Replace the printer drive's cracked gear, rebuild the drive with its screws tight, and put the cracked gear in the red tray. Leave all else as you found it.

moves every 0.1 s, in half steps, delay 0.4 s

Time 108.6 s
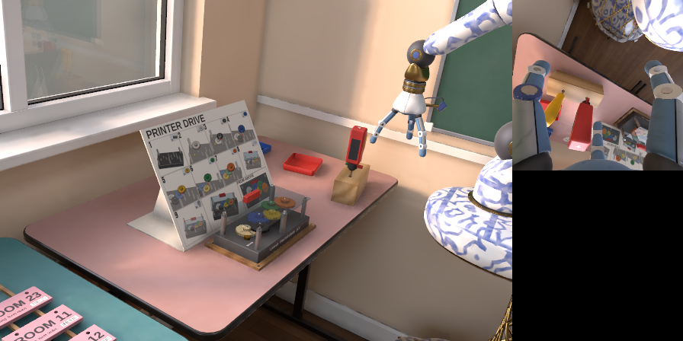C523 R618615605500600500448500415142t500418647i571541647m429541647e670508561

hold
R500494500
R500482500e500482500
R500466500e498464501
R500454500e500454500
R500446500e506456498
R500448500e504458499
R500456500e500458500
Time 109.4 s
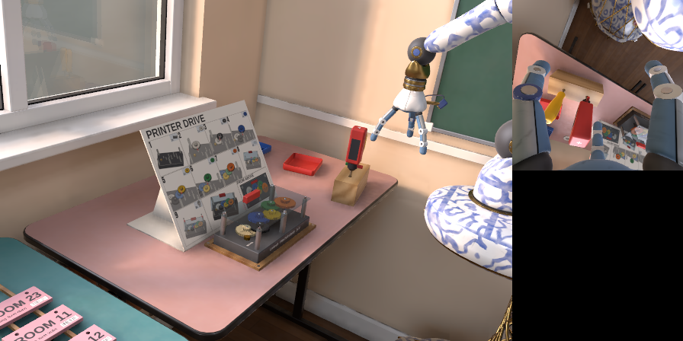C523 R618611605500600500448500415142t500418647i571541647m429541647e670504560

R500460500e498458501
R500460500e498458501
R500466500e494458502
R500480500e493468504
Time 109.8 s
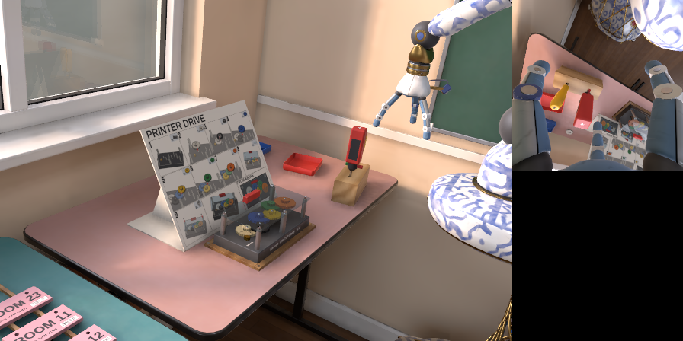C523 R618601605500600500448500415142t500418647i571541647m429541647e671497560

Re494486502
hold
hold
hold
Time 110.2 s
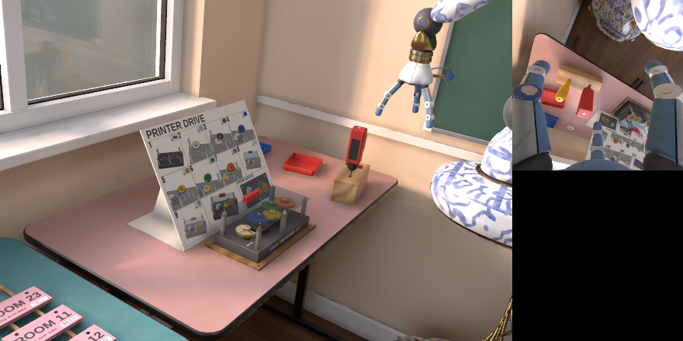C523 R618593605500600500448500415142t500418647i571541647m429541647e670487561

R501498502500502500500
R501502504500516500500
R502506506499530503500
R502508506499536503500
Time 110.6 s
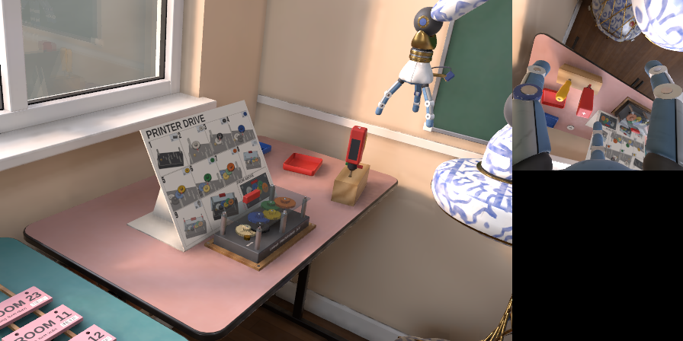C523 R618593605500600500448500415142t500418647i571541647m429541647e670487561

R502506506499538503500
R502506506499538503500
R502508506499536503500
R502508506499536503500
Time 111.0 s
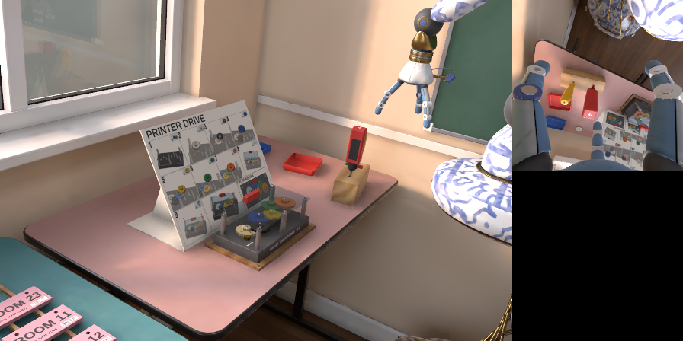C523 R618594605499600499436499423142t500418647i571541647m429541647e670487561

R502508506498538501500
R502506506498538501500
R500506506499536503500
R502508506499536503500
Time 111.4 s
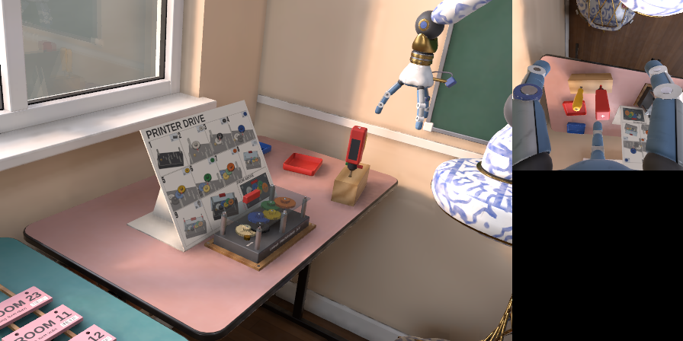C523 R619596607497600499416497446142t500418647i571541647m429541647e669487562

R502508506499538503500
R502508506499538503500
R502506506499536503500
R502506506499536503500
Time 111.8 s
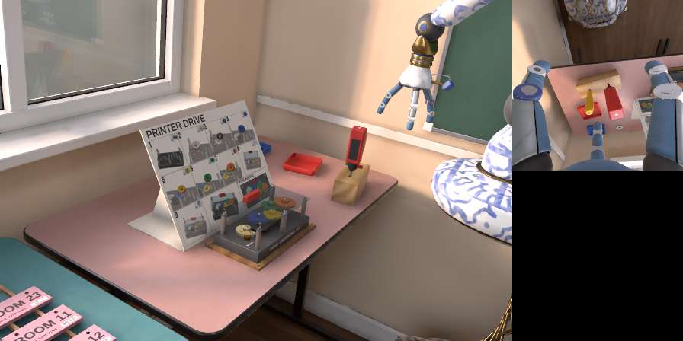C523 R619597608496600499405496468142t500418647i571541647m429541647e668487562

R502508506501536502500
R502508506501538502500
R502508506499538503500
R502508506499536503500
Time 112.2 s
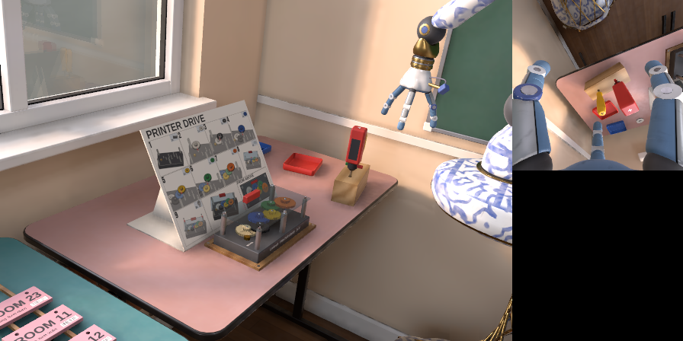C523 R619599609494600499400494499142t500418647i571541647m429541647e667487563

R501508504498536501500
R501508504498536501500
R502508506499536503500
R502508506499536503500
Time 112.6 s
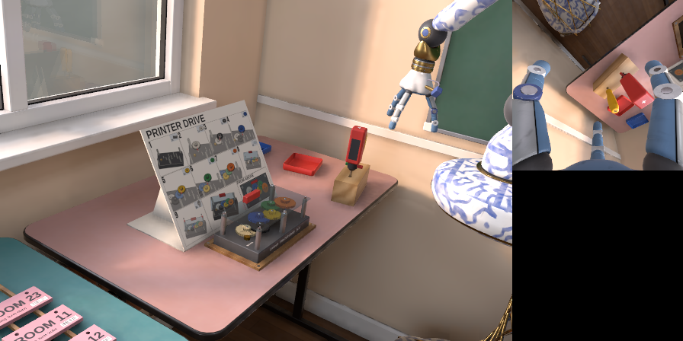C523 R620601610492600501404492527142t500418647i571541647m429541647e667487564

R502508506499538503500
R502510506499538503500
R502510506499536503500
R502510506499536503500
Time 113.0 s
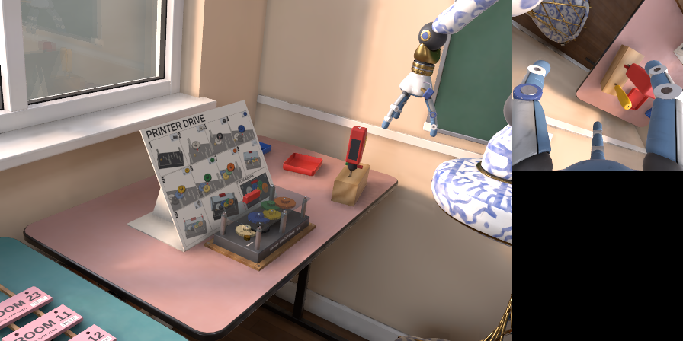C523 R620603611492600502415492552142t500418647i571541647m429541647e665487564

R502510506499534503500
R501506504500522500500
hold
hold
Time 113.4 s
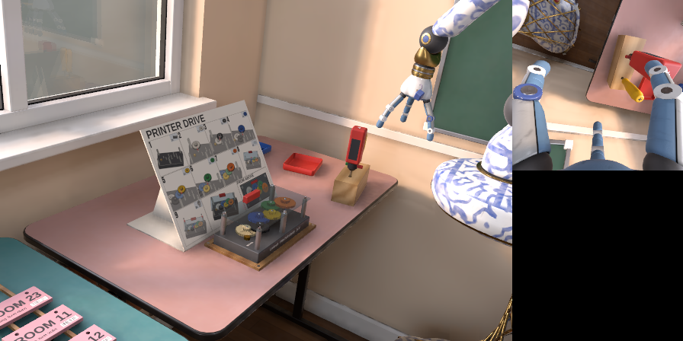C523 R620605613491600503430491571142t500418647i571541647m429541647e665487565

hold
R499524498501498502500
R497552499
R497576499
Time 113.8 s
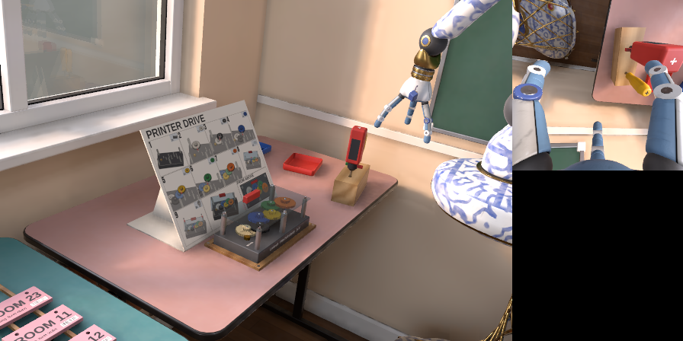C523 R621606613491599504440491580142t500418647i571541647m429541647e664488566

R500592500
R502598499
R501594502
R500576500
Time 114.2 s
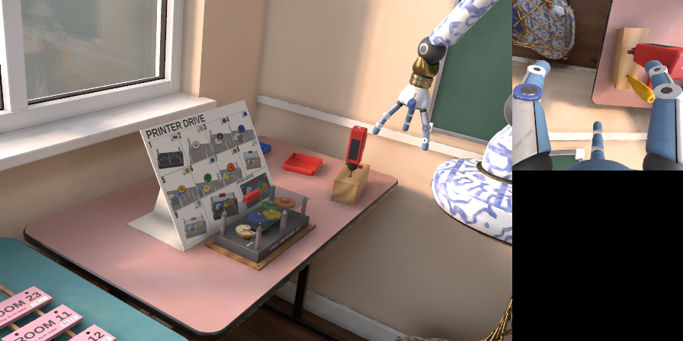C523 R620613613490599504439491579142t500418647i571541647m429541647e660488568

R496556501
R489532504
R481514506
R479502507
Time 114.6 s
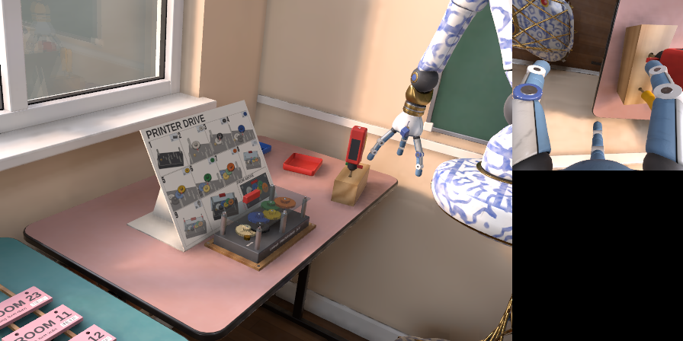C523 R620634613490599504439491579142t500418647i571541647m429541647e645496582

R484500508
R489500506
R492500503500500500500i503504498
Ri502503499
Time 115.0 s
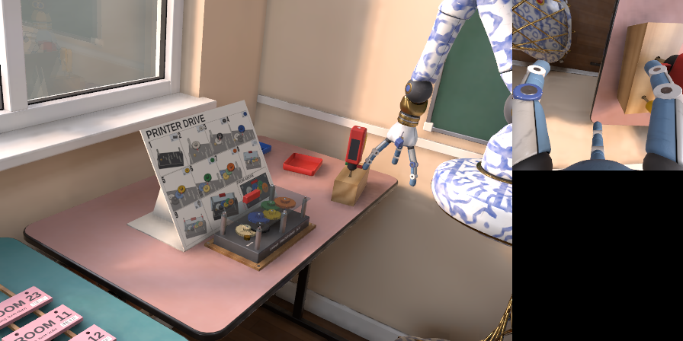C523 R617640614490599504439491579142t500418647i570540647m429541647e641501590

hold
R504498499t500503500i498499500m502499500
R515492495t500509500i492496500m507496500
R528482490t500512500i490494500m510494500
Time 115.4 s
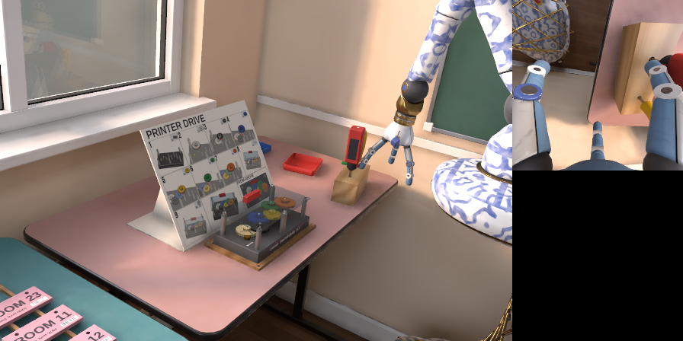C523 R615640615490599504439491579142t500418647i571541647m429541647e639502590

R523462492t500510500i491495500m509495500
R511442496t500507500i491495500m509495500
R501420497t500505500i491495500m509495500
R499402498t500505500i491495500m509495500
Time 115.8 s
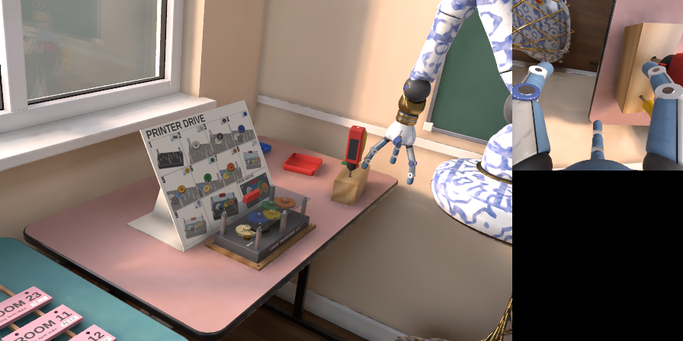C523 R617639614490599504439490579135t500425647i565538647m435538647e640501589

R498394501t500506500i491495500m509495500
R496398501t500507500i491494500m509495500
R484418501t500508500i491494500m509494500
R469440502499500496500t500508500i496498500m504498500
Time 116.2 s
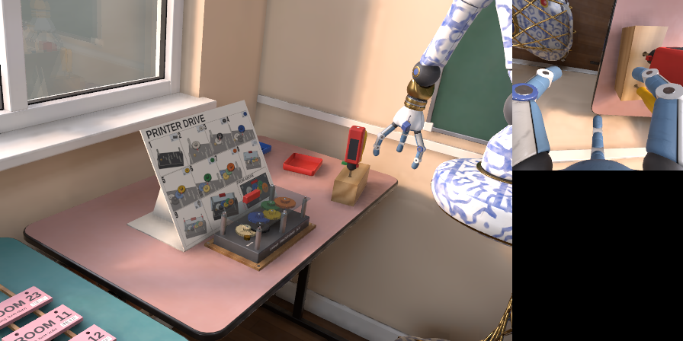C523 R619625613489599504439490579110t500435647i554531647m446531647e648494579

R444464502497500492500t500508500i496498500m504498500
R423482503495500491500t500508500i497498500m503498500
R406496503495500491500t500499499i496498499m504498499
R401504502496500493500t500511498i482489496m519489496
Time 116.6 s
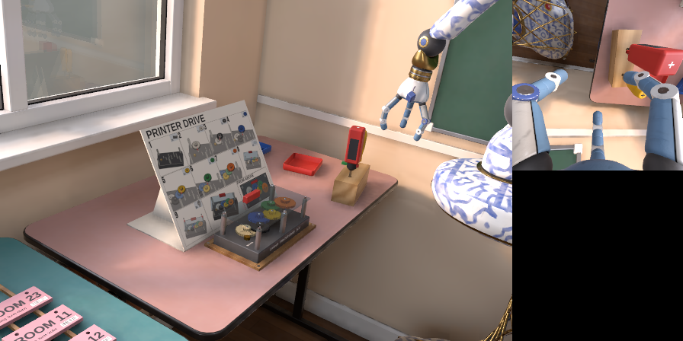C523 R616604613490599504439491579086t500445647i543524647m457525647e663488565

R416506501496498493500t500501500i499499500m501499500e426526513
R439504502t500513499i490494498m510494498
R466502501499500498500t500499500i508505501m492505501
Rt500498500m493504501
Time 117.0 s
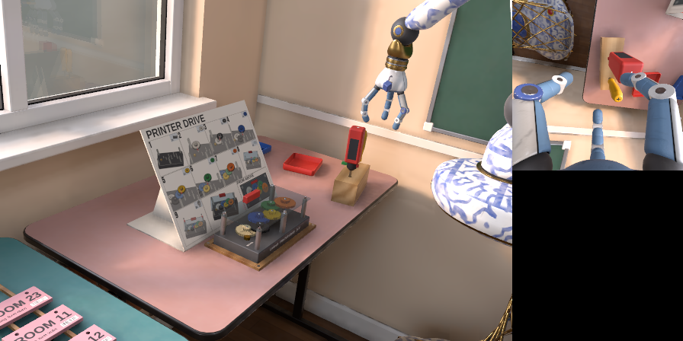C523 R598602614497600501439498579071t500452646i536520646m465521646e649491570

hold
R500498500501500502500
hold
R500500500
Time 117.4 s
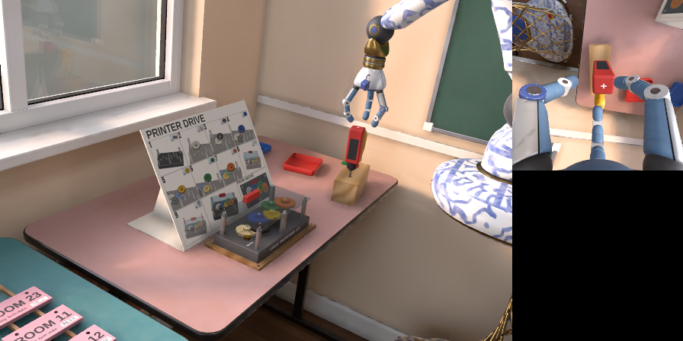C523 R590603614500600499439501579064t500458646i534519646m466520646e641494570

R499514503499500498500t500505500i496498500m504497500
R494538506499502496500
R491568505499502496500t500501500i499500500m501499500
R496592501499502498500t500507499i491495498m510495498
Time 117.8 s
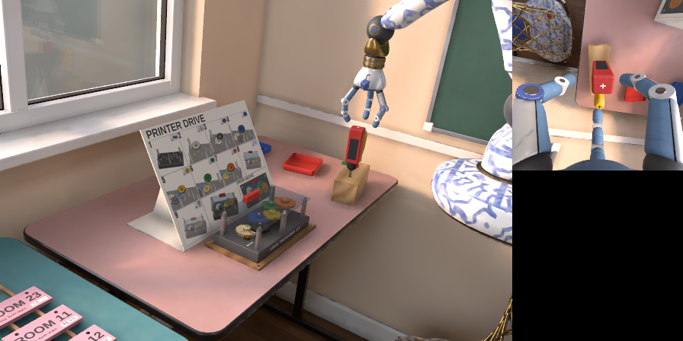C523 R590603614499600500439500579074t500455646i539522646m461523647e641494570

R502596499t500501500i498499500m502500500
R504586501t500505499i493496499m507496498
R504568499t500498501i503501501m497502501
R504546499
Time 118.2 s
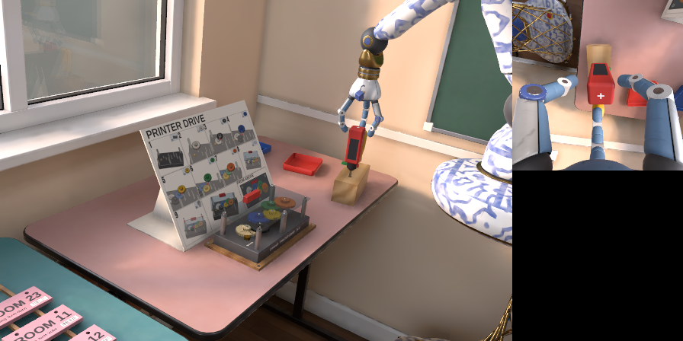C523 R589616615502600499440502580064t500460646i535520646m465520646e632500574

R502526499m496502501
hold
R500502500
hold
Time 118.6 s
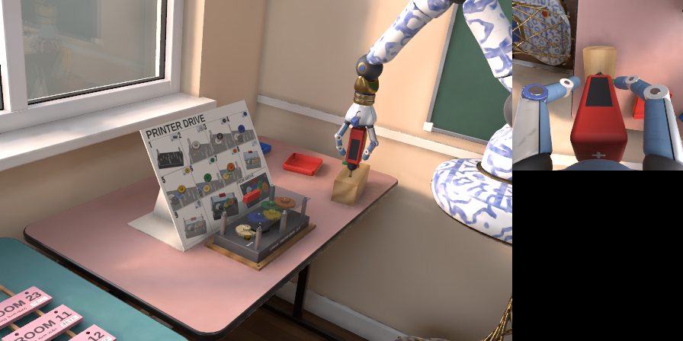C523 R589631615502600499440502580061t500461647i533519646m467519647e625506579

hold
Rt500505500i496498500m505497500
hold
Rt500505500i496498500
Rt500506500i496498500m505497500
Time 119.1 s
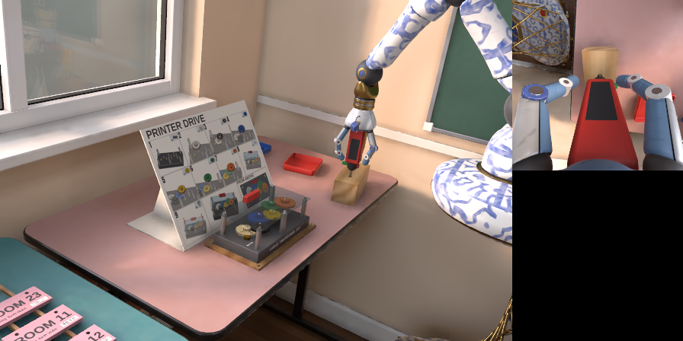C523 R589632615502600499440502580064t500460647i535520646m466520647e624507579

Rt500505500i500501500m505497500
Rt500506500i500501500m505497500
Rt500505500m505497500
Rt500506500m505497500
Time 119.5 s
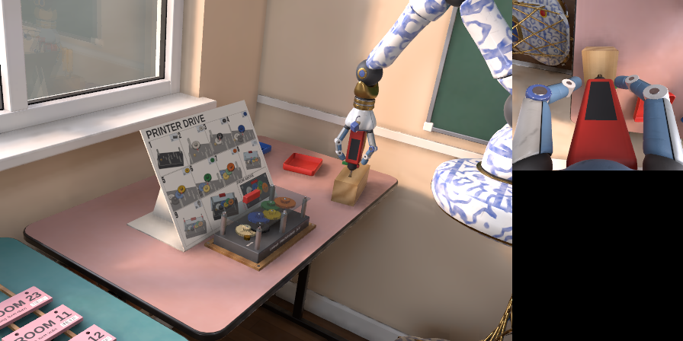C523 R589632615502600499440502580055t500465647i532518646m470517647e625507579

Rt500506498i492495498m508495497
Rt500517492i476486490m521487488
Rt500527485i464479480m533481477
Rt500529484i462478478m534480476
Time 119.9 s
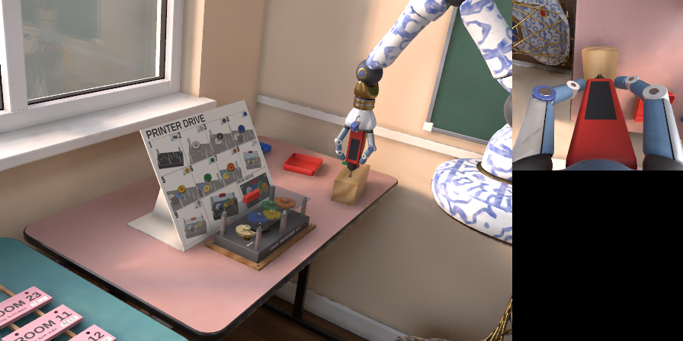C523 R589632615502600499440502580046t500472647i532519647m475514647e625506579

R500490500i464477478
R500478500
R500460500
R500442500m534482477
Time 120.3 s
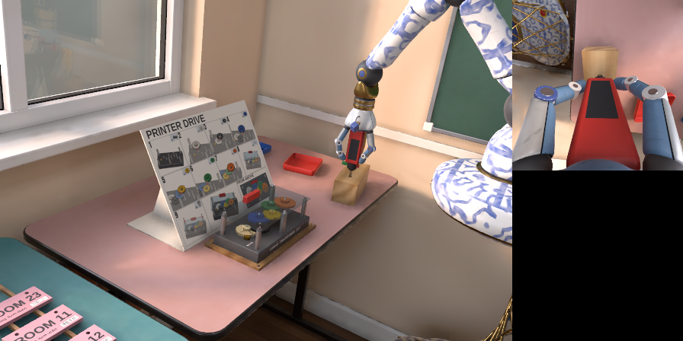C523 R589632615502600499440502580041t500475646i529518646m478513646e624507579

R500422500500498500500
R500412500500494500500
R500420500500486500500
R501442502500476500500
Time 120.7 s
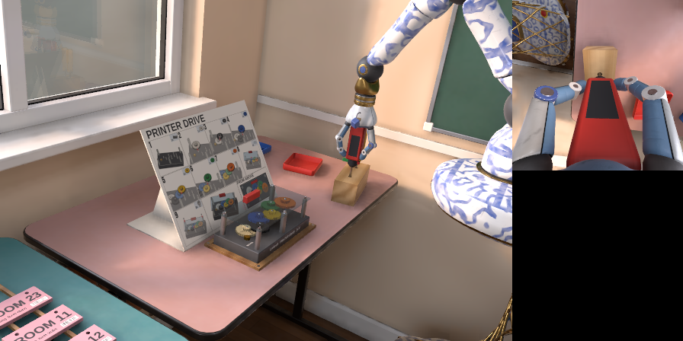C523 R589627615502600499440502580040t500475646i528518646m478512645e628503577

R501460502500468500500
R501470502500466500500
R501474502500466500500
R501476504500466500500
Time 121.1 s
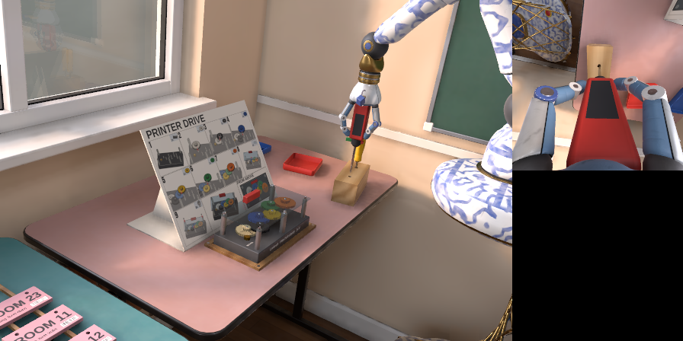C523 R589612615501600499436501577040t500475646i529518646m479513645e636498573

R503482503500466500500
R503488501500466500500i465476478
R500492500498474501500
hold
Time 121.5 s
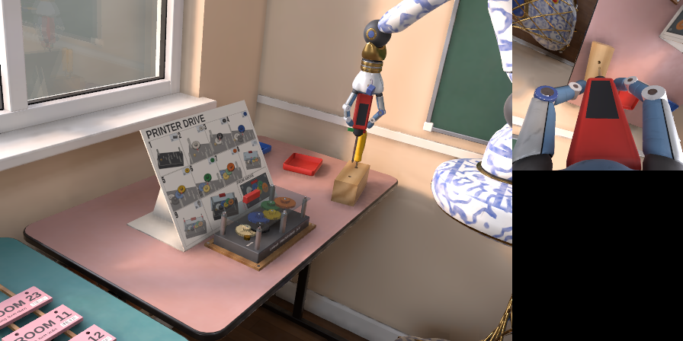C523 R589605615501600500419501559040t500475646i529518646m479513645e640495573

R501498502500498500500
hold
hold
B500502500
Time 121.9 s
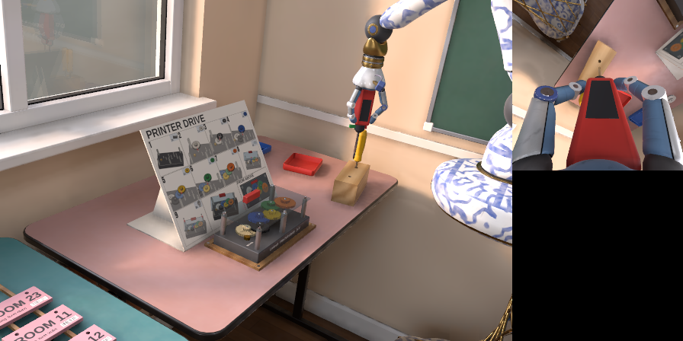C523 R590602616501600500408501538040t500475646i529518646m479513645e642495573

B501507499
B502516499
B503524498
B504532497
B505538497
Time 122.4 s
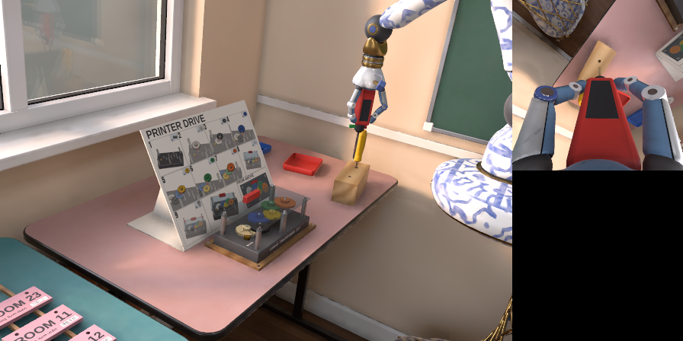C523 R590602616501600500407501538040t500475646i529518646m479513645e642495573

B506544496
B507550496
B507554495
Ri465475478m533483478 B507556495
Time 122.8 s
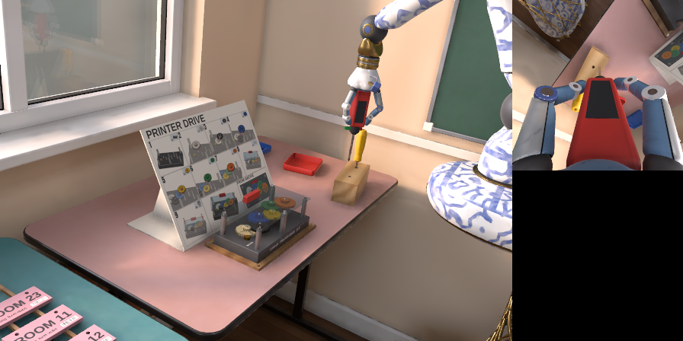C523 R583602607501600500408501538040t500475646i529518646m479513645e633495563

B508557495
B508557495
B508556495
B507554496
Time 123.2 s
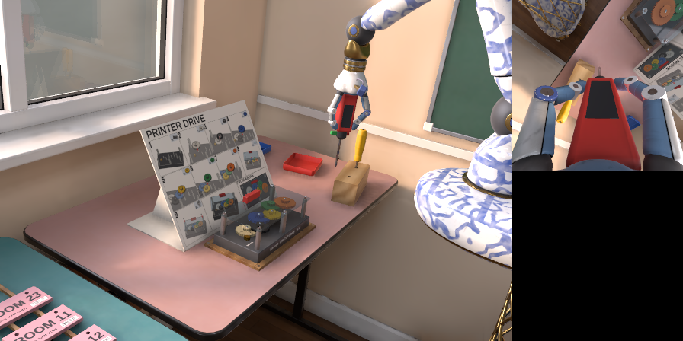C523 R572602594501600500408501539040t500475646i529518646m479513645e623495550

B506550496
B505545496
B505538497
B504531498
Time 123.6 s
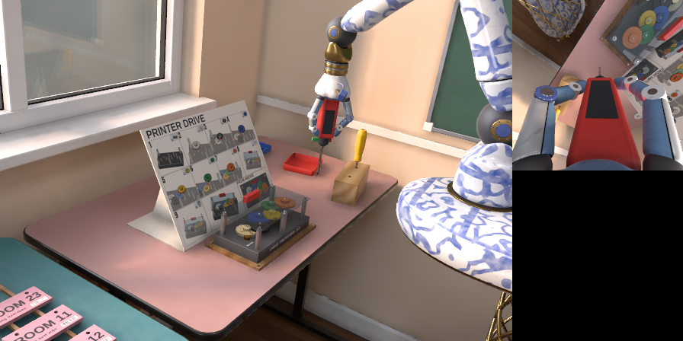C523 R555602574501600500409501541040t500475646i529517646m479513645e604495528

B503523498
B502515498
B501507499
hold
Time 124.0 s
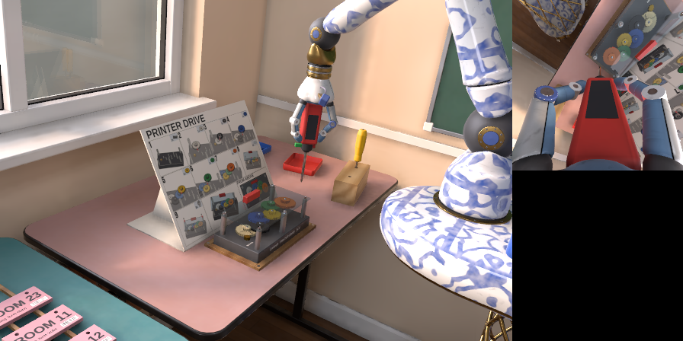C523 R544602561501600500409501542040t500475646i529517646m479513645e594495516

hold
hold
hold
R490500517500484500500
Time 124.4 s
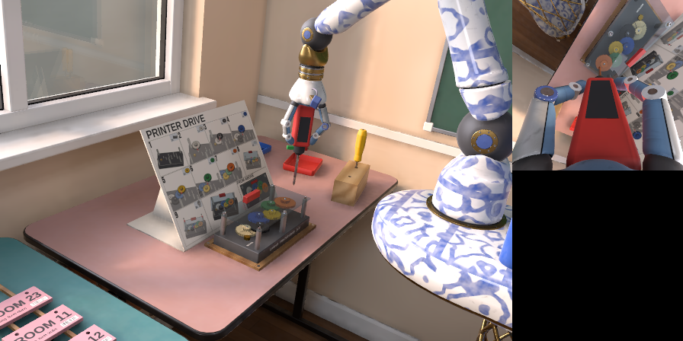C523 R541602558501600500409501542040t500475646i529517646m479513645e591495513

R478502532500470500500
R472506539500464500500
R472508539501462502500
R473510541501462502500
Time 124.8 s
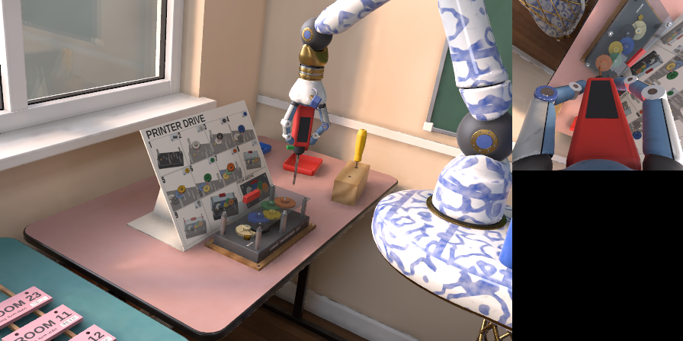C523 R541602558501600500409501542040t500475646i529517646m479513645e591495513

R473512541501462502500
R472512539501464502500
R477510533501468502500
R487506520501482502500
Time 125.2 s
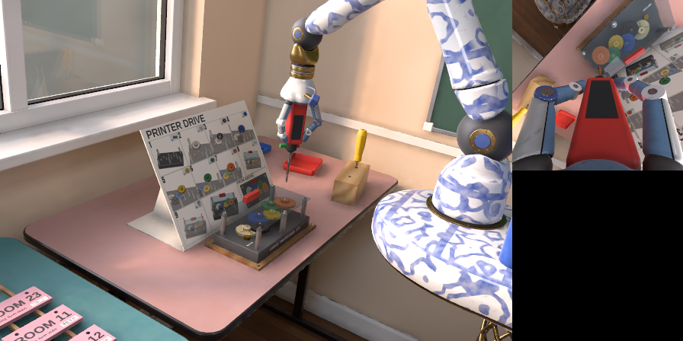C523 R535604566501600500401501515040t500475646i529517646m479513645e585500520

R497500508501494502500
R500496500
Rt501528485i464475477m532483479
hold
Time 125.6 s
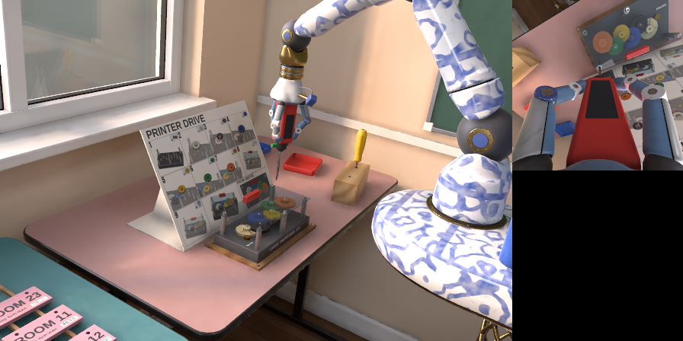C523 R530607574501600500400501490040t500475646i529517646m479513645e581505526

hold
R500502500
R498510501
R498518501
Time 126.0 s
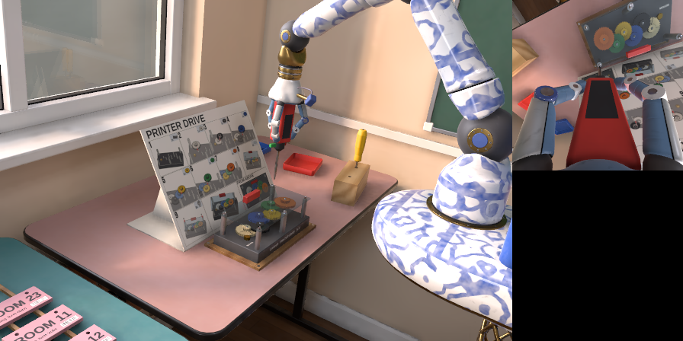C523 R530607575500600500401500489040t500475646i529517646m479513645e581504526

R500520500
R500520500
R499518498
R499518498
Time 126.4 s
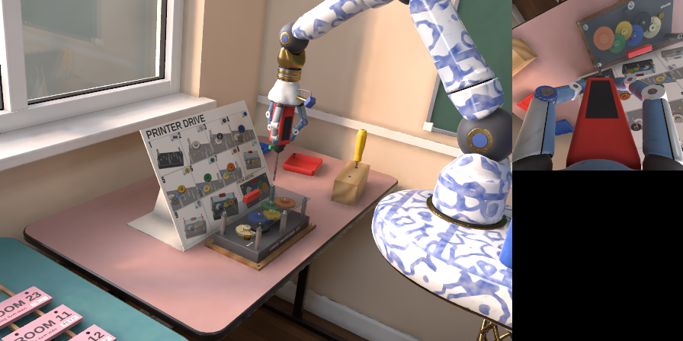C523 R529609575500600500401500490040t500475646i529517646m479513645e581505527

hold
R500516500i464479479m533480477
R500514500
hold
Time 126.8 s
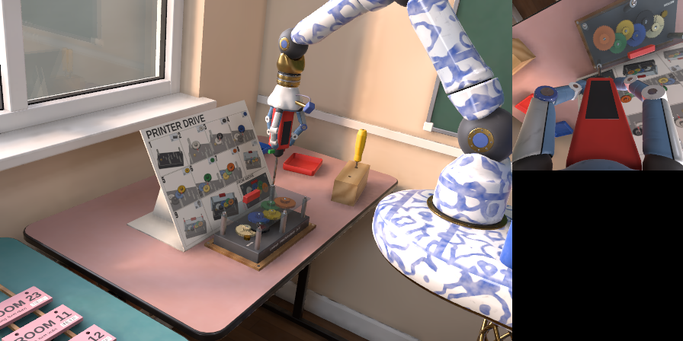C523 R529611575500600500401500490040t500475646i529517646m479513645e580506528

hold
R499514498
hold
hold
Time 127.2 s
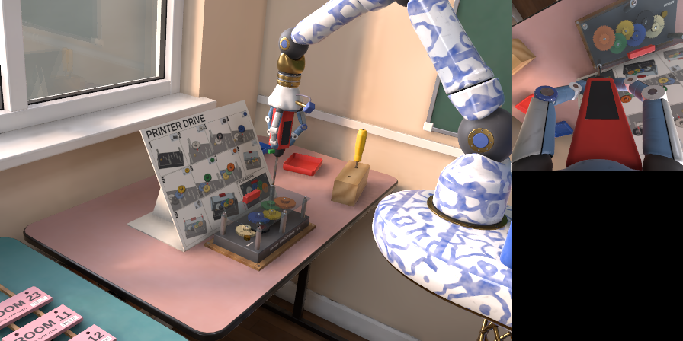C523 R530611575500600500401500490039t500475646i529518646m479512645e580506528

hold
hold
R500514500
hold
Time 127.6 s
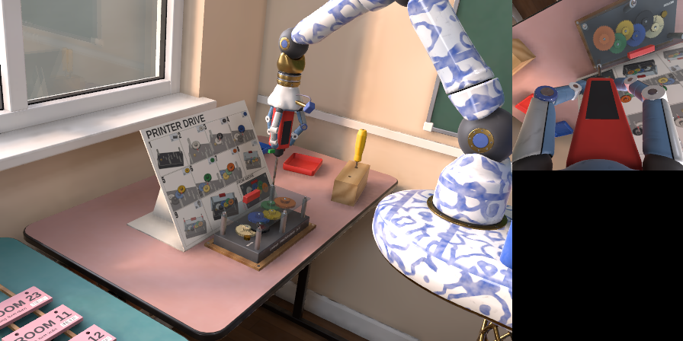C523 R530611575500600500401500490039t500475646i529518646m479512645e580506528

hold
hold
hold
hold
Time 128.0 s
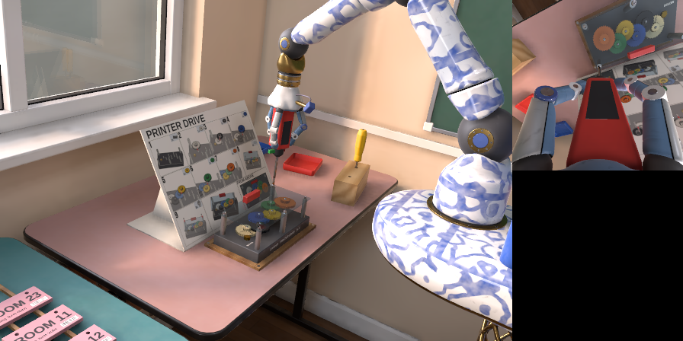C523 R530611575500600500401500490039t500475646i529518646m479512645e580506528

hold
hold
hold
hold
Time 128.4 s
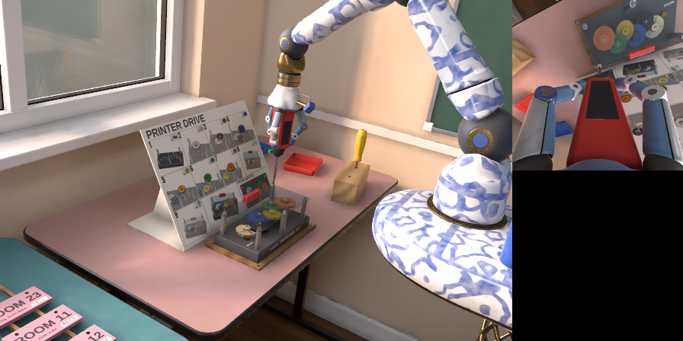C523 R530611575500600500401500490039t500475646i529518646m479512645e580506528

hold
hold
R498514501
hold
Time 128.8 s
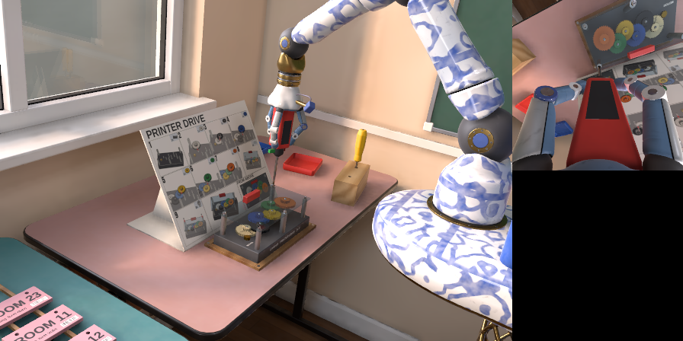C523 R530611575500600500401500490039t500475646i529518646m479512645e580506528

R499514498
hold
R500514500
hold
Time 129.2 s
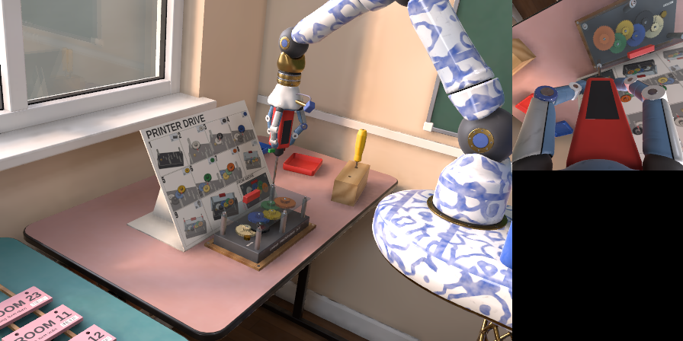C523 R529611575500600500401500490039t500475646i529518646m479512645e580506528

hold
hold
hold
R500502500
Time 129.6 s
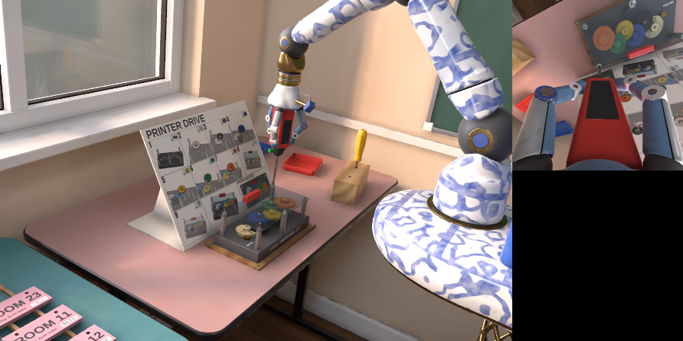C523 R529611575500600500401500490039t500475646i529518646m479512645e580506527

R499488498
R500472494
R502458484
R507462463
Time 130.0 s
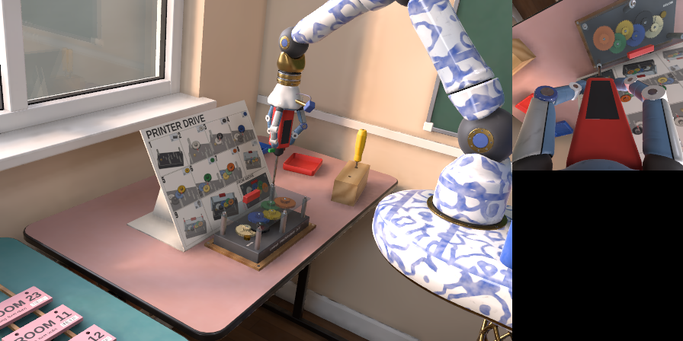C523 R530611575500600500401500490039t500475646i529518646m479512645e580506527

R511478440
R514494415499500498500
R516504399
R516512395499500498500
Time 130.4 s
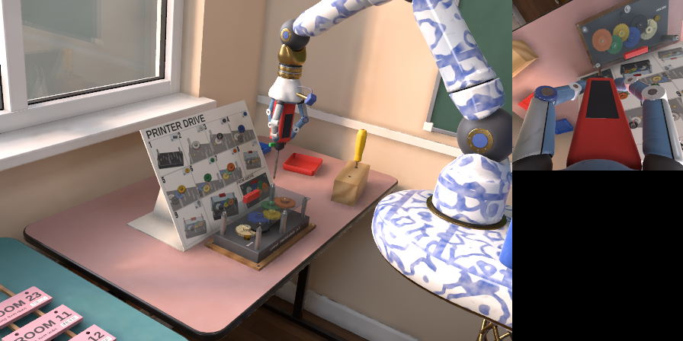C523 R530604571500600500401500490039t500475646i529518646m479512645e583502524

R516516399
R513516419
R511512440
R505504470
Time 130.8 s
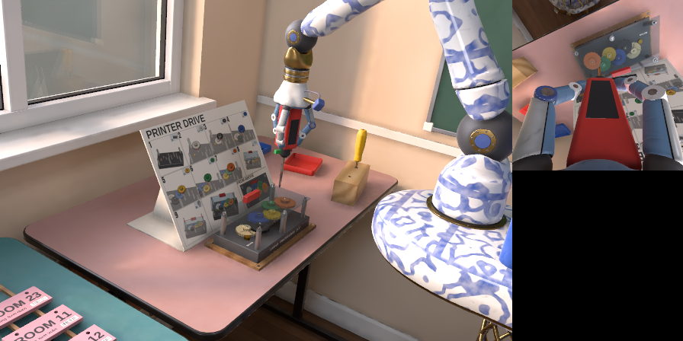C523 R533605551500600501401500490039t500475646i529518646m479512645e588496514

R502500488
hold
R500498500499500498500
hold
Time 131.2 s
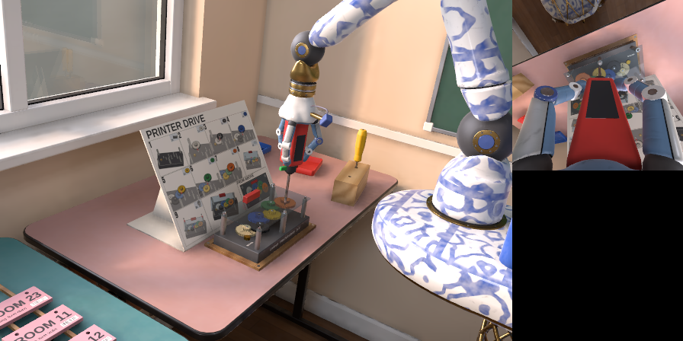C523 R535608538501600501401501490039t500475646i529518646m479512645e591494509

hold
hold
R501504502
R499512503
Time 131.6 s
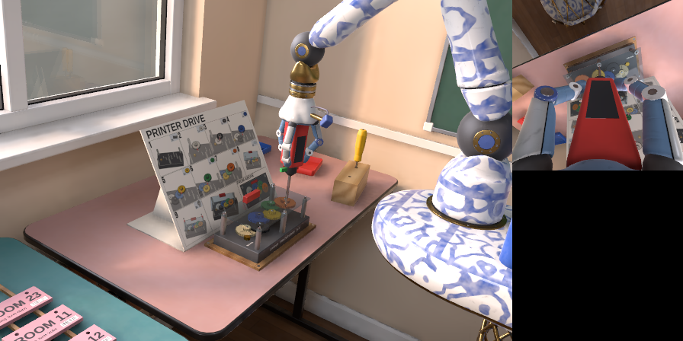C523 R535608538501600500401501490039t500475646i529518646m479512645e590494509

R500518500
R500518500
R500516500
R502516499
hold
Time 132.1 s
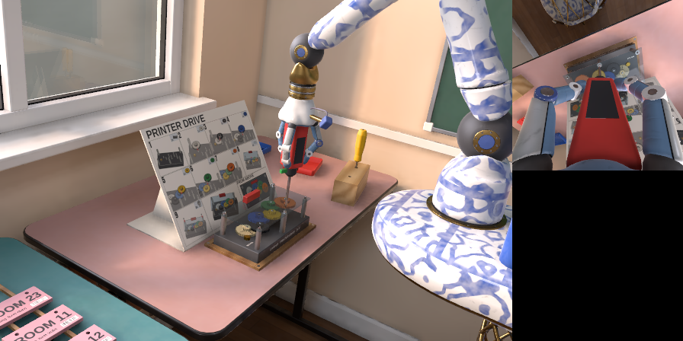C523 R535609538502600500401502490039t500475646i529518646m479512645e589495509

R500514500
R500512500
hold
hold
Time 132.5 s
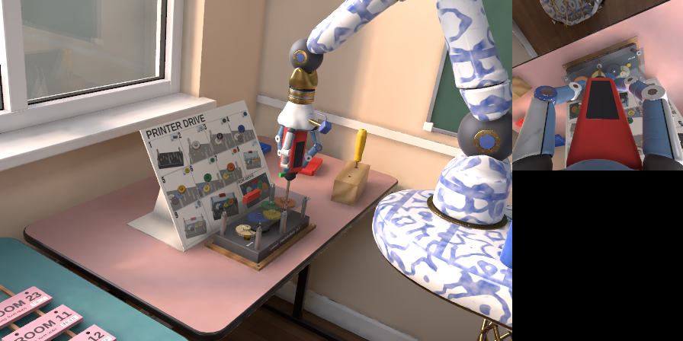C523 R535612538501600500401501490039t500475646i529518646m479512645e588495510

hold
hold
hold
hold
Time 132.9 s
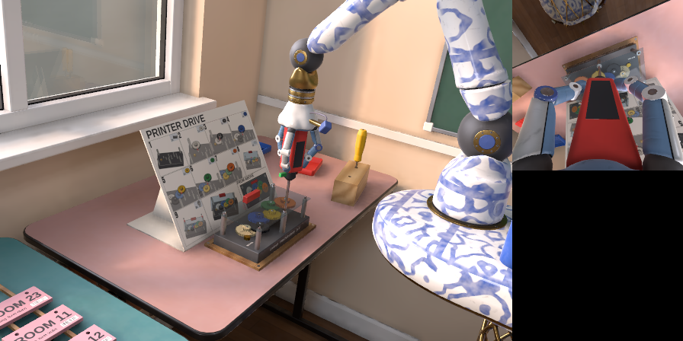C523 R535611538501600500401501490039t500475646i529518646m479512645e588495510

R500512500
hold
hold
hold
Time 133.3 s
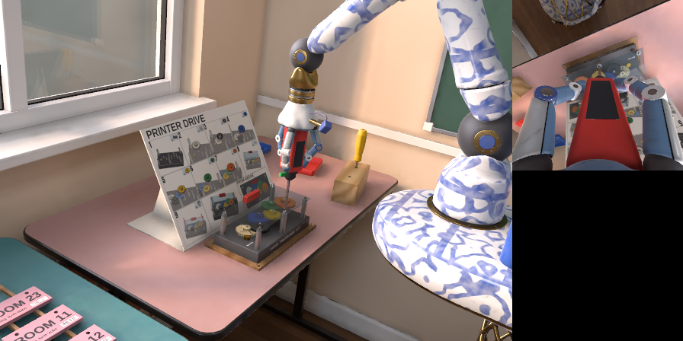C523 R535611538501600500401501490039t500475646i529518646m479512645e588495510

R500512500
hold
hold
hold
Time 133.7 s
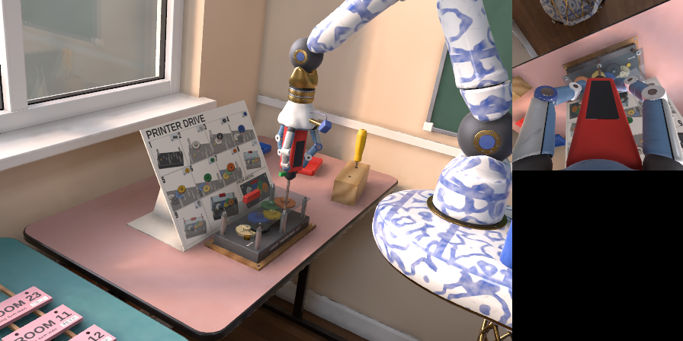C523 R535611538501600500401501490039t500475646i529518646m479512645e588495510

R500512500
hold
hold
hold
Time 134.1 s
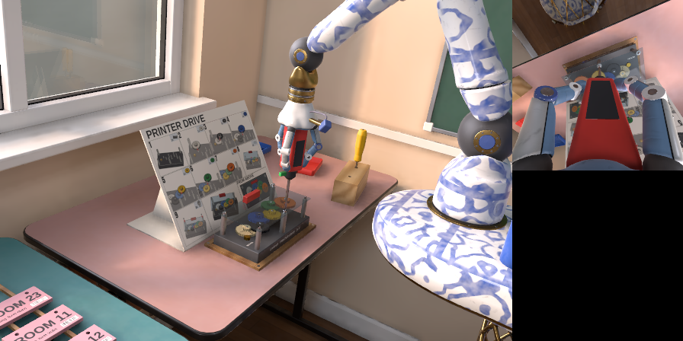C523 R535611538501600500401501490039t500475646i529518646m479512645e588495510

R500512500
hold
hold
hold
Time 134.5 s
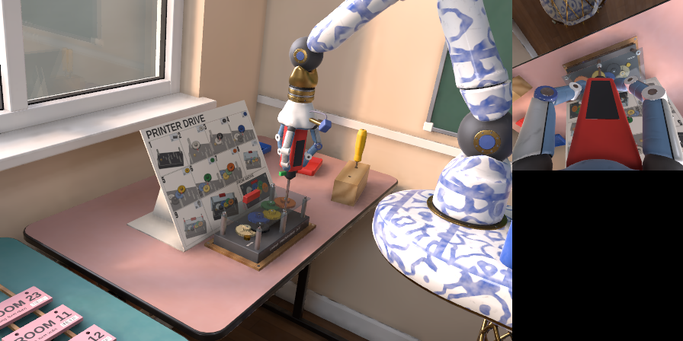C523 R535611538501600500401501490039t500475646i529518646m479512645e588495510

hold
hold
R502512499
hold
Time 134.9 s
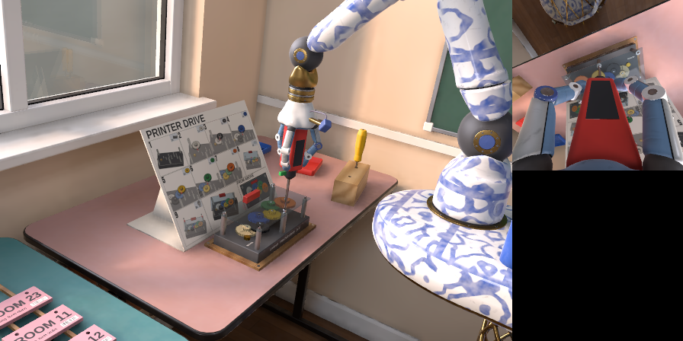C523 R535611538501600500401501490039t500475646i529518646m479512645e588495510

hold
hold
R500512500
R500506500
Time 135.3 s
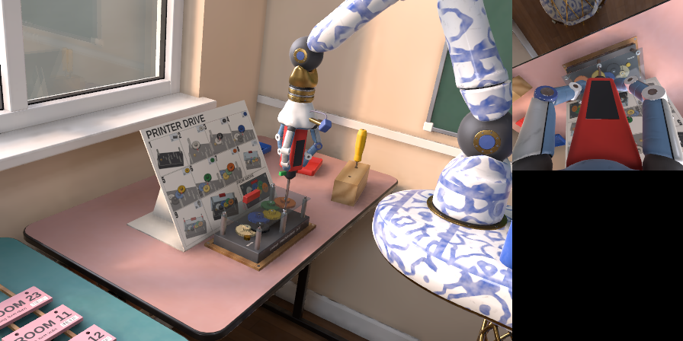C523 R535611538501600500401501490039t500475646i529518646m479512645e589495510

R500494500
R498480501
R493462498
R478460494
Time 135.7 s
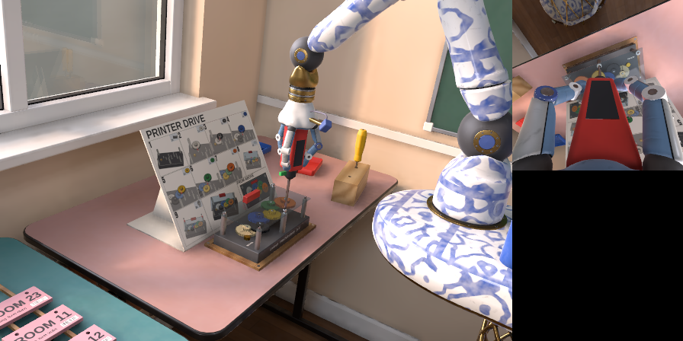C523 R535611538501600500401501490039t500475646i529518646m479512645e589495510

R452470489
R429486483
R409500478498500501500
R398512476
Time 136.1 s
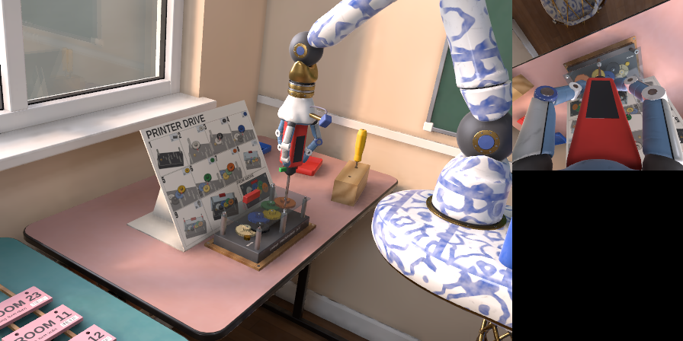C523 R534607538501600500401501490039t500475646i529518646m479512645e591494509

R398518476
R409518476
R428514481
R452510489499498503500
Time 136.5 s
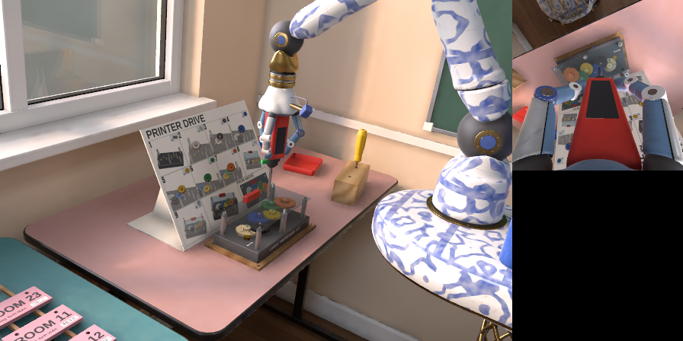C523 R518603534502600500401502490039t500475646i529518646m479512645e579500509

R479504495
hold
hold
hold
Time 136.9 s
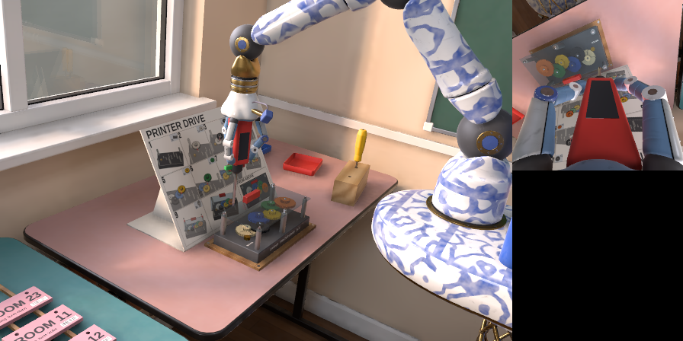C523 R501607530502600500401502490039t500475646i529518646m479512645e569507510

R500502500
R499508503
R499514503
R501516502
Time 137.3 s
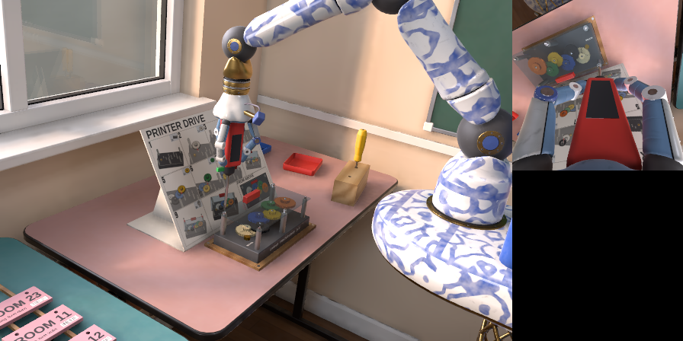C523 R498608529501600499401501489039t500475646i529518646m479512645e567509510

R502516499
R500514500
R500516500
R500516500
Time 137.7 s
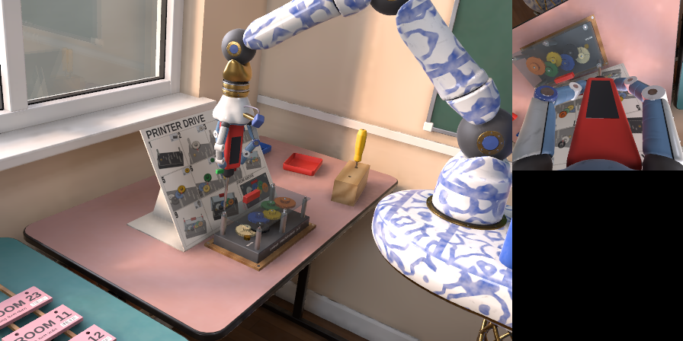C523 R498610530501600499401501489039t500475646i529518646m479512645e566510510

R500514500
hold
hold
R500514500
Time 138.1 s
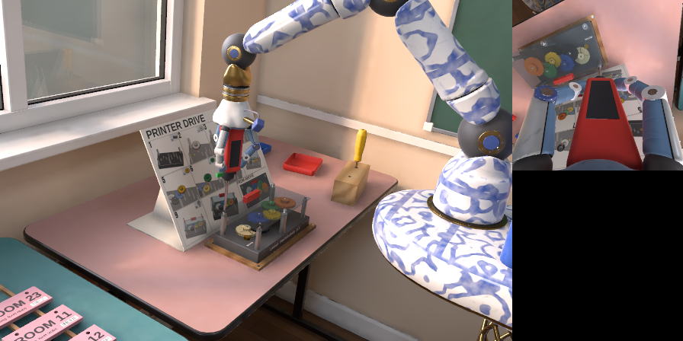C523 R498611530501600499401501489039t500475646i528518646m479512645e566510511

hold
hold
hold
R500512500
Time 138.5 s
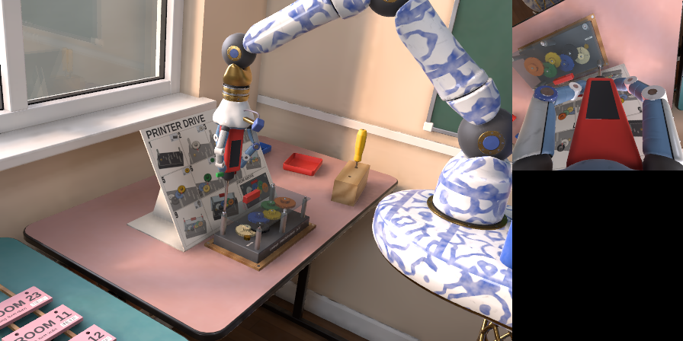C523 R498611530501600499401501489039t500475646i528518646m479512645e566510511

hold
hold
hold
R500514500
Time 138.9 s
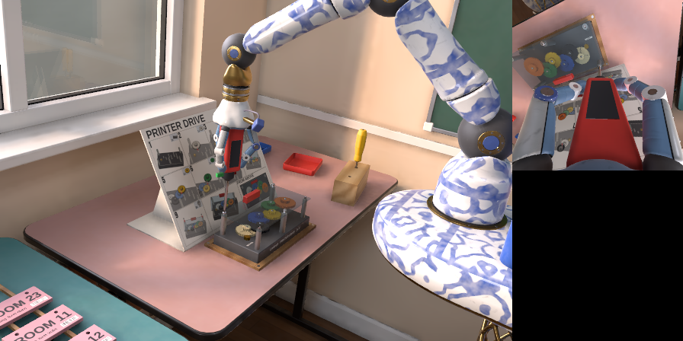C523 R498611530501600499401501489039t500475646i529518646m479512645e566510511

hold
hold
R500514500
hold
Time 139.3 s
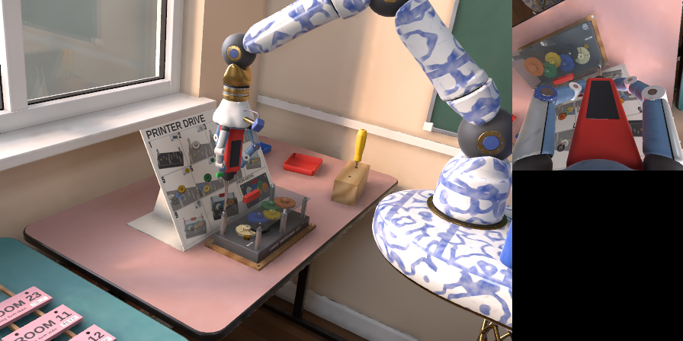C523 R498611530501600499401501489039t500475646i528518646m479512645e566510511

hold
R500514500
hold
R500514500
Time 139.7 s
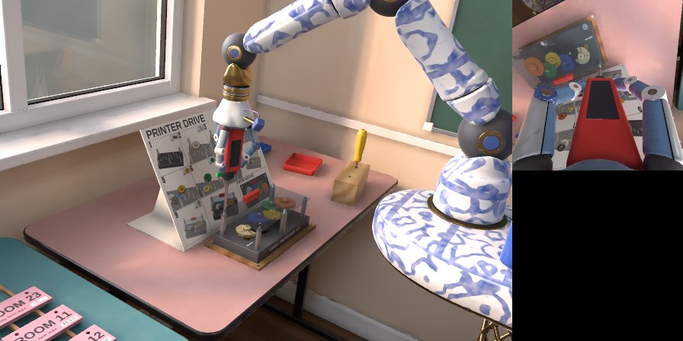C523 R498611530501600499401501489039t500475646i528518646m479512645e566510511

hold
hold
R500514500
hold
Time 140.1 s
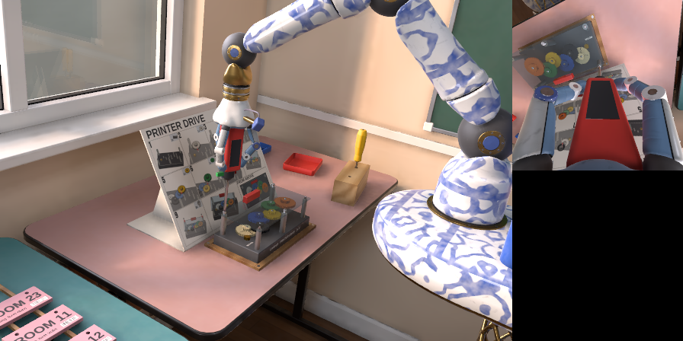C523 R498611530501600499401501489039t500475646i528518646m479512645e566510511

hold
R500514500
hold
hold
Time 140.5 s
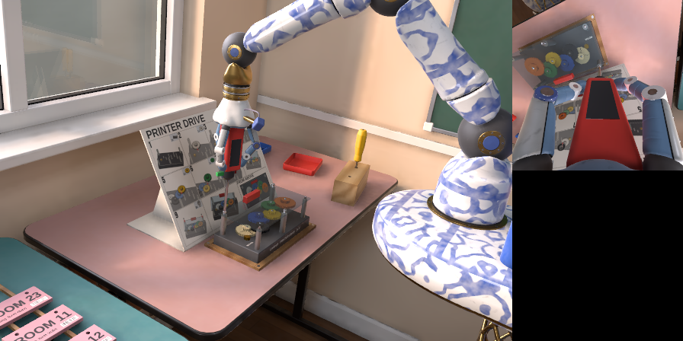C523 R498611530501600499401501489039t500475646i528518646m479512645e566510511

hold
R500502500
R500488500
R507474506500502500500
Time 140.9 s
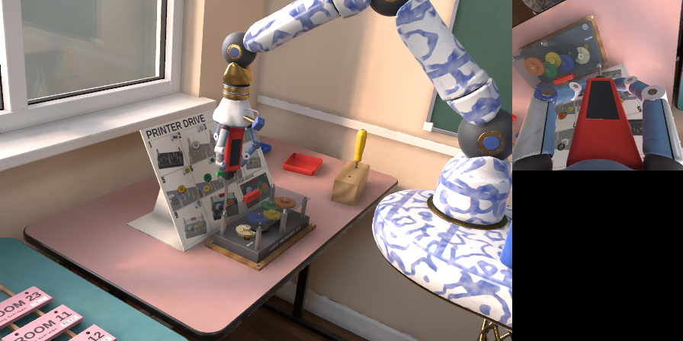C523 R498611530501600499401501489039t500475646i529518646m479512645e566510511

R517462515500506500500
R536468535500512500500
R553476552500518500500
R571484566500522500500
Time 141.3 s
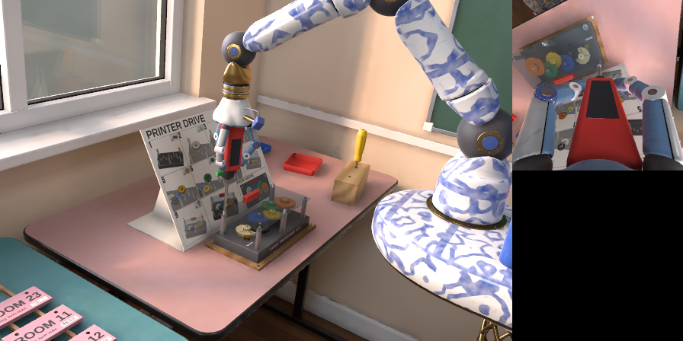C523 R498610530501600499401501489039t500475646i528518646m479512645e567510510

R580488576502526499500
R581494580502526499500
R582496577499526498500
R582498577499526498500
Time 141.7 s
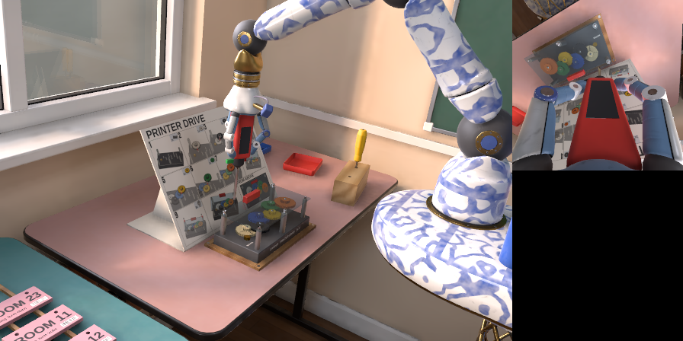C523 R505604536501600499400501497039t500475646i528518646m479512645e573505512

R583500579499528498500
R583504579499528498500
R582504577502526499500
R583506579502526499500
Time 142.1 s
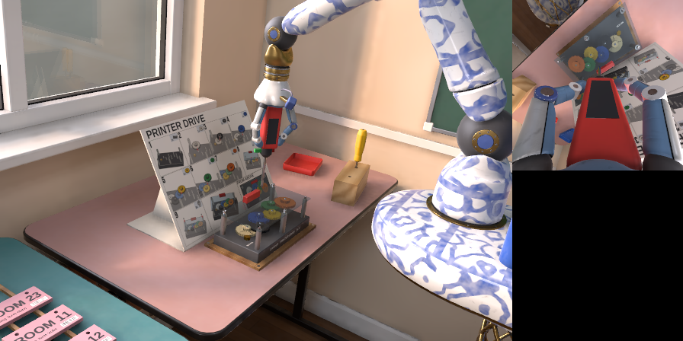C523 R522603552501600499401501516039t500475646i528518646m479512645e582500516

R583506579502526499500
R580508578499526498500
R582508577500526500500
R582510577502528499500
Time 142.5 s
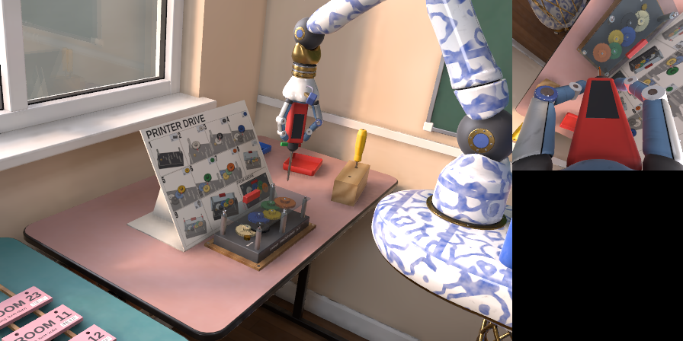C523 R540604569501600498407501536039t500475646i528518646m479512645e588498520

R582512577502528499500
R580514576502526499500
R580516578500526500500
R579518574500526500500
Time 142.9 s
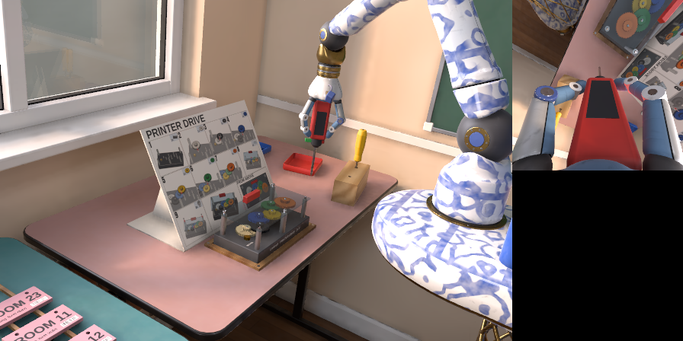C523 R560606588500600498417501555039t500475646i528518646m479512645e593500529

R576522571502524499500
R562520557502520499500
R547516542502514499500
R524508523502508499500
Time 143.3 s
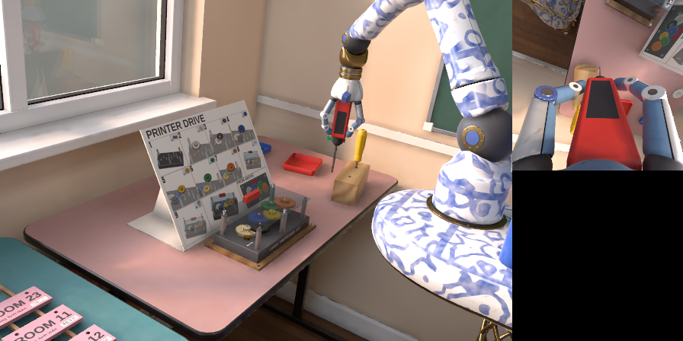C523 R577610604500600498429502571039t500475646i528518646m479512645e596505540

hold
R500498500
hold
hold
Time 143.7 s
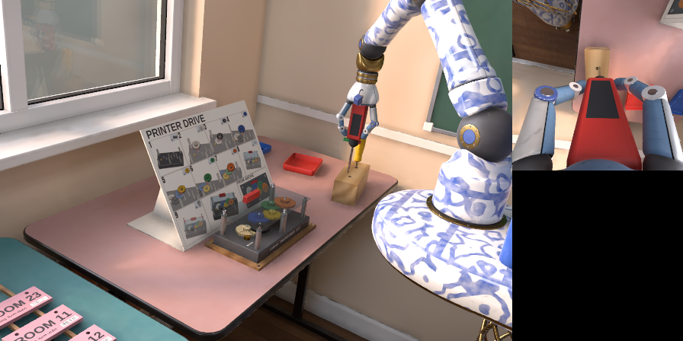C523 R589614615500600498439502579039t500475646i528518646m479512645e598510547

R501498497
R504500494
R504504494
R501506497
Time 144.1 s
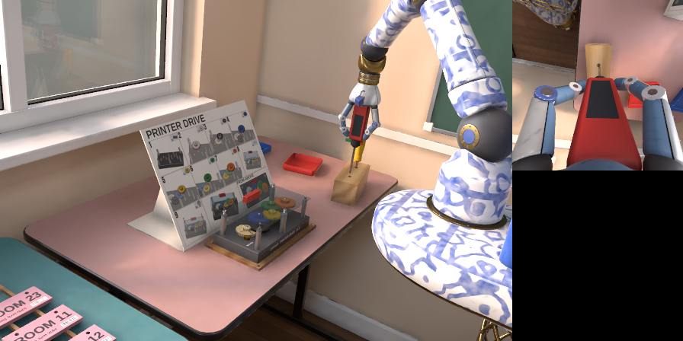C523 R590614615501600499440501580039t500475646i528518646m479512645e598510547

R500508500
R500510500
R500510500
R500508500
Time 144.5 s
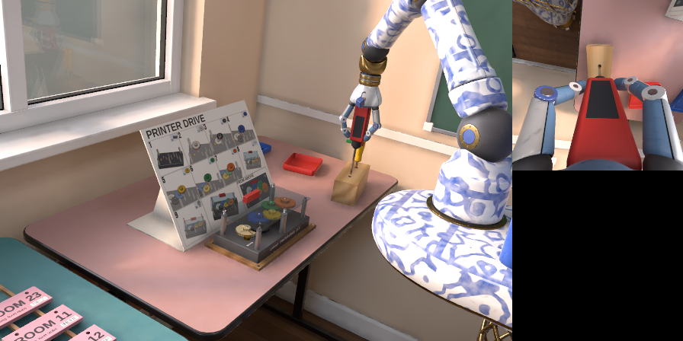C523 R590615614501600499440501580039t500475646i528518646m479512645e598510547

R500508500
R499510498
R499510498
R502510499
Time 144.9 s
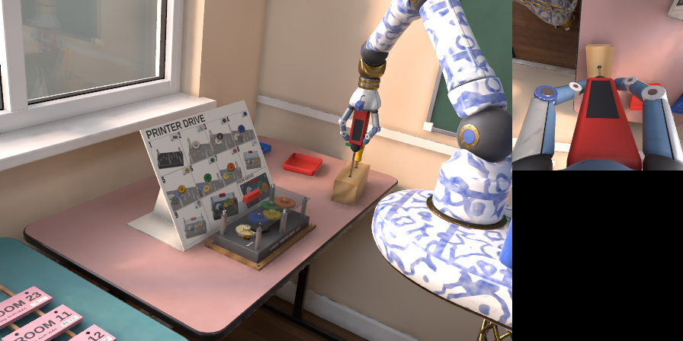C523 R590618615501600499440501580039t500475646i528518646m479512645e598510548

R502508499
R500508500
R500508500
R500510500
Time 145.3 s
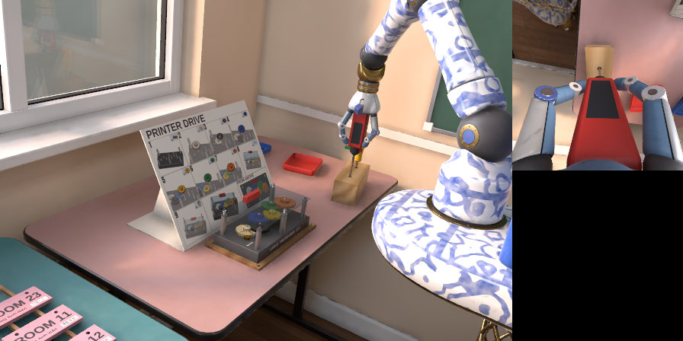C523 R590620614501600499439501580039t500475646i528518646m479512645e597511549

R499510498
R499510498
R500508500
R500508500
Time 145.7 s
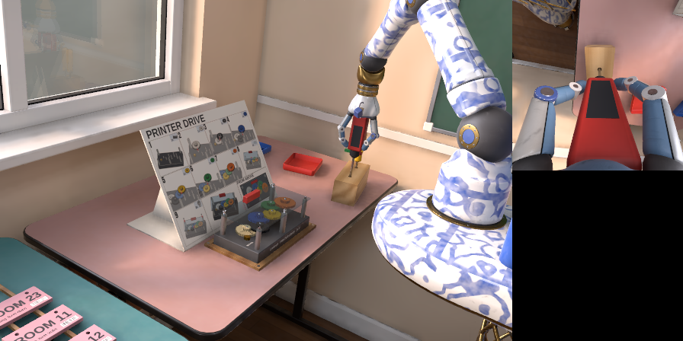C523 R590622615501600499439501580039t500475646i528518646m479512645e597512550

R500508500
R500510500
R500510500
R502510499
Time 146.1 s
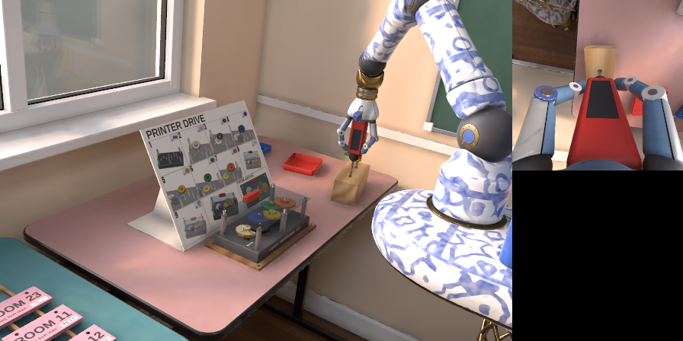C523 R590625615501600499439502580039t500475646i528518646m479512645e597514551

R501508497
R499508498
R500508500
R500510500
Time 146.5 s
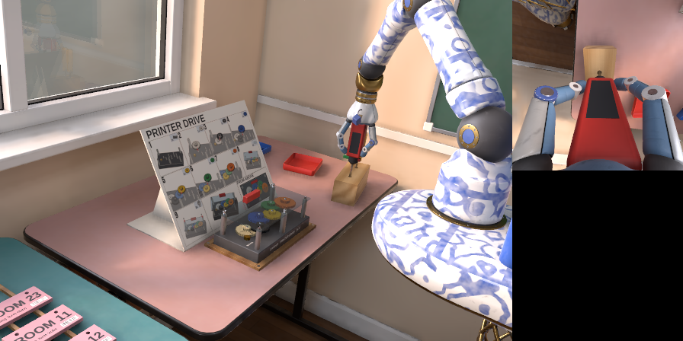C523 R590628615501600499439501580039t500475646i528518646m479512645e596515552

R500510500
R500508500e493508503
R502508499
hold
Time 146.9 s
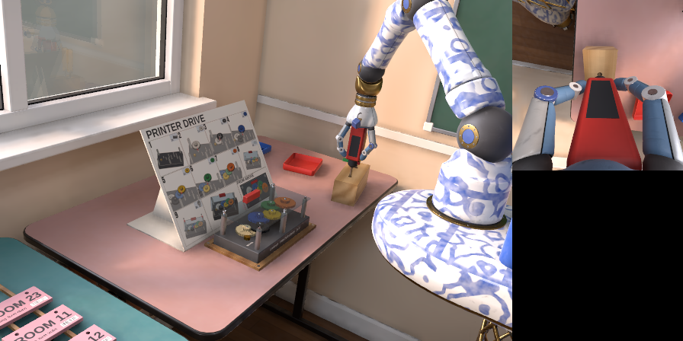C523 R590630614501600499439501580039t500475646i528518646m479512645e596516553

R500500500
hold
hold
R500502500t500517492i477485490m522488488
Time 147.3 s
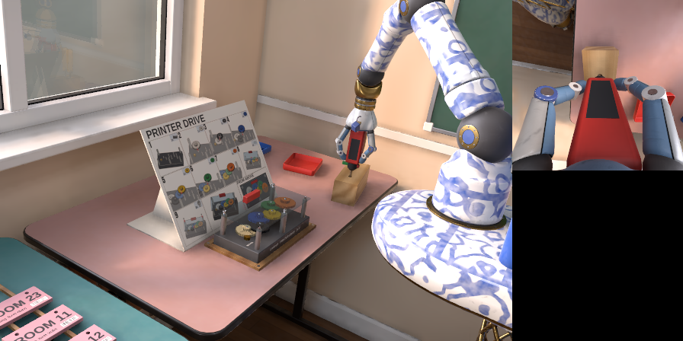C523 R590632614501600499439501580039t500475646i528518646m479512645e595517553

Rt500503499i496497499m504498499
Rt500499500i500501500m499500500
Rt500499500i501501500m499501500
R500500500t500499500m499501500
R500498500t500498500i501500500m499501500
R500486500t500491500i506503500m491505500
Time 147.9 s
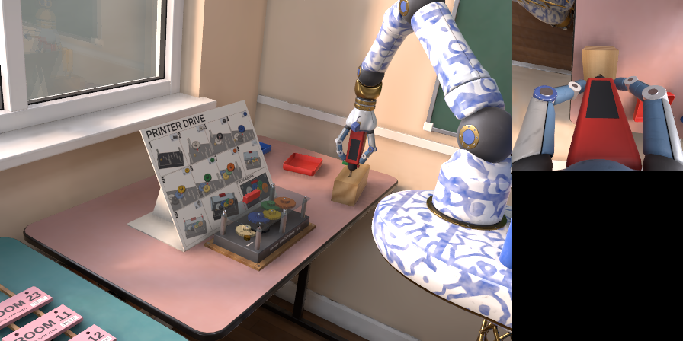C523 R590632615500600499439501580042t500474646i530519646m478513646e595517553

R500470500t500487500i510504500m490506500
R499446498t500491500i508503500
R500426500i503500500
R500412500i498499500m498501500
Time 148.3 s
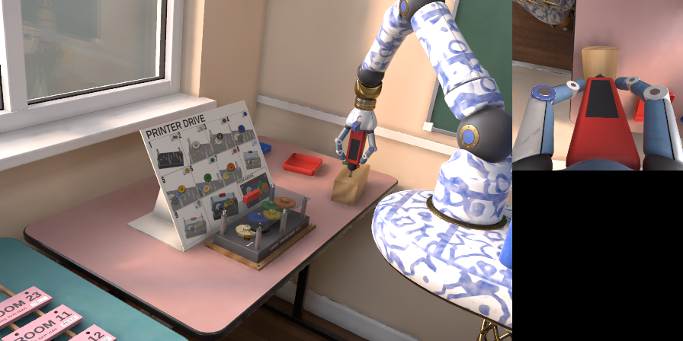C523 R590632615501600499439501580047t500471646i531520646m476514646e595517553

R500408500i497498500
R500420500i496498500
R500442500
R500470500
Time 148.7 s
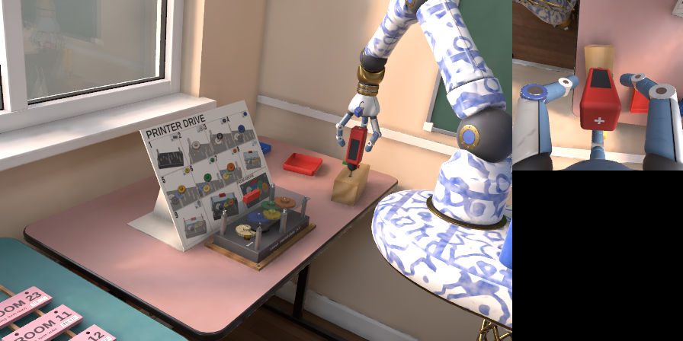C523 R590619614500600499439501580067t500460646i539523646m466519646e596512549

hold
hold
hold
Rt500498501i501500501m498502501
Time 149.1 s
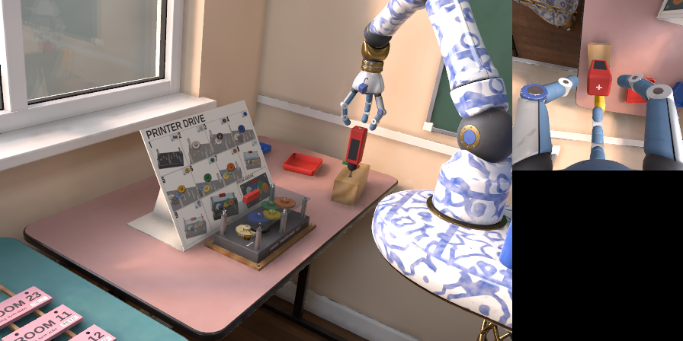C523 R590604614500600499440501580064t500460646i535521646m466520646e599506543

Rt500488503i510506503m489507503
Rt500477503i523513503m476514503
Rt500466500i530517500m471517500
Rt500471498i525514497m475514497
Rt500483497
Rt500493498
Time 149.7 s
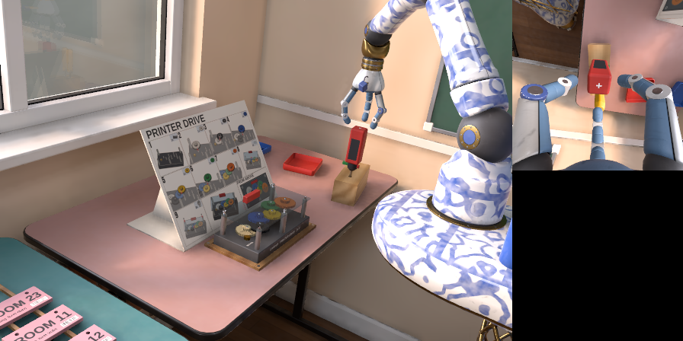C523 R590604614501600499440501580072t500456648i538522648m462522648e599506543

hold
Ri501501500
hold
R490492491500498500500t500507500i495497500m505497500
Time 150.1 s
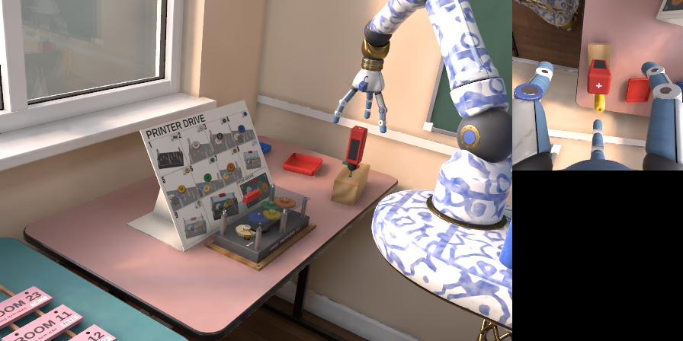C523 R590604614501600499440501580142t500419647i569540647m431540647e599506543

R471482477500496500500t500513500i490494500m510494500
R449478458500494500500t500512500i491494500m510494500
R430480442500492500500t500509500i491495500m510495500
R417490432500490500500t500506500i491495500m510494500
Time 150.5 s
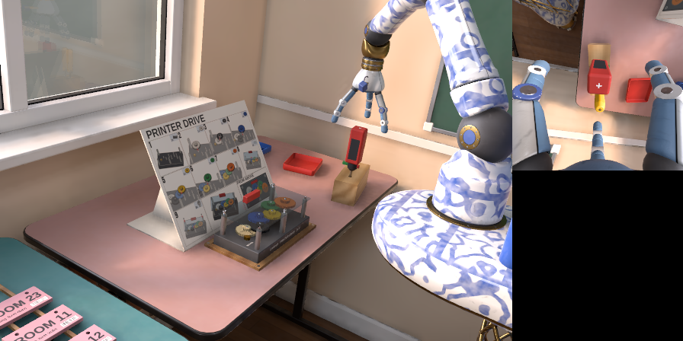C523 R590604614501600499440501580142t500418647i571541647m430541647e599506543

R414502429500490500500t500504500i491495500m510494500
R414514429500490500500t500505500i491495500m510494500
R414524431498490501500t500507500i491495500m510494500
R417532432498488501500t500508500i491495500m510494500
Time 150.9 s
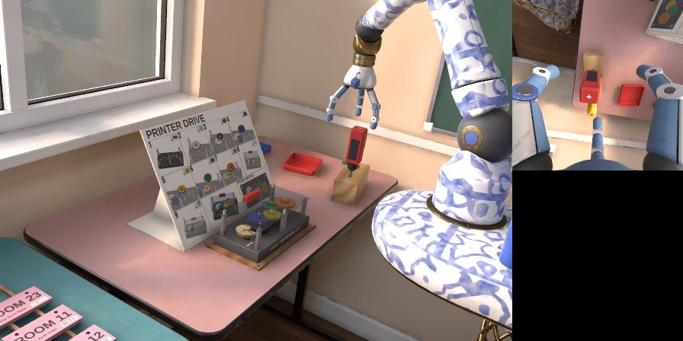C523 R578600605501600499436501576117t500433647i558533647m443533647e596501533

R418538434500488500500t500508500i490495500m510494497
R422542434501490502500t500508499i490494496m510494492
R422546434499492503500t500508499i490494492m511494488
R422550434498492501500t500508500i490494488m510494489
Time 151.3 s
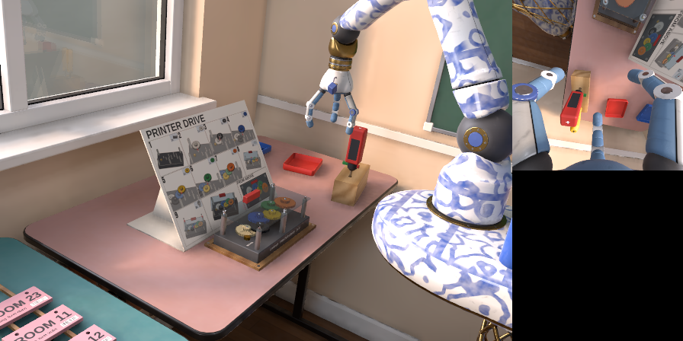C523 R559604590501600499430501571094t500441647i547527647m456526647e590500527

R423554436500490500500t500511495i490494489m510495493
R424556438501490502500t500512491i490494493m503498497
R426556437501490502500t500511488i497498497m503498499
R426554439501490502500t500512491i497498499m503498500
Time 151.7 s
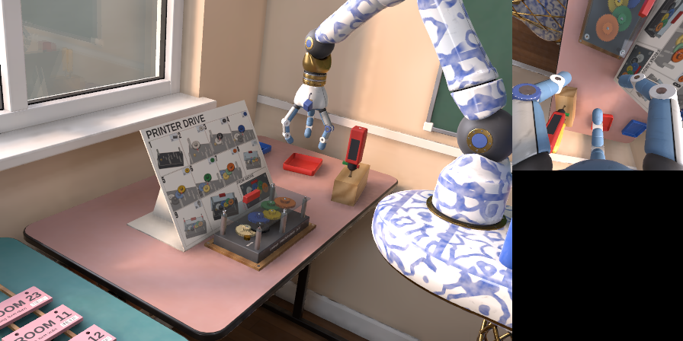C523 R542613576501600499425501566066t500451646i534519641m470517637e582504525

R427554441501490502500t500509495i497499500
R436548446501492502500t500506499i499500500m500500501
R451538457501494502500t500499502i494496497m506496497
R467522472t500494502i499499500m501500500
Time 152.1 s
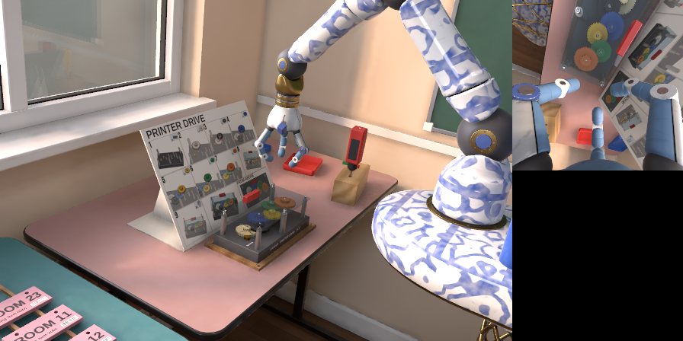C523 R526625563501600500420501560044t500466636i524514632m476514632e571511522

R485508489t500501499
Rt500505498m498502501
R503500501
hold
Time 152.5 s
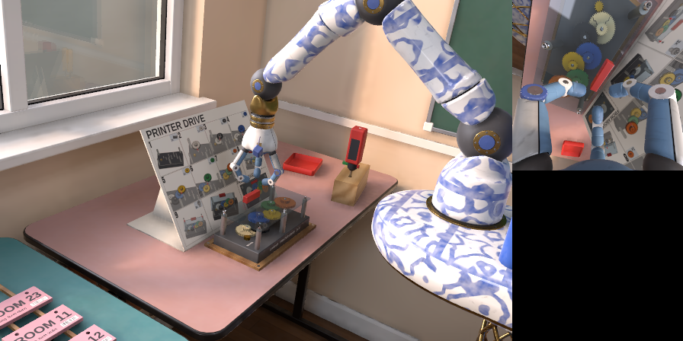C523 R514634553501600500417500556035t500473634i522513632m479512632e563516520

R500508500
R500524500498498501500e487514501
R499536498e484520502
R499536498500500500500e485520506
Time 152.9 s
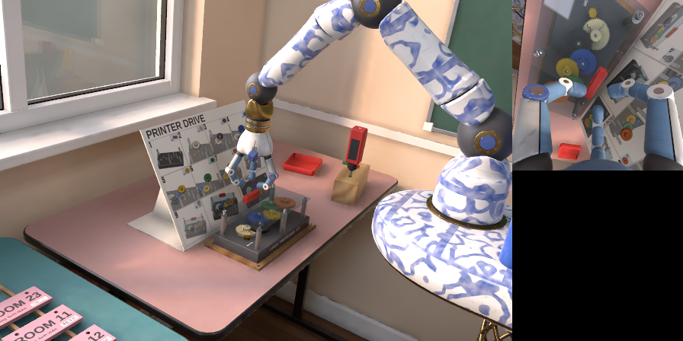C523 R512635552500600500417500556034t500475633i521512632m479513632e562517519

R502530499
R502524499
R500516500
hold
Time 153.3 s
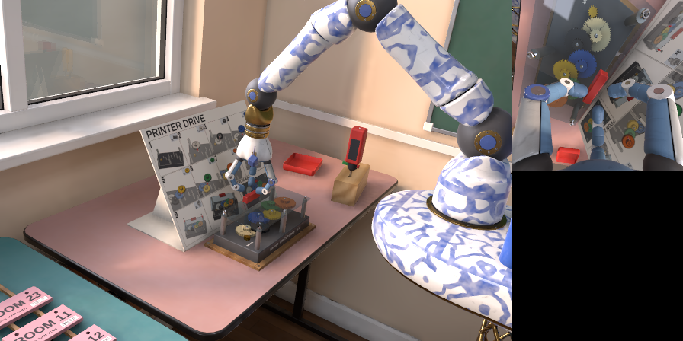C523 R512640552500600500417500555034t500475633i521512632m479513632e560520520

hold
Rt500505501i496498501m504497501
Rt500510501i491495501m509495501
Rt500511500i490495500m510494500
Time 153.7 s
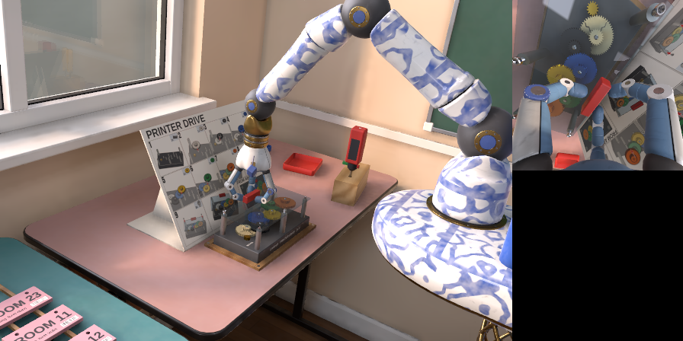C523 R512645552500600500417500555033t500476632i521512632m479512632e558523521

Rt500499499i499499499m501499499
Rt500501497i497497496m503498496
Rt500505495i493495493m506495493
R502500499i492495494m507495494
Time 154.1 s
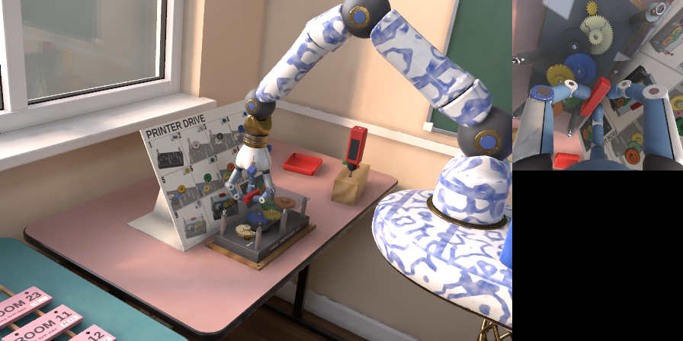C523 R512645552500600500417500555021t500482633i516509633m484509633e558523521

R502494499t500509496i492493495m508494495
R502490499i495493497m506493497
R502486499t500510496m504493498
R504484499t500510495i497492497
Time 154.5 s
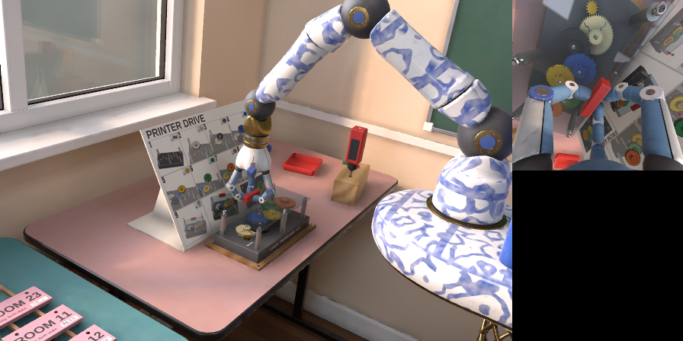C523 R512645552500600500417500555014t500482631i511508629m489508629e558523521

R504480499
R506476498t500511493m502492497
R505470496
R505474496t500510493i494494494m505494495
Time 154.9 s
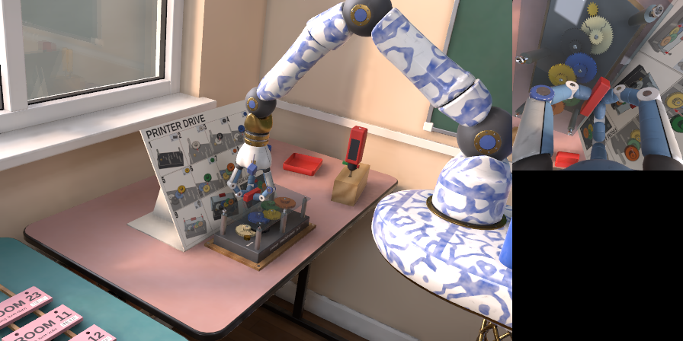C523 R512643552500600500417500555012t500482632i509508630m492508629e559522521

R504486499
hold
hold
hold
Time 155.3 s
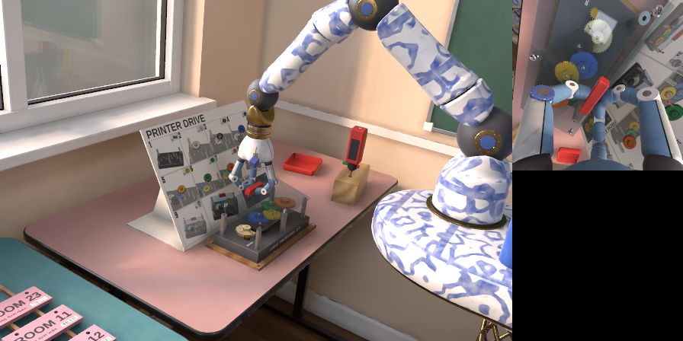C523 R513638551500600500417500555012t500481634i508508629m492508629e562518519

R497496497
R493480488500492500500
R485466474500484500500
R476460456499474498500
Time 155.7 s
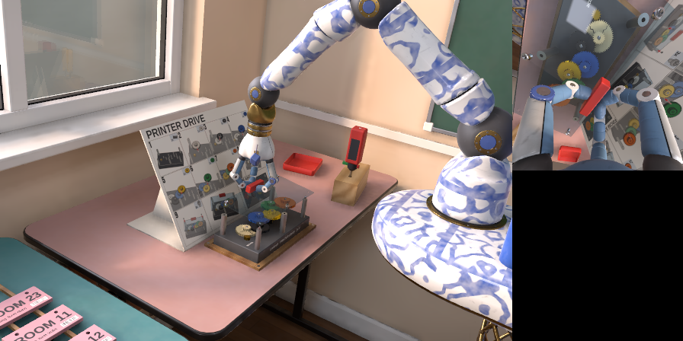C523 R514637551500600500417500555011t500482633i507508629m492508629e562517519

R467464444499466498500
R463470439499462498500t500509495i496493496m505493495
R462474438501462497500
R464478437501462497500
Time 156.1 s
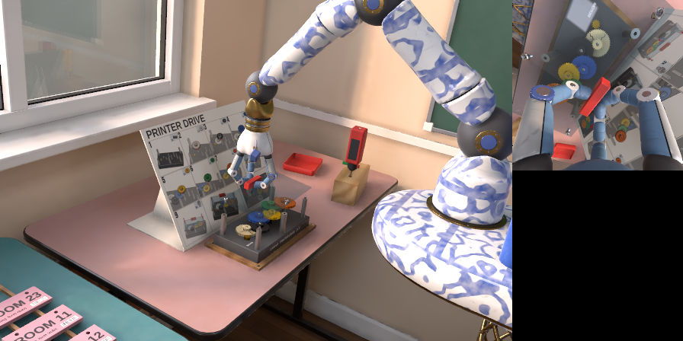C523 R511632547500600500413500549011t500482633i507508629m492508629e563516517

R464482437499462496500
R465484439499462498500
R464486437499462498500
R464488437499462498500
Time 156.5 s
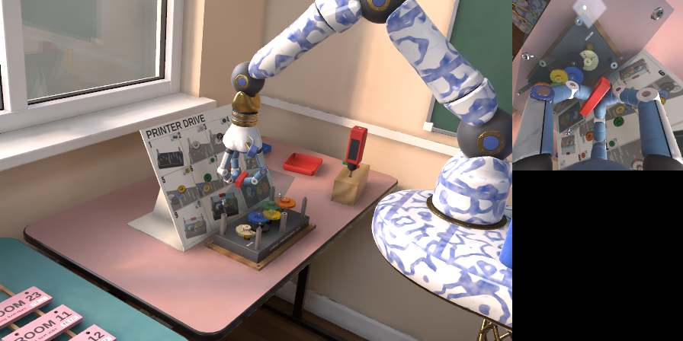C523 R502626532502600501402501519011t500482633i507508629m492508629e562514510

R464488437499464498500
R464490437499464498500
R464492437501462497500
R464496437501462497500
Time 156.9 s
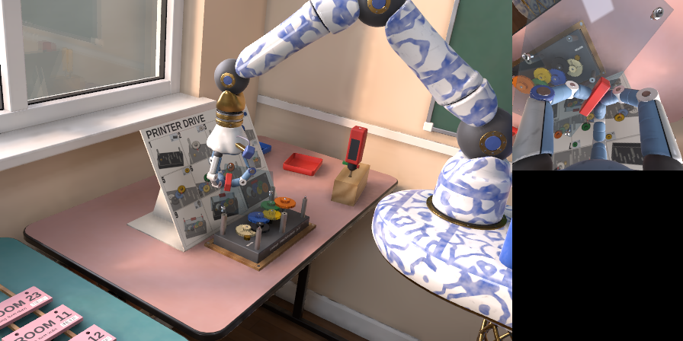C523 R496623521503600501400503495011t500482633i507508629m492508629e560515507

R463498439499462498500
R465500439499462498500
R465502439500462500500
R464506437500462500500
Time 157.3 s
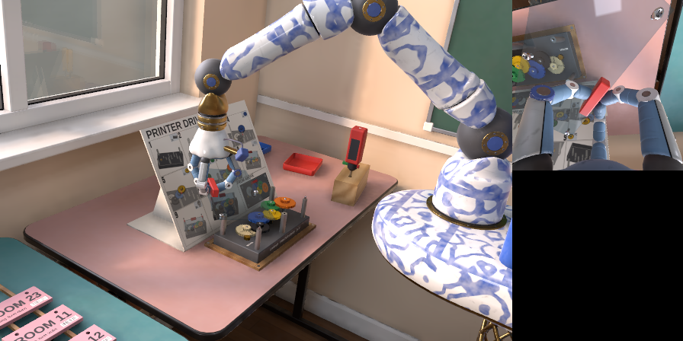C523 R487621506505600503407505464011t500482633i507508629m492508629e555520501

R465512439500462500500
R464520437499462498500
R465528439499464498500
R467544444500468500500
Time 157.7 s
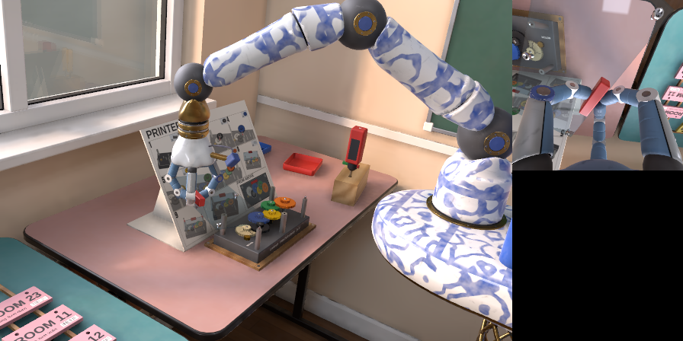C523 R479622493505600504421506439011t500482633i507508629m492508629e550527496

R473562453500472500500
R484580470500482500500
R493594488501492502500
R499602498
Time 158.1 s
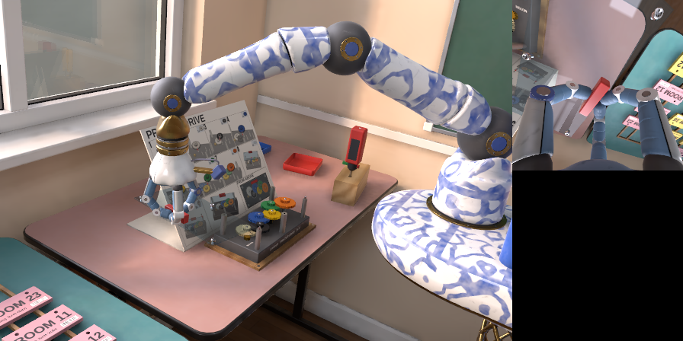C523 R471628480505600505440507421011t500482633i507508629m492508629e544540490

R500604500
R500594500
R501578502
R501556502
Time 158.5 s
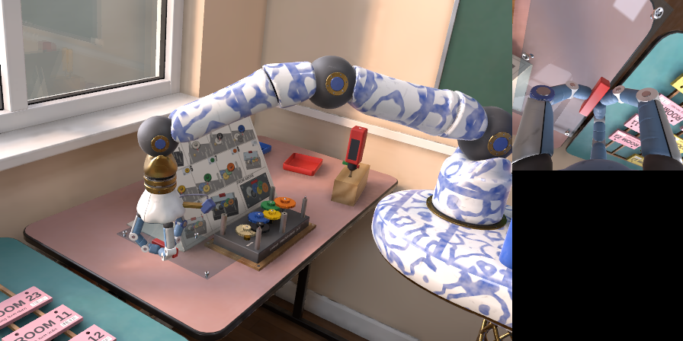C523 R469648476505600506447508416011t500482633i507508629m492508629e540555487

R501536502
R501516502i497493496m505493494
hold
hold
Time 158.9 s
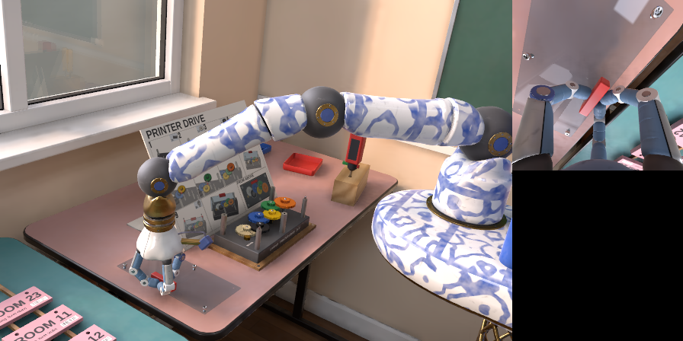C523 R469663476505600506447508416011t500482633i507508629m492508629e538566486

R501504502
R500500500
hold
hold
hold
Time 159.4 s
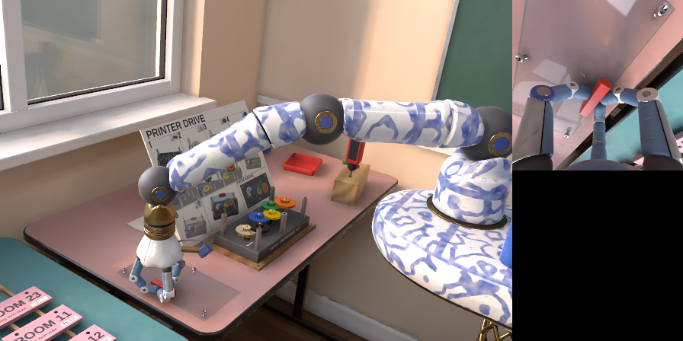C523 R469666476504600506447507416011t500482632i507508629m492508629e538569486

R500498500
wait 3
R501502502t500506497i497495497m504495495
R501506502t500502499i499498499m501498499
Rt500499500i501500500m499500500
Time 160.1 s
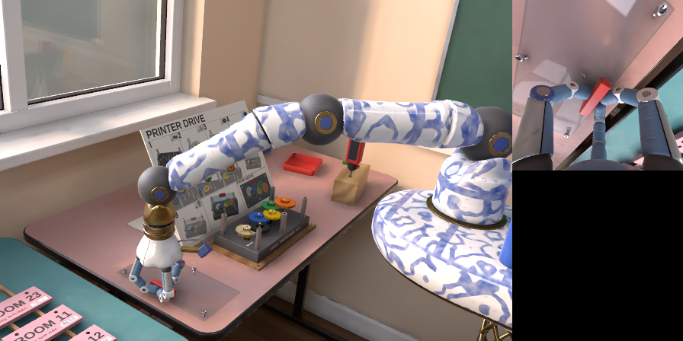C523 R469666476505600506447507416011t500482633i507508629m492508629e538569485

Rt500498500i501501500m499501500
Rt500498500i502501500m498501500
R500498500t500497501i503501500m497501500
R500484500t500493501i509503501m492503501
R503468501t500493501i509503502m491503502
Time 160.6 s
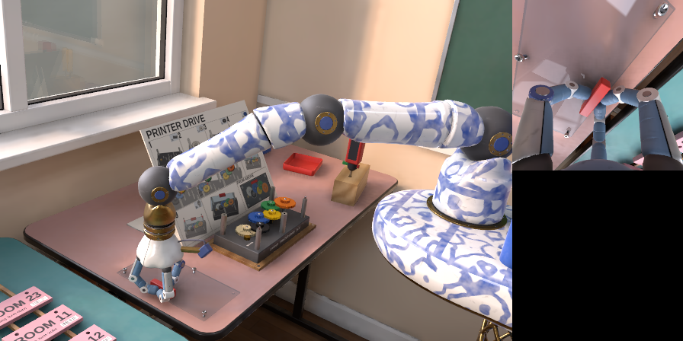C523 R469666476505600506447507416012t500481632i508509629m492509629e538569485

R508458510500506500500t500498500i508502503m492502503
R516456519500516500500t500501500i505501502
R526458533500526500500i503500502m497500502
R534462542500534500500i502500501
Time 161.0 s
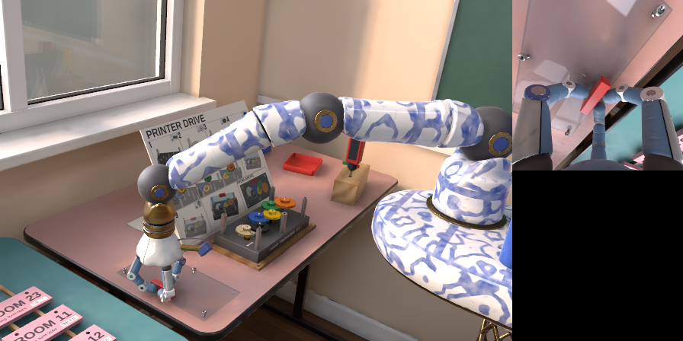C523 R469663476505600506447507416026t500475632i515511630m485511630e538566486

R538468547500538500500
R538472547500538500500
R539474549500538500500
R538476547500538500500
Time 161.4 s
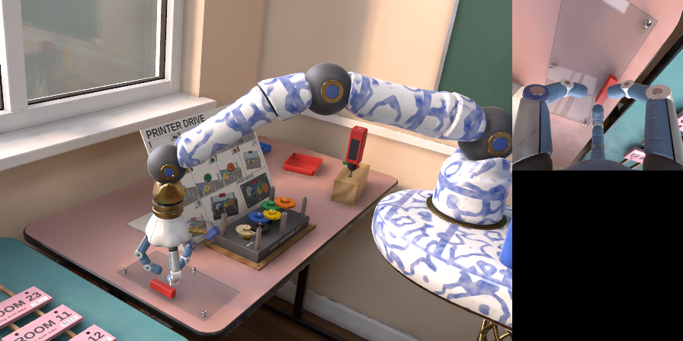C523 R474655482504600505433507426031t500476632i520512632m480512632e540551490

R537478550502538499500
R538480547500538500500
R538482547500538500500
R538482547500538500500
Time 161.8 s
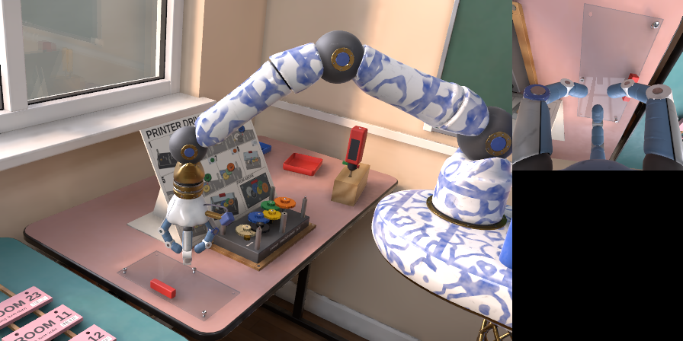C523 R481650491504600504416506445031t500476632i520512632m480512632e543541494

R536482548500538500500
R539484549500538500500
R538484547502536499500
R538484547502536499500
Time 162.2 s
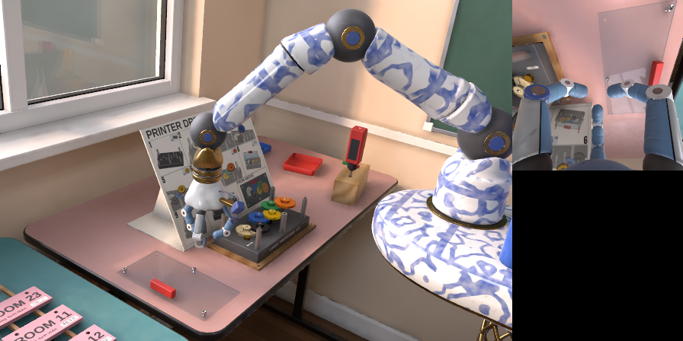C523 R489646501504600503404505471031t500476632i520512632m480512632e548531498

R538486547500538500500
R539488549500538500500
R537488550500538500500
R536488548500538500500
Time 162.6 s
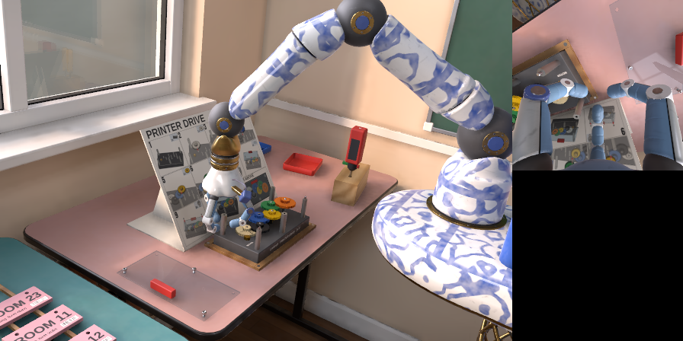C523 R499642513504600502400504502031t500476632i520512632m480512632e554523503

R538488547500538500500
R538488547501538502500
R539490549501538502500
R537492550500538500500
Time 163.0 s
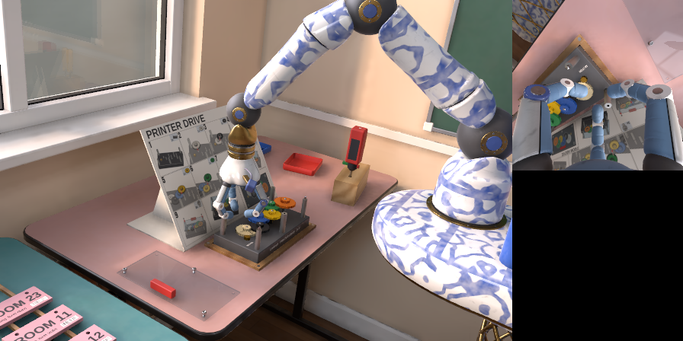C523 R506640522504600501404503527031t500476632i520512632m480512632e557519506

R539494549500538500500
R538494547500538500500
R538494547502538499500
R538496547503538501500
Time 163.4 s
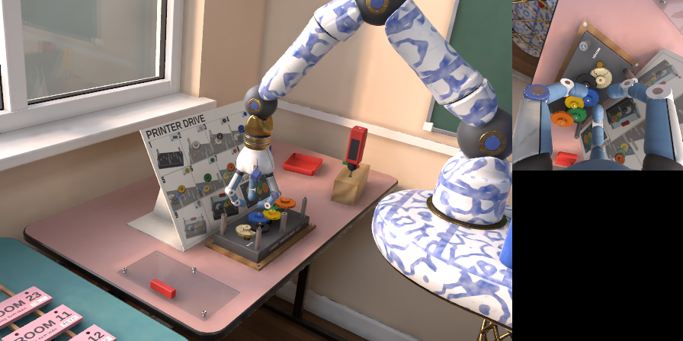C523 R515638533502600500417502556031t500476632i520512632m480512632e562514510

R538498547501538502500
R539500549500536500500
R539504549500538500500
R538506547501538502500
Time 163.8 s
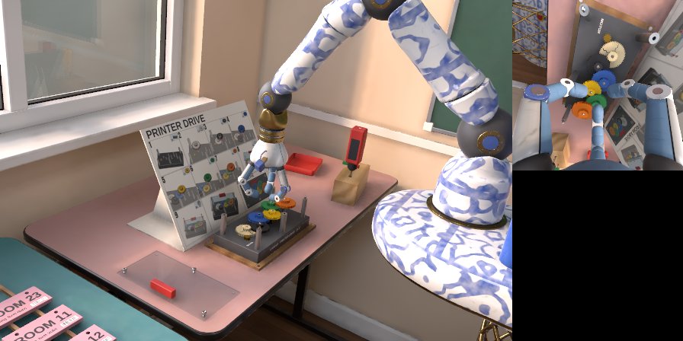C523 R522637542502600500433501575031t500476632i520512632m480512632e564512513

R537510544501534502500
R530512538501530502500
R518508523500518500500
hold
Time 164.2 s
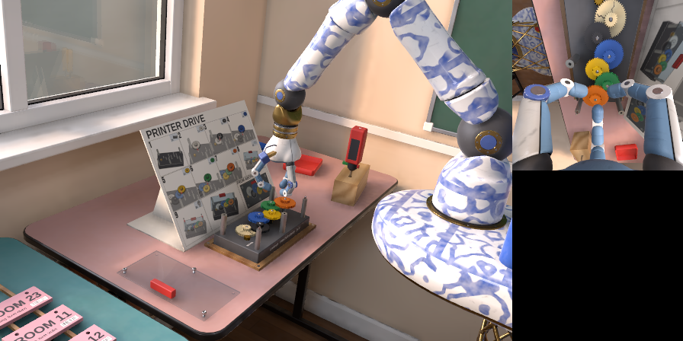C523 R530637552501600500457501590031t500476632i520512632m480512632e567511517

hold
R500500500502500499500
hold
hold
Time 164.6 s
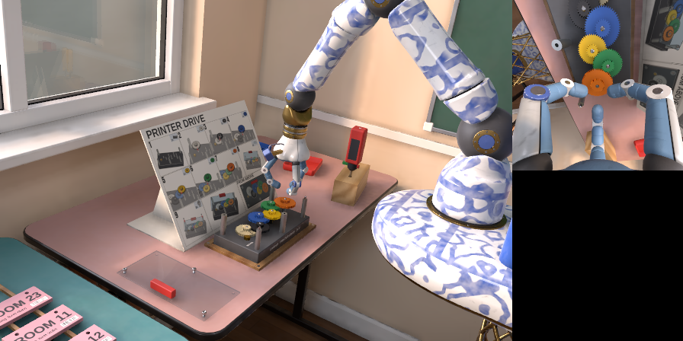C523 R536639558500600499473500596031t500476632i520512632m480512632e568512521

R500524500
R498546501
R498548501
R500534500
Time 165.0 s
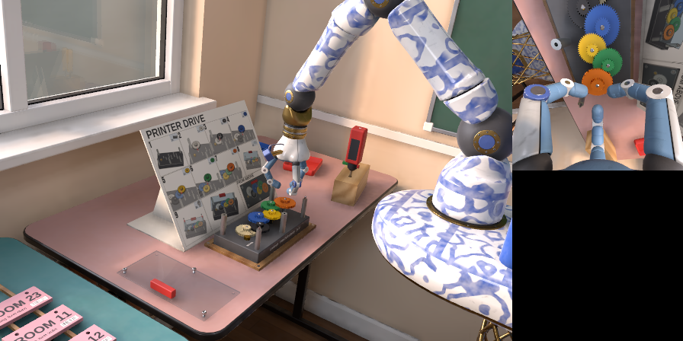C523 R536639558500600500474500596031t500476632i520512632m480512632e568512521

R502518499
hold
Rm499501501
Rt500500501
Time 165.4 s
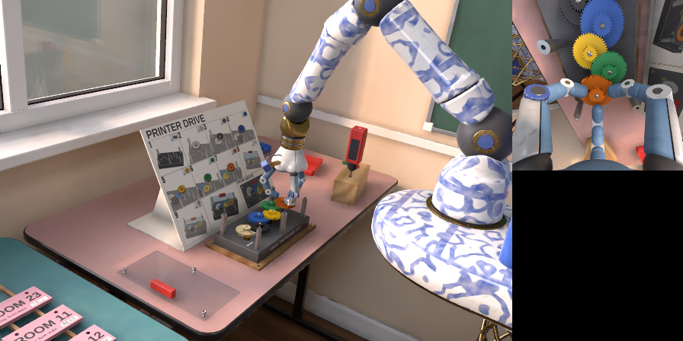C523 R535647559500600500473500596031t500476632i520512632m480512632e565517523

Rt500503501i499499501m501499501
Rt500505501i497498501m503498501
Ri496498501
Rt500503501i496498501m504498501
Rt500498500i496498500m504498500
R500506500i496498500m504498500
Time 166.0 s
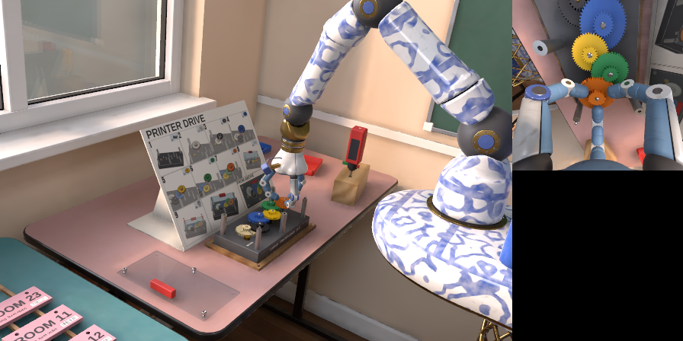C523 R535648559500600500473500596029t500478632i520511632m481511632e564518524

Ri496498500m499500500
Rt500503499i496498498m504498498
Rt500511495i488493491m513493491
Rt500517490i480489483m521489483
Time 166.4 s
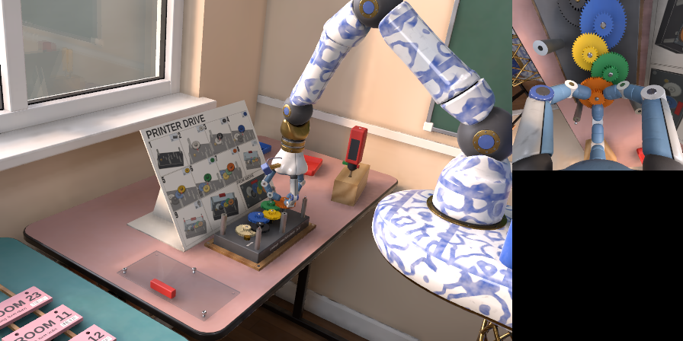C523 R535648559500600500473500596021t500480632i515509632m485509632e564518524

R502502499t500517489i479488481m522488481
R502490499
R502476499i478488481
R505462507m521487481
R512458519500496500500
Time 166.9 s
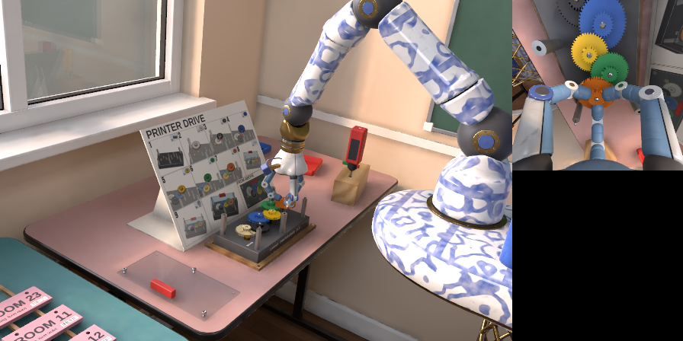C523 R535648559500600500473500596018t500482631i513508631m486508631e564518524

R528466543498492501500
R542480563500490500500
R548506573500488500500
R547530570500490500500
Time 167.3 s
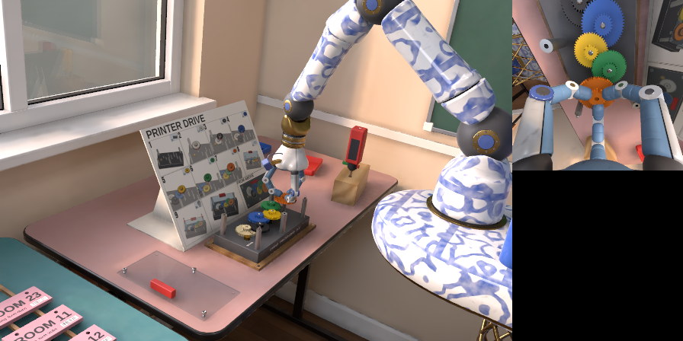C523 R536644559500600500473500596017t500482631i514507631m486509631e566515523

R541560559500490500500
R531580546500492500500
R520588529
R511586513502498499500
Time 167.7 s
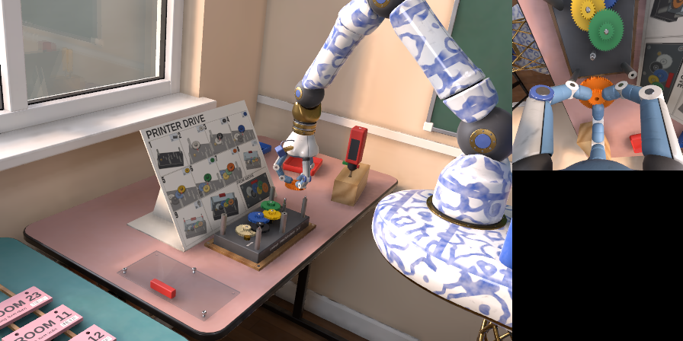C523 R545641572500600500466500594017t500482631i514507631m486509631e573515533

R504566505
R500544500i477489480m521486481
R499522498501500502500
hold
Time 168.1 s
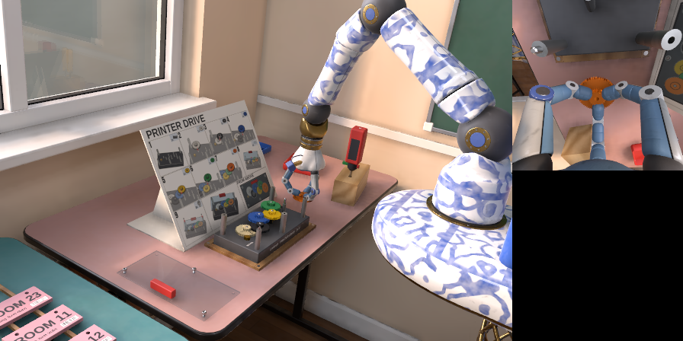C523 R551655581500600499462501592017t500482631i514507631m486509631e572524543

hold
R500500500
hold
hold
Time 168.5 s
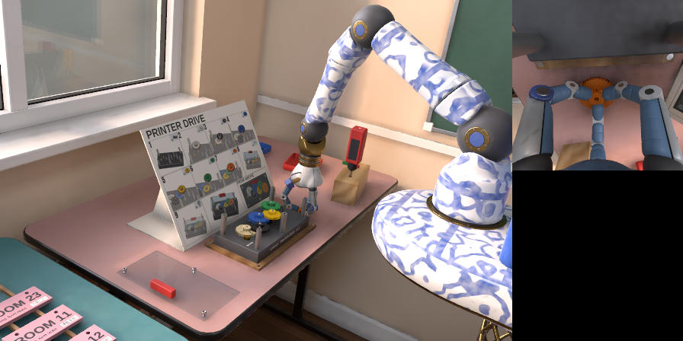C523 R551666581500600500461500592017t500482631i514508631m486509631e569532547

hold
Rt500514491i480491484m519488485
R500502500t500506496i491496494m509494494
Rt500499500i499500500m501500500
Ri501500500m499500500
Rt500498500i502501500m498501500
R500498500t500498500i502501500m498501500
R500482500t500495500i504503500m496503500
R499458498t500495501i505504501m495503501
R496430495500498500500t500498501i504503501m496502501
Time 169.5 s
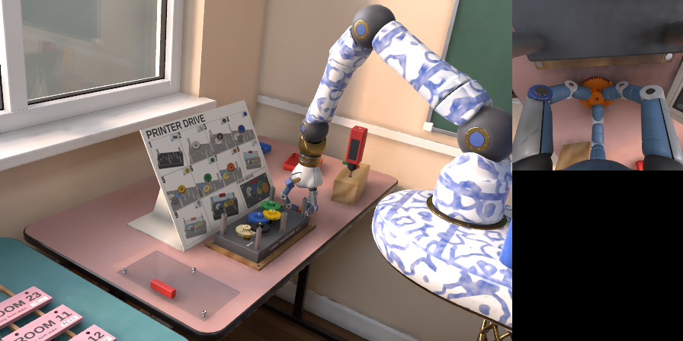C523 R551666581500600500461500592020t500481631i515508631m485509631e569532547

R492412490500496500500
R479410478500492500500
R466420464499488498500
R448442445499482498500
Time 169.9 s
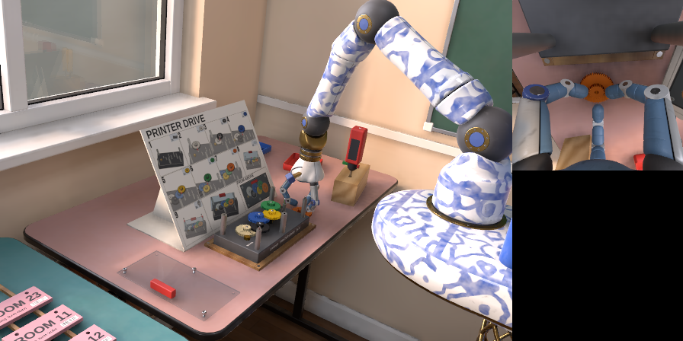C523 R551657581500600500461500592031t500476632i520511632m480512632e571525544

R437464433499478498500
R429486425498476501500
R429500425498474501500
R440510436500478500500
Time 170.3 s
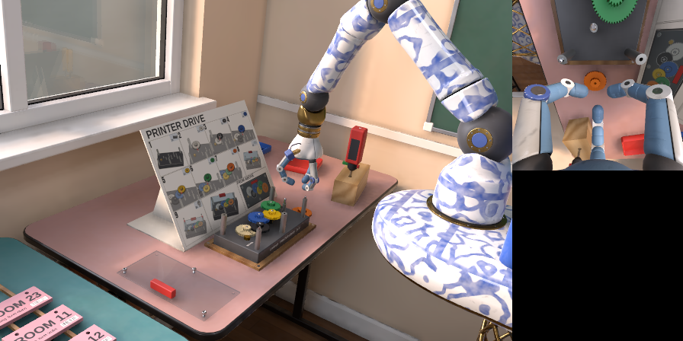C523 R545642575500600501455499589031t500476632i520512632m480512632e573516535

R457510452500484500500
R477506475
hold
hold
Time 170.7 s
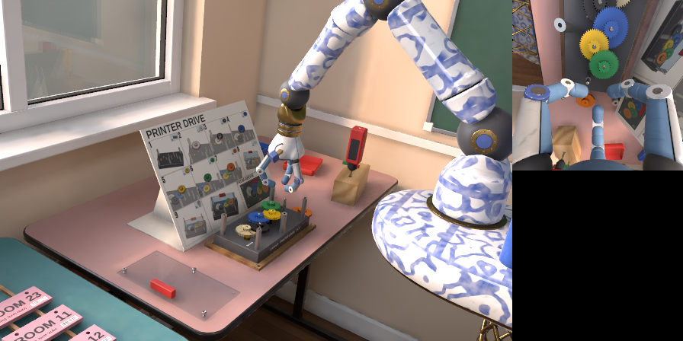C523 R531639560500600500439500579032t500476632i520512632m480512632e569514526

hold
R500524500t500502500i499499500m501499500
R501546502t500504499i496497498m504497498
R499548503t500501500i499499500m501499500
R501534502t500503499i496498498m504498498
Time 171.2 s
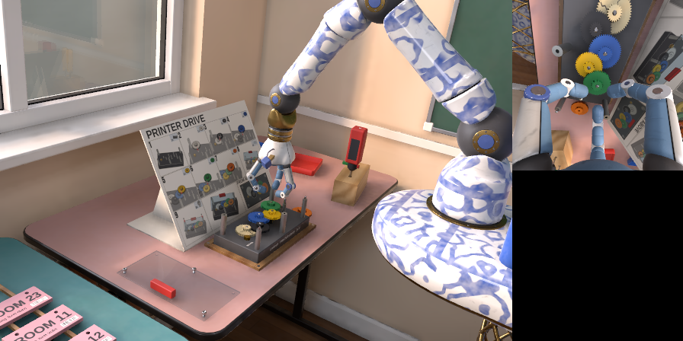C523 R526641555500600500435500576032t500476632i520512632m480512632e566515522

R500518500t500499501i501501501m499501501
R500506500
Rm498501502
Ri502501502m498501502
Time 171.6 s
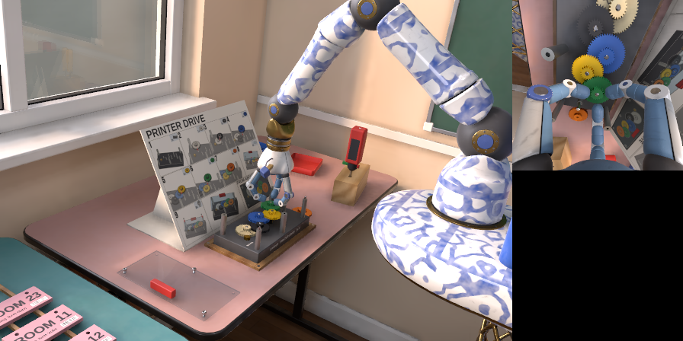C523 R526648556500600500435500576026t500479632i518510631m482510631e563520525

Rt500498502i502501502m498501502
Rt500497502m498501502
hold
Rt500504501i497498501m503498501
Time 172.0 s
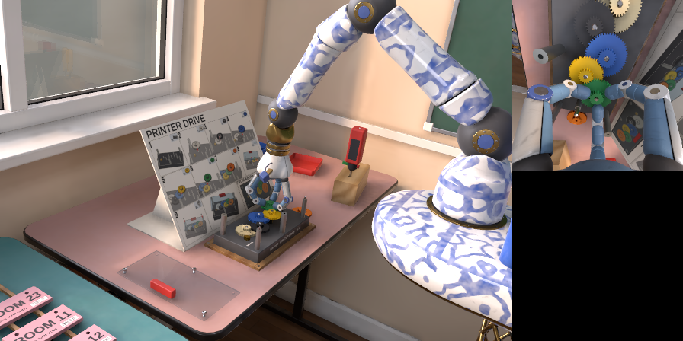C523 R526650556500600500435500576025t500480632i518510631m482510631e562521526

Ri496498501
Rm504498500
Ri496498500m504498500
Rt500498500i496498500m504498500
Ri496498500m499500500
Rt500501500i498499499m502499499
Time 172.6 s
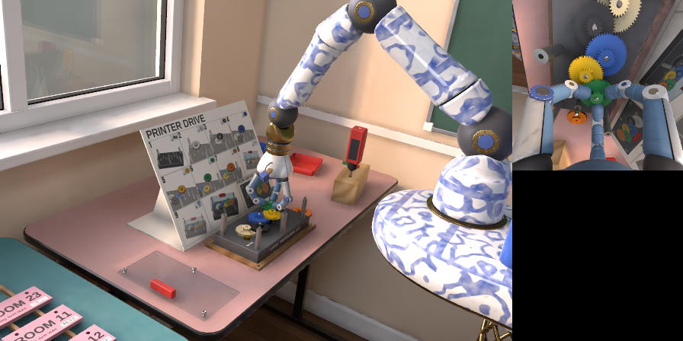C523 R526650556499600500435500576021t500482632i516509632m484509632e562521525

Rt500510495i489494492m512494492
Rt500516490i482489484m520489484
Rt500517488i479488480m522487480
R502498499
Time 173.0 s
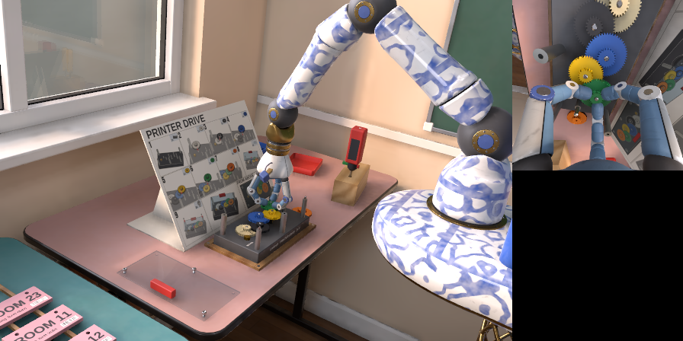C523 R526650556499600500436500576016t500482632i512507632m486507632e562521525

R500484500
R501470504500498500500
R506458509500494500500
R512458525500488500500
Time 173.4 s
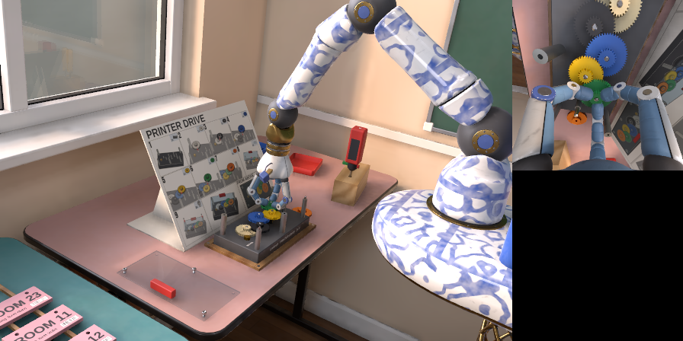C523 R526650556500600500435500576014t500484631i512507631m487507631e562521526

R524464549500476500500
R531476567500468500500
R536488574499464498500
R537498576500462500500
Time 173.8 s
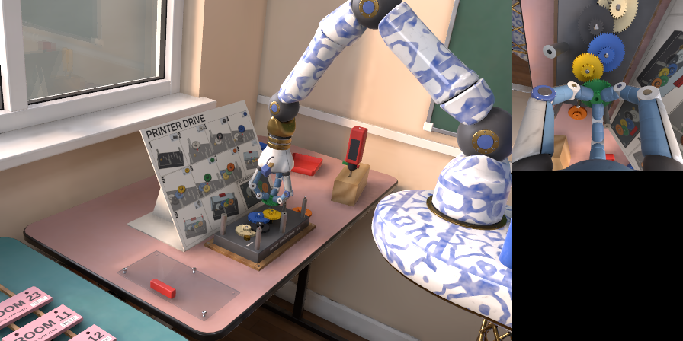C523 R527643557499600500433500574013t500484631i511507631m487507631e566516525

R537508576500462500500
R537518578502462499500
R537530578502462499500
R537544576500464500500
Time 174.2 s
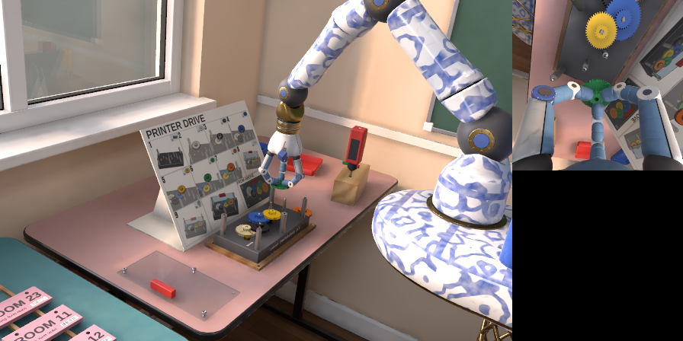C523 R534639571500600500418500557013t500484631i511507631m487507631e573516535

R534564570500466500500
R527576558501472502500
R519580538503482501500
R509572518503490501500
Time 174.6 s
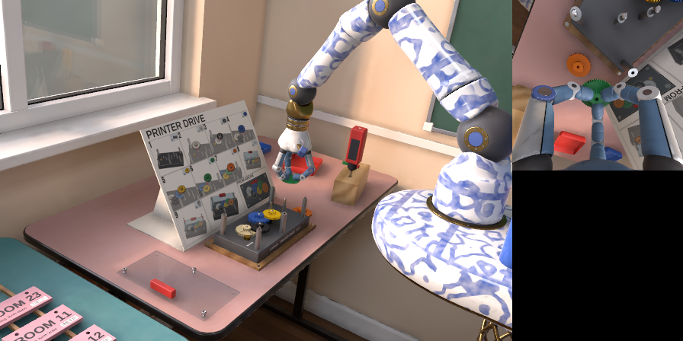C523 R541643585500600500406500534013t500484631i511507631m487507631e577520544

R502554506
R501532502
R502514499
hold
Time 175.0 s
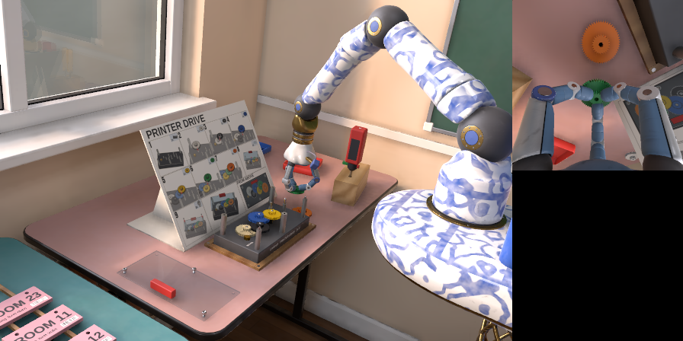C523 R547660598500600499401501513013t500484631i511507631m487507631e579537558

hold
R500500500
hold
hold
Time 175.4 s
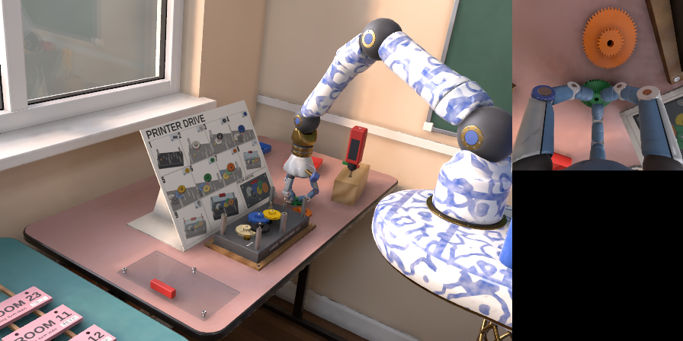C523 R548666599500600500401500513013t500484631i511507631m487507631e578539559

hold
R499502498t500511493i485491488m515491488
R499502498500498500500t500503499i496498498m504497498
Rt500499500i501500500m499500500
Rt500498500i501501500m499501500
Rt500498500i502501500m499501500
R499498498t500497500i502501500m498501500
R499484498t500493501i508504501m494504501
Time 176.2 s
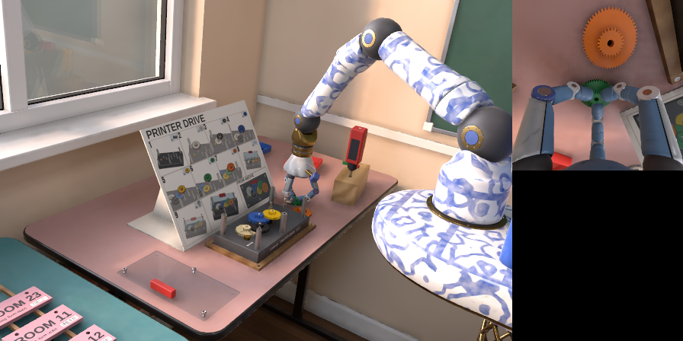C523 R548666599500600500401500512014t500484631i511507631m487507631e578539559

R499464498500502500500t500493501i508504501m494504501
R496442489500510500500t500497501i506503501
R490430476500520500500
R486432465500528500500
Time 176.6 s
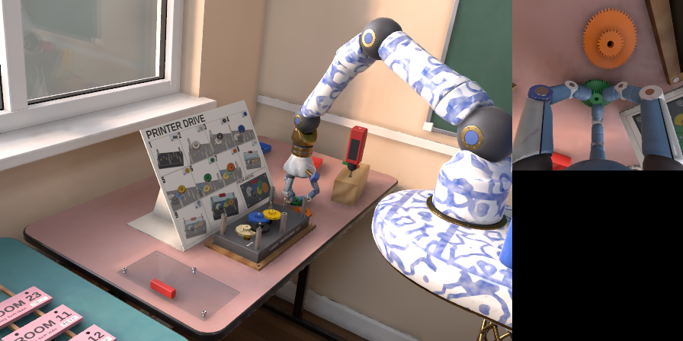C523 R548665598500600500401500512020t500481631i514508631m485509631e578539559

R484444459497534499500
R482458455497538499500
R482466454497538499500
R483472453500536500500
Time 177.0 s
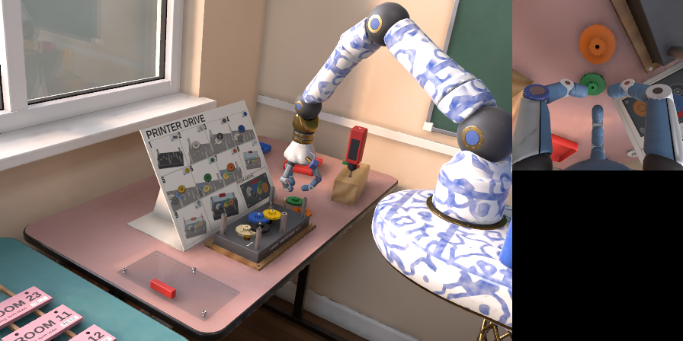C523 R546651594500600501403499525032t500476633i521512632m479512632e579527552

R483476453500536500500
R482480454499536498500
R482484454497536499500
R484486455498536501500
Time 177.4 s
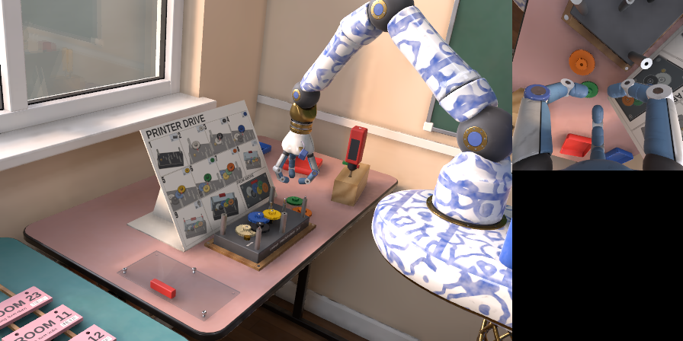C523 R542644585500600500412500548032t500476633i521512633m479512632e577521545

R484488455500538500500
R482490454500538500500
R482494454499536498500
R482496455499536498500
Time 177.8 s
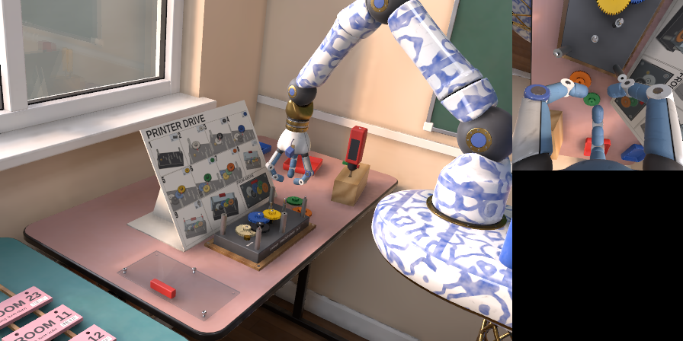C523 R538640575500600500428500569032t500476633i521512633m479512632e573516536

R482498455500536500500
R482500454500536500500
R483502453500536500500
R483508453500536500500
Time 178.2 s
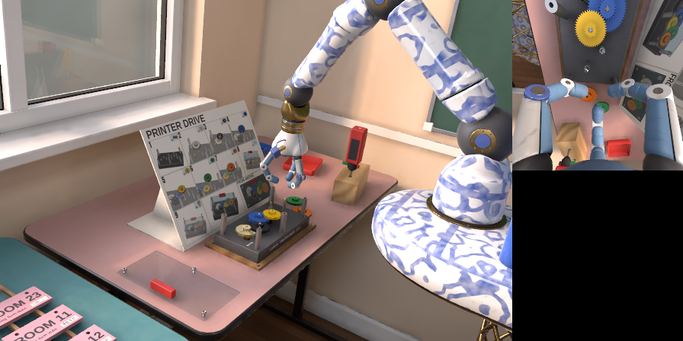C523 R534638564500600500453500588032t500476633i521512633m479512632e569513526

R484512455500536500500
R483516457498534501500
R485518463498530501500
R491512478500518500500
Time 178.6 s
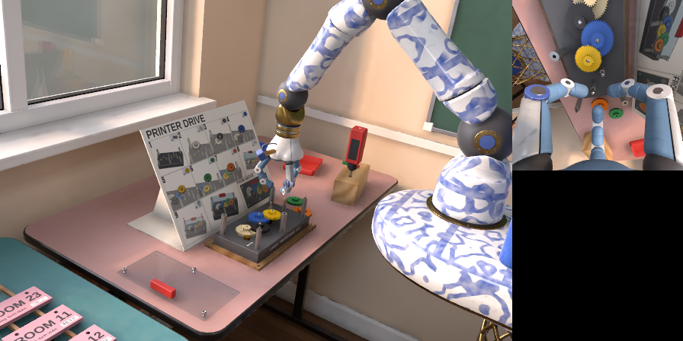C523 R530639554500600500478500598032t500476633i521512633m479512632e566513518

R499506492
hold
hold
R498522501t500503500i498499500m502499500
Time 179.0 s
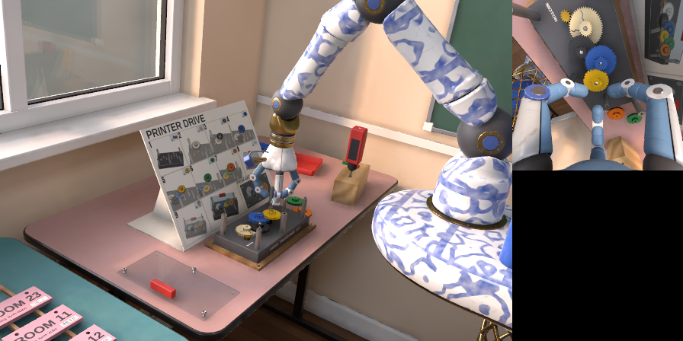C523 R527642547500600500498500600032t500476633i521512633m479512632e563514514

R498544501t500503499i497499499m503498499
R499546503t500506497i492496496m508496496
R500536500t500501500i499499500m501499500
R502520499t500503499i495497498m505497498
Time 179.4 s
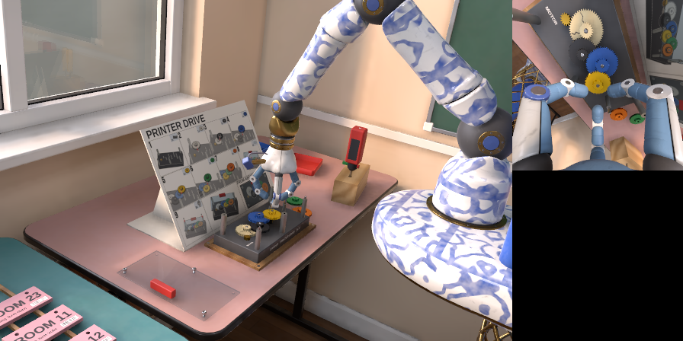C523 R527644547500600500499500600031t500477633i521512633m479512632e561516514

Rt500498502i502501502m498501502
Ri503502502m497502502
Rt500497502i504502503m496502503
Rt500497502i504502503m496502503
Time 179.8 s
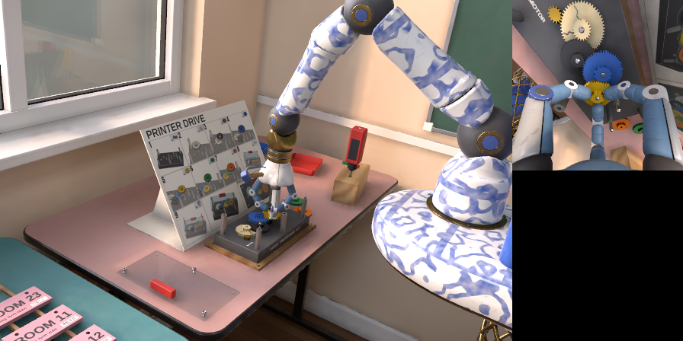C523 R527652547500600500499500600021t500481631i516509631m484509631e558521516

R500502500t500497502
Rt500497502i503502502m496502502
Rt500504501i497498501m503498501
hold
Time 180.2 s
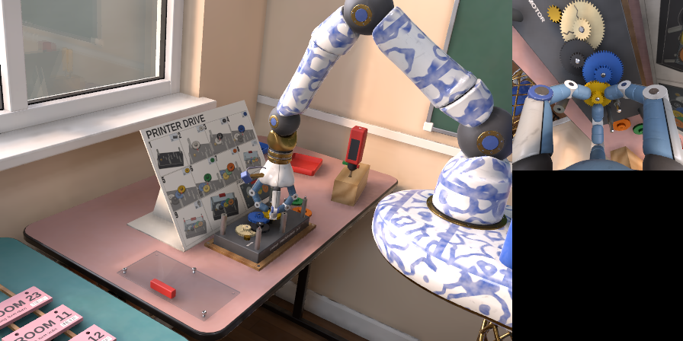C523 R527652547500600500499500600024t500480632i517510632m483510632e558520516

Rt500505500i496498500
Rt500504500i496498500m504498500
Rt500504500i496498500m504498500
Rt500498500i499499500m501499500
Rt500504497i492496495m507496495
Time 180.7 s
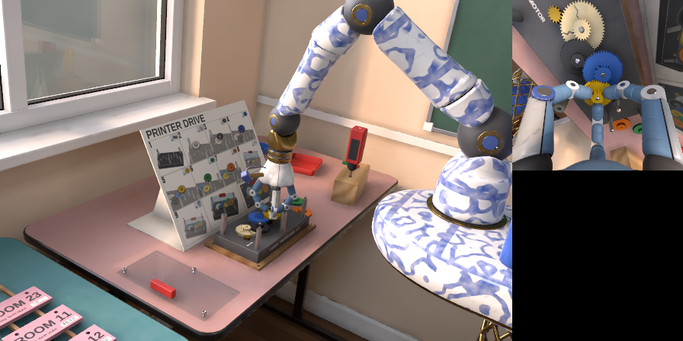C523 R527651547500600500499500600017t500484632i515508632m485508632e558520516

Rt500511492i484491487m516491487
Rt500517487i478488479m522488479
R500502500t500516488i479488481m521488481
R500496500
R500484500i480487481
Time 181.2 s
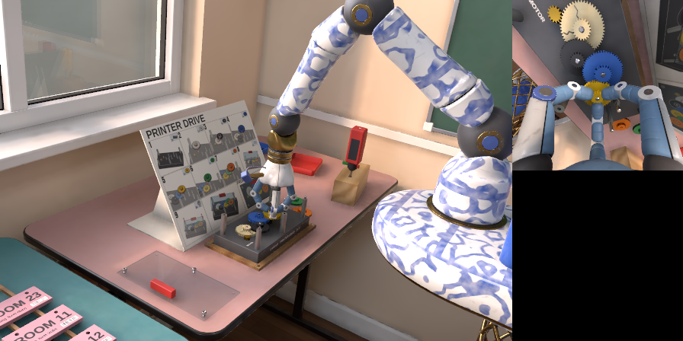C523 R527652547500600500499500600013t500485631i512507631m488507631e558521516

R503470501
R509456505500502500500
R524452516500508500500
R544452530500514500500
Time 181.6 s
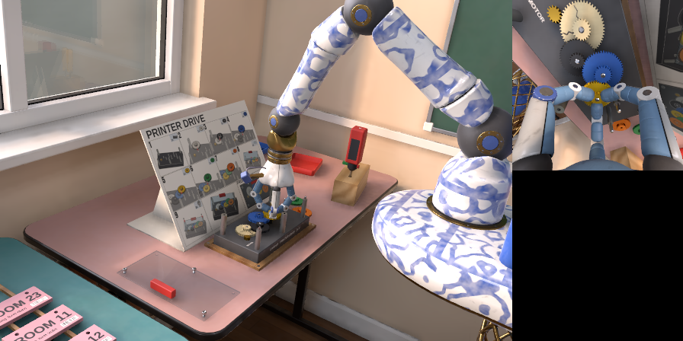C523 R527652547500600500499500600012t500486631i511508631m487506631e558520516

R565458543499518498500
R580468554499522498500
R586484560500524500500
R588500560500524500500
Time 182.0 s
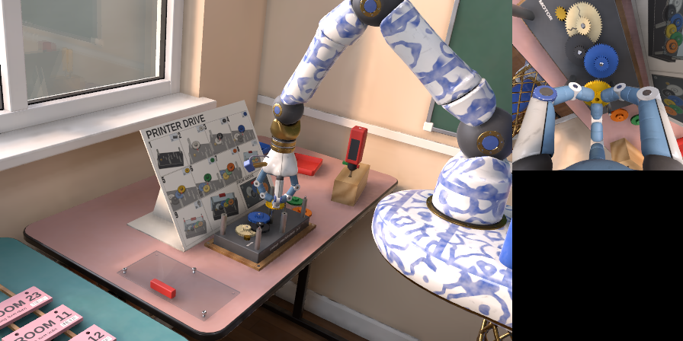C523 R530642549499600500503500600012t500486631i511508631m487506631e565513515

R586518559499524498500i481486481m523490480
R579536553499522498500
R568558546502520499500
R555578534502516499500
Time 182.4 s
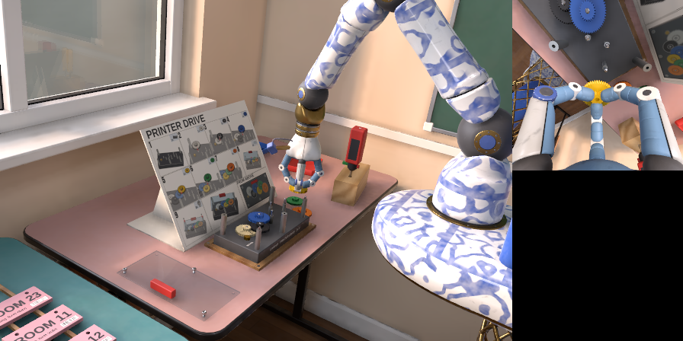C523 R548637561499600500519500598012t500486631i511508631m487506631e574508522

R537586524500510500500
R520584513
R509572505500502500500
R502552499
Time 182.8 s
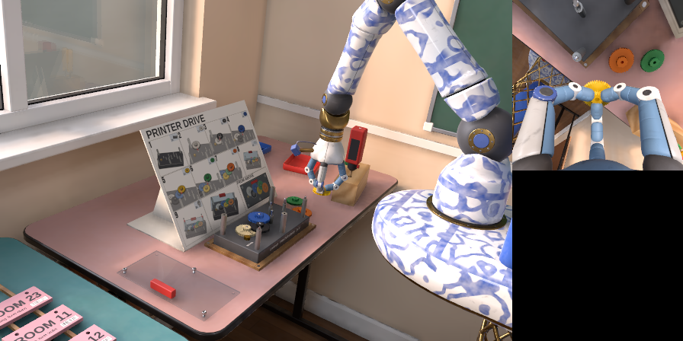C523 R562644570500600500533500594012t500486631i511507631m487506631e576511532

R500530500
R500512500i482485481
hold
hold
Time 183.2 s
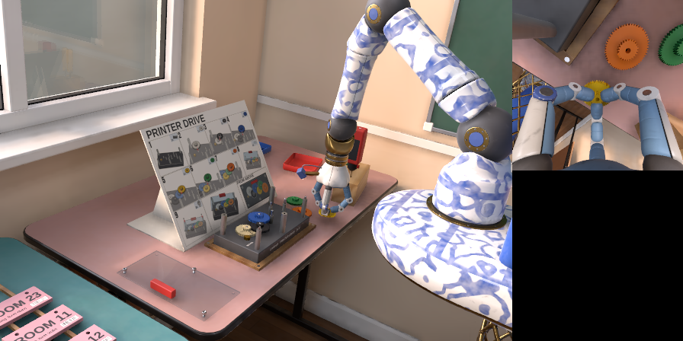C523 R567663574500600499538501593012t500486631i511507631m487506631e574526547

R500500500
hold
hold
hold
Rt500511493i487490489m516493488
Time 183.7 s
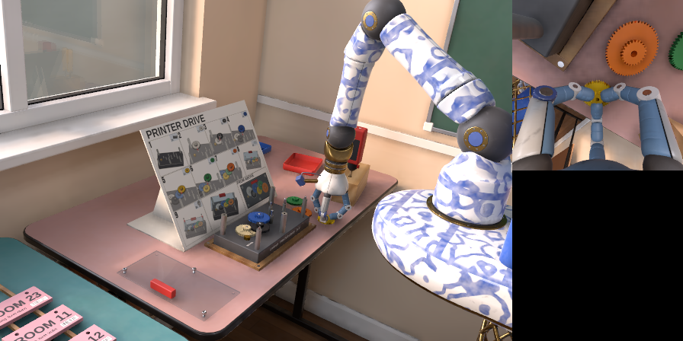C523 R567666574500600500538500593012t500486631i511507631m487506631e574527548

R500502500t500503499i497497498m504498498
Rt500499500i501500500m499500500
Rt500498500i501501500m499501500
R500500500t500498500i502501500m498501500
R500496500t500497500i502501500m498501500
R500480500t500492501i507504501m494504501
R497460499500498500500i507504501m494505501
R491436493500492500500m496504501
R480416487500486500500
R463416476500476500500i502500500
R450426471500466500500
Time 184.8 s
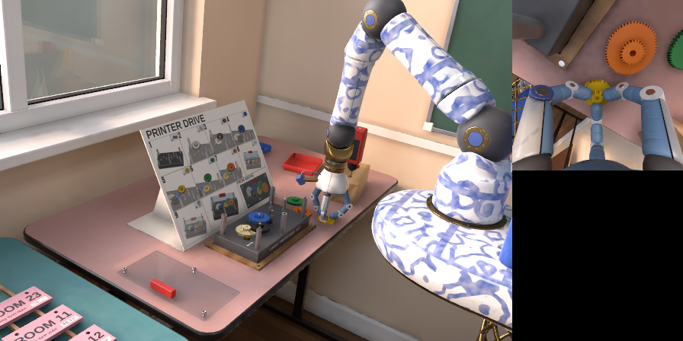C523 R567663574500600500537500593024t500479632i516510632m482509632e575523545

R444444466499462498500
R443458465499460498500
R444470466500460500500
R444478466500460500500
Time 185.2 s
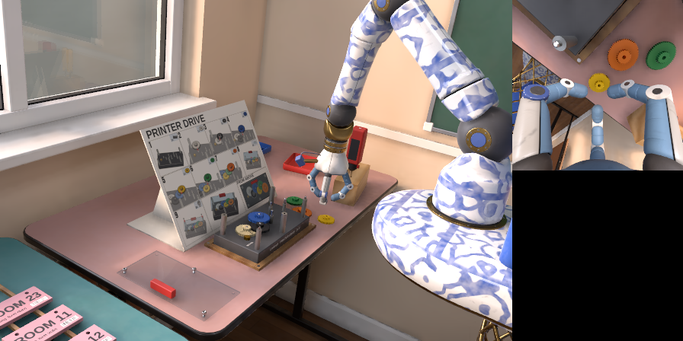C523 R563648571499600500528500596031t500476632i520512632m480511632e576514535

R445484464500462500500
R443490465500462500500
R443494465498460501500
R444500466498460501500
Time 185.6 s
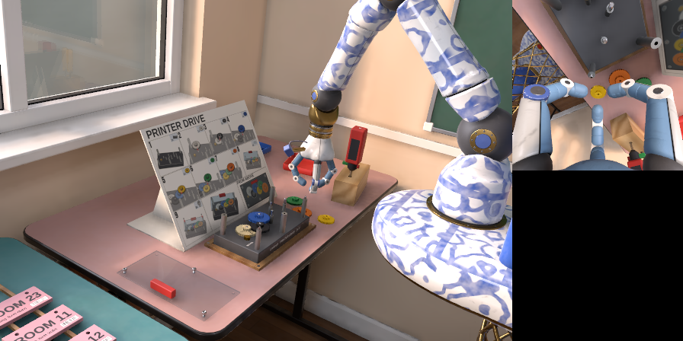C523 R550638563500600500495500600032t500476632i521512632m480512632e574508523

R445506466500462500500
R445510464500462500500
R443516465500462500500
R445524466500462500500
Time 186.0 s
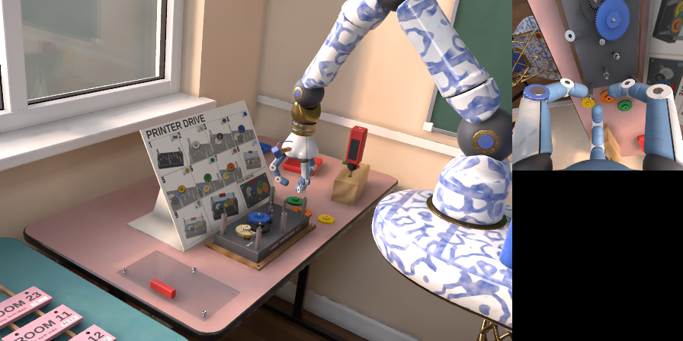C523 R539636556500600500470500595032t500476632i521512632m480512632e572508520

R453530469501466502500
R462532474499472503500
R480520487498484501500
R492506497
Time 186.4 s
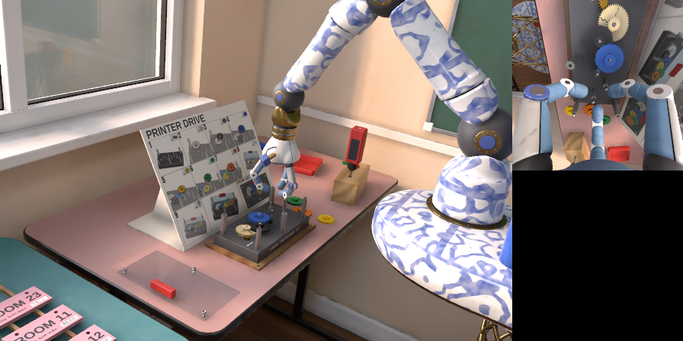C523 R526639548501600500441500581032t500476632i521512632m480512632e565514518

R500500500501500502500
hold
hold
R501522504
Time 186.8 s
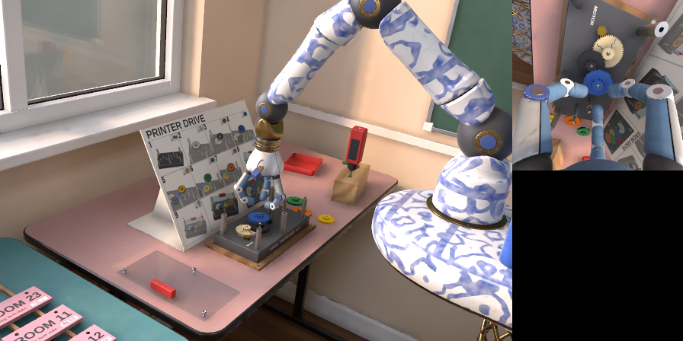C523 R519644544501600500429501570032t500476632i521512632m480512632e561518518

R502546506t500501500i499499500
R500550504
R498536501
R500518500
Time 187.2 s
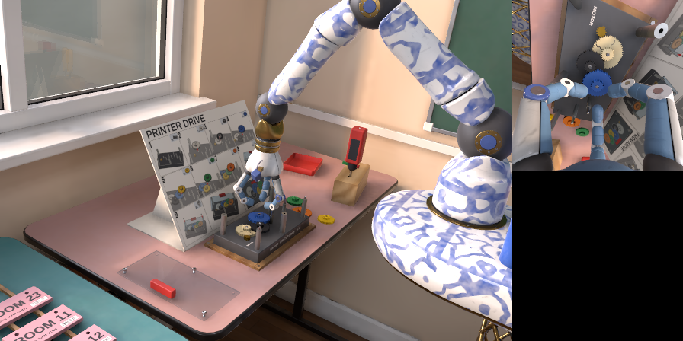C523 R519644544500600500429500570032t500476632i521512632m480512632e562517518

R502506499
Rt500500501m500500501
Ri500501501
Rt500502501i498500501m501499501
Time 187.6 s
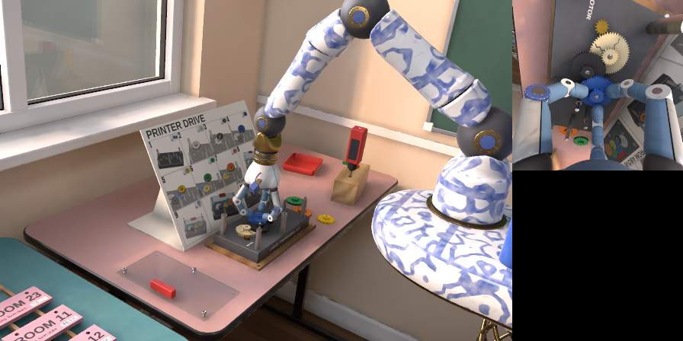C523 R519653545500600500429500570031t500477632i520511632m480512632e558523520

Rt500504501i496498501m503498501
Rm503498501
Rt500504501i496498501m504498501
Ri496498500m504498500
Rt500498500i496498500m504498500
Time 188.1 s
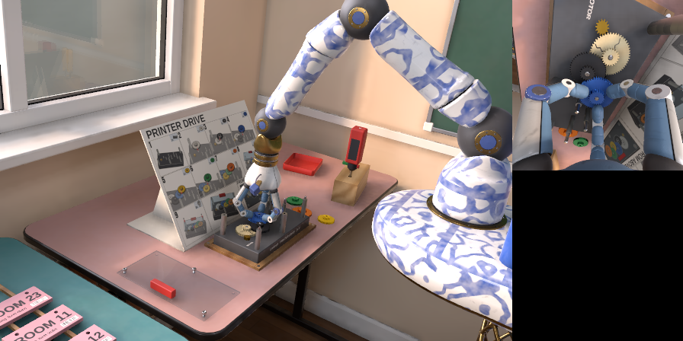C523 R519653545500600500429500570028t500478632i519511632m481511632e558523521

Ri501500500m504498500
Rt500503499i496497498m504498498
Rt500511494i487493491m512493491
Rt500517489i479488482m519489483
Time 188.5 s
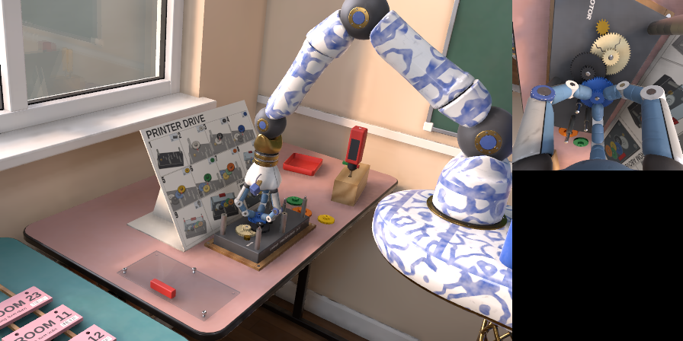C523 R519653545500600500429500570018t500482632i514509632m485509632e558523521

R500502500t500517488i478487480m521488481
R500490500t500517489
R499476498
R498462494500498500500
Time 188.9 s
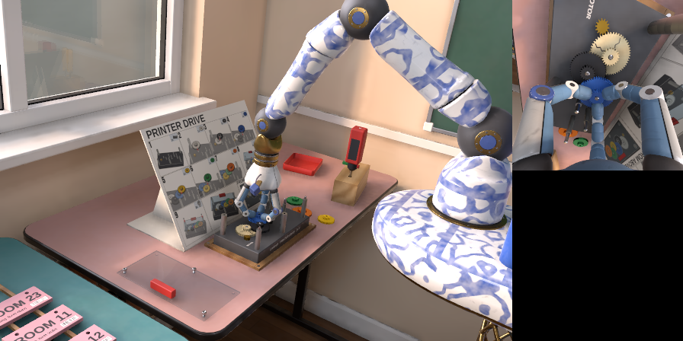C523 R519653545500600500429500570016t500483631i513508631m487507631e558524521

R492452486500492500500m520487481
R479450463500482500500
R469456443500474500500
R461466429499466498500
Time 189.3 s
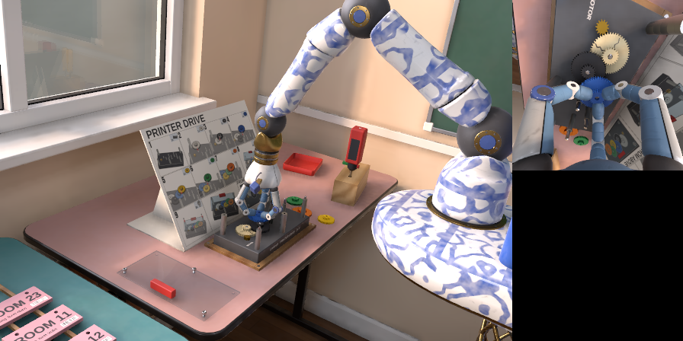C523 R519651545500600500429500570015t500483631i514507632m488508631e559522520

R459478424499464498500
R458492422500464500500
R459506424500464500500
R459524424500464500500
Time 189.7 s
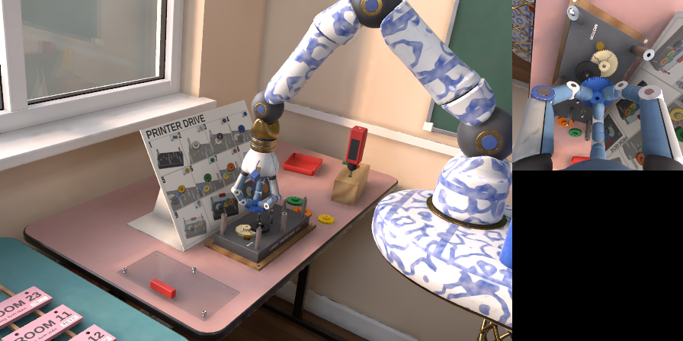C523 R515642538499600500421499561015t500483631i514507632m488508631e561516515

R462542427500464500500
R468562435498470501500
R474578450498476501500
R484584470499484503500
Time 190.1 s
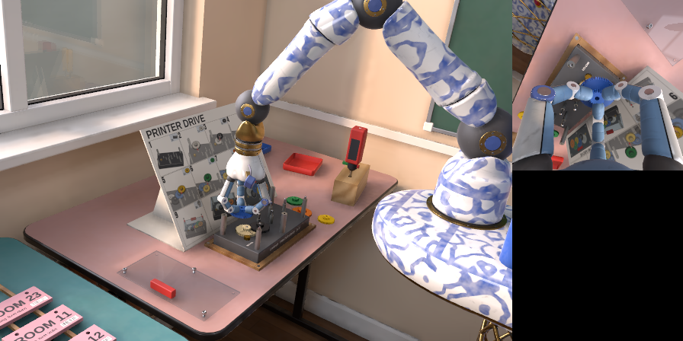C523 R505640520500600500406500535015t500483631i514507632m488508631e557519506

R491578484501492502500
R498560494
R500540500
R500520500
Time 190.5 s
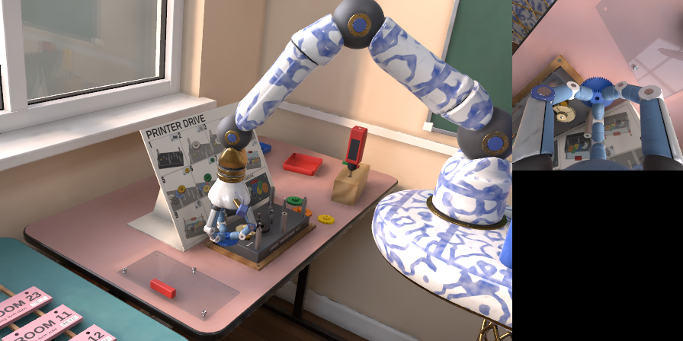C523 R498654507501600500401501515015t500483631i514507632m488508631e548531502

hold
Ri477488480m519486481
hold
R500500500
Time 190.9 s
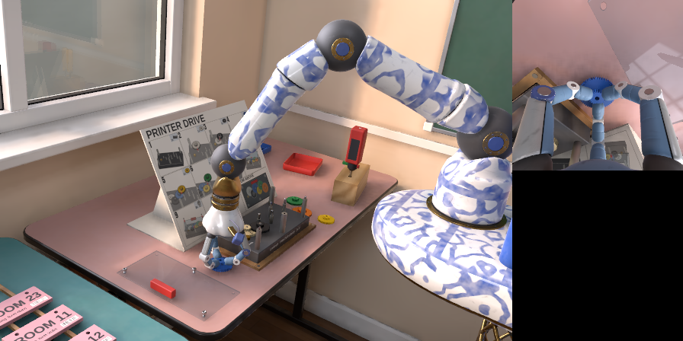C523 R497665506501600500401501513015t500483631i514507632m488508631e545537502

hold
hold
hold
Rt500514490i480489483m517487484
R501502502500498500500t500506496i491495494m508494494
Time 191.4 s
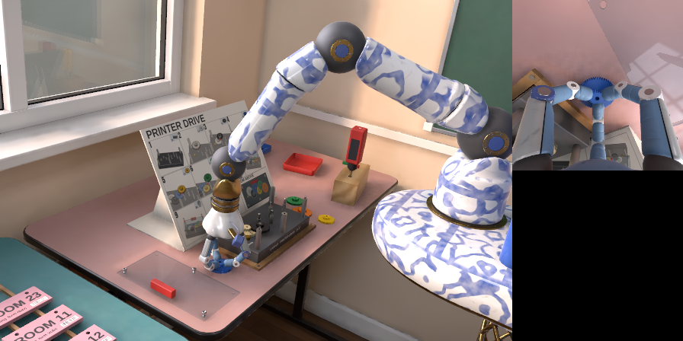C523 R497666506500600500401500513015t500483631i514507632m488508631e545538502

Rt500499500i500500501m500500501
R502502499500500500500t500499500i501501500m499501500
R502502499t500498500i502501500m498501500
R500498500t500498500i502501500m498501500
R501482502t500495500i504502500m496502500
R501462502500502500500t500494501i506504501m494503501
R505436507500508500500t500497501i504503501
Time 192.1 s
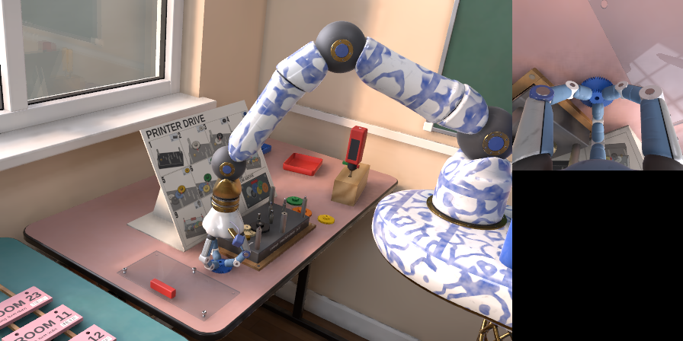C523 R497666506500600500401500512018t500482632i514508632m487508632e545537502

R509420512500516500500
R515422522500526500500
R519434527499534498500
R521450531499536498500m499500500
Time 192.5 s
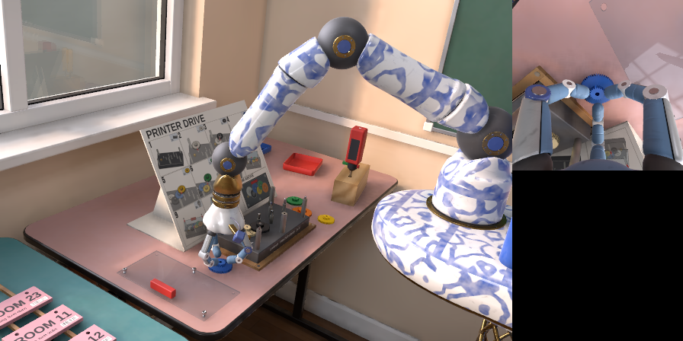C523 R497662506500600500401500513027t500477632i518510632m483510632e547535502

R523464530499536498500
R523476530499538498500
R521482531500538500500
R521488531500538500500
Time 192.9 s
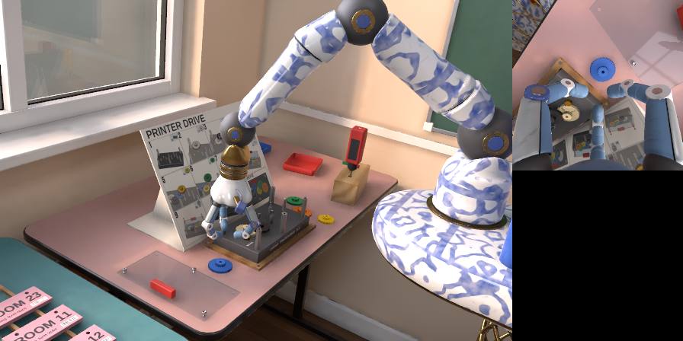C523 R500646510499600500405499530031t500476633i520512633m480512632e554522502

R523490530502538499500
R523494530501536497500
R523498530499536498500
R523502530500538500500
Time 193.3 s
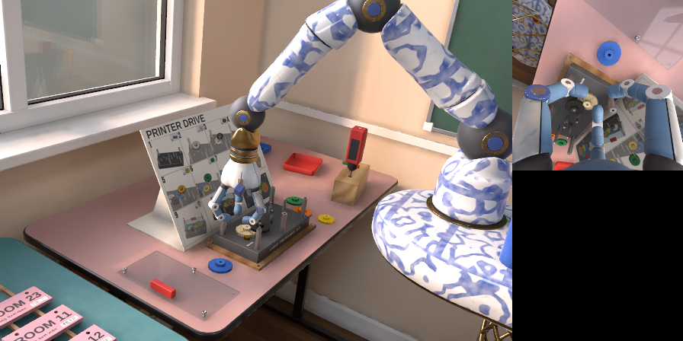C523 R505640516500600499416500555031t500476633i520512633m479512632e558517503

R521504532500538500500
R523508530500538500500
R523510532500538500500
R523514530500536500500
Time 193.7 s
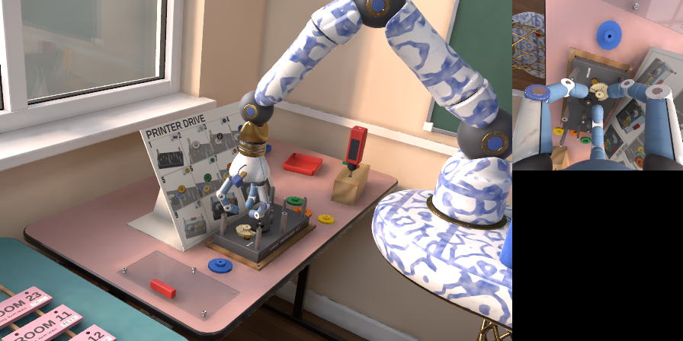C523 R511639523500600500438500578031t500476633i520512633m479512632e560515504

R523518530500536500500
R520524529500536500500
R519524525502532499500
R512516515502520499500
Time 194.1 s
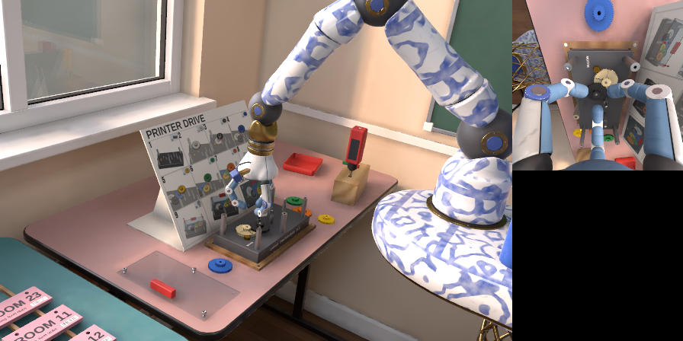C523 R515640529500600500459500591031t500476633i520512633m479512632e560515505

R504506505
R501500502500500500500
hold
R500504500t500503500i498499500m502499500
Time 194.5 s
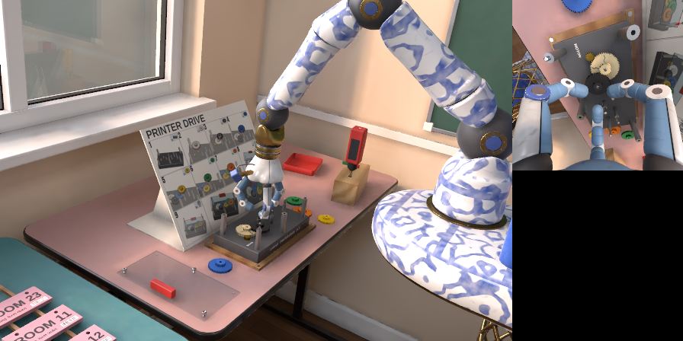C523 R519645535500600500483500599031t500476633i520512633m479512632e559517508

R499522498t500502499i497498499m503499499
R500542500t500506497i492495496m508496496
R500546500t500500499i499499499m501499499
R500536500t500503499i495497498m505497498
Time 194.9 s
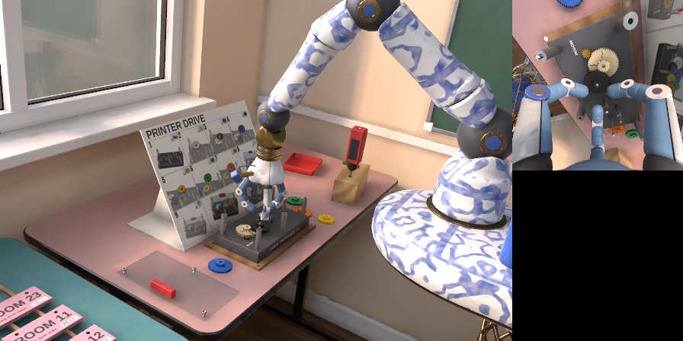C523 R520646536500600500487500599031t500476633i520512633m479512632e559517508

R500518500t500498502i503502502m497501502
hold
Rm497502503
Rt500498502i503502502m498502502
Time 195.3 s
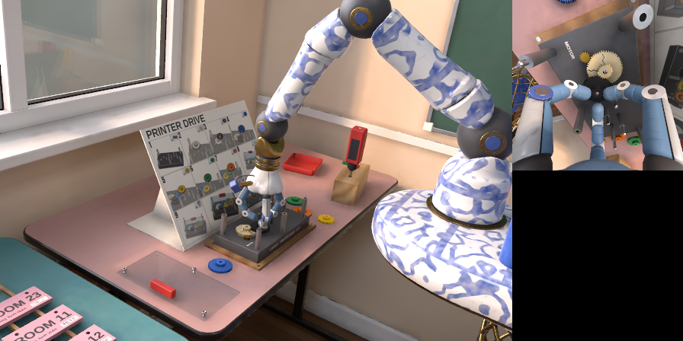C523 R520653536500600500486500599021t500481631i515509630m484509630e555522510

Ri503502502m498502502
hold
Rm498502502
Rt500505501i497498501m503498501
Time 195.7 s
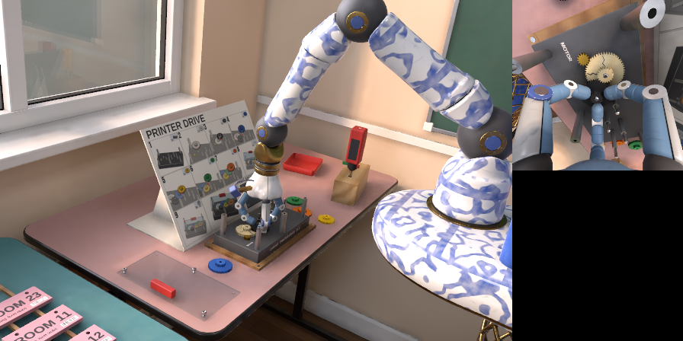C523 R519655536500600500486500599024t500480632i517510632m483510632e554524510

hold
Ri496497500m504497500
Rt500499500i496497500m504497500
Ri496497500m504498500
Ri496498500m500500501
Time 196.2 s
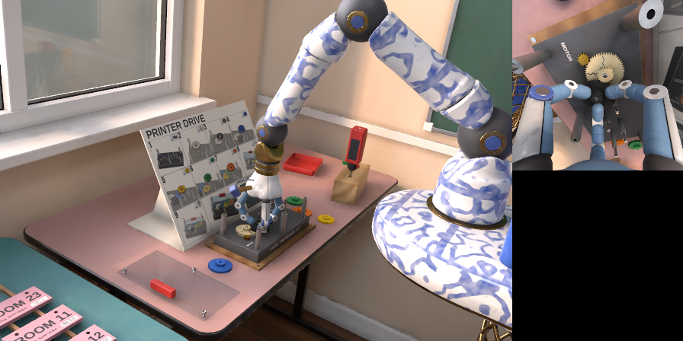C523 R519655536500600500486500599020t500483633i516510633m484509633e554523510

Ri499500500m501500500
Rt500507496i491496494m509495494
R502504499t500514491i483491485m518490485
Rt500518487i478488479m522488479
R502496499t500516488i479488480m522488480
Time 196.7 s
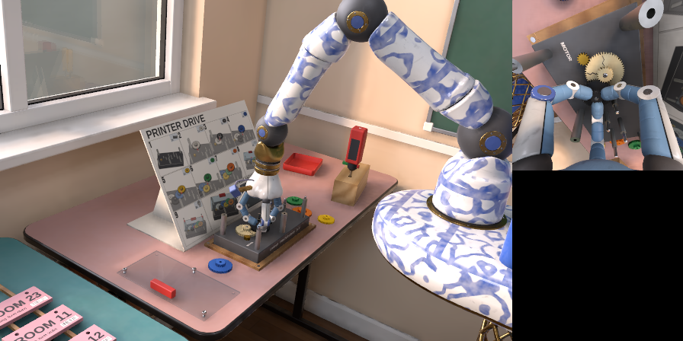C523 R519655536500600500486500599015t500483632i512506632m487507632e554523510

R502484499t500516489
R499466498
R500448494
R498438479
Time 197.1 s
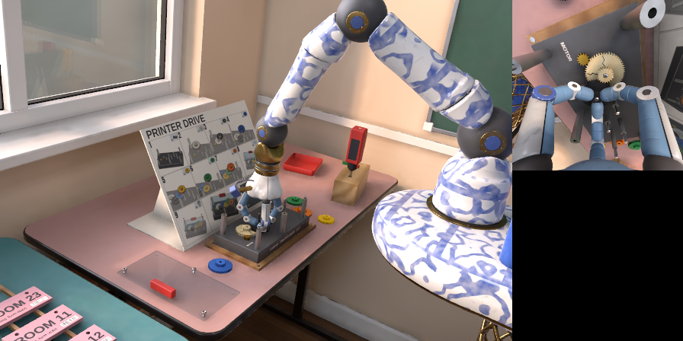C523 R520655536500600500486500599012t500485631i511507631m488506631e554524510

R495434459
R492442436
R490456416
R488478404
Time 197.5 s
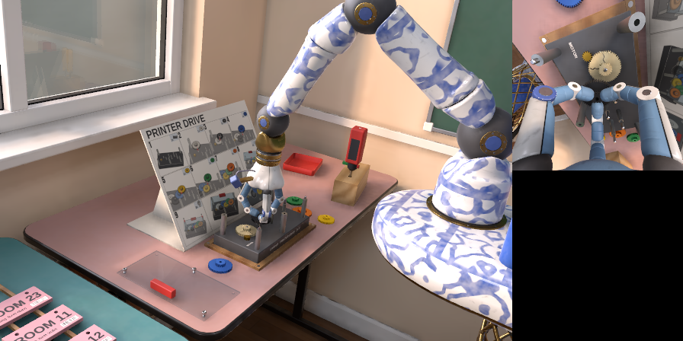C523 R519645534499600500486500599012t500485631i511507631m488506632e559517507

R489500401
R489524407
R491544418
R493566434
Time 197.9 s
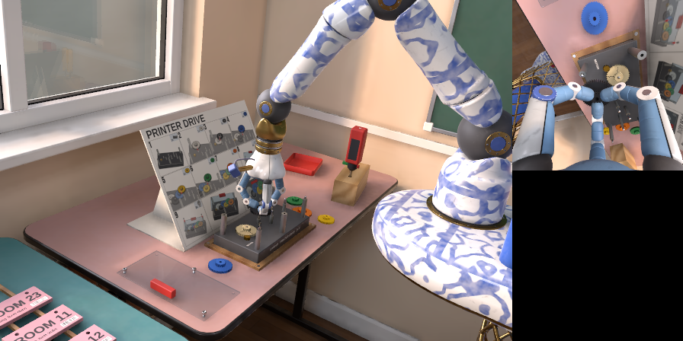C523 R517636520499600500486500599012t500485631i511507631m488506632e563511498

R495584450
R496590467
R498584484498500501500
R500568496
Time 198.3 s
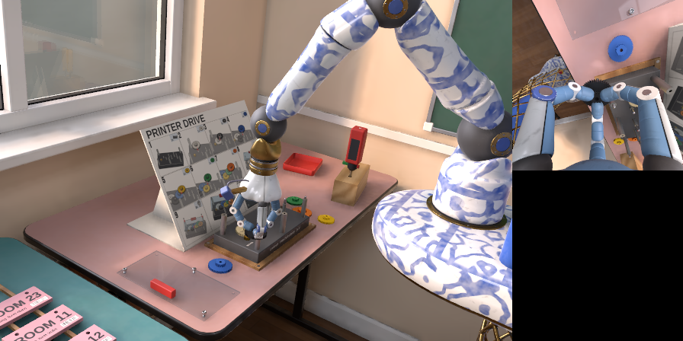C523 R515643501500600501487500599012t500485631i511507631m488506632e561513487

R502548499
R500528500
hold
hold
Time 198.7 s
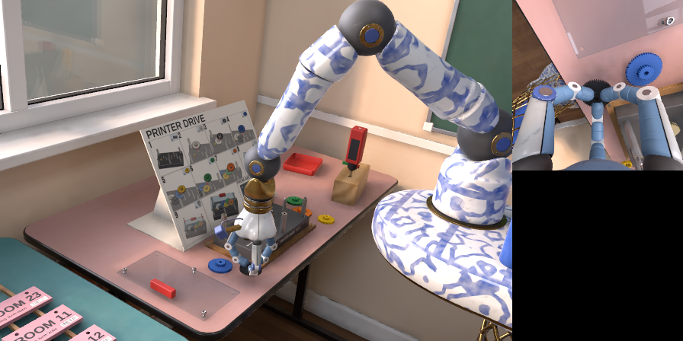C523 R514661495501600500487500599012t500485631i511507631m488506632e552525484

hold
Rt500508495i489492492m513493491
Rt500500501i499500500m501500500
Rt500499500i501500500m499500500
Rt500498500i501501500m499501500
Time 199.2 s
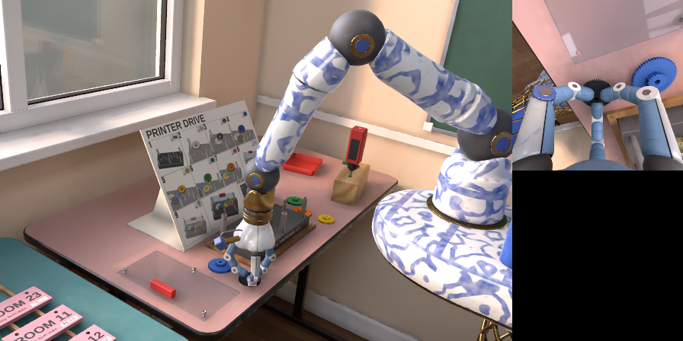C523 R514666495500600500486500599012t500485632i511507632m488506632e549530485

Rt500498500i502501500m498501500
R501498502t500497500i502502500m498502500
R501482502t500492501i509505501m492505501
R501462502t500492501m492505501
R500436504500504500500t500496501m495503501
R500416511500508500500i502501500
R497408525500518500500t500501500
R497414540499528498500
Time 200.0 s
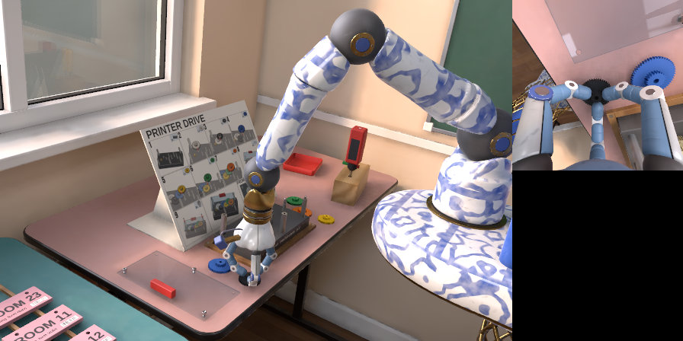C523 R514664495500600500486500599022t500480632i515509632m484509632e550529485

R496436549501534497500
R495458552502536499500
R495476552500538500500
R497488551499538498500
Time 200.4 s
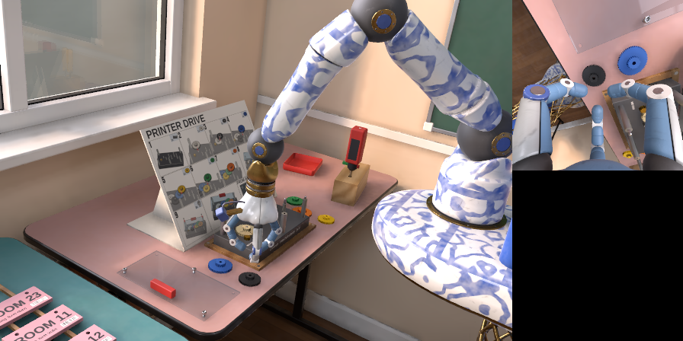C523 R514648498499600500493500600032t500476633i521512632m479512633e557518485

R497498553499538498500
R495504552502538499500
R495512553502538499500
R497518553500538500500
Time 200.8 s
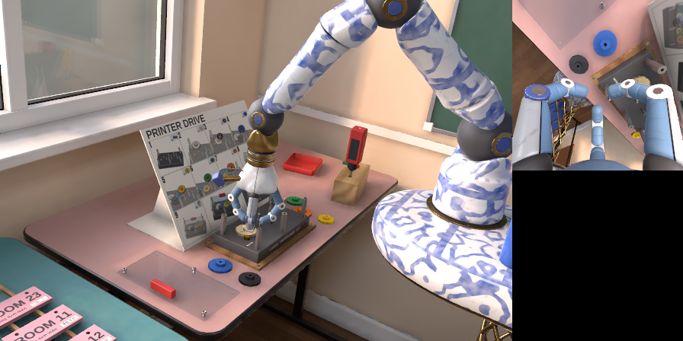C523 R513638508499600500519500598032t500476633i521512632m479512633e561513487

R497524551501538502500
R497530551501536502500
R497534546500534500500
R498532538500528500500
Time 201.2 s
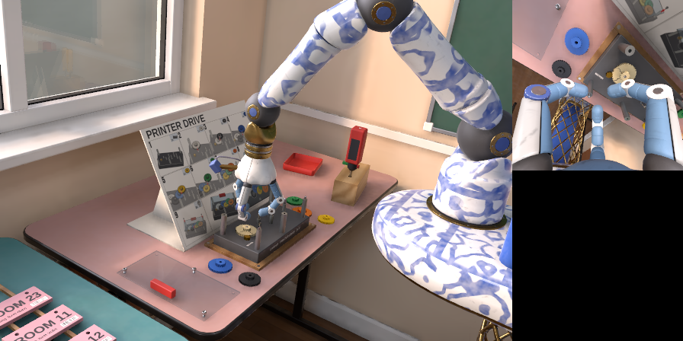C523 R513639519501600500546500589032t500476633i521512632m479512633e558516490

R498520522501516502500
hold
hold
R500500500
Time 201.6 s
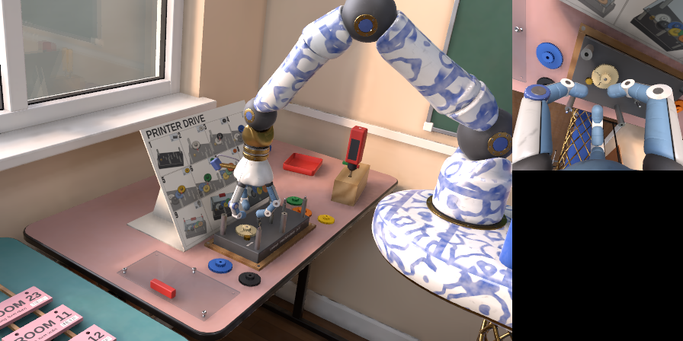C523 R512645530500600499568500573032t500476633i521512632m479512633e554522495

R500504500t500502500i498499500m502499500
R500524500t500503499i497498499m504498498
R500542500t500501500i499499500m501499500
R500546500t500502499i497498499m504498499
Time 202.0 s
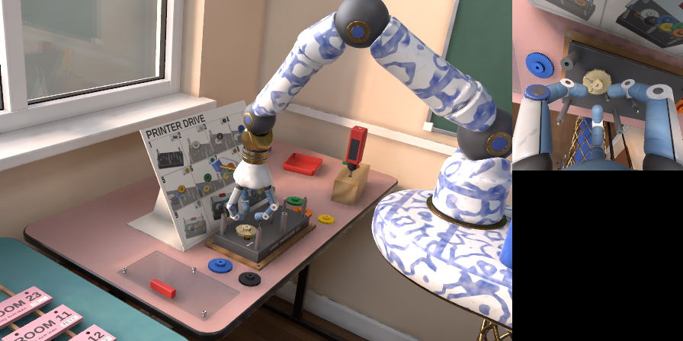C523 R512647533500600500573500568032t500476633i521512632m479512633e552524497

R502536499t500500501i500500501m499501501
R500520500
hold
Ri502501501
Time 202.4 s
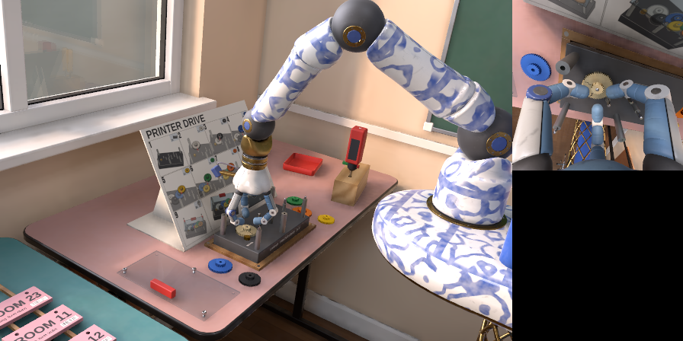C523 R511652533500600500573500568027t500478632i519511632m482510632e550527498

Rt500498501
Rt500501501i499499501m501499501
Rt500504501i497498501m503498501
hold
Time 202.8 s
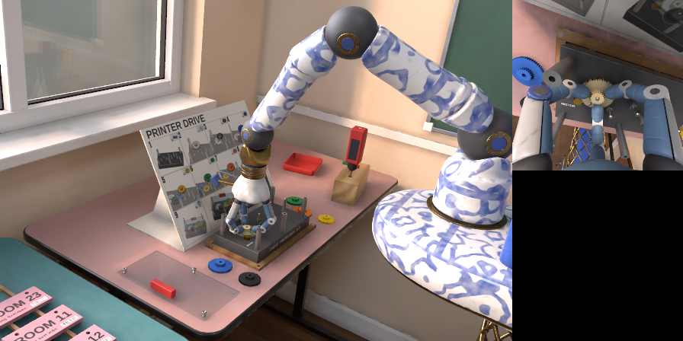C523 R511657533499600500573501568026t500479632i518511632m482510632e549530499

Rt500504501i496498501m504498501
Rt500503501i496498501m504498501
Rt500499500i496498500
Rt500502498i496497497m504498497
Rt500509493i488493490m513493490
Rt500516488i480489482m520489482
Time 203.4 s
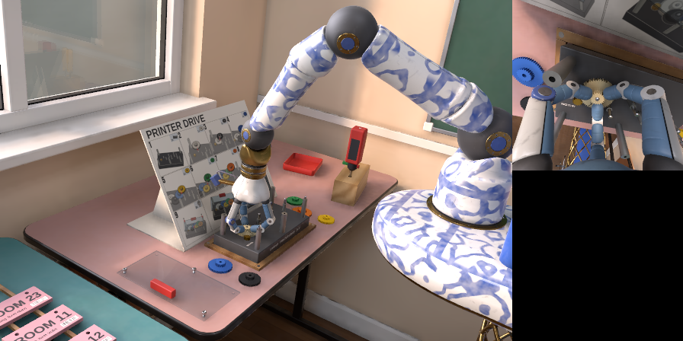C523 R511657533499600500573501568018t500483632i515509632m485508632e549530499

Rt500517488i479488481m522488481
R502500499
R502488499t500516489
R501474502m521487481
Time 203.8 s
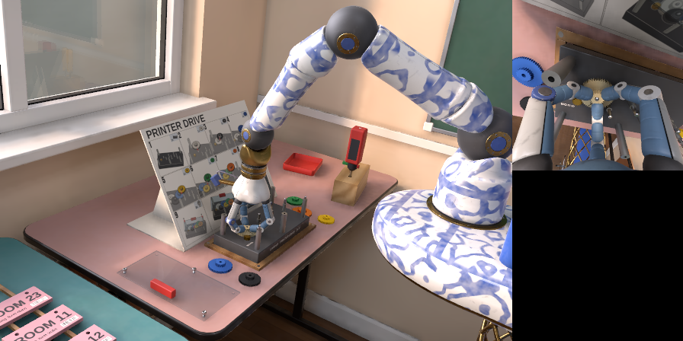C523 R511657533499600500573501568014t500484631i512507631m487507631e549530499

R507458506
R514448514
R532446532500496500500
R551448553501492497500
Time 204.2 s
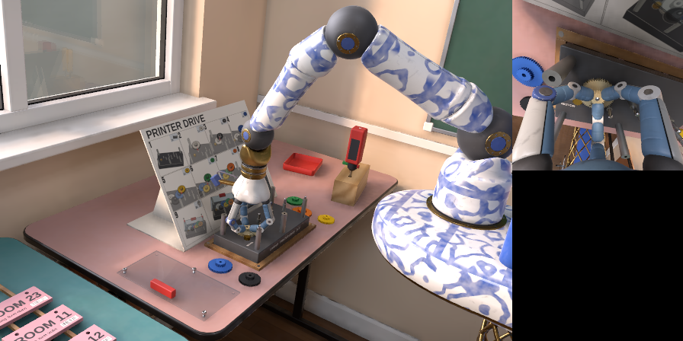C523 R511656533499600500573500568013t500485631i513507631m488508631e549530499

R565456567499490498500
R572466573499490498500
R576474577500490500500
R577480579500490500500
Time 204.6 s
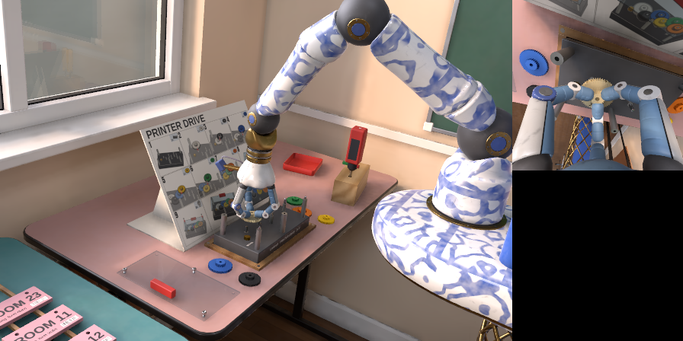C523 R515646536499600500572501569013t500485631i513507631m487507631e554522499

R577488579499490498500
R579494579501490497500
R579500580501490497500
R579506579500490500500
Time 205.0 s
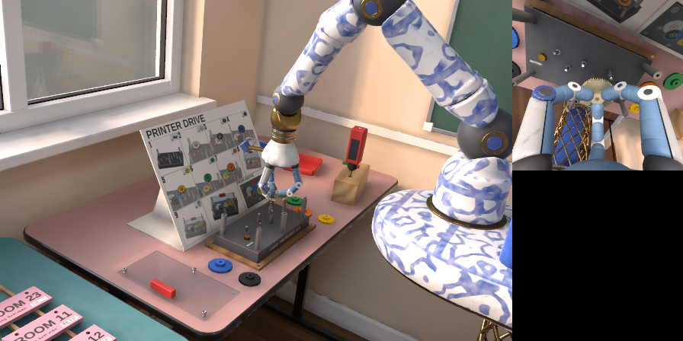C523 R532638553499600500566501575013t500485631i513507631m488508631e564513512

R575516576500490500500
R569522571502492499500
R555528558502494499500
R540526540500494500500
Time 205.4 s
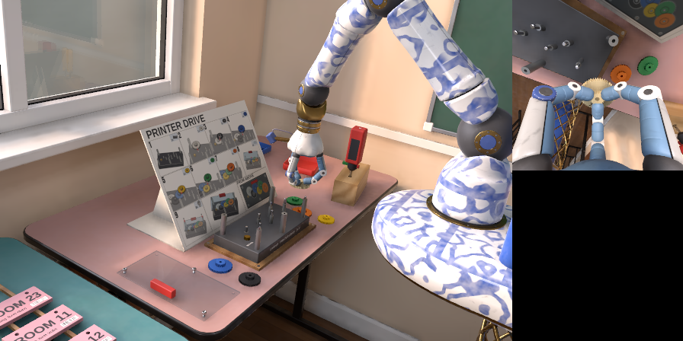C523 R547637568500600500561500579013t500485631i513507631m488508631e569512521

R521516520
R507506506
hold
hold
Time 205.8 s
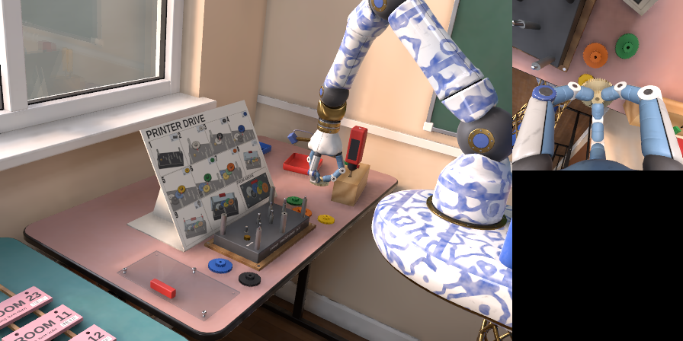C523 R562642583500600500556500583013t500485631i513507631m488508631e575516536

hold
B503497500
B510493500
Ri478488480m521486480 B517487500
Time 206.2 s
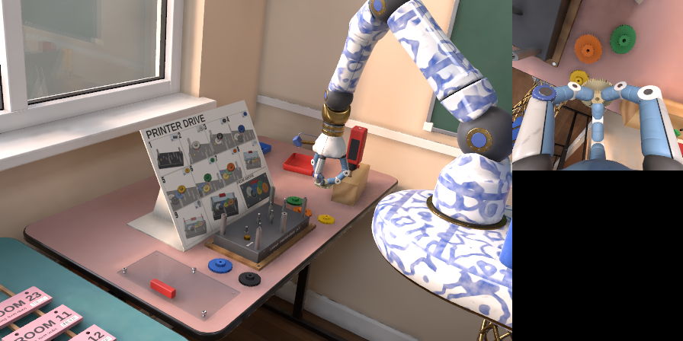C523 R564644585500600500555500584013t500485631i513507631m488508631e575516537

B523482500
B529478500
B534475500
B538471501
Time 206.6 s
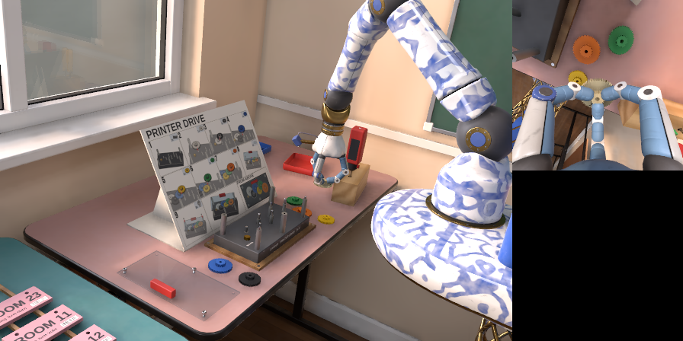C523 R563644588500600500555500584013t500485631i513507631m488507631e573516542

B541469501
B543467500
B543467500
B543467500
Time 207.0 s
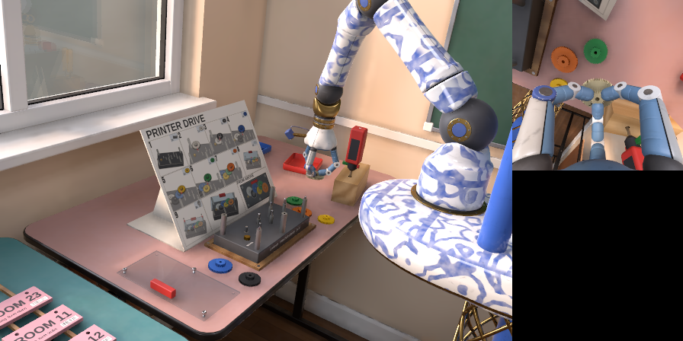C523 R558644601500600500555500584013t500485631i513507631m487507631e569516553

B541469500
B538471500
B533475500
B529478501
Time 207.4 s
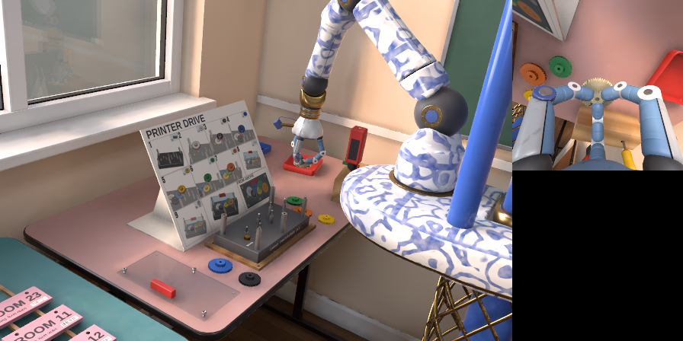C523 R550644625500600500555500584013t500485631i513507631m487507631e560516580

B523483501
B516488500
B509493500
hold
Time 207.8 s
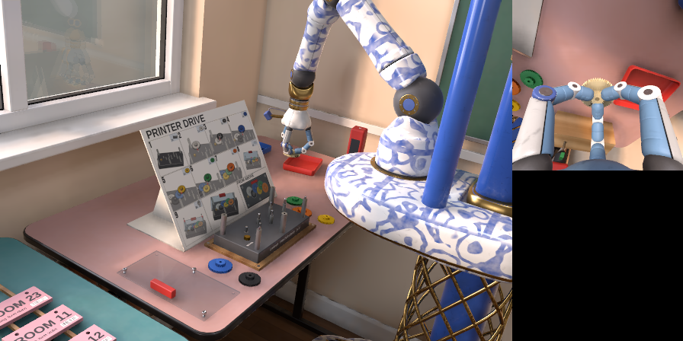C523 R544644643500600500555500584013t500485631i513507631m487507631e554516597

hold
hold
R513504512500494500500
R530510527500488500500
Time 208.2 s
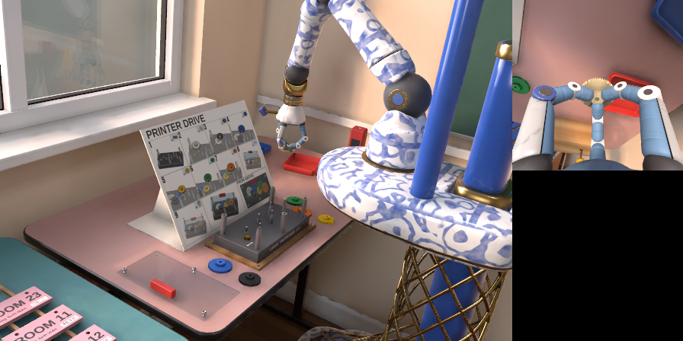C523 R541644650500600500555500584013t500485631i513507631m487507631e552516603

R544520536500484500500
R551528542500482500500
R552534544500480500500m520485480
R549534543500480500500
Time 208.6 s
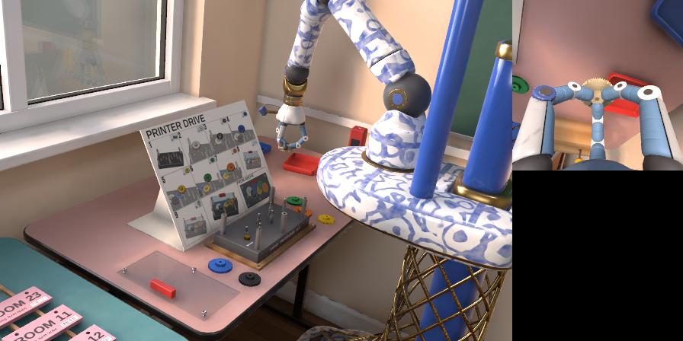C523 R543644652500600500552500585013t500485631i513507631m487507631e554517605

R542526535502484499500
R529518525503490501500
R516510513
R506502504500498500500
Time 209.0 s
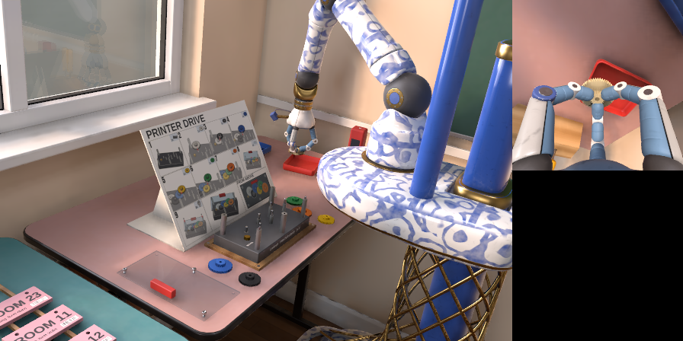C523 R554651660500600499540501592013t500485631i512507631m487507631e560522616

hold
hold
R501514508
R502530516
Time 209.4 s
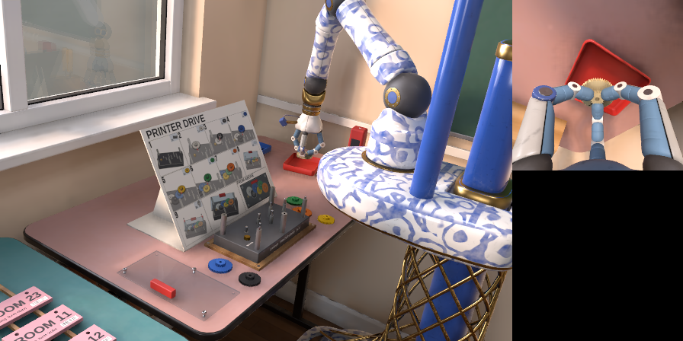C523 R559654665500600500534500594013t500485631i512507631m487507631e563524619

R502540516
R502538510
R502532506
R501524502
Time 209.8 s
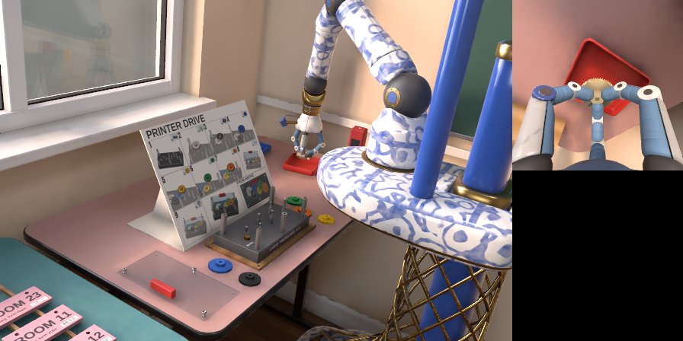C523 R559655666500600500533500594013t500485631i512507631m487507631e562525620

R500512500
hold
hold
Rt500508495i488494491m511491491
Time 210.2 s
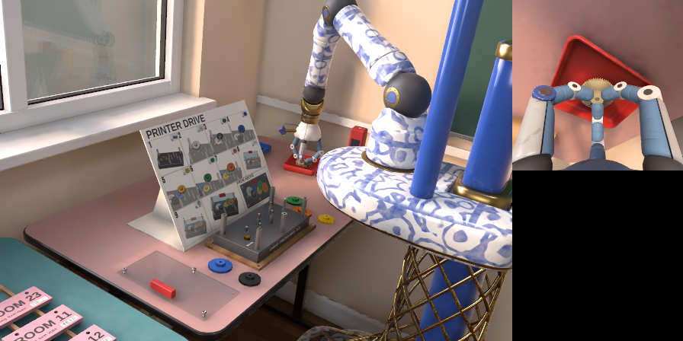C523 R560663668500600500534500594013t500485631i512507631m487507631e562532624

Rt500500501i499500500m501500500
Rt500499500i501500500m499500500
Rt500498500i501501500m499501500
Rt500498500i502501500m498501500
R500496500t500497500i502501500m498501500
R498482501t500492501i507504501m493504501
R493468498
R474464495t500496501
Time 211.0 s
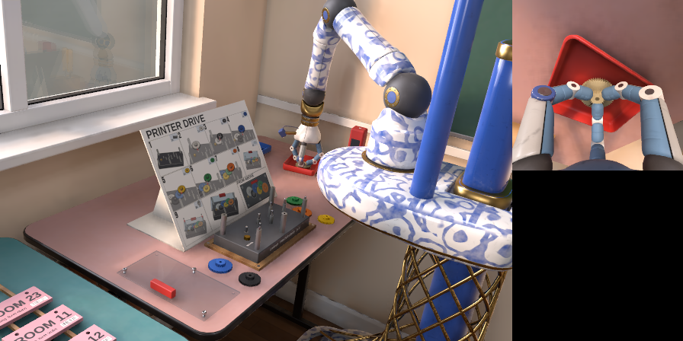C523 R560665668500600500534500594016t500483632i514508632m486508632e562533625

R450468492500498500500
R422476488
R401482483500496500500
R389488481
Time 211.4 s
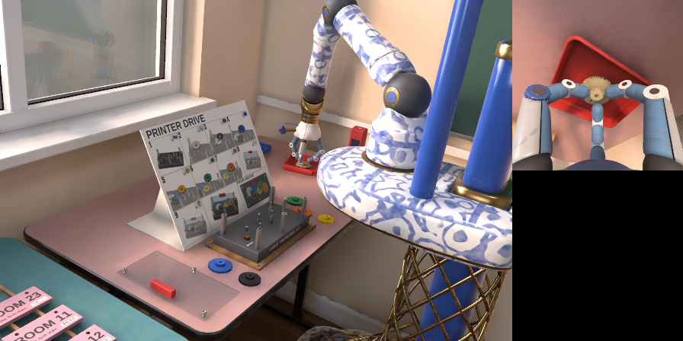C523 R559661668500600500533500594029t500476632i519511632m481511632e562531623

R388494482500496500500
R387498480500496500500
R388500482500496500500
R388502482501496502500
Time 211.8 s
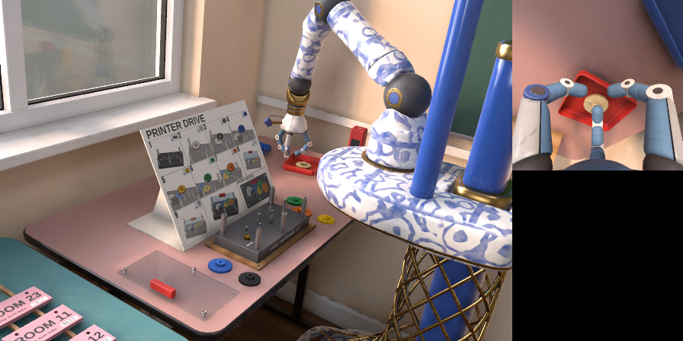C523 R541655665500600500531500595033t500475633i521512633m479512633e551530614

R388504482501496502500
R389506481501496502500
R394508482501496502500
R412506485
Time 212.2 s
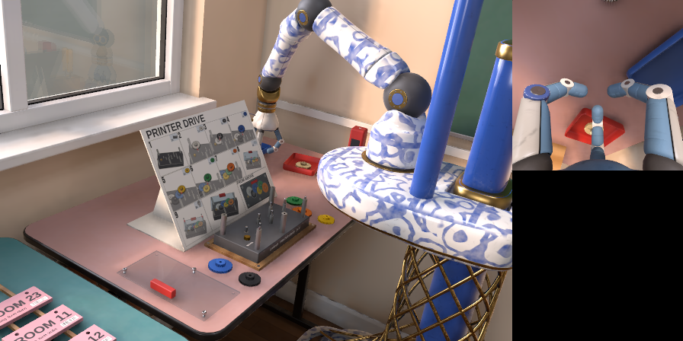C523 R520655662501600500529500596033t500475633i521512633m479512633e542535609

R438504490499498503500
R468502495
hold
R498500501
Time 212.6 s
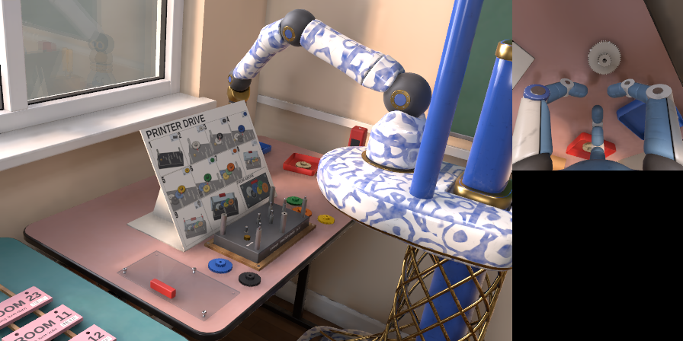C523 R493656658501600500526500596033t500475633i521512633m479512633e532548604

hold
hold
hold
hold
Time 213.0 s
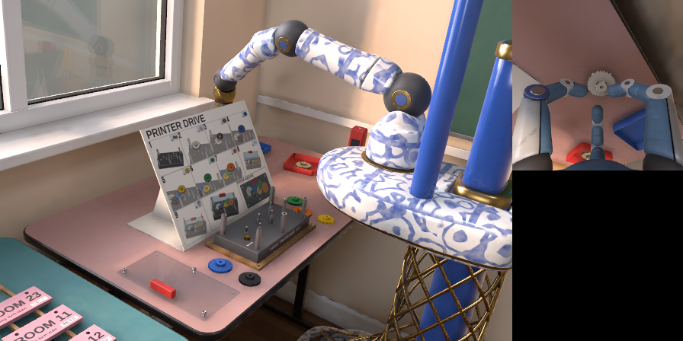C523 R487657657500600500526500597033t500475633i521512633m479512633e531550604

R500498500
R501498502
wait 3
R500522506t500502499i498499499m501499499
R503544512t500505498i495497498m505497498
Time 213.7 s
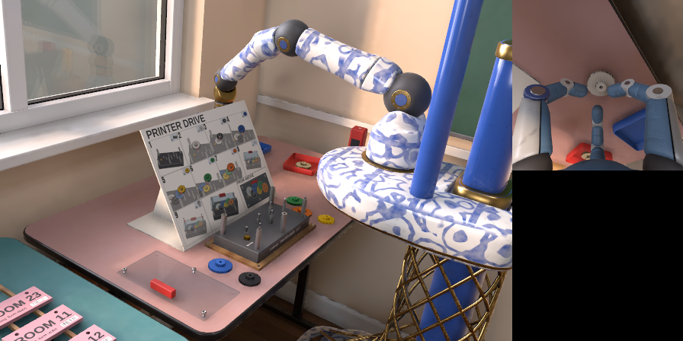C523 R487656657500600500526500597033t500475633i521512633m479512633e531550604

R502550510t500502499i498499499m502499499
R501538504502498499500t500504499i495498498m505498498
R500520500t500499501i501501501m499501501
R500506500500500500500
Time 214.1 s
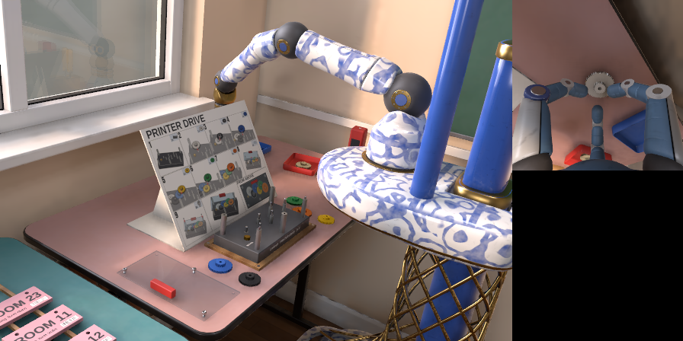C523 R487660658500600500526500597031t500477632i520511632m479512632e531552604

Ri503501502m497501502
Rt500497503i503502503m497501503
Rt500500502i500500502m500500502
Rt500504502i497499502m503499502
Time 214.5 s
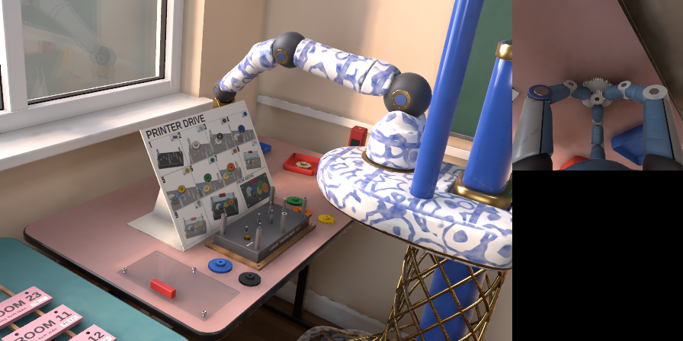C523 R488666659500600500525500597024t500480631i517510631m483510631e531559606

Rt500504501i497498501m503498501
Rt500504501i496498501m504498501
Rt500498500i496497500m504498500
Ri499499500m504498500
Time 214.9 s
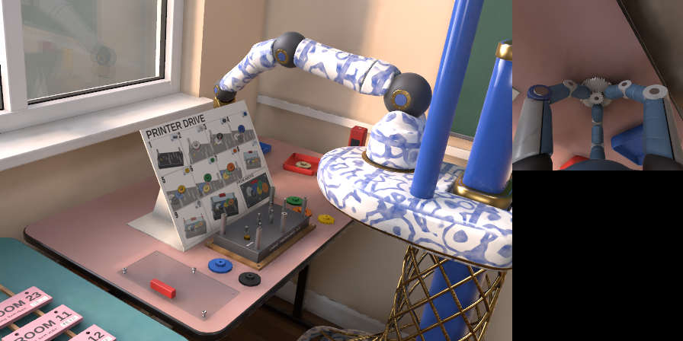C523 R488665659500600500525500597024t500480632i517510632m482510632e531559606

Rt500503499i496498498m504498498
Rt500511494i488494491m512494491
Rt500517489i480489483m519489483
Rt500517488i479487481m520488481
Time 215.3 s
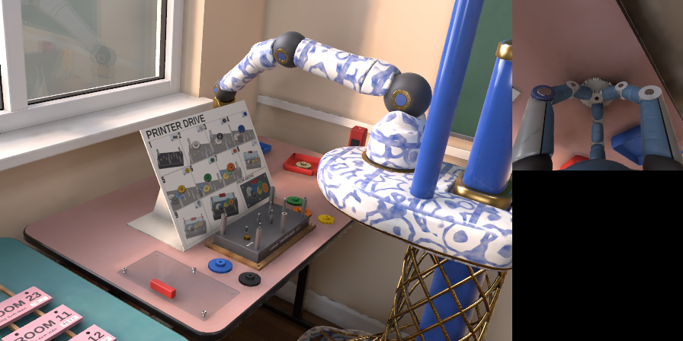C523 R488665659500600500525500597017t500482632i513508632m487507632e531558606

R500502500
R500486500
R502464499
R504434499
R506412498500502500500
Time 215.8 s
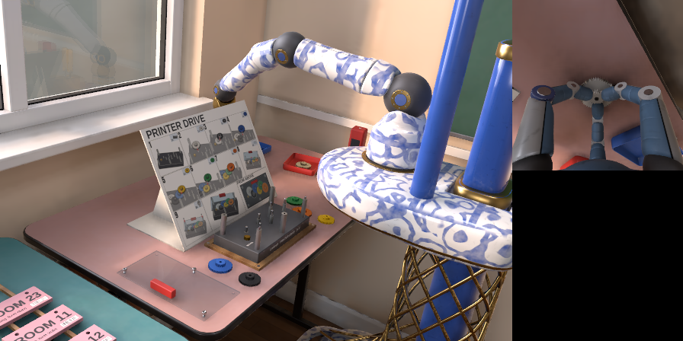C523 R488666659500600500525500597014t500484631i512508631m488507631e531559606

R509396496
R515390494499504498500
R522388491499508498500
R529388486499510498500
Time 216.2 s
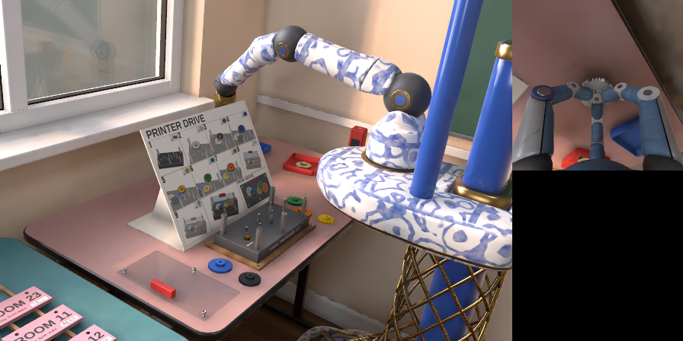C523 R488656659500600500525500597014t500484631i511508631m487507631e532549604

R538392483499512498500
R548396481499514498500
R559404475497518499500i482485481m522489480
R570416470497522499500
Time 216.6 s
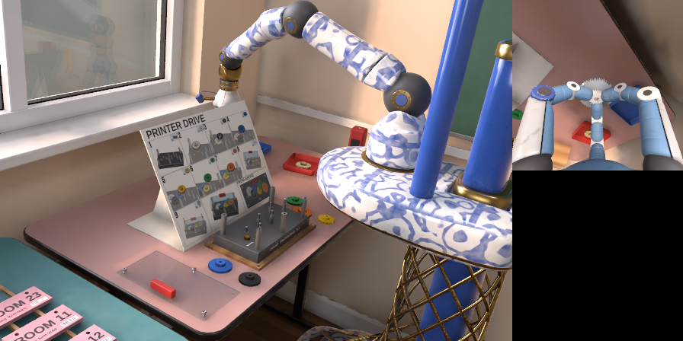C523 R492633657500600501529499596014t500484631i511508631m487506631e537531598

R581436466499526498500
R589458463499528498500
R594490461499530496500
R592520462499530496500e533466470
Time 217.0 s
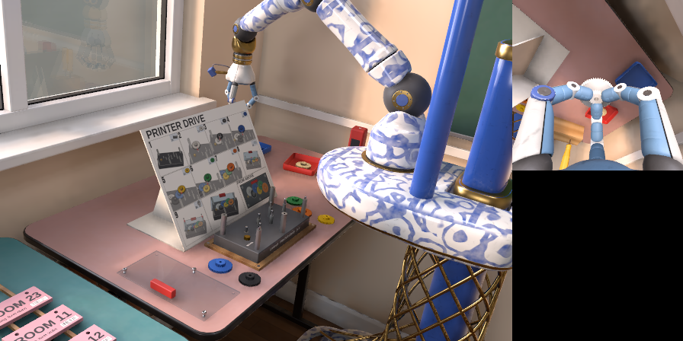C523 R503612652499600500540500592014t500484631i511508631m487506631e546513590

R583550465499526498500e517484483
R574574469499522498500
R560590477499518498500
R547594482499514498500i482484481
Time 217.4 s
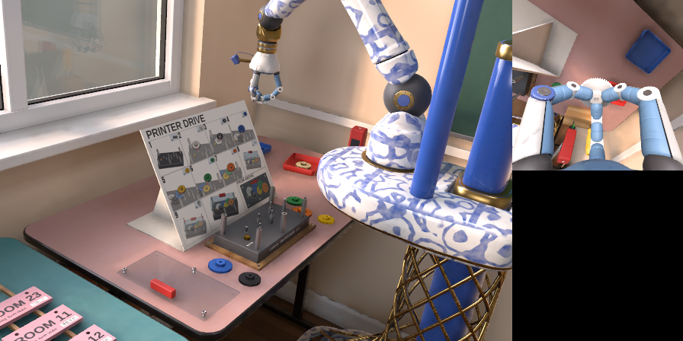C523 R521606644500600501558500581014t500484631i511508631m487506631e557502582

R532582488499510498500
R520562490500506500500
R510534494
R504510499
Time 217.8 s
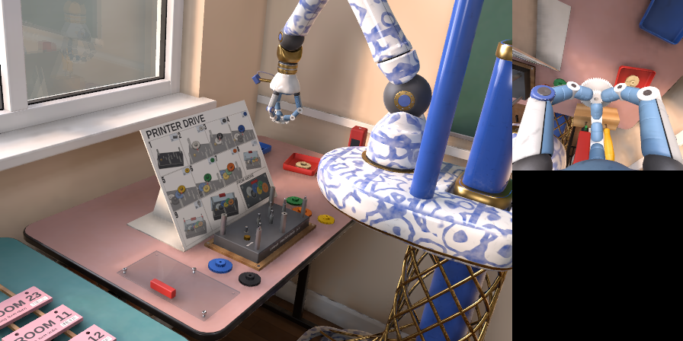C523 R535623638500600500570500572014t500484631i511508631m487506631e555504585

hold
hold
hold
B497502500
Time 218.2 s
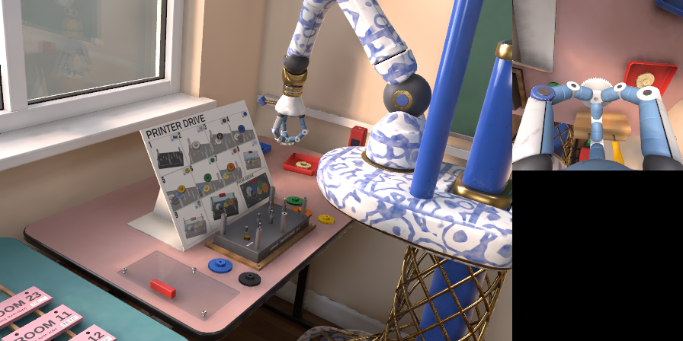C523 R539634637500600500573500569014t500484631i511508631m487506631e553507588

Rt500517488i483483481m523490481 B492506500
B486511500
B480515499
B474519499
B469523499
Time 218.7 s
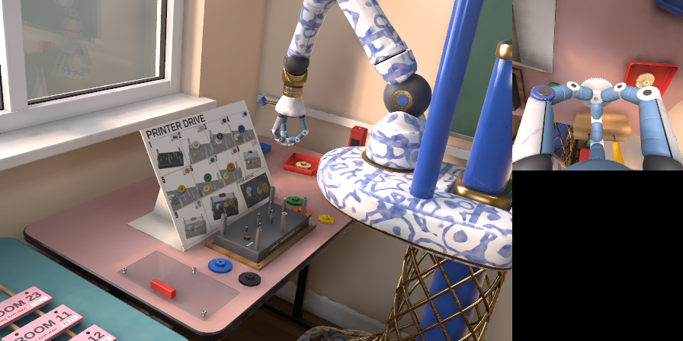C523 R539634637500600500572500569014t500484631i511508631m487506631e553507588

Ri480487482m522490480 B466526499
B463528500
B461530500
B459531499
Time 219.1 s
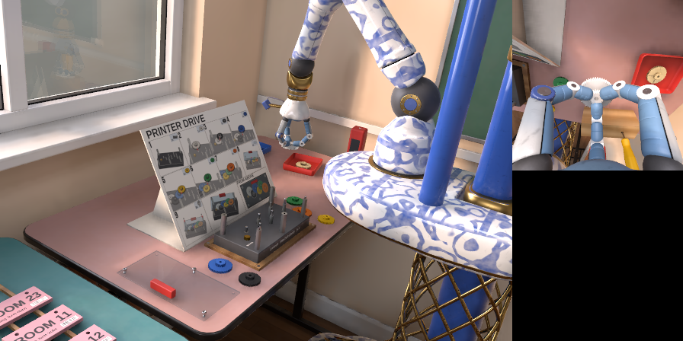C523 R543634625500600500573500569014t500484632i513504631m487506632e558507575

B459531499
Ri480488482 B460530499
B462529499
B465526499
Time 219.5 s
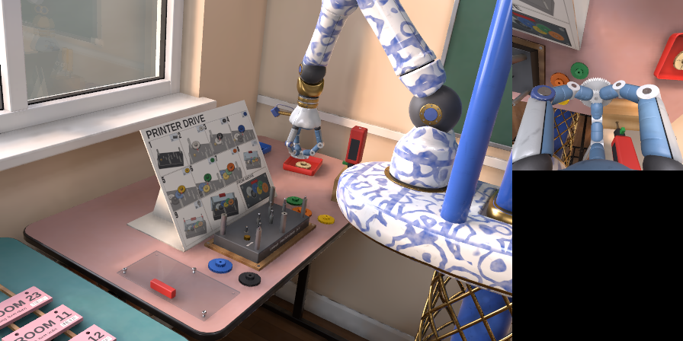C523 R549634609500600500573500569014t500484632i513504631m487506632e563507560

B469523499
B473520500
Ri479489482 B478517500
B484513500
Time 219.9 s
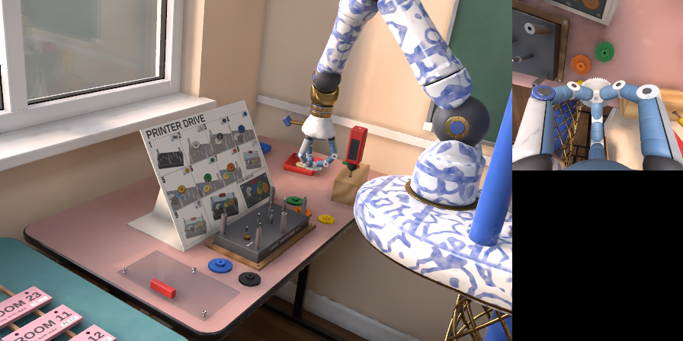C523 R556634589500600500573500568013t500484632i513504631m487506632e570507540

B490508499
hold
hold
hold
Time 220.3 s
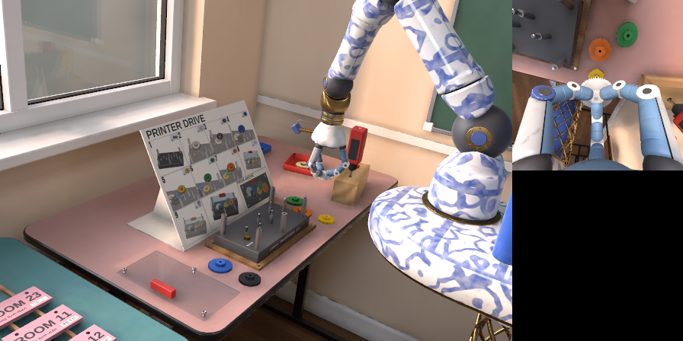C523 R562634574500600500573500568013t500484632i513505631m487506632e576507525

hold
R497500497
R478500483i479490482m523489479
R456500466
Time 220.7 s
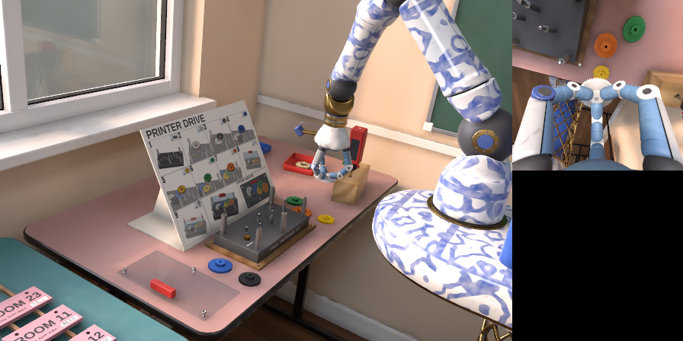C523 R562634572500600500573500568013t500484632i513505631m487506632e576507524

R436502448
R423506436
R414508431
R414510431
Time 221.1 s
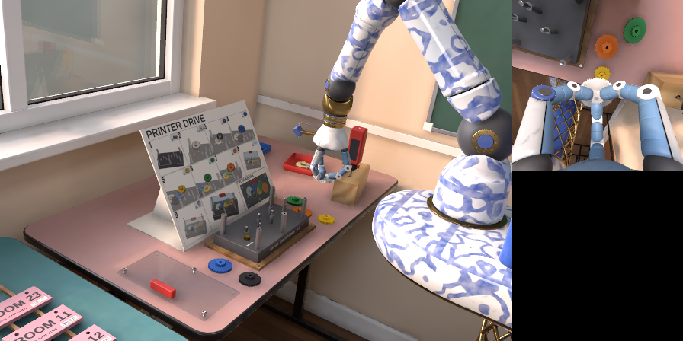C523 R559634570500600500573500568013t500484632i513505631m487506632e574507521

R414514431
R414516431
R414522431
R417528434
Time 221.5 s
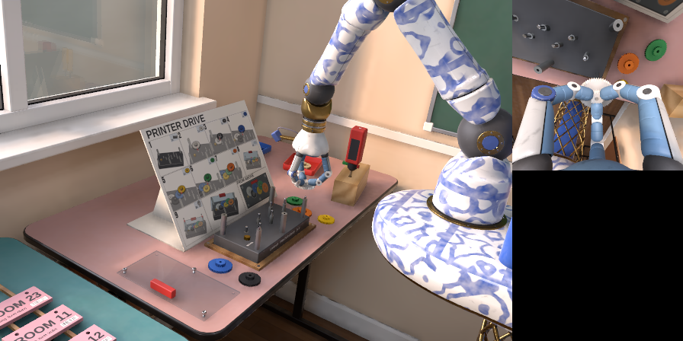C523 R542635557501600500573499568013t500484632i513505631m487506632e567510511

R424538440499500503500
R436546448i478491482m523489478
R458550465
R478546483
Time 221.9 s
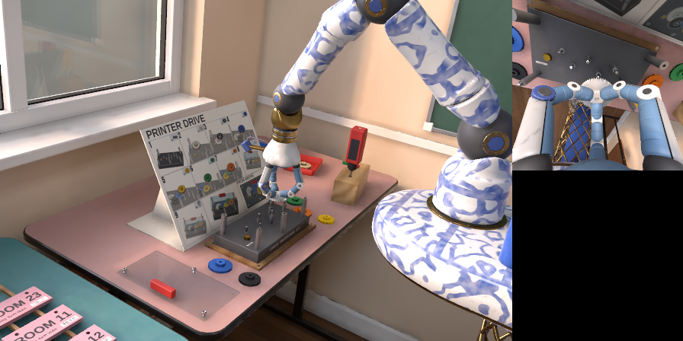C523 R524639542501600500573499568013t500484632i513505631m487506632e558517501

R491528495
hold
hold
hold
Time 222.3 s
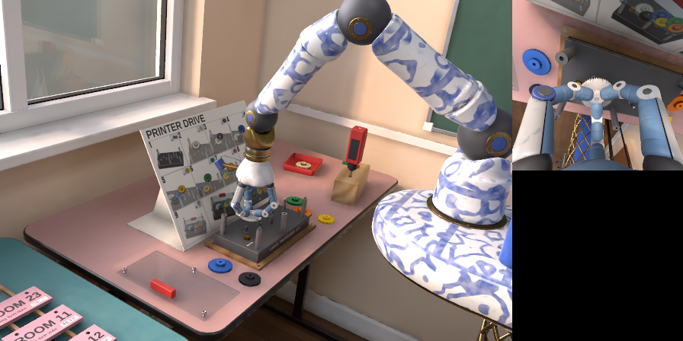C523 R512649533501600500573499568013t500485632i513505631m487506632e551526498

hold
hold
R503502501
R503506501
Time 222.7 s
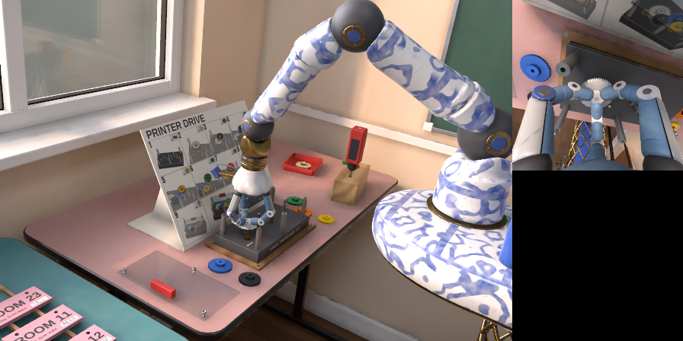C523 R511651533500600500573500568013t500485632i513505631m487506632e551526498

R501508502
R501510502
R500512500i478492482
R502512499
R502512499
R502510499
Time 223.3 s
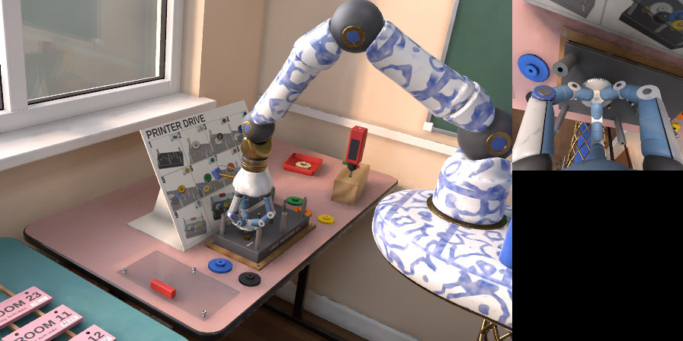C523 R512653533500600500573500568013t500485632i513505631m487506632e550527499

R502512499
R502510499
R502506499
hold
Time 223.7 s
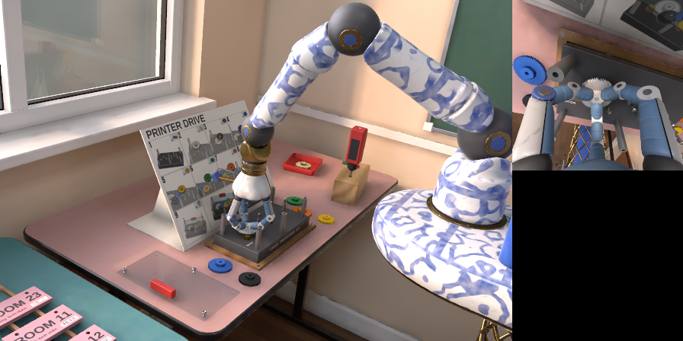C523 R512655533500600500573500568013t500485631i512507631m487506632e549529500

hold
R500500500
hold
hold
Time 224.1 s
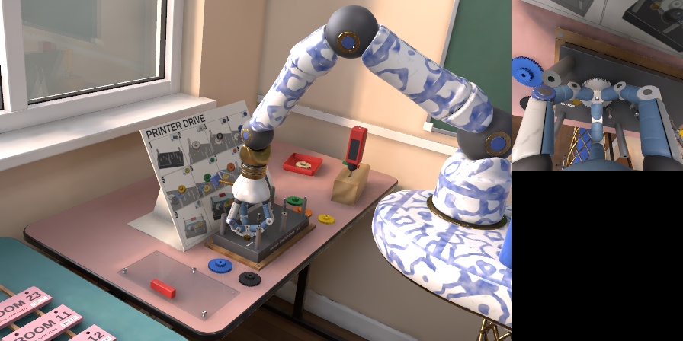C523 R511657533500600500573500568013t500485632i512507631m487506632e549530500

hold
Rt500512492i483493488m519491484
R502502499t500504497i493497496m507496495
Rt500499500i500500501m500500501
Rt500499500i501501500m499501500
Rt500498500i502501500m499501500
R502498499t500498500i502501500m498501500
R502482499t500494500i505503500m495504500
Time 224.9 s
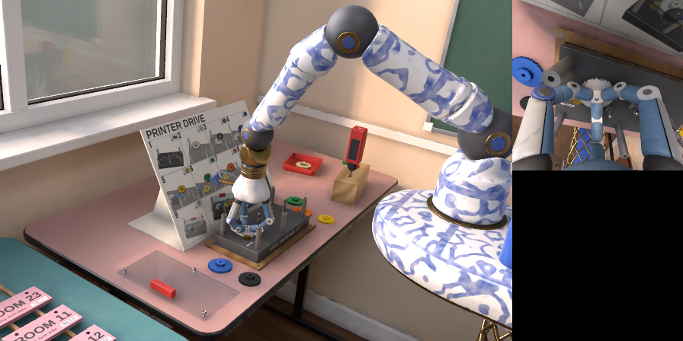C523 R512657533500600500573500568014t500484632i512507632m486506632e549530500

R501464497t500493500i508505500m493505500
R502444488500492500500t500496500i506504500m495504500
R501432476500484500500t500499501i503502501
R502436462502474499500
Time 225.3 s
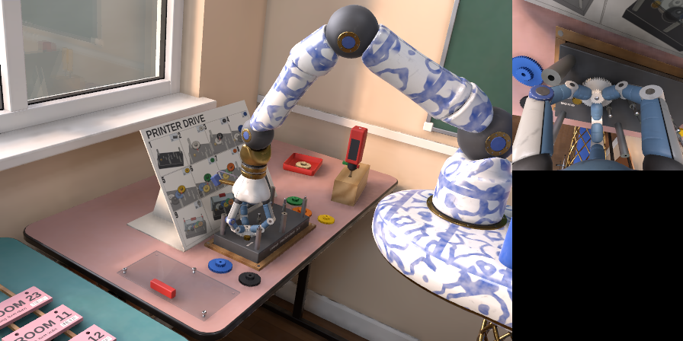C523 R512655533500600500573500568021t500480632i515508632m484508632e550529499

R503450454501466497500
R502466447499464498500
R504478447499464498500
R504488447499464498500
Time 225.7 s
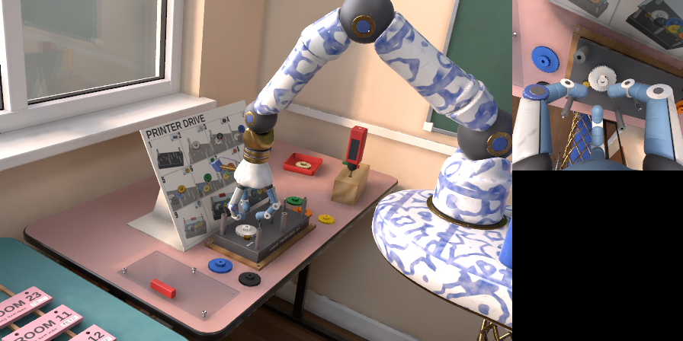C523 R512643528499600500565500576032t500476633i521512633m479512632e556519495

R504496447500464500500
R504506447500464500500
R505512448500464500500
R505524448500464500500
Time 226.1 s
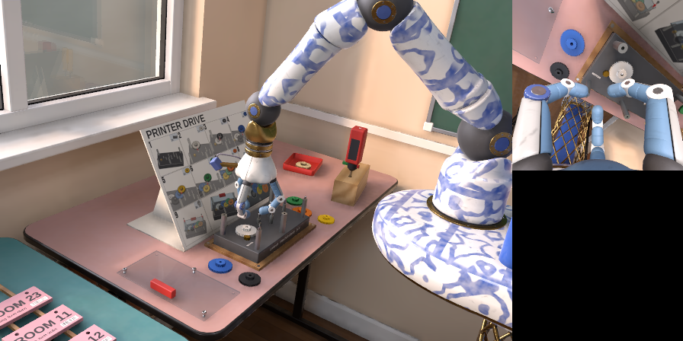C523 R513637517500600500542500591032t500476633i521512633m479512632e560514490

R505536448500464500500
R503554449497466499500
R503566454497468499500
R504564466500476500500
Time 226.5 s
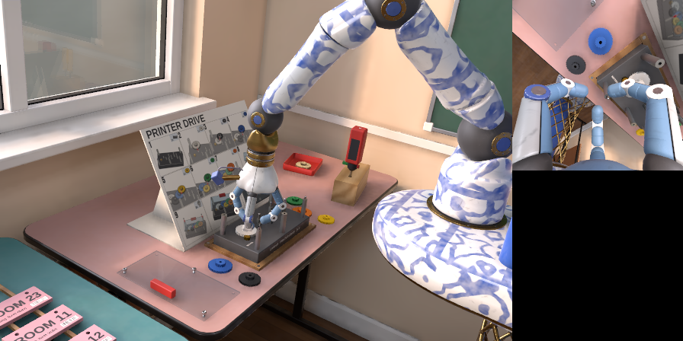C523 R514639507500600501520499598032t500476633i521512633m479512632e561513487

R504550477501484502500
R502528488
hold
hold
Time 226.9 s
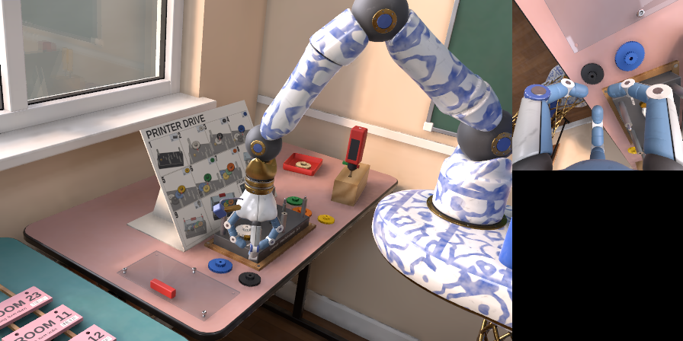C523 R514653496501600500494500600032t500476633i521512633m479512632e555521484

hold
R501524502t500502499
R501546504498500501500t500505498i495497497m504498498
R500548504t500502500i498499500m501499500
R501534502t500501500i497498499m503499499
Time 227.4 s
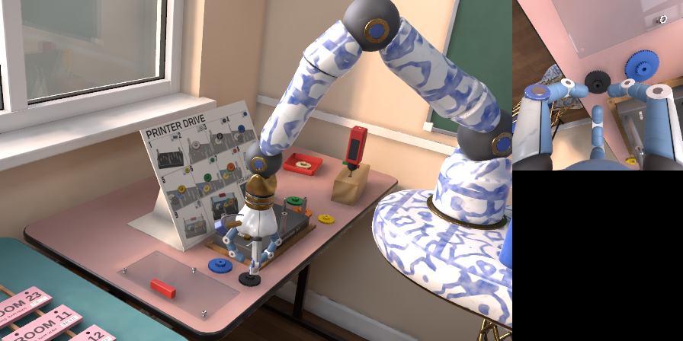C523 R515656494500600501491499600032t500476633i521512633m479512632e554523484

R500518500500500500500t500505497i492496496m508496496
Rt500499500i499500500m501500500
Rt500502500i497498499m503498499
Rt500496503i504502503m497502503
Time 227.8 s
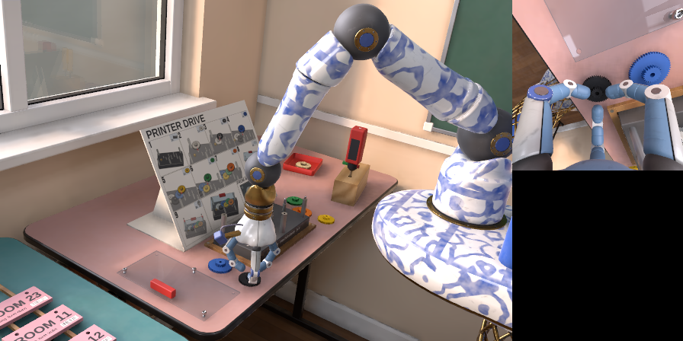C523 R515665495500600500491500600027t500479632i518510632m481511631e549530486

Rt500499503i501500503m499500503
Rt500503502i498499502m502499502
hold
Rt500504501i496498501m503498501
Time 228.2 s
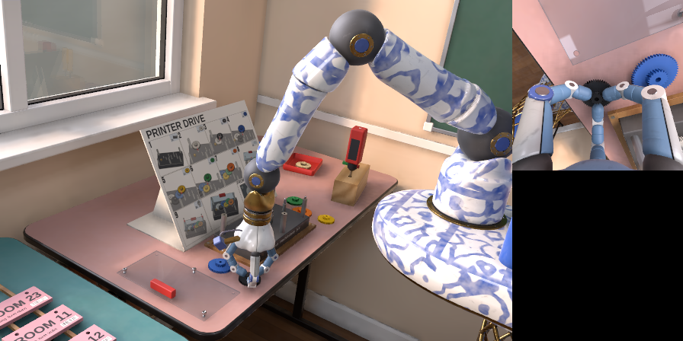C523 R514666495500600500491500600020t500482630i515509630m484509630e549530486

Rt500499501i496498501m503498501
Ri501500500m503498500
Rt500500499i499500500m500499500
Rt500508496i491495494m508495494
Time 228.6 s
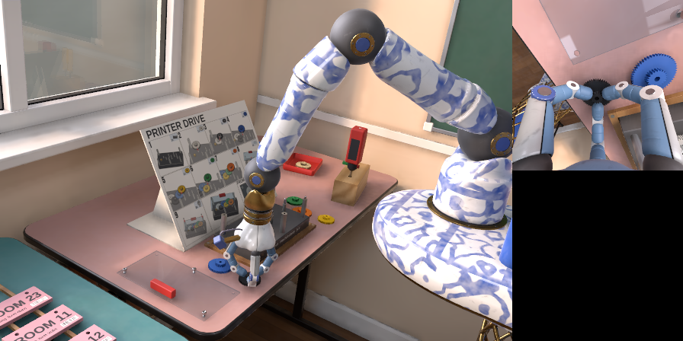C523 R514666495500600500491500600017t500484632i514508632m486509632e549530486

Rt500514491i482490486m516491487
Rt500518487i477487479m522488480
hold
R503488501t500517488i478487480
R501472502
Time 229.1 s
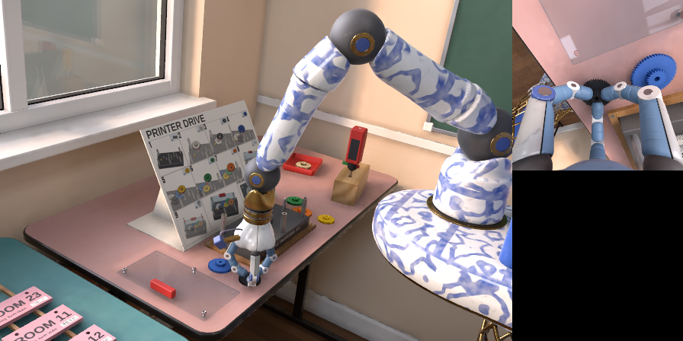C523 R514666495500600500491500600013t500484632i512507632m488507632e549530486

R499446503
R500428506
R503416518
R505412533
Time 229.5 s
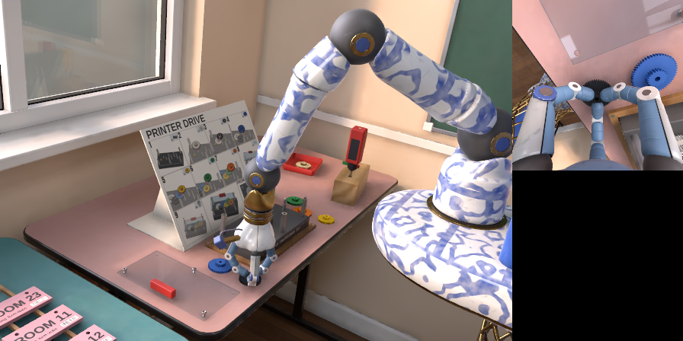C523 R515664495500600500491500600011t500486632i511507632m488507632e550528486

R505422550500498500500
R507438566
R509458581501498497500
R508478589501496497500
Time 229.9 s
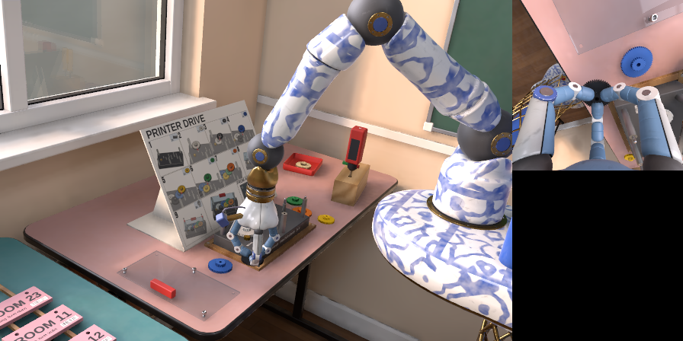C523 R515651497499600500491500600011t500486632i511507632m488507632e556519486

R508500596
R510518595500498500500
R510536584500498500500
R508548568
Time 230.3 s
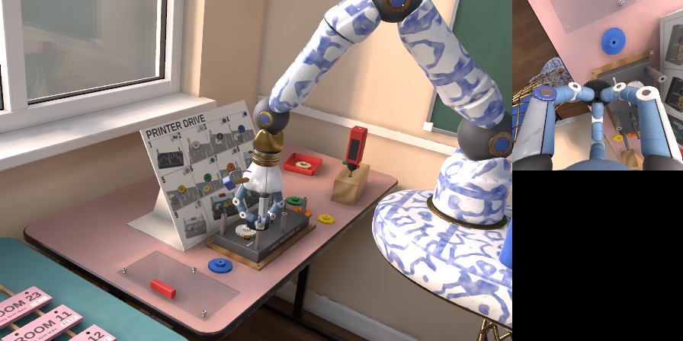C523 R517637512500600500489500599011t500486632i511507632m488507632e564510495

R506552543i479486479
R504544520
R500526506
hold
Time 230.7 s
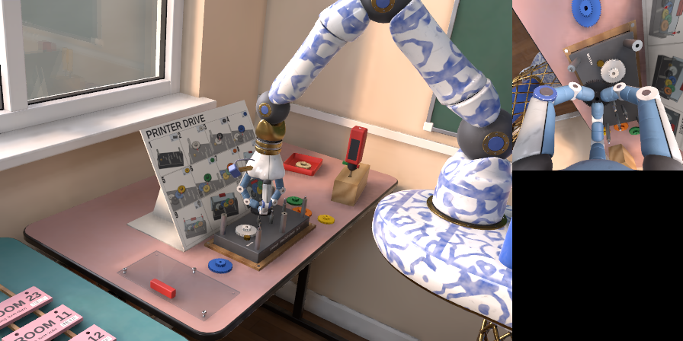C523 R519642531500600499487501599011t500486632i511507632m488507632e560516507

R500500500
R500498500500498500500
R500500500
hold
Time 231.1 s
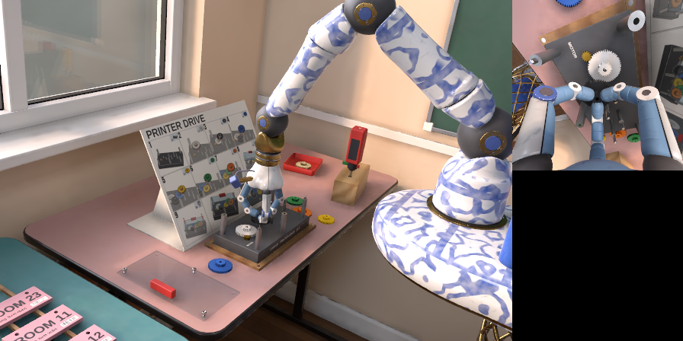C523 R519649535500600500487500599011t500486632i511507632m488507632e557520510

hold
hold
hold
R501502502
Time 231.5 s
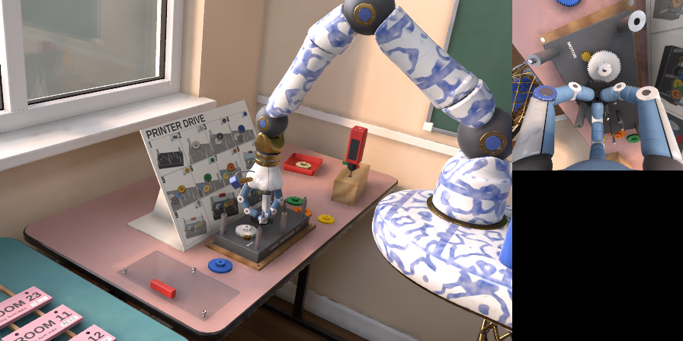C523 R519650535500600500486500599011t500486632i511507632m488507632e557520510

R501508502
R500510500501500502500
R500510500
R502510499
R500512500
R500512500
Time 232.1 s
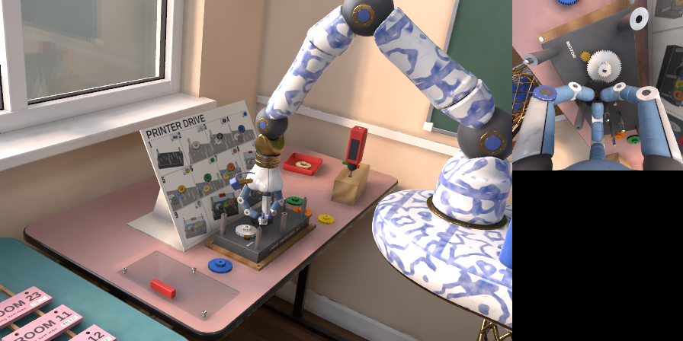C523 R519651536500600500486500599011t500486632i511507632m488507632e557521511

R500512500
R500510500i479485479m523489480
R500508500
hold
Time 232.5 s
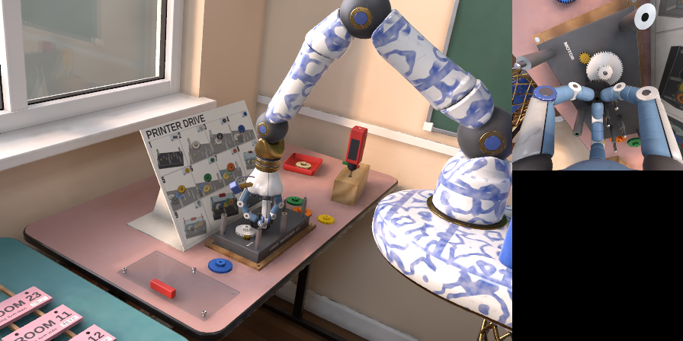C523 R519654536500600500486500599011t500486632i511507632m488507632e556522511

hold
Rt500511492i485489487m516492487
Rt500503499i496497498m504498498
Rt500499500i501500500m499500500
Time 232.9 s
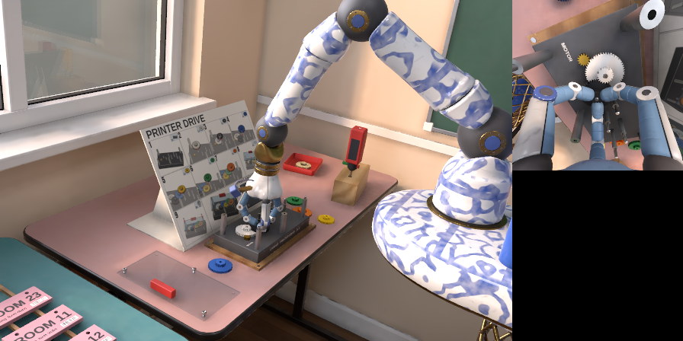C523 R519655536500600500486500599011t500486632i511507632m488507632e555523512

Rt500498500i501501500m499501500
R500500500t500498500i502501500m498501500
R500496500t500498500i502501500m498501500
R500482500t500493500i507504500m494504500
R499464498500498500500t500493500i508504500m493504500
R494446490500488500500i506503500
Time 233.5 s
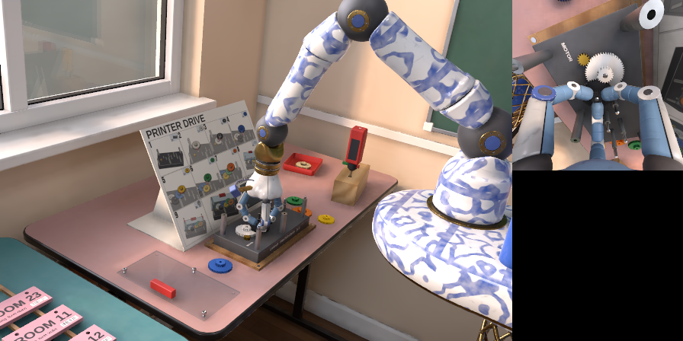C523 R519655536500600500486500599015t500483632i513508632m487507632e555523512

R488440481500478500500m497502501
R482450477499470498500
R481466473499464498500
R477480470500462500500
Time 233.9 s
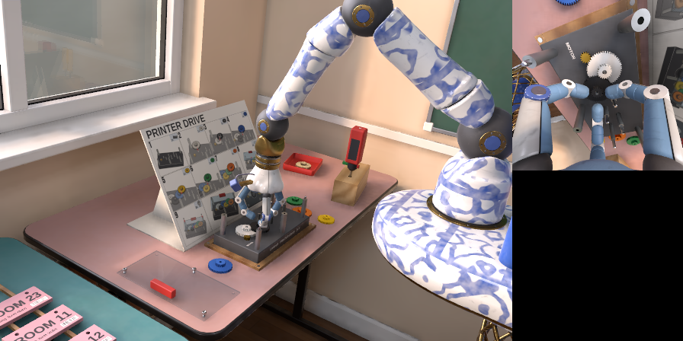C523 R519650535499600500485500599029t500477632i519511632m481511632e557521511

R478486468500462500500
R479492470500462500500
R477496470500462500500
R477500470500462500500
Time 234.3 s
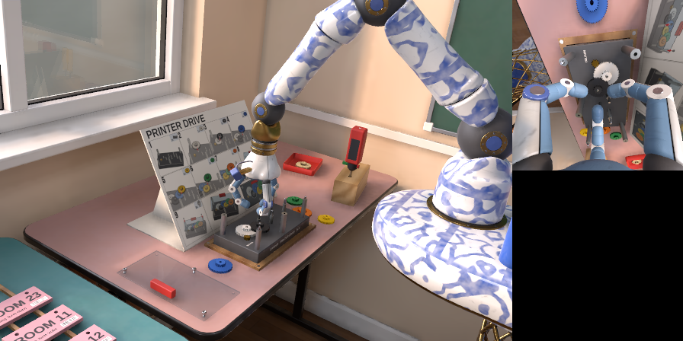C523 R515640530500600500462500593032t500476632i521512632m479512633e561515507

R479504470500464500500
R479508470500464500500
R479510470500462500500
R479514470498462501500
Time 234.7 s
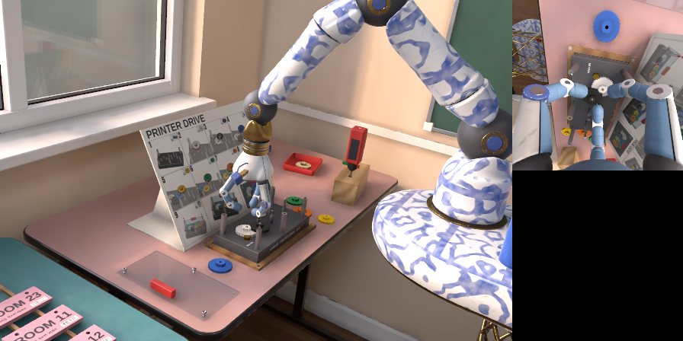C523 R510639523500600500435500576032t500476632i521512632m479512633e560515505

R479518470498462501500
R479524470500464500500
R479528470501464502500
R479536470501462502500
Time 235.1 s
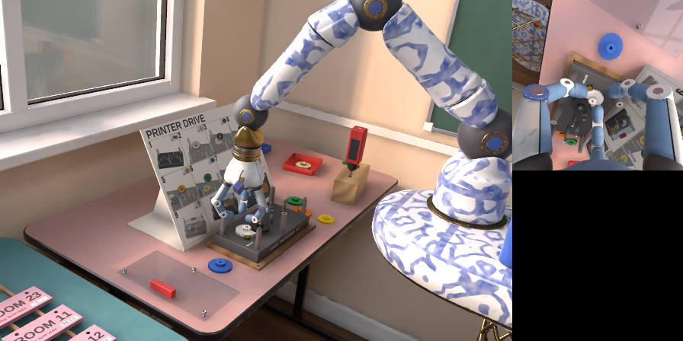C523 R506641517500600500419500558032t500476632i521512632m479512633e558517504

R480544471500464500500
R481548475500468500500
R485546480498476501500
R494528490499486503500
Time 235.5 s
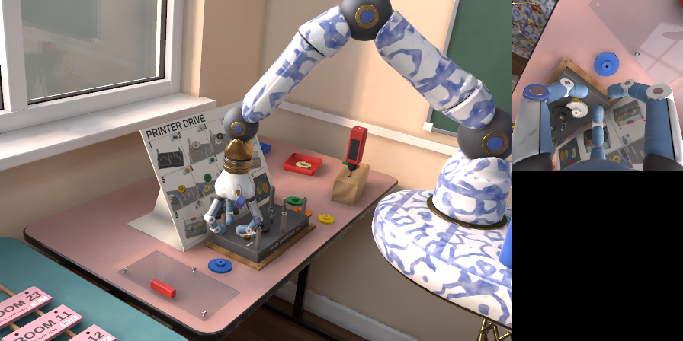C523 R501647510500600500405500530032t500476632i521512632m479512633e553523503

R499510496
R502500499
hold
R501502502t500501500
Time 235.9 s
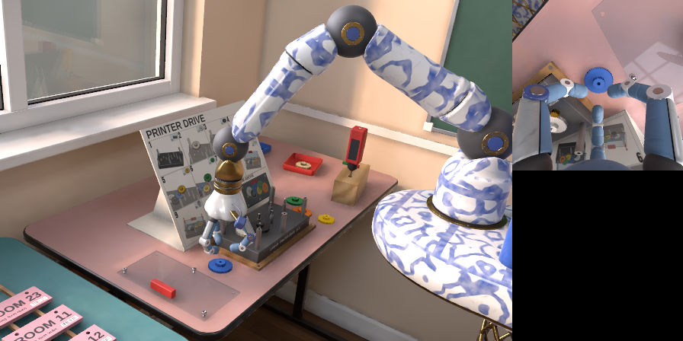C523 R498656506501600500401501513032t500476632i521512632m479512633e549530503

R498524501i499500501m501499500
R498544501
R498546501
R500534500
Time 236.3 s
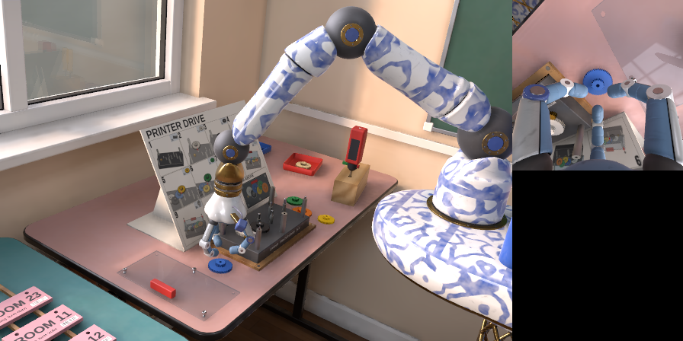C523 R498657506500600500401500512032t500476632i521512632m479512633e549531503

R500518500
R500506500
Rt500500501m500501501
hold
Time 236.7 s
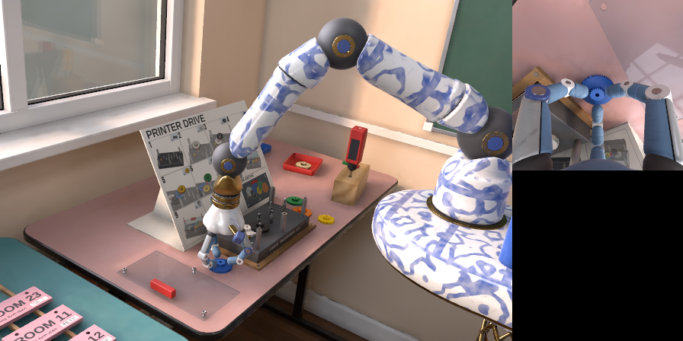C523 R497665506500600500401500512031t500477632i520512633m480511633e546536503

Rt500502501i498499501m502500501
Rt500504500i496497500m504498500
Rt500504500
Rt500504500i496497500m504498500
Rt500503501i496498501m503498501
Rt500498501i496498501m503498501
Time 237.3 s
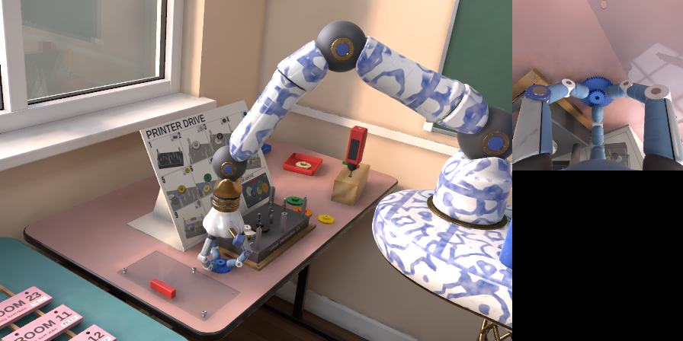C523 R497665506500600500401500512026t500479632i518510632m482510632e546537503

Ri501501500m504498500
Rt500503498i496498497m504498497
Rt500511494i487493490m512494491
Rt500517490i478488482m520489483
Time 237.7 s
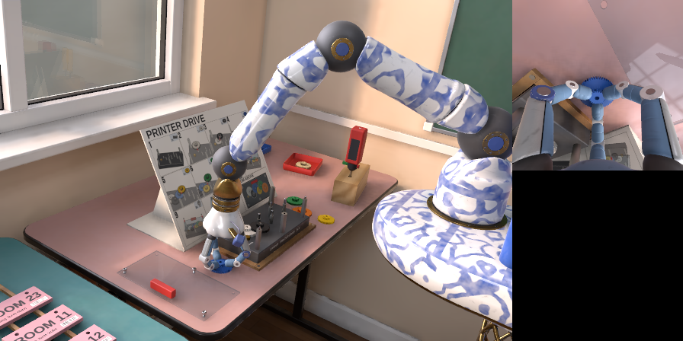C523 R497665506499600500401499512018t500481632i514508633m486508632e546537503

Rt500517489i477487480m521488481
R500488500
R501470502
R504444505500504500500m521487480
R507424512500506500500
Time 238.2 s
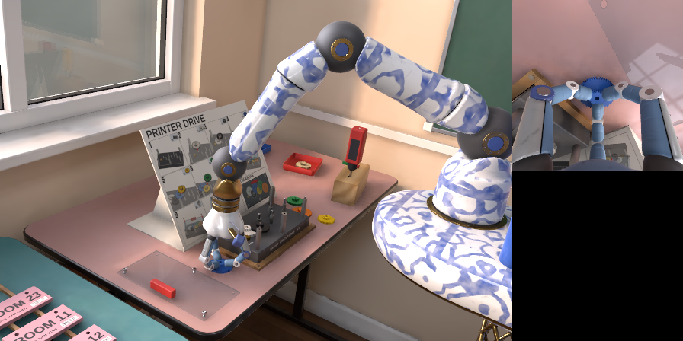C523 R497666506500600500401500512016t500483631i514508631m488507631e545538503

R515414526499512498500
R522414543499520498500
R530428559499528498500
R537446569501532497500
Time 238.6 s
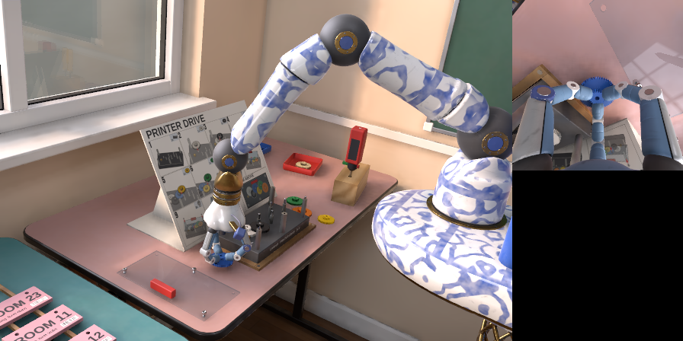C523 R498660506499600500401499513015t500483631i514508632m488507631e548533503

R538468573501536497500
R541484574500536500500
R541498574500536500500
R541508576499536498500
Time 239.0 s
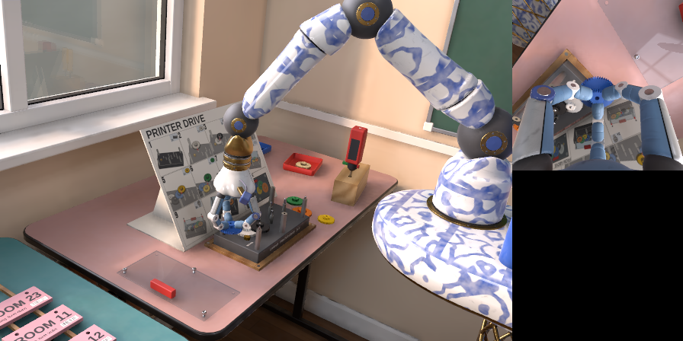C523 R502642515499600500404500527015t500483631i514508632m488507631e557520507

R537524571499534498500
R535534566502532499500
R525540546502522499500
R514538524500512500500
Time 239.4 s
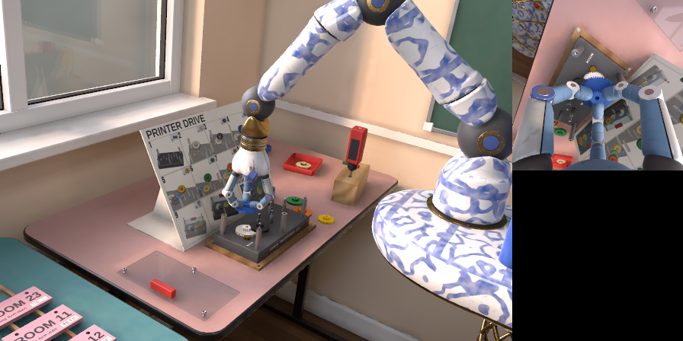C523 R511638530499600500414500551015t500483631i514508632m488507631e562515513

R504524511
hold
hold
hold
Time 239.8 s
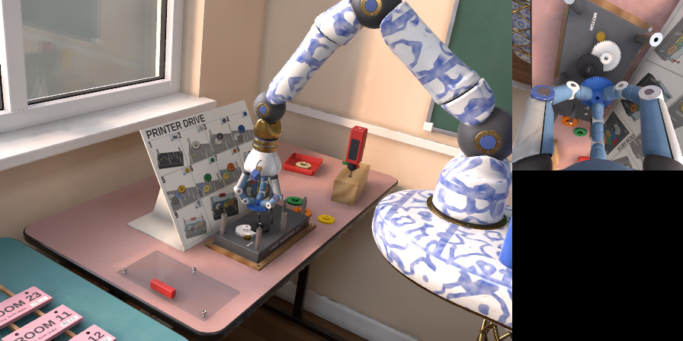C523 R518645543500600500427500569015t500483631i514508632m488507631e562518519

hold
hold
hold
hold
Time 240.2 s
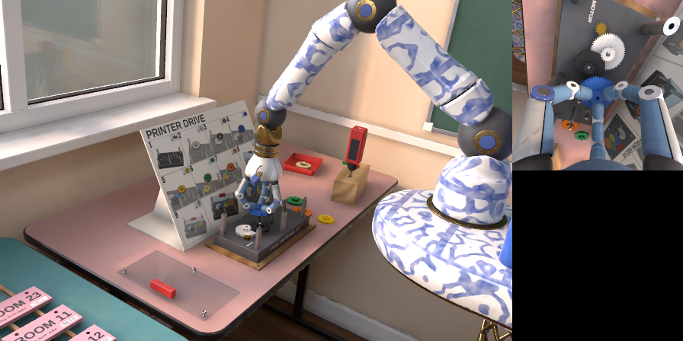C523 R519648545500600500429500570015t500483631i514508632m488507631e561520521

hold
R499502498i476488479m521488481
R502504499
R502508499
R501510502
R498512501
R500512500
R500500500
R500494500
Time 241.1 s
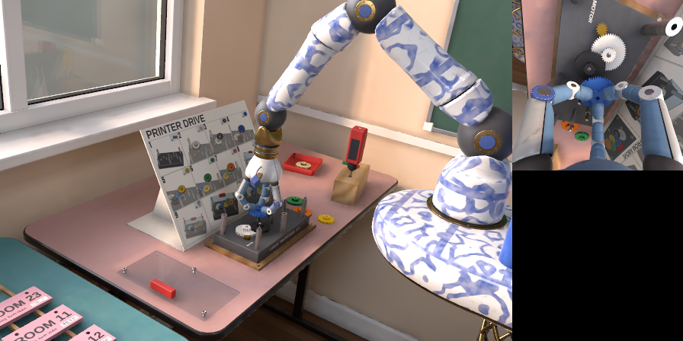C523 R519649544500600500429500570015t500483631i514508632m488508631e560520521

hold
hold
hold
hold
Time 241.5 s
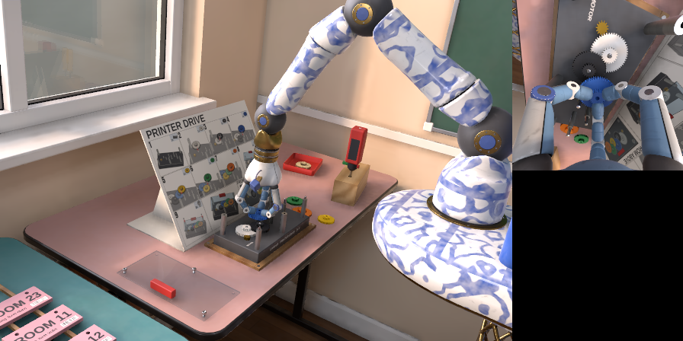C523 R519650545500600500429500570015t500483632i513508632m488507631e560522521

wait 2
R499498498
hold
R498500501
R498502501
R499502498
hold
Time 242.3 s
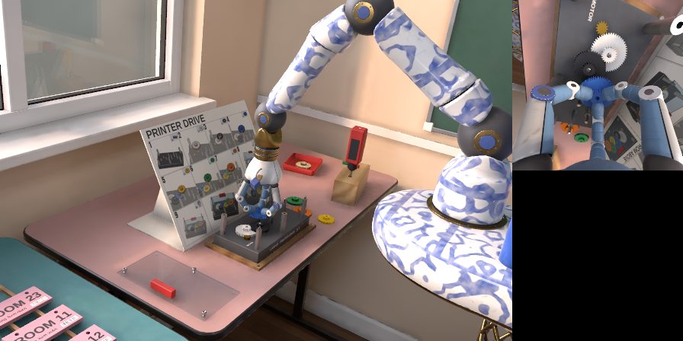C523 R519650545500600500429500570015t500483632i513508632m488508631e560521521

R501502497
hold
R502502499
hold
R501502502
hold
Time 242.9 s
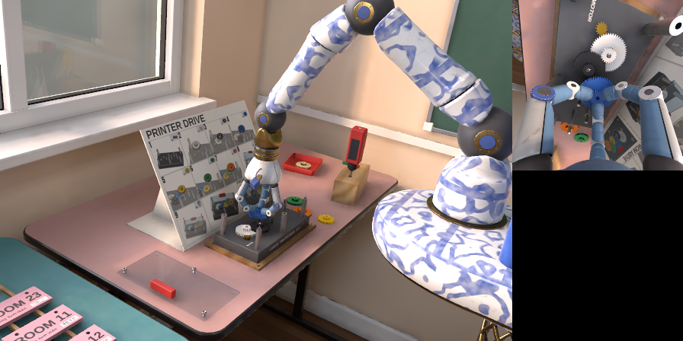C523 R519650545500600500429500570015t500484631i513508632m488508631e560521521

R498502501
hold
R499500498
R499504498
R499508498
R499512498
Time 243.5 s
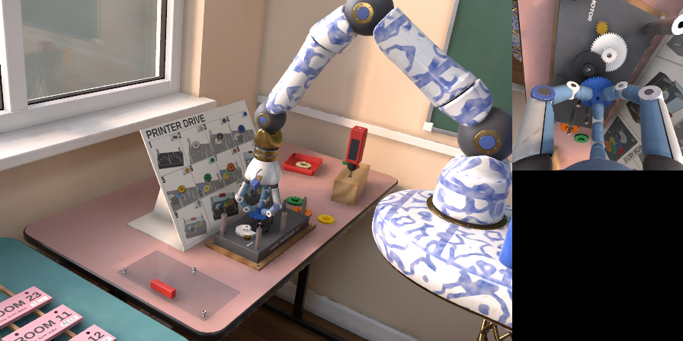C523 R519650545500600500429500570015t500483632i513508632m488508631e560521521

R500512500
R500512500
R500508500t500516488i476489479m522488481
hold
hold
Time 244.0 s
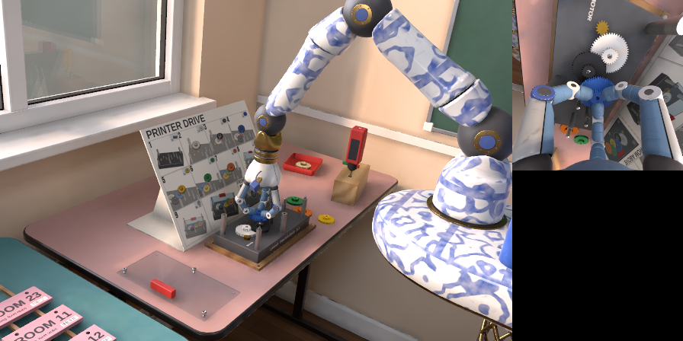C523 R519652545500600500429500570015t500484632i513508632m488508632e559523522

Rt500509495i486494491m512494492
Rt500499500i499500500m501500500
Ri501500500m499500500
Rt500498500i502501500m499501500
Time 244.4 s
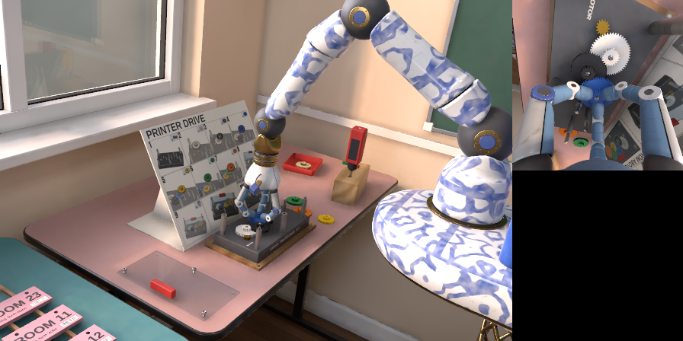C523 R519653545500600500429500570015t500484631i513508632m488508632e558524522

Rt500498500i502501500m498501500
R500498500t500497500i502501500m498501500
R500482500t500494500i506503500m493504500
R503466501500502500500
R511450506500508500500t500498500
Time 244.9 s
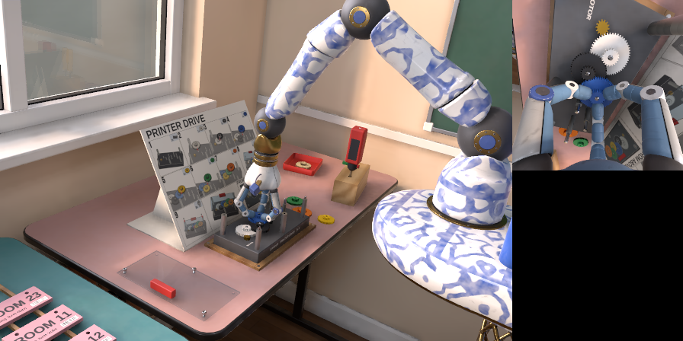C523 R519653545500600500429500570019t500481632i515509632m486508632e558524522

R523442514500516500500t500500501m498501501
R537446522500526500500
R546456529500532500500
R549470532499536498500
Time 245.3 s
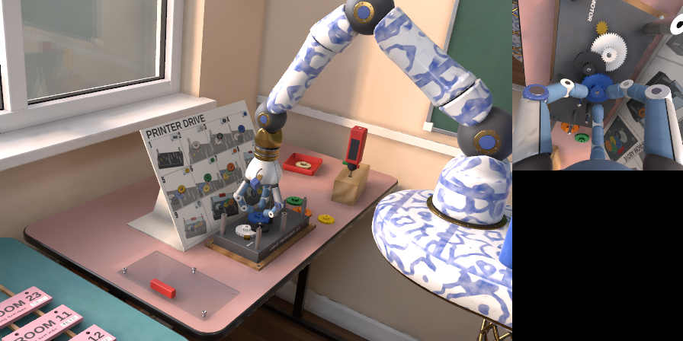C523 R520647545500600500430500572032t500476632i520512632m480512632e562519521

R552478533499536498500
R551486531499536498500
R551492531500536500500
R551498531500536500500
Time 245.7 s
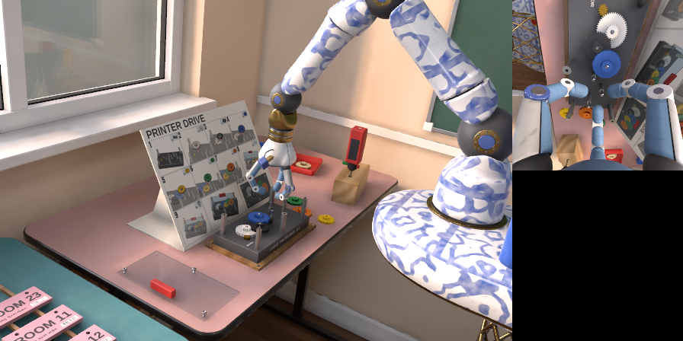C523 R527638550499600500445500583033t500476633i521512632m479512633e568512520

R551502531501536497500
R551506531501536497500
R551512531500536500500
R551518531500536500500
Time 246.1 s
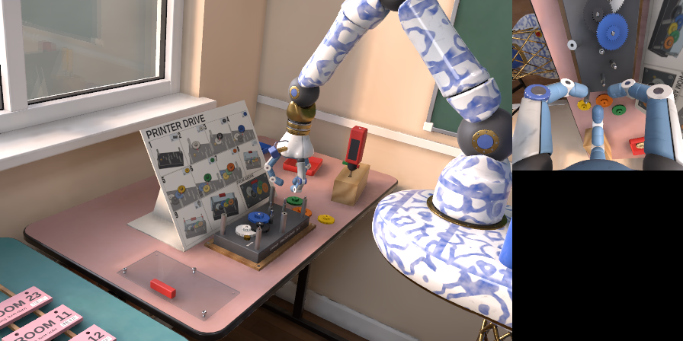C523 R539636556499600500469500595033t500476633i521512632m479512633e573508522

R551522531500534500500
R551530531500534500500
R551540531500536500500
R551552529500536500500
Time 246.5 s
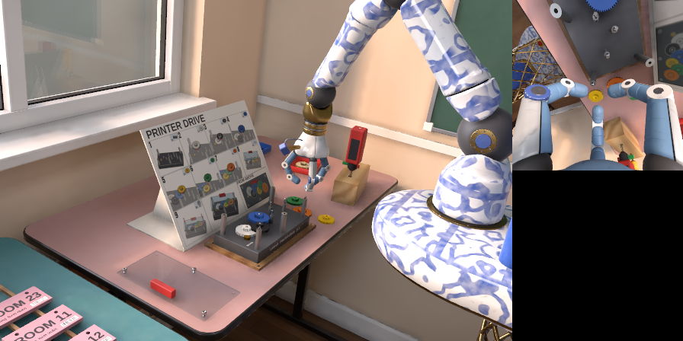C523 R551638564500600500499500600033t500476633i521512632m479512633e576508526

R546560529502532499500
R537558522502524499500
R523548514500516500500
R511526506500508500500
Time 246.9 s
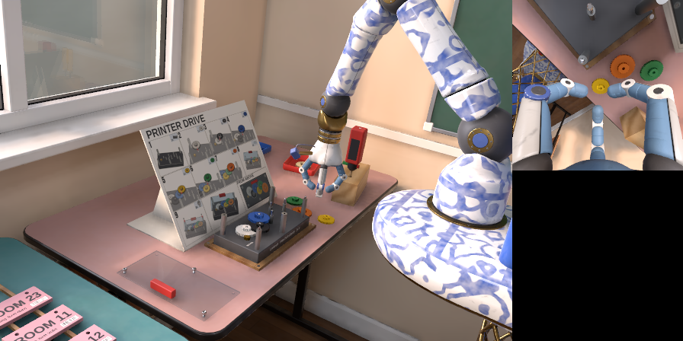C523 R562647570499600500525501597033t500476633i521512632m479512633e577512535

hold
R502500499
hold
R500504500t500503500i498499501m503498500
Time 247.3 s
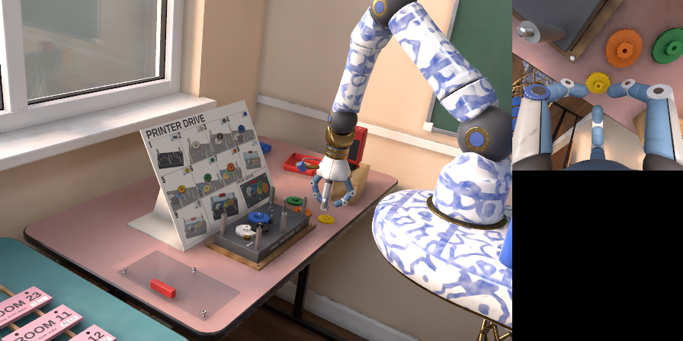C523 R567656573500600500537500593033t500476633i521512632m479512633e577518542

R500522500t500503499i498499500m503498499
R503544501t500507497i492496496m508495495
R501546502t500501499i498499499m502499499
R501536502t500503498i495497497m505497497
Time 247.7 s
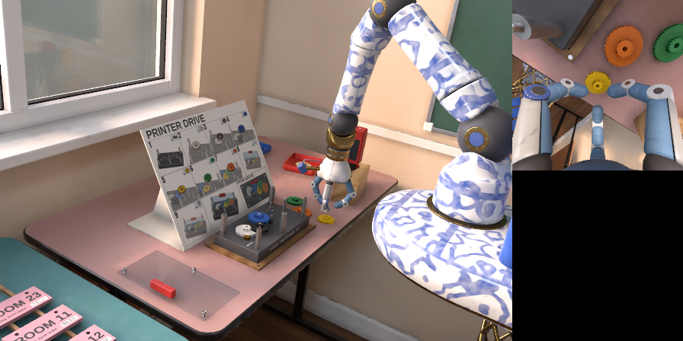C523 R567657573500600500538500593031t500477633i521512632m479512633e577519543

R499518498t500498502i502501503m497502503
R500506500i502501502
Rt500497503i504502503
Rt500496502m496502502
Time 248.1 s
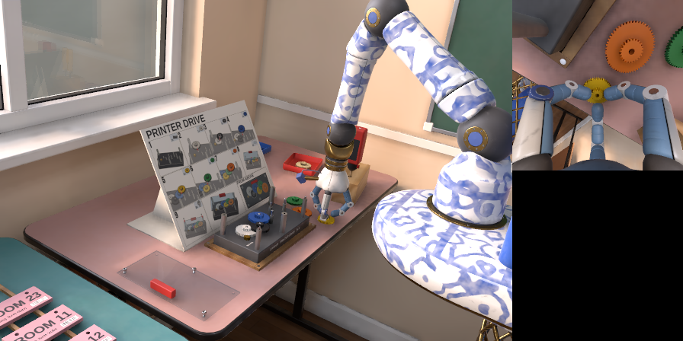C523 R568665574500600500538500593021t500481631i516510631m484509630e575525547

Rt500501502i500500502m500500502
Rt500504502i497498502m503499502
Rt500504501i497498501
Rt500504501i496498501m504498501
Rt500499501i496498501m504498501
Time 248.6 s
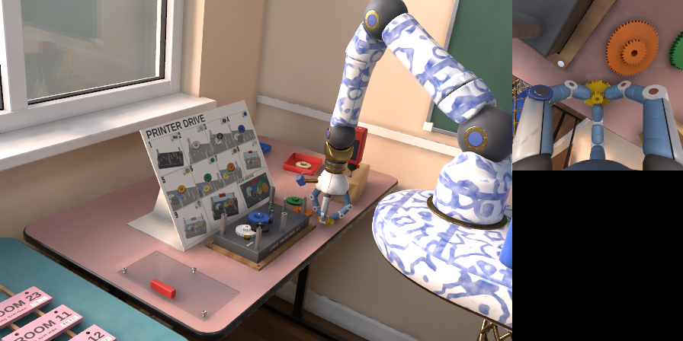C523 R568666574500600500537500593022t500481631i516510631m483509631e575526548

Ri500500501m501499501
Rt500506496i492495494m508495494
Rt500513491i484491486m516491486
R500502500t500518487i478488479m521488479
R500488500t500516488i479488481m521488481
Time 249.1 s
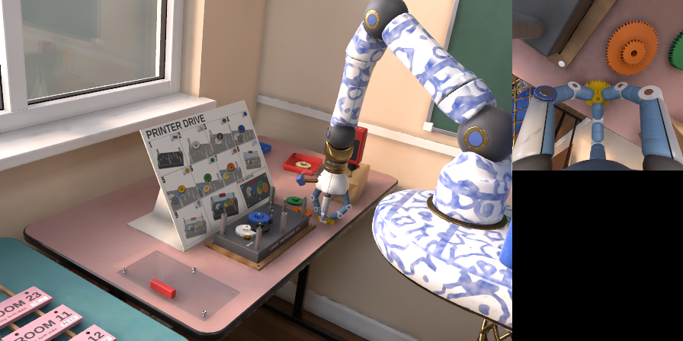C523 R568666574500600500537500593014t500484632i513507632m487507632e575526548

R500468500
R499442496
R491422493500498500500
R478412487500494500500
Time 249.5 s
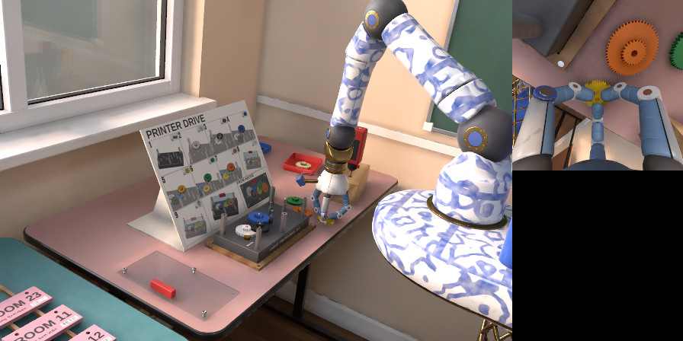C523 R568665574500600500537500593012t500486631i512507631m488507631e576526548

R463414478500490500500
R447424465499486498500
R432440454499480498500
R421460448499478498500
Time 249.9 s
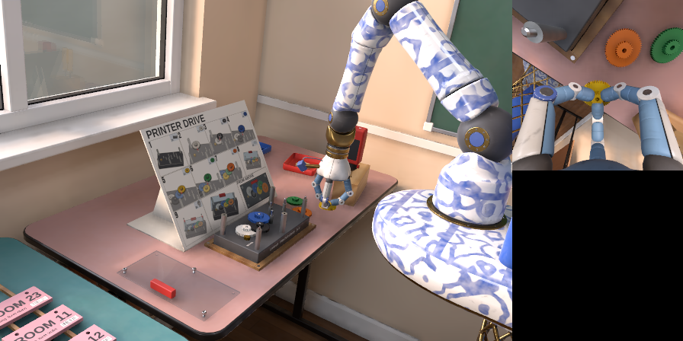C523 R565650572499600500536500593012t500486631i511507631m488507631e577515538

R416480446500476500500
R412498443500476500500
R415512444498476501500
R421524448498478501500
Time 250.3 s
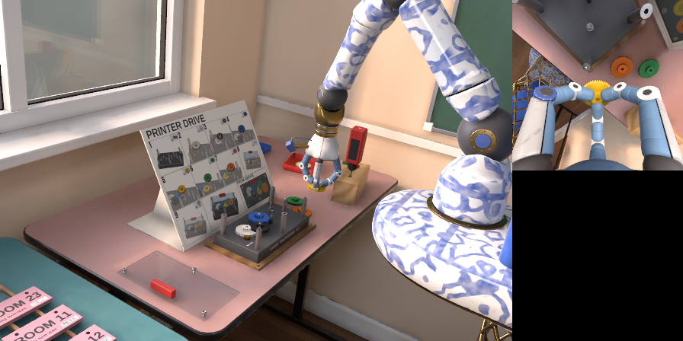C523 R554638565500600501525500597012t500486631i511507631m488507631e576508526

R434536453500482500500
R454540467500486500500
R475538482
R491524495
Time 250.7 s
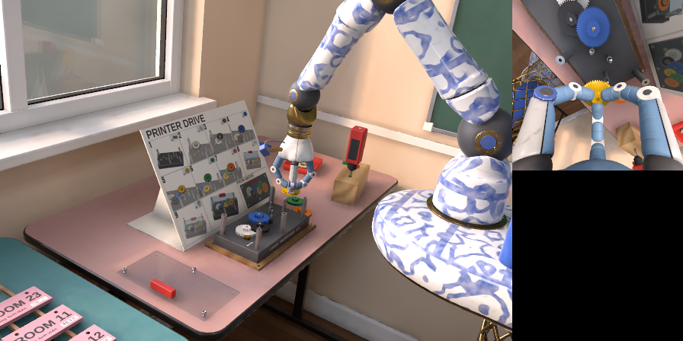C523 R536638553500600500508500600012t500486631i511507631m488507631e570509518

hold
hold
hold
hold
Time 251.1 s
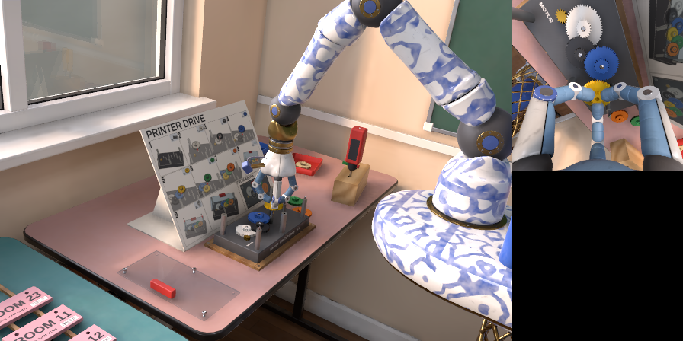C523 R527646547501600500500500600012t500486631i511507631m488507631e561517516

R500502500501498502500
R500504500
R502508499
R502510499
R500510500
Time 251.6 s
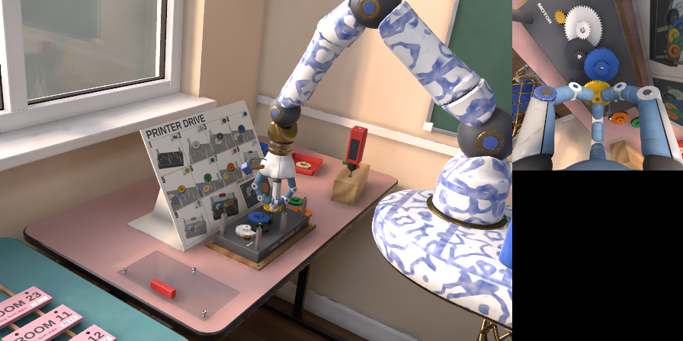C523 R527646547500600500500500600012t500486631i511507631m488507631e561517516

R500510500
R500512500
R500512500
R500512500
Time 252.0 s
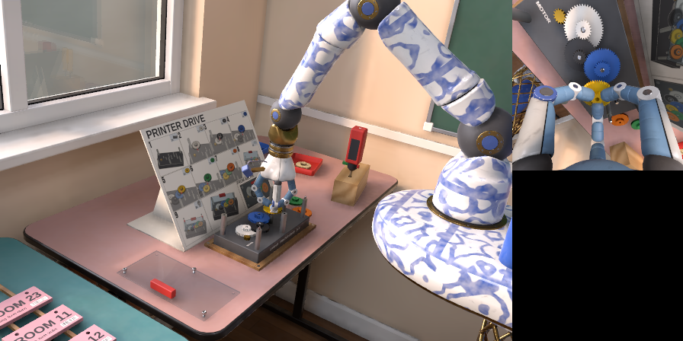C523 R527648547500600500499500600012t500486631i511507631m488507631e561518516

R500510500
hold
Ri480486480
hold
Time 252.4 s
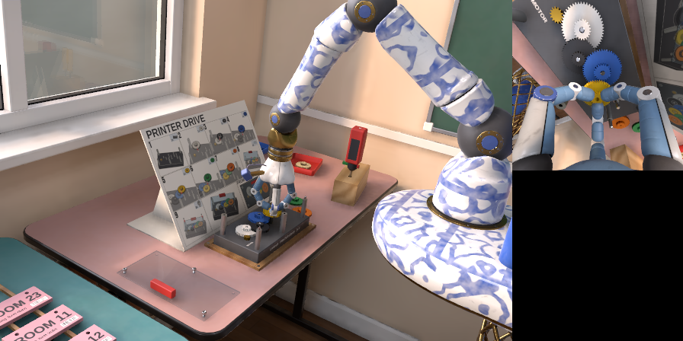C523 R527650547500600500499500600012t500486631i511507631m488507631e560519517

hold
Rt500511493i486490488m515492488
Rt500503499i496497498m504498498
Rt500499500i501500500m499500500
Rt500498500i501501500m499501500
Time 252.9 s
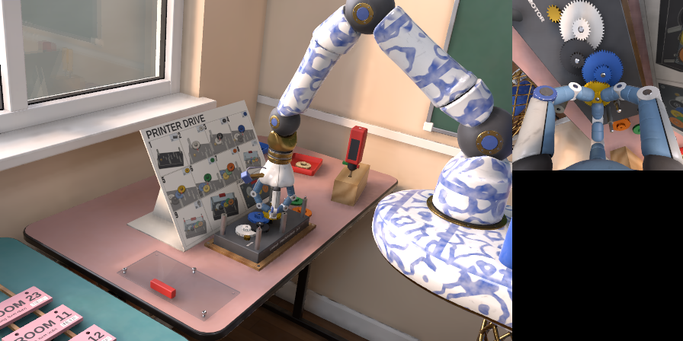C523 R527652547500600500499500600012t500486631i511507631m488507631e559520518

Rt500498500i502501500m498501500
R500496500t500498500i502501500m498501500
R501480502t500493500i506504500m494504500
R501464504500498500500t500493500i507504500m493504500
R506456515499488498500t500495501i505503501m495503501
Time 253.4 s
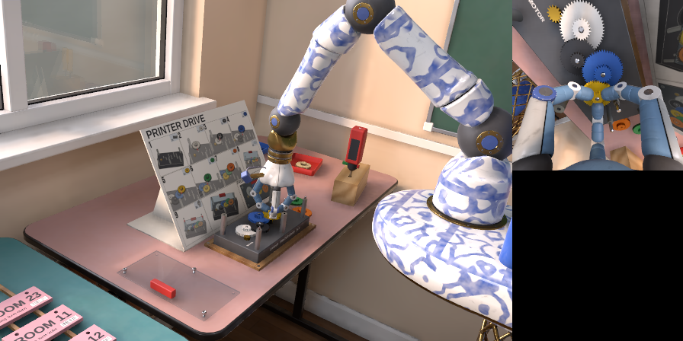C523 R527652547499600500499500600015t500484632i513508632m487508632e559520518

R511456528499478498500
R516464539500470500500
R518474545500466500500i501500500
R519484546500462500500
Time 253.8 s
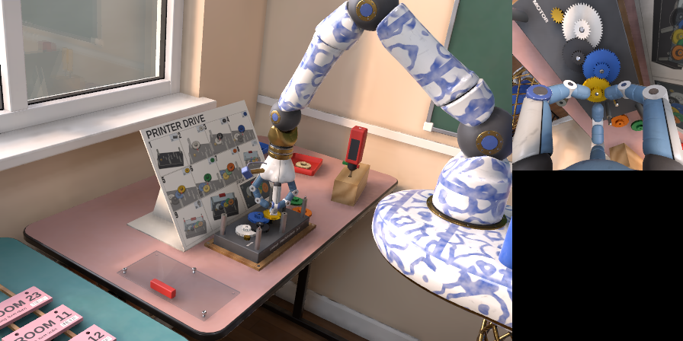C523 R527648547499600500499500600026t500478632i518511632m482511631e561518517

R517490547500462500500
R517494547500464500500
R519496546500464500500
R519500546500462500500
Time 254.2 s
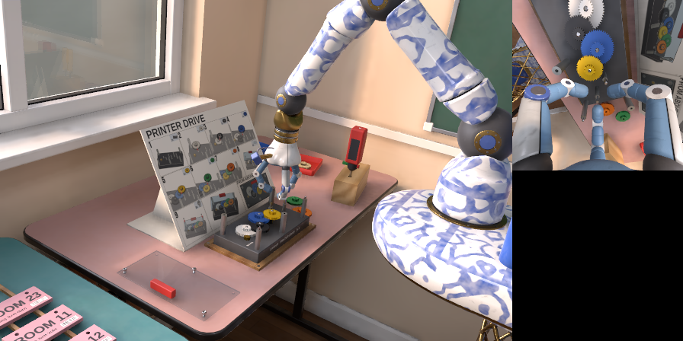C523 R531640556500600500475500597031t500476633i520512632m480512632e568513522

R519502546500462500500
R519506546500462500500
R517508547500464500500
R519510546500464500500
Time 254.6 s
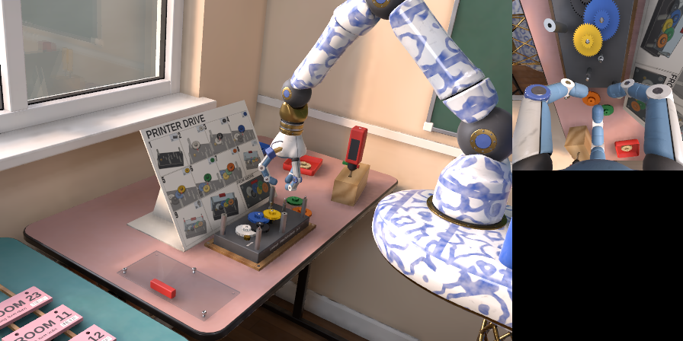C523 R534638565500600500452500588032t500476633i521512632m480512632e571513528

R519512546500462500500
R519516546501462502500
R519520546501464502500
R518524549503464501500
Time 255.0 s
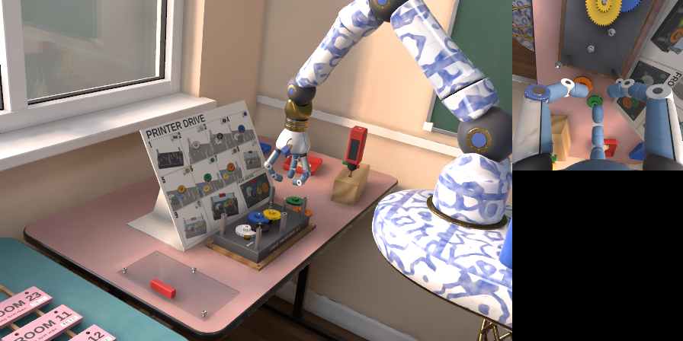C523 R538640575500600499430500571032t500476633i521512632m480512632e575516536

R517530547502464499500
R519536546500462500500
R518542545500464500500
R516544539501470502500
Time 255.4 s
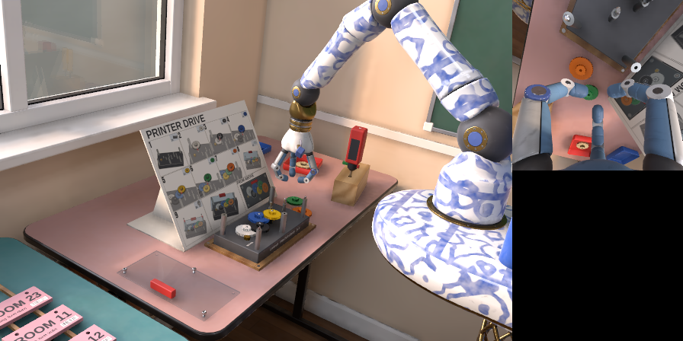C523 R543644586500600499411500546032t500476633i521512632m480512632e579521547

R512542530503476501500
R509526516
R501510504500496500500
R500500500
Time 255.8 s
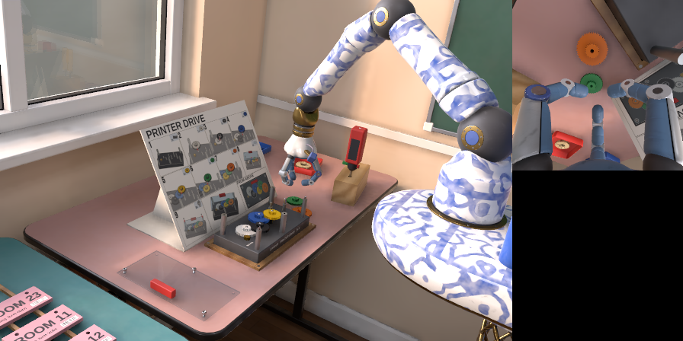C523 R546651595500600499403501523032t500476633i521512632m480512632e581528554

hold
R500502500t500502500i498499500m501499500
R498524501t500503499i497498499m503498499
R498544501503500501500t500501500i499499500m501499500
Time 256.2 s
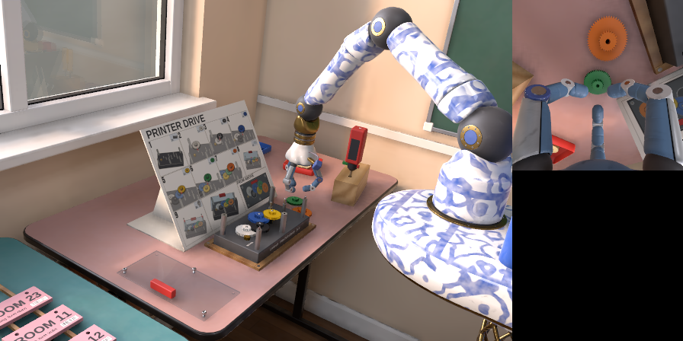C523 R548657599500600499401500512032t500476633i521512632m480512632e582533558

R498546501t500502499i497499499m503498499
R500534500t500500501i500500501m500500501
R500518500500500500500
R500506500
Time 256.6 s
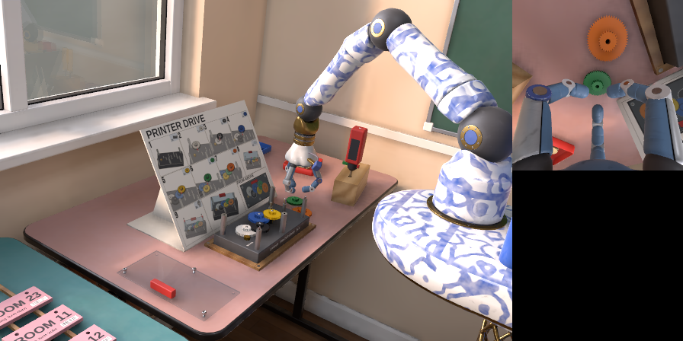C523 R548659599500600499401500512028t500478632i519511632m481511632e582535559

Rt500498501i501501501m498501501
hold
Rt500501501i498499501m501499501
Rt500504501i496498501m504498501
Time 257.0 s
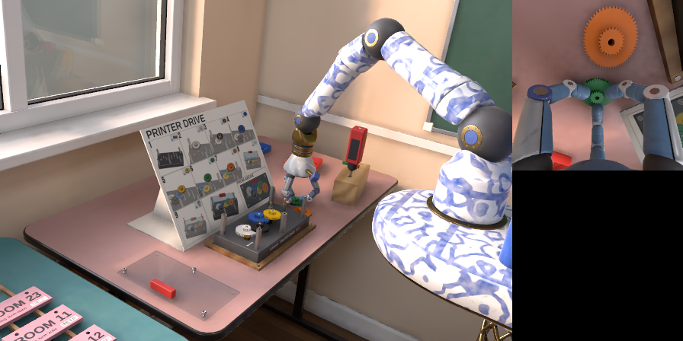C523 R548666599500600500401500512025t500479632i518510632m482510632e580539560

hold
Rt500504500i496498500m504498500
Rt500498500i496498500m504498500
Ri501500500m504498500
Rt500498501m501499501
Rt500507497i492496495m507496495
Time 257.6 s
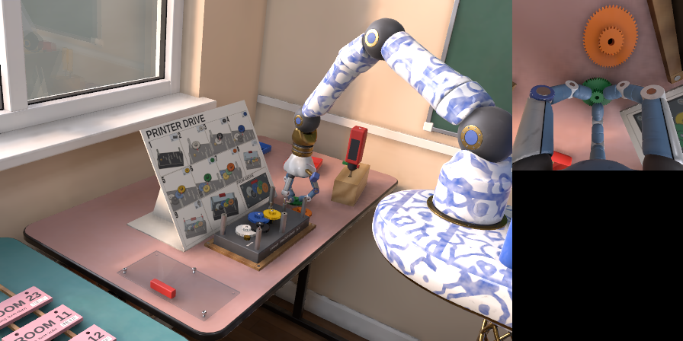C523 R548665599500600500401500512018t500482632i515508632m486509632e580539560

Rt500514493i482490487m516491487
Rt500518488i477487479m521488479
R502500499t500516489i478487480m521488480
R500488500
R499468498500502500500
R496442489500506500500
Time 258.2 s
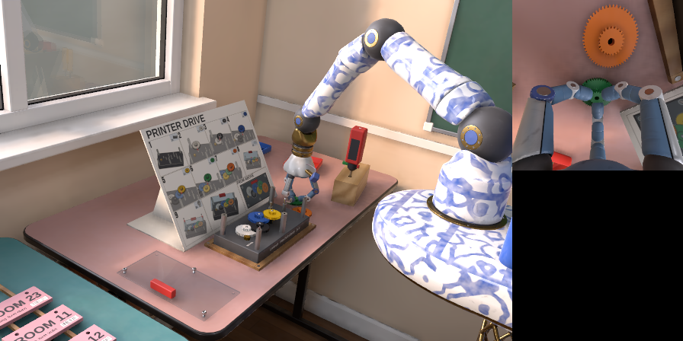C523 R548666599500600500401500512014t500484631i513507631m489507631e580540560

R489422478500510500500
R480416461500518500500
R472422442497528499500
R468438431497534499500
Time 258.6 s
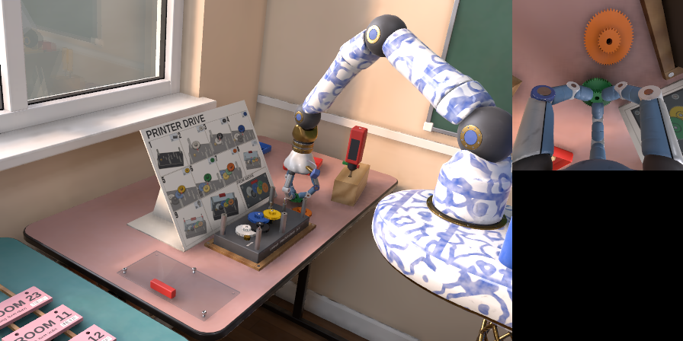C523 R548661599500600500401500513013t500484631i513507631m489507631e580537559

R464452426497536499500
R463466424499538498500
R463478424500538500500
R465488424498538501500
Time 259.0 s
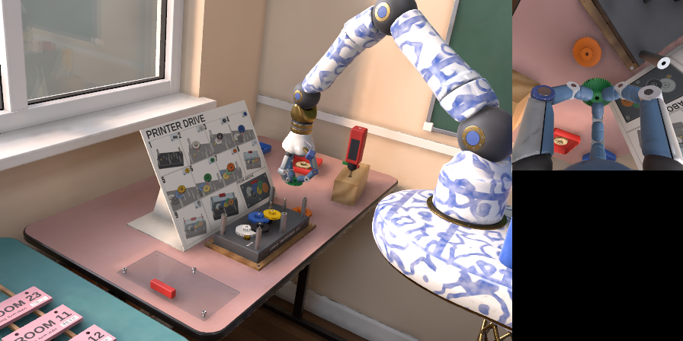C523 R543645589500600500404500529013t500484631i513507631m489507631e580524550

R465496424498536501500
R466508425499536498500
R466518432499532498500
R476528451498524501500
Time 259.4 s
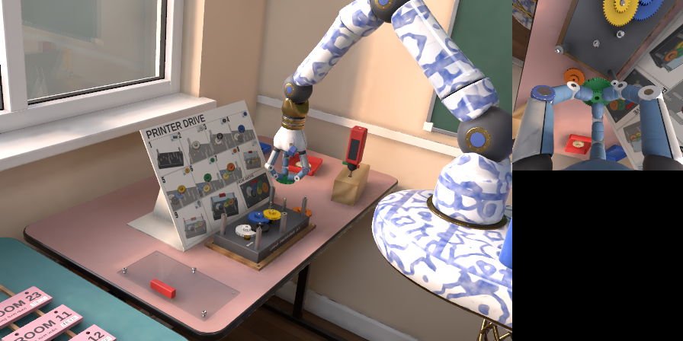C523 R534638571499600501418499557013t500484631i513507631m489507631e574515535

R488532475498514501500
R496520489
R499506496
hold
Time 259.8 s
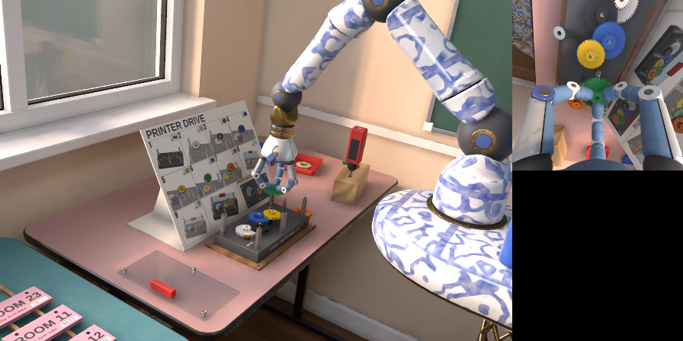C523 R527642557500600500433500574013t500484631i513507631m489507631e567516526

hold
R500500500
R500504500
R501506502
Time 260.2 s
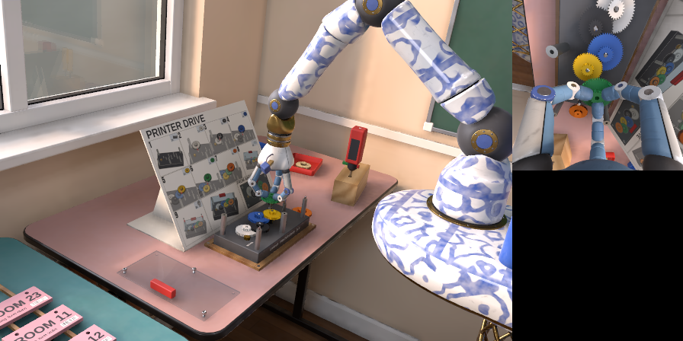C523 R526644556500600500435500576013t500484631i513507631m489507631e566517526

R501508502
R500510500
R500512500
R500512500
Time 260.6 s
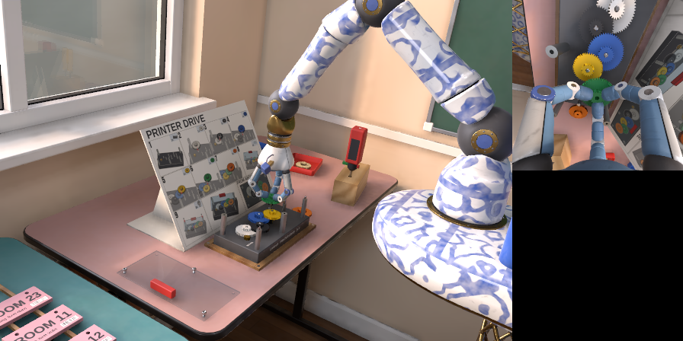C523 R526645556500600500435500576013t500484631i513507631m489507631e566517526

R500512500t500515490i479488482m520490483
R500512500t500511493i483491487m516492488
R500512500
R500510500
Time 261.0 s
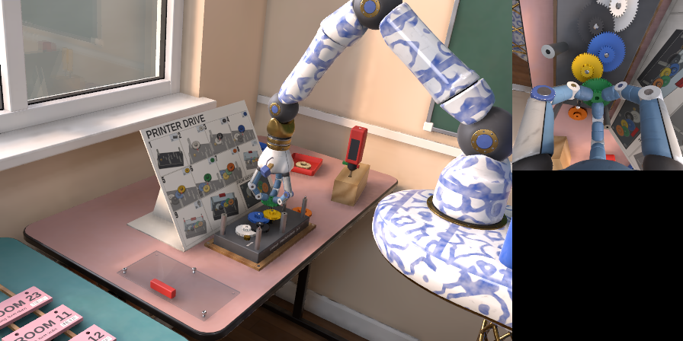C523 R527647556500600500435500576013t500484631i513507631m489507631e565519527

hold
hold
Rt500510493i485492488m514493489
Rt500505497i493496495m507497495
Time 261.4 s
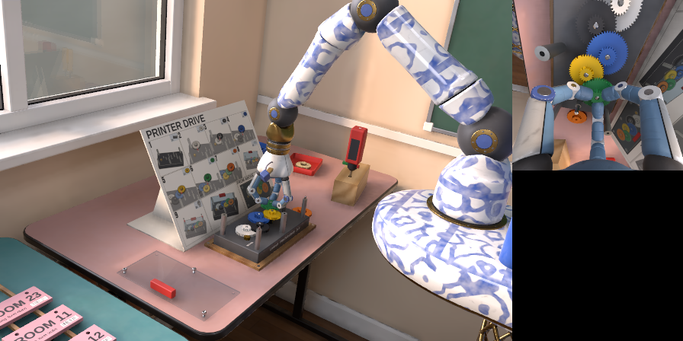C523 R527650556500600500435500576013t500484631i513508631m489507631e564520528

Rt500499500i499500500m501500500
Ri501500500m499500500
Rt500498500i502501500m498501500
R500496500t500498500i502501500m498501500
R500482500t500496500i503502500m497502500
R503464503500502500500t500494500i506503500m493504500
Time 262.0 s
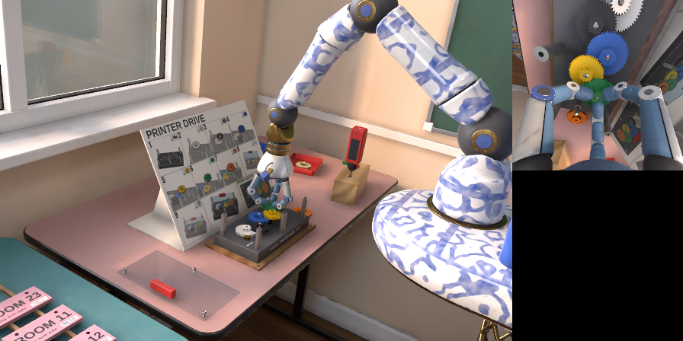C523 R527650556500600500435500576014t500483631i513508632m489507632e564521528

R515456516500506500500t500496501m493504501
R530458531500512500500i503502501
R551470553500518500500
R567484570500524500500
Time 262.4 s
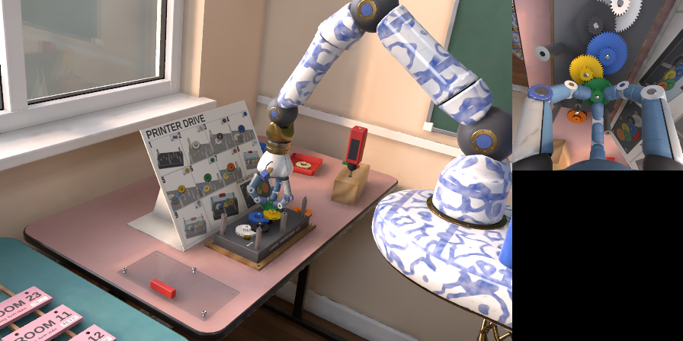C523 R526648556500600500435500576020t500480632i516509632m486508632e564520528

R572506577500526500500
R571526575499526498500
R560548562499522498500
R545562547502516499500
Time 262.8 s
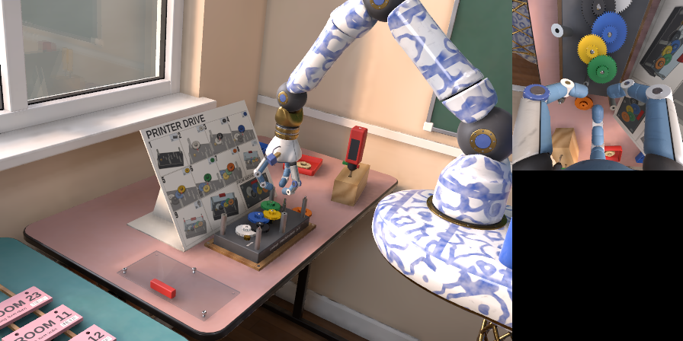C523 R533640562500600500441500581031t500476632i520512632m480512632e571514529

R528564527
R513556512500504500500
R505534502
hold
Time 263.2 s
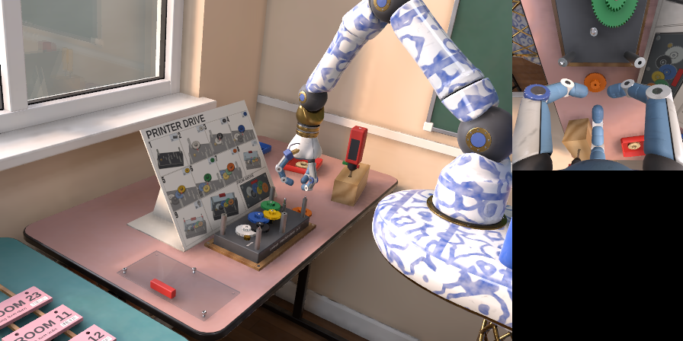C523 R549647579500600499458501591032t500476633i520512633m479512633e575519541

R500500500503500501500
R500498500
hold
R500502500
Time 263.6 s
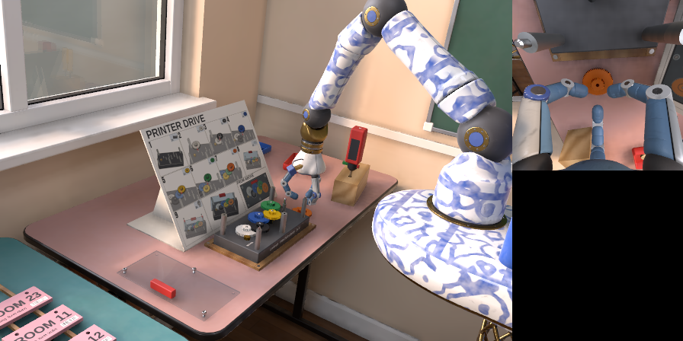C523 R551657581500600499461501592032t500476633i520512633m479512633e574525545

R499522503
R499544503
R501548502
R502536499
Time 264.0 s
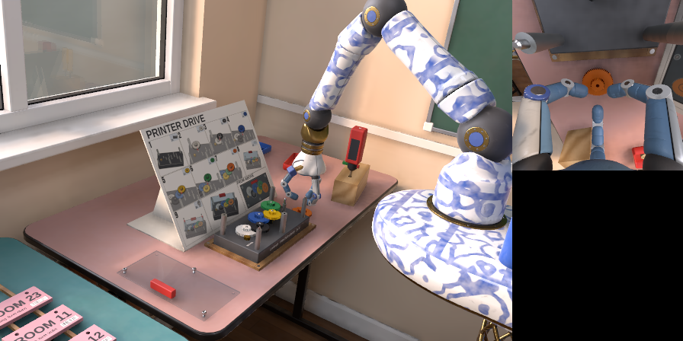C523 R551657581500600500461500592032t500476633i520512633m479512633e574525545

R500518500
Ri501500500
hold
hold
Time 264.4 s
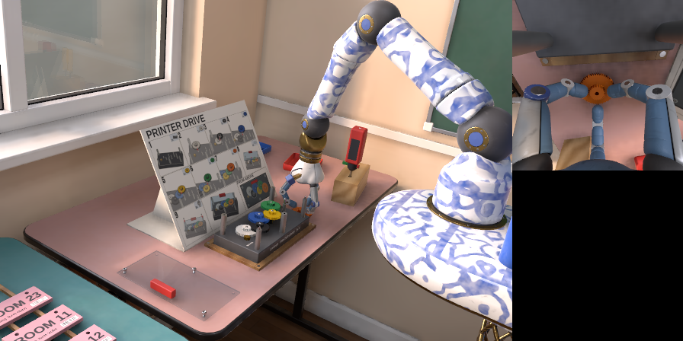C523 R551665582500600500461500592032t500476633i520512633m479512633e572531549

Rt500504501i497498501m504498501
hold
Rt500504501i496498501
Rt500498501i496498501m504498501
Ri496498501m504498501
Ri496498500m504498500
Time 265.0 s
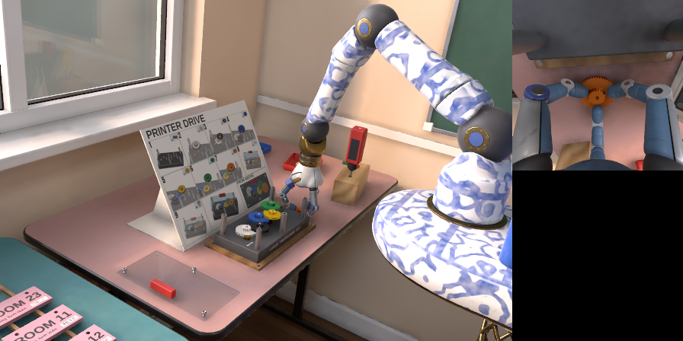C523 R551666582500600500461499592027t500478632i519511632m481511632e572531549

R501506497i501500500m501499500
Rt500507497i492495495m508495495
Rt500514492i483491487m516491487
Rt500518489i477487480m522487480
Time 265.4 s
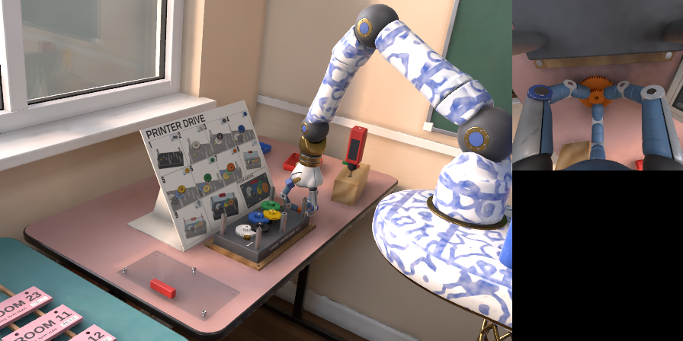C523 R551666582500600501461499592021t500479632i515509632m485508632e572531549

R501496497
R501480497
R499454496
R495430493500502500500
R487416484
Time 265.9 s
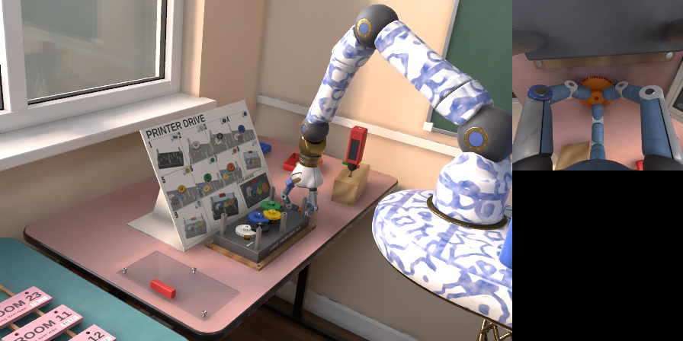C523 R551666582500600500461499592017t500481631i514508631m487508631e572531549

R478412468499504498500
R468422453499508498500
R458438439497512499500
R453462433497512499500
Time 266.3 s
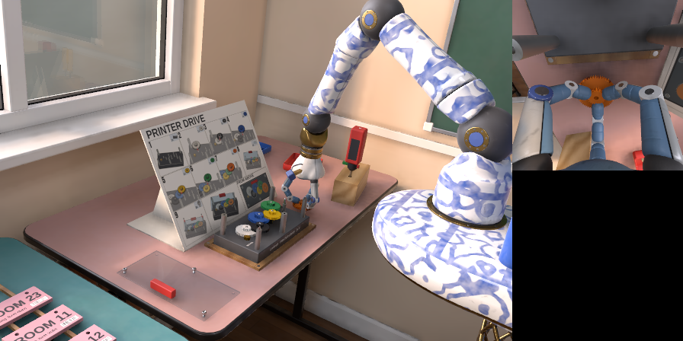C523 R551657581500600501462499592017t500481631i514508632m487508631e573525545

R453486431500512500500
R462508442500508500500
R474522463500506500500
R489522483
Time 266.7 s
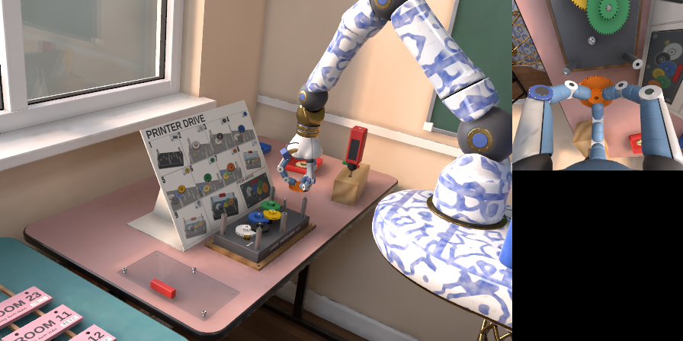C523 R543640570500600500468500595017t500481631i514508632m487508631e573512529

R495512493
R499502498498500501500
hold
hold
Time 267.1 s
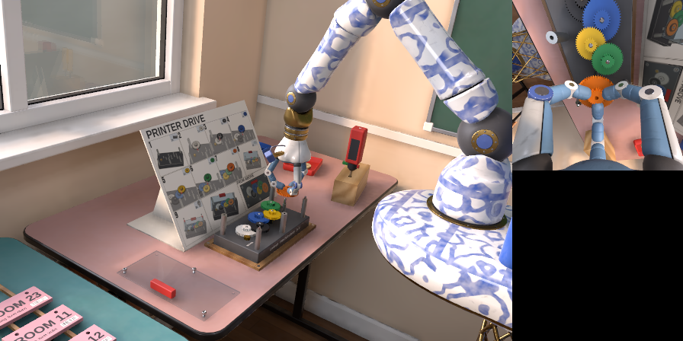C523 R536642559500600501473499596017t500481631i514508632m487508631e568514524

R500500500
R500504500
R498508501
R498510501
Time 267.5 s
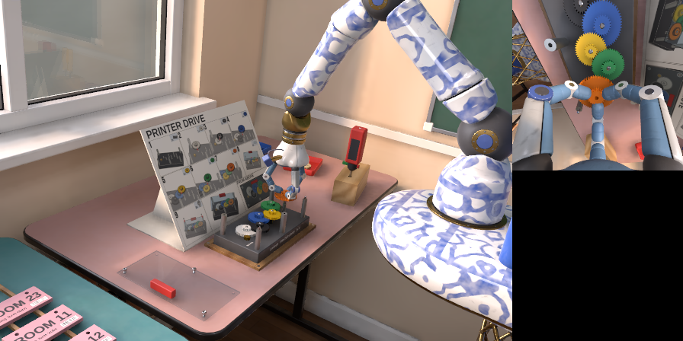C523 R536643559500600500474500596017t500481631i514508632m487508631e568514525

R500510500
R502510499
R500500500
hold
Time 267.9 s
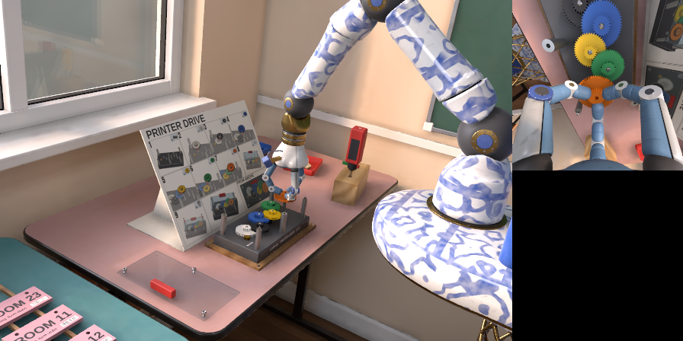C523 R535644559500600500474500596017t500481631i514508632m487508631e568515526

hold
hold
hold
hold
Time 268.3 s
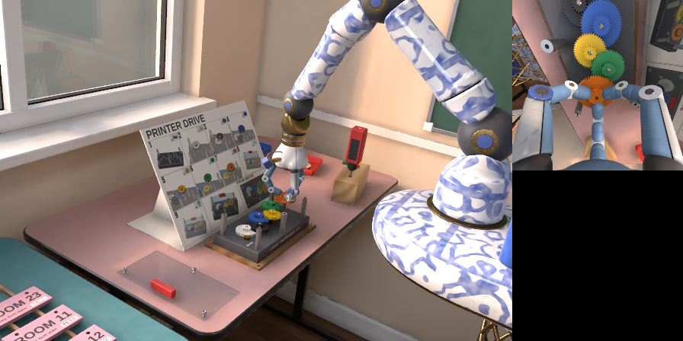C523 R535644559500600500474500596017t500481631i514508632m487508631e568515526

R503500501
R503498501
hold
R498500501
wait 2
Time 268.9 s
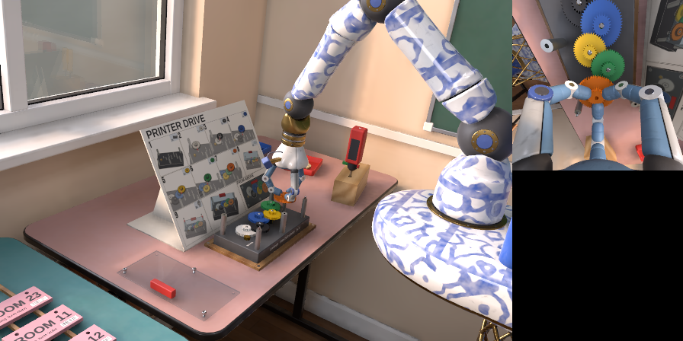C523 R536644559500600500474500596017t500481631i514508632m487508631e568515526

R499500498
R501500497
hold
R503502501
hold
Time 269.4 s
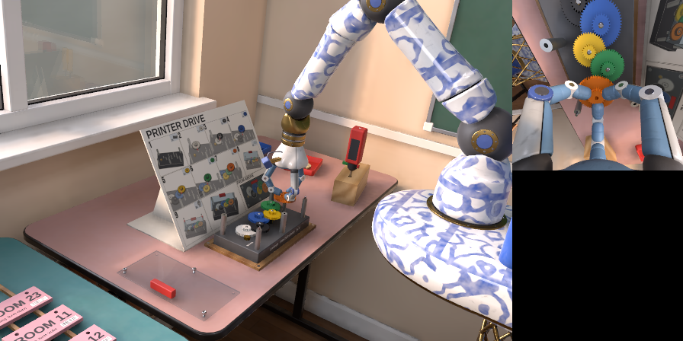C523 R535644559500600500474500596017t500481631i514508632m487508631e568515526

hold
R501500502
R499500503
hold
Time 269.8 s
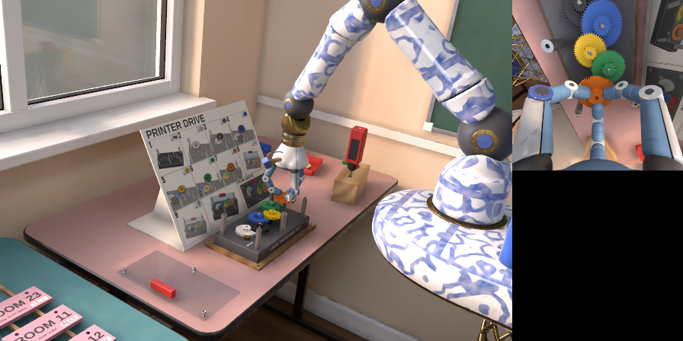C523 R536644559500600500474500596017t500481631i514508632m487508631e568515526

hold
R499500498
R499504498
R500510500
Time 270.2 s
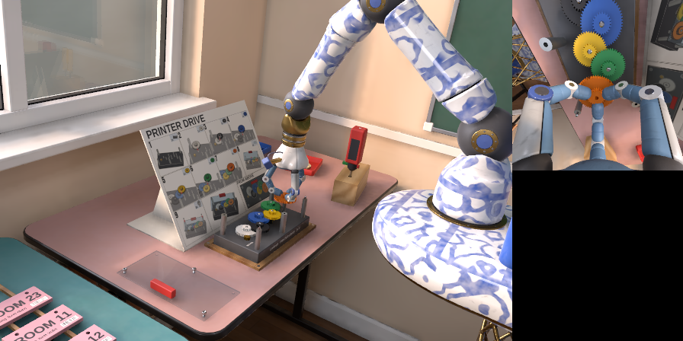C523 R536645559500600500474500596017t500481631i514508632m487508631e568515526

R500512500
R500510500
R500510500
R500510500
Ri477488480m521488481
hold
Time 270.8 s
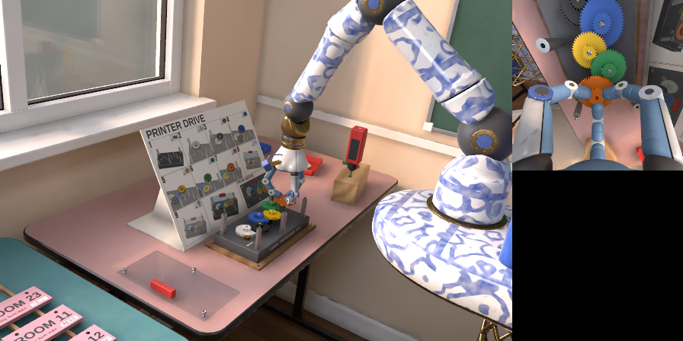C523 R536647559500600500474500596017t500481631i514508632m487508631e567516527

hold
Rt500509495i487493491m512493492
Rt500499500i499500500m501500500
Ri501500500m499500500
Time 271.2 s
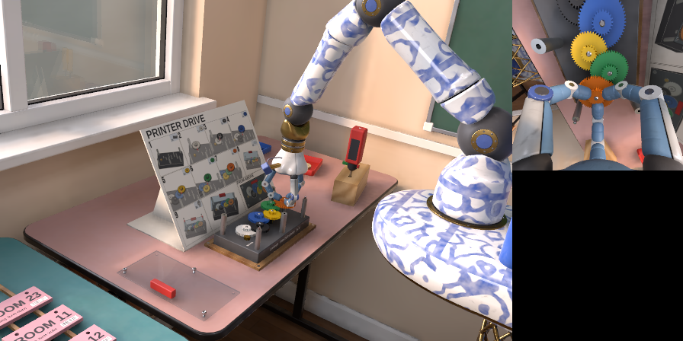C523 R536648559500600500474500596017t500481631i514508632m487508632e566517527

Rt500498500i501501500m499501500
R500500500t500498500i502501500m498501500
R500496500t500497500i502501500m498501500
R499484498t500494500i507504500m492504500
R499470496500498500500t500497500
R490466485500488500500t500499501i504503501m495503501
R476472473500478500500
R467480461500470500500
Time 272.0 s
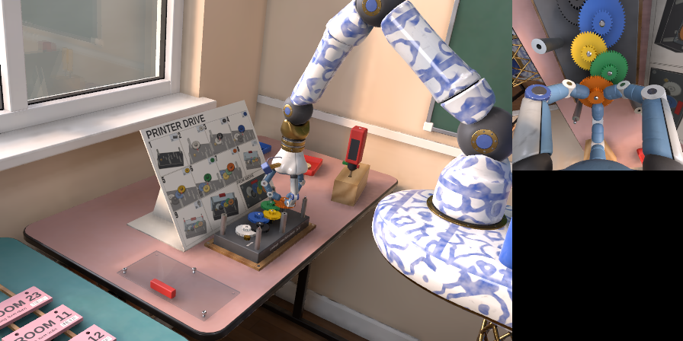C523 R536647559500600500474500596024t500477632i517509632m484509632e567516527

R464486454500464500500
R463490452500462500500
R462494453500464500500
R463496452500464500500
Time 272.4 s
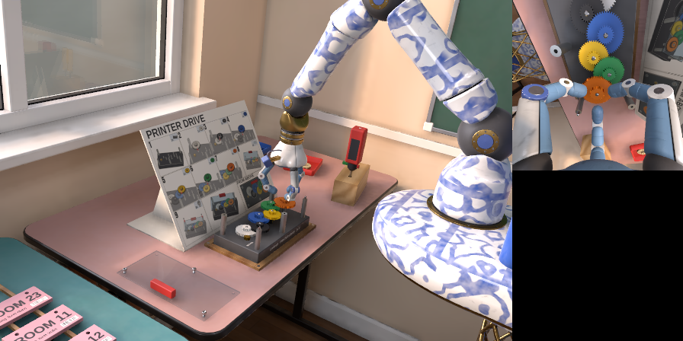C523 R533642556500600500466500594034t500475633i522513633m478512633e568513523

R463498452500462500500
R462500453500462500500
R462502453500462500500
R463502452500464500500
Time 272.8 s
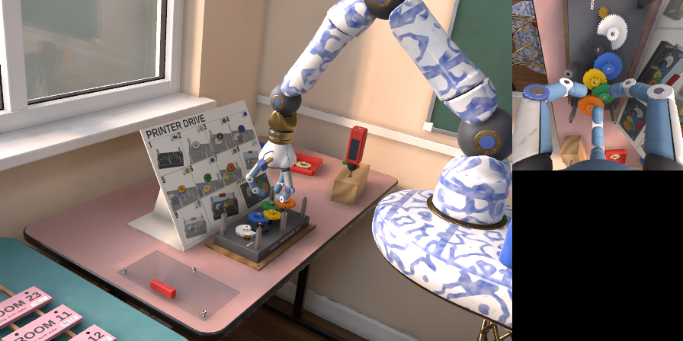C523 R524639545500600500439500579035t500475633i522513633m478513633e566513518

R463502452500464500500
R462502453500462500500
R463504452498462501500
R463504452498464501500
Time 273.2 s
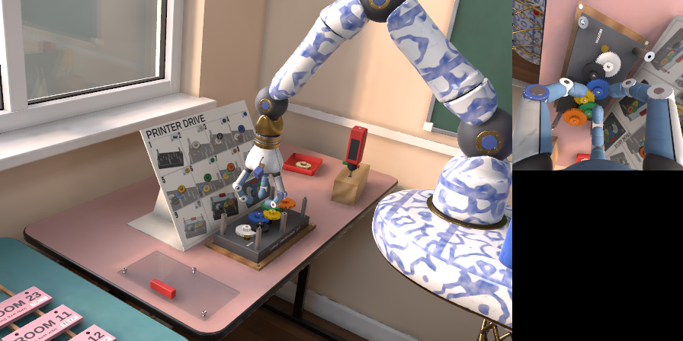C523 R516640535500600500419500559035t500475633i522513633m478513633e563514514

R463504452500464500500
R463506452500464500500
R463506452501462502500
R463508452499462503500
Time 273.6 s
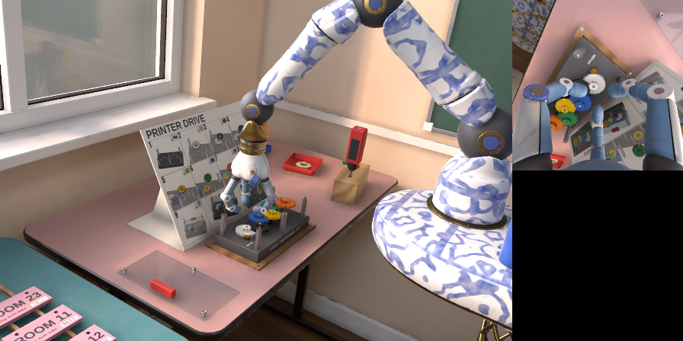C523 R509640526500600500408500538035t500475633i522513633m478513633e560516512

R463508452498464501500
R462510453500464500500
R462510453501462502500
R463510452501462502500
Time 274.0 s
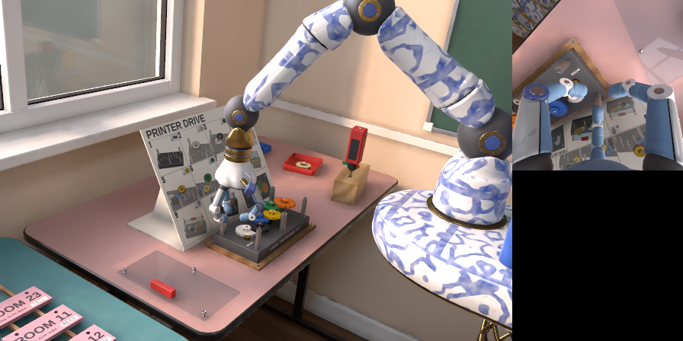C523 R500642515500600500400500508035t500475633i522513633m478513633e556521508

R463510452498464501500
R462512453498464501500
R463514452501464502500
R464516454501462502500
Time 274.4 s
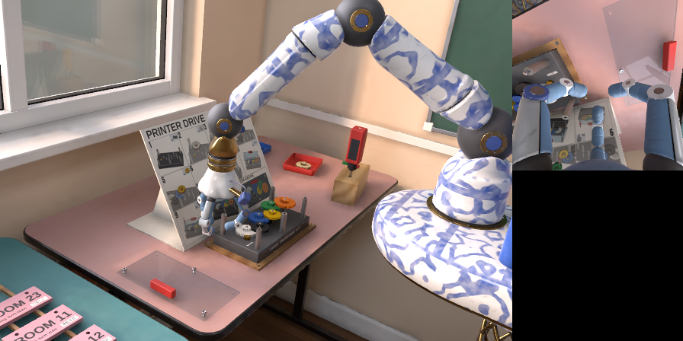C523 R492644505500600500402500480035t500475633i522513633m478513633e551527505

R463516452500462500500
R462518453498464501500
R463522452499464503500
R464524454501464502500
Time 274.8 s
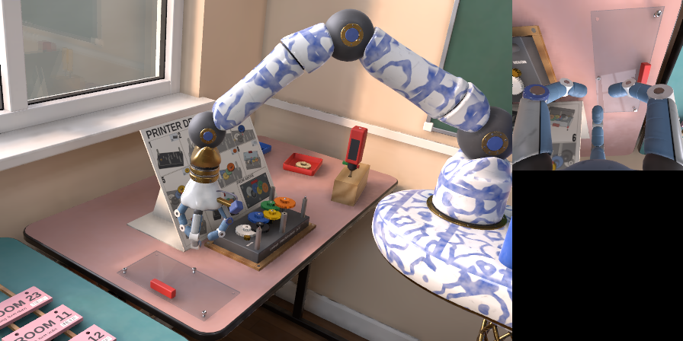C523 R485646496500600500409500458035t500475633i522513633m478513633e548533502

R464526454501464502500
R468530457499466503500
R473528466499472503500
R483516479501484502500
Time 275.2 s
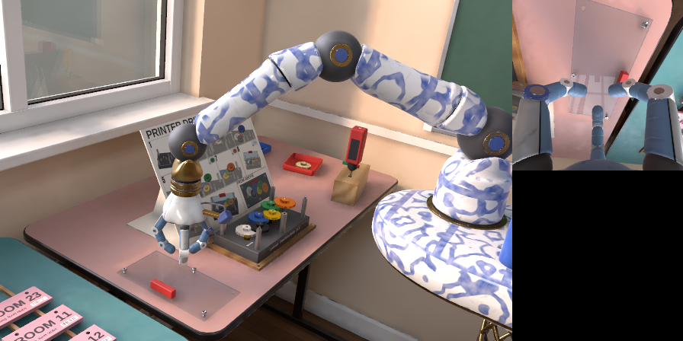C523 R476651485501600500427500432035t500475633i522513633m478513633e542546497

hold
hold
R501500502
hold
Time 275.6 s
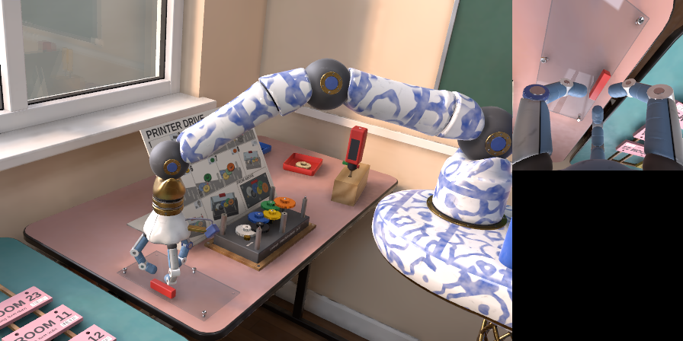C523 R469656476501600500444500417035t500475633i522513633m478513633e539557492

hold
R500516500
R500532500
R500538500
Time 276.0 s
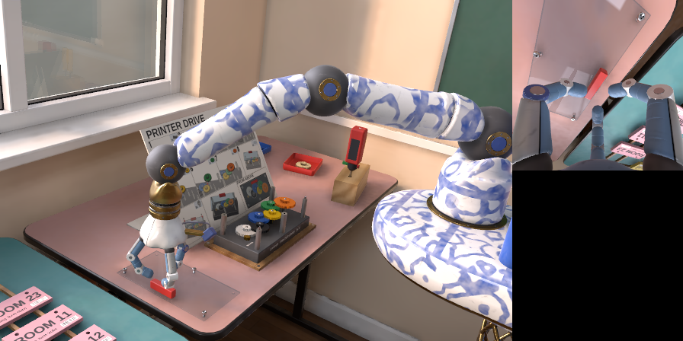C523 R469657476500600500444500417035t500475633i522513633m478513633e539557492

R500532500
R500526500498500501500
R500520500
R500510500
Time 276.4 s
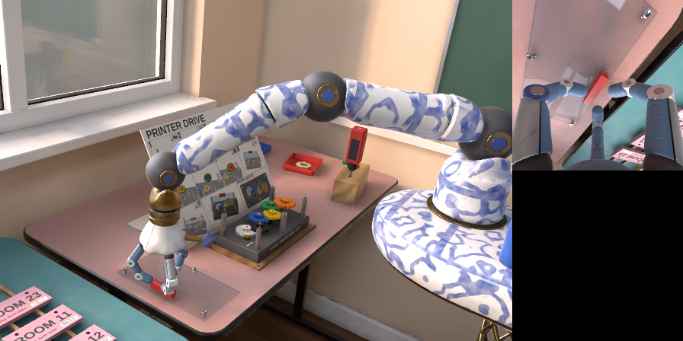C523 R469662476500600500444500417035t500475633i522513633m478513633e539561492

hold
hold
Rt500506500i495497500m505497500
Rt500512500i490494500m510494500
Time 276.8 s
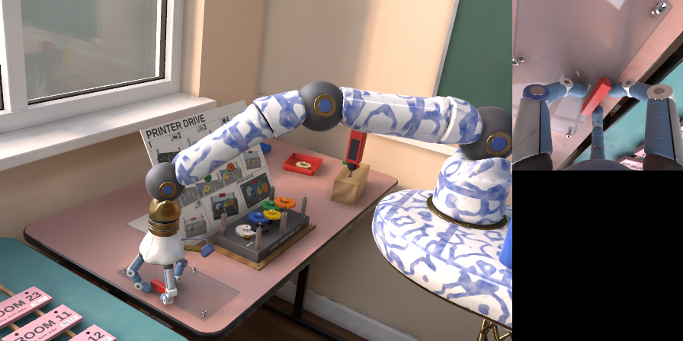C523 R469666476500600500444500417034t500475632i522513633m478512633e538564492

Rt500511500i490494500m510494500
Rt500499500i499499499m501499499
Rt500501496i497497495m503497495
Rt500505495i493495492m507495492
R500494500i492494493m508494493
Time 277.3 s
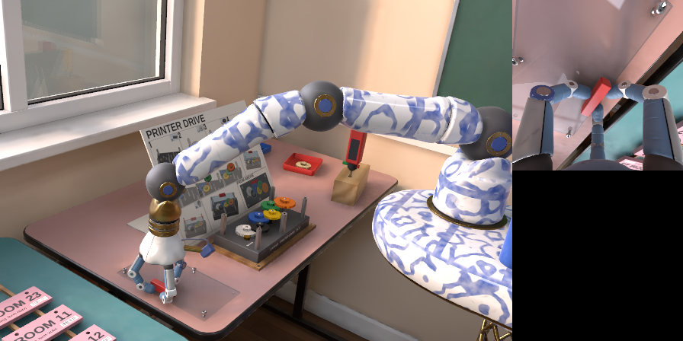C523 R469666476500600500444500417018t500483633i514509633m486509633e538564492

R500478500t500508497i492494496m508494496
R500452500t500509496i495494498m505494498
R500428500t500510494i497494498m503493498
R500406500t500511493i498493498
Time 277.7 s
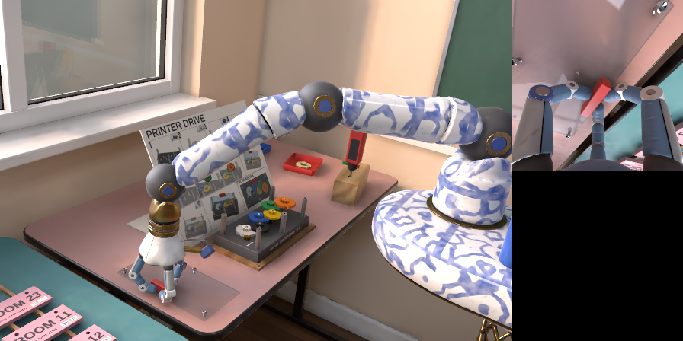C523 R469666476500600500444500417014t500482631i511508629m489508629e538564492

R501392502
R506388510501506497500
R513392523501514497500i499492497m501492497
R522402539499522498500t500509495i495494495m505494495
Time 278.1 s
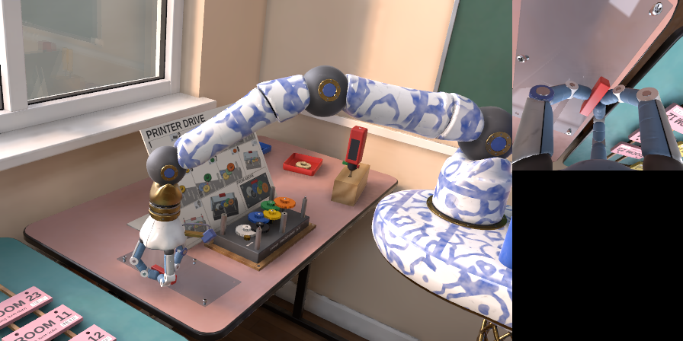C523 R469655476499600499444499417011t500482632i508508629m492508629e539557492

R530416553499532498500
R536438563501538497500
R538458567501540497500
R538472567499540498500
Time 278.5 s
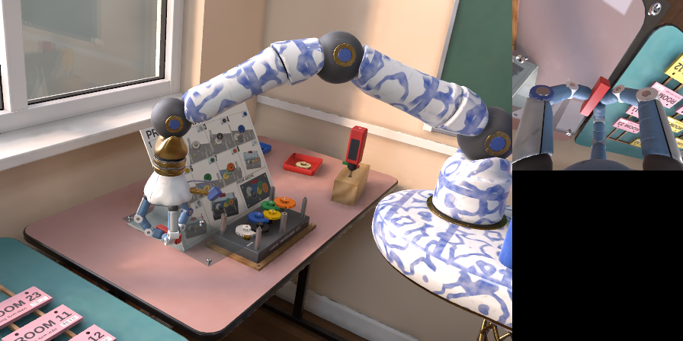C523 R471630480499600500437499422011t500482632i508508629m492508629e545537496

R538480567499538496500
R538488567500538496500
R537496565501540497500
R537500565501540497500
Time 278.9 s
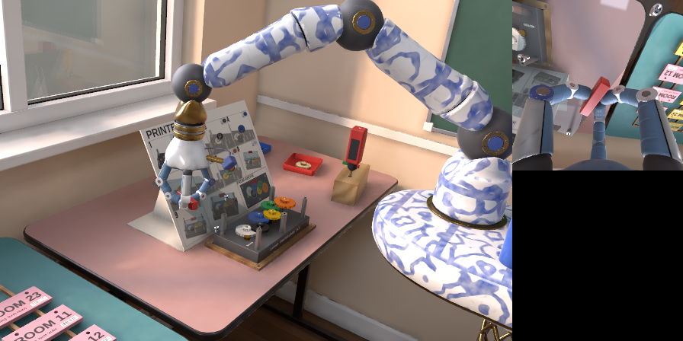C523 R478621492499600500420499440011t500482632i507508629m492508629e551526501

R538502567501538497500
R538506567501538497500
R537512565499538498500
R538514567500540500500
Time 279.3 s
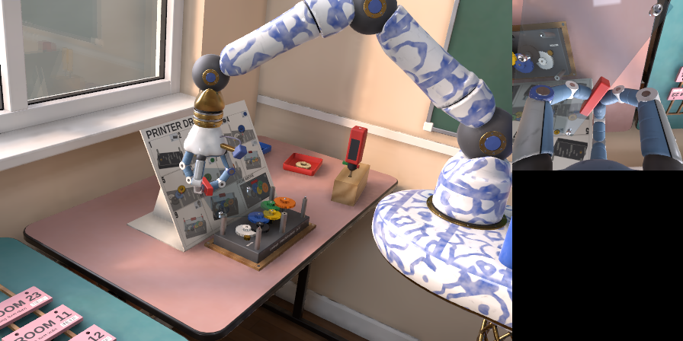C523 R487619508500600499405500469011t500482633i507508629m492508629e558518507

R537516565501540497500
R537518565501538497500
R537522565499538498500
R538524567500538500500
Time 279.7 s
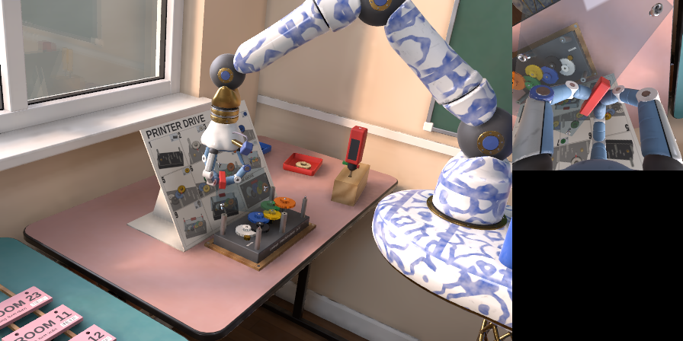C523 R494621520501600499400501494011t500482633i507508629m492508629e561515511

R538528567502538499500
R537534565501538497500t500510494i497493496m504494496
R537540565499538498500
R532542554500532500500
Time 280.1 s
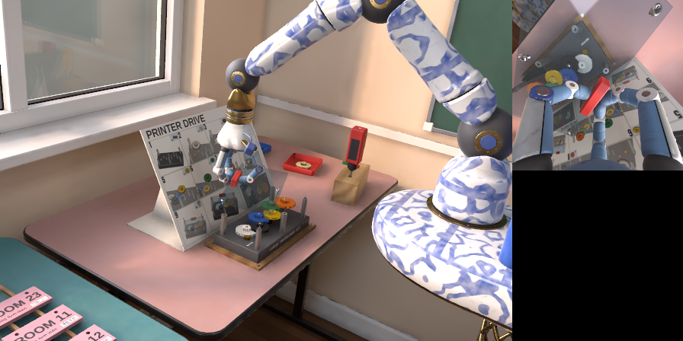C523 R502626534501600499403501523011t500482633i507508629m492508629e564514516

R521542537502522499500
R512532519502512499500
R506514509
hold
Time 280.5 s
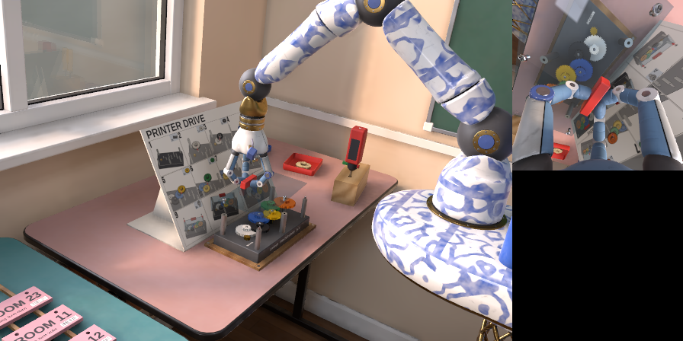C523 R510633548501600499413502549011t500482633i507508629m492508629e564516521

R500498500500500500500
hold
hold
hold
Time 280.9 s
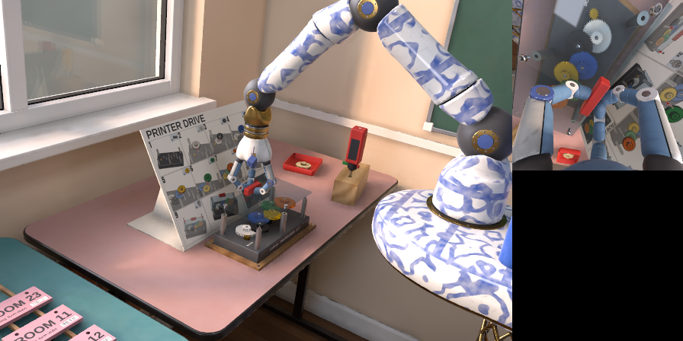C523 R513639551502600499417502556011t500482633i507508629m492508629e563520524

R500502500
R498506501
R496508501
R498508501
R500510500
R502508499
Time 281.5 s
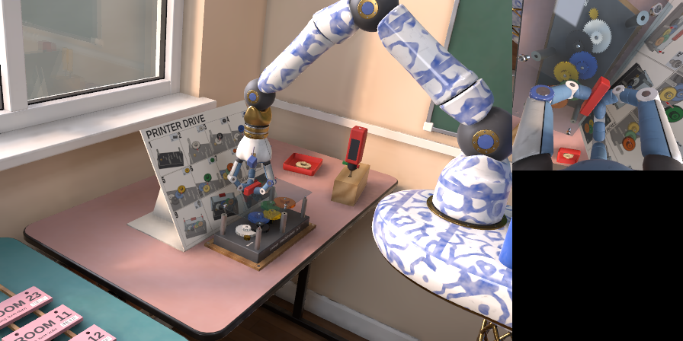C523 R512639551501600499417502556011t500482633i507508629m492508629e563520524

R500506500
R500506500
R502506499
R502506499
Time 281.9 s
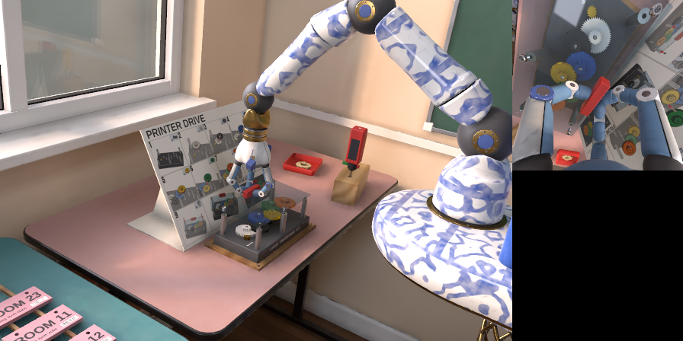C523 R512641552501600499417502556011t500482633i507508629m492508629e561521525

R503506501
R501506502
R498506501
R498506501t500510493i497492496m503493496
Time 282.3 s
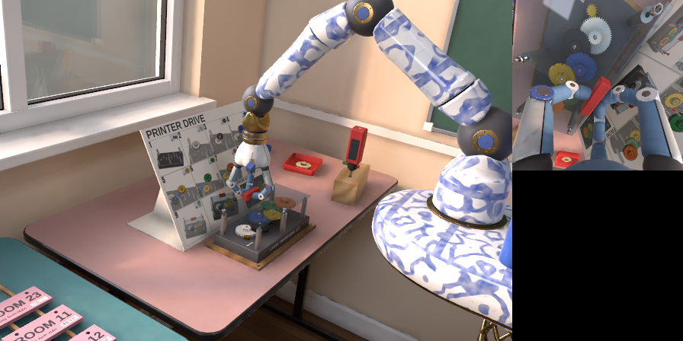C523 R512643552502600499417502556011t500482632i507508629m492508629e561522525

R500506500
R500498500
hold
hold
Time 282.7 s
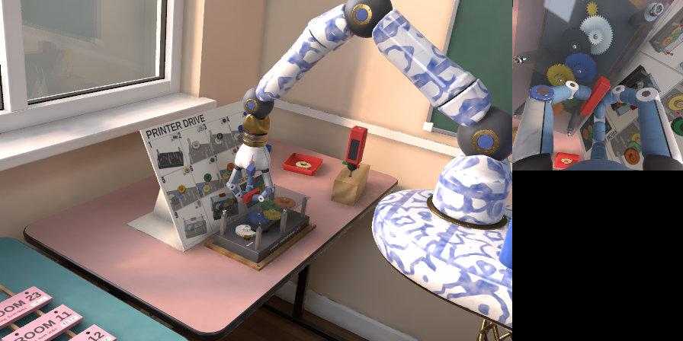C523 R512644552502600499417502556011t500482632i508508629m492508629e560523526

hold
hold
hold
R500500500500498500500t500508495i497495497m503495497
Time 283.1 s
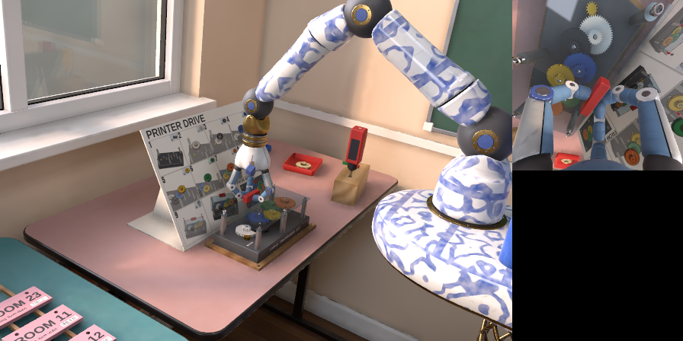C523 R512645552501600499417502556011t500482632i507508629m493508629e560523526

Rt500503498i499498499m501498499
Rt500499500i501500500m499500500
Rt500499500i501501500m499501500
Rt500498500i502501500m498501500
R500496500t500498500i503501500m497501500
R500484500t500495500i506503501m494503501
R502470499t500490501i513506502m487506502
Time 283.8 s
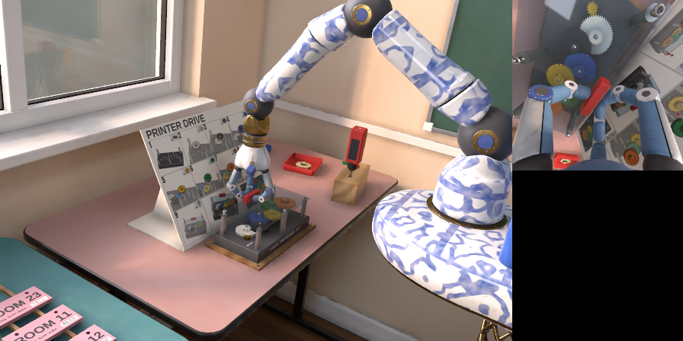C523 R512645552501600499416502555013t500480632i508508629m492508629e560523526

R502460499t500491500i514506503m486506503
R500460500t500495500i511504502m489504502
R498474501t500499500
Ri503501501m497501501
R500498500
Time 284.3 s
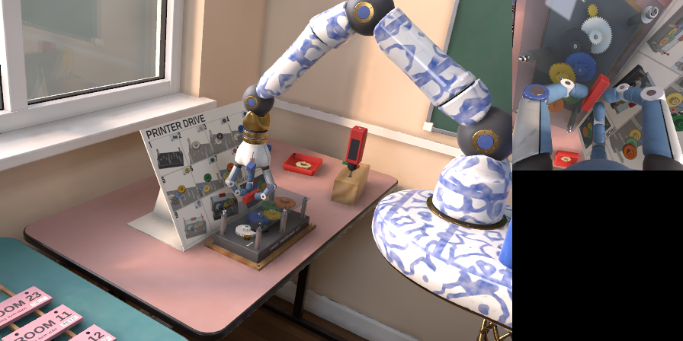C523 R512640552501600499416501555031t500472633i517512631m483512630e563520524

hold
Ri501500500
Rt500494505i506503505m494503505
Rt500483512i520511513m480511513
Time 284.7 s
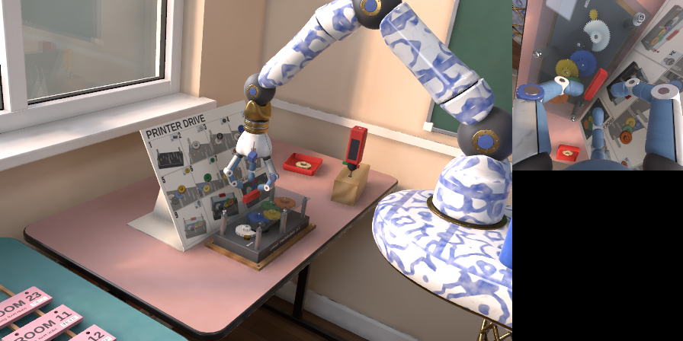C523 R512636552501600499416501555044t500469633i525515632m475515632e564518524

Rt500465514i530517514m470517514
Rt500457507i534519508m466519508
Rt500470502
Rt500484498i515509498m485509498
Rm493504499
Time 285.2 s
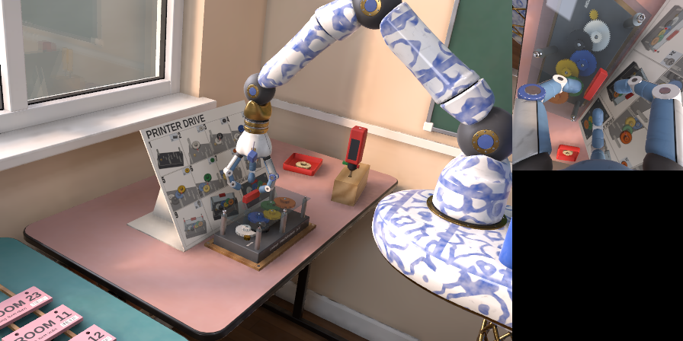C523 R512636552501600499416502555061t500462639i533520640m467520639e564518524

Ri504502499
hold
R501498504
R513490523
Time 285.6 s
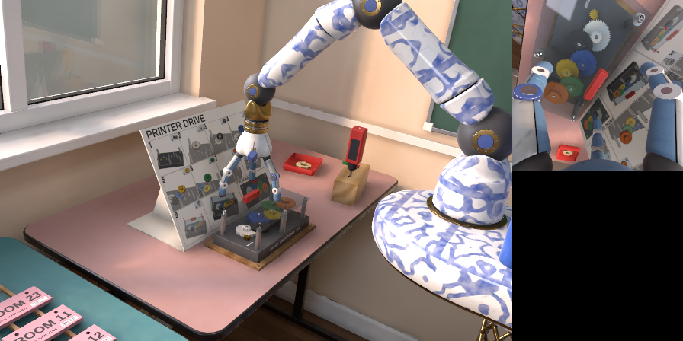C523 R512636552501600499416502555142t500419647i569540647m431540647e564518524

R527480545
R542470567497500499500
R551464583
R554460590499498496500
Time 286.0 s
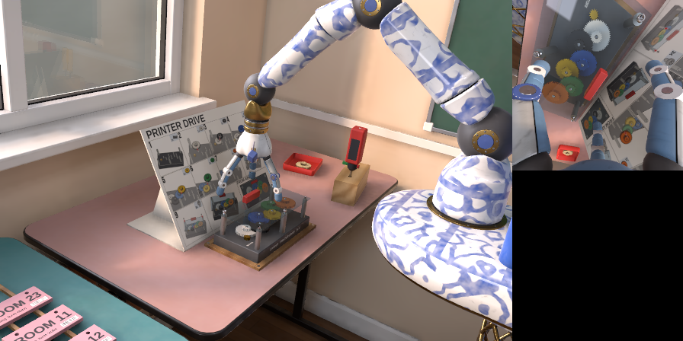C523 R512636552501600499416502555142t500418646i571541646m429541647e565518525

R554460590
R554460590499500496500
R556462592499500496500
R556462592
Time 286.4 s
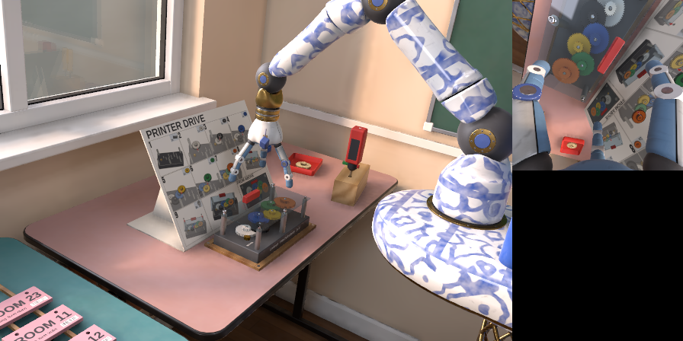C523 R522629567502600498416503555142t500418646i571541646m429541647e572515532

R556462590499498496500
R554464590
R555466592
R557468593501500497500
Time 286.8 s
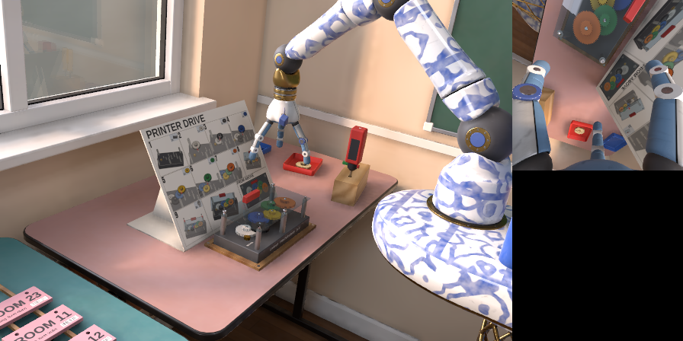C523 R534620587504600497416505554142t500418646i571541646m429541647e579515540

R557470593500498496500
R555476592
R553482589499500496500
R547488574
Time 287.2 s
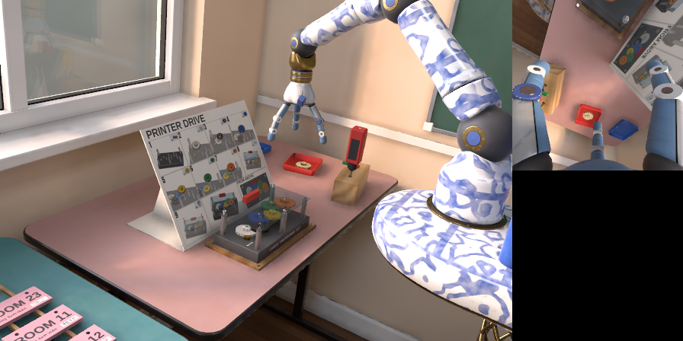C523 R544613603506600496416507553142t500418646i571541646m429541647e583517546

R533496556
R518500529502498499500
hold
R500498500502500499500
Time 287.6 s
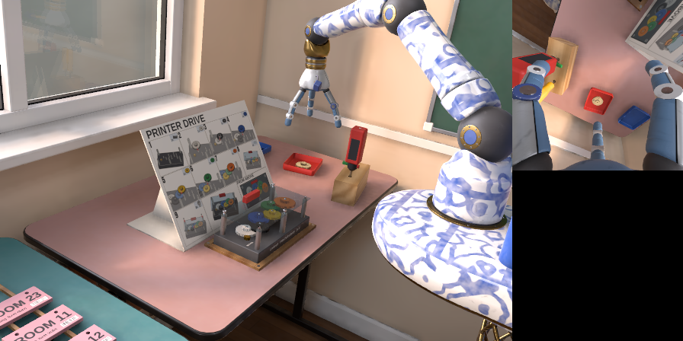C523 R556608623508600495415510552142t500418646i571541646m429541647e587526556

hold
R500504500
R501524504500502500500
R502548506500504500500
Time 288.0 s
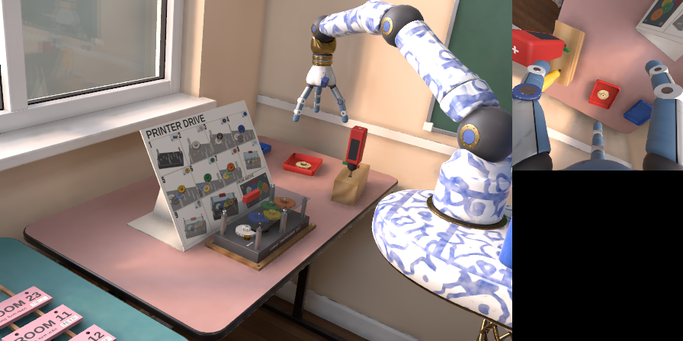C523 R561607630509599495415510552142t500418646i571541646m429541647e589531561

R501572504
R501590502
R500596500
R500590500
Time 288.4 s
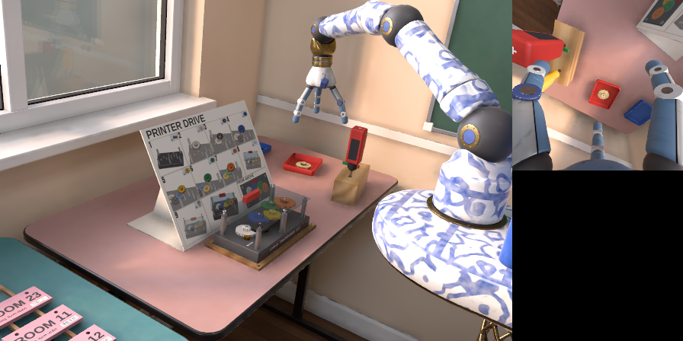C523 R561611631509599495416510553142t500418646i571541646m429541647e588533562

R501572497
R505552496
R512530493
R518512491
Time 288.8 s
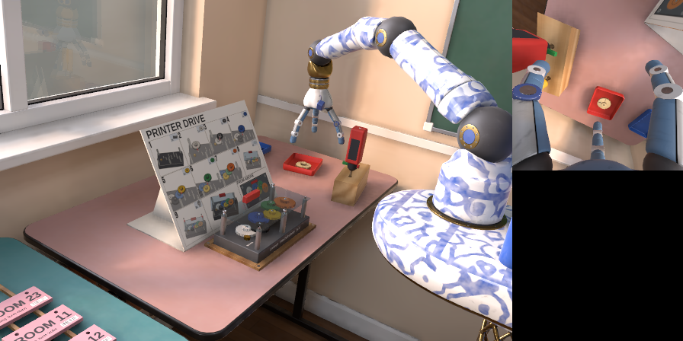C523 R561630631509599495416511553142t500418646i571541646m429541647e587541565

R520502490
R518500491
Rt500497499
R504498499
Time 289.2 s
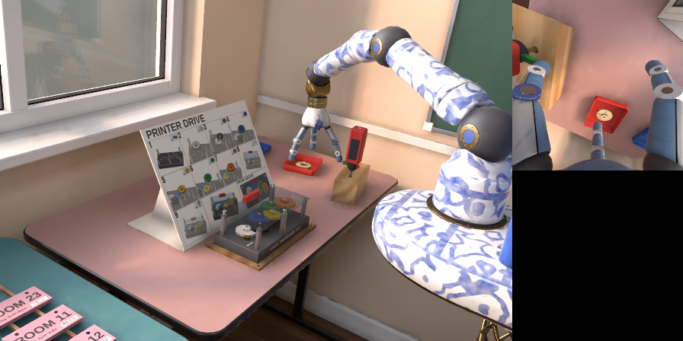C523 R563639630509599495416511553142t500418646i571541646m429541647e587544566

hold
hold
R488492507t500505500i495497500m505497500
R475484512t500511500i490494500m510495500
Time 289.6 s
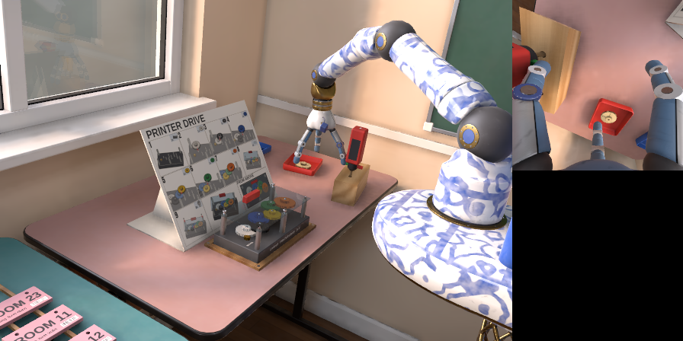C523 R566640629509599495416510553142t500419647i571541646m429541647e588540565

R477468512t500511500i490494500m509495500
R487450505t500509499i490495499m509495499
R496426501t500506500i490495500m509495500
R501408502t500505500i490494500m509495500
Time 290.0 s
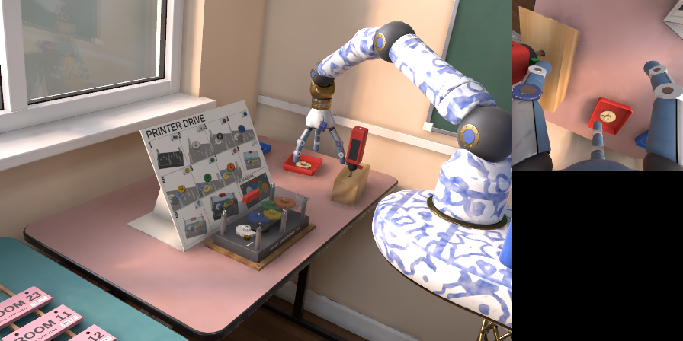C523 R564639630509599495416510553140t500422647i568539647m433539647e588541565

R501400502t500505500i489494500m510494500
R502400499t500507500i490494500m509494500
R507414495t500508500i490494500m509494500
R516430491500502500500t500508500i496497500m508495500
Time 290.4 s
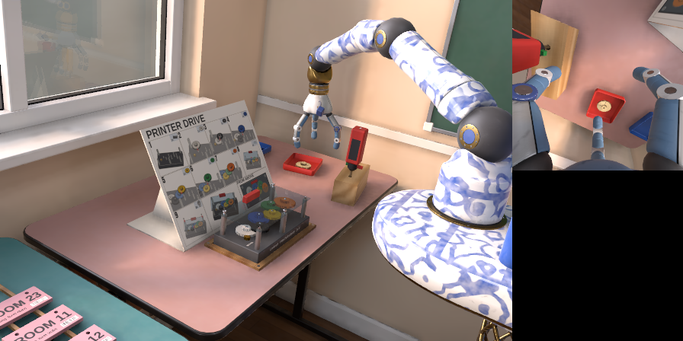C523 R562626631509599495416510553112t500434647i554532647m445532647e587539564

R531452481501514502500t500508500i496498500m504498500
R547470472502524506500t500509500m503498500
R565486463505530507500t500497500
R575496457505534507500t500506499i487493498m513493498
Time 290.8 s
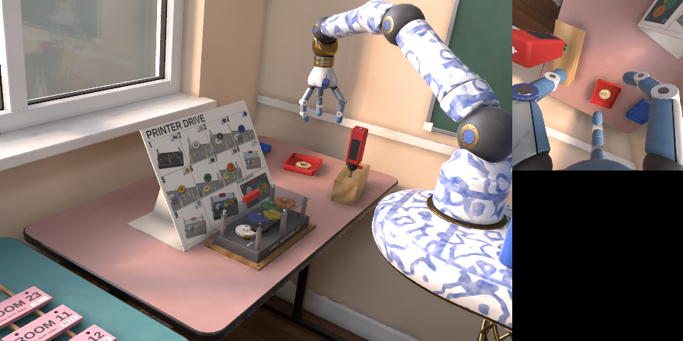C523 R563607630509600496416510554088t500443647i542524647m456525647e589530561

R578500453505534507500t500503500i499499500m501500500
R577502456505534507500t500505500
R565502463502528506500t500502500i506503501
R549502472501520504500
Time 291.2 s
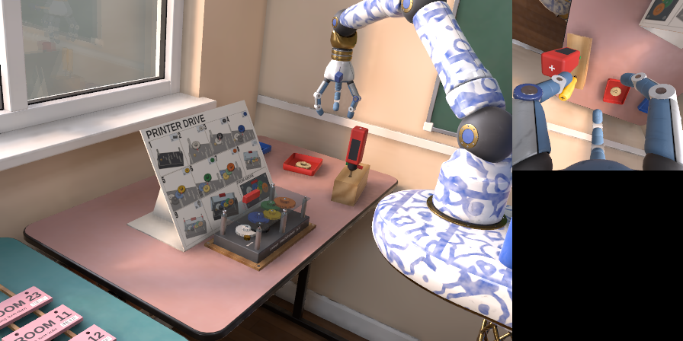C523 R576601623503600498429504570075t500449647i537522646m463521647e598513551

R524502484501512502500
R509500494
hold
hold
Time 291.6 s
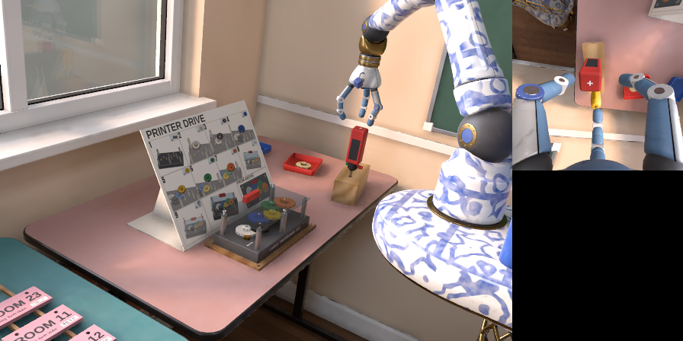C523 R588602615499600501444499583074t500454647i539522647m461522647e604505544

R502526499t500503500i497499500m503498500
R503556497500498500500t500505500i495497500m504497500
R501582497t500505500
R500596500t500508499i490494498m510494498
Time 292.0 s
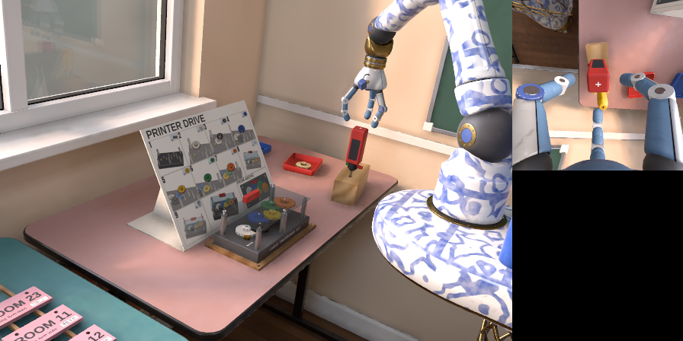C523 R590602614498600501447498585075t500454647i539523647m461523647e606503542

R500594500t500501500i499499500m501500500
R500578500t500499500m499501500
R499556498
R499536498i502501500
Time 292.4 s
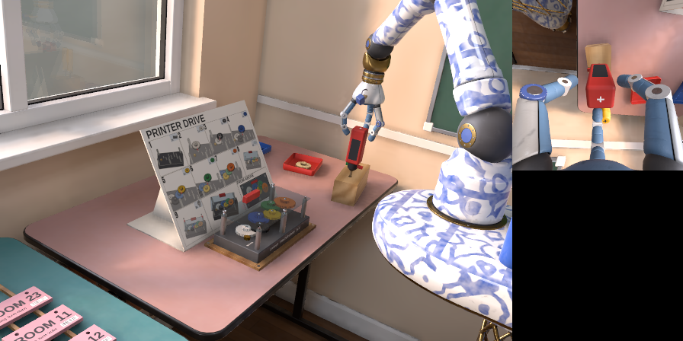C523 R591618613498600501446499584062t500461646i533519646m466519647e604509548

R500518500i501501500
hold
R500500500
hold
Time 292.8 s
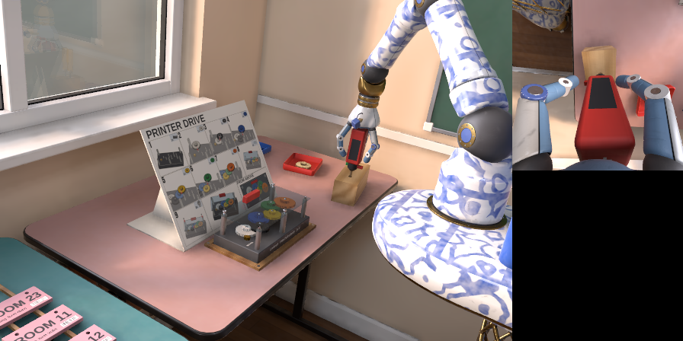C523 R591631613498600501446499584064t500460646i534520647m466520647e603514554

Rt500502500m502499500
Rt500505500m504498500
hold
Rt500504500m504497500
Rt500504500m504497500
Rt500504500m504498500
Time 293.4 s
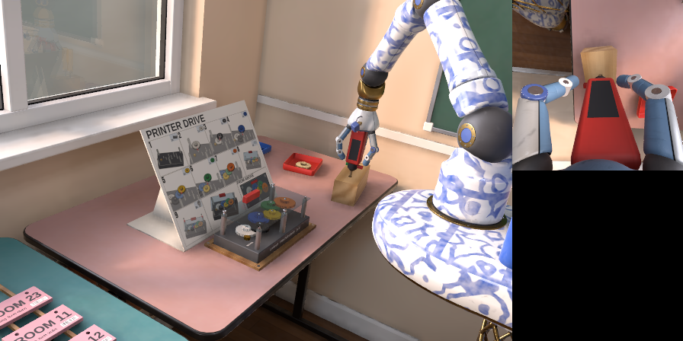C523 R591632614498600501446498584063t500461646i535520647m466519647e603515554

Rt500504500m504498500
Rt500504500m504498500
Rt500504500m504498500
Rt500504500m504498500
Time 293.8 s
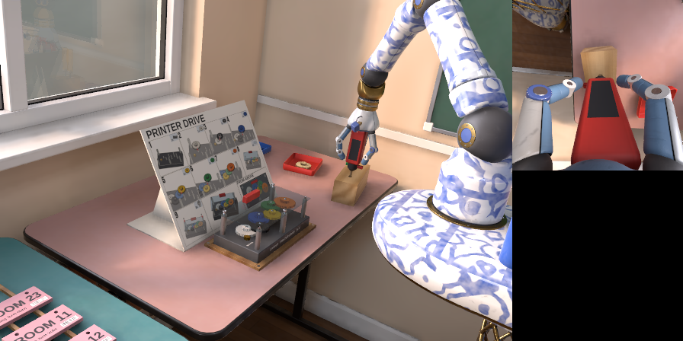C523 R591632614498600501446498584055t500467646i535520647m471516647e603515554

Rt500504500m501500500
Rt500504500
Rt500505498i492495498m508495497
Rt500516493i476486491m523486488
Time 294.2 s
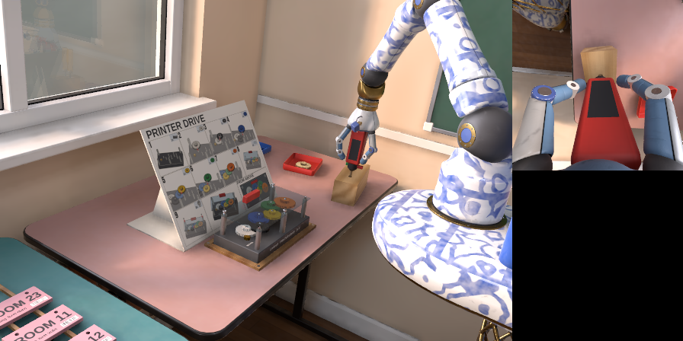C523 R591632614498600501446498584048t500473646i535520647m475514647e603515554

Rt500526486i465480482m535480477
Rt500528484i464479480m536479474
R499496498i466479481
R499484498t500527485m535480475
R499468498
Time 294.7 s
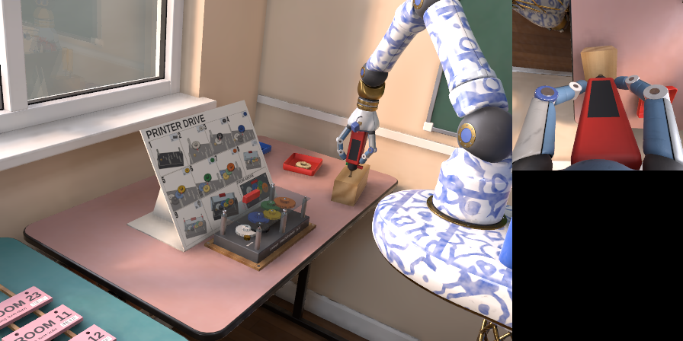C523 R591632614499600501446498584041t500476646i530518646m478513646e603515554

R500444500
R500424500
R500420500
R497430497500498500500
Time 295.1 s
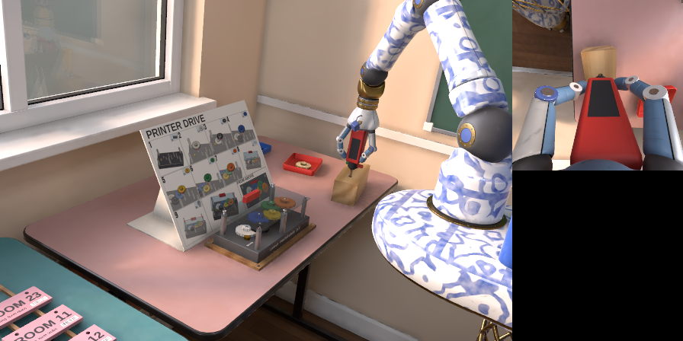C523 R591629614499600501446498584040t500476645i530518645m478512646e603513552

R483446490500490500500
R467458481498482501500
R449470469497474499500
R437476461499468498500
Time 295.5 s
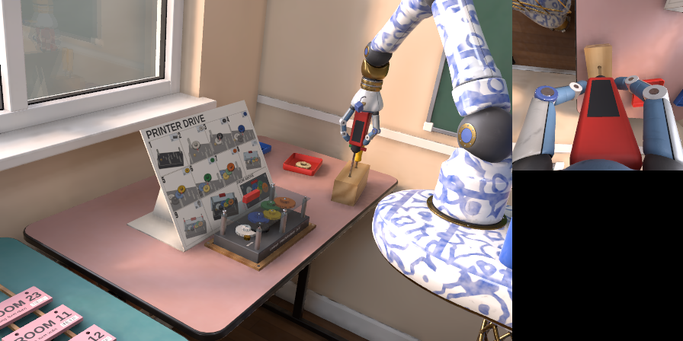C523 R590614613499600502446498584040t500476645i530518645m478512646e605507546

R430482455500464500500
R429486453500464500500
R432490454500464500500
R430492455500464500500
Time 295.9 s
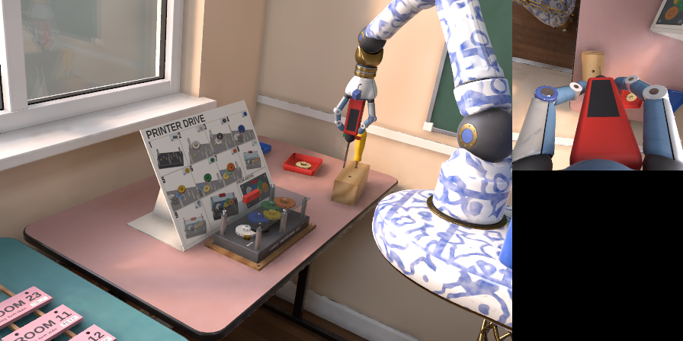C523 R581607607499600501431499573040t500476645i530518645m478512646e603503541

R430492455500464500500
R430494455498464501500
R430496455498464501500
R430498455500464500500
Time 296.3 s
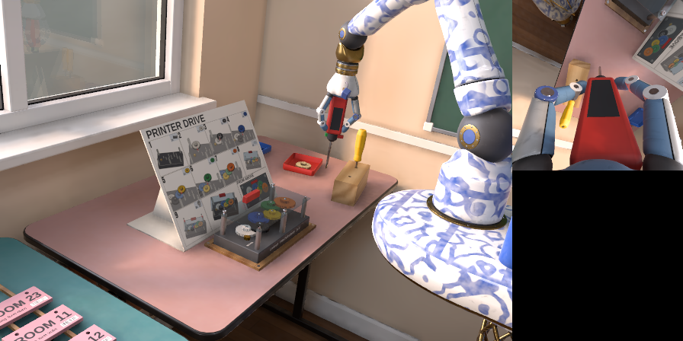C523 R567605599499600501416499555040t500476645i530518645m478512646e600501537

R430498455500464500500
R430498455500464500500
R431498457500464500500
R433500456500464500500
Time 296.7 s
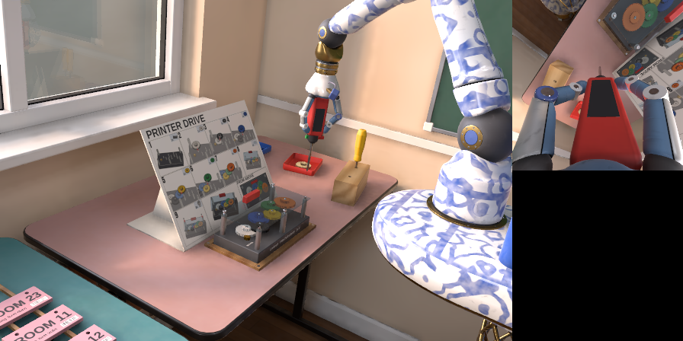C523 R551605588499600500404499527040t500476645i530518645m478512646e595502533

R441500461498470501500
R453500469498476501500
R474500483501486502500
hold
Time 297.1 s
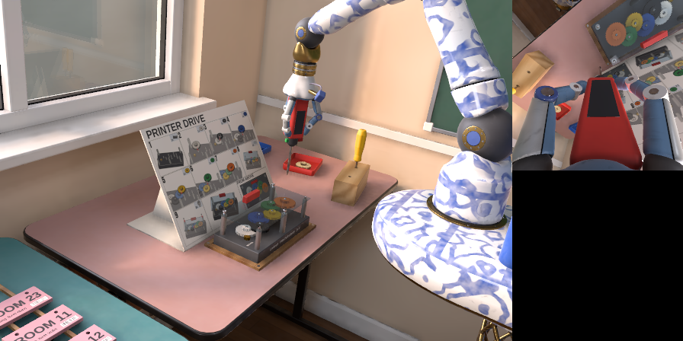C523 R536605579500600500400500501040t500476645i530518645m478512646e589503532

hold
Ri467478481m534480476
hold
hold
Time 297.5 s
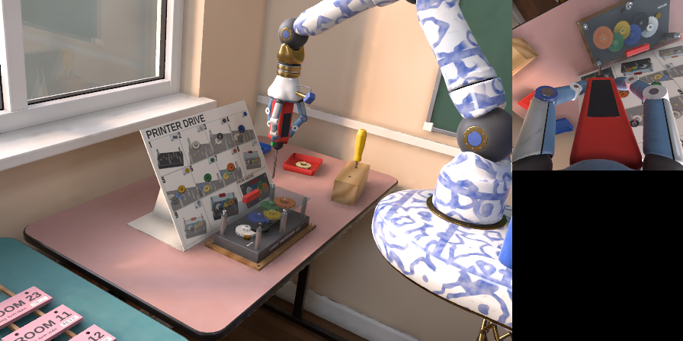C523 R529606575500600500401500489040t500476645i530518645m478512646e586505532

R502502499
R504508499
R504516500500502500500
R503520501
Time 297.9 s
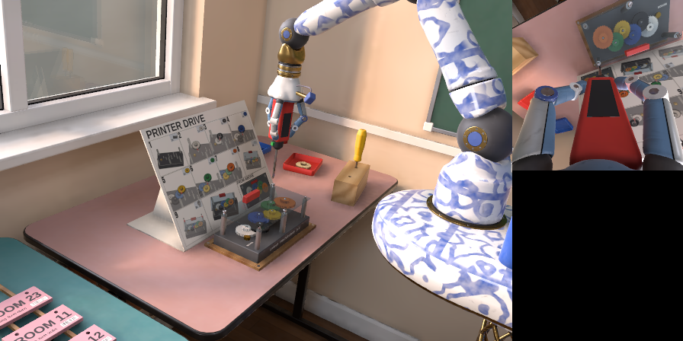C523 R529606575500600500401500489040t500476645i531518645m479512646e587505532

R500520500
R499518498500502500500
R501516497
hold
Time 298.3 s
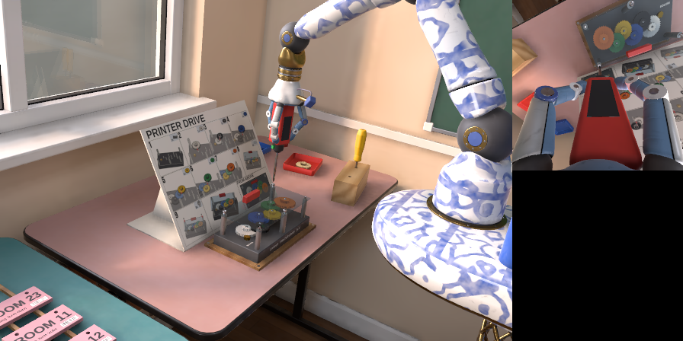C523 R530609575500600500400500490040t500476645i531518645m479512646e586505533

Ri465480481m534481476
R500514500497502499500
hold
hold
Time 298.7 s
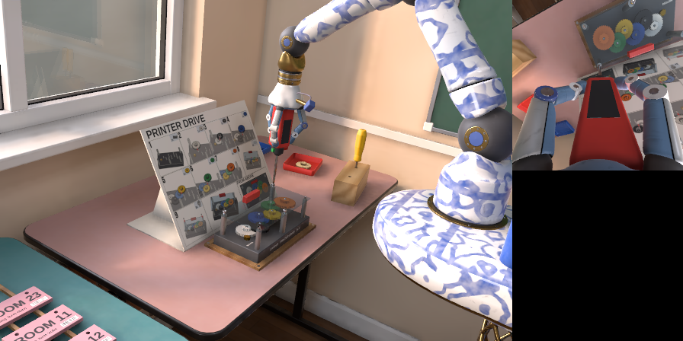C523 R530610575499600501400499491040t500476645i531517645m479512645e585506533

R499512498500502500500
hold
hold
R500514500
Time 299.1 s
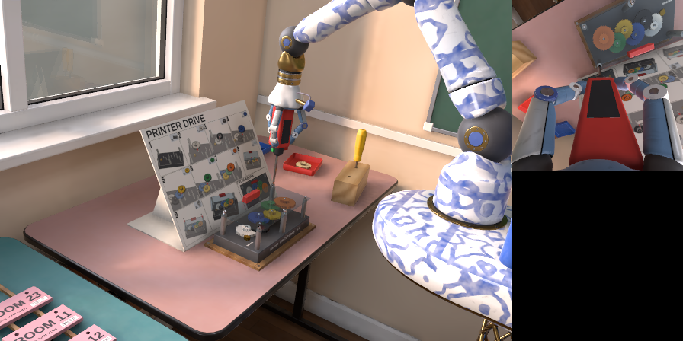C523 R530610575500600500400500492040t500476645i530518645m479512645e585506533

R500514500498502501500
hold
R499512498499502498500
R499512498
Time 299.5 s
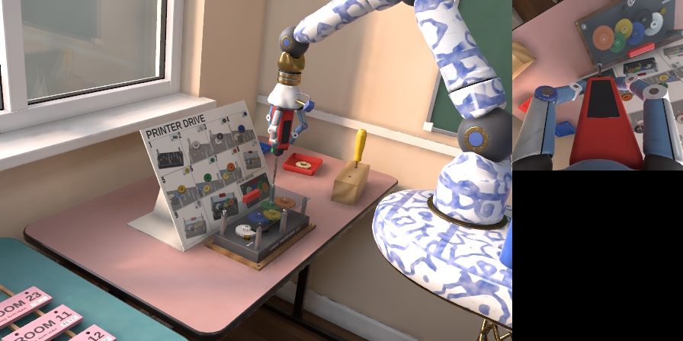C523 R530611575500600500400500493040t500476645i530517645m479512645e585506533

R499512498500502500500
R500512500
R500514500
hold
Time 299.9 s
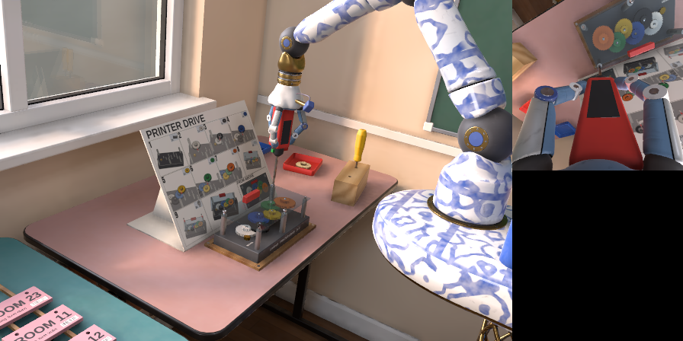C523 R530611575500600500400500494040t500476645i530518645m479512645e585506533

R499512498497502499500
hold
R500512500500502500500
R499512498
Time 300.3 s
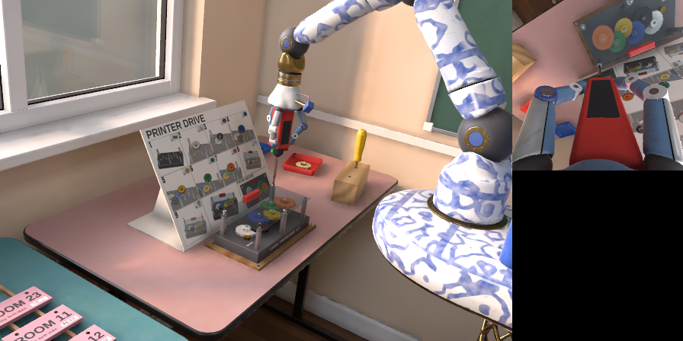C523 R530611575500600500400500495040t500476645i531517645m479512645e585506533

R499512498
R500514500500502500500
hold
hold
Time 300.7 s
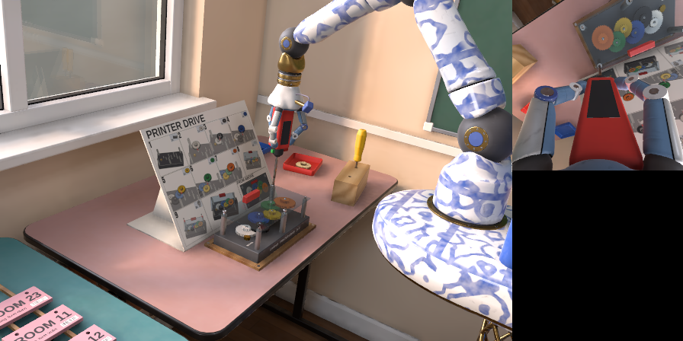C523 R530611575500600500400500496040t500476645i530518645m479512645e585506533

R497512499497502499500
Ri461483481m529476477
R500498500500500500500i459486481m527474478
Ri458488480m525473478
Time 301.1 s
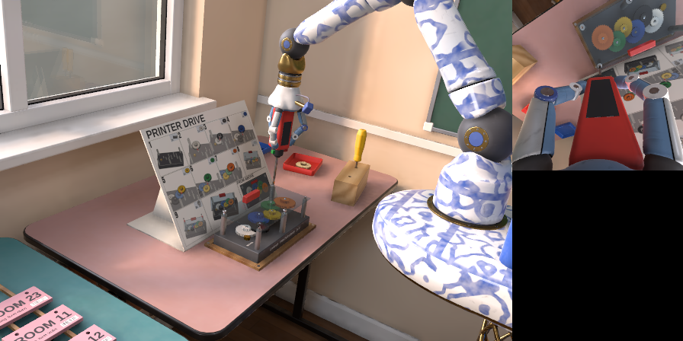C523 R530611575499600501400500497040t500476645i533516645m481514645e585506533

hold
Ri457489480m525472478
hold
R500500500499500503500i456489479m524471478
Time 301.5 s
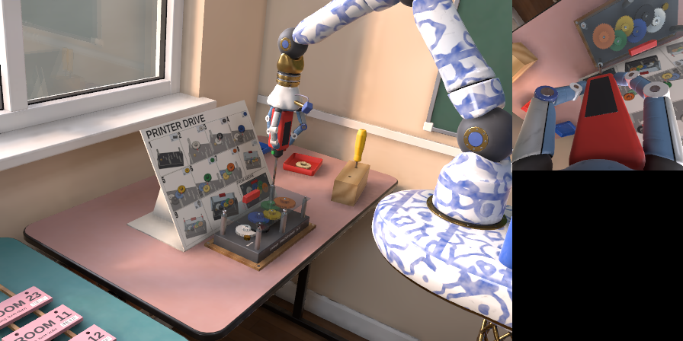C523 R529611576500600502400500495040t500477645i536513645m484516645e584506533

R500500500499490503500
R500500500498480501500t501526486i455490479m524471478
R500500500498474501500
R500498500501474502500t501527485i460486479m526473477
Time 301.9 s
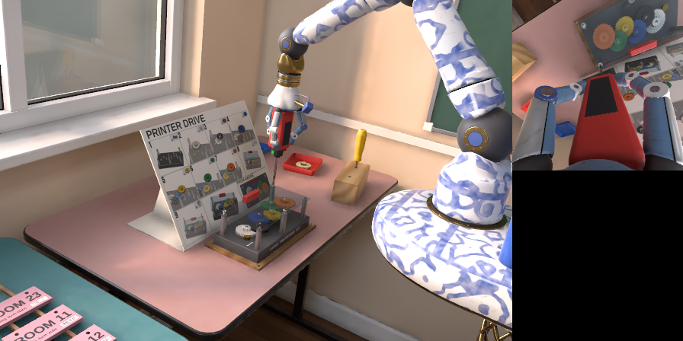C523 R530611576500600501400500494040t500477645i535514645m484516645e585506533

R500494500501482502500t501527485i466482481
R501488502500490500500t501528485i469480482m530476476
R501476502
R501462497i471478482m531478476
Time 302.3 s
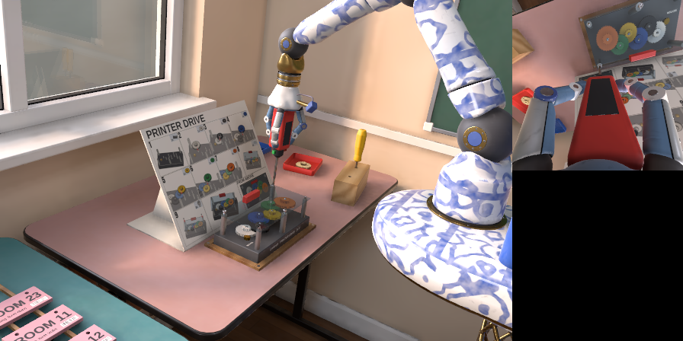C523 R530611575500600500402500478038t500476645i526520645m480511645e585506534

R504450488501504502500t500528485i471477481m534484476
R506464472498506501500i474474482m536488477
R509478447497510499500
R512486424499512498500
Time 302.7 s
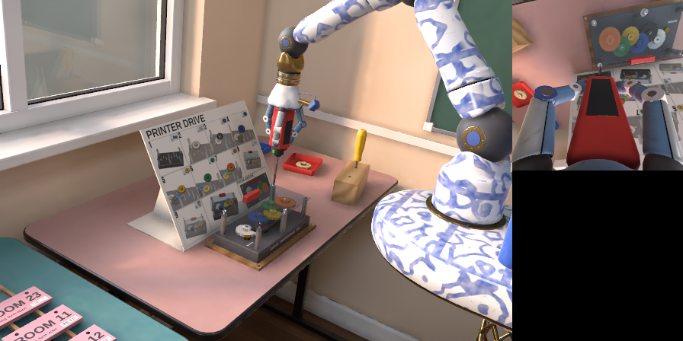C523 R529608575500600501404500471037t500476645i522522645m478506645e587505533

R515496408499516498500
R514506402497518499500
R515512403497516499500
R515512410497514499500
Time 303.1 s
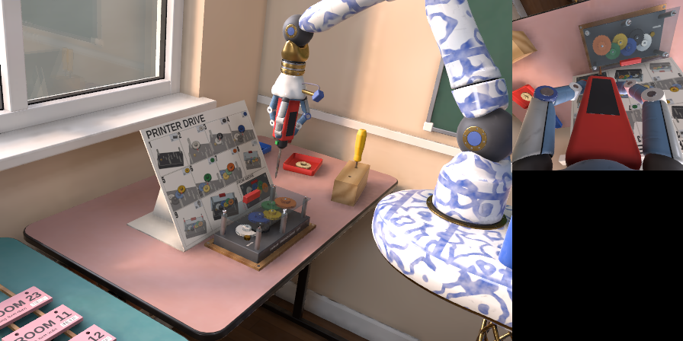C523 R531603567499600500403499476036t500476645i524521645m479508645e590501529

R511510426497512499500
R508508449497510499500i470476480m532485477
R505504474
hold
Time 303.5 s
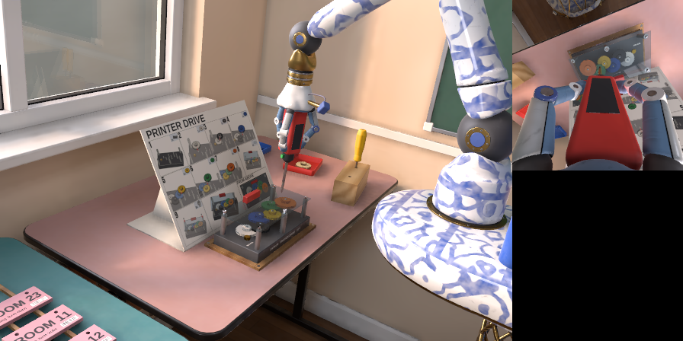C523 R534604547500600500401500488036t500476645i525520645m480509645e593496518

R500498500500500500500
R500498500
hold
hold
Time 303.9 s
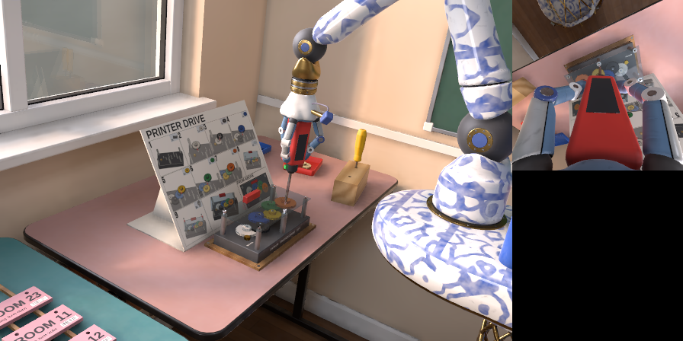C523 R535606538500600499400500494036t500476645i525520645m480509645e594494514

R503506503
R503514503
R503518503500502500500
R501518502
R500518500
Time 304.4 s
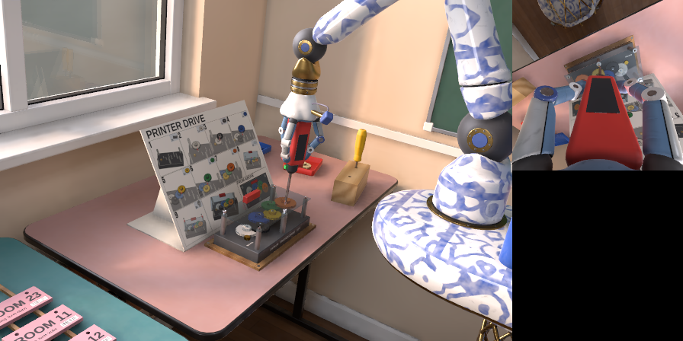C523 R535606538500600499400500494036t500476645i525520645m480509645e594494514

R499516498500502500500
R500516500i469477480m531485478
R500514500i470477482m532484478
R500512500
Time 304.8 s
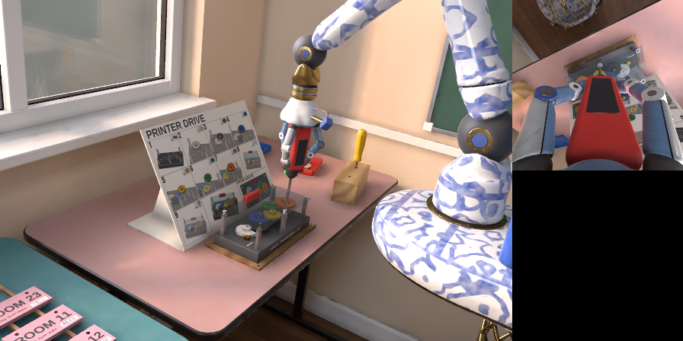C523 R536610538500600499400500494036t500476645i525520645m480509645e593495515

R500512500500502500500
R500510500
hold
R500510500499502498500
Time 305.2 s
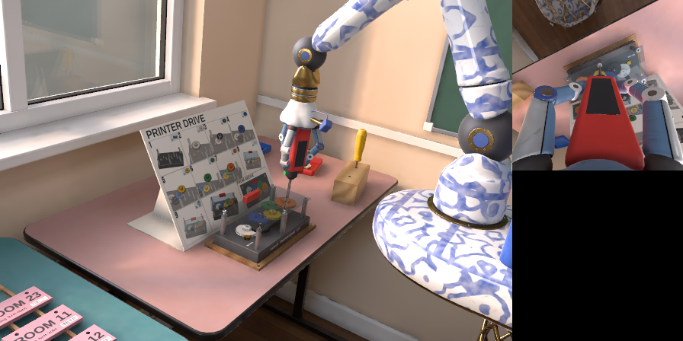C523 R536611538500600500400500495036t500476645i526520645m481509644e592495515

hold
R499510498500502500500
hold
R500512500
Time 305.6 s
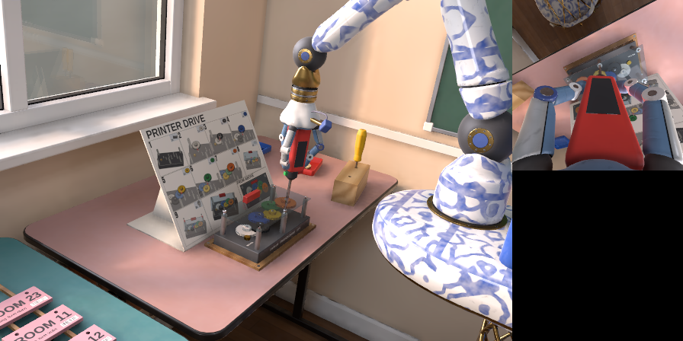C523 R536611538500600499400500496036t500476645i526520645m481508644e592495515

hold
R500510500500502500500
hold
R499510498500502500500
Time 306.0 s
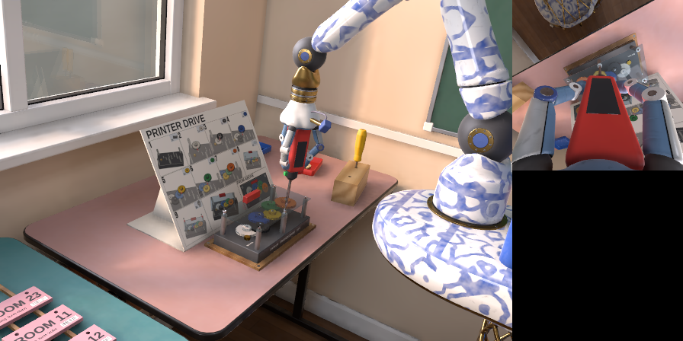C523 R536611538500600499400500498036t500476645i525520645m480508644e592495515

hold
R500512500
R500512500500502500500
hold
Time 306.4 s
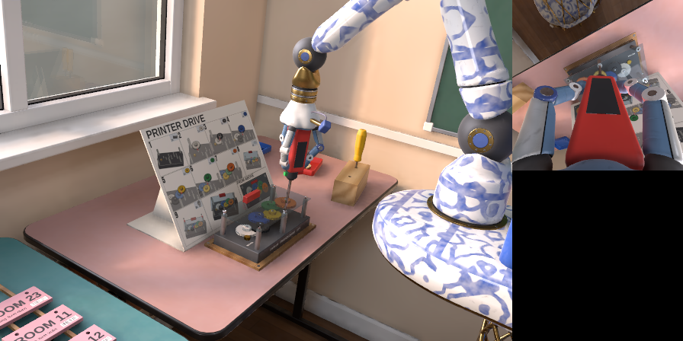C523 R536611538500600499400500499036t500476645i525520645m480508644e592495515

hold
R500510500499502498500
hold
R500512500500502500500
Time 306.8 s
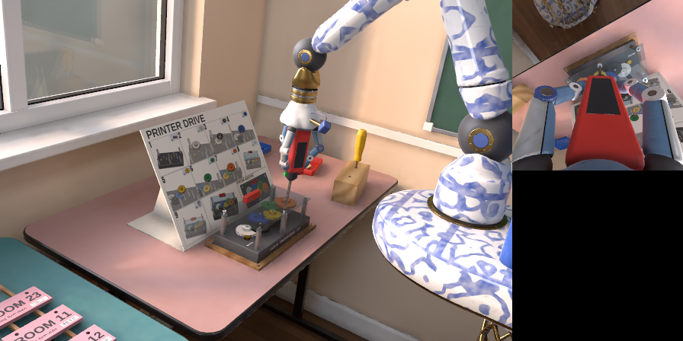C523 R536611538500600500400500499036t500476645i525520645m480508644e592495515

hold
R500510500500502500500
hold
R500512500
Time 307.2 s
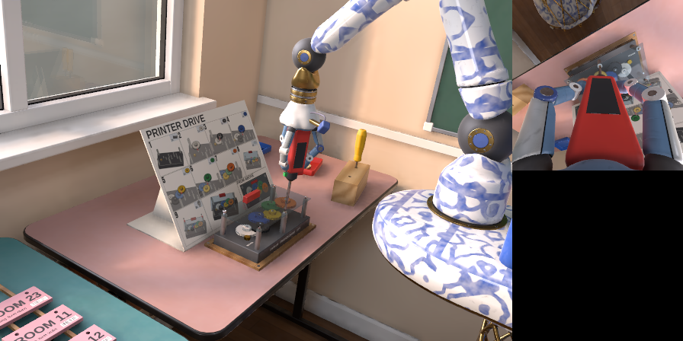C523 R536611538500600499400500501036t500476645i525520645m480508644e592495515

R500512500500502500500
hold
R500498500500500500500t500526486i462484480m525479479
Ri460486480m522477480
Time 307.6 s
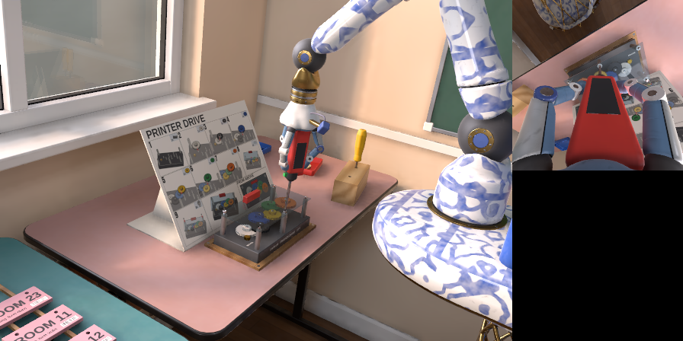C523 R536612538500600500400500501036t500476645i526520645m481508644e592495515

Ri459487480m522476480
hold
R500500500i458487479m522476480
hold
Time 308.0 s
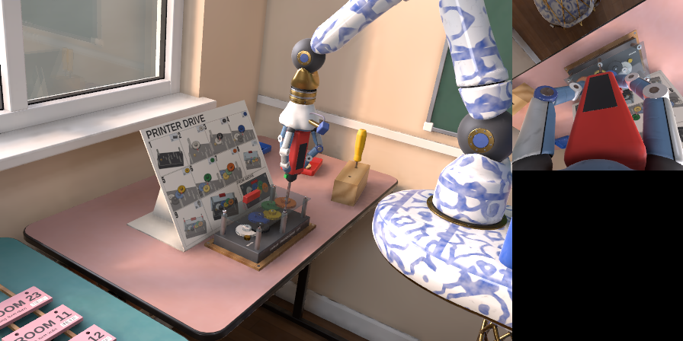C523 R535611538500600501400500500037t500477645i533515646m487513644e592495515

R500500500498494501500t501526486i457488478m521475480
R500500500498480501500
R500500500498472501500t501526486i458488478m521474480
R500500500498470501500
R501496502498476501500t501527486i466483481m524477479
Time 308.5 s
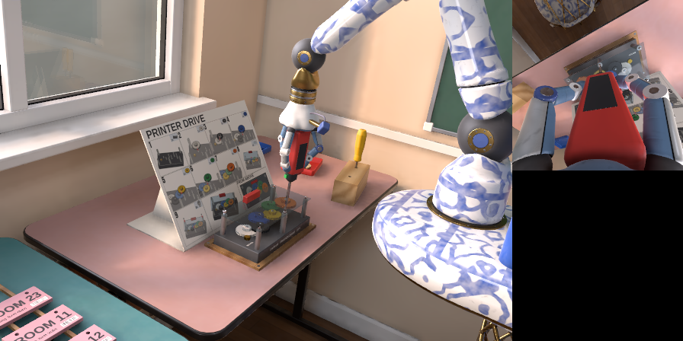C523 R535611538500600501400500498036t500476645i532516646m486512644e592495515

R501492502501486502500t501527486i470481482m526479479
R500482500t501527485i473479482m528480478
R500468500
R491454499i476474482m532486477
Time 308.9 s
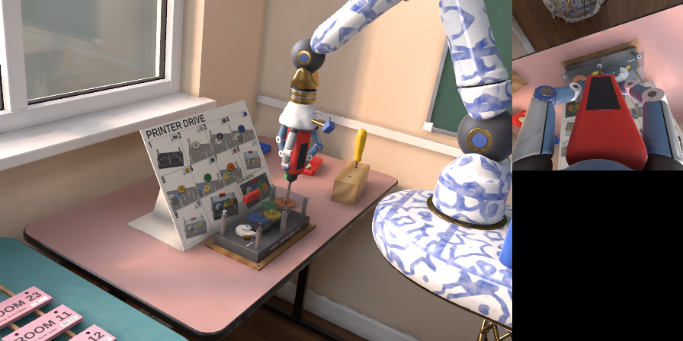C523 R535612538501600500403500477034t500476645i521523644m481508644e592495516

R483456494498504501500i478473483m532490478
R457472489497506497500
R433484484499508496500
R415496481499510496500
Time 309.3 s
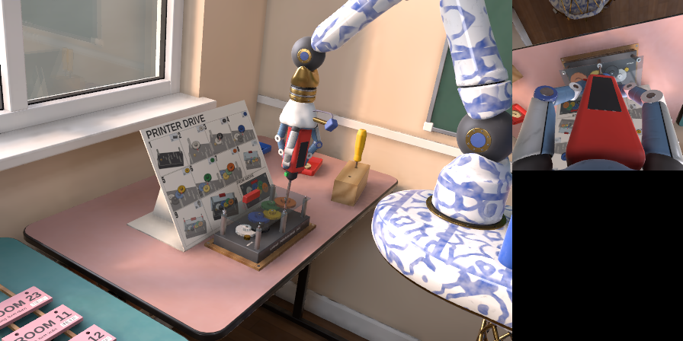C523 R535609538500600500404500473034t500476645i519524644m481504644e594495515

R405504478499512498500
R403512479497514499500
R407514479497512499500
R422514482500510500500
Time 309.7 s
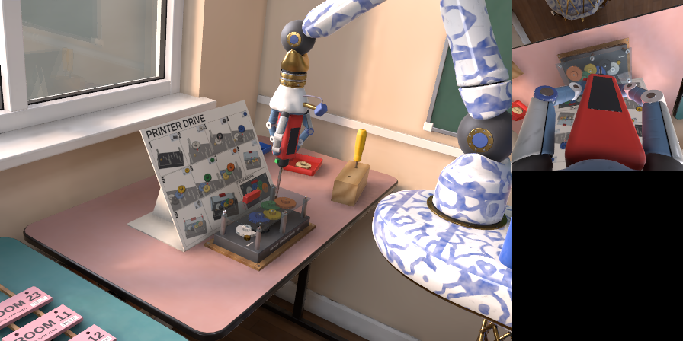C523 R524602536501600499403501478033t500476645i520523644m482506644e587498516

R441512487500508500500
R465506493
hold
hold
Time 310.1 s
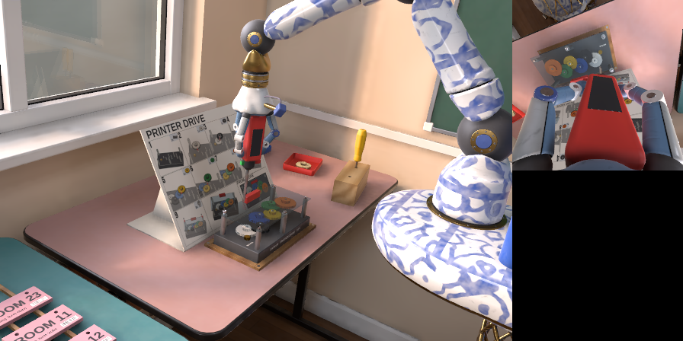C523 R504605532504600498401503487033t500476645i520523644m482506644e572508518

hold
hold
R500504500
R501510504501502502500
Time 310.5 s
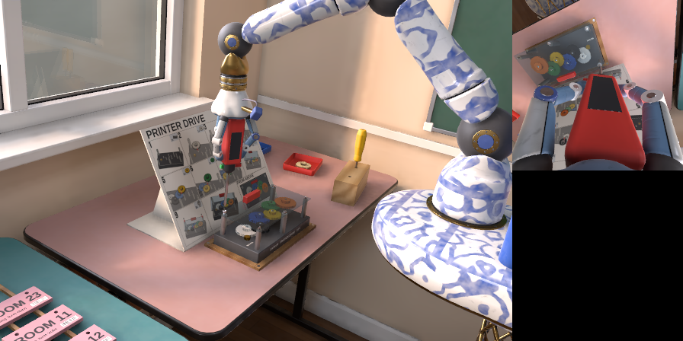C523 R498606530504600498401504489033t500476645i520523644m482506644e568511518

R501516504
R501518502500502500500
R500520500
R502518499i477472483m531489479
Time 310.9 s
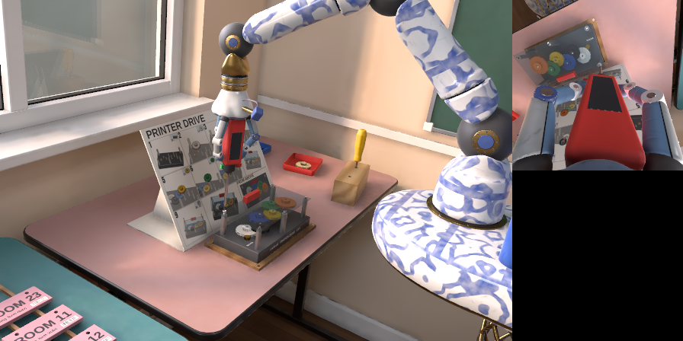C523 R498607530504600498401503489033t500476645i520523644m482506644e568511518

R502518499498502501500
hold
R499514498t500527486i476475483m530487479
R499514498
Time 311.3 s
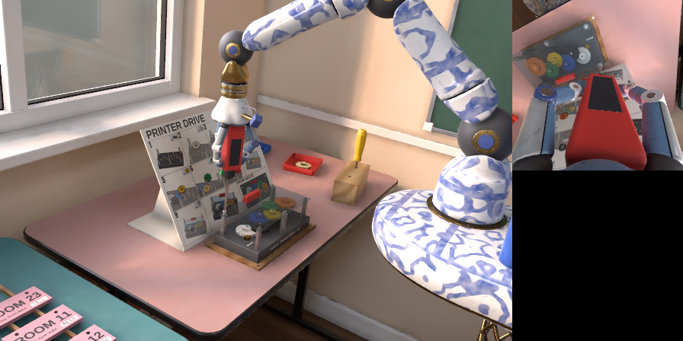C523 R498610531503600498400503491033t500476645i520523644m482505644e567512518

R499514498500502500500
hold
R500512500
R500512500499502498500
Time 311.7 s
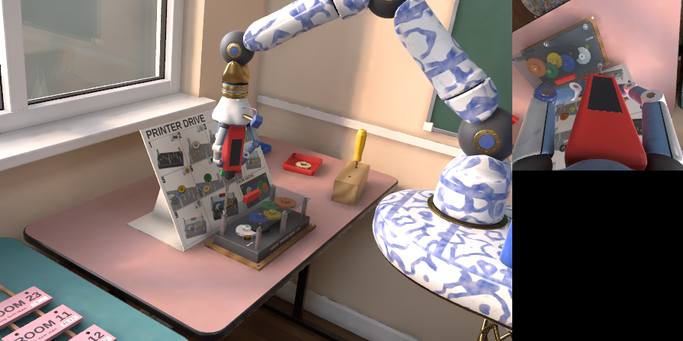C523 R498611531503600498400503491033t500476645i520523644m482505644e567512519

hold
R499514498498502501500
hold
R500512500500502500500
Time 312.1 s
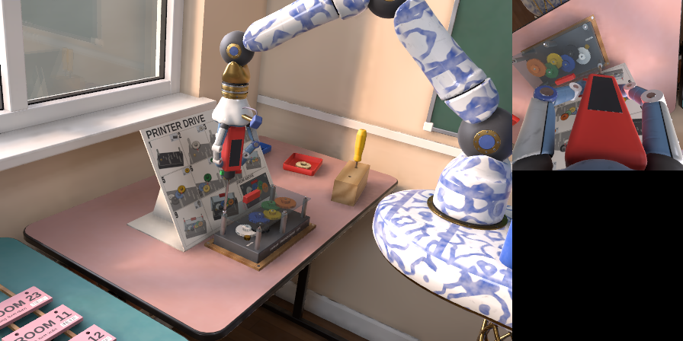C523 R498611531503600498400503492033t500476645i520523644m482505644e567512518

R499512498
hold
hold
R500514500500502500500
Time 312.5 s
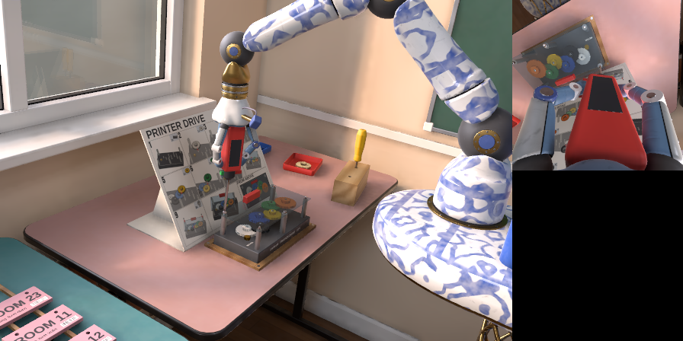C523 R498611531503600497400503494033t500476645i520523644m482505644e567512518

hold
R499512498498502501500
hold
R499514498500502500500
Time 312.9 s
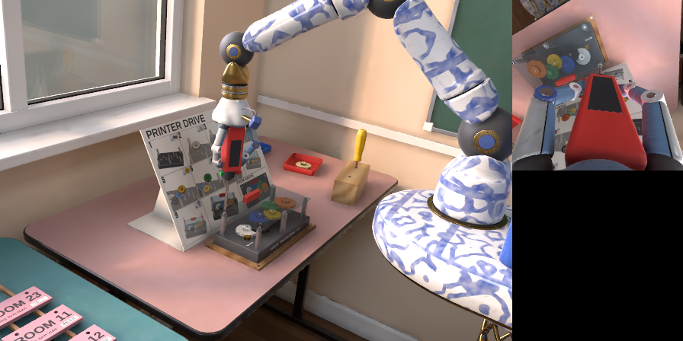C523 R498611531503600498400503494033t500476645i520523644m482505644e567512518

hold
hold
R500512500498502501500
hold
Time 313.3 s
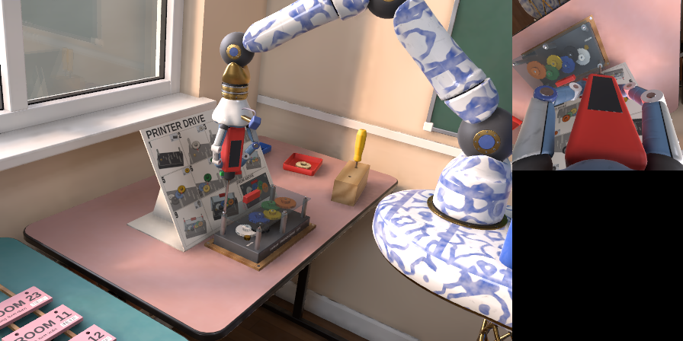C523 R498611531503600497400503495033t500476645i520523644m482505644e567512518

R499512498500502500500
R499512498
hold
hold
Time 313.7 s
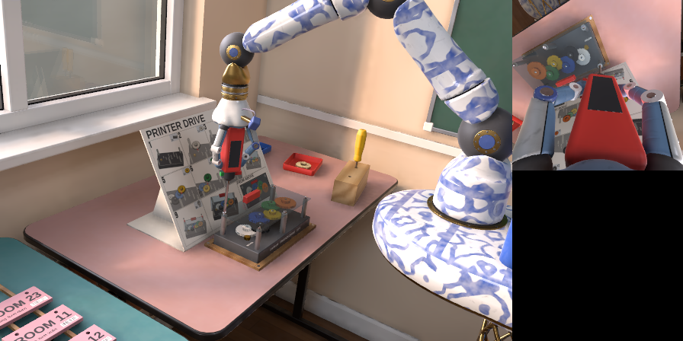C523 R498611531503600498400503497033t500476645i520523644m482505644e567512518

R499512498498502501500
R499514498
R498498501500500500500i470477481m527485480
Ri466482482m522482482
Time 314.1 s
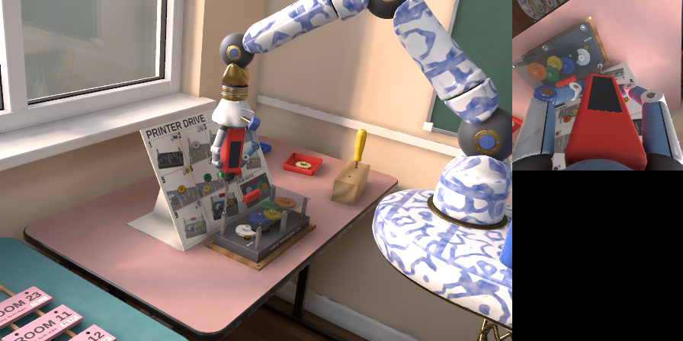C523 R498612531503600498400503497033t500476645i520523644m482506644e567512518

Ri464481481m522481481
hold
R501500497
hold
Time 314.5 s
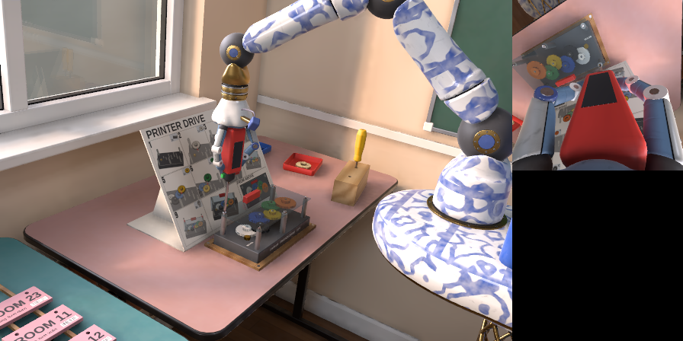C523 R498612532503600499400503496034t500477645i531517645m489511643e567512518

R501500497498494501500
R501500497498480501500
R501500497498474501500
R500500500498472501500
R501496502500478500500
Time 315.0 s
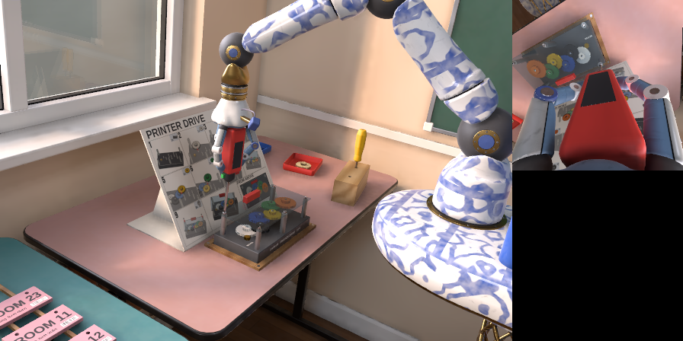C523 R498611531503600499400503496034t500477645i531518645m489511643e567512518

R501492502500488500500
R500480500i468478481m525485480
R501468502
R513466510500504500500
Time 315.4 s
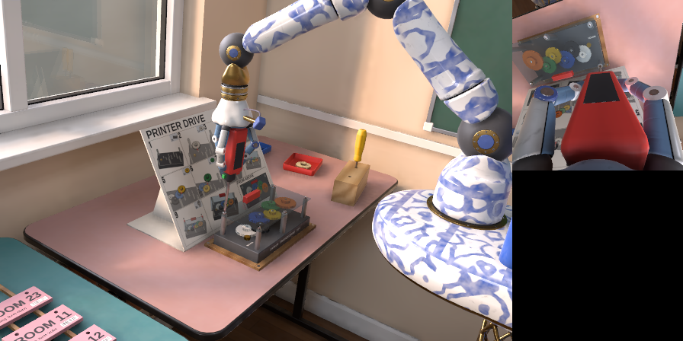C523 R498612531503600498403502478033t500476645i528520645m487508643e567512519

R526470522500508500500i469476482m526486480
R545476542500516500500
R563480561500522500500
R576486571499526498500
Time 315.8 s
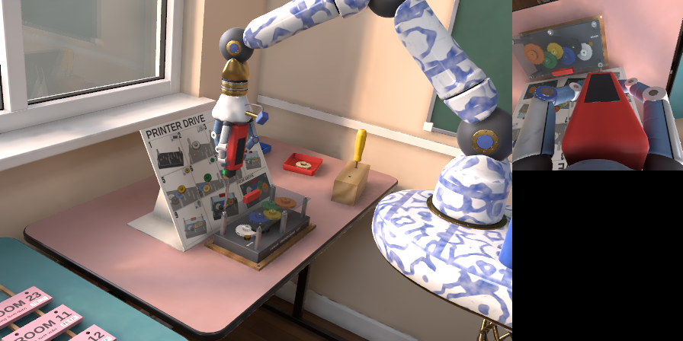C523 R498608531503600499404503473033t500476645i527520645m487508643e569511519

R581490573499526498500
R582494575499528498500i470475481m526487480
R582496575499528498500
R580500576499528498500
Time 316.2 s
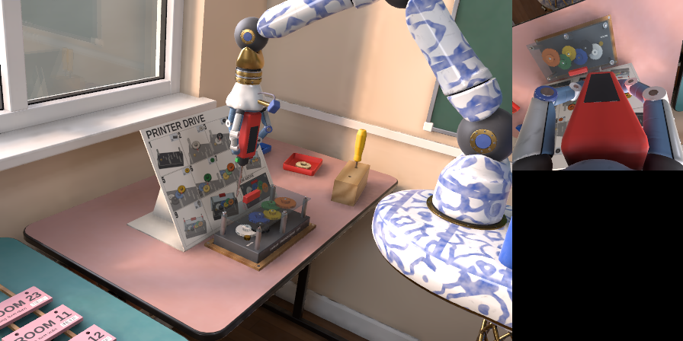C523 R509603541502600498401502485033t500476645i527520645m487508643e579504521

R579502574499528498500
R581502573499528498500
R582504575499528498500
R582506575499528498500
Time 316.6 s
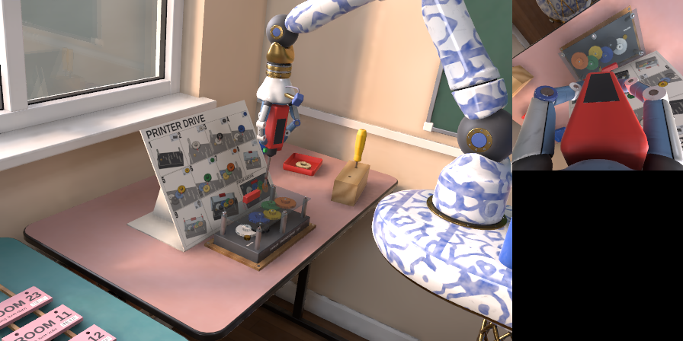C523 R527602557502600497400503506033t500476645i528520645m487508643e588500524

R579506574499528498500
R579506574499528498500i470474481m526488480
R580508576500528500500
R582510575500528500500
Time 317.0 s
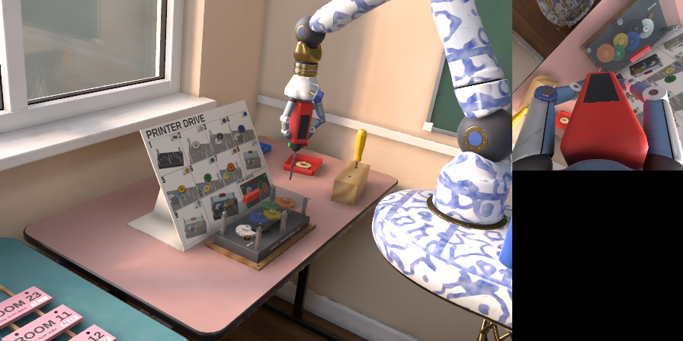C523 R544603573502600496404503526033t500476645i528520645m487508643e594499528

R581512573501528497500
R581514573501526497500
R579516574500526500500
R579518572500528500500
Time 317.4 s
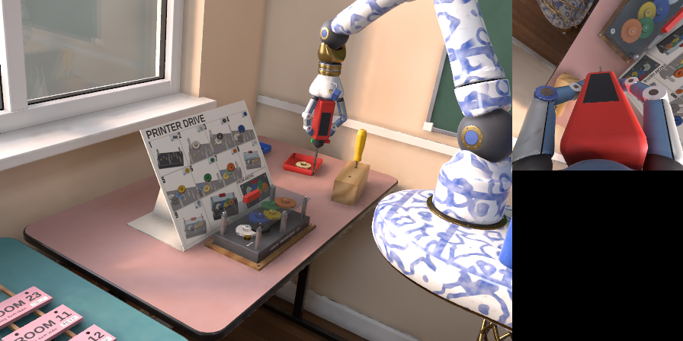C523 R561606588501600495411504546033t500476645i528519645m487509643e599501535

R574518567500526500500
R564518556502522499500i471473481m526488480
R548516543502516499500
R527510524502510499500
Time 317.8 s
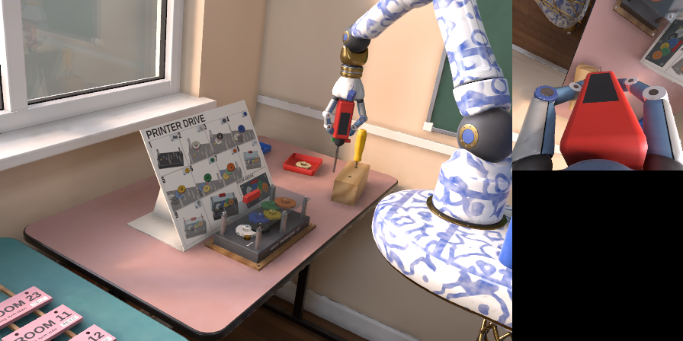C523 R576609602501600494421504561033t500476645i528519645m487509643e602504541

R510502509
hold
hold
hold
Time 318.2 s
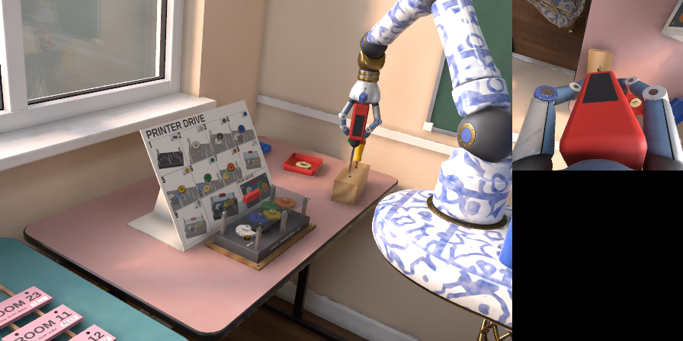C523 R590613614500600494431505573033t500476645i528519645m488509643e605509549

R501500502498500501500
R500504506
R499506509496500501500
R499506507
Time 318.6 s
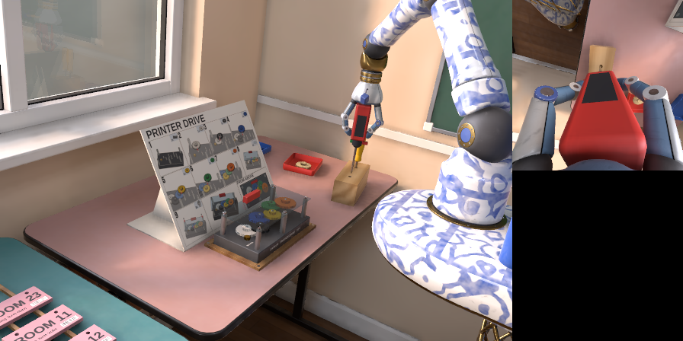C523 R591613615500600495433504574033t500476645i529518645m488509643e605510550

R501508502
R500508500
R500508500t500527485m526489481
R500508500
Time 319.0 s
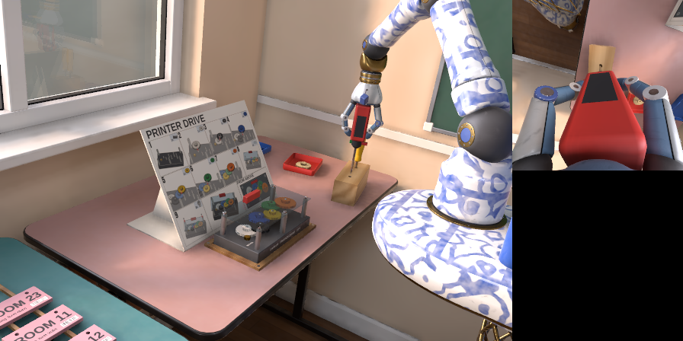C523 R591615617500600493433505574033t500476645i529518645m488509643e605512552

R502510499
R501510497
R500510500
R500508500
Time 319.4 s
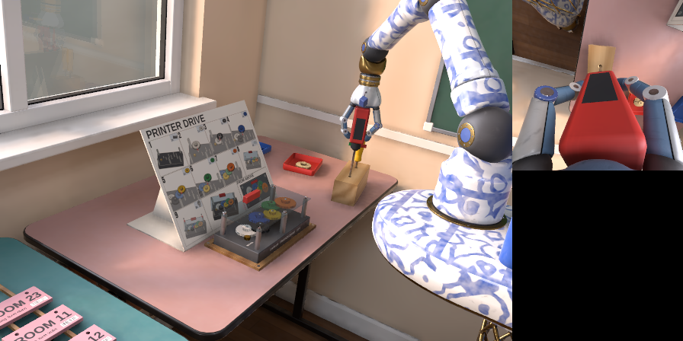C523 R591617617500600492433505574033t500476645i529518645m488509643e605513553

R500508500
R499508498
R500510500
R500510500
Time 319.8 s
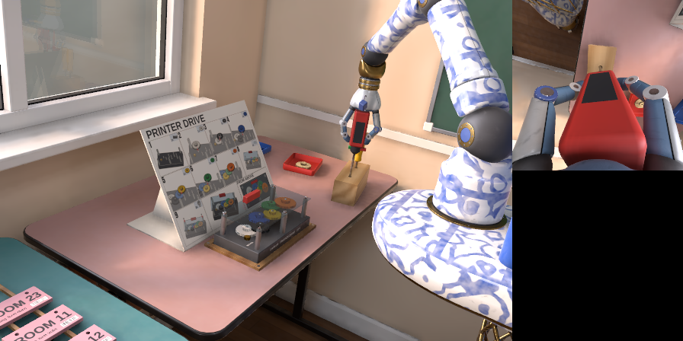C523 R591620617500600493433505574033t500476645i529518645m489510643e605514554

R500510500
R499508498
R501508497m524488482
R502510499
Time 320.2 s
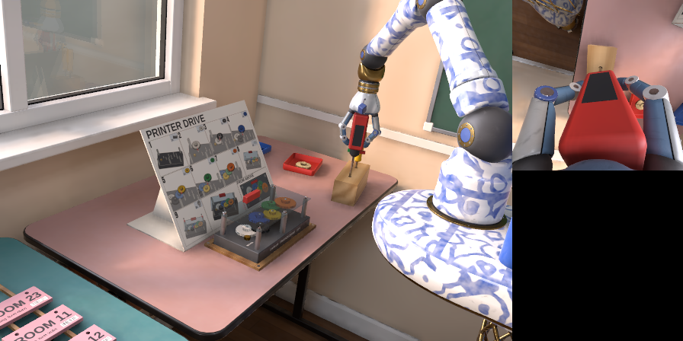C523 R591622617500600493433505574033t500476645i530518645m489510643e605515555

R500510500
R500508500
R499508498
R499510498
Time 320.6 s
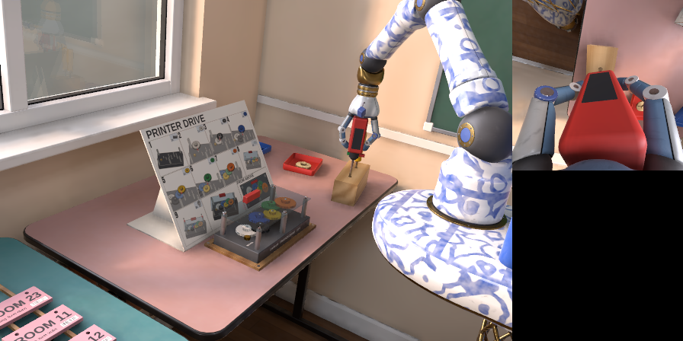C523 R591624617500600493433505574033t500476645i530518645m489510643e604516556

R500510500
R500510500
R500508500
R500508500
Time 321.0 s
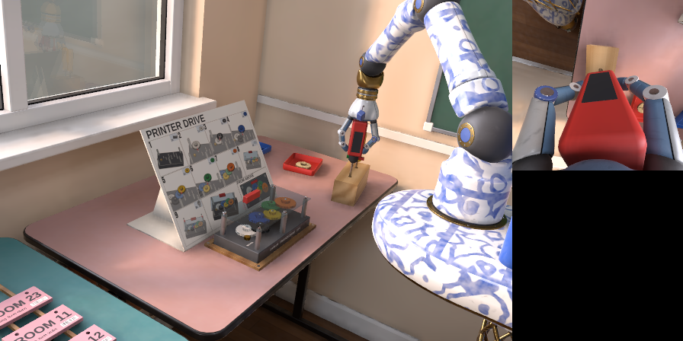C523 R591627617500600493433505574033t500476645i530518645m489510643e604517557

R500508500
R501510497
R501510497
R500510500
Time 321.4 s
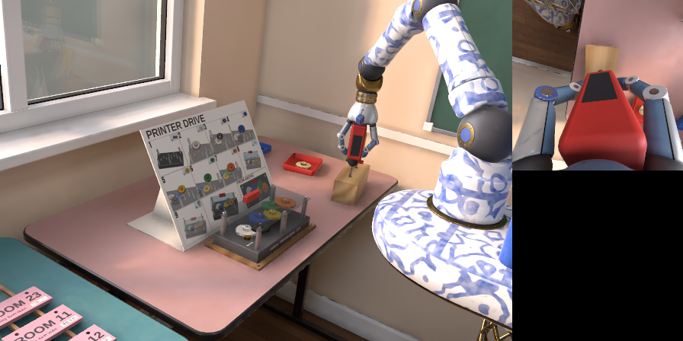C523 R591629617500600493433505574033t500476645i530518645m489510643e604518558

R500506500
hold
hold
R499502498t500521490i474482488m519490488
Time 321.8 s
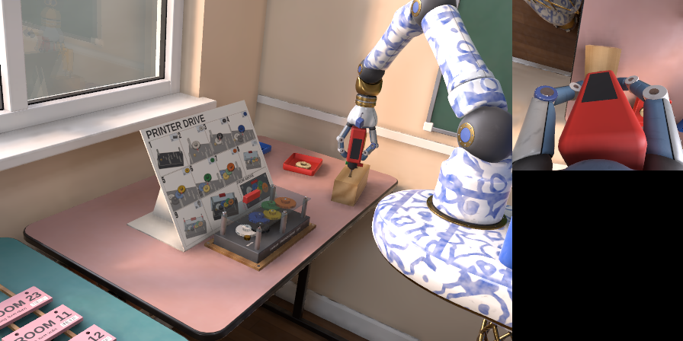C523 R591632617500600493433505574033t500476645i530518645m489510643e604519558

R499502498499498498500t500507497i491493497m507496496
Rt500499500i500500501m500501500
R500502500500500500500t500499500i501500500m499501500
Rt500499500i501500500m499501500
R500498500t500498500i502500500m499501500
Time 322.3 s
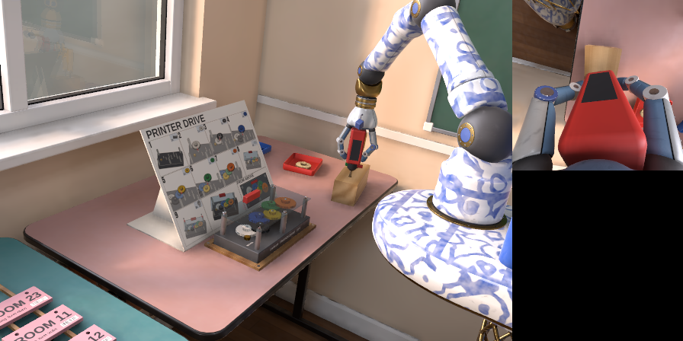C523 R591632617500600493433505574033t500476645i530518645m488510643e604520559

R500484500t500493500i505502500m493504501
R500464500t500485501i512505501m479511502
R500438500t500483501i513507501m470515502
R501420502i508504501m474512501
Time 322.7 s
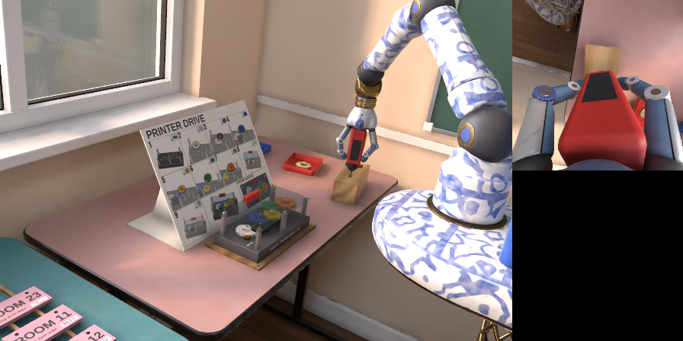C523 R591632617500600493432505573038t500474645i532520646m486511643e603520559

R500412500t500495500i502501500m490504500
R499414498i498499500m500499501
R501428493i497498500m503498501
R506444483500500500500i496498500
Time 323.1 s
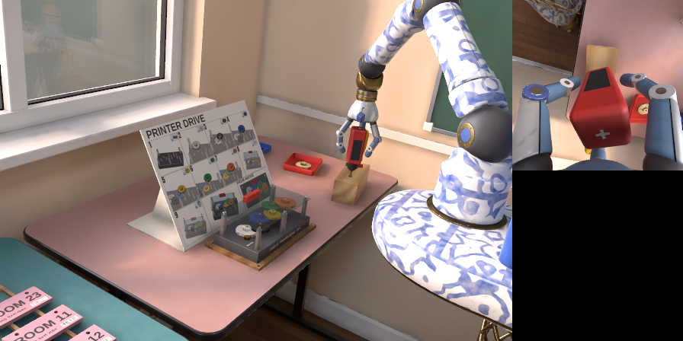C523 R591625617500600493432505574068t500460646i541524647m469520646e604516556

R511450459502500499500i497498500
R516452438504500500500
R520458421506500500500
R522468416506500500500
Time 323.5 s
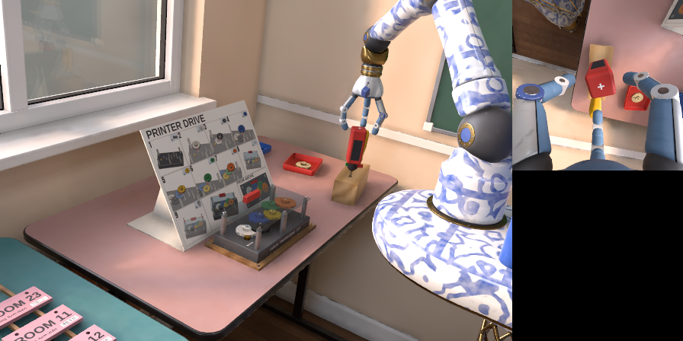C523 R592606616500600493433505574078t500455646i542525647m460523647e607507547

R518480428504500499500
R515490446502500499500
R508498471
hold
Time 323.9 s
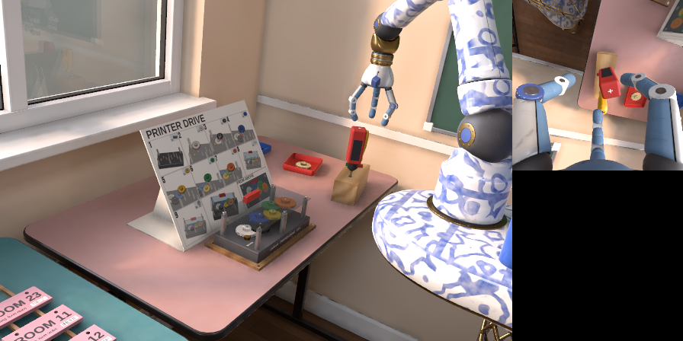C523 R594598604500600497432502574076t500455646i540523647m460523647e610498535

hold
hold
hold
hold
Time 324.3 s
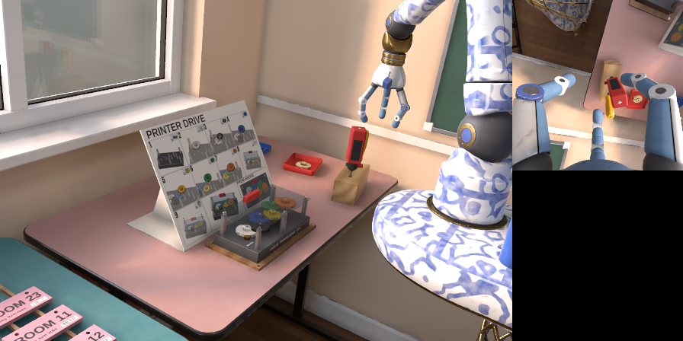C523 R597595592500600500433500574076t500455646i540523647m460523647e613492524

hold
hold
hold
hold
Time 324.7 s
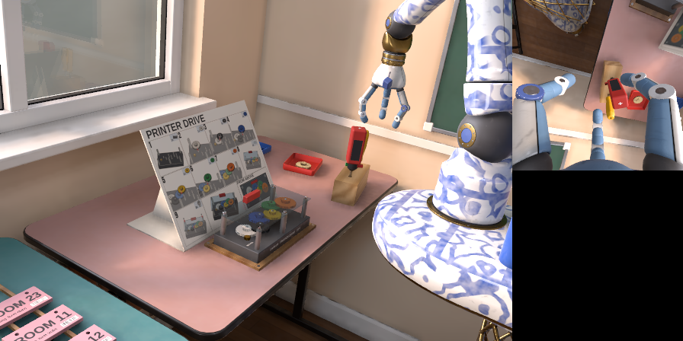C523 R597595592500600499433500574076t500455646i540523647m460523647e613493524

hold
hold
hold
hold
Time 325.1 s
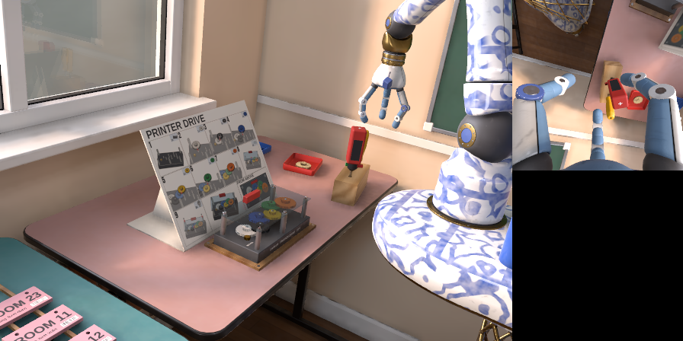C523 R597595592500600499433501574076t500455646i540523647m460523647e613493524

hold
hold
hold
hold
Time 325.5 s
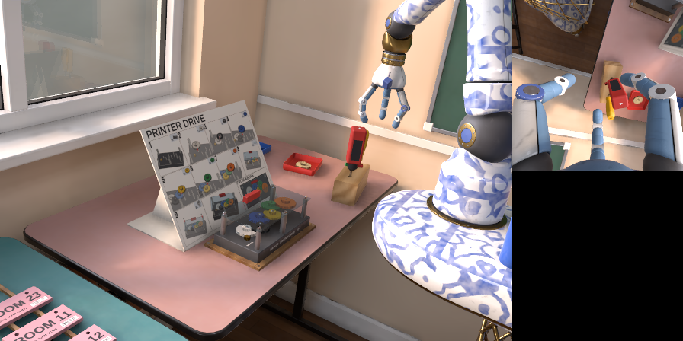C523 R597595592500600499433501574076t500455646i540523647m460523647e613493524

done
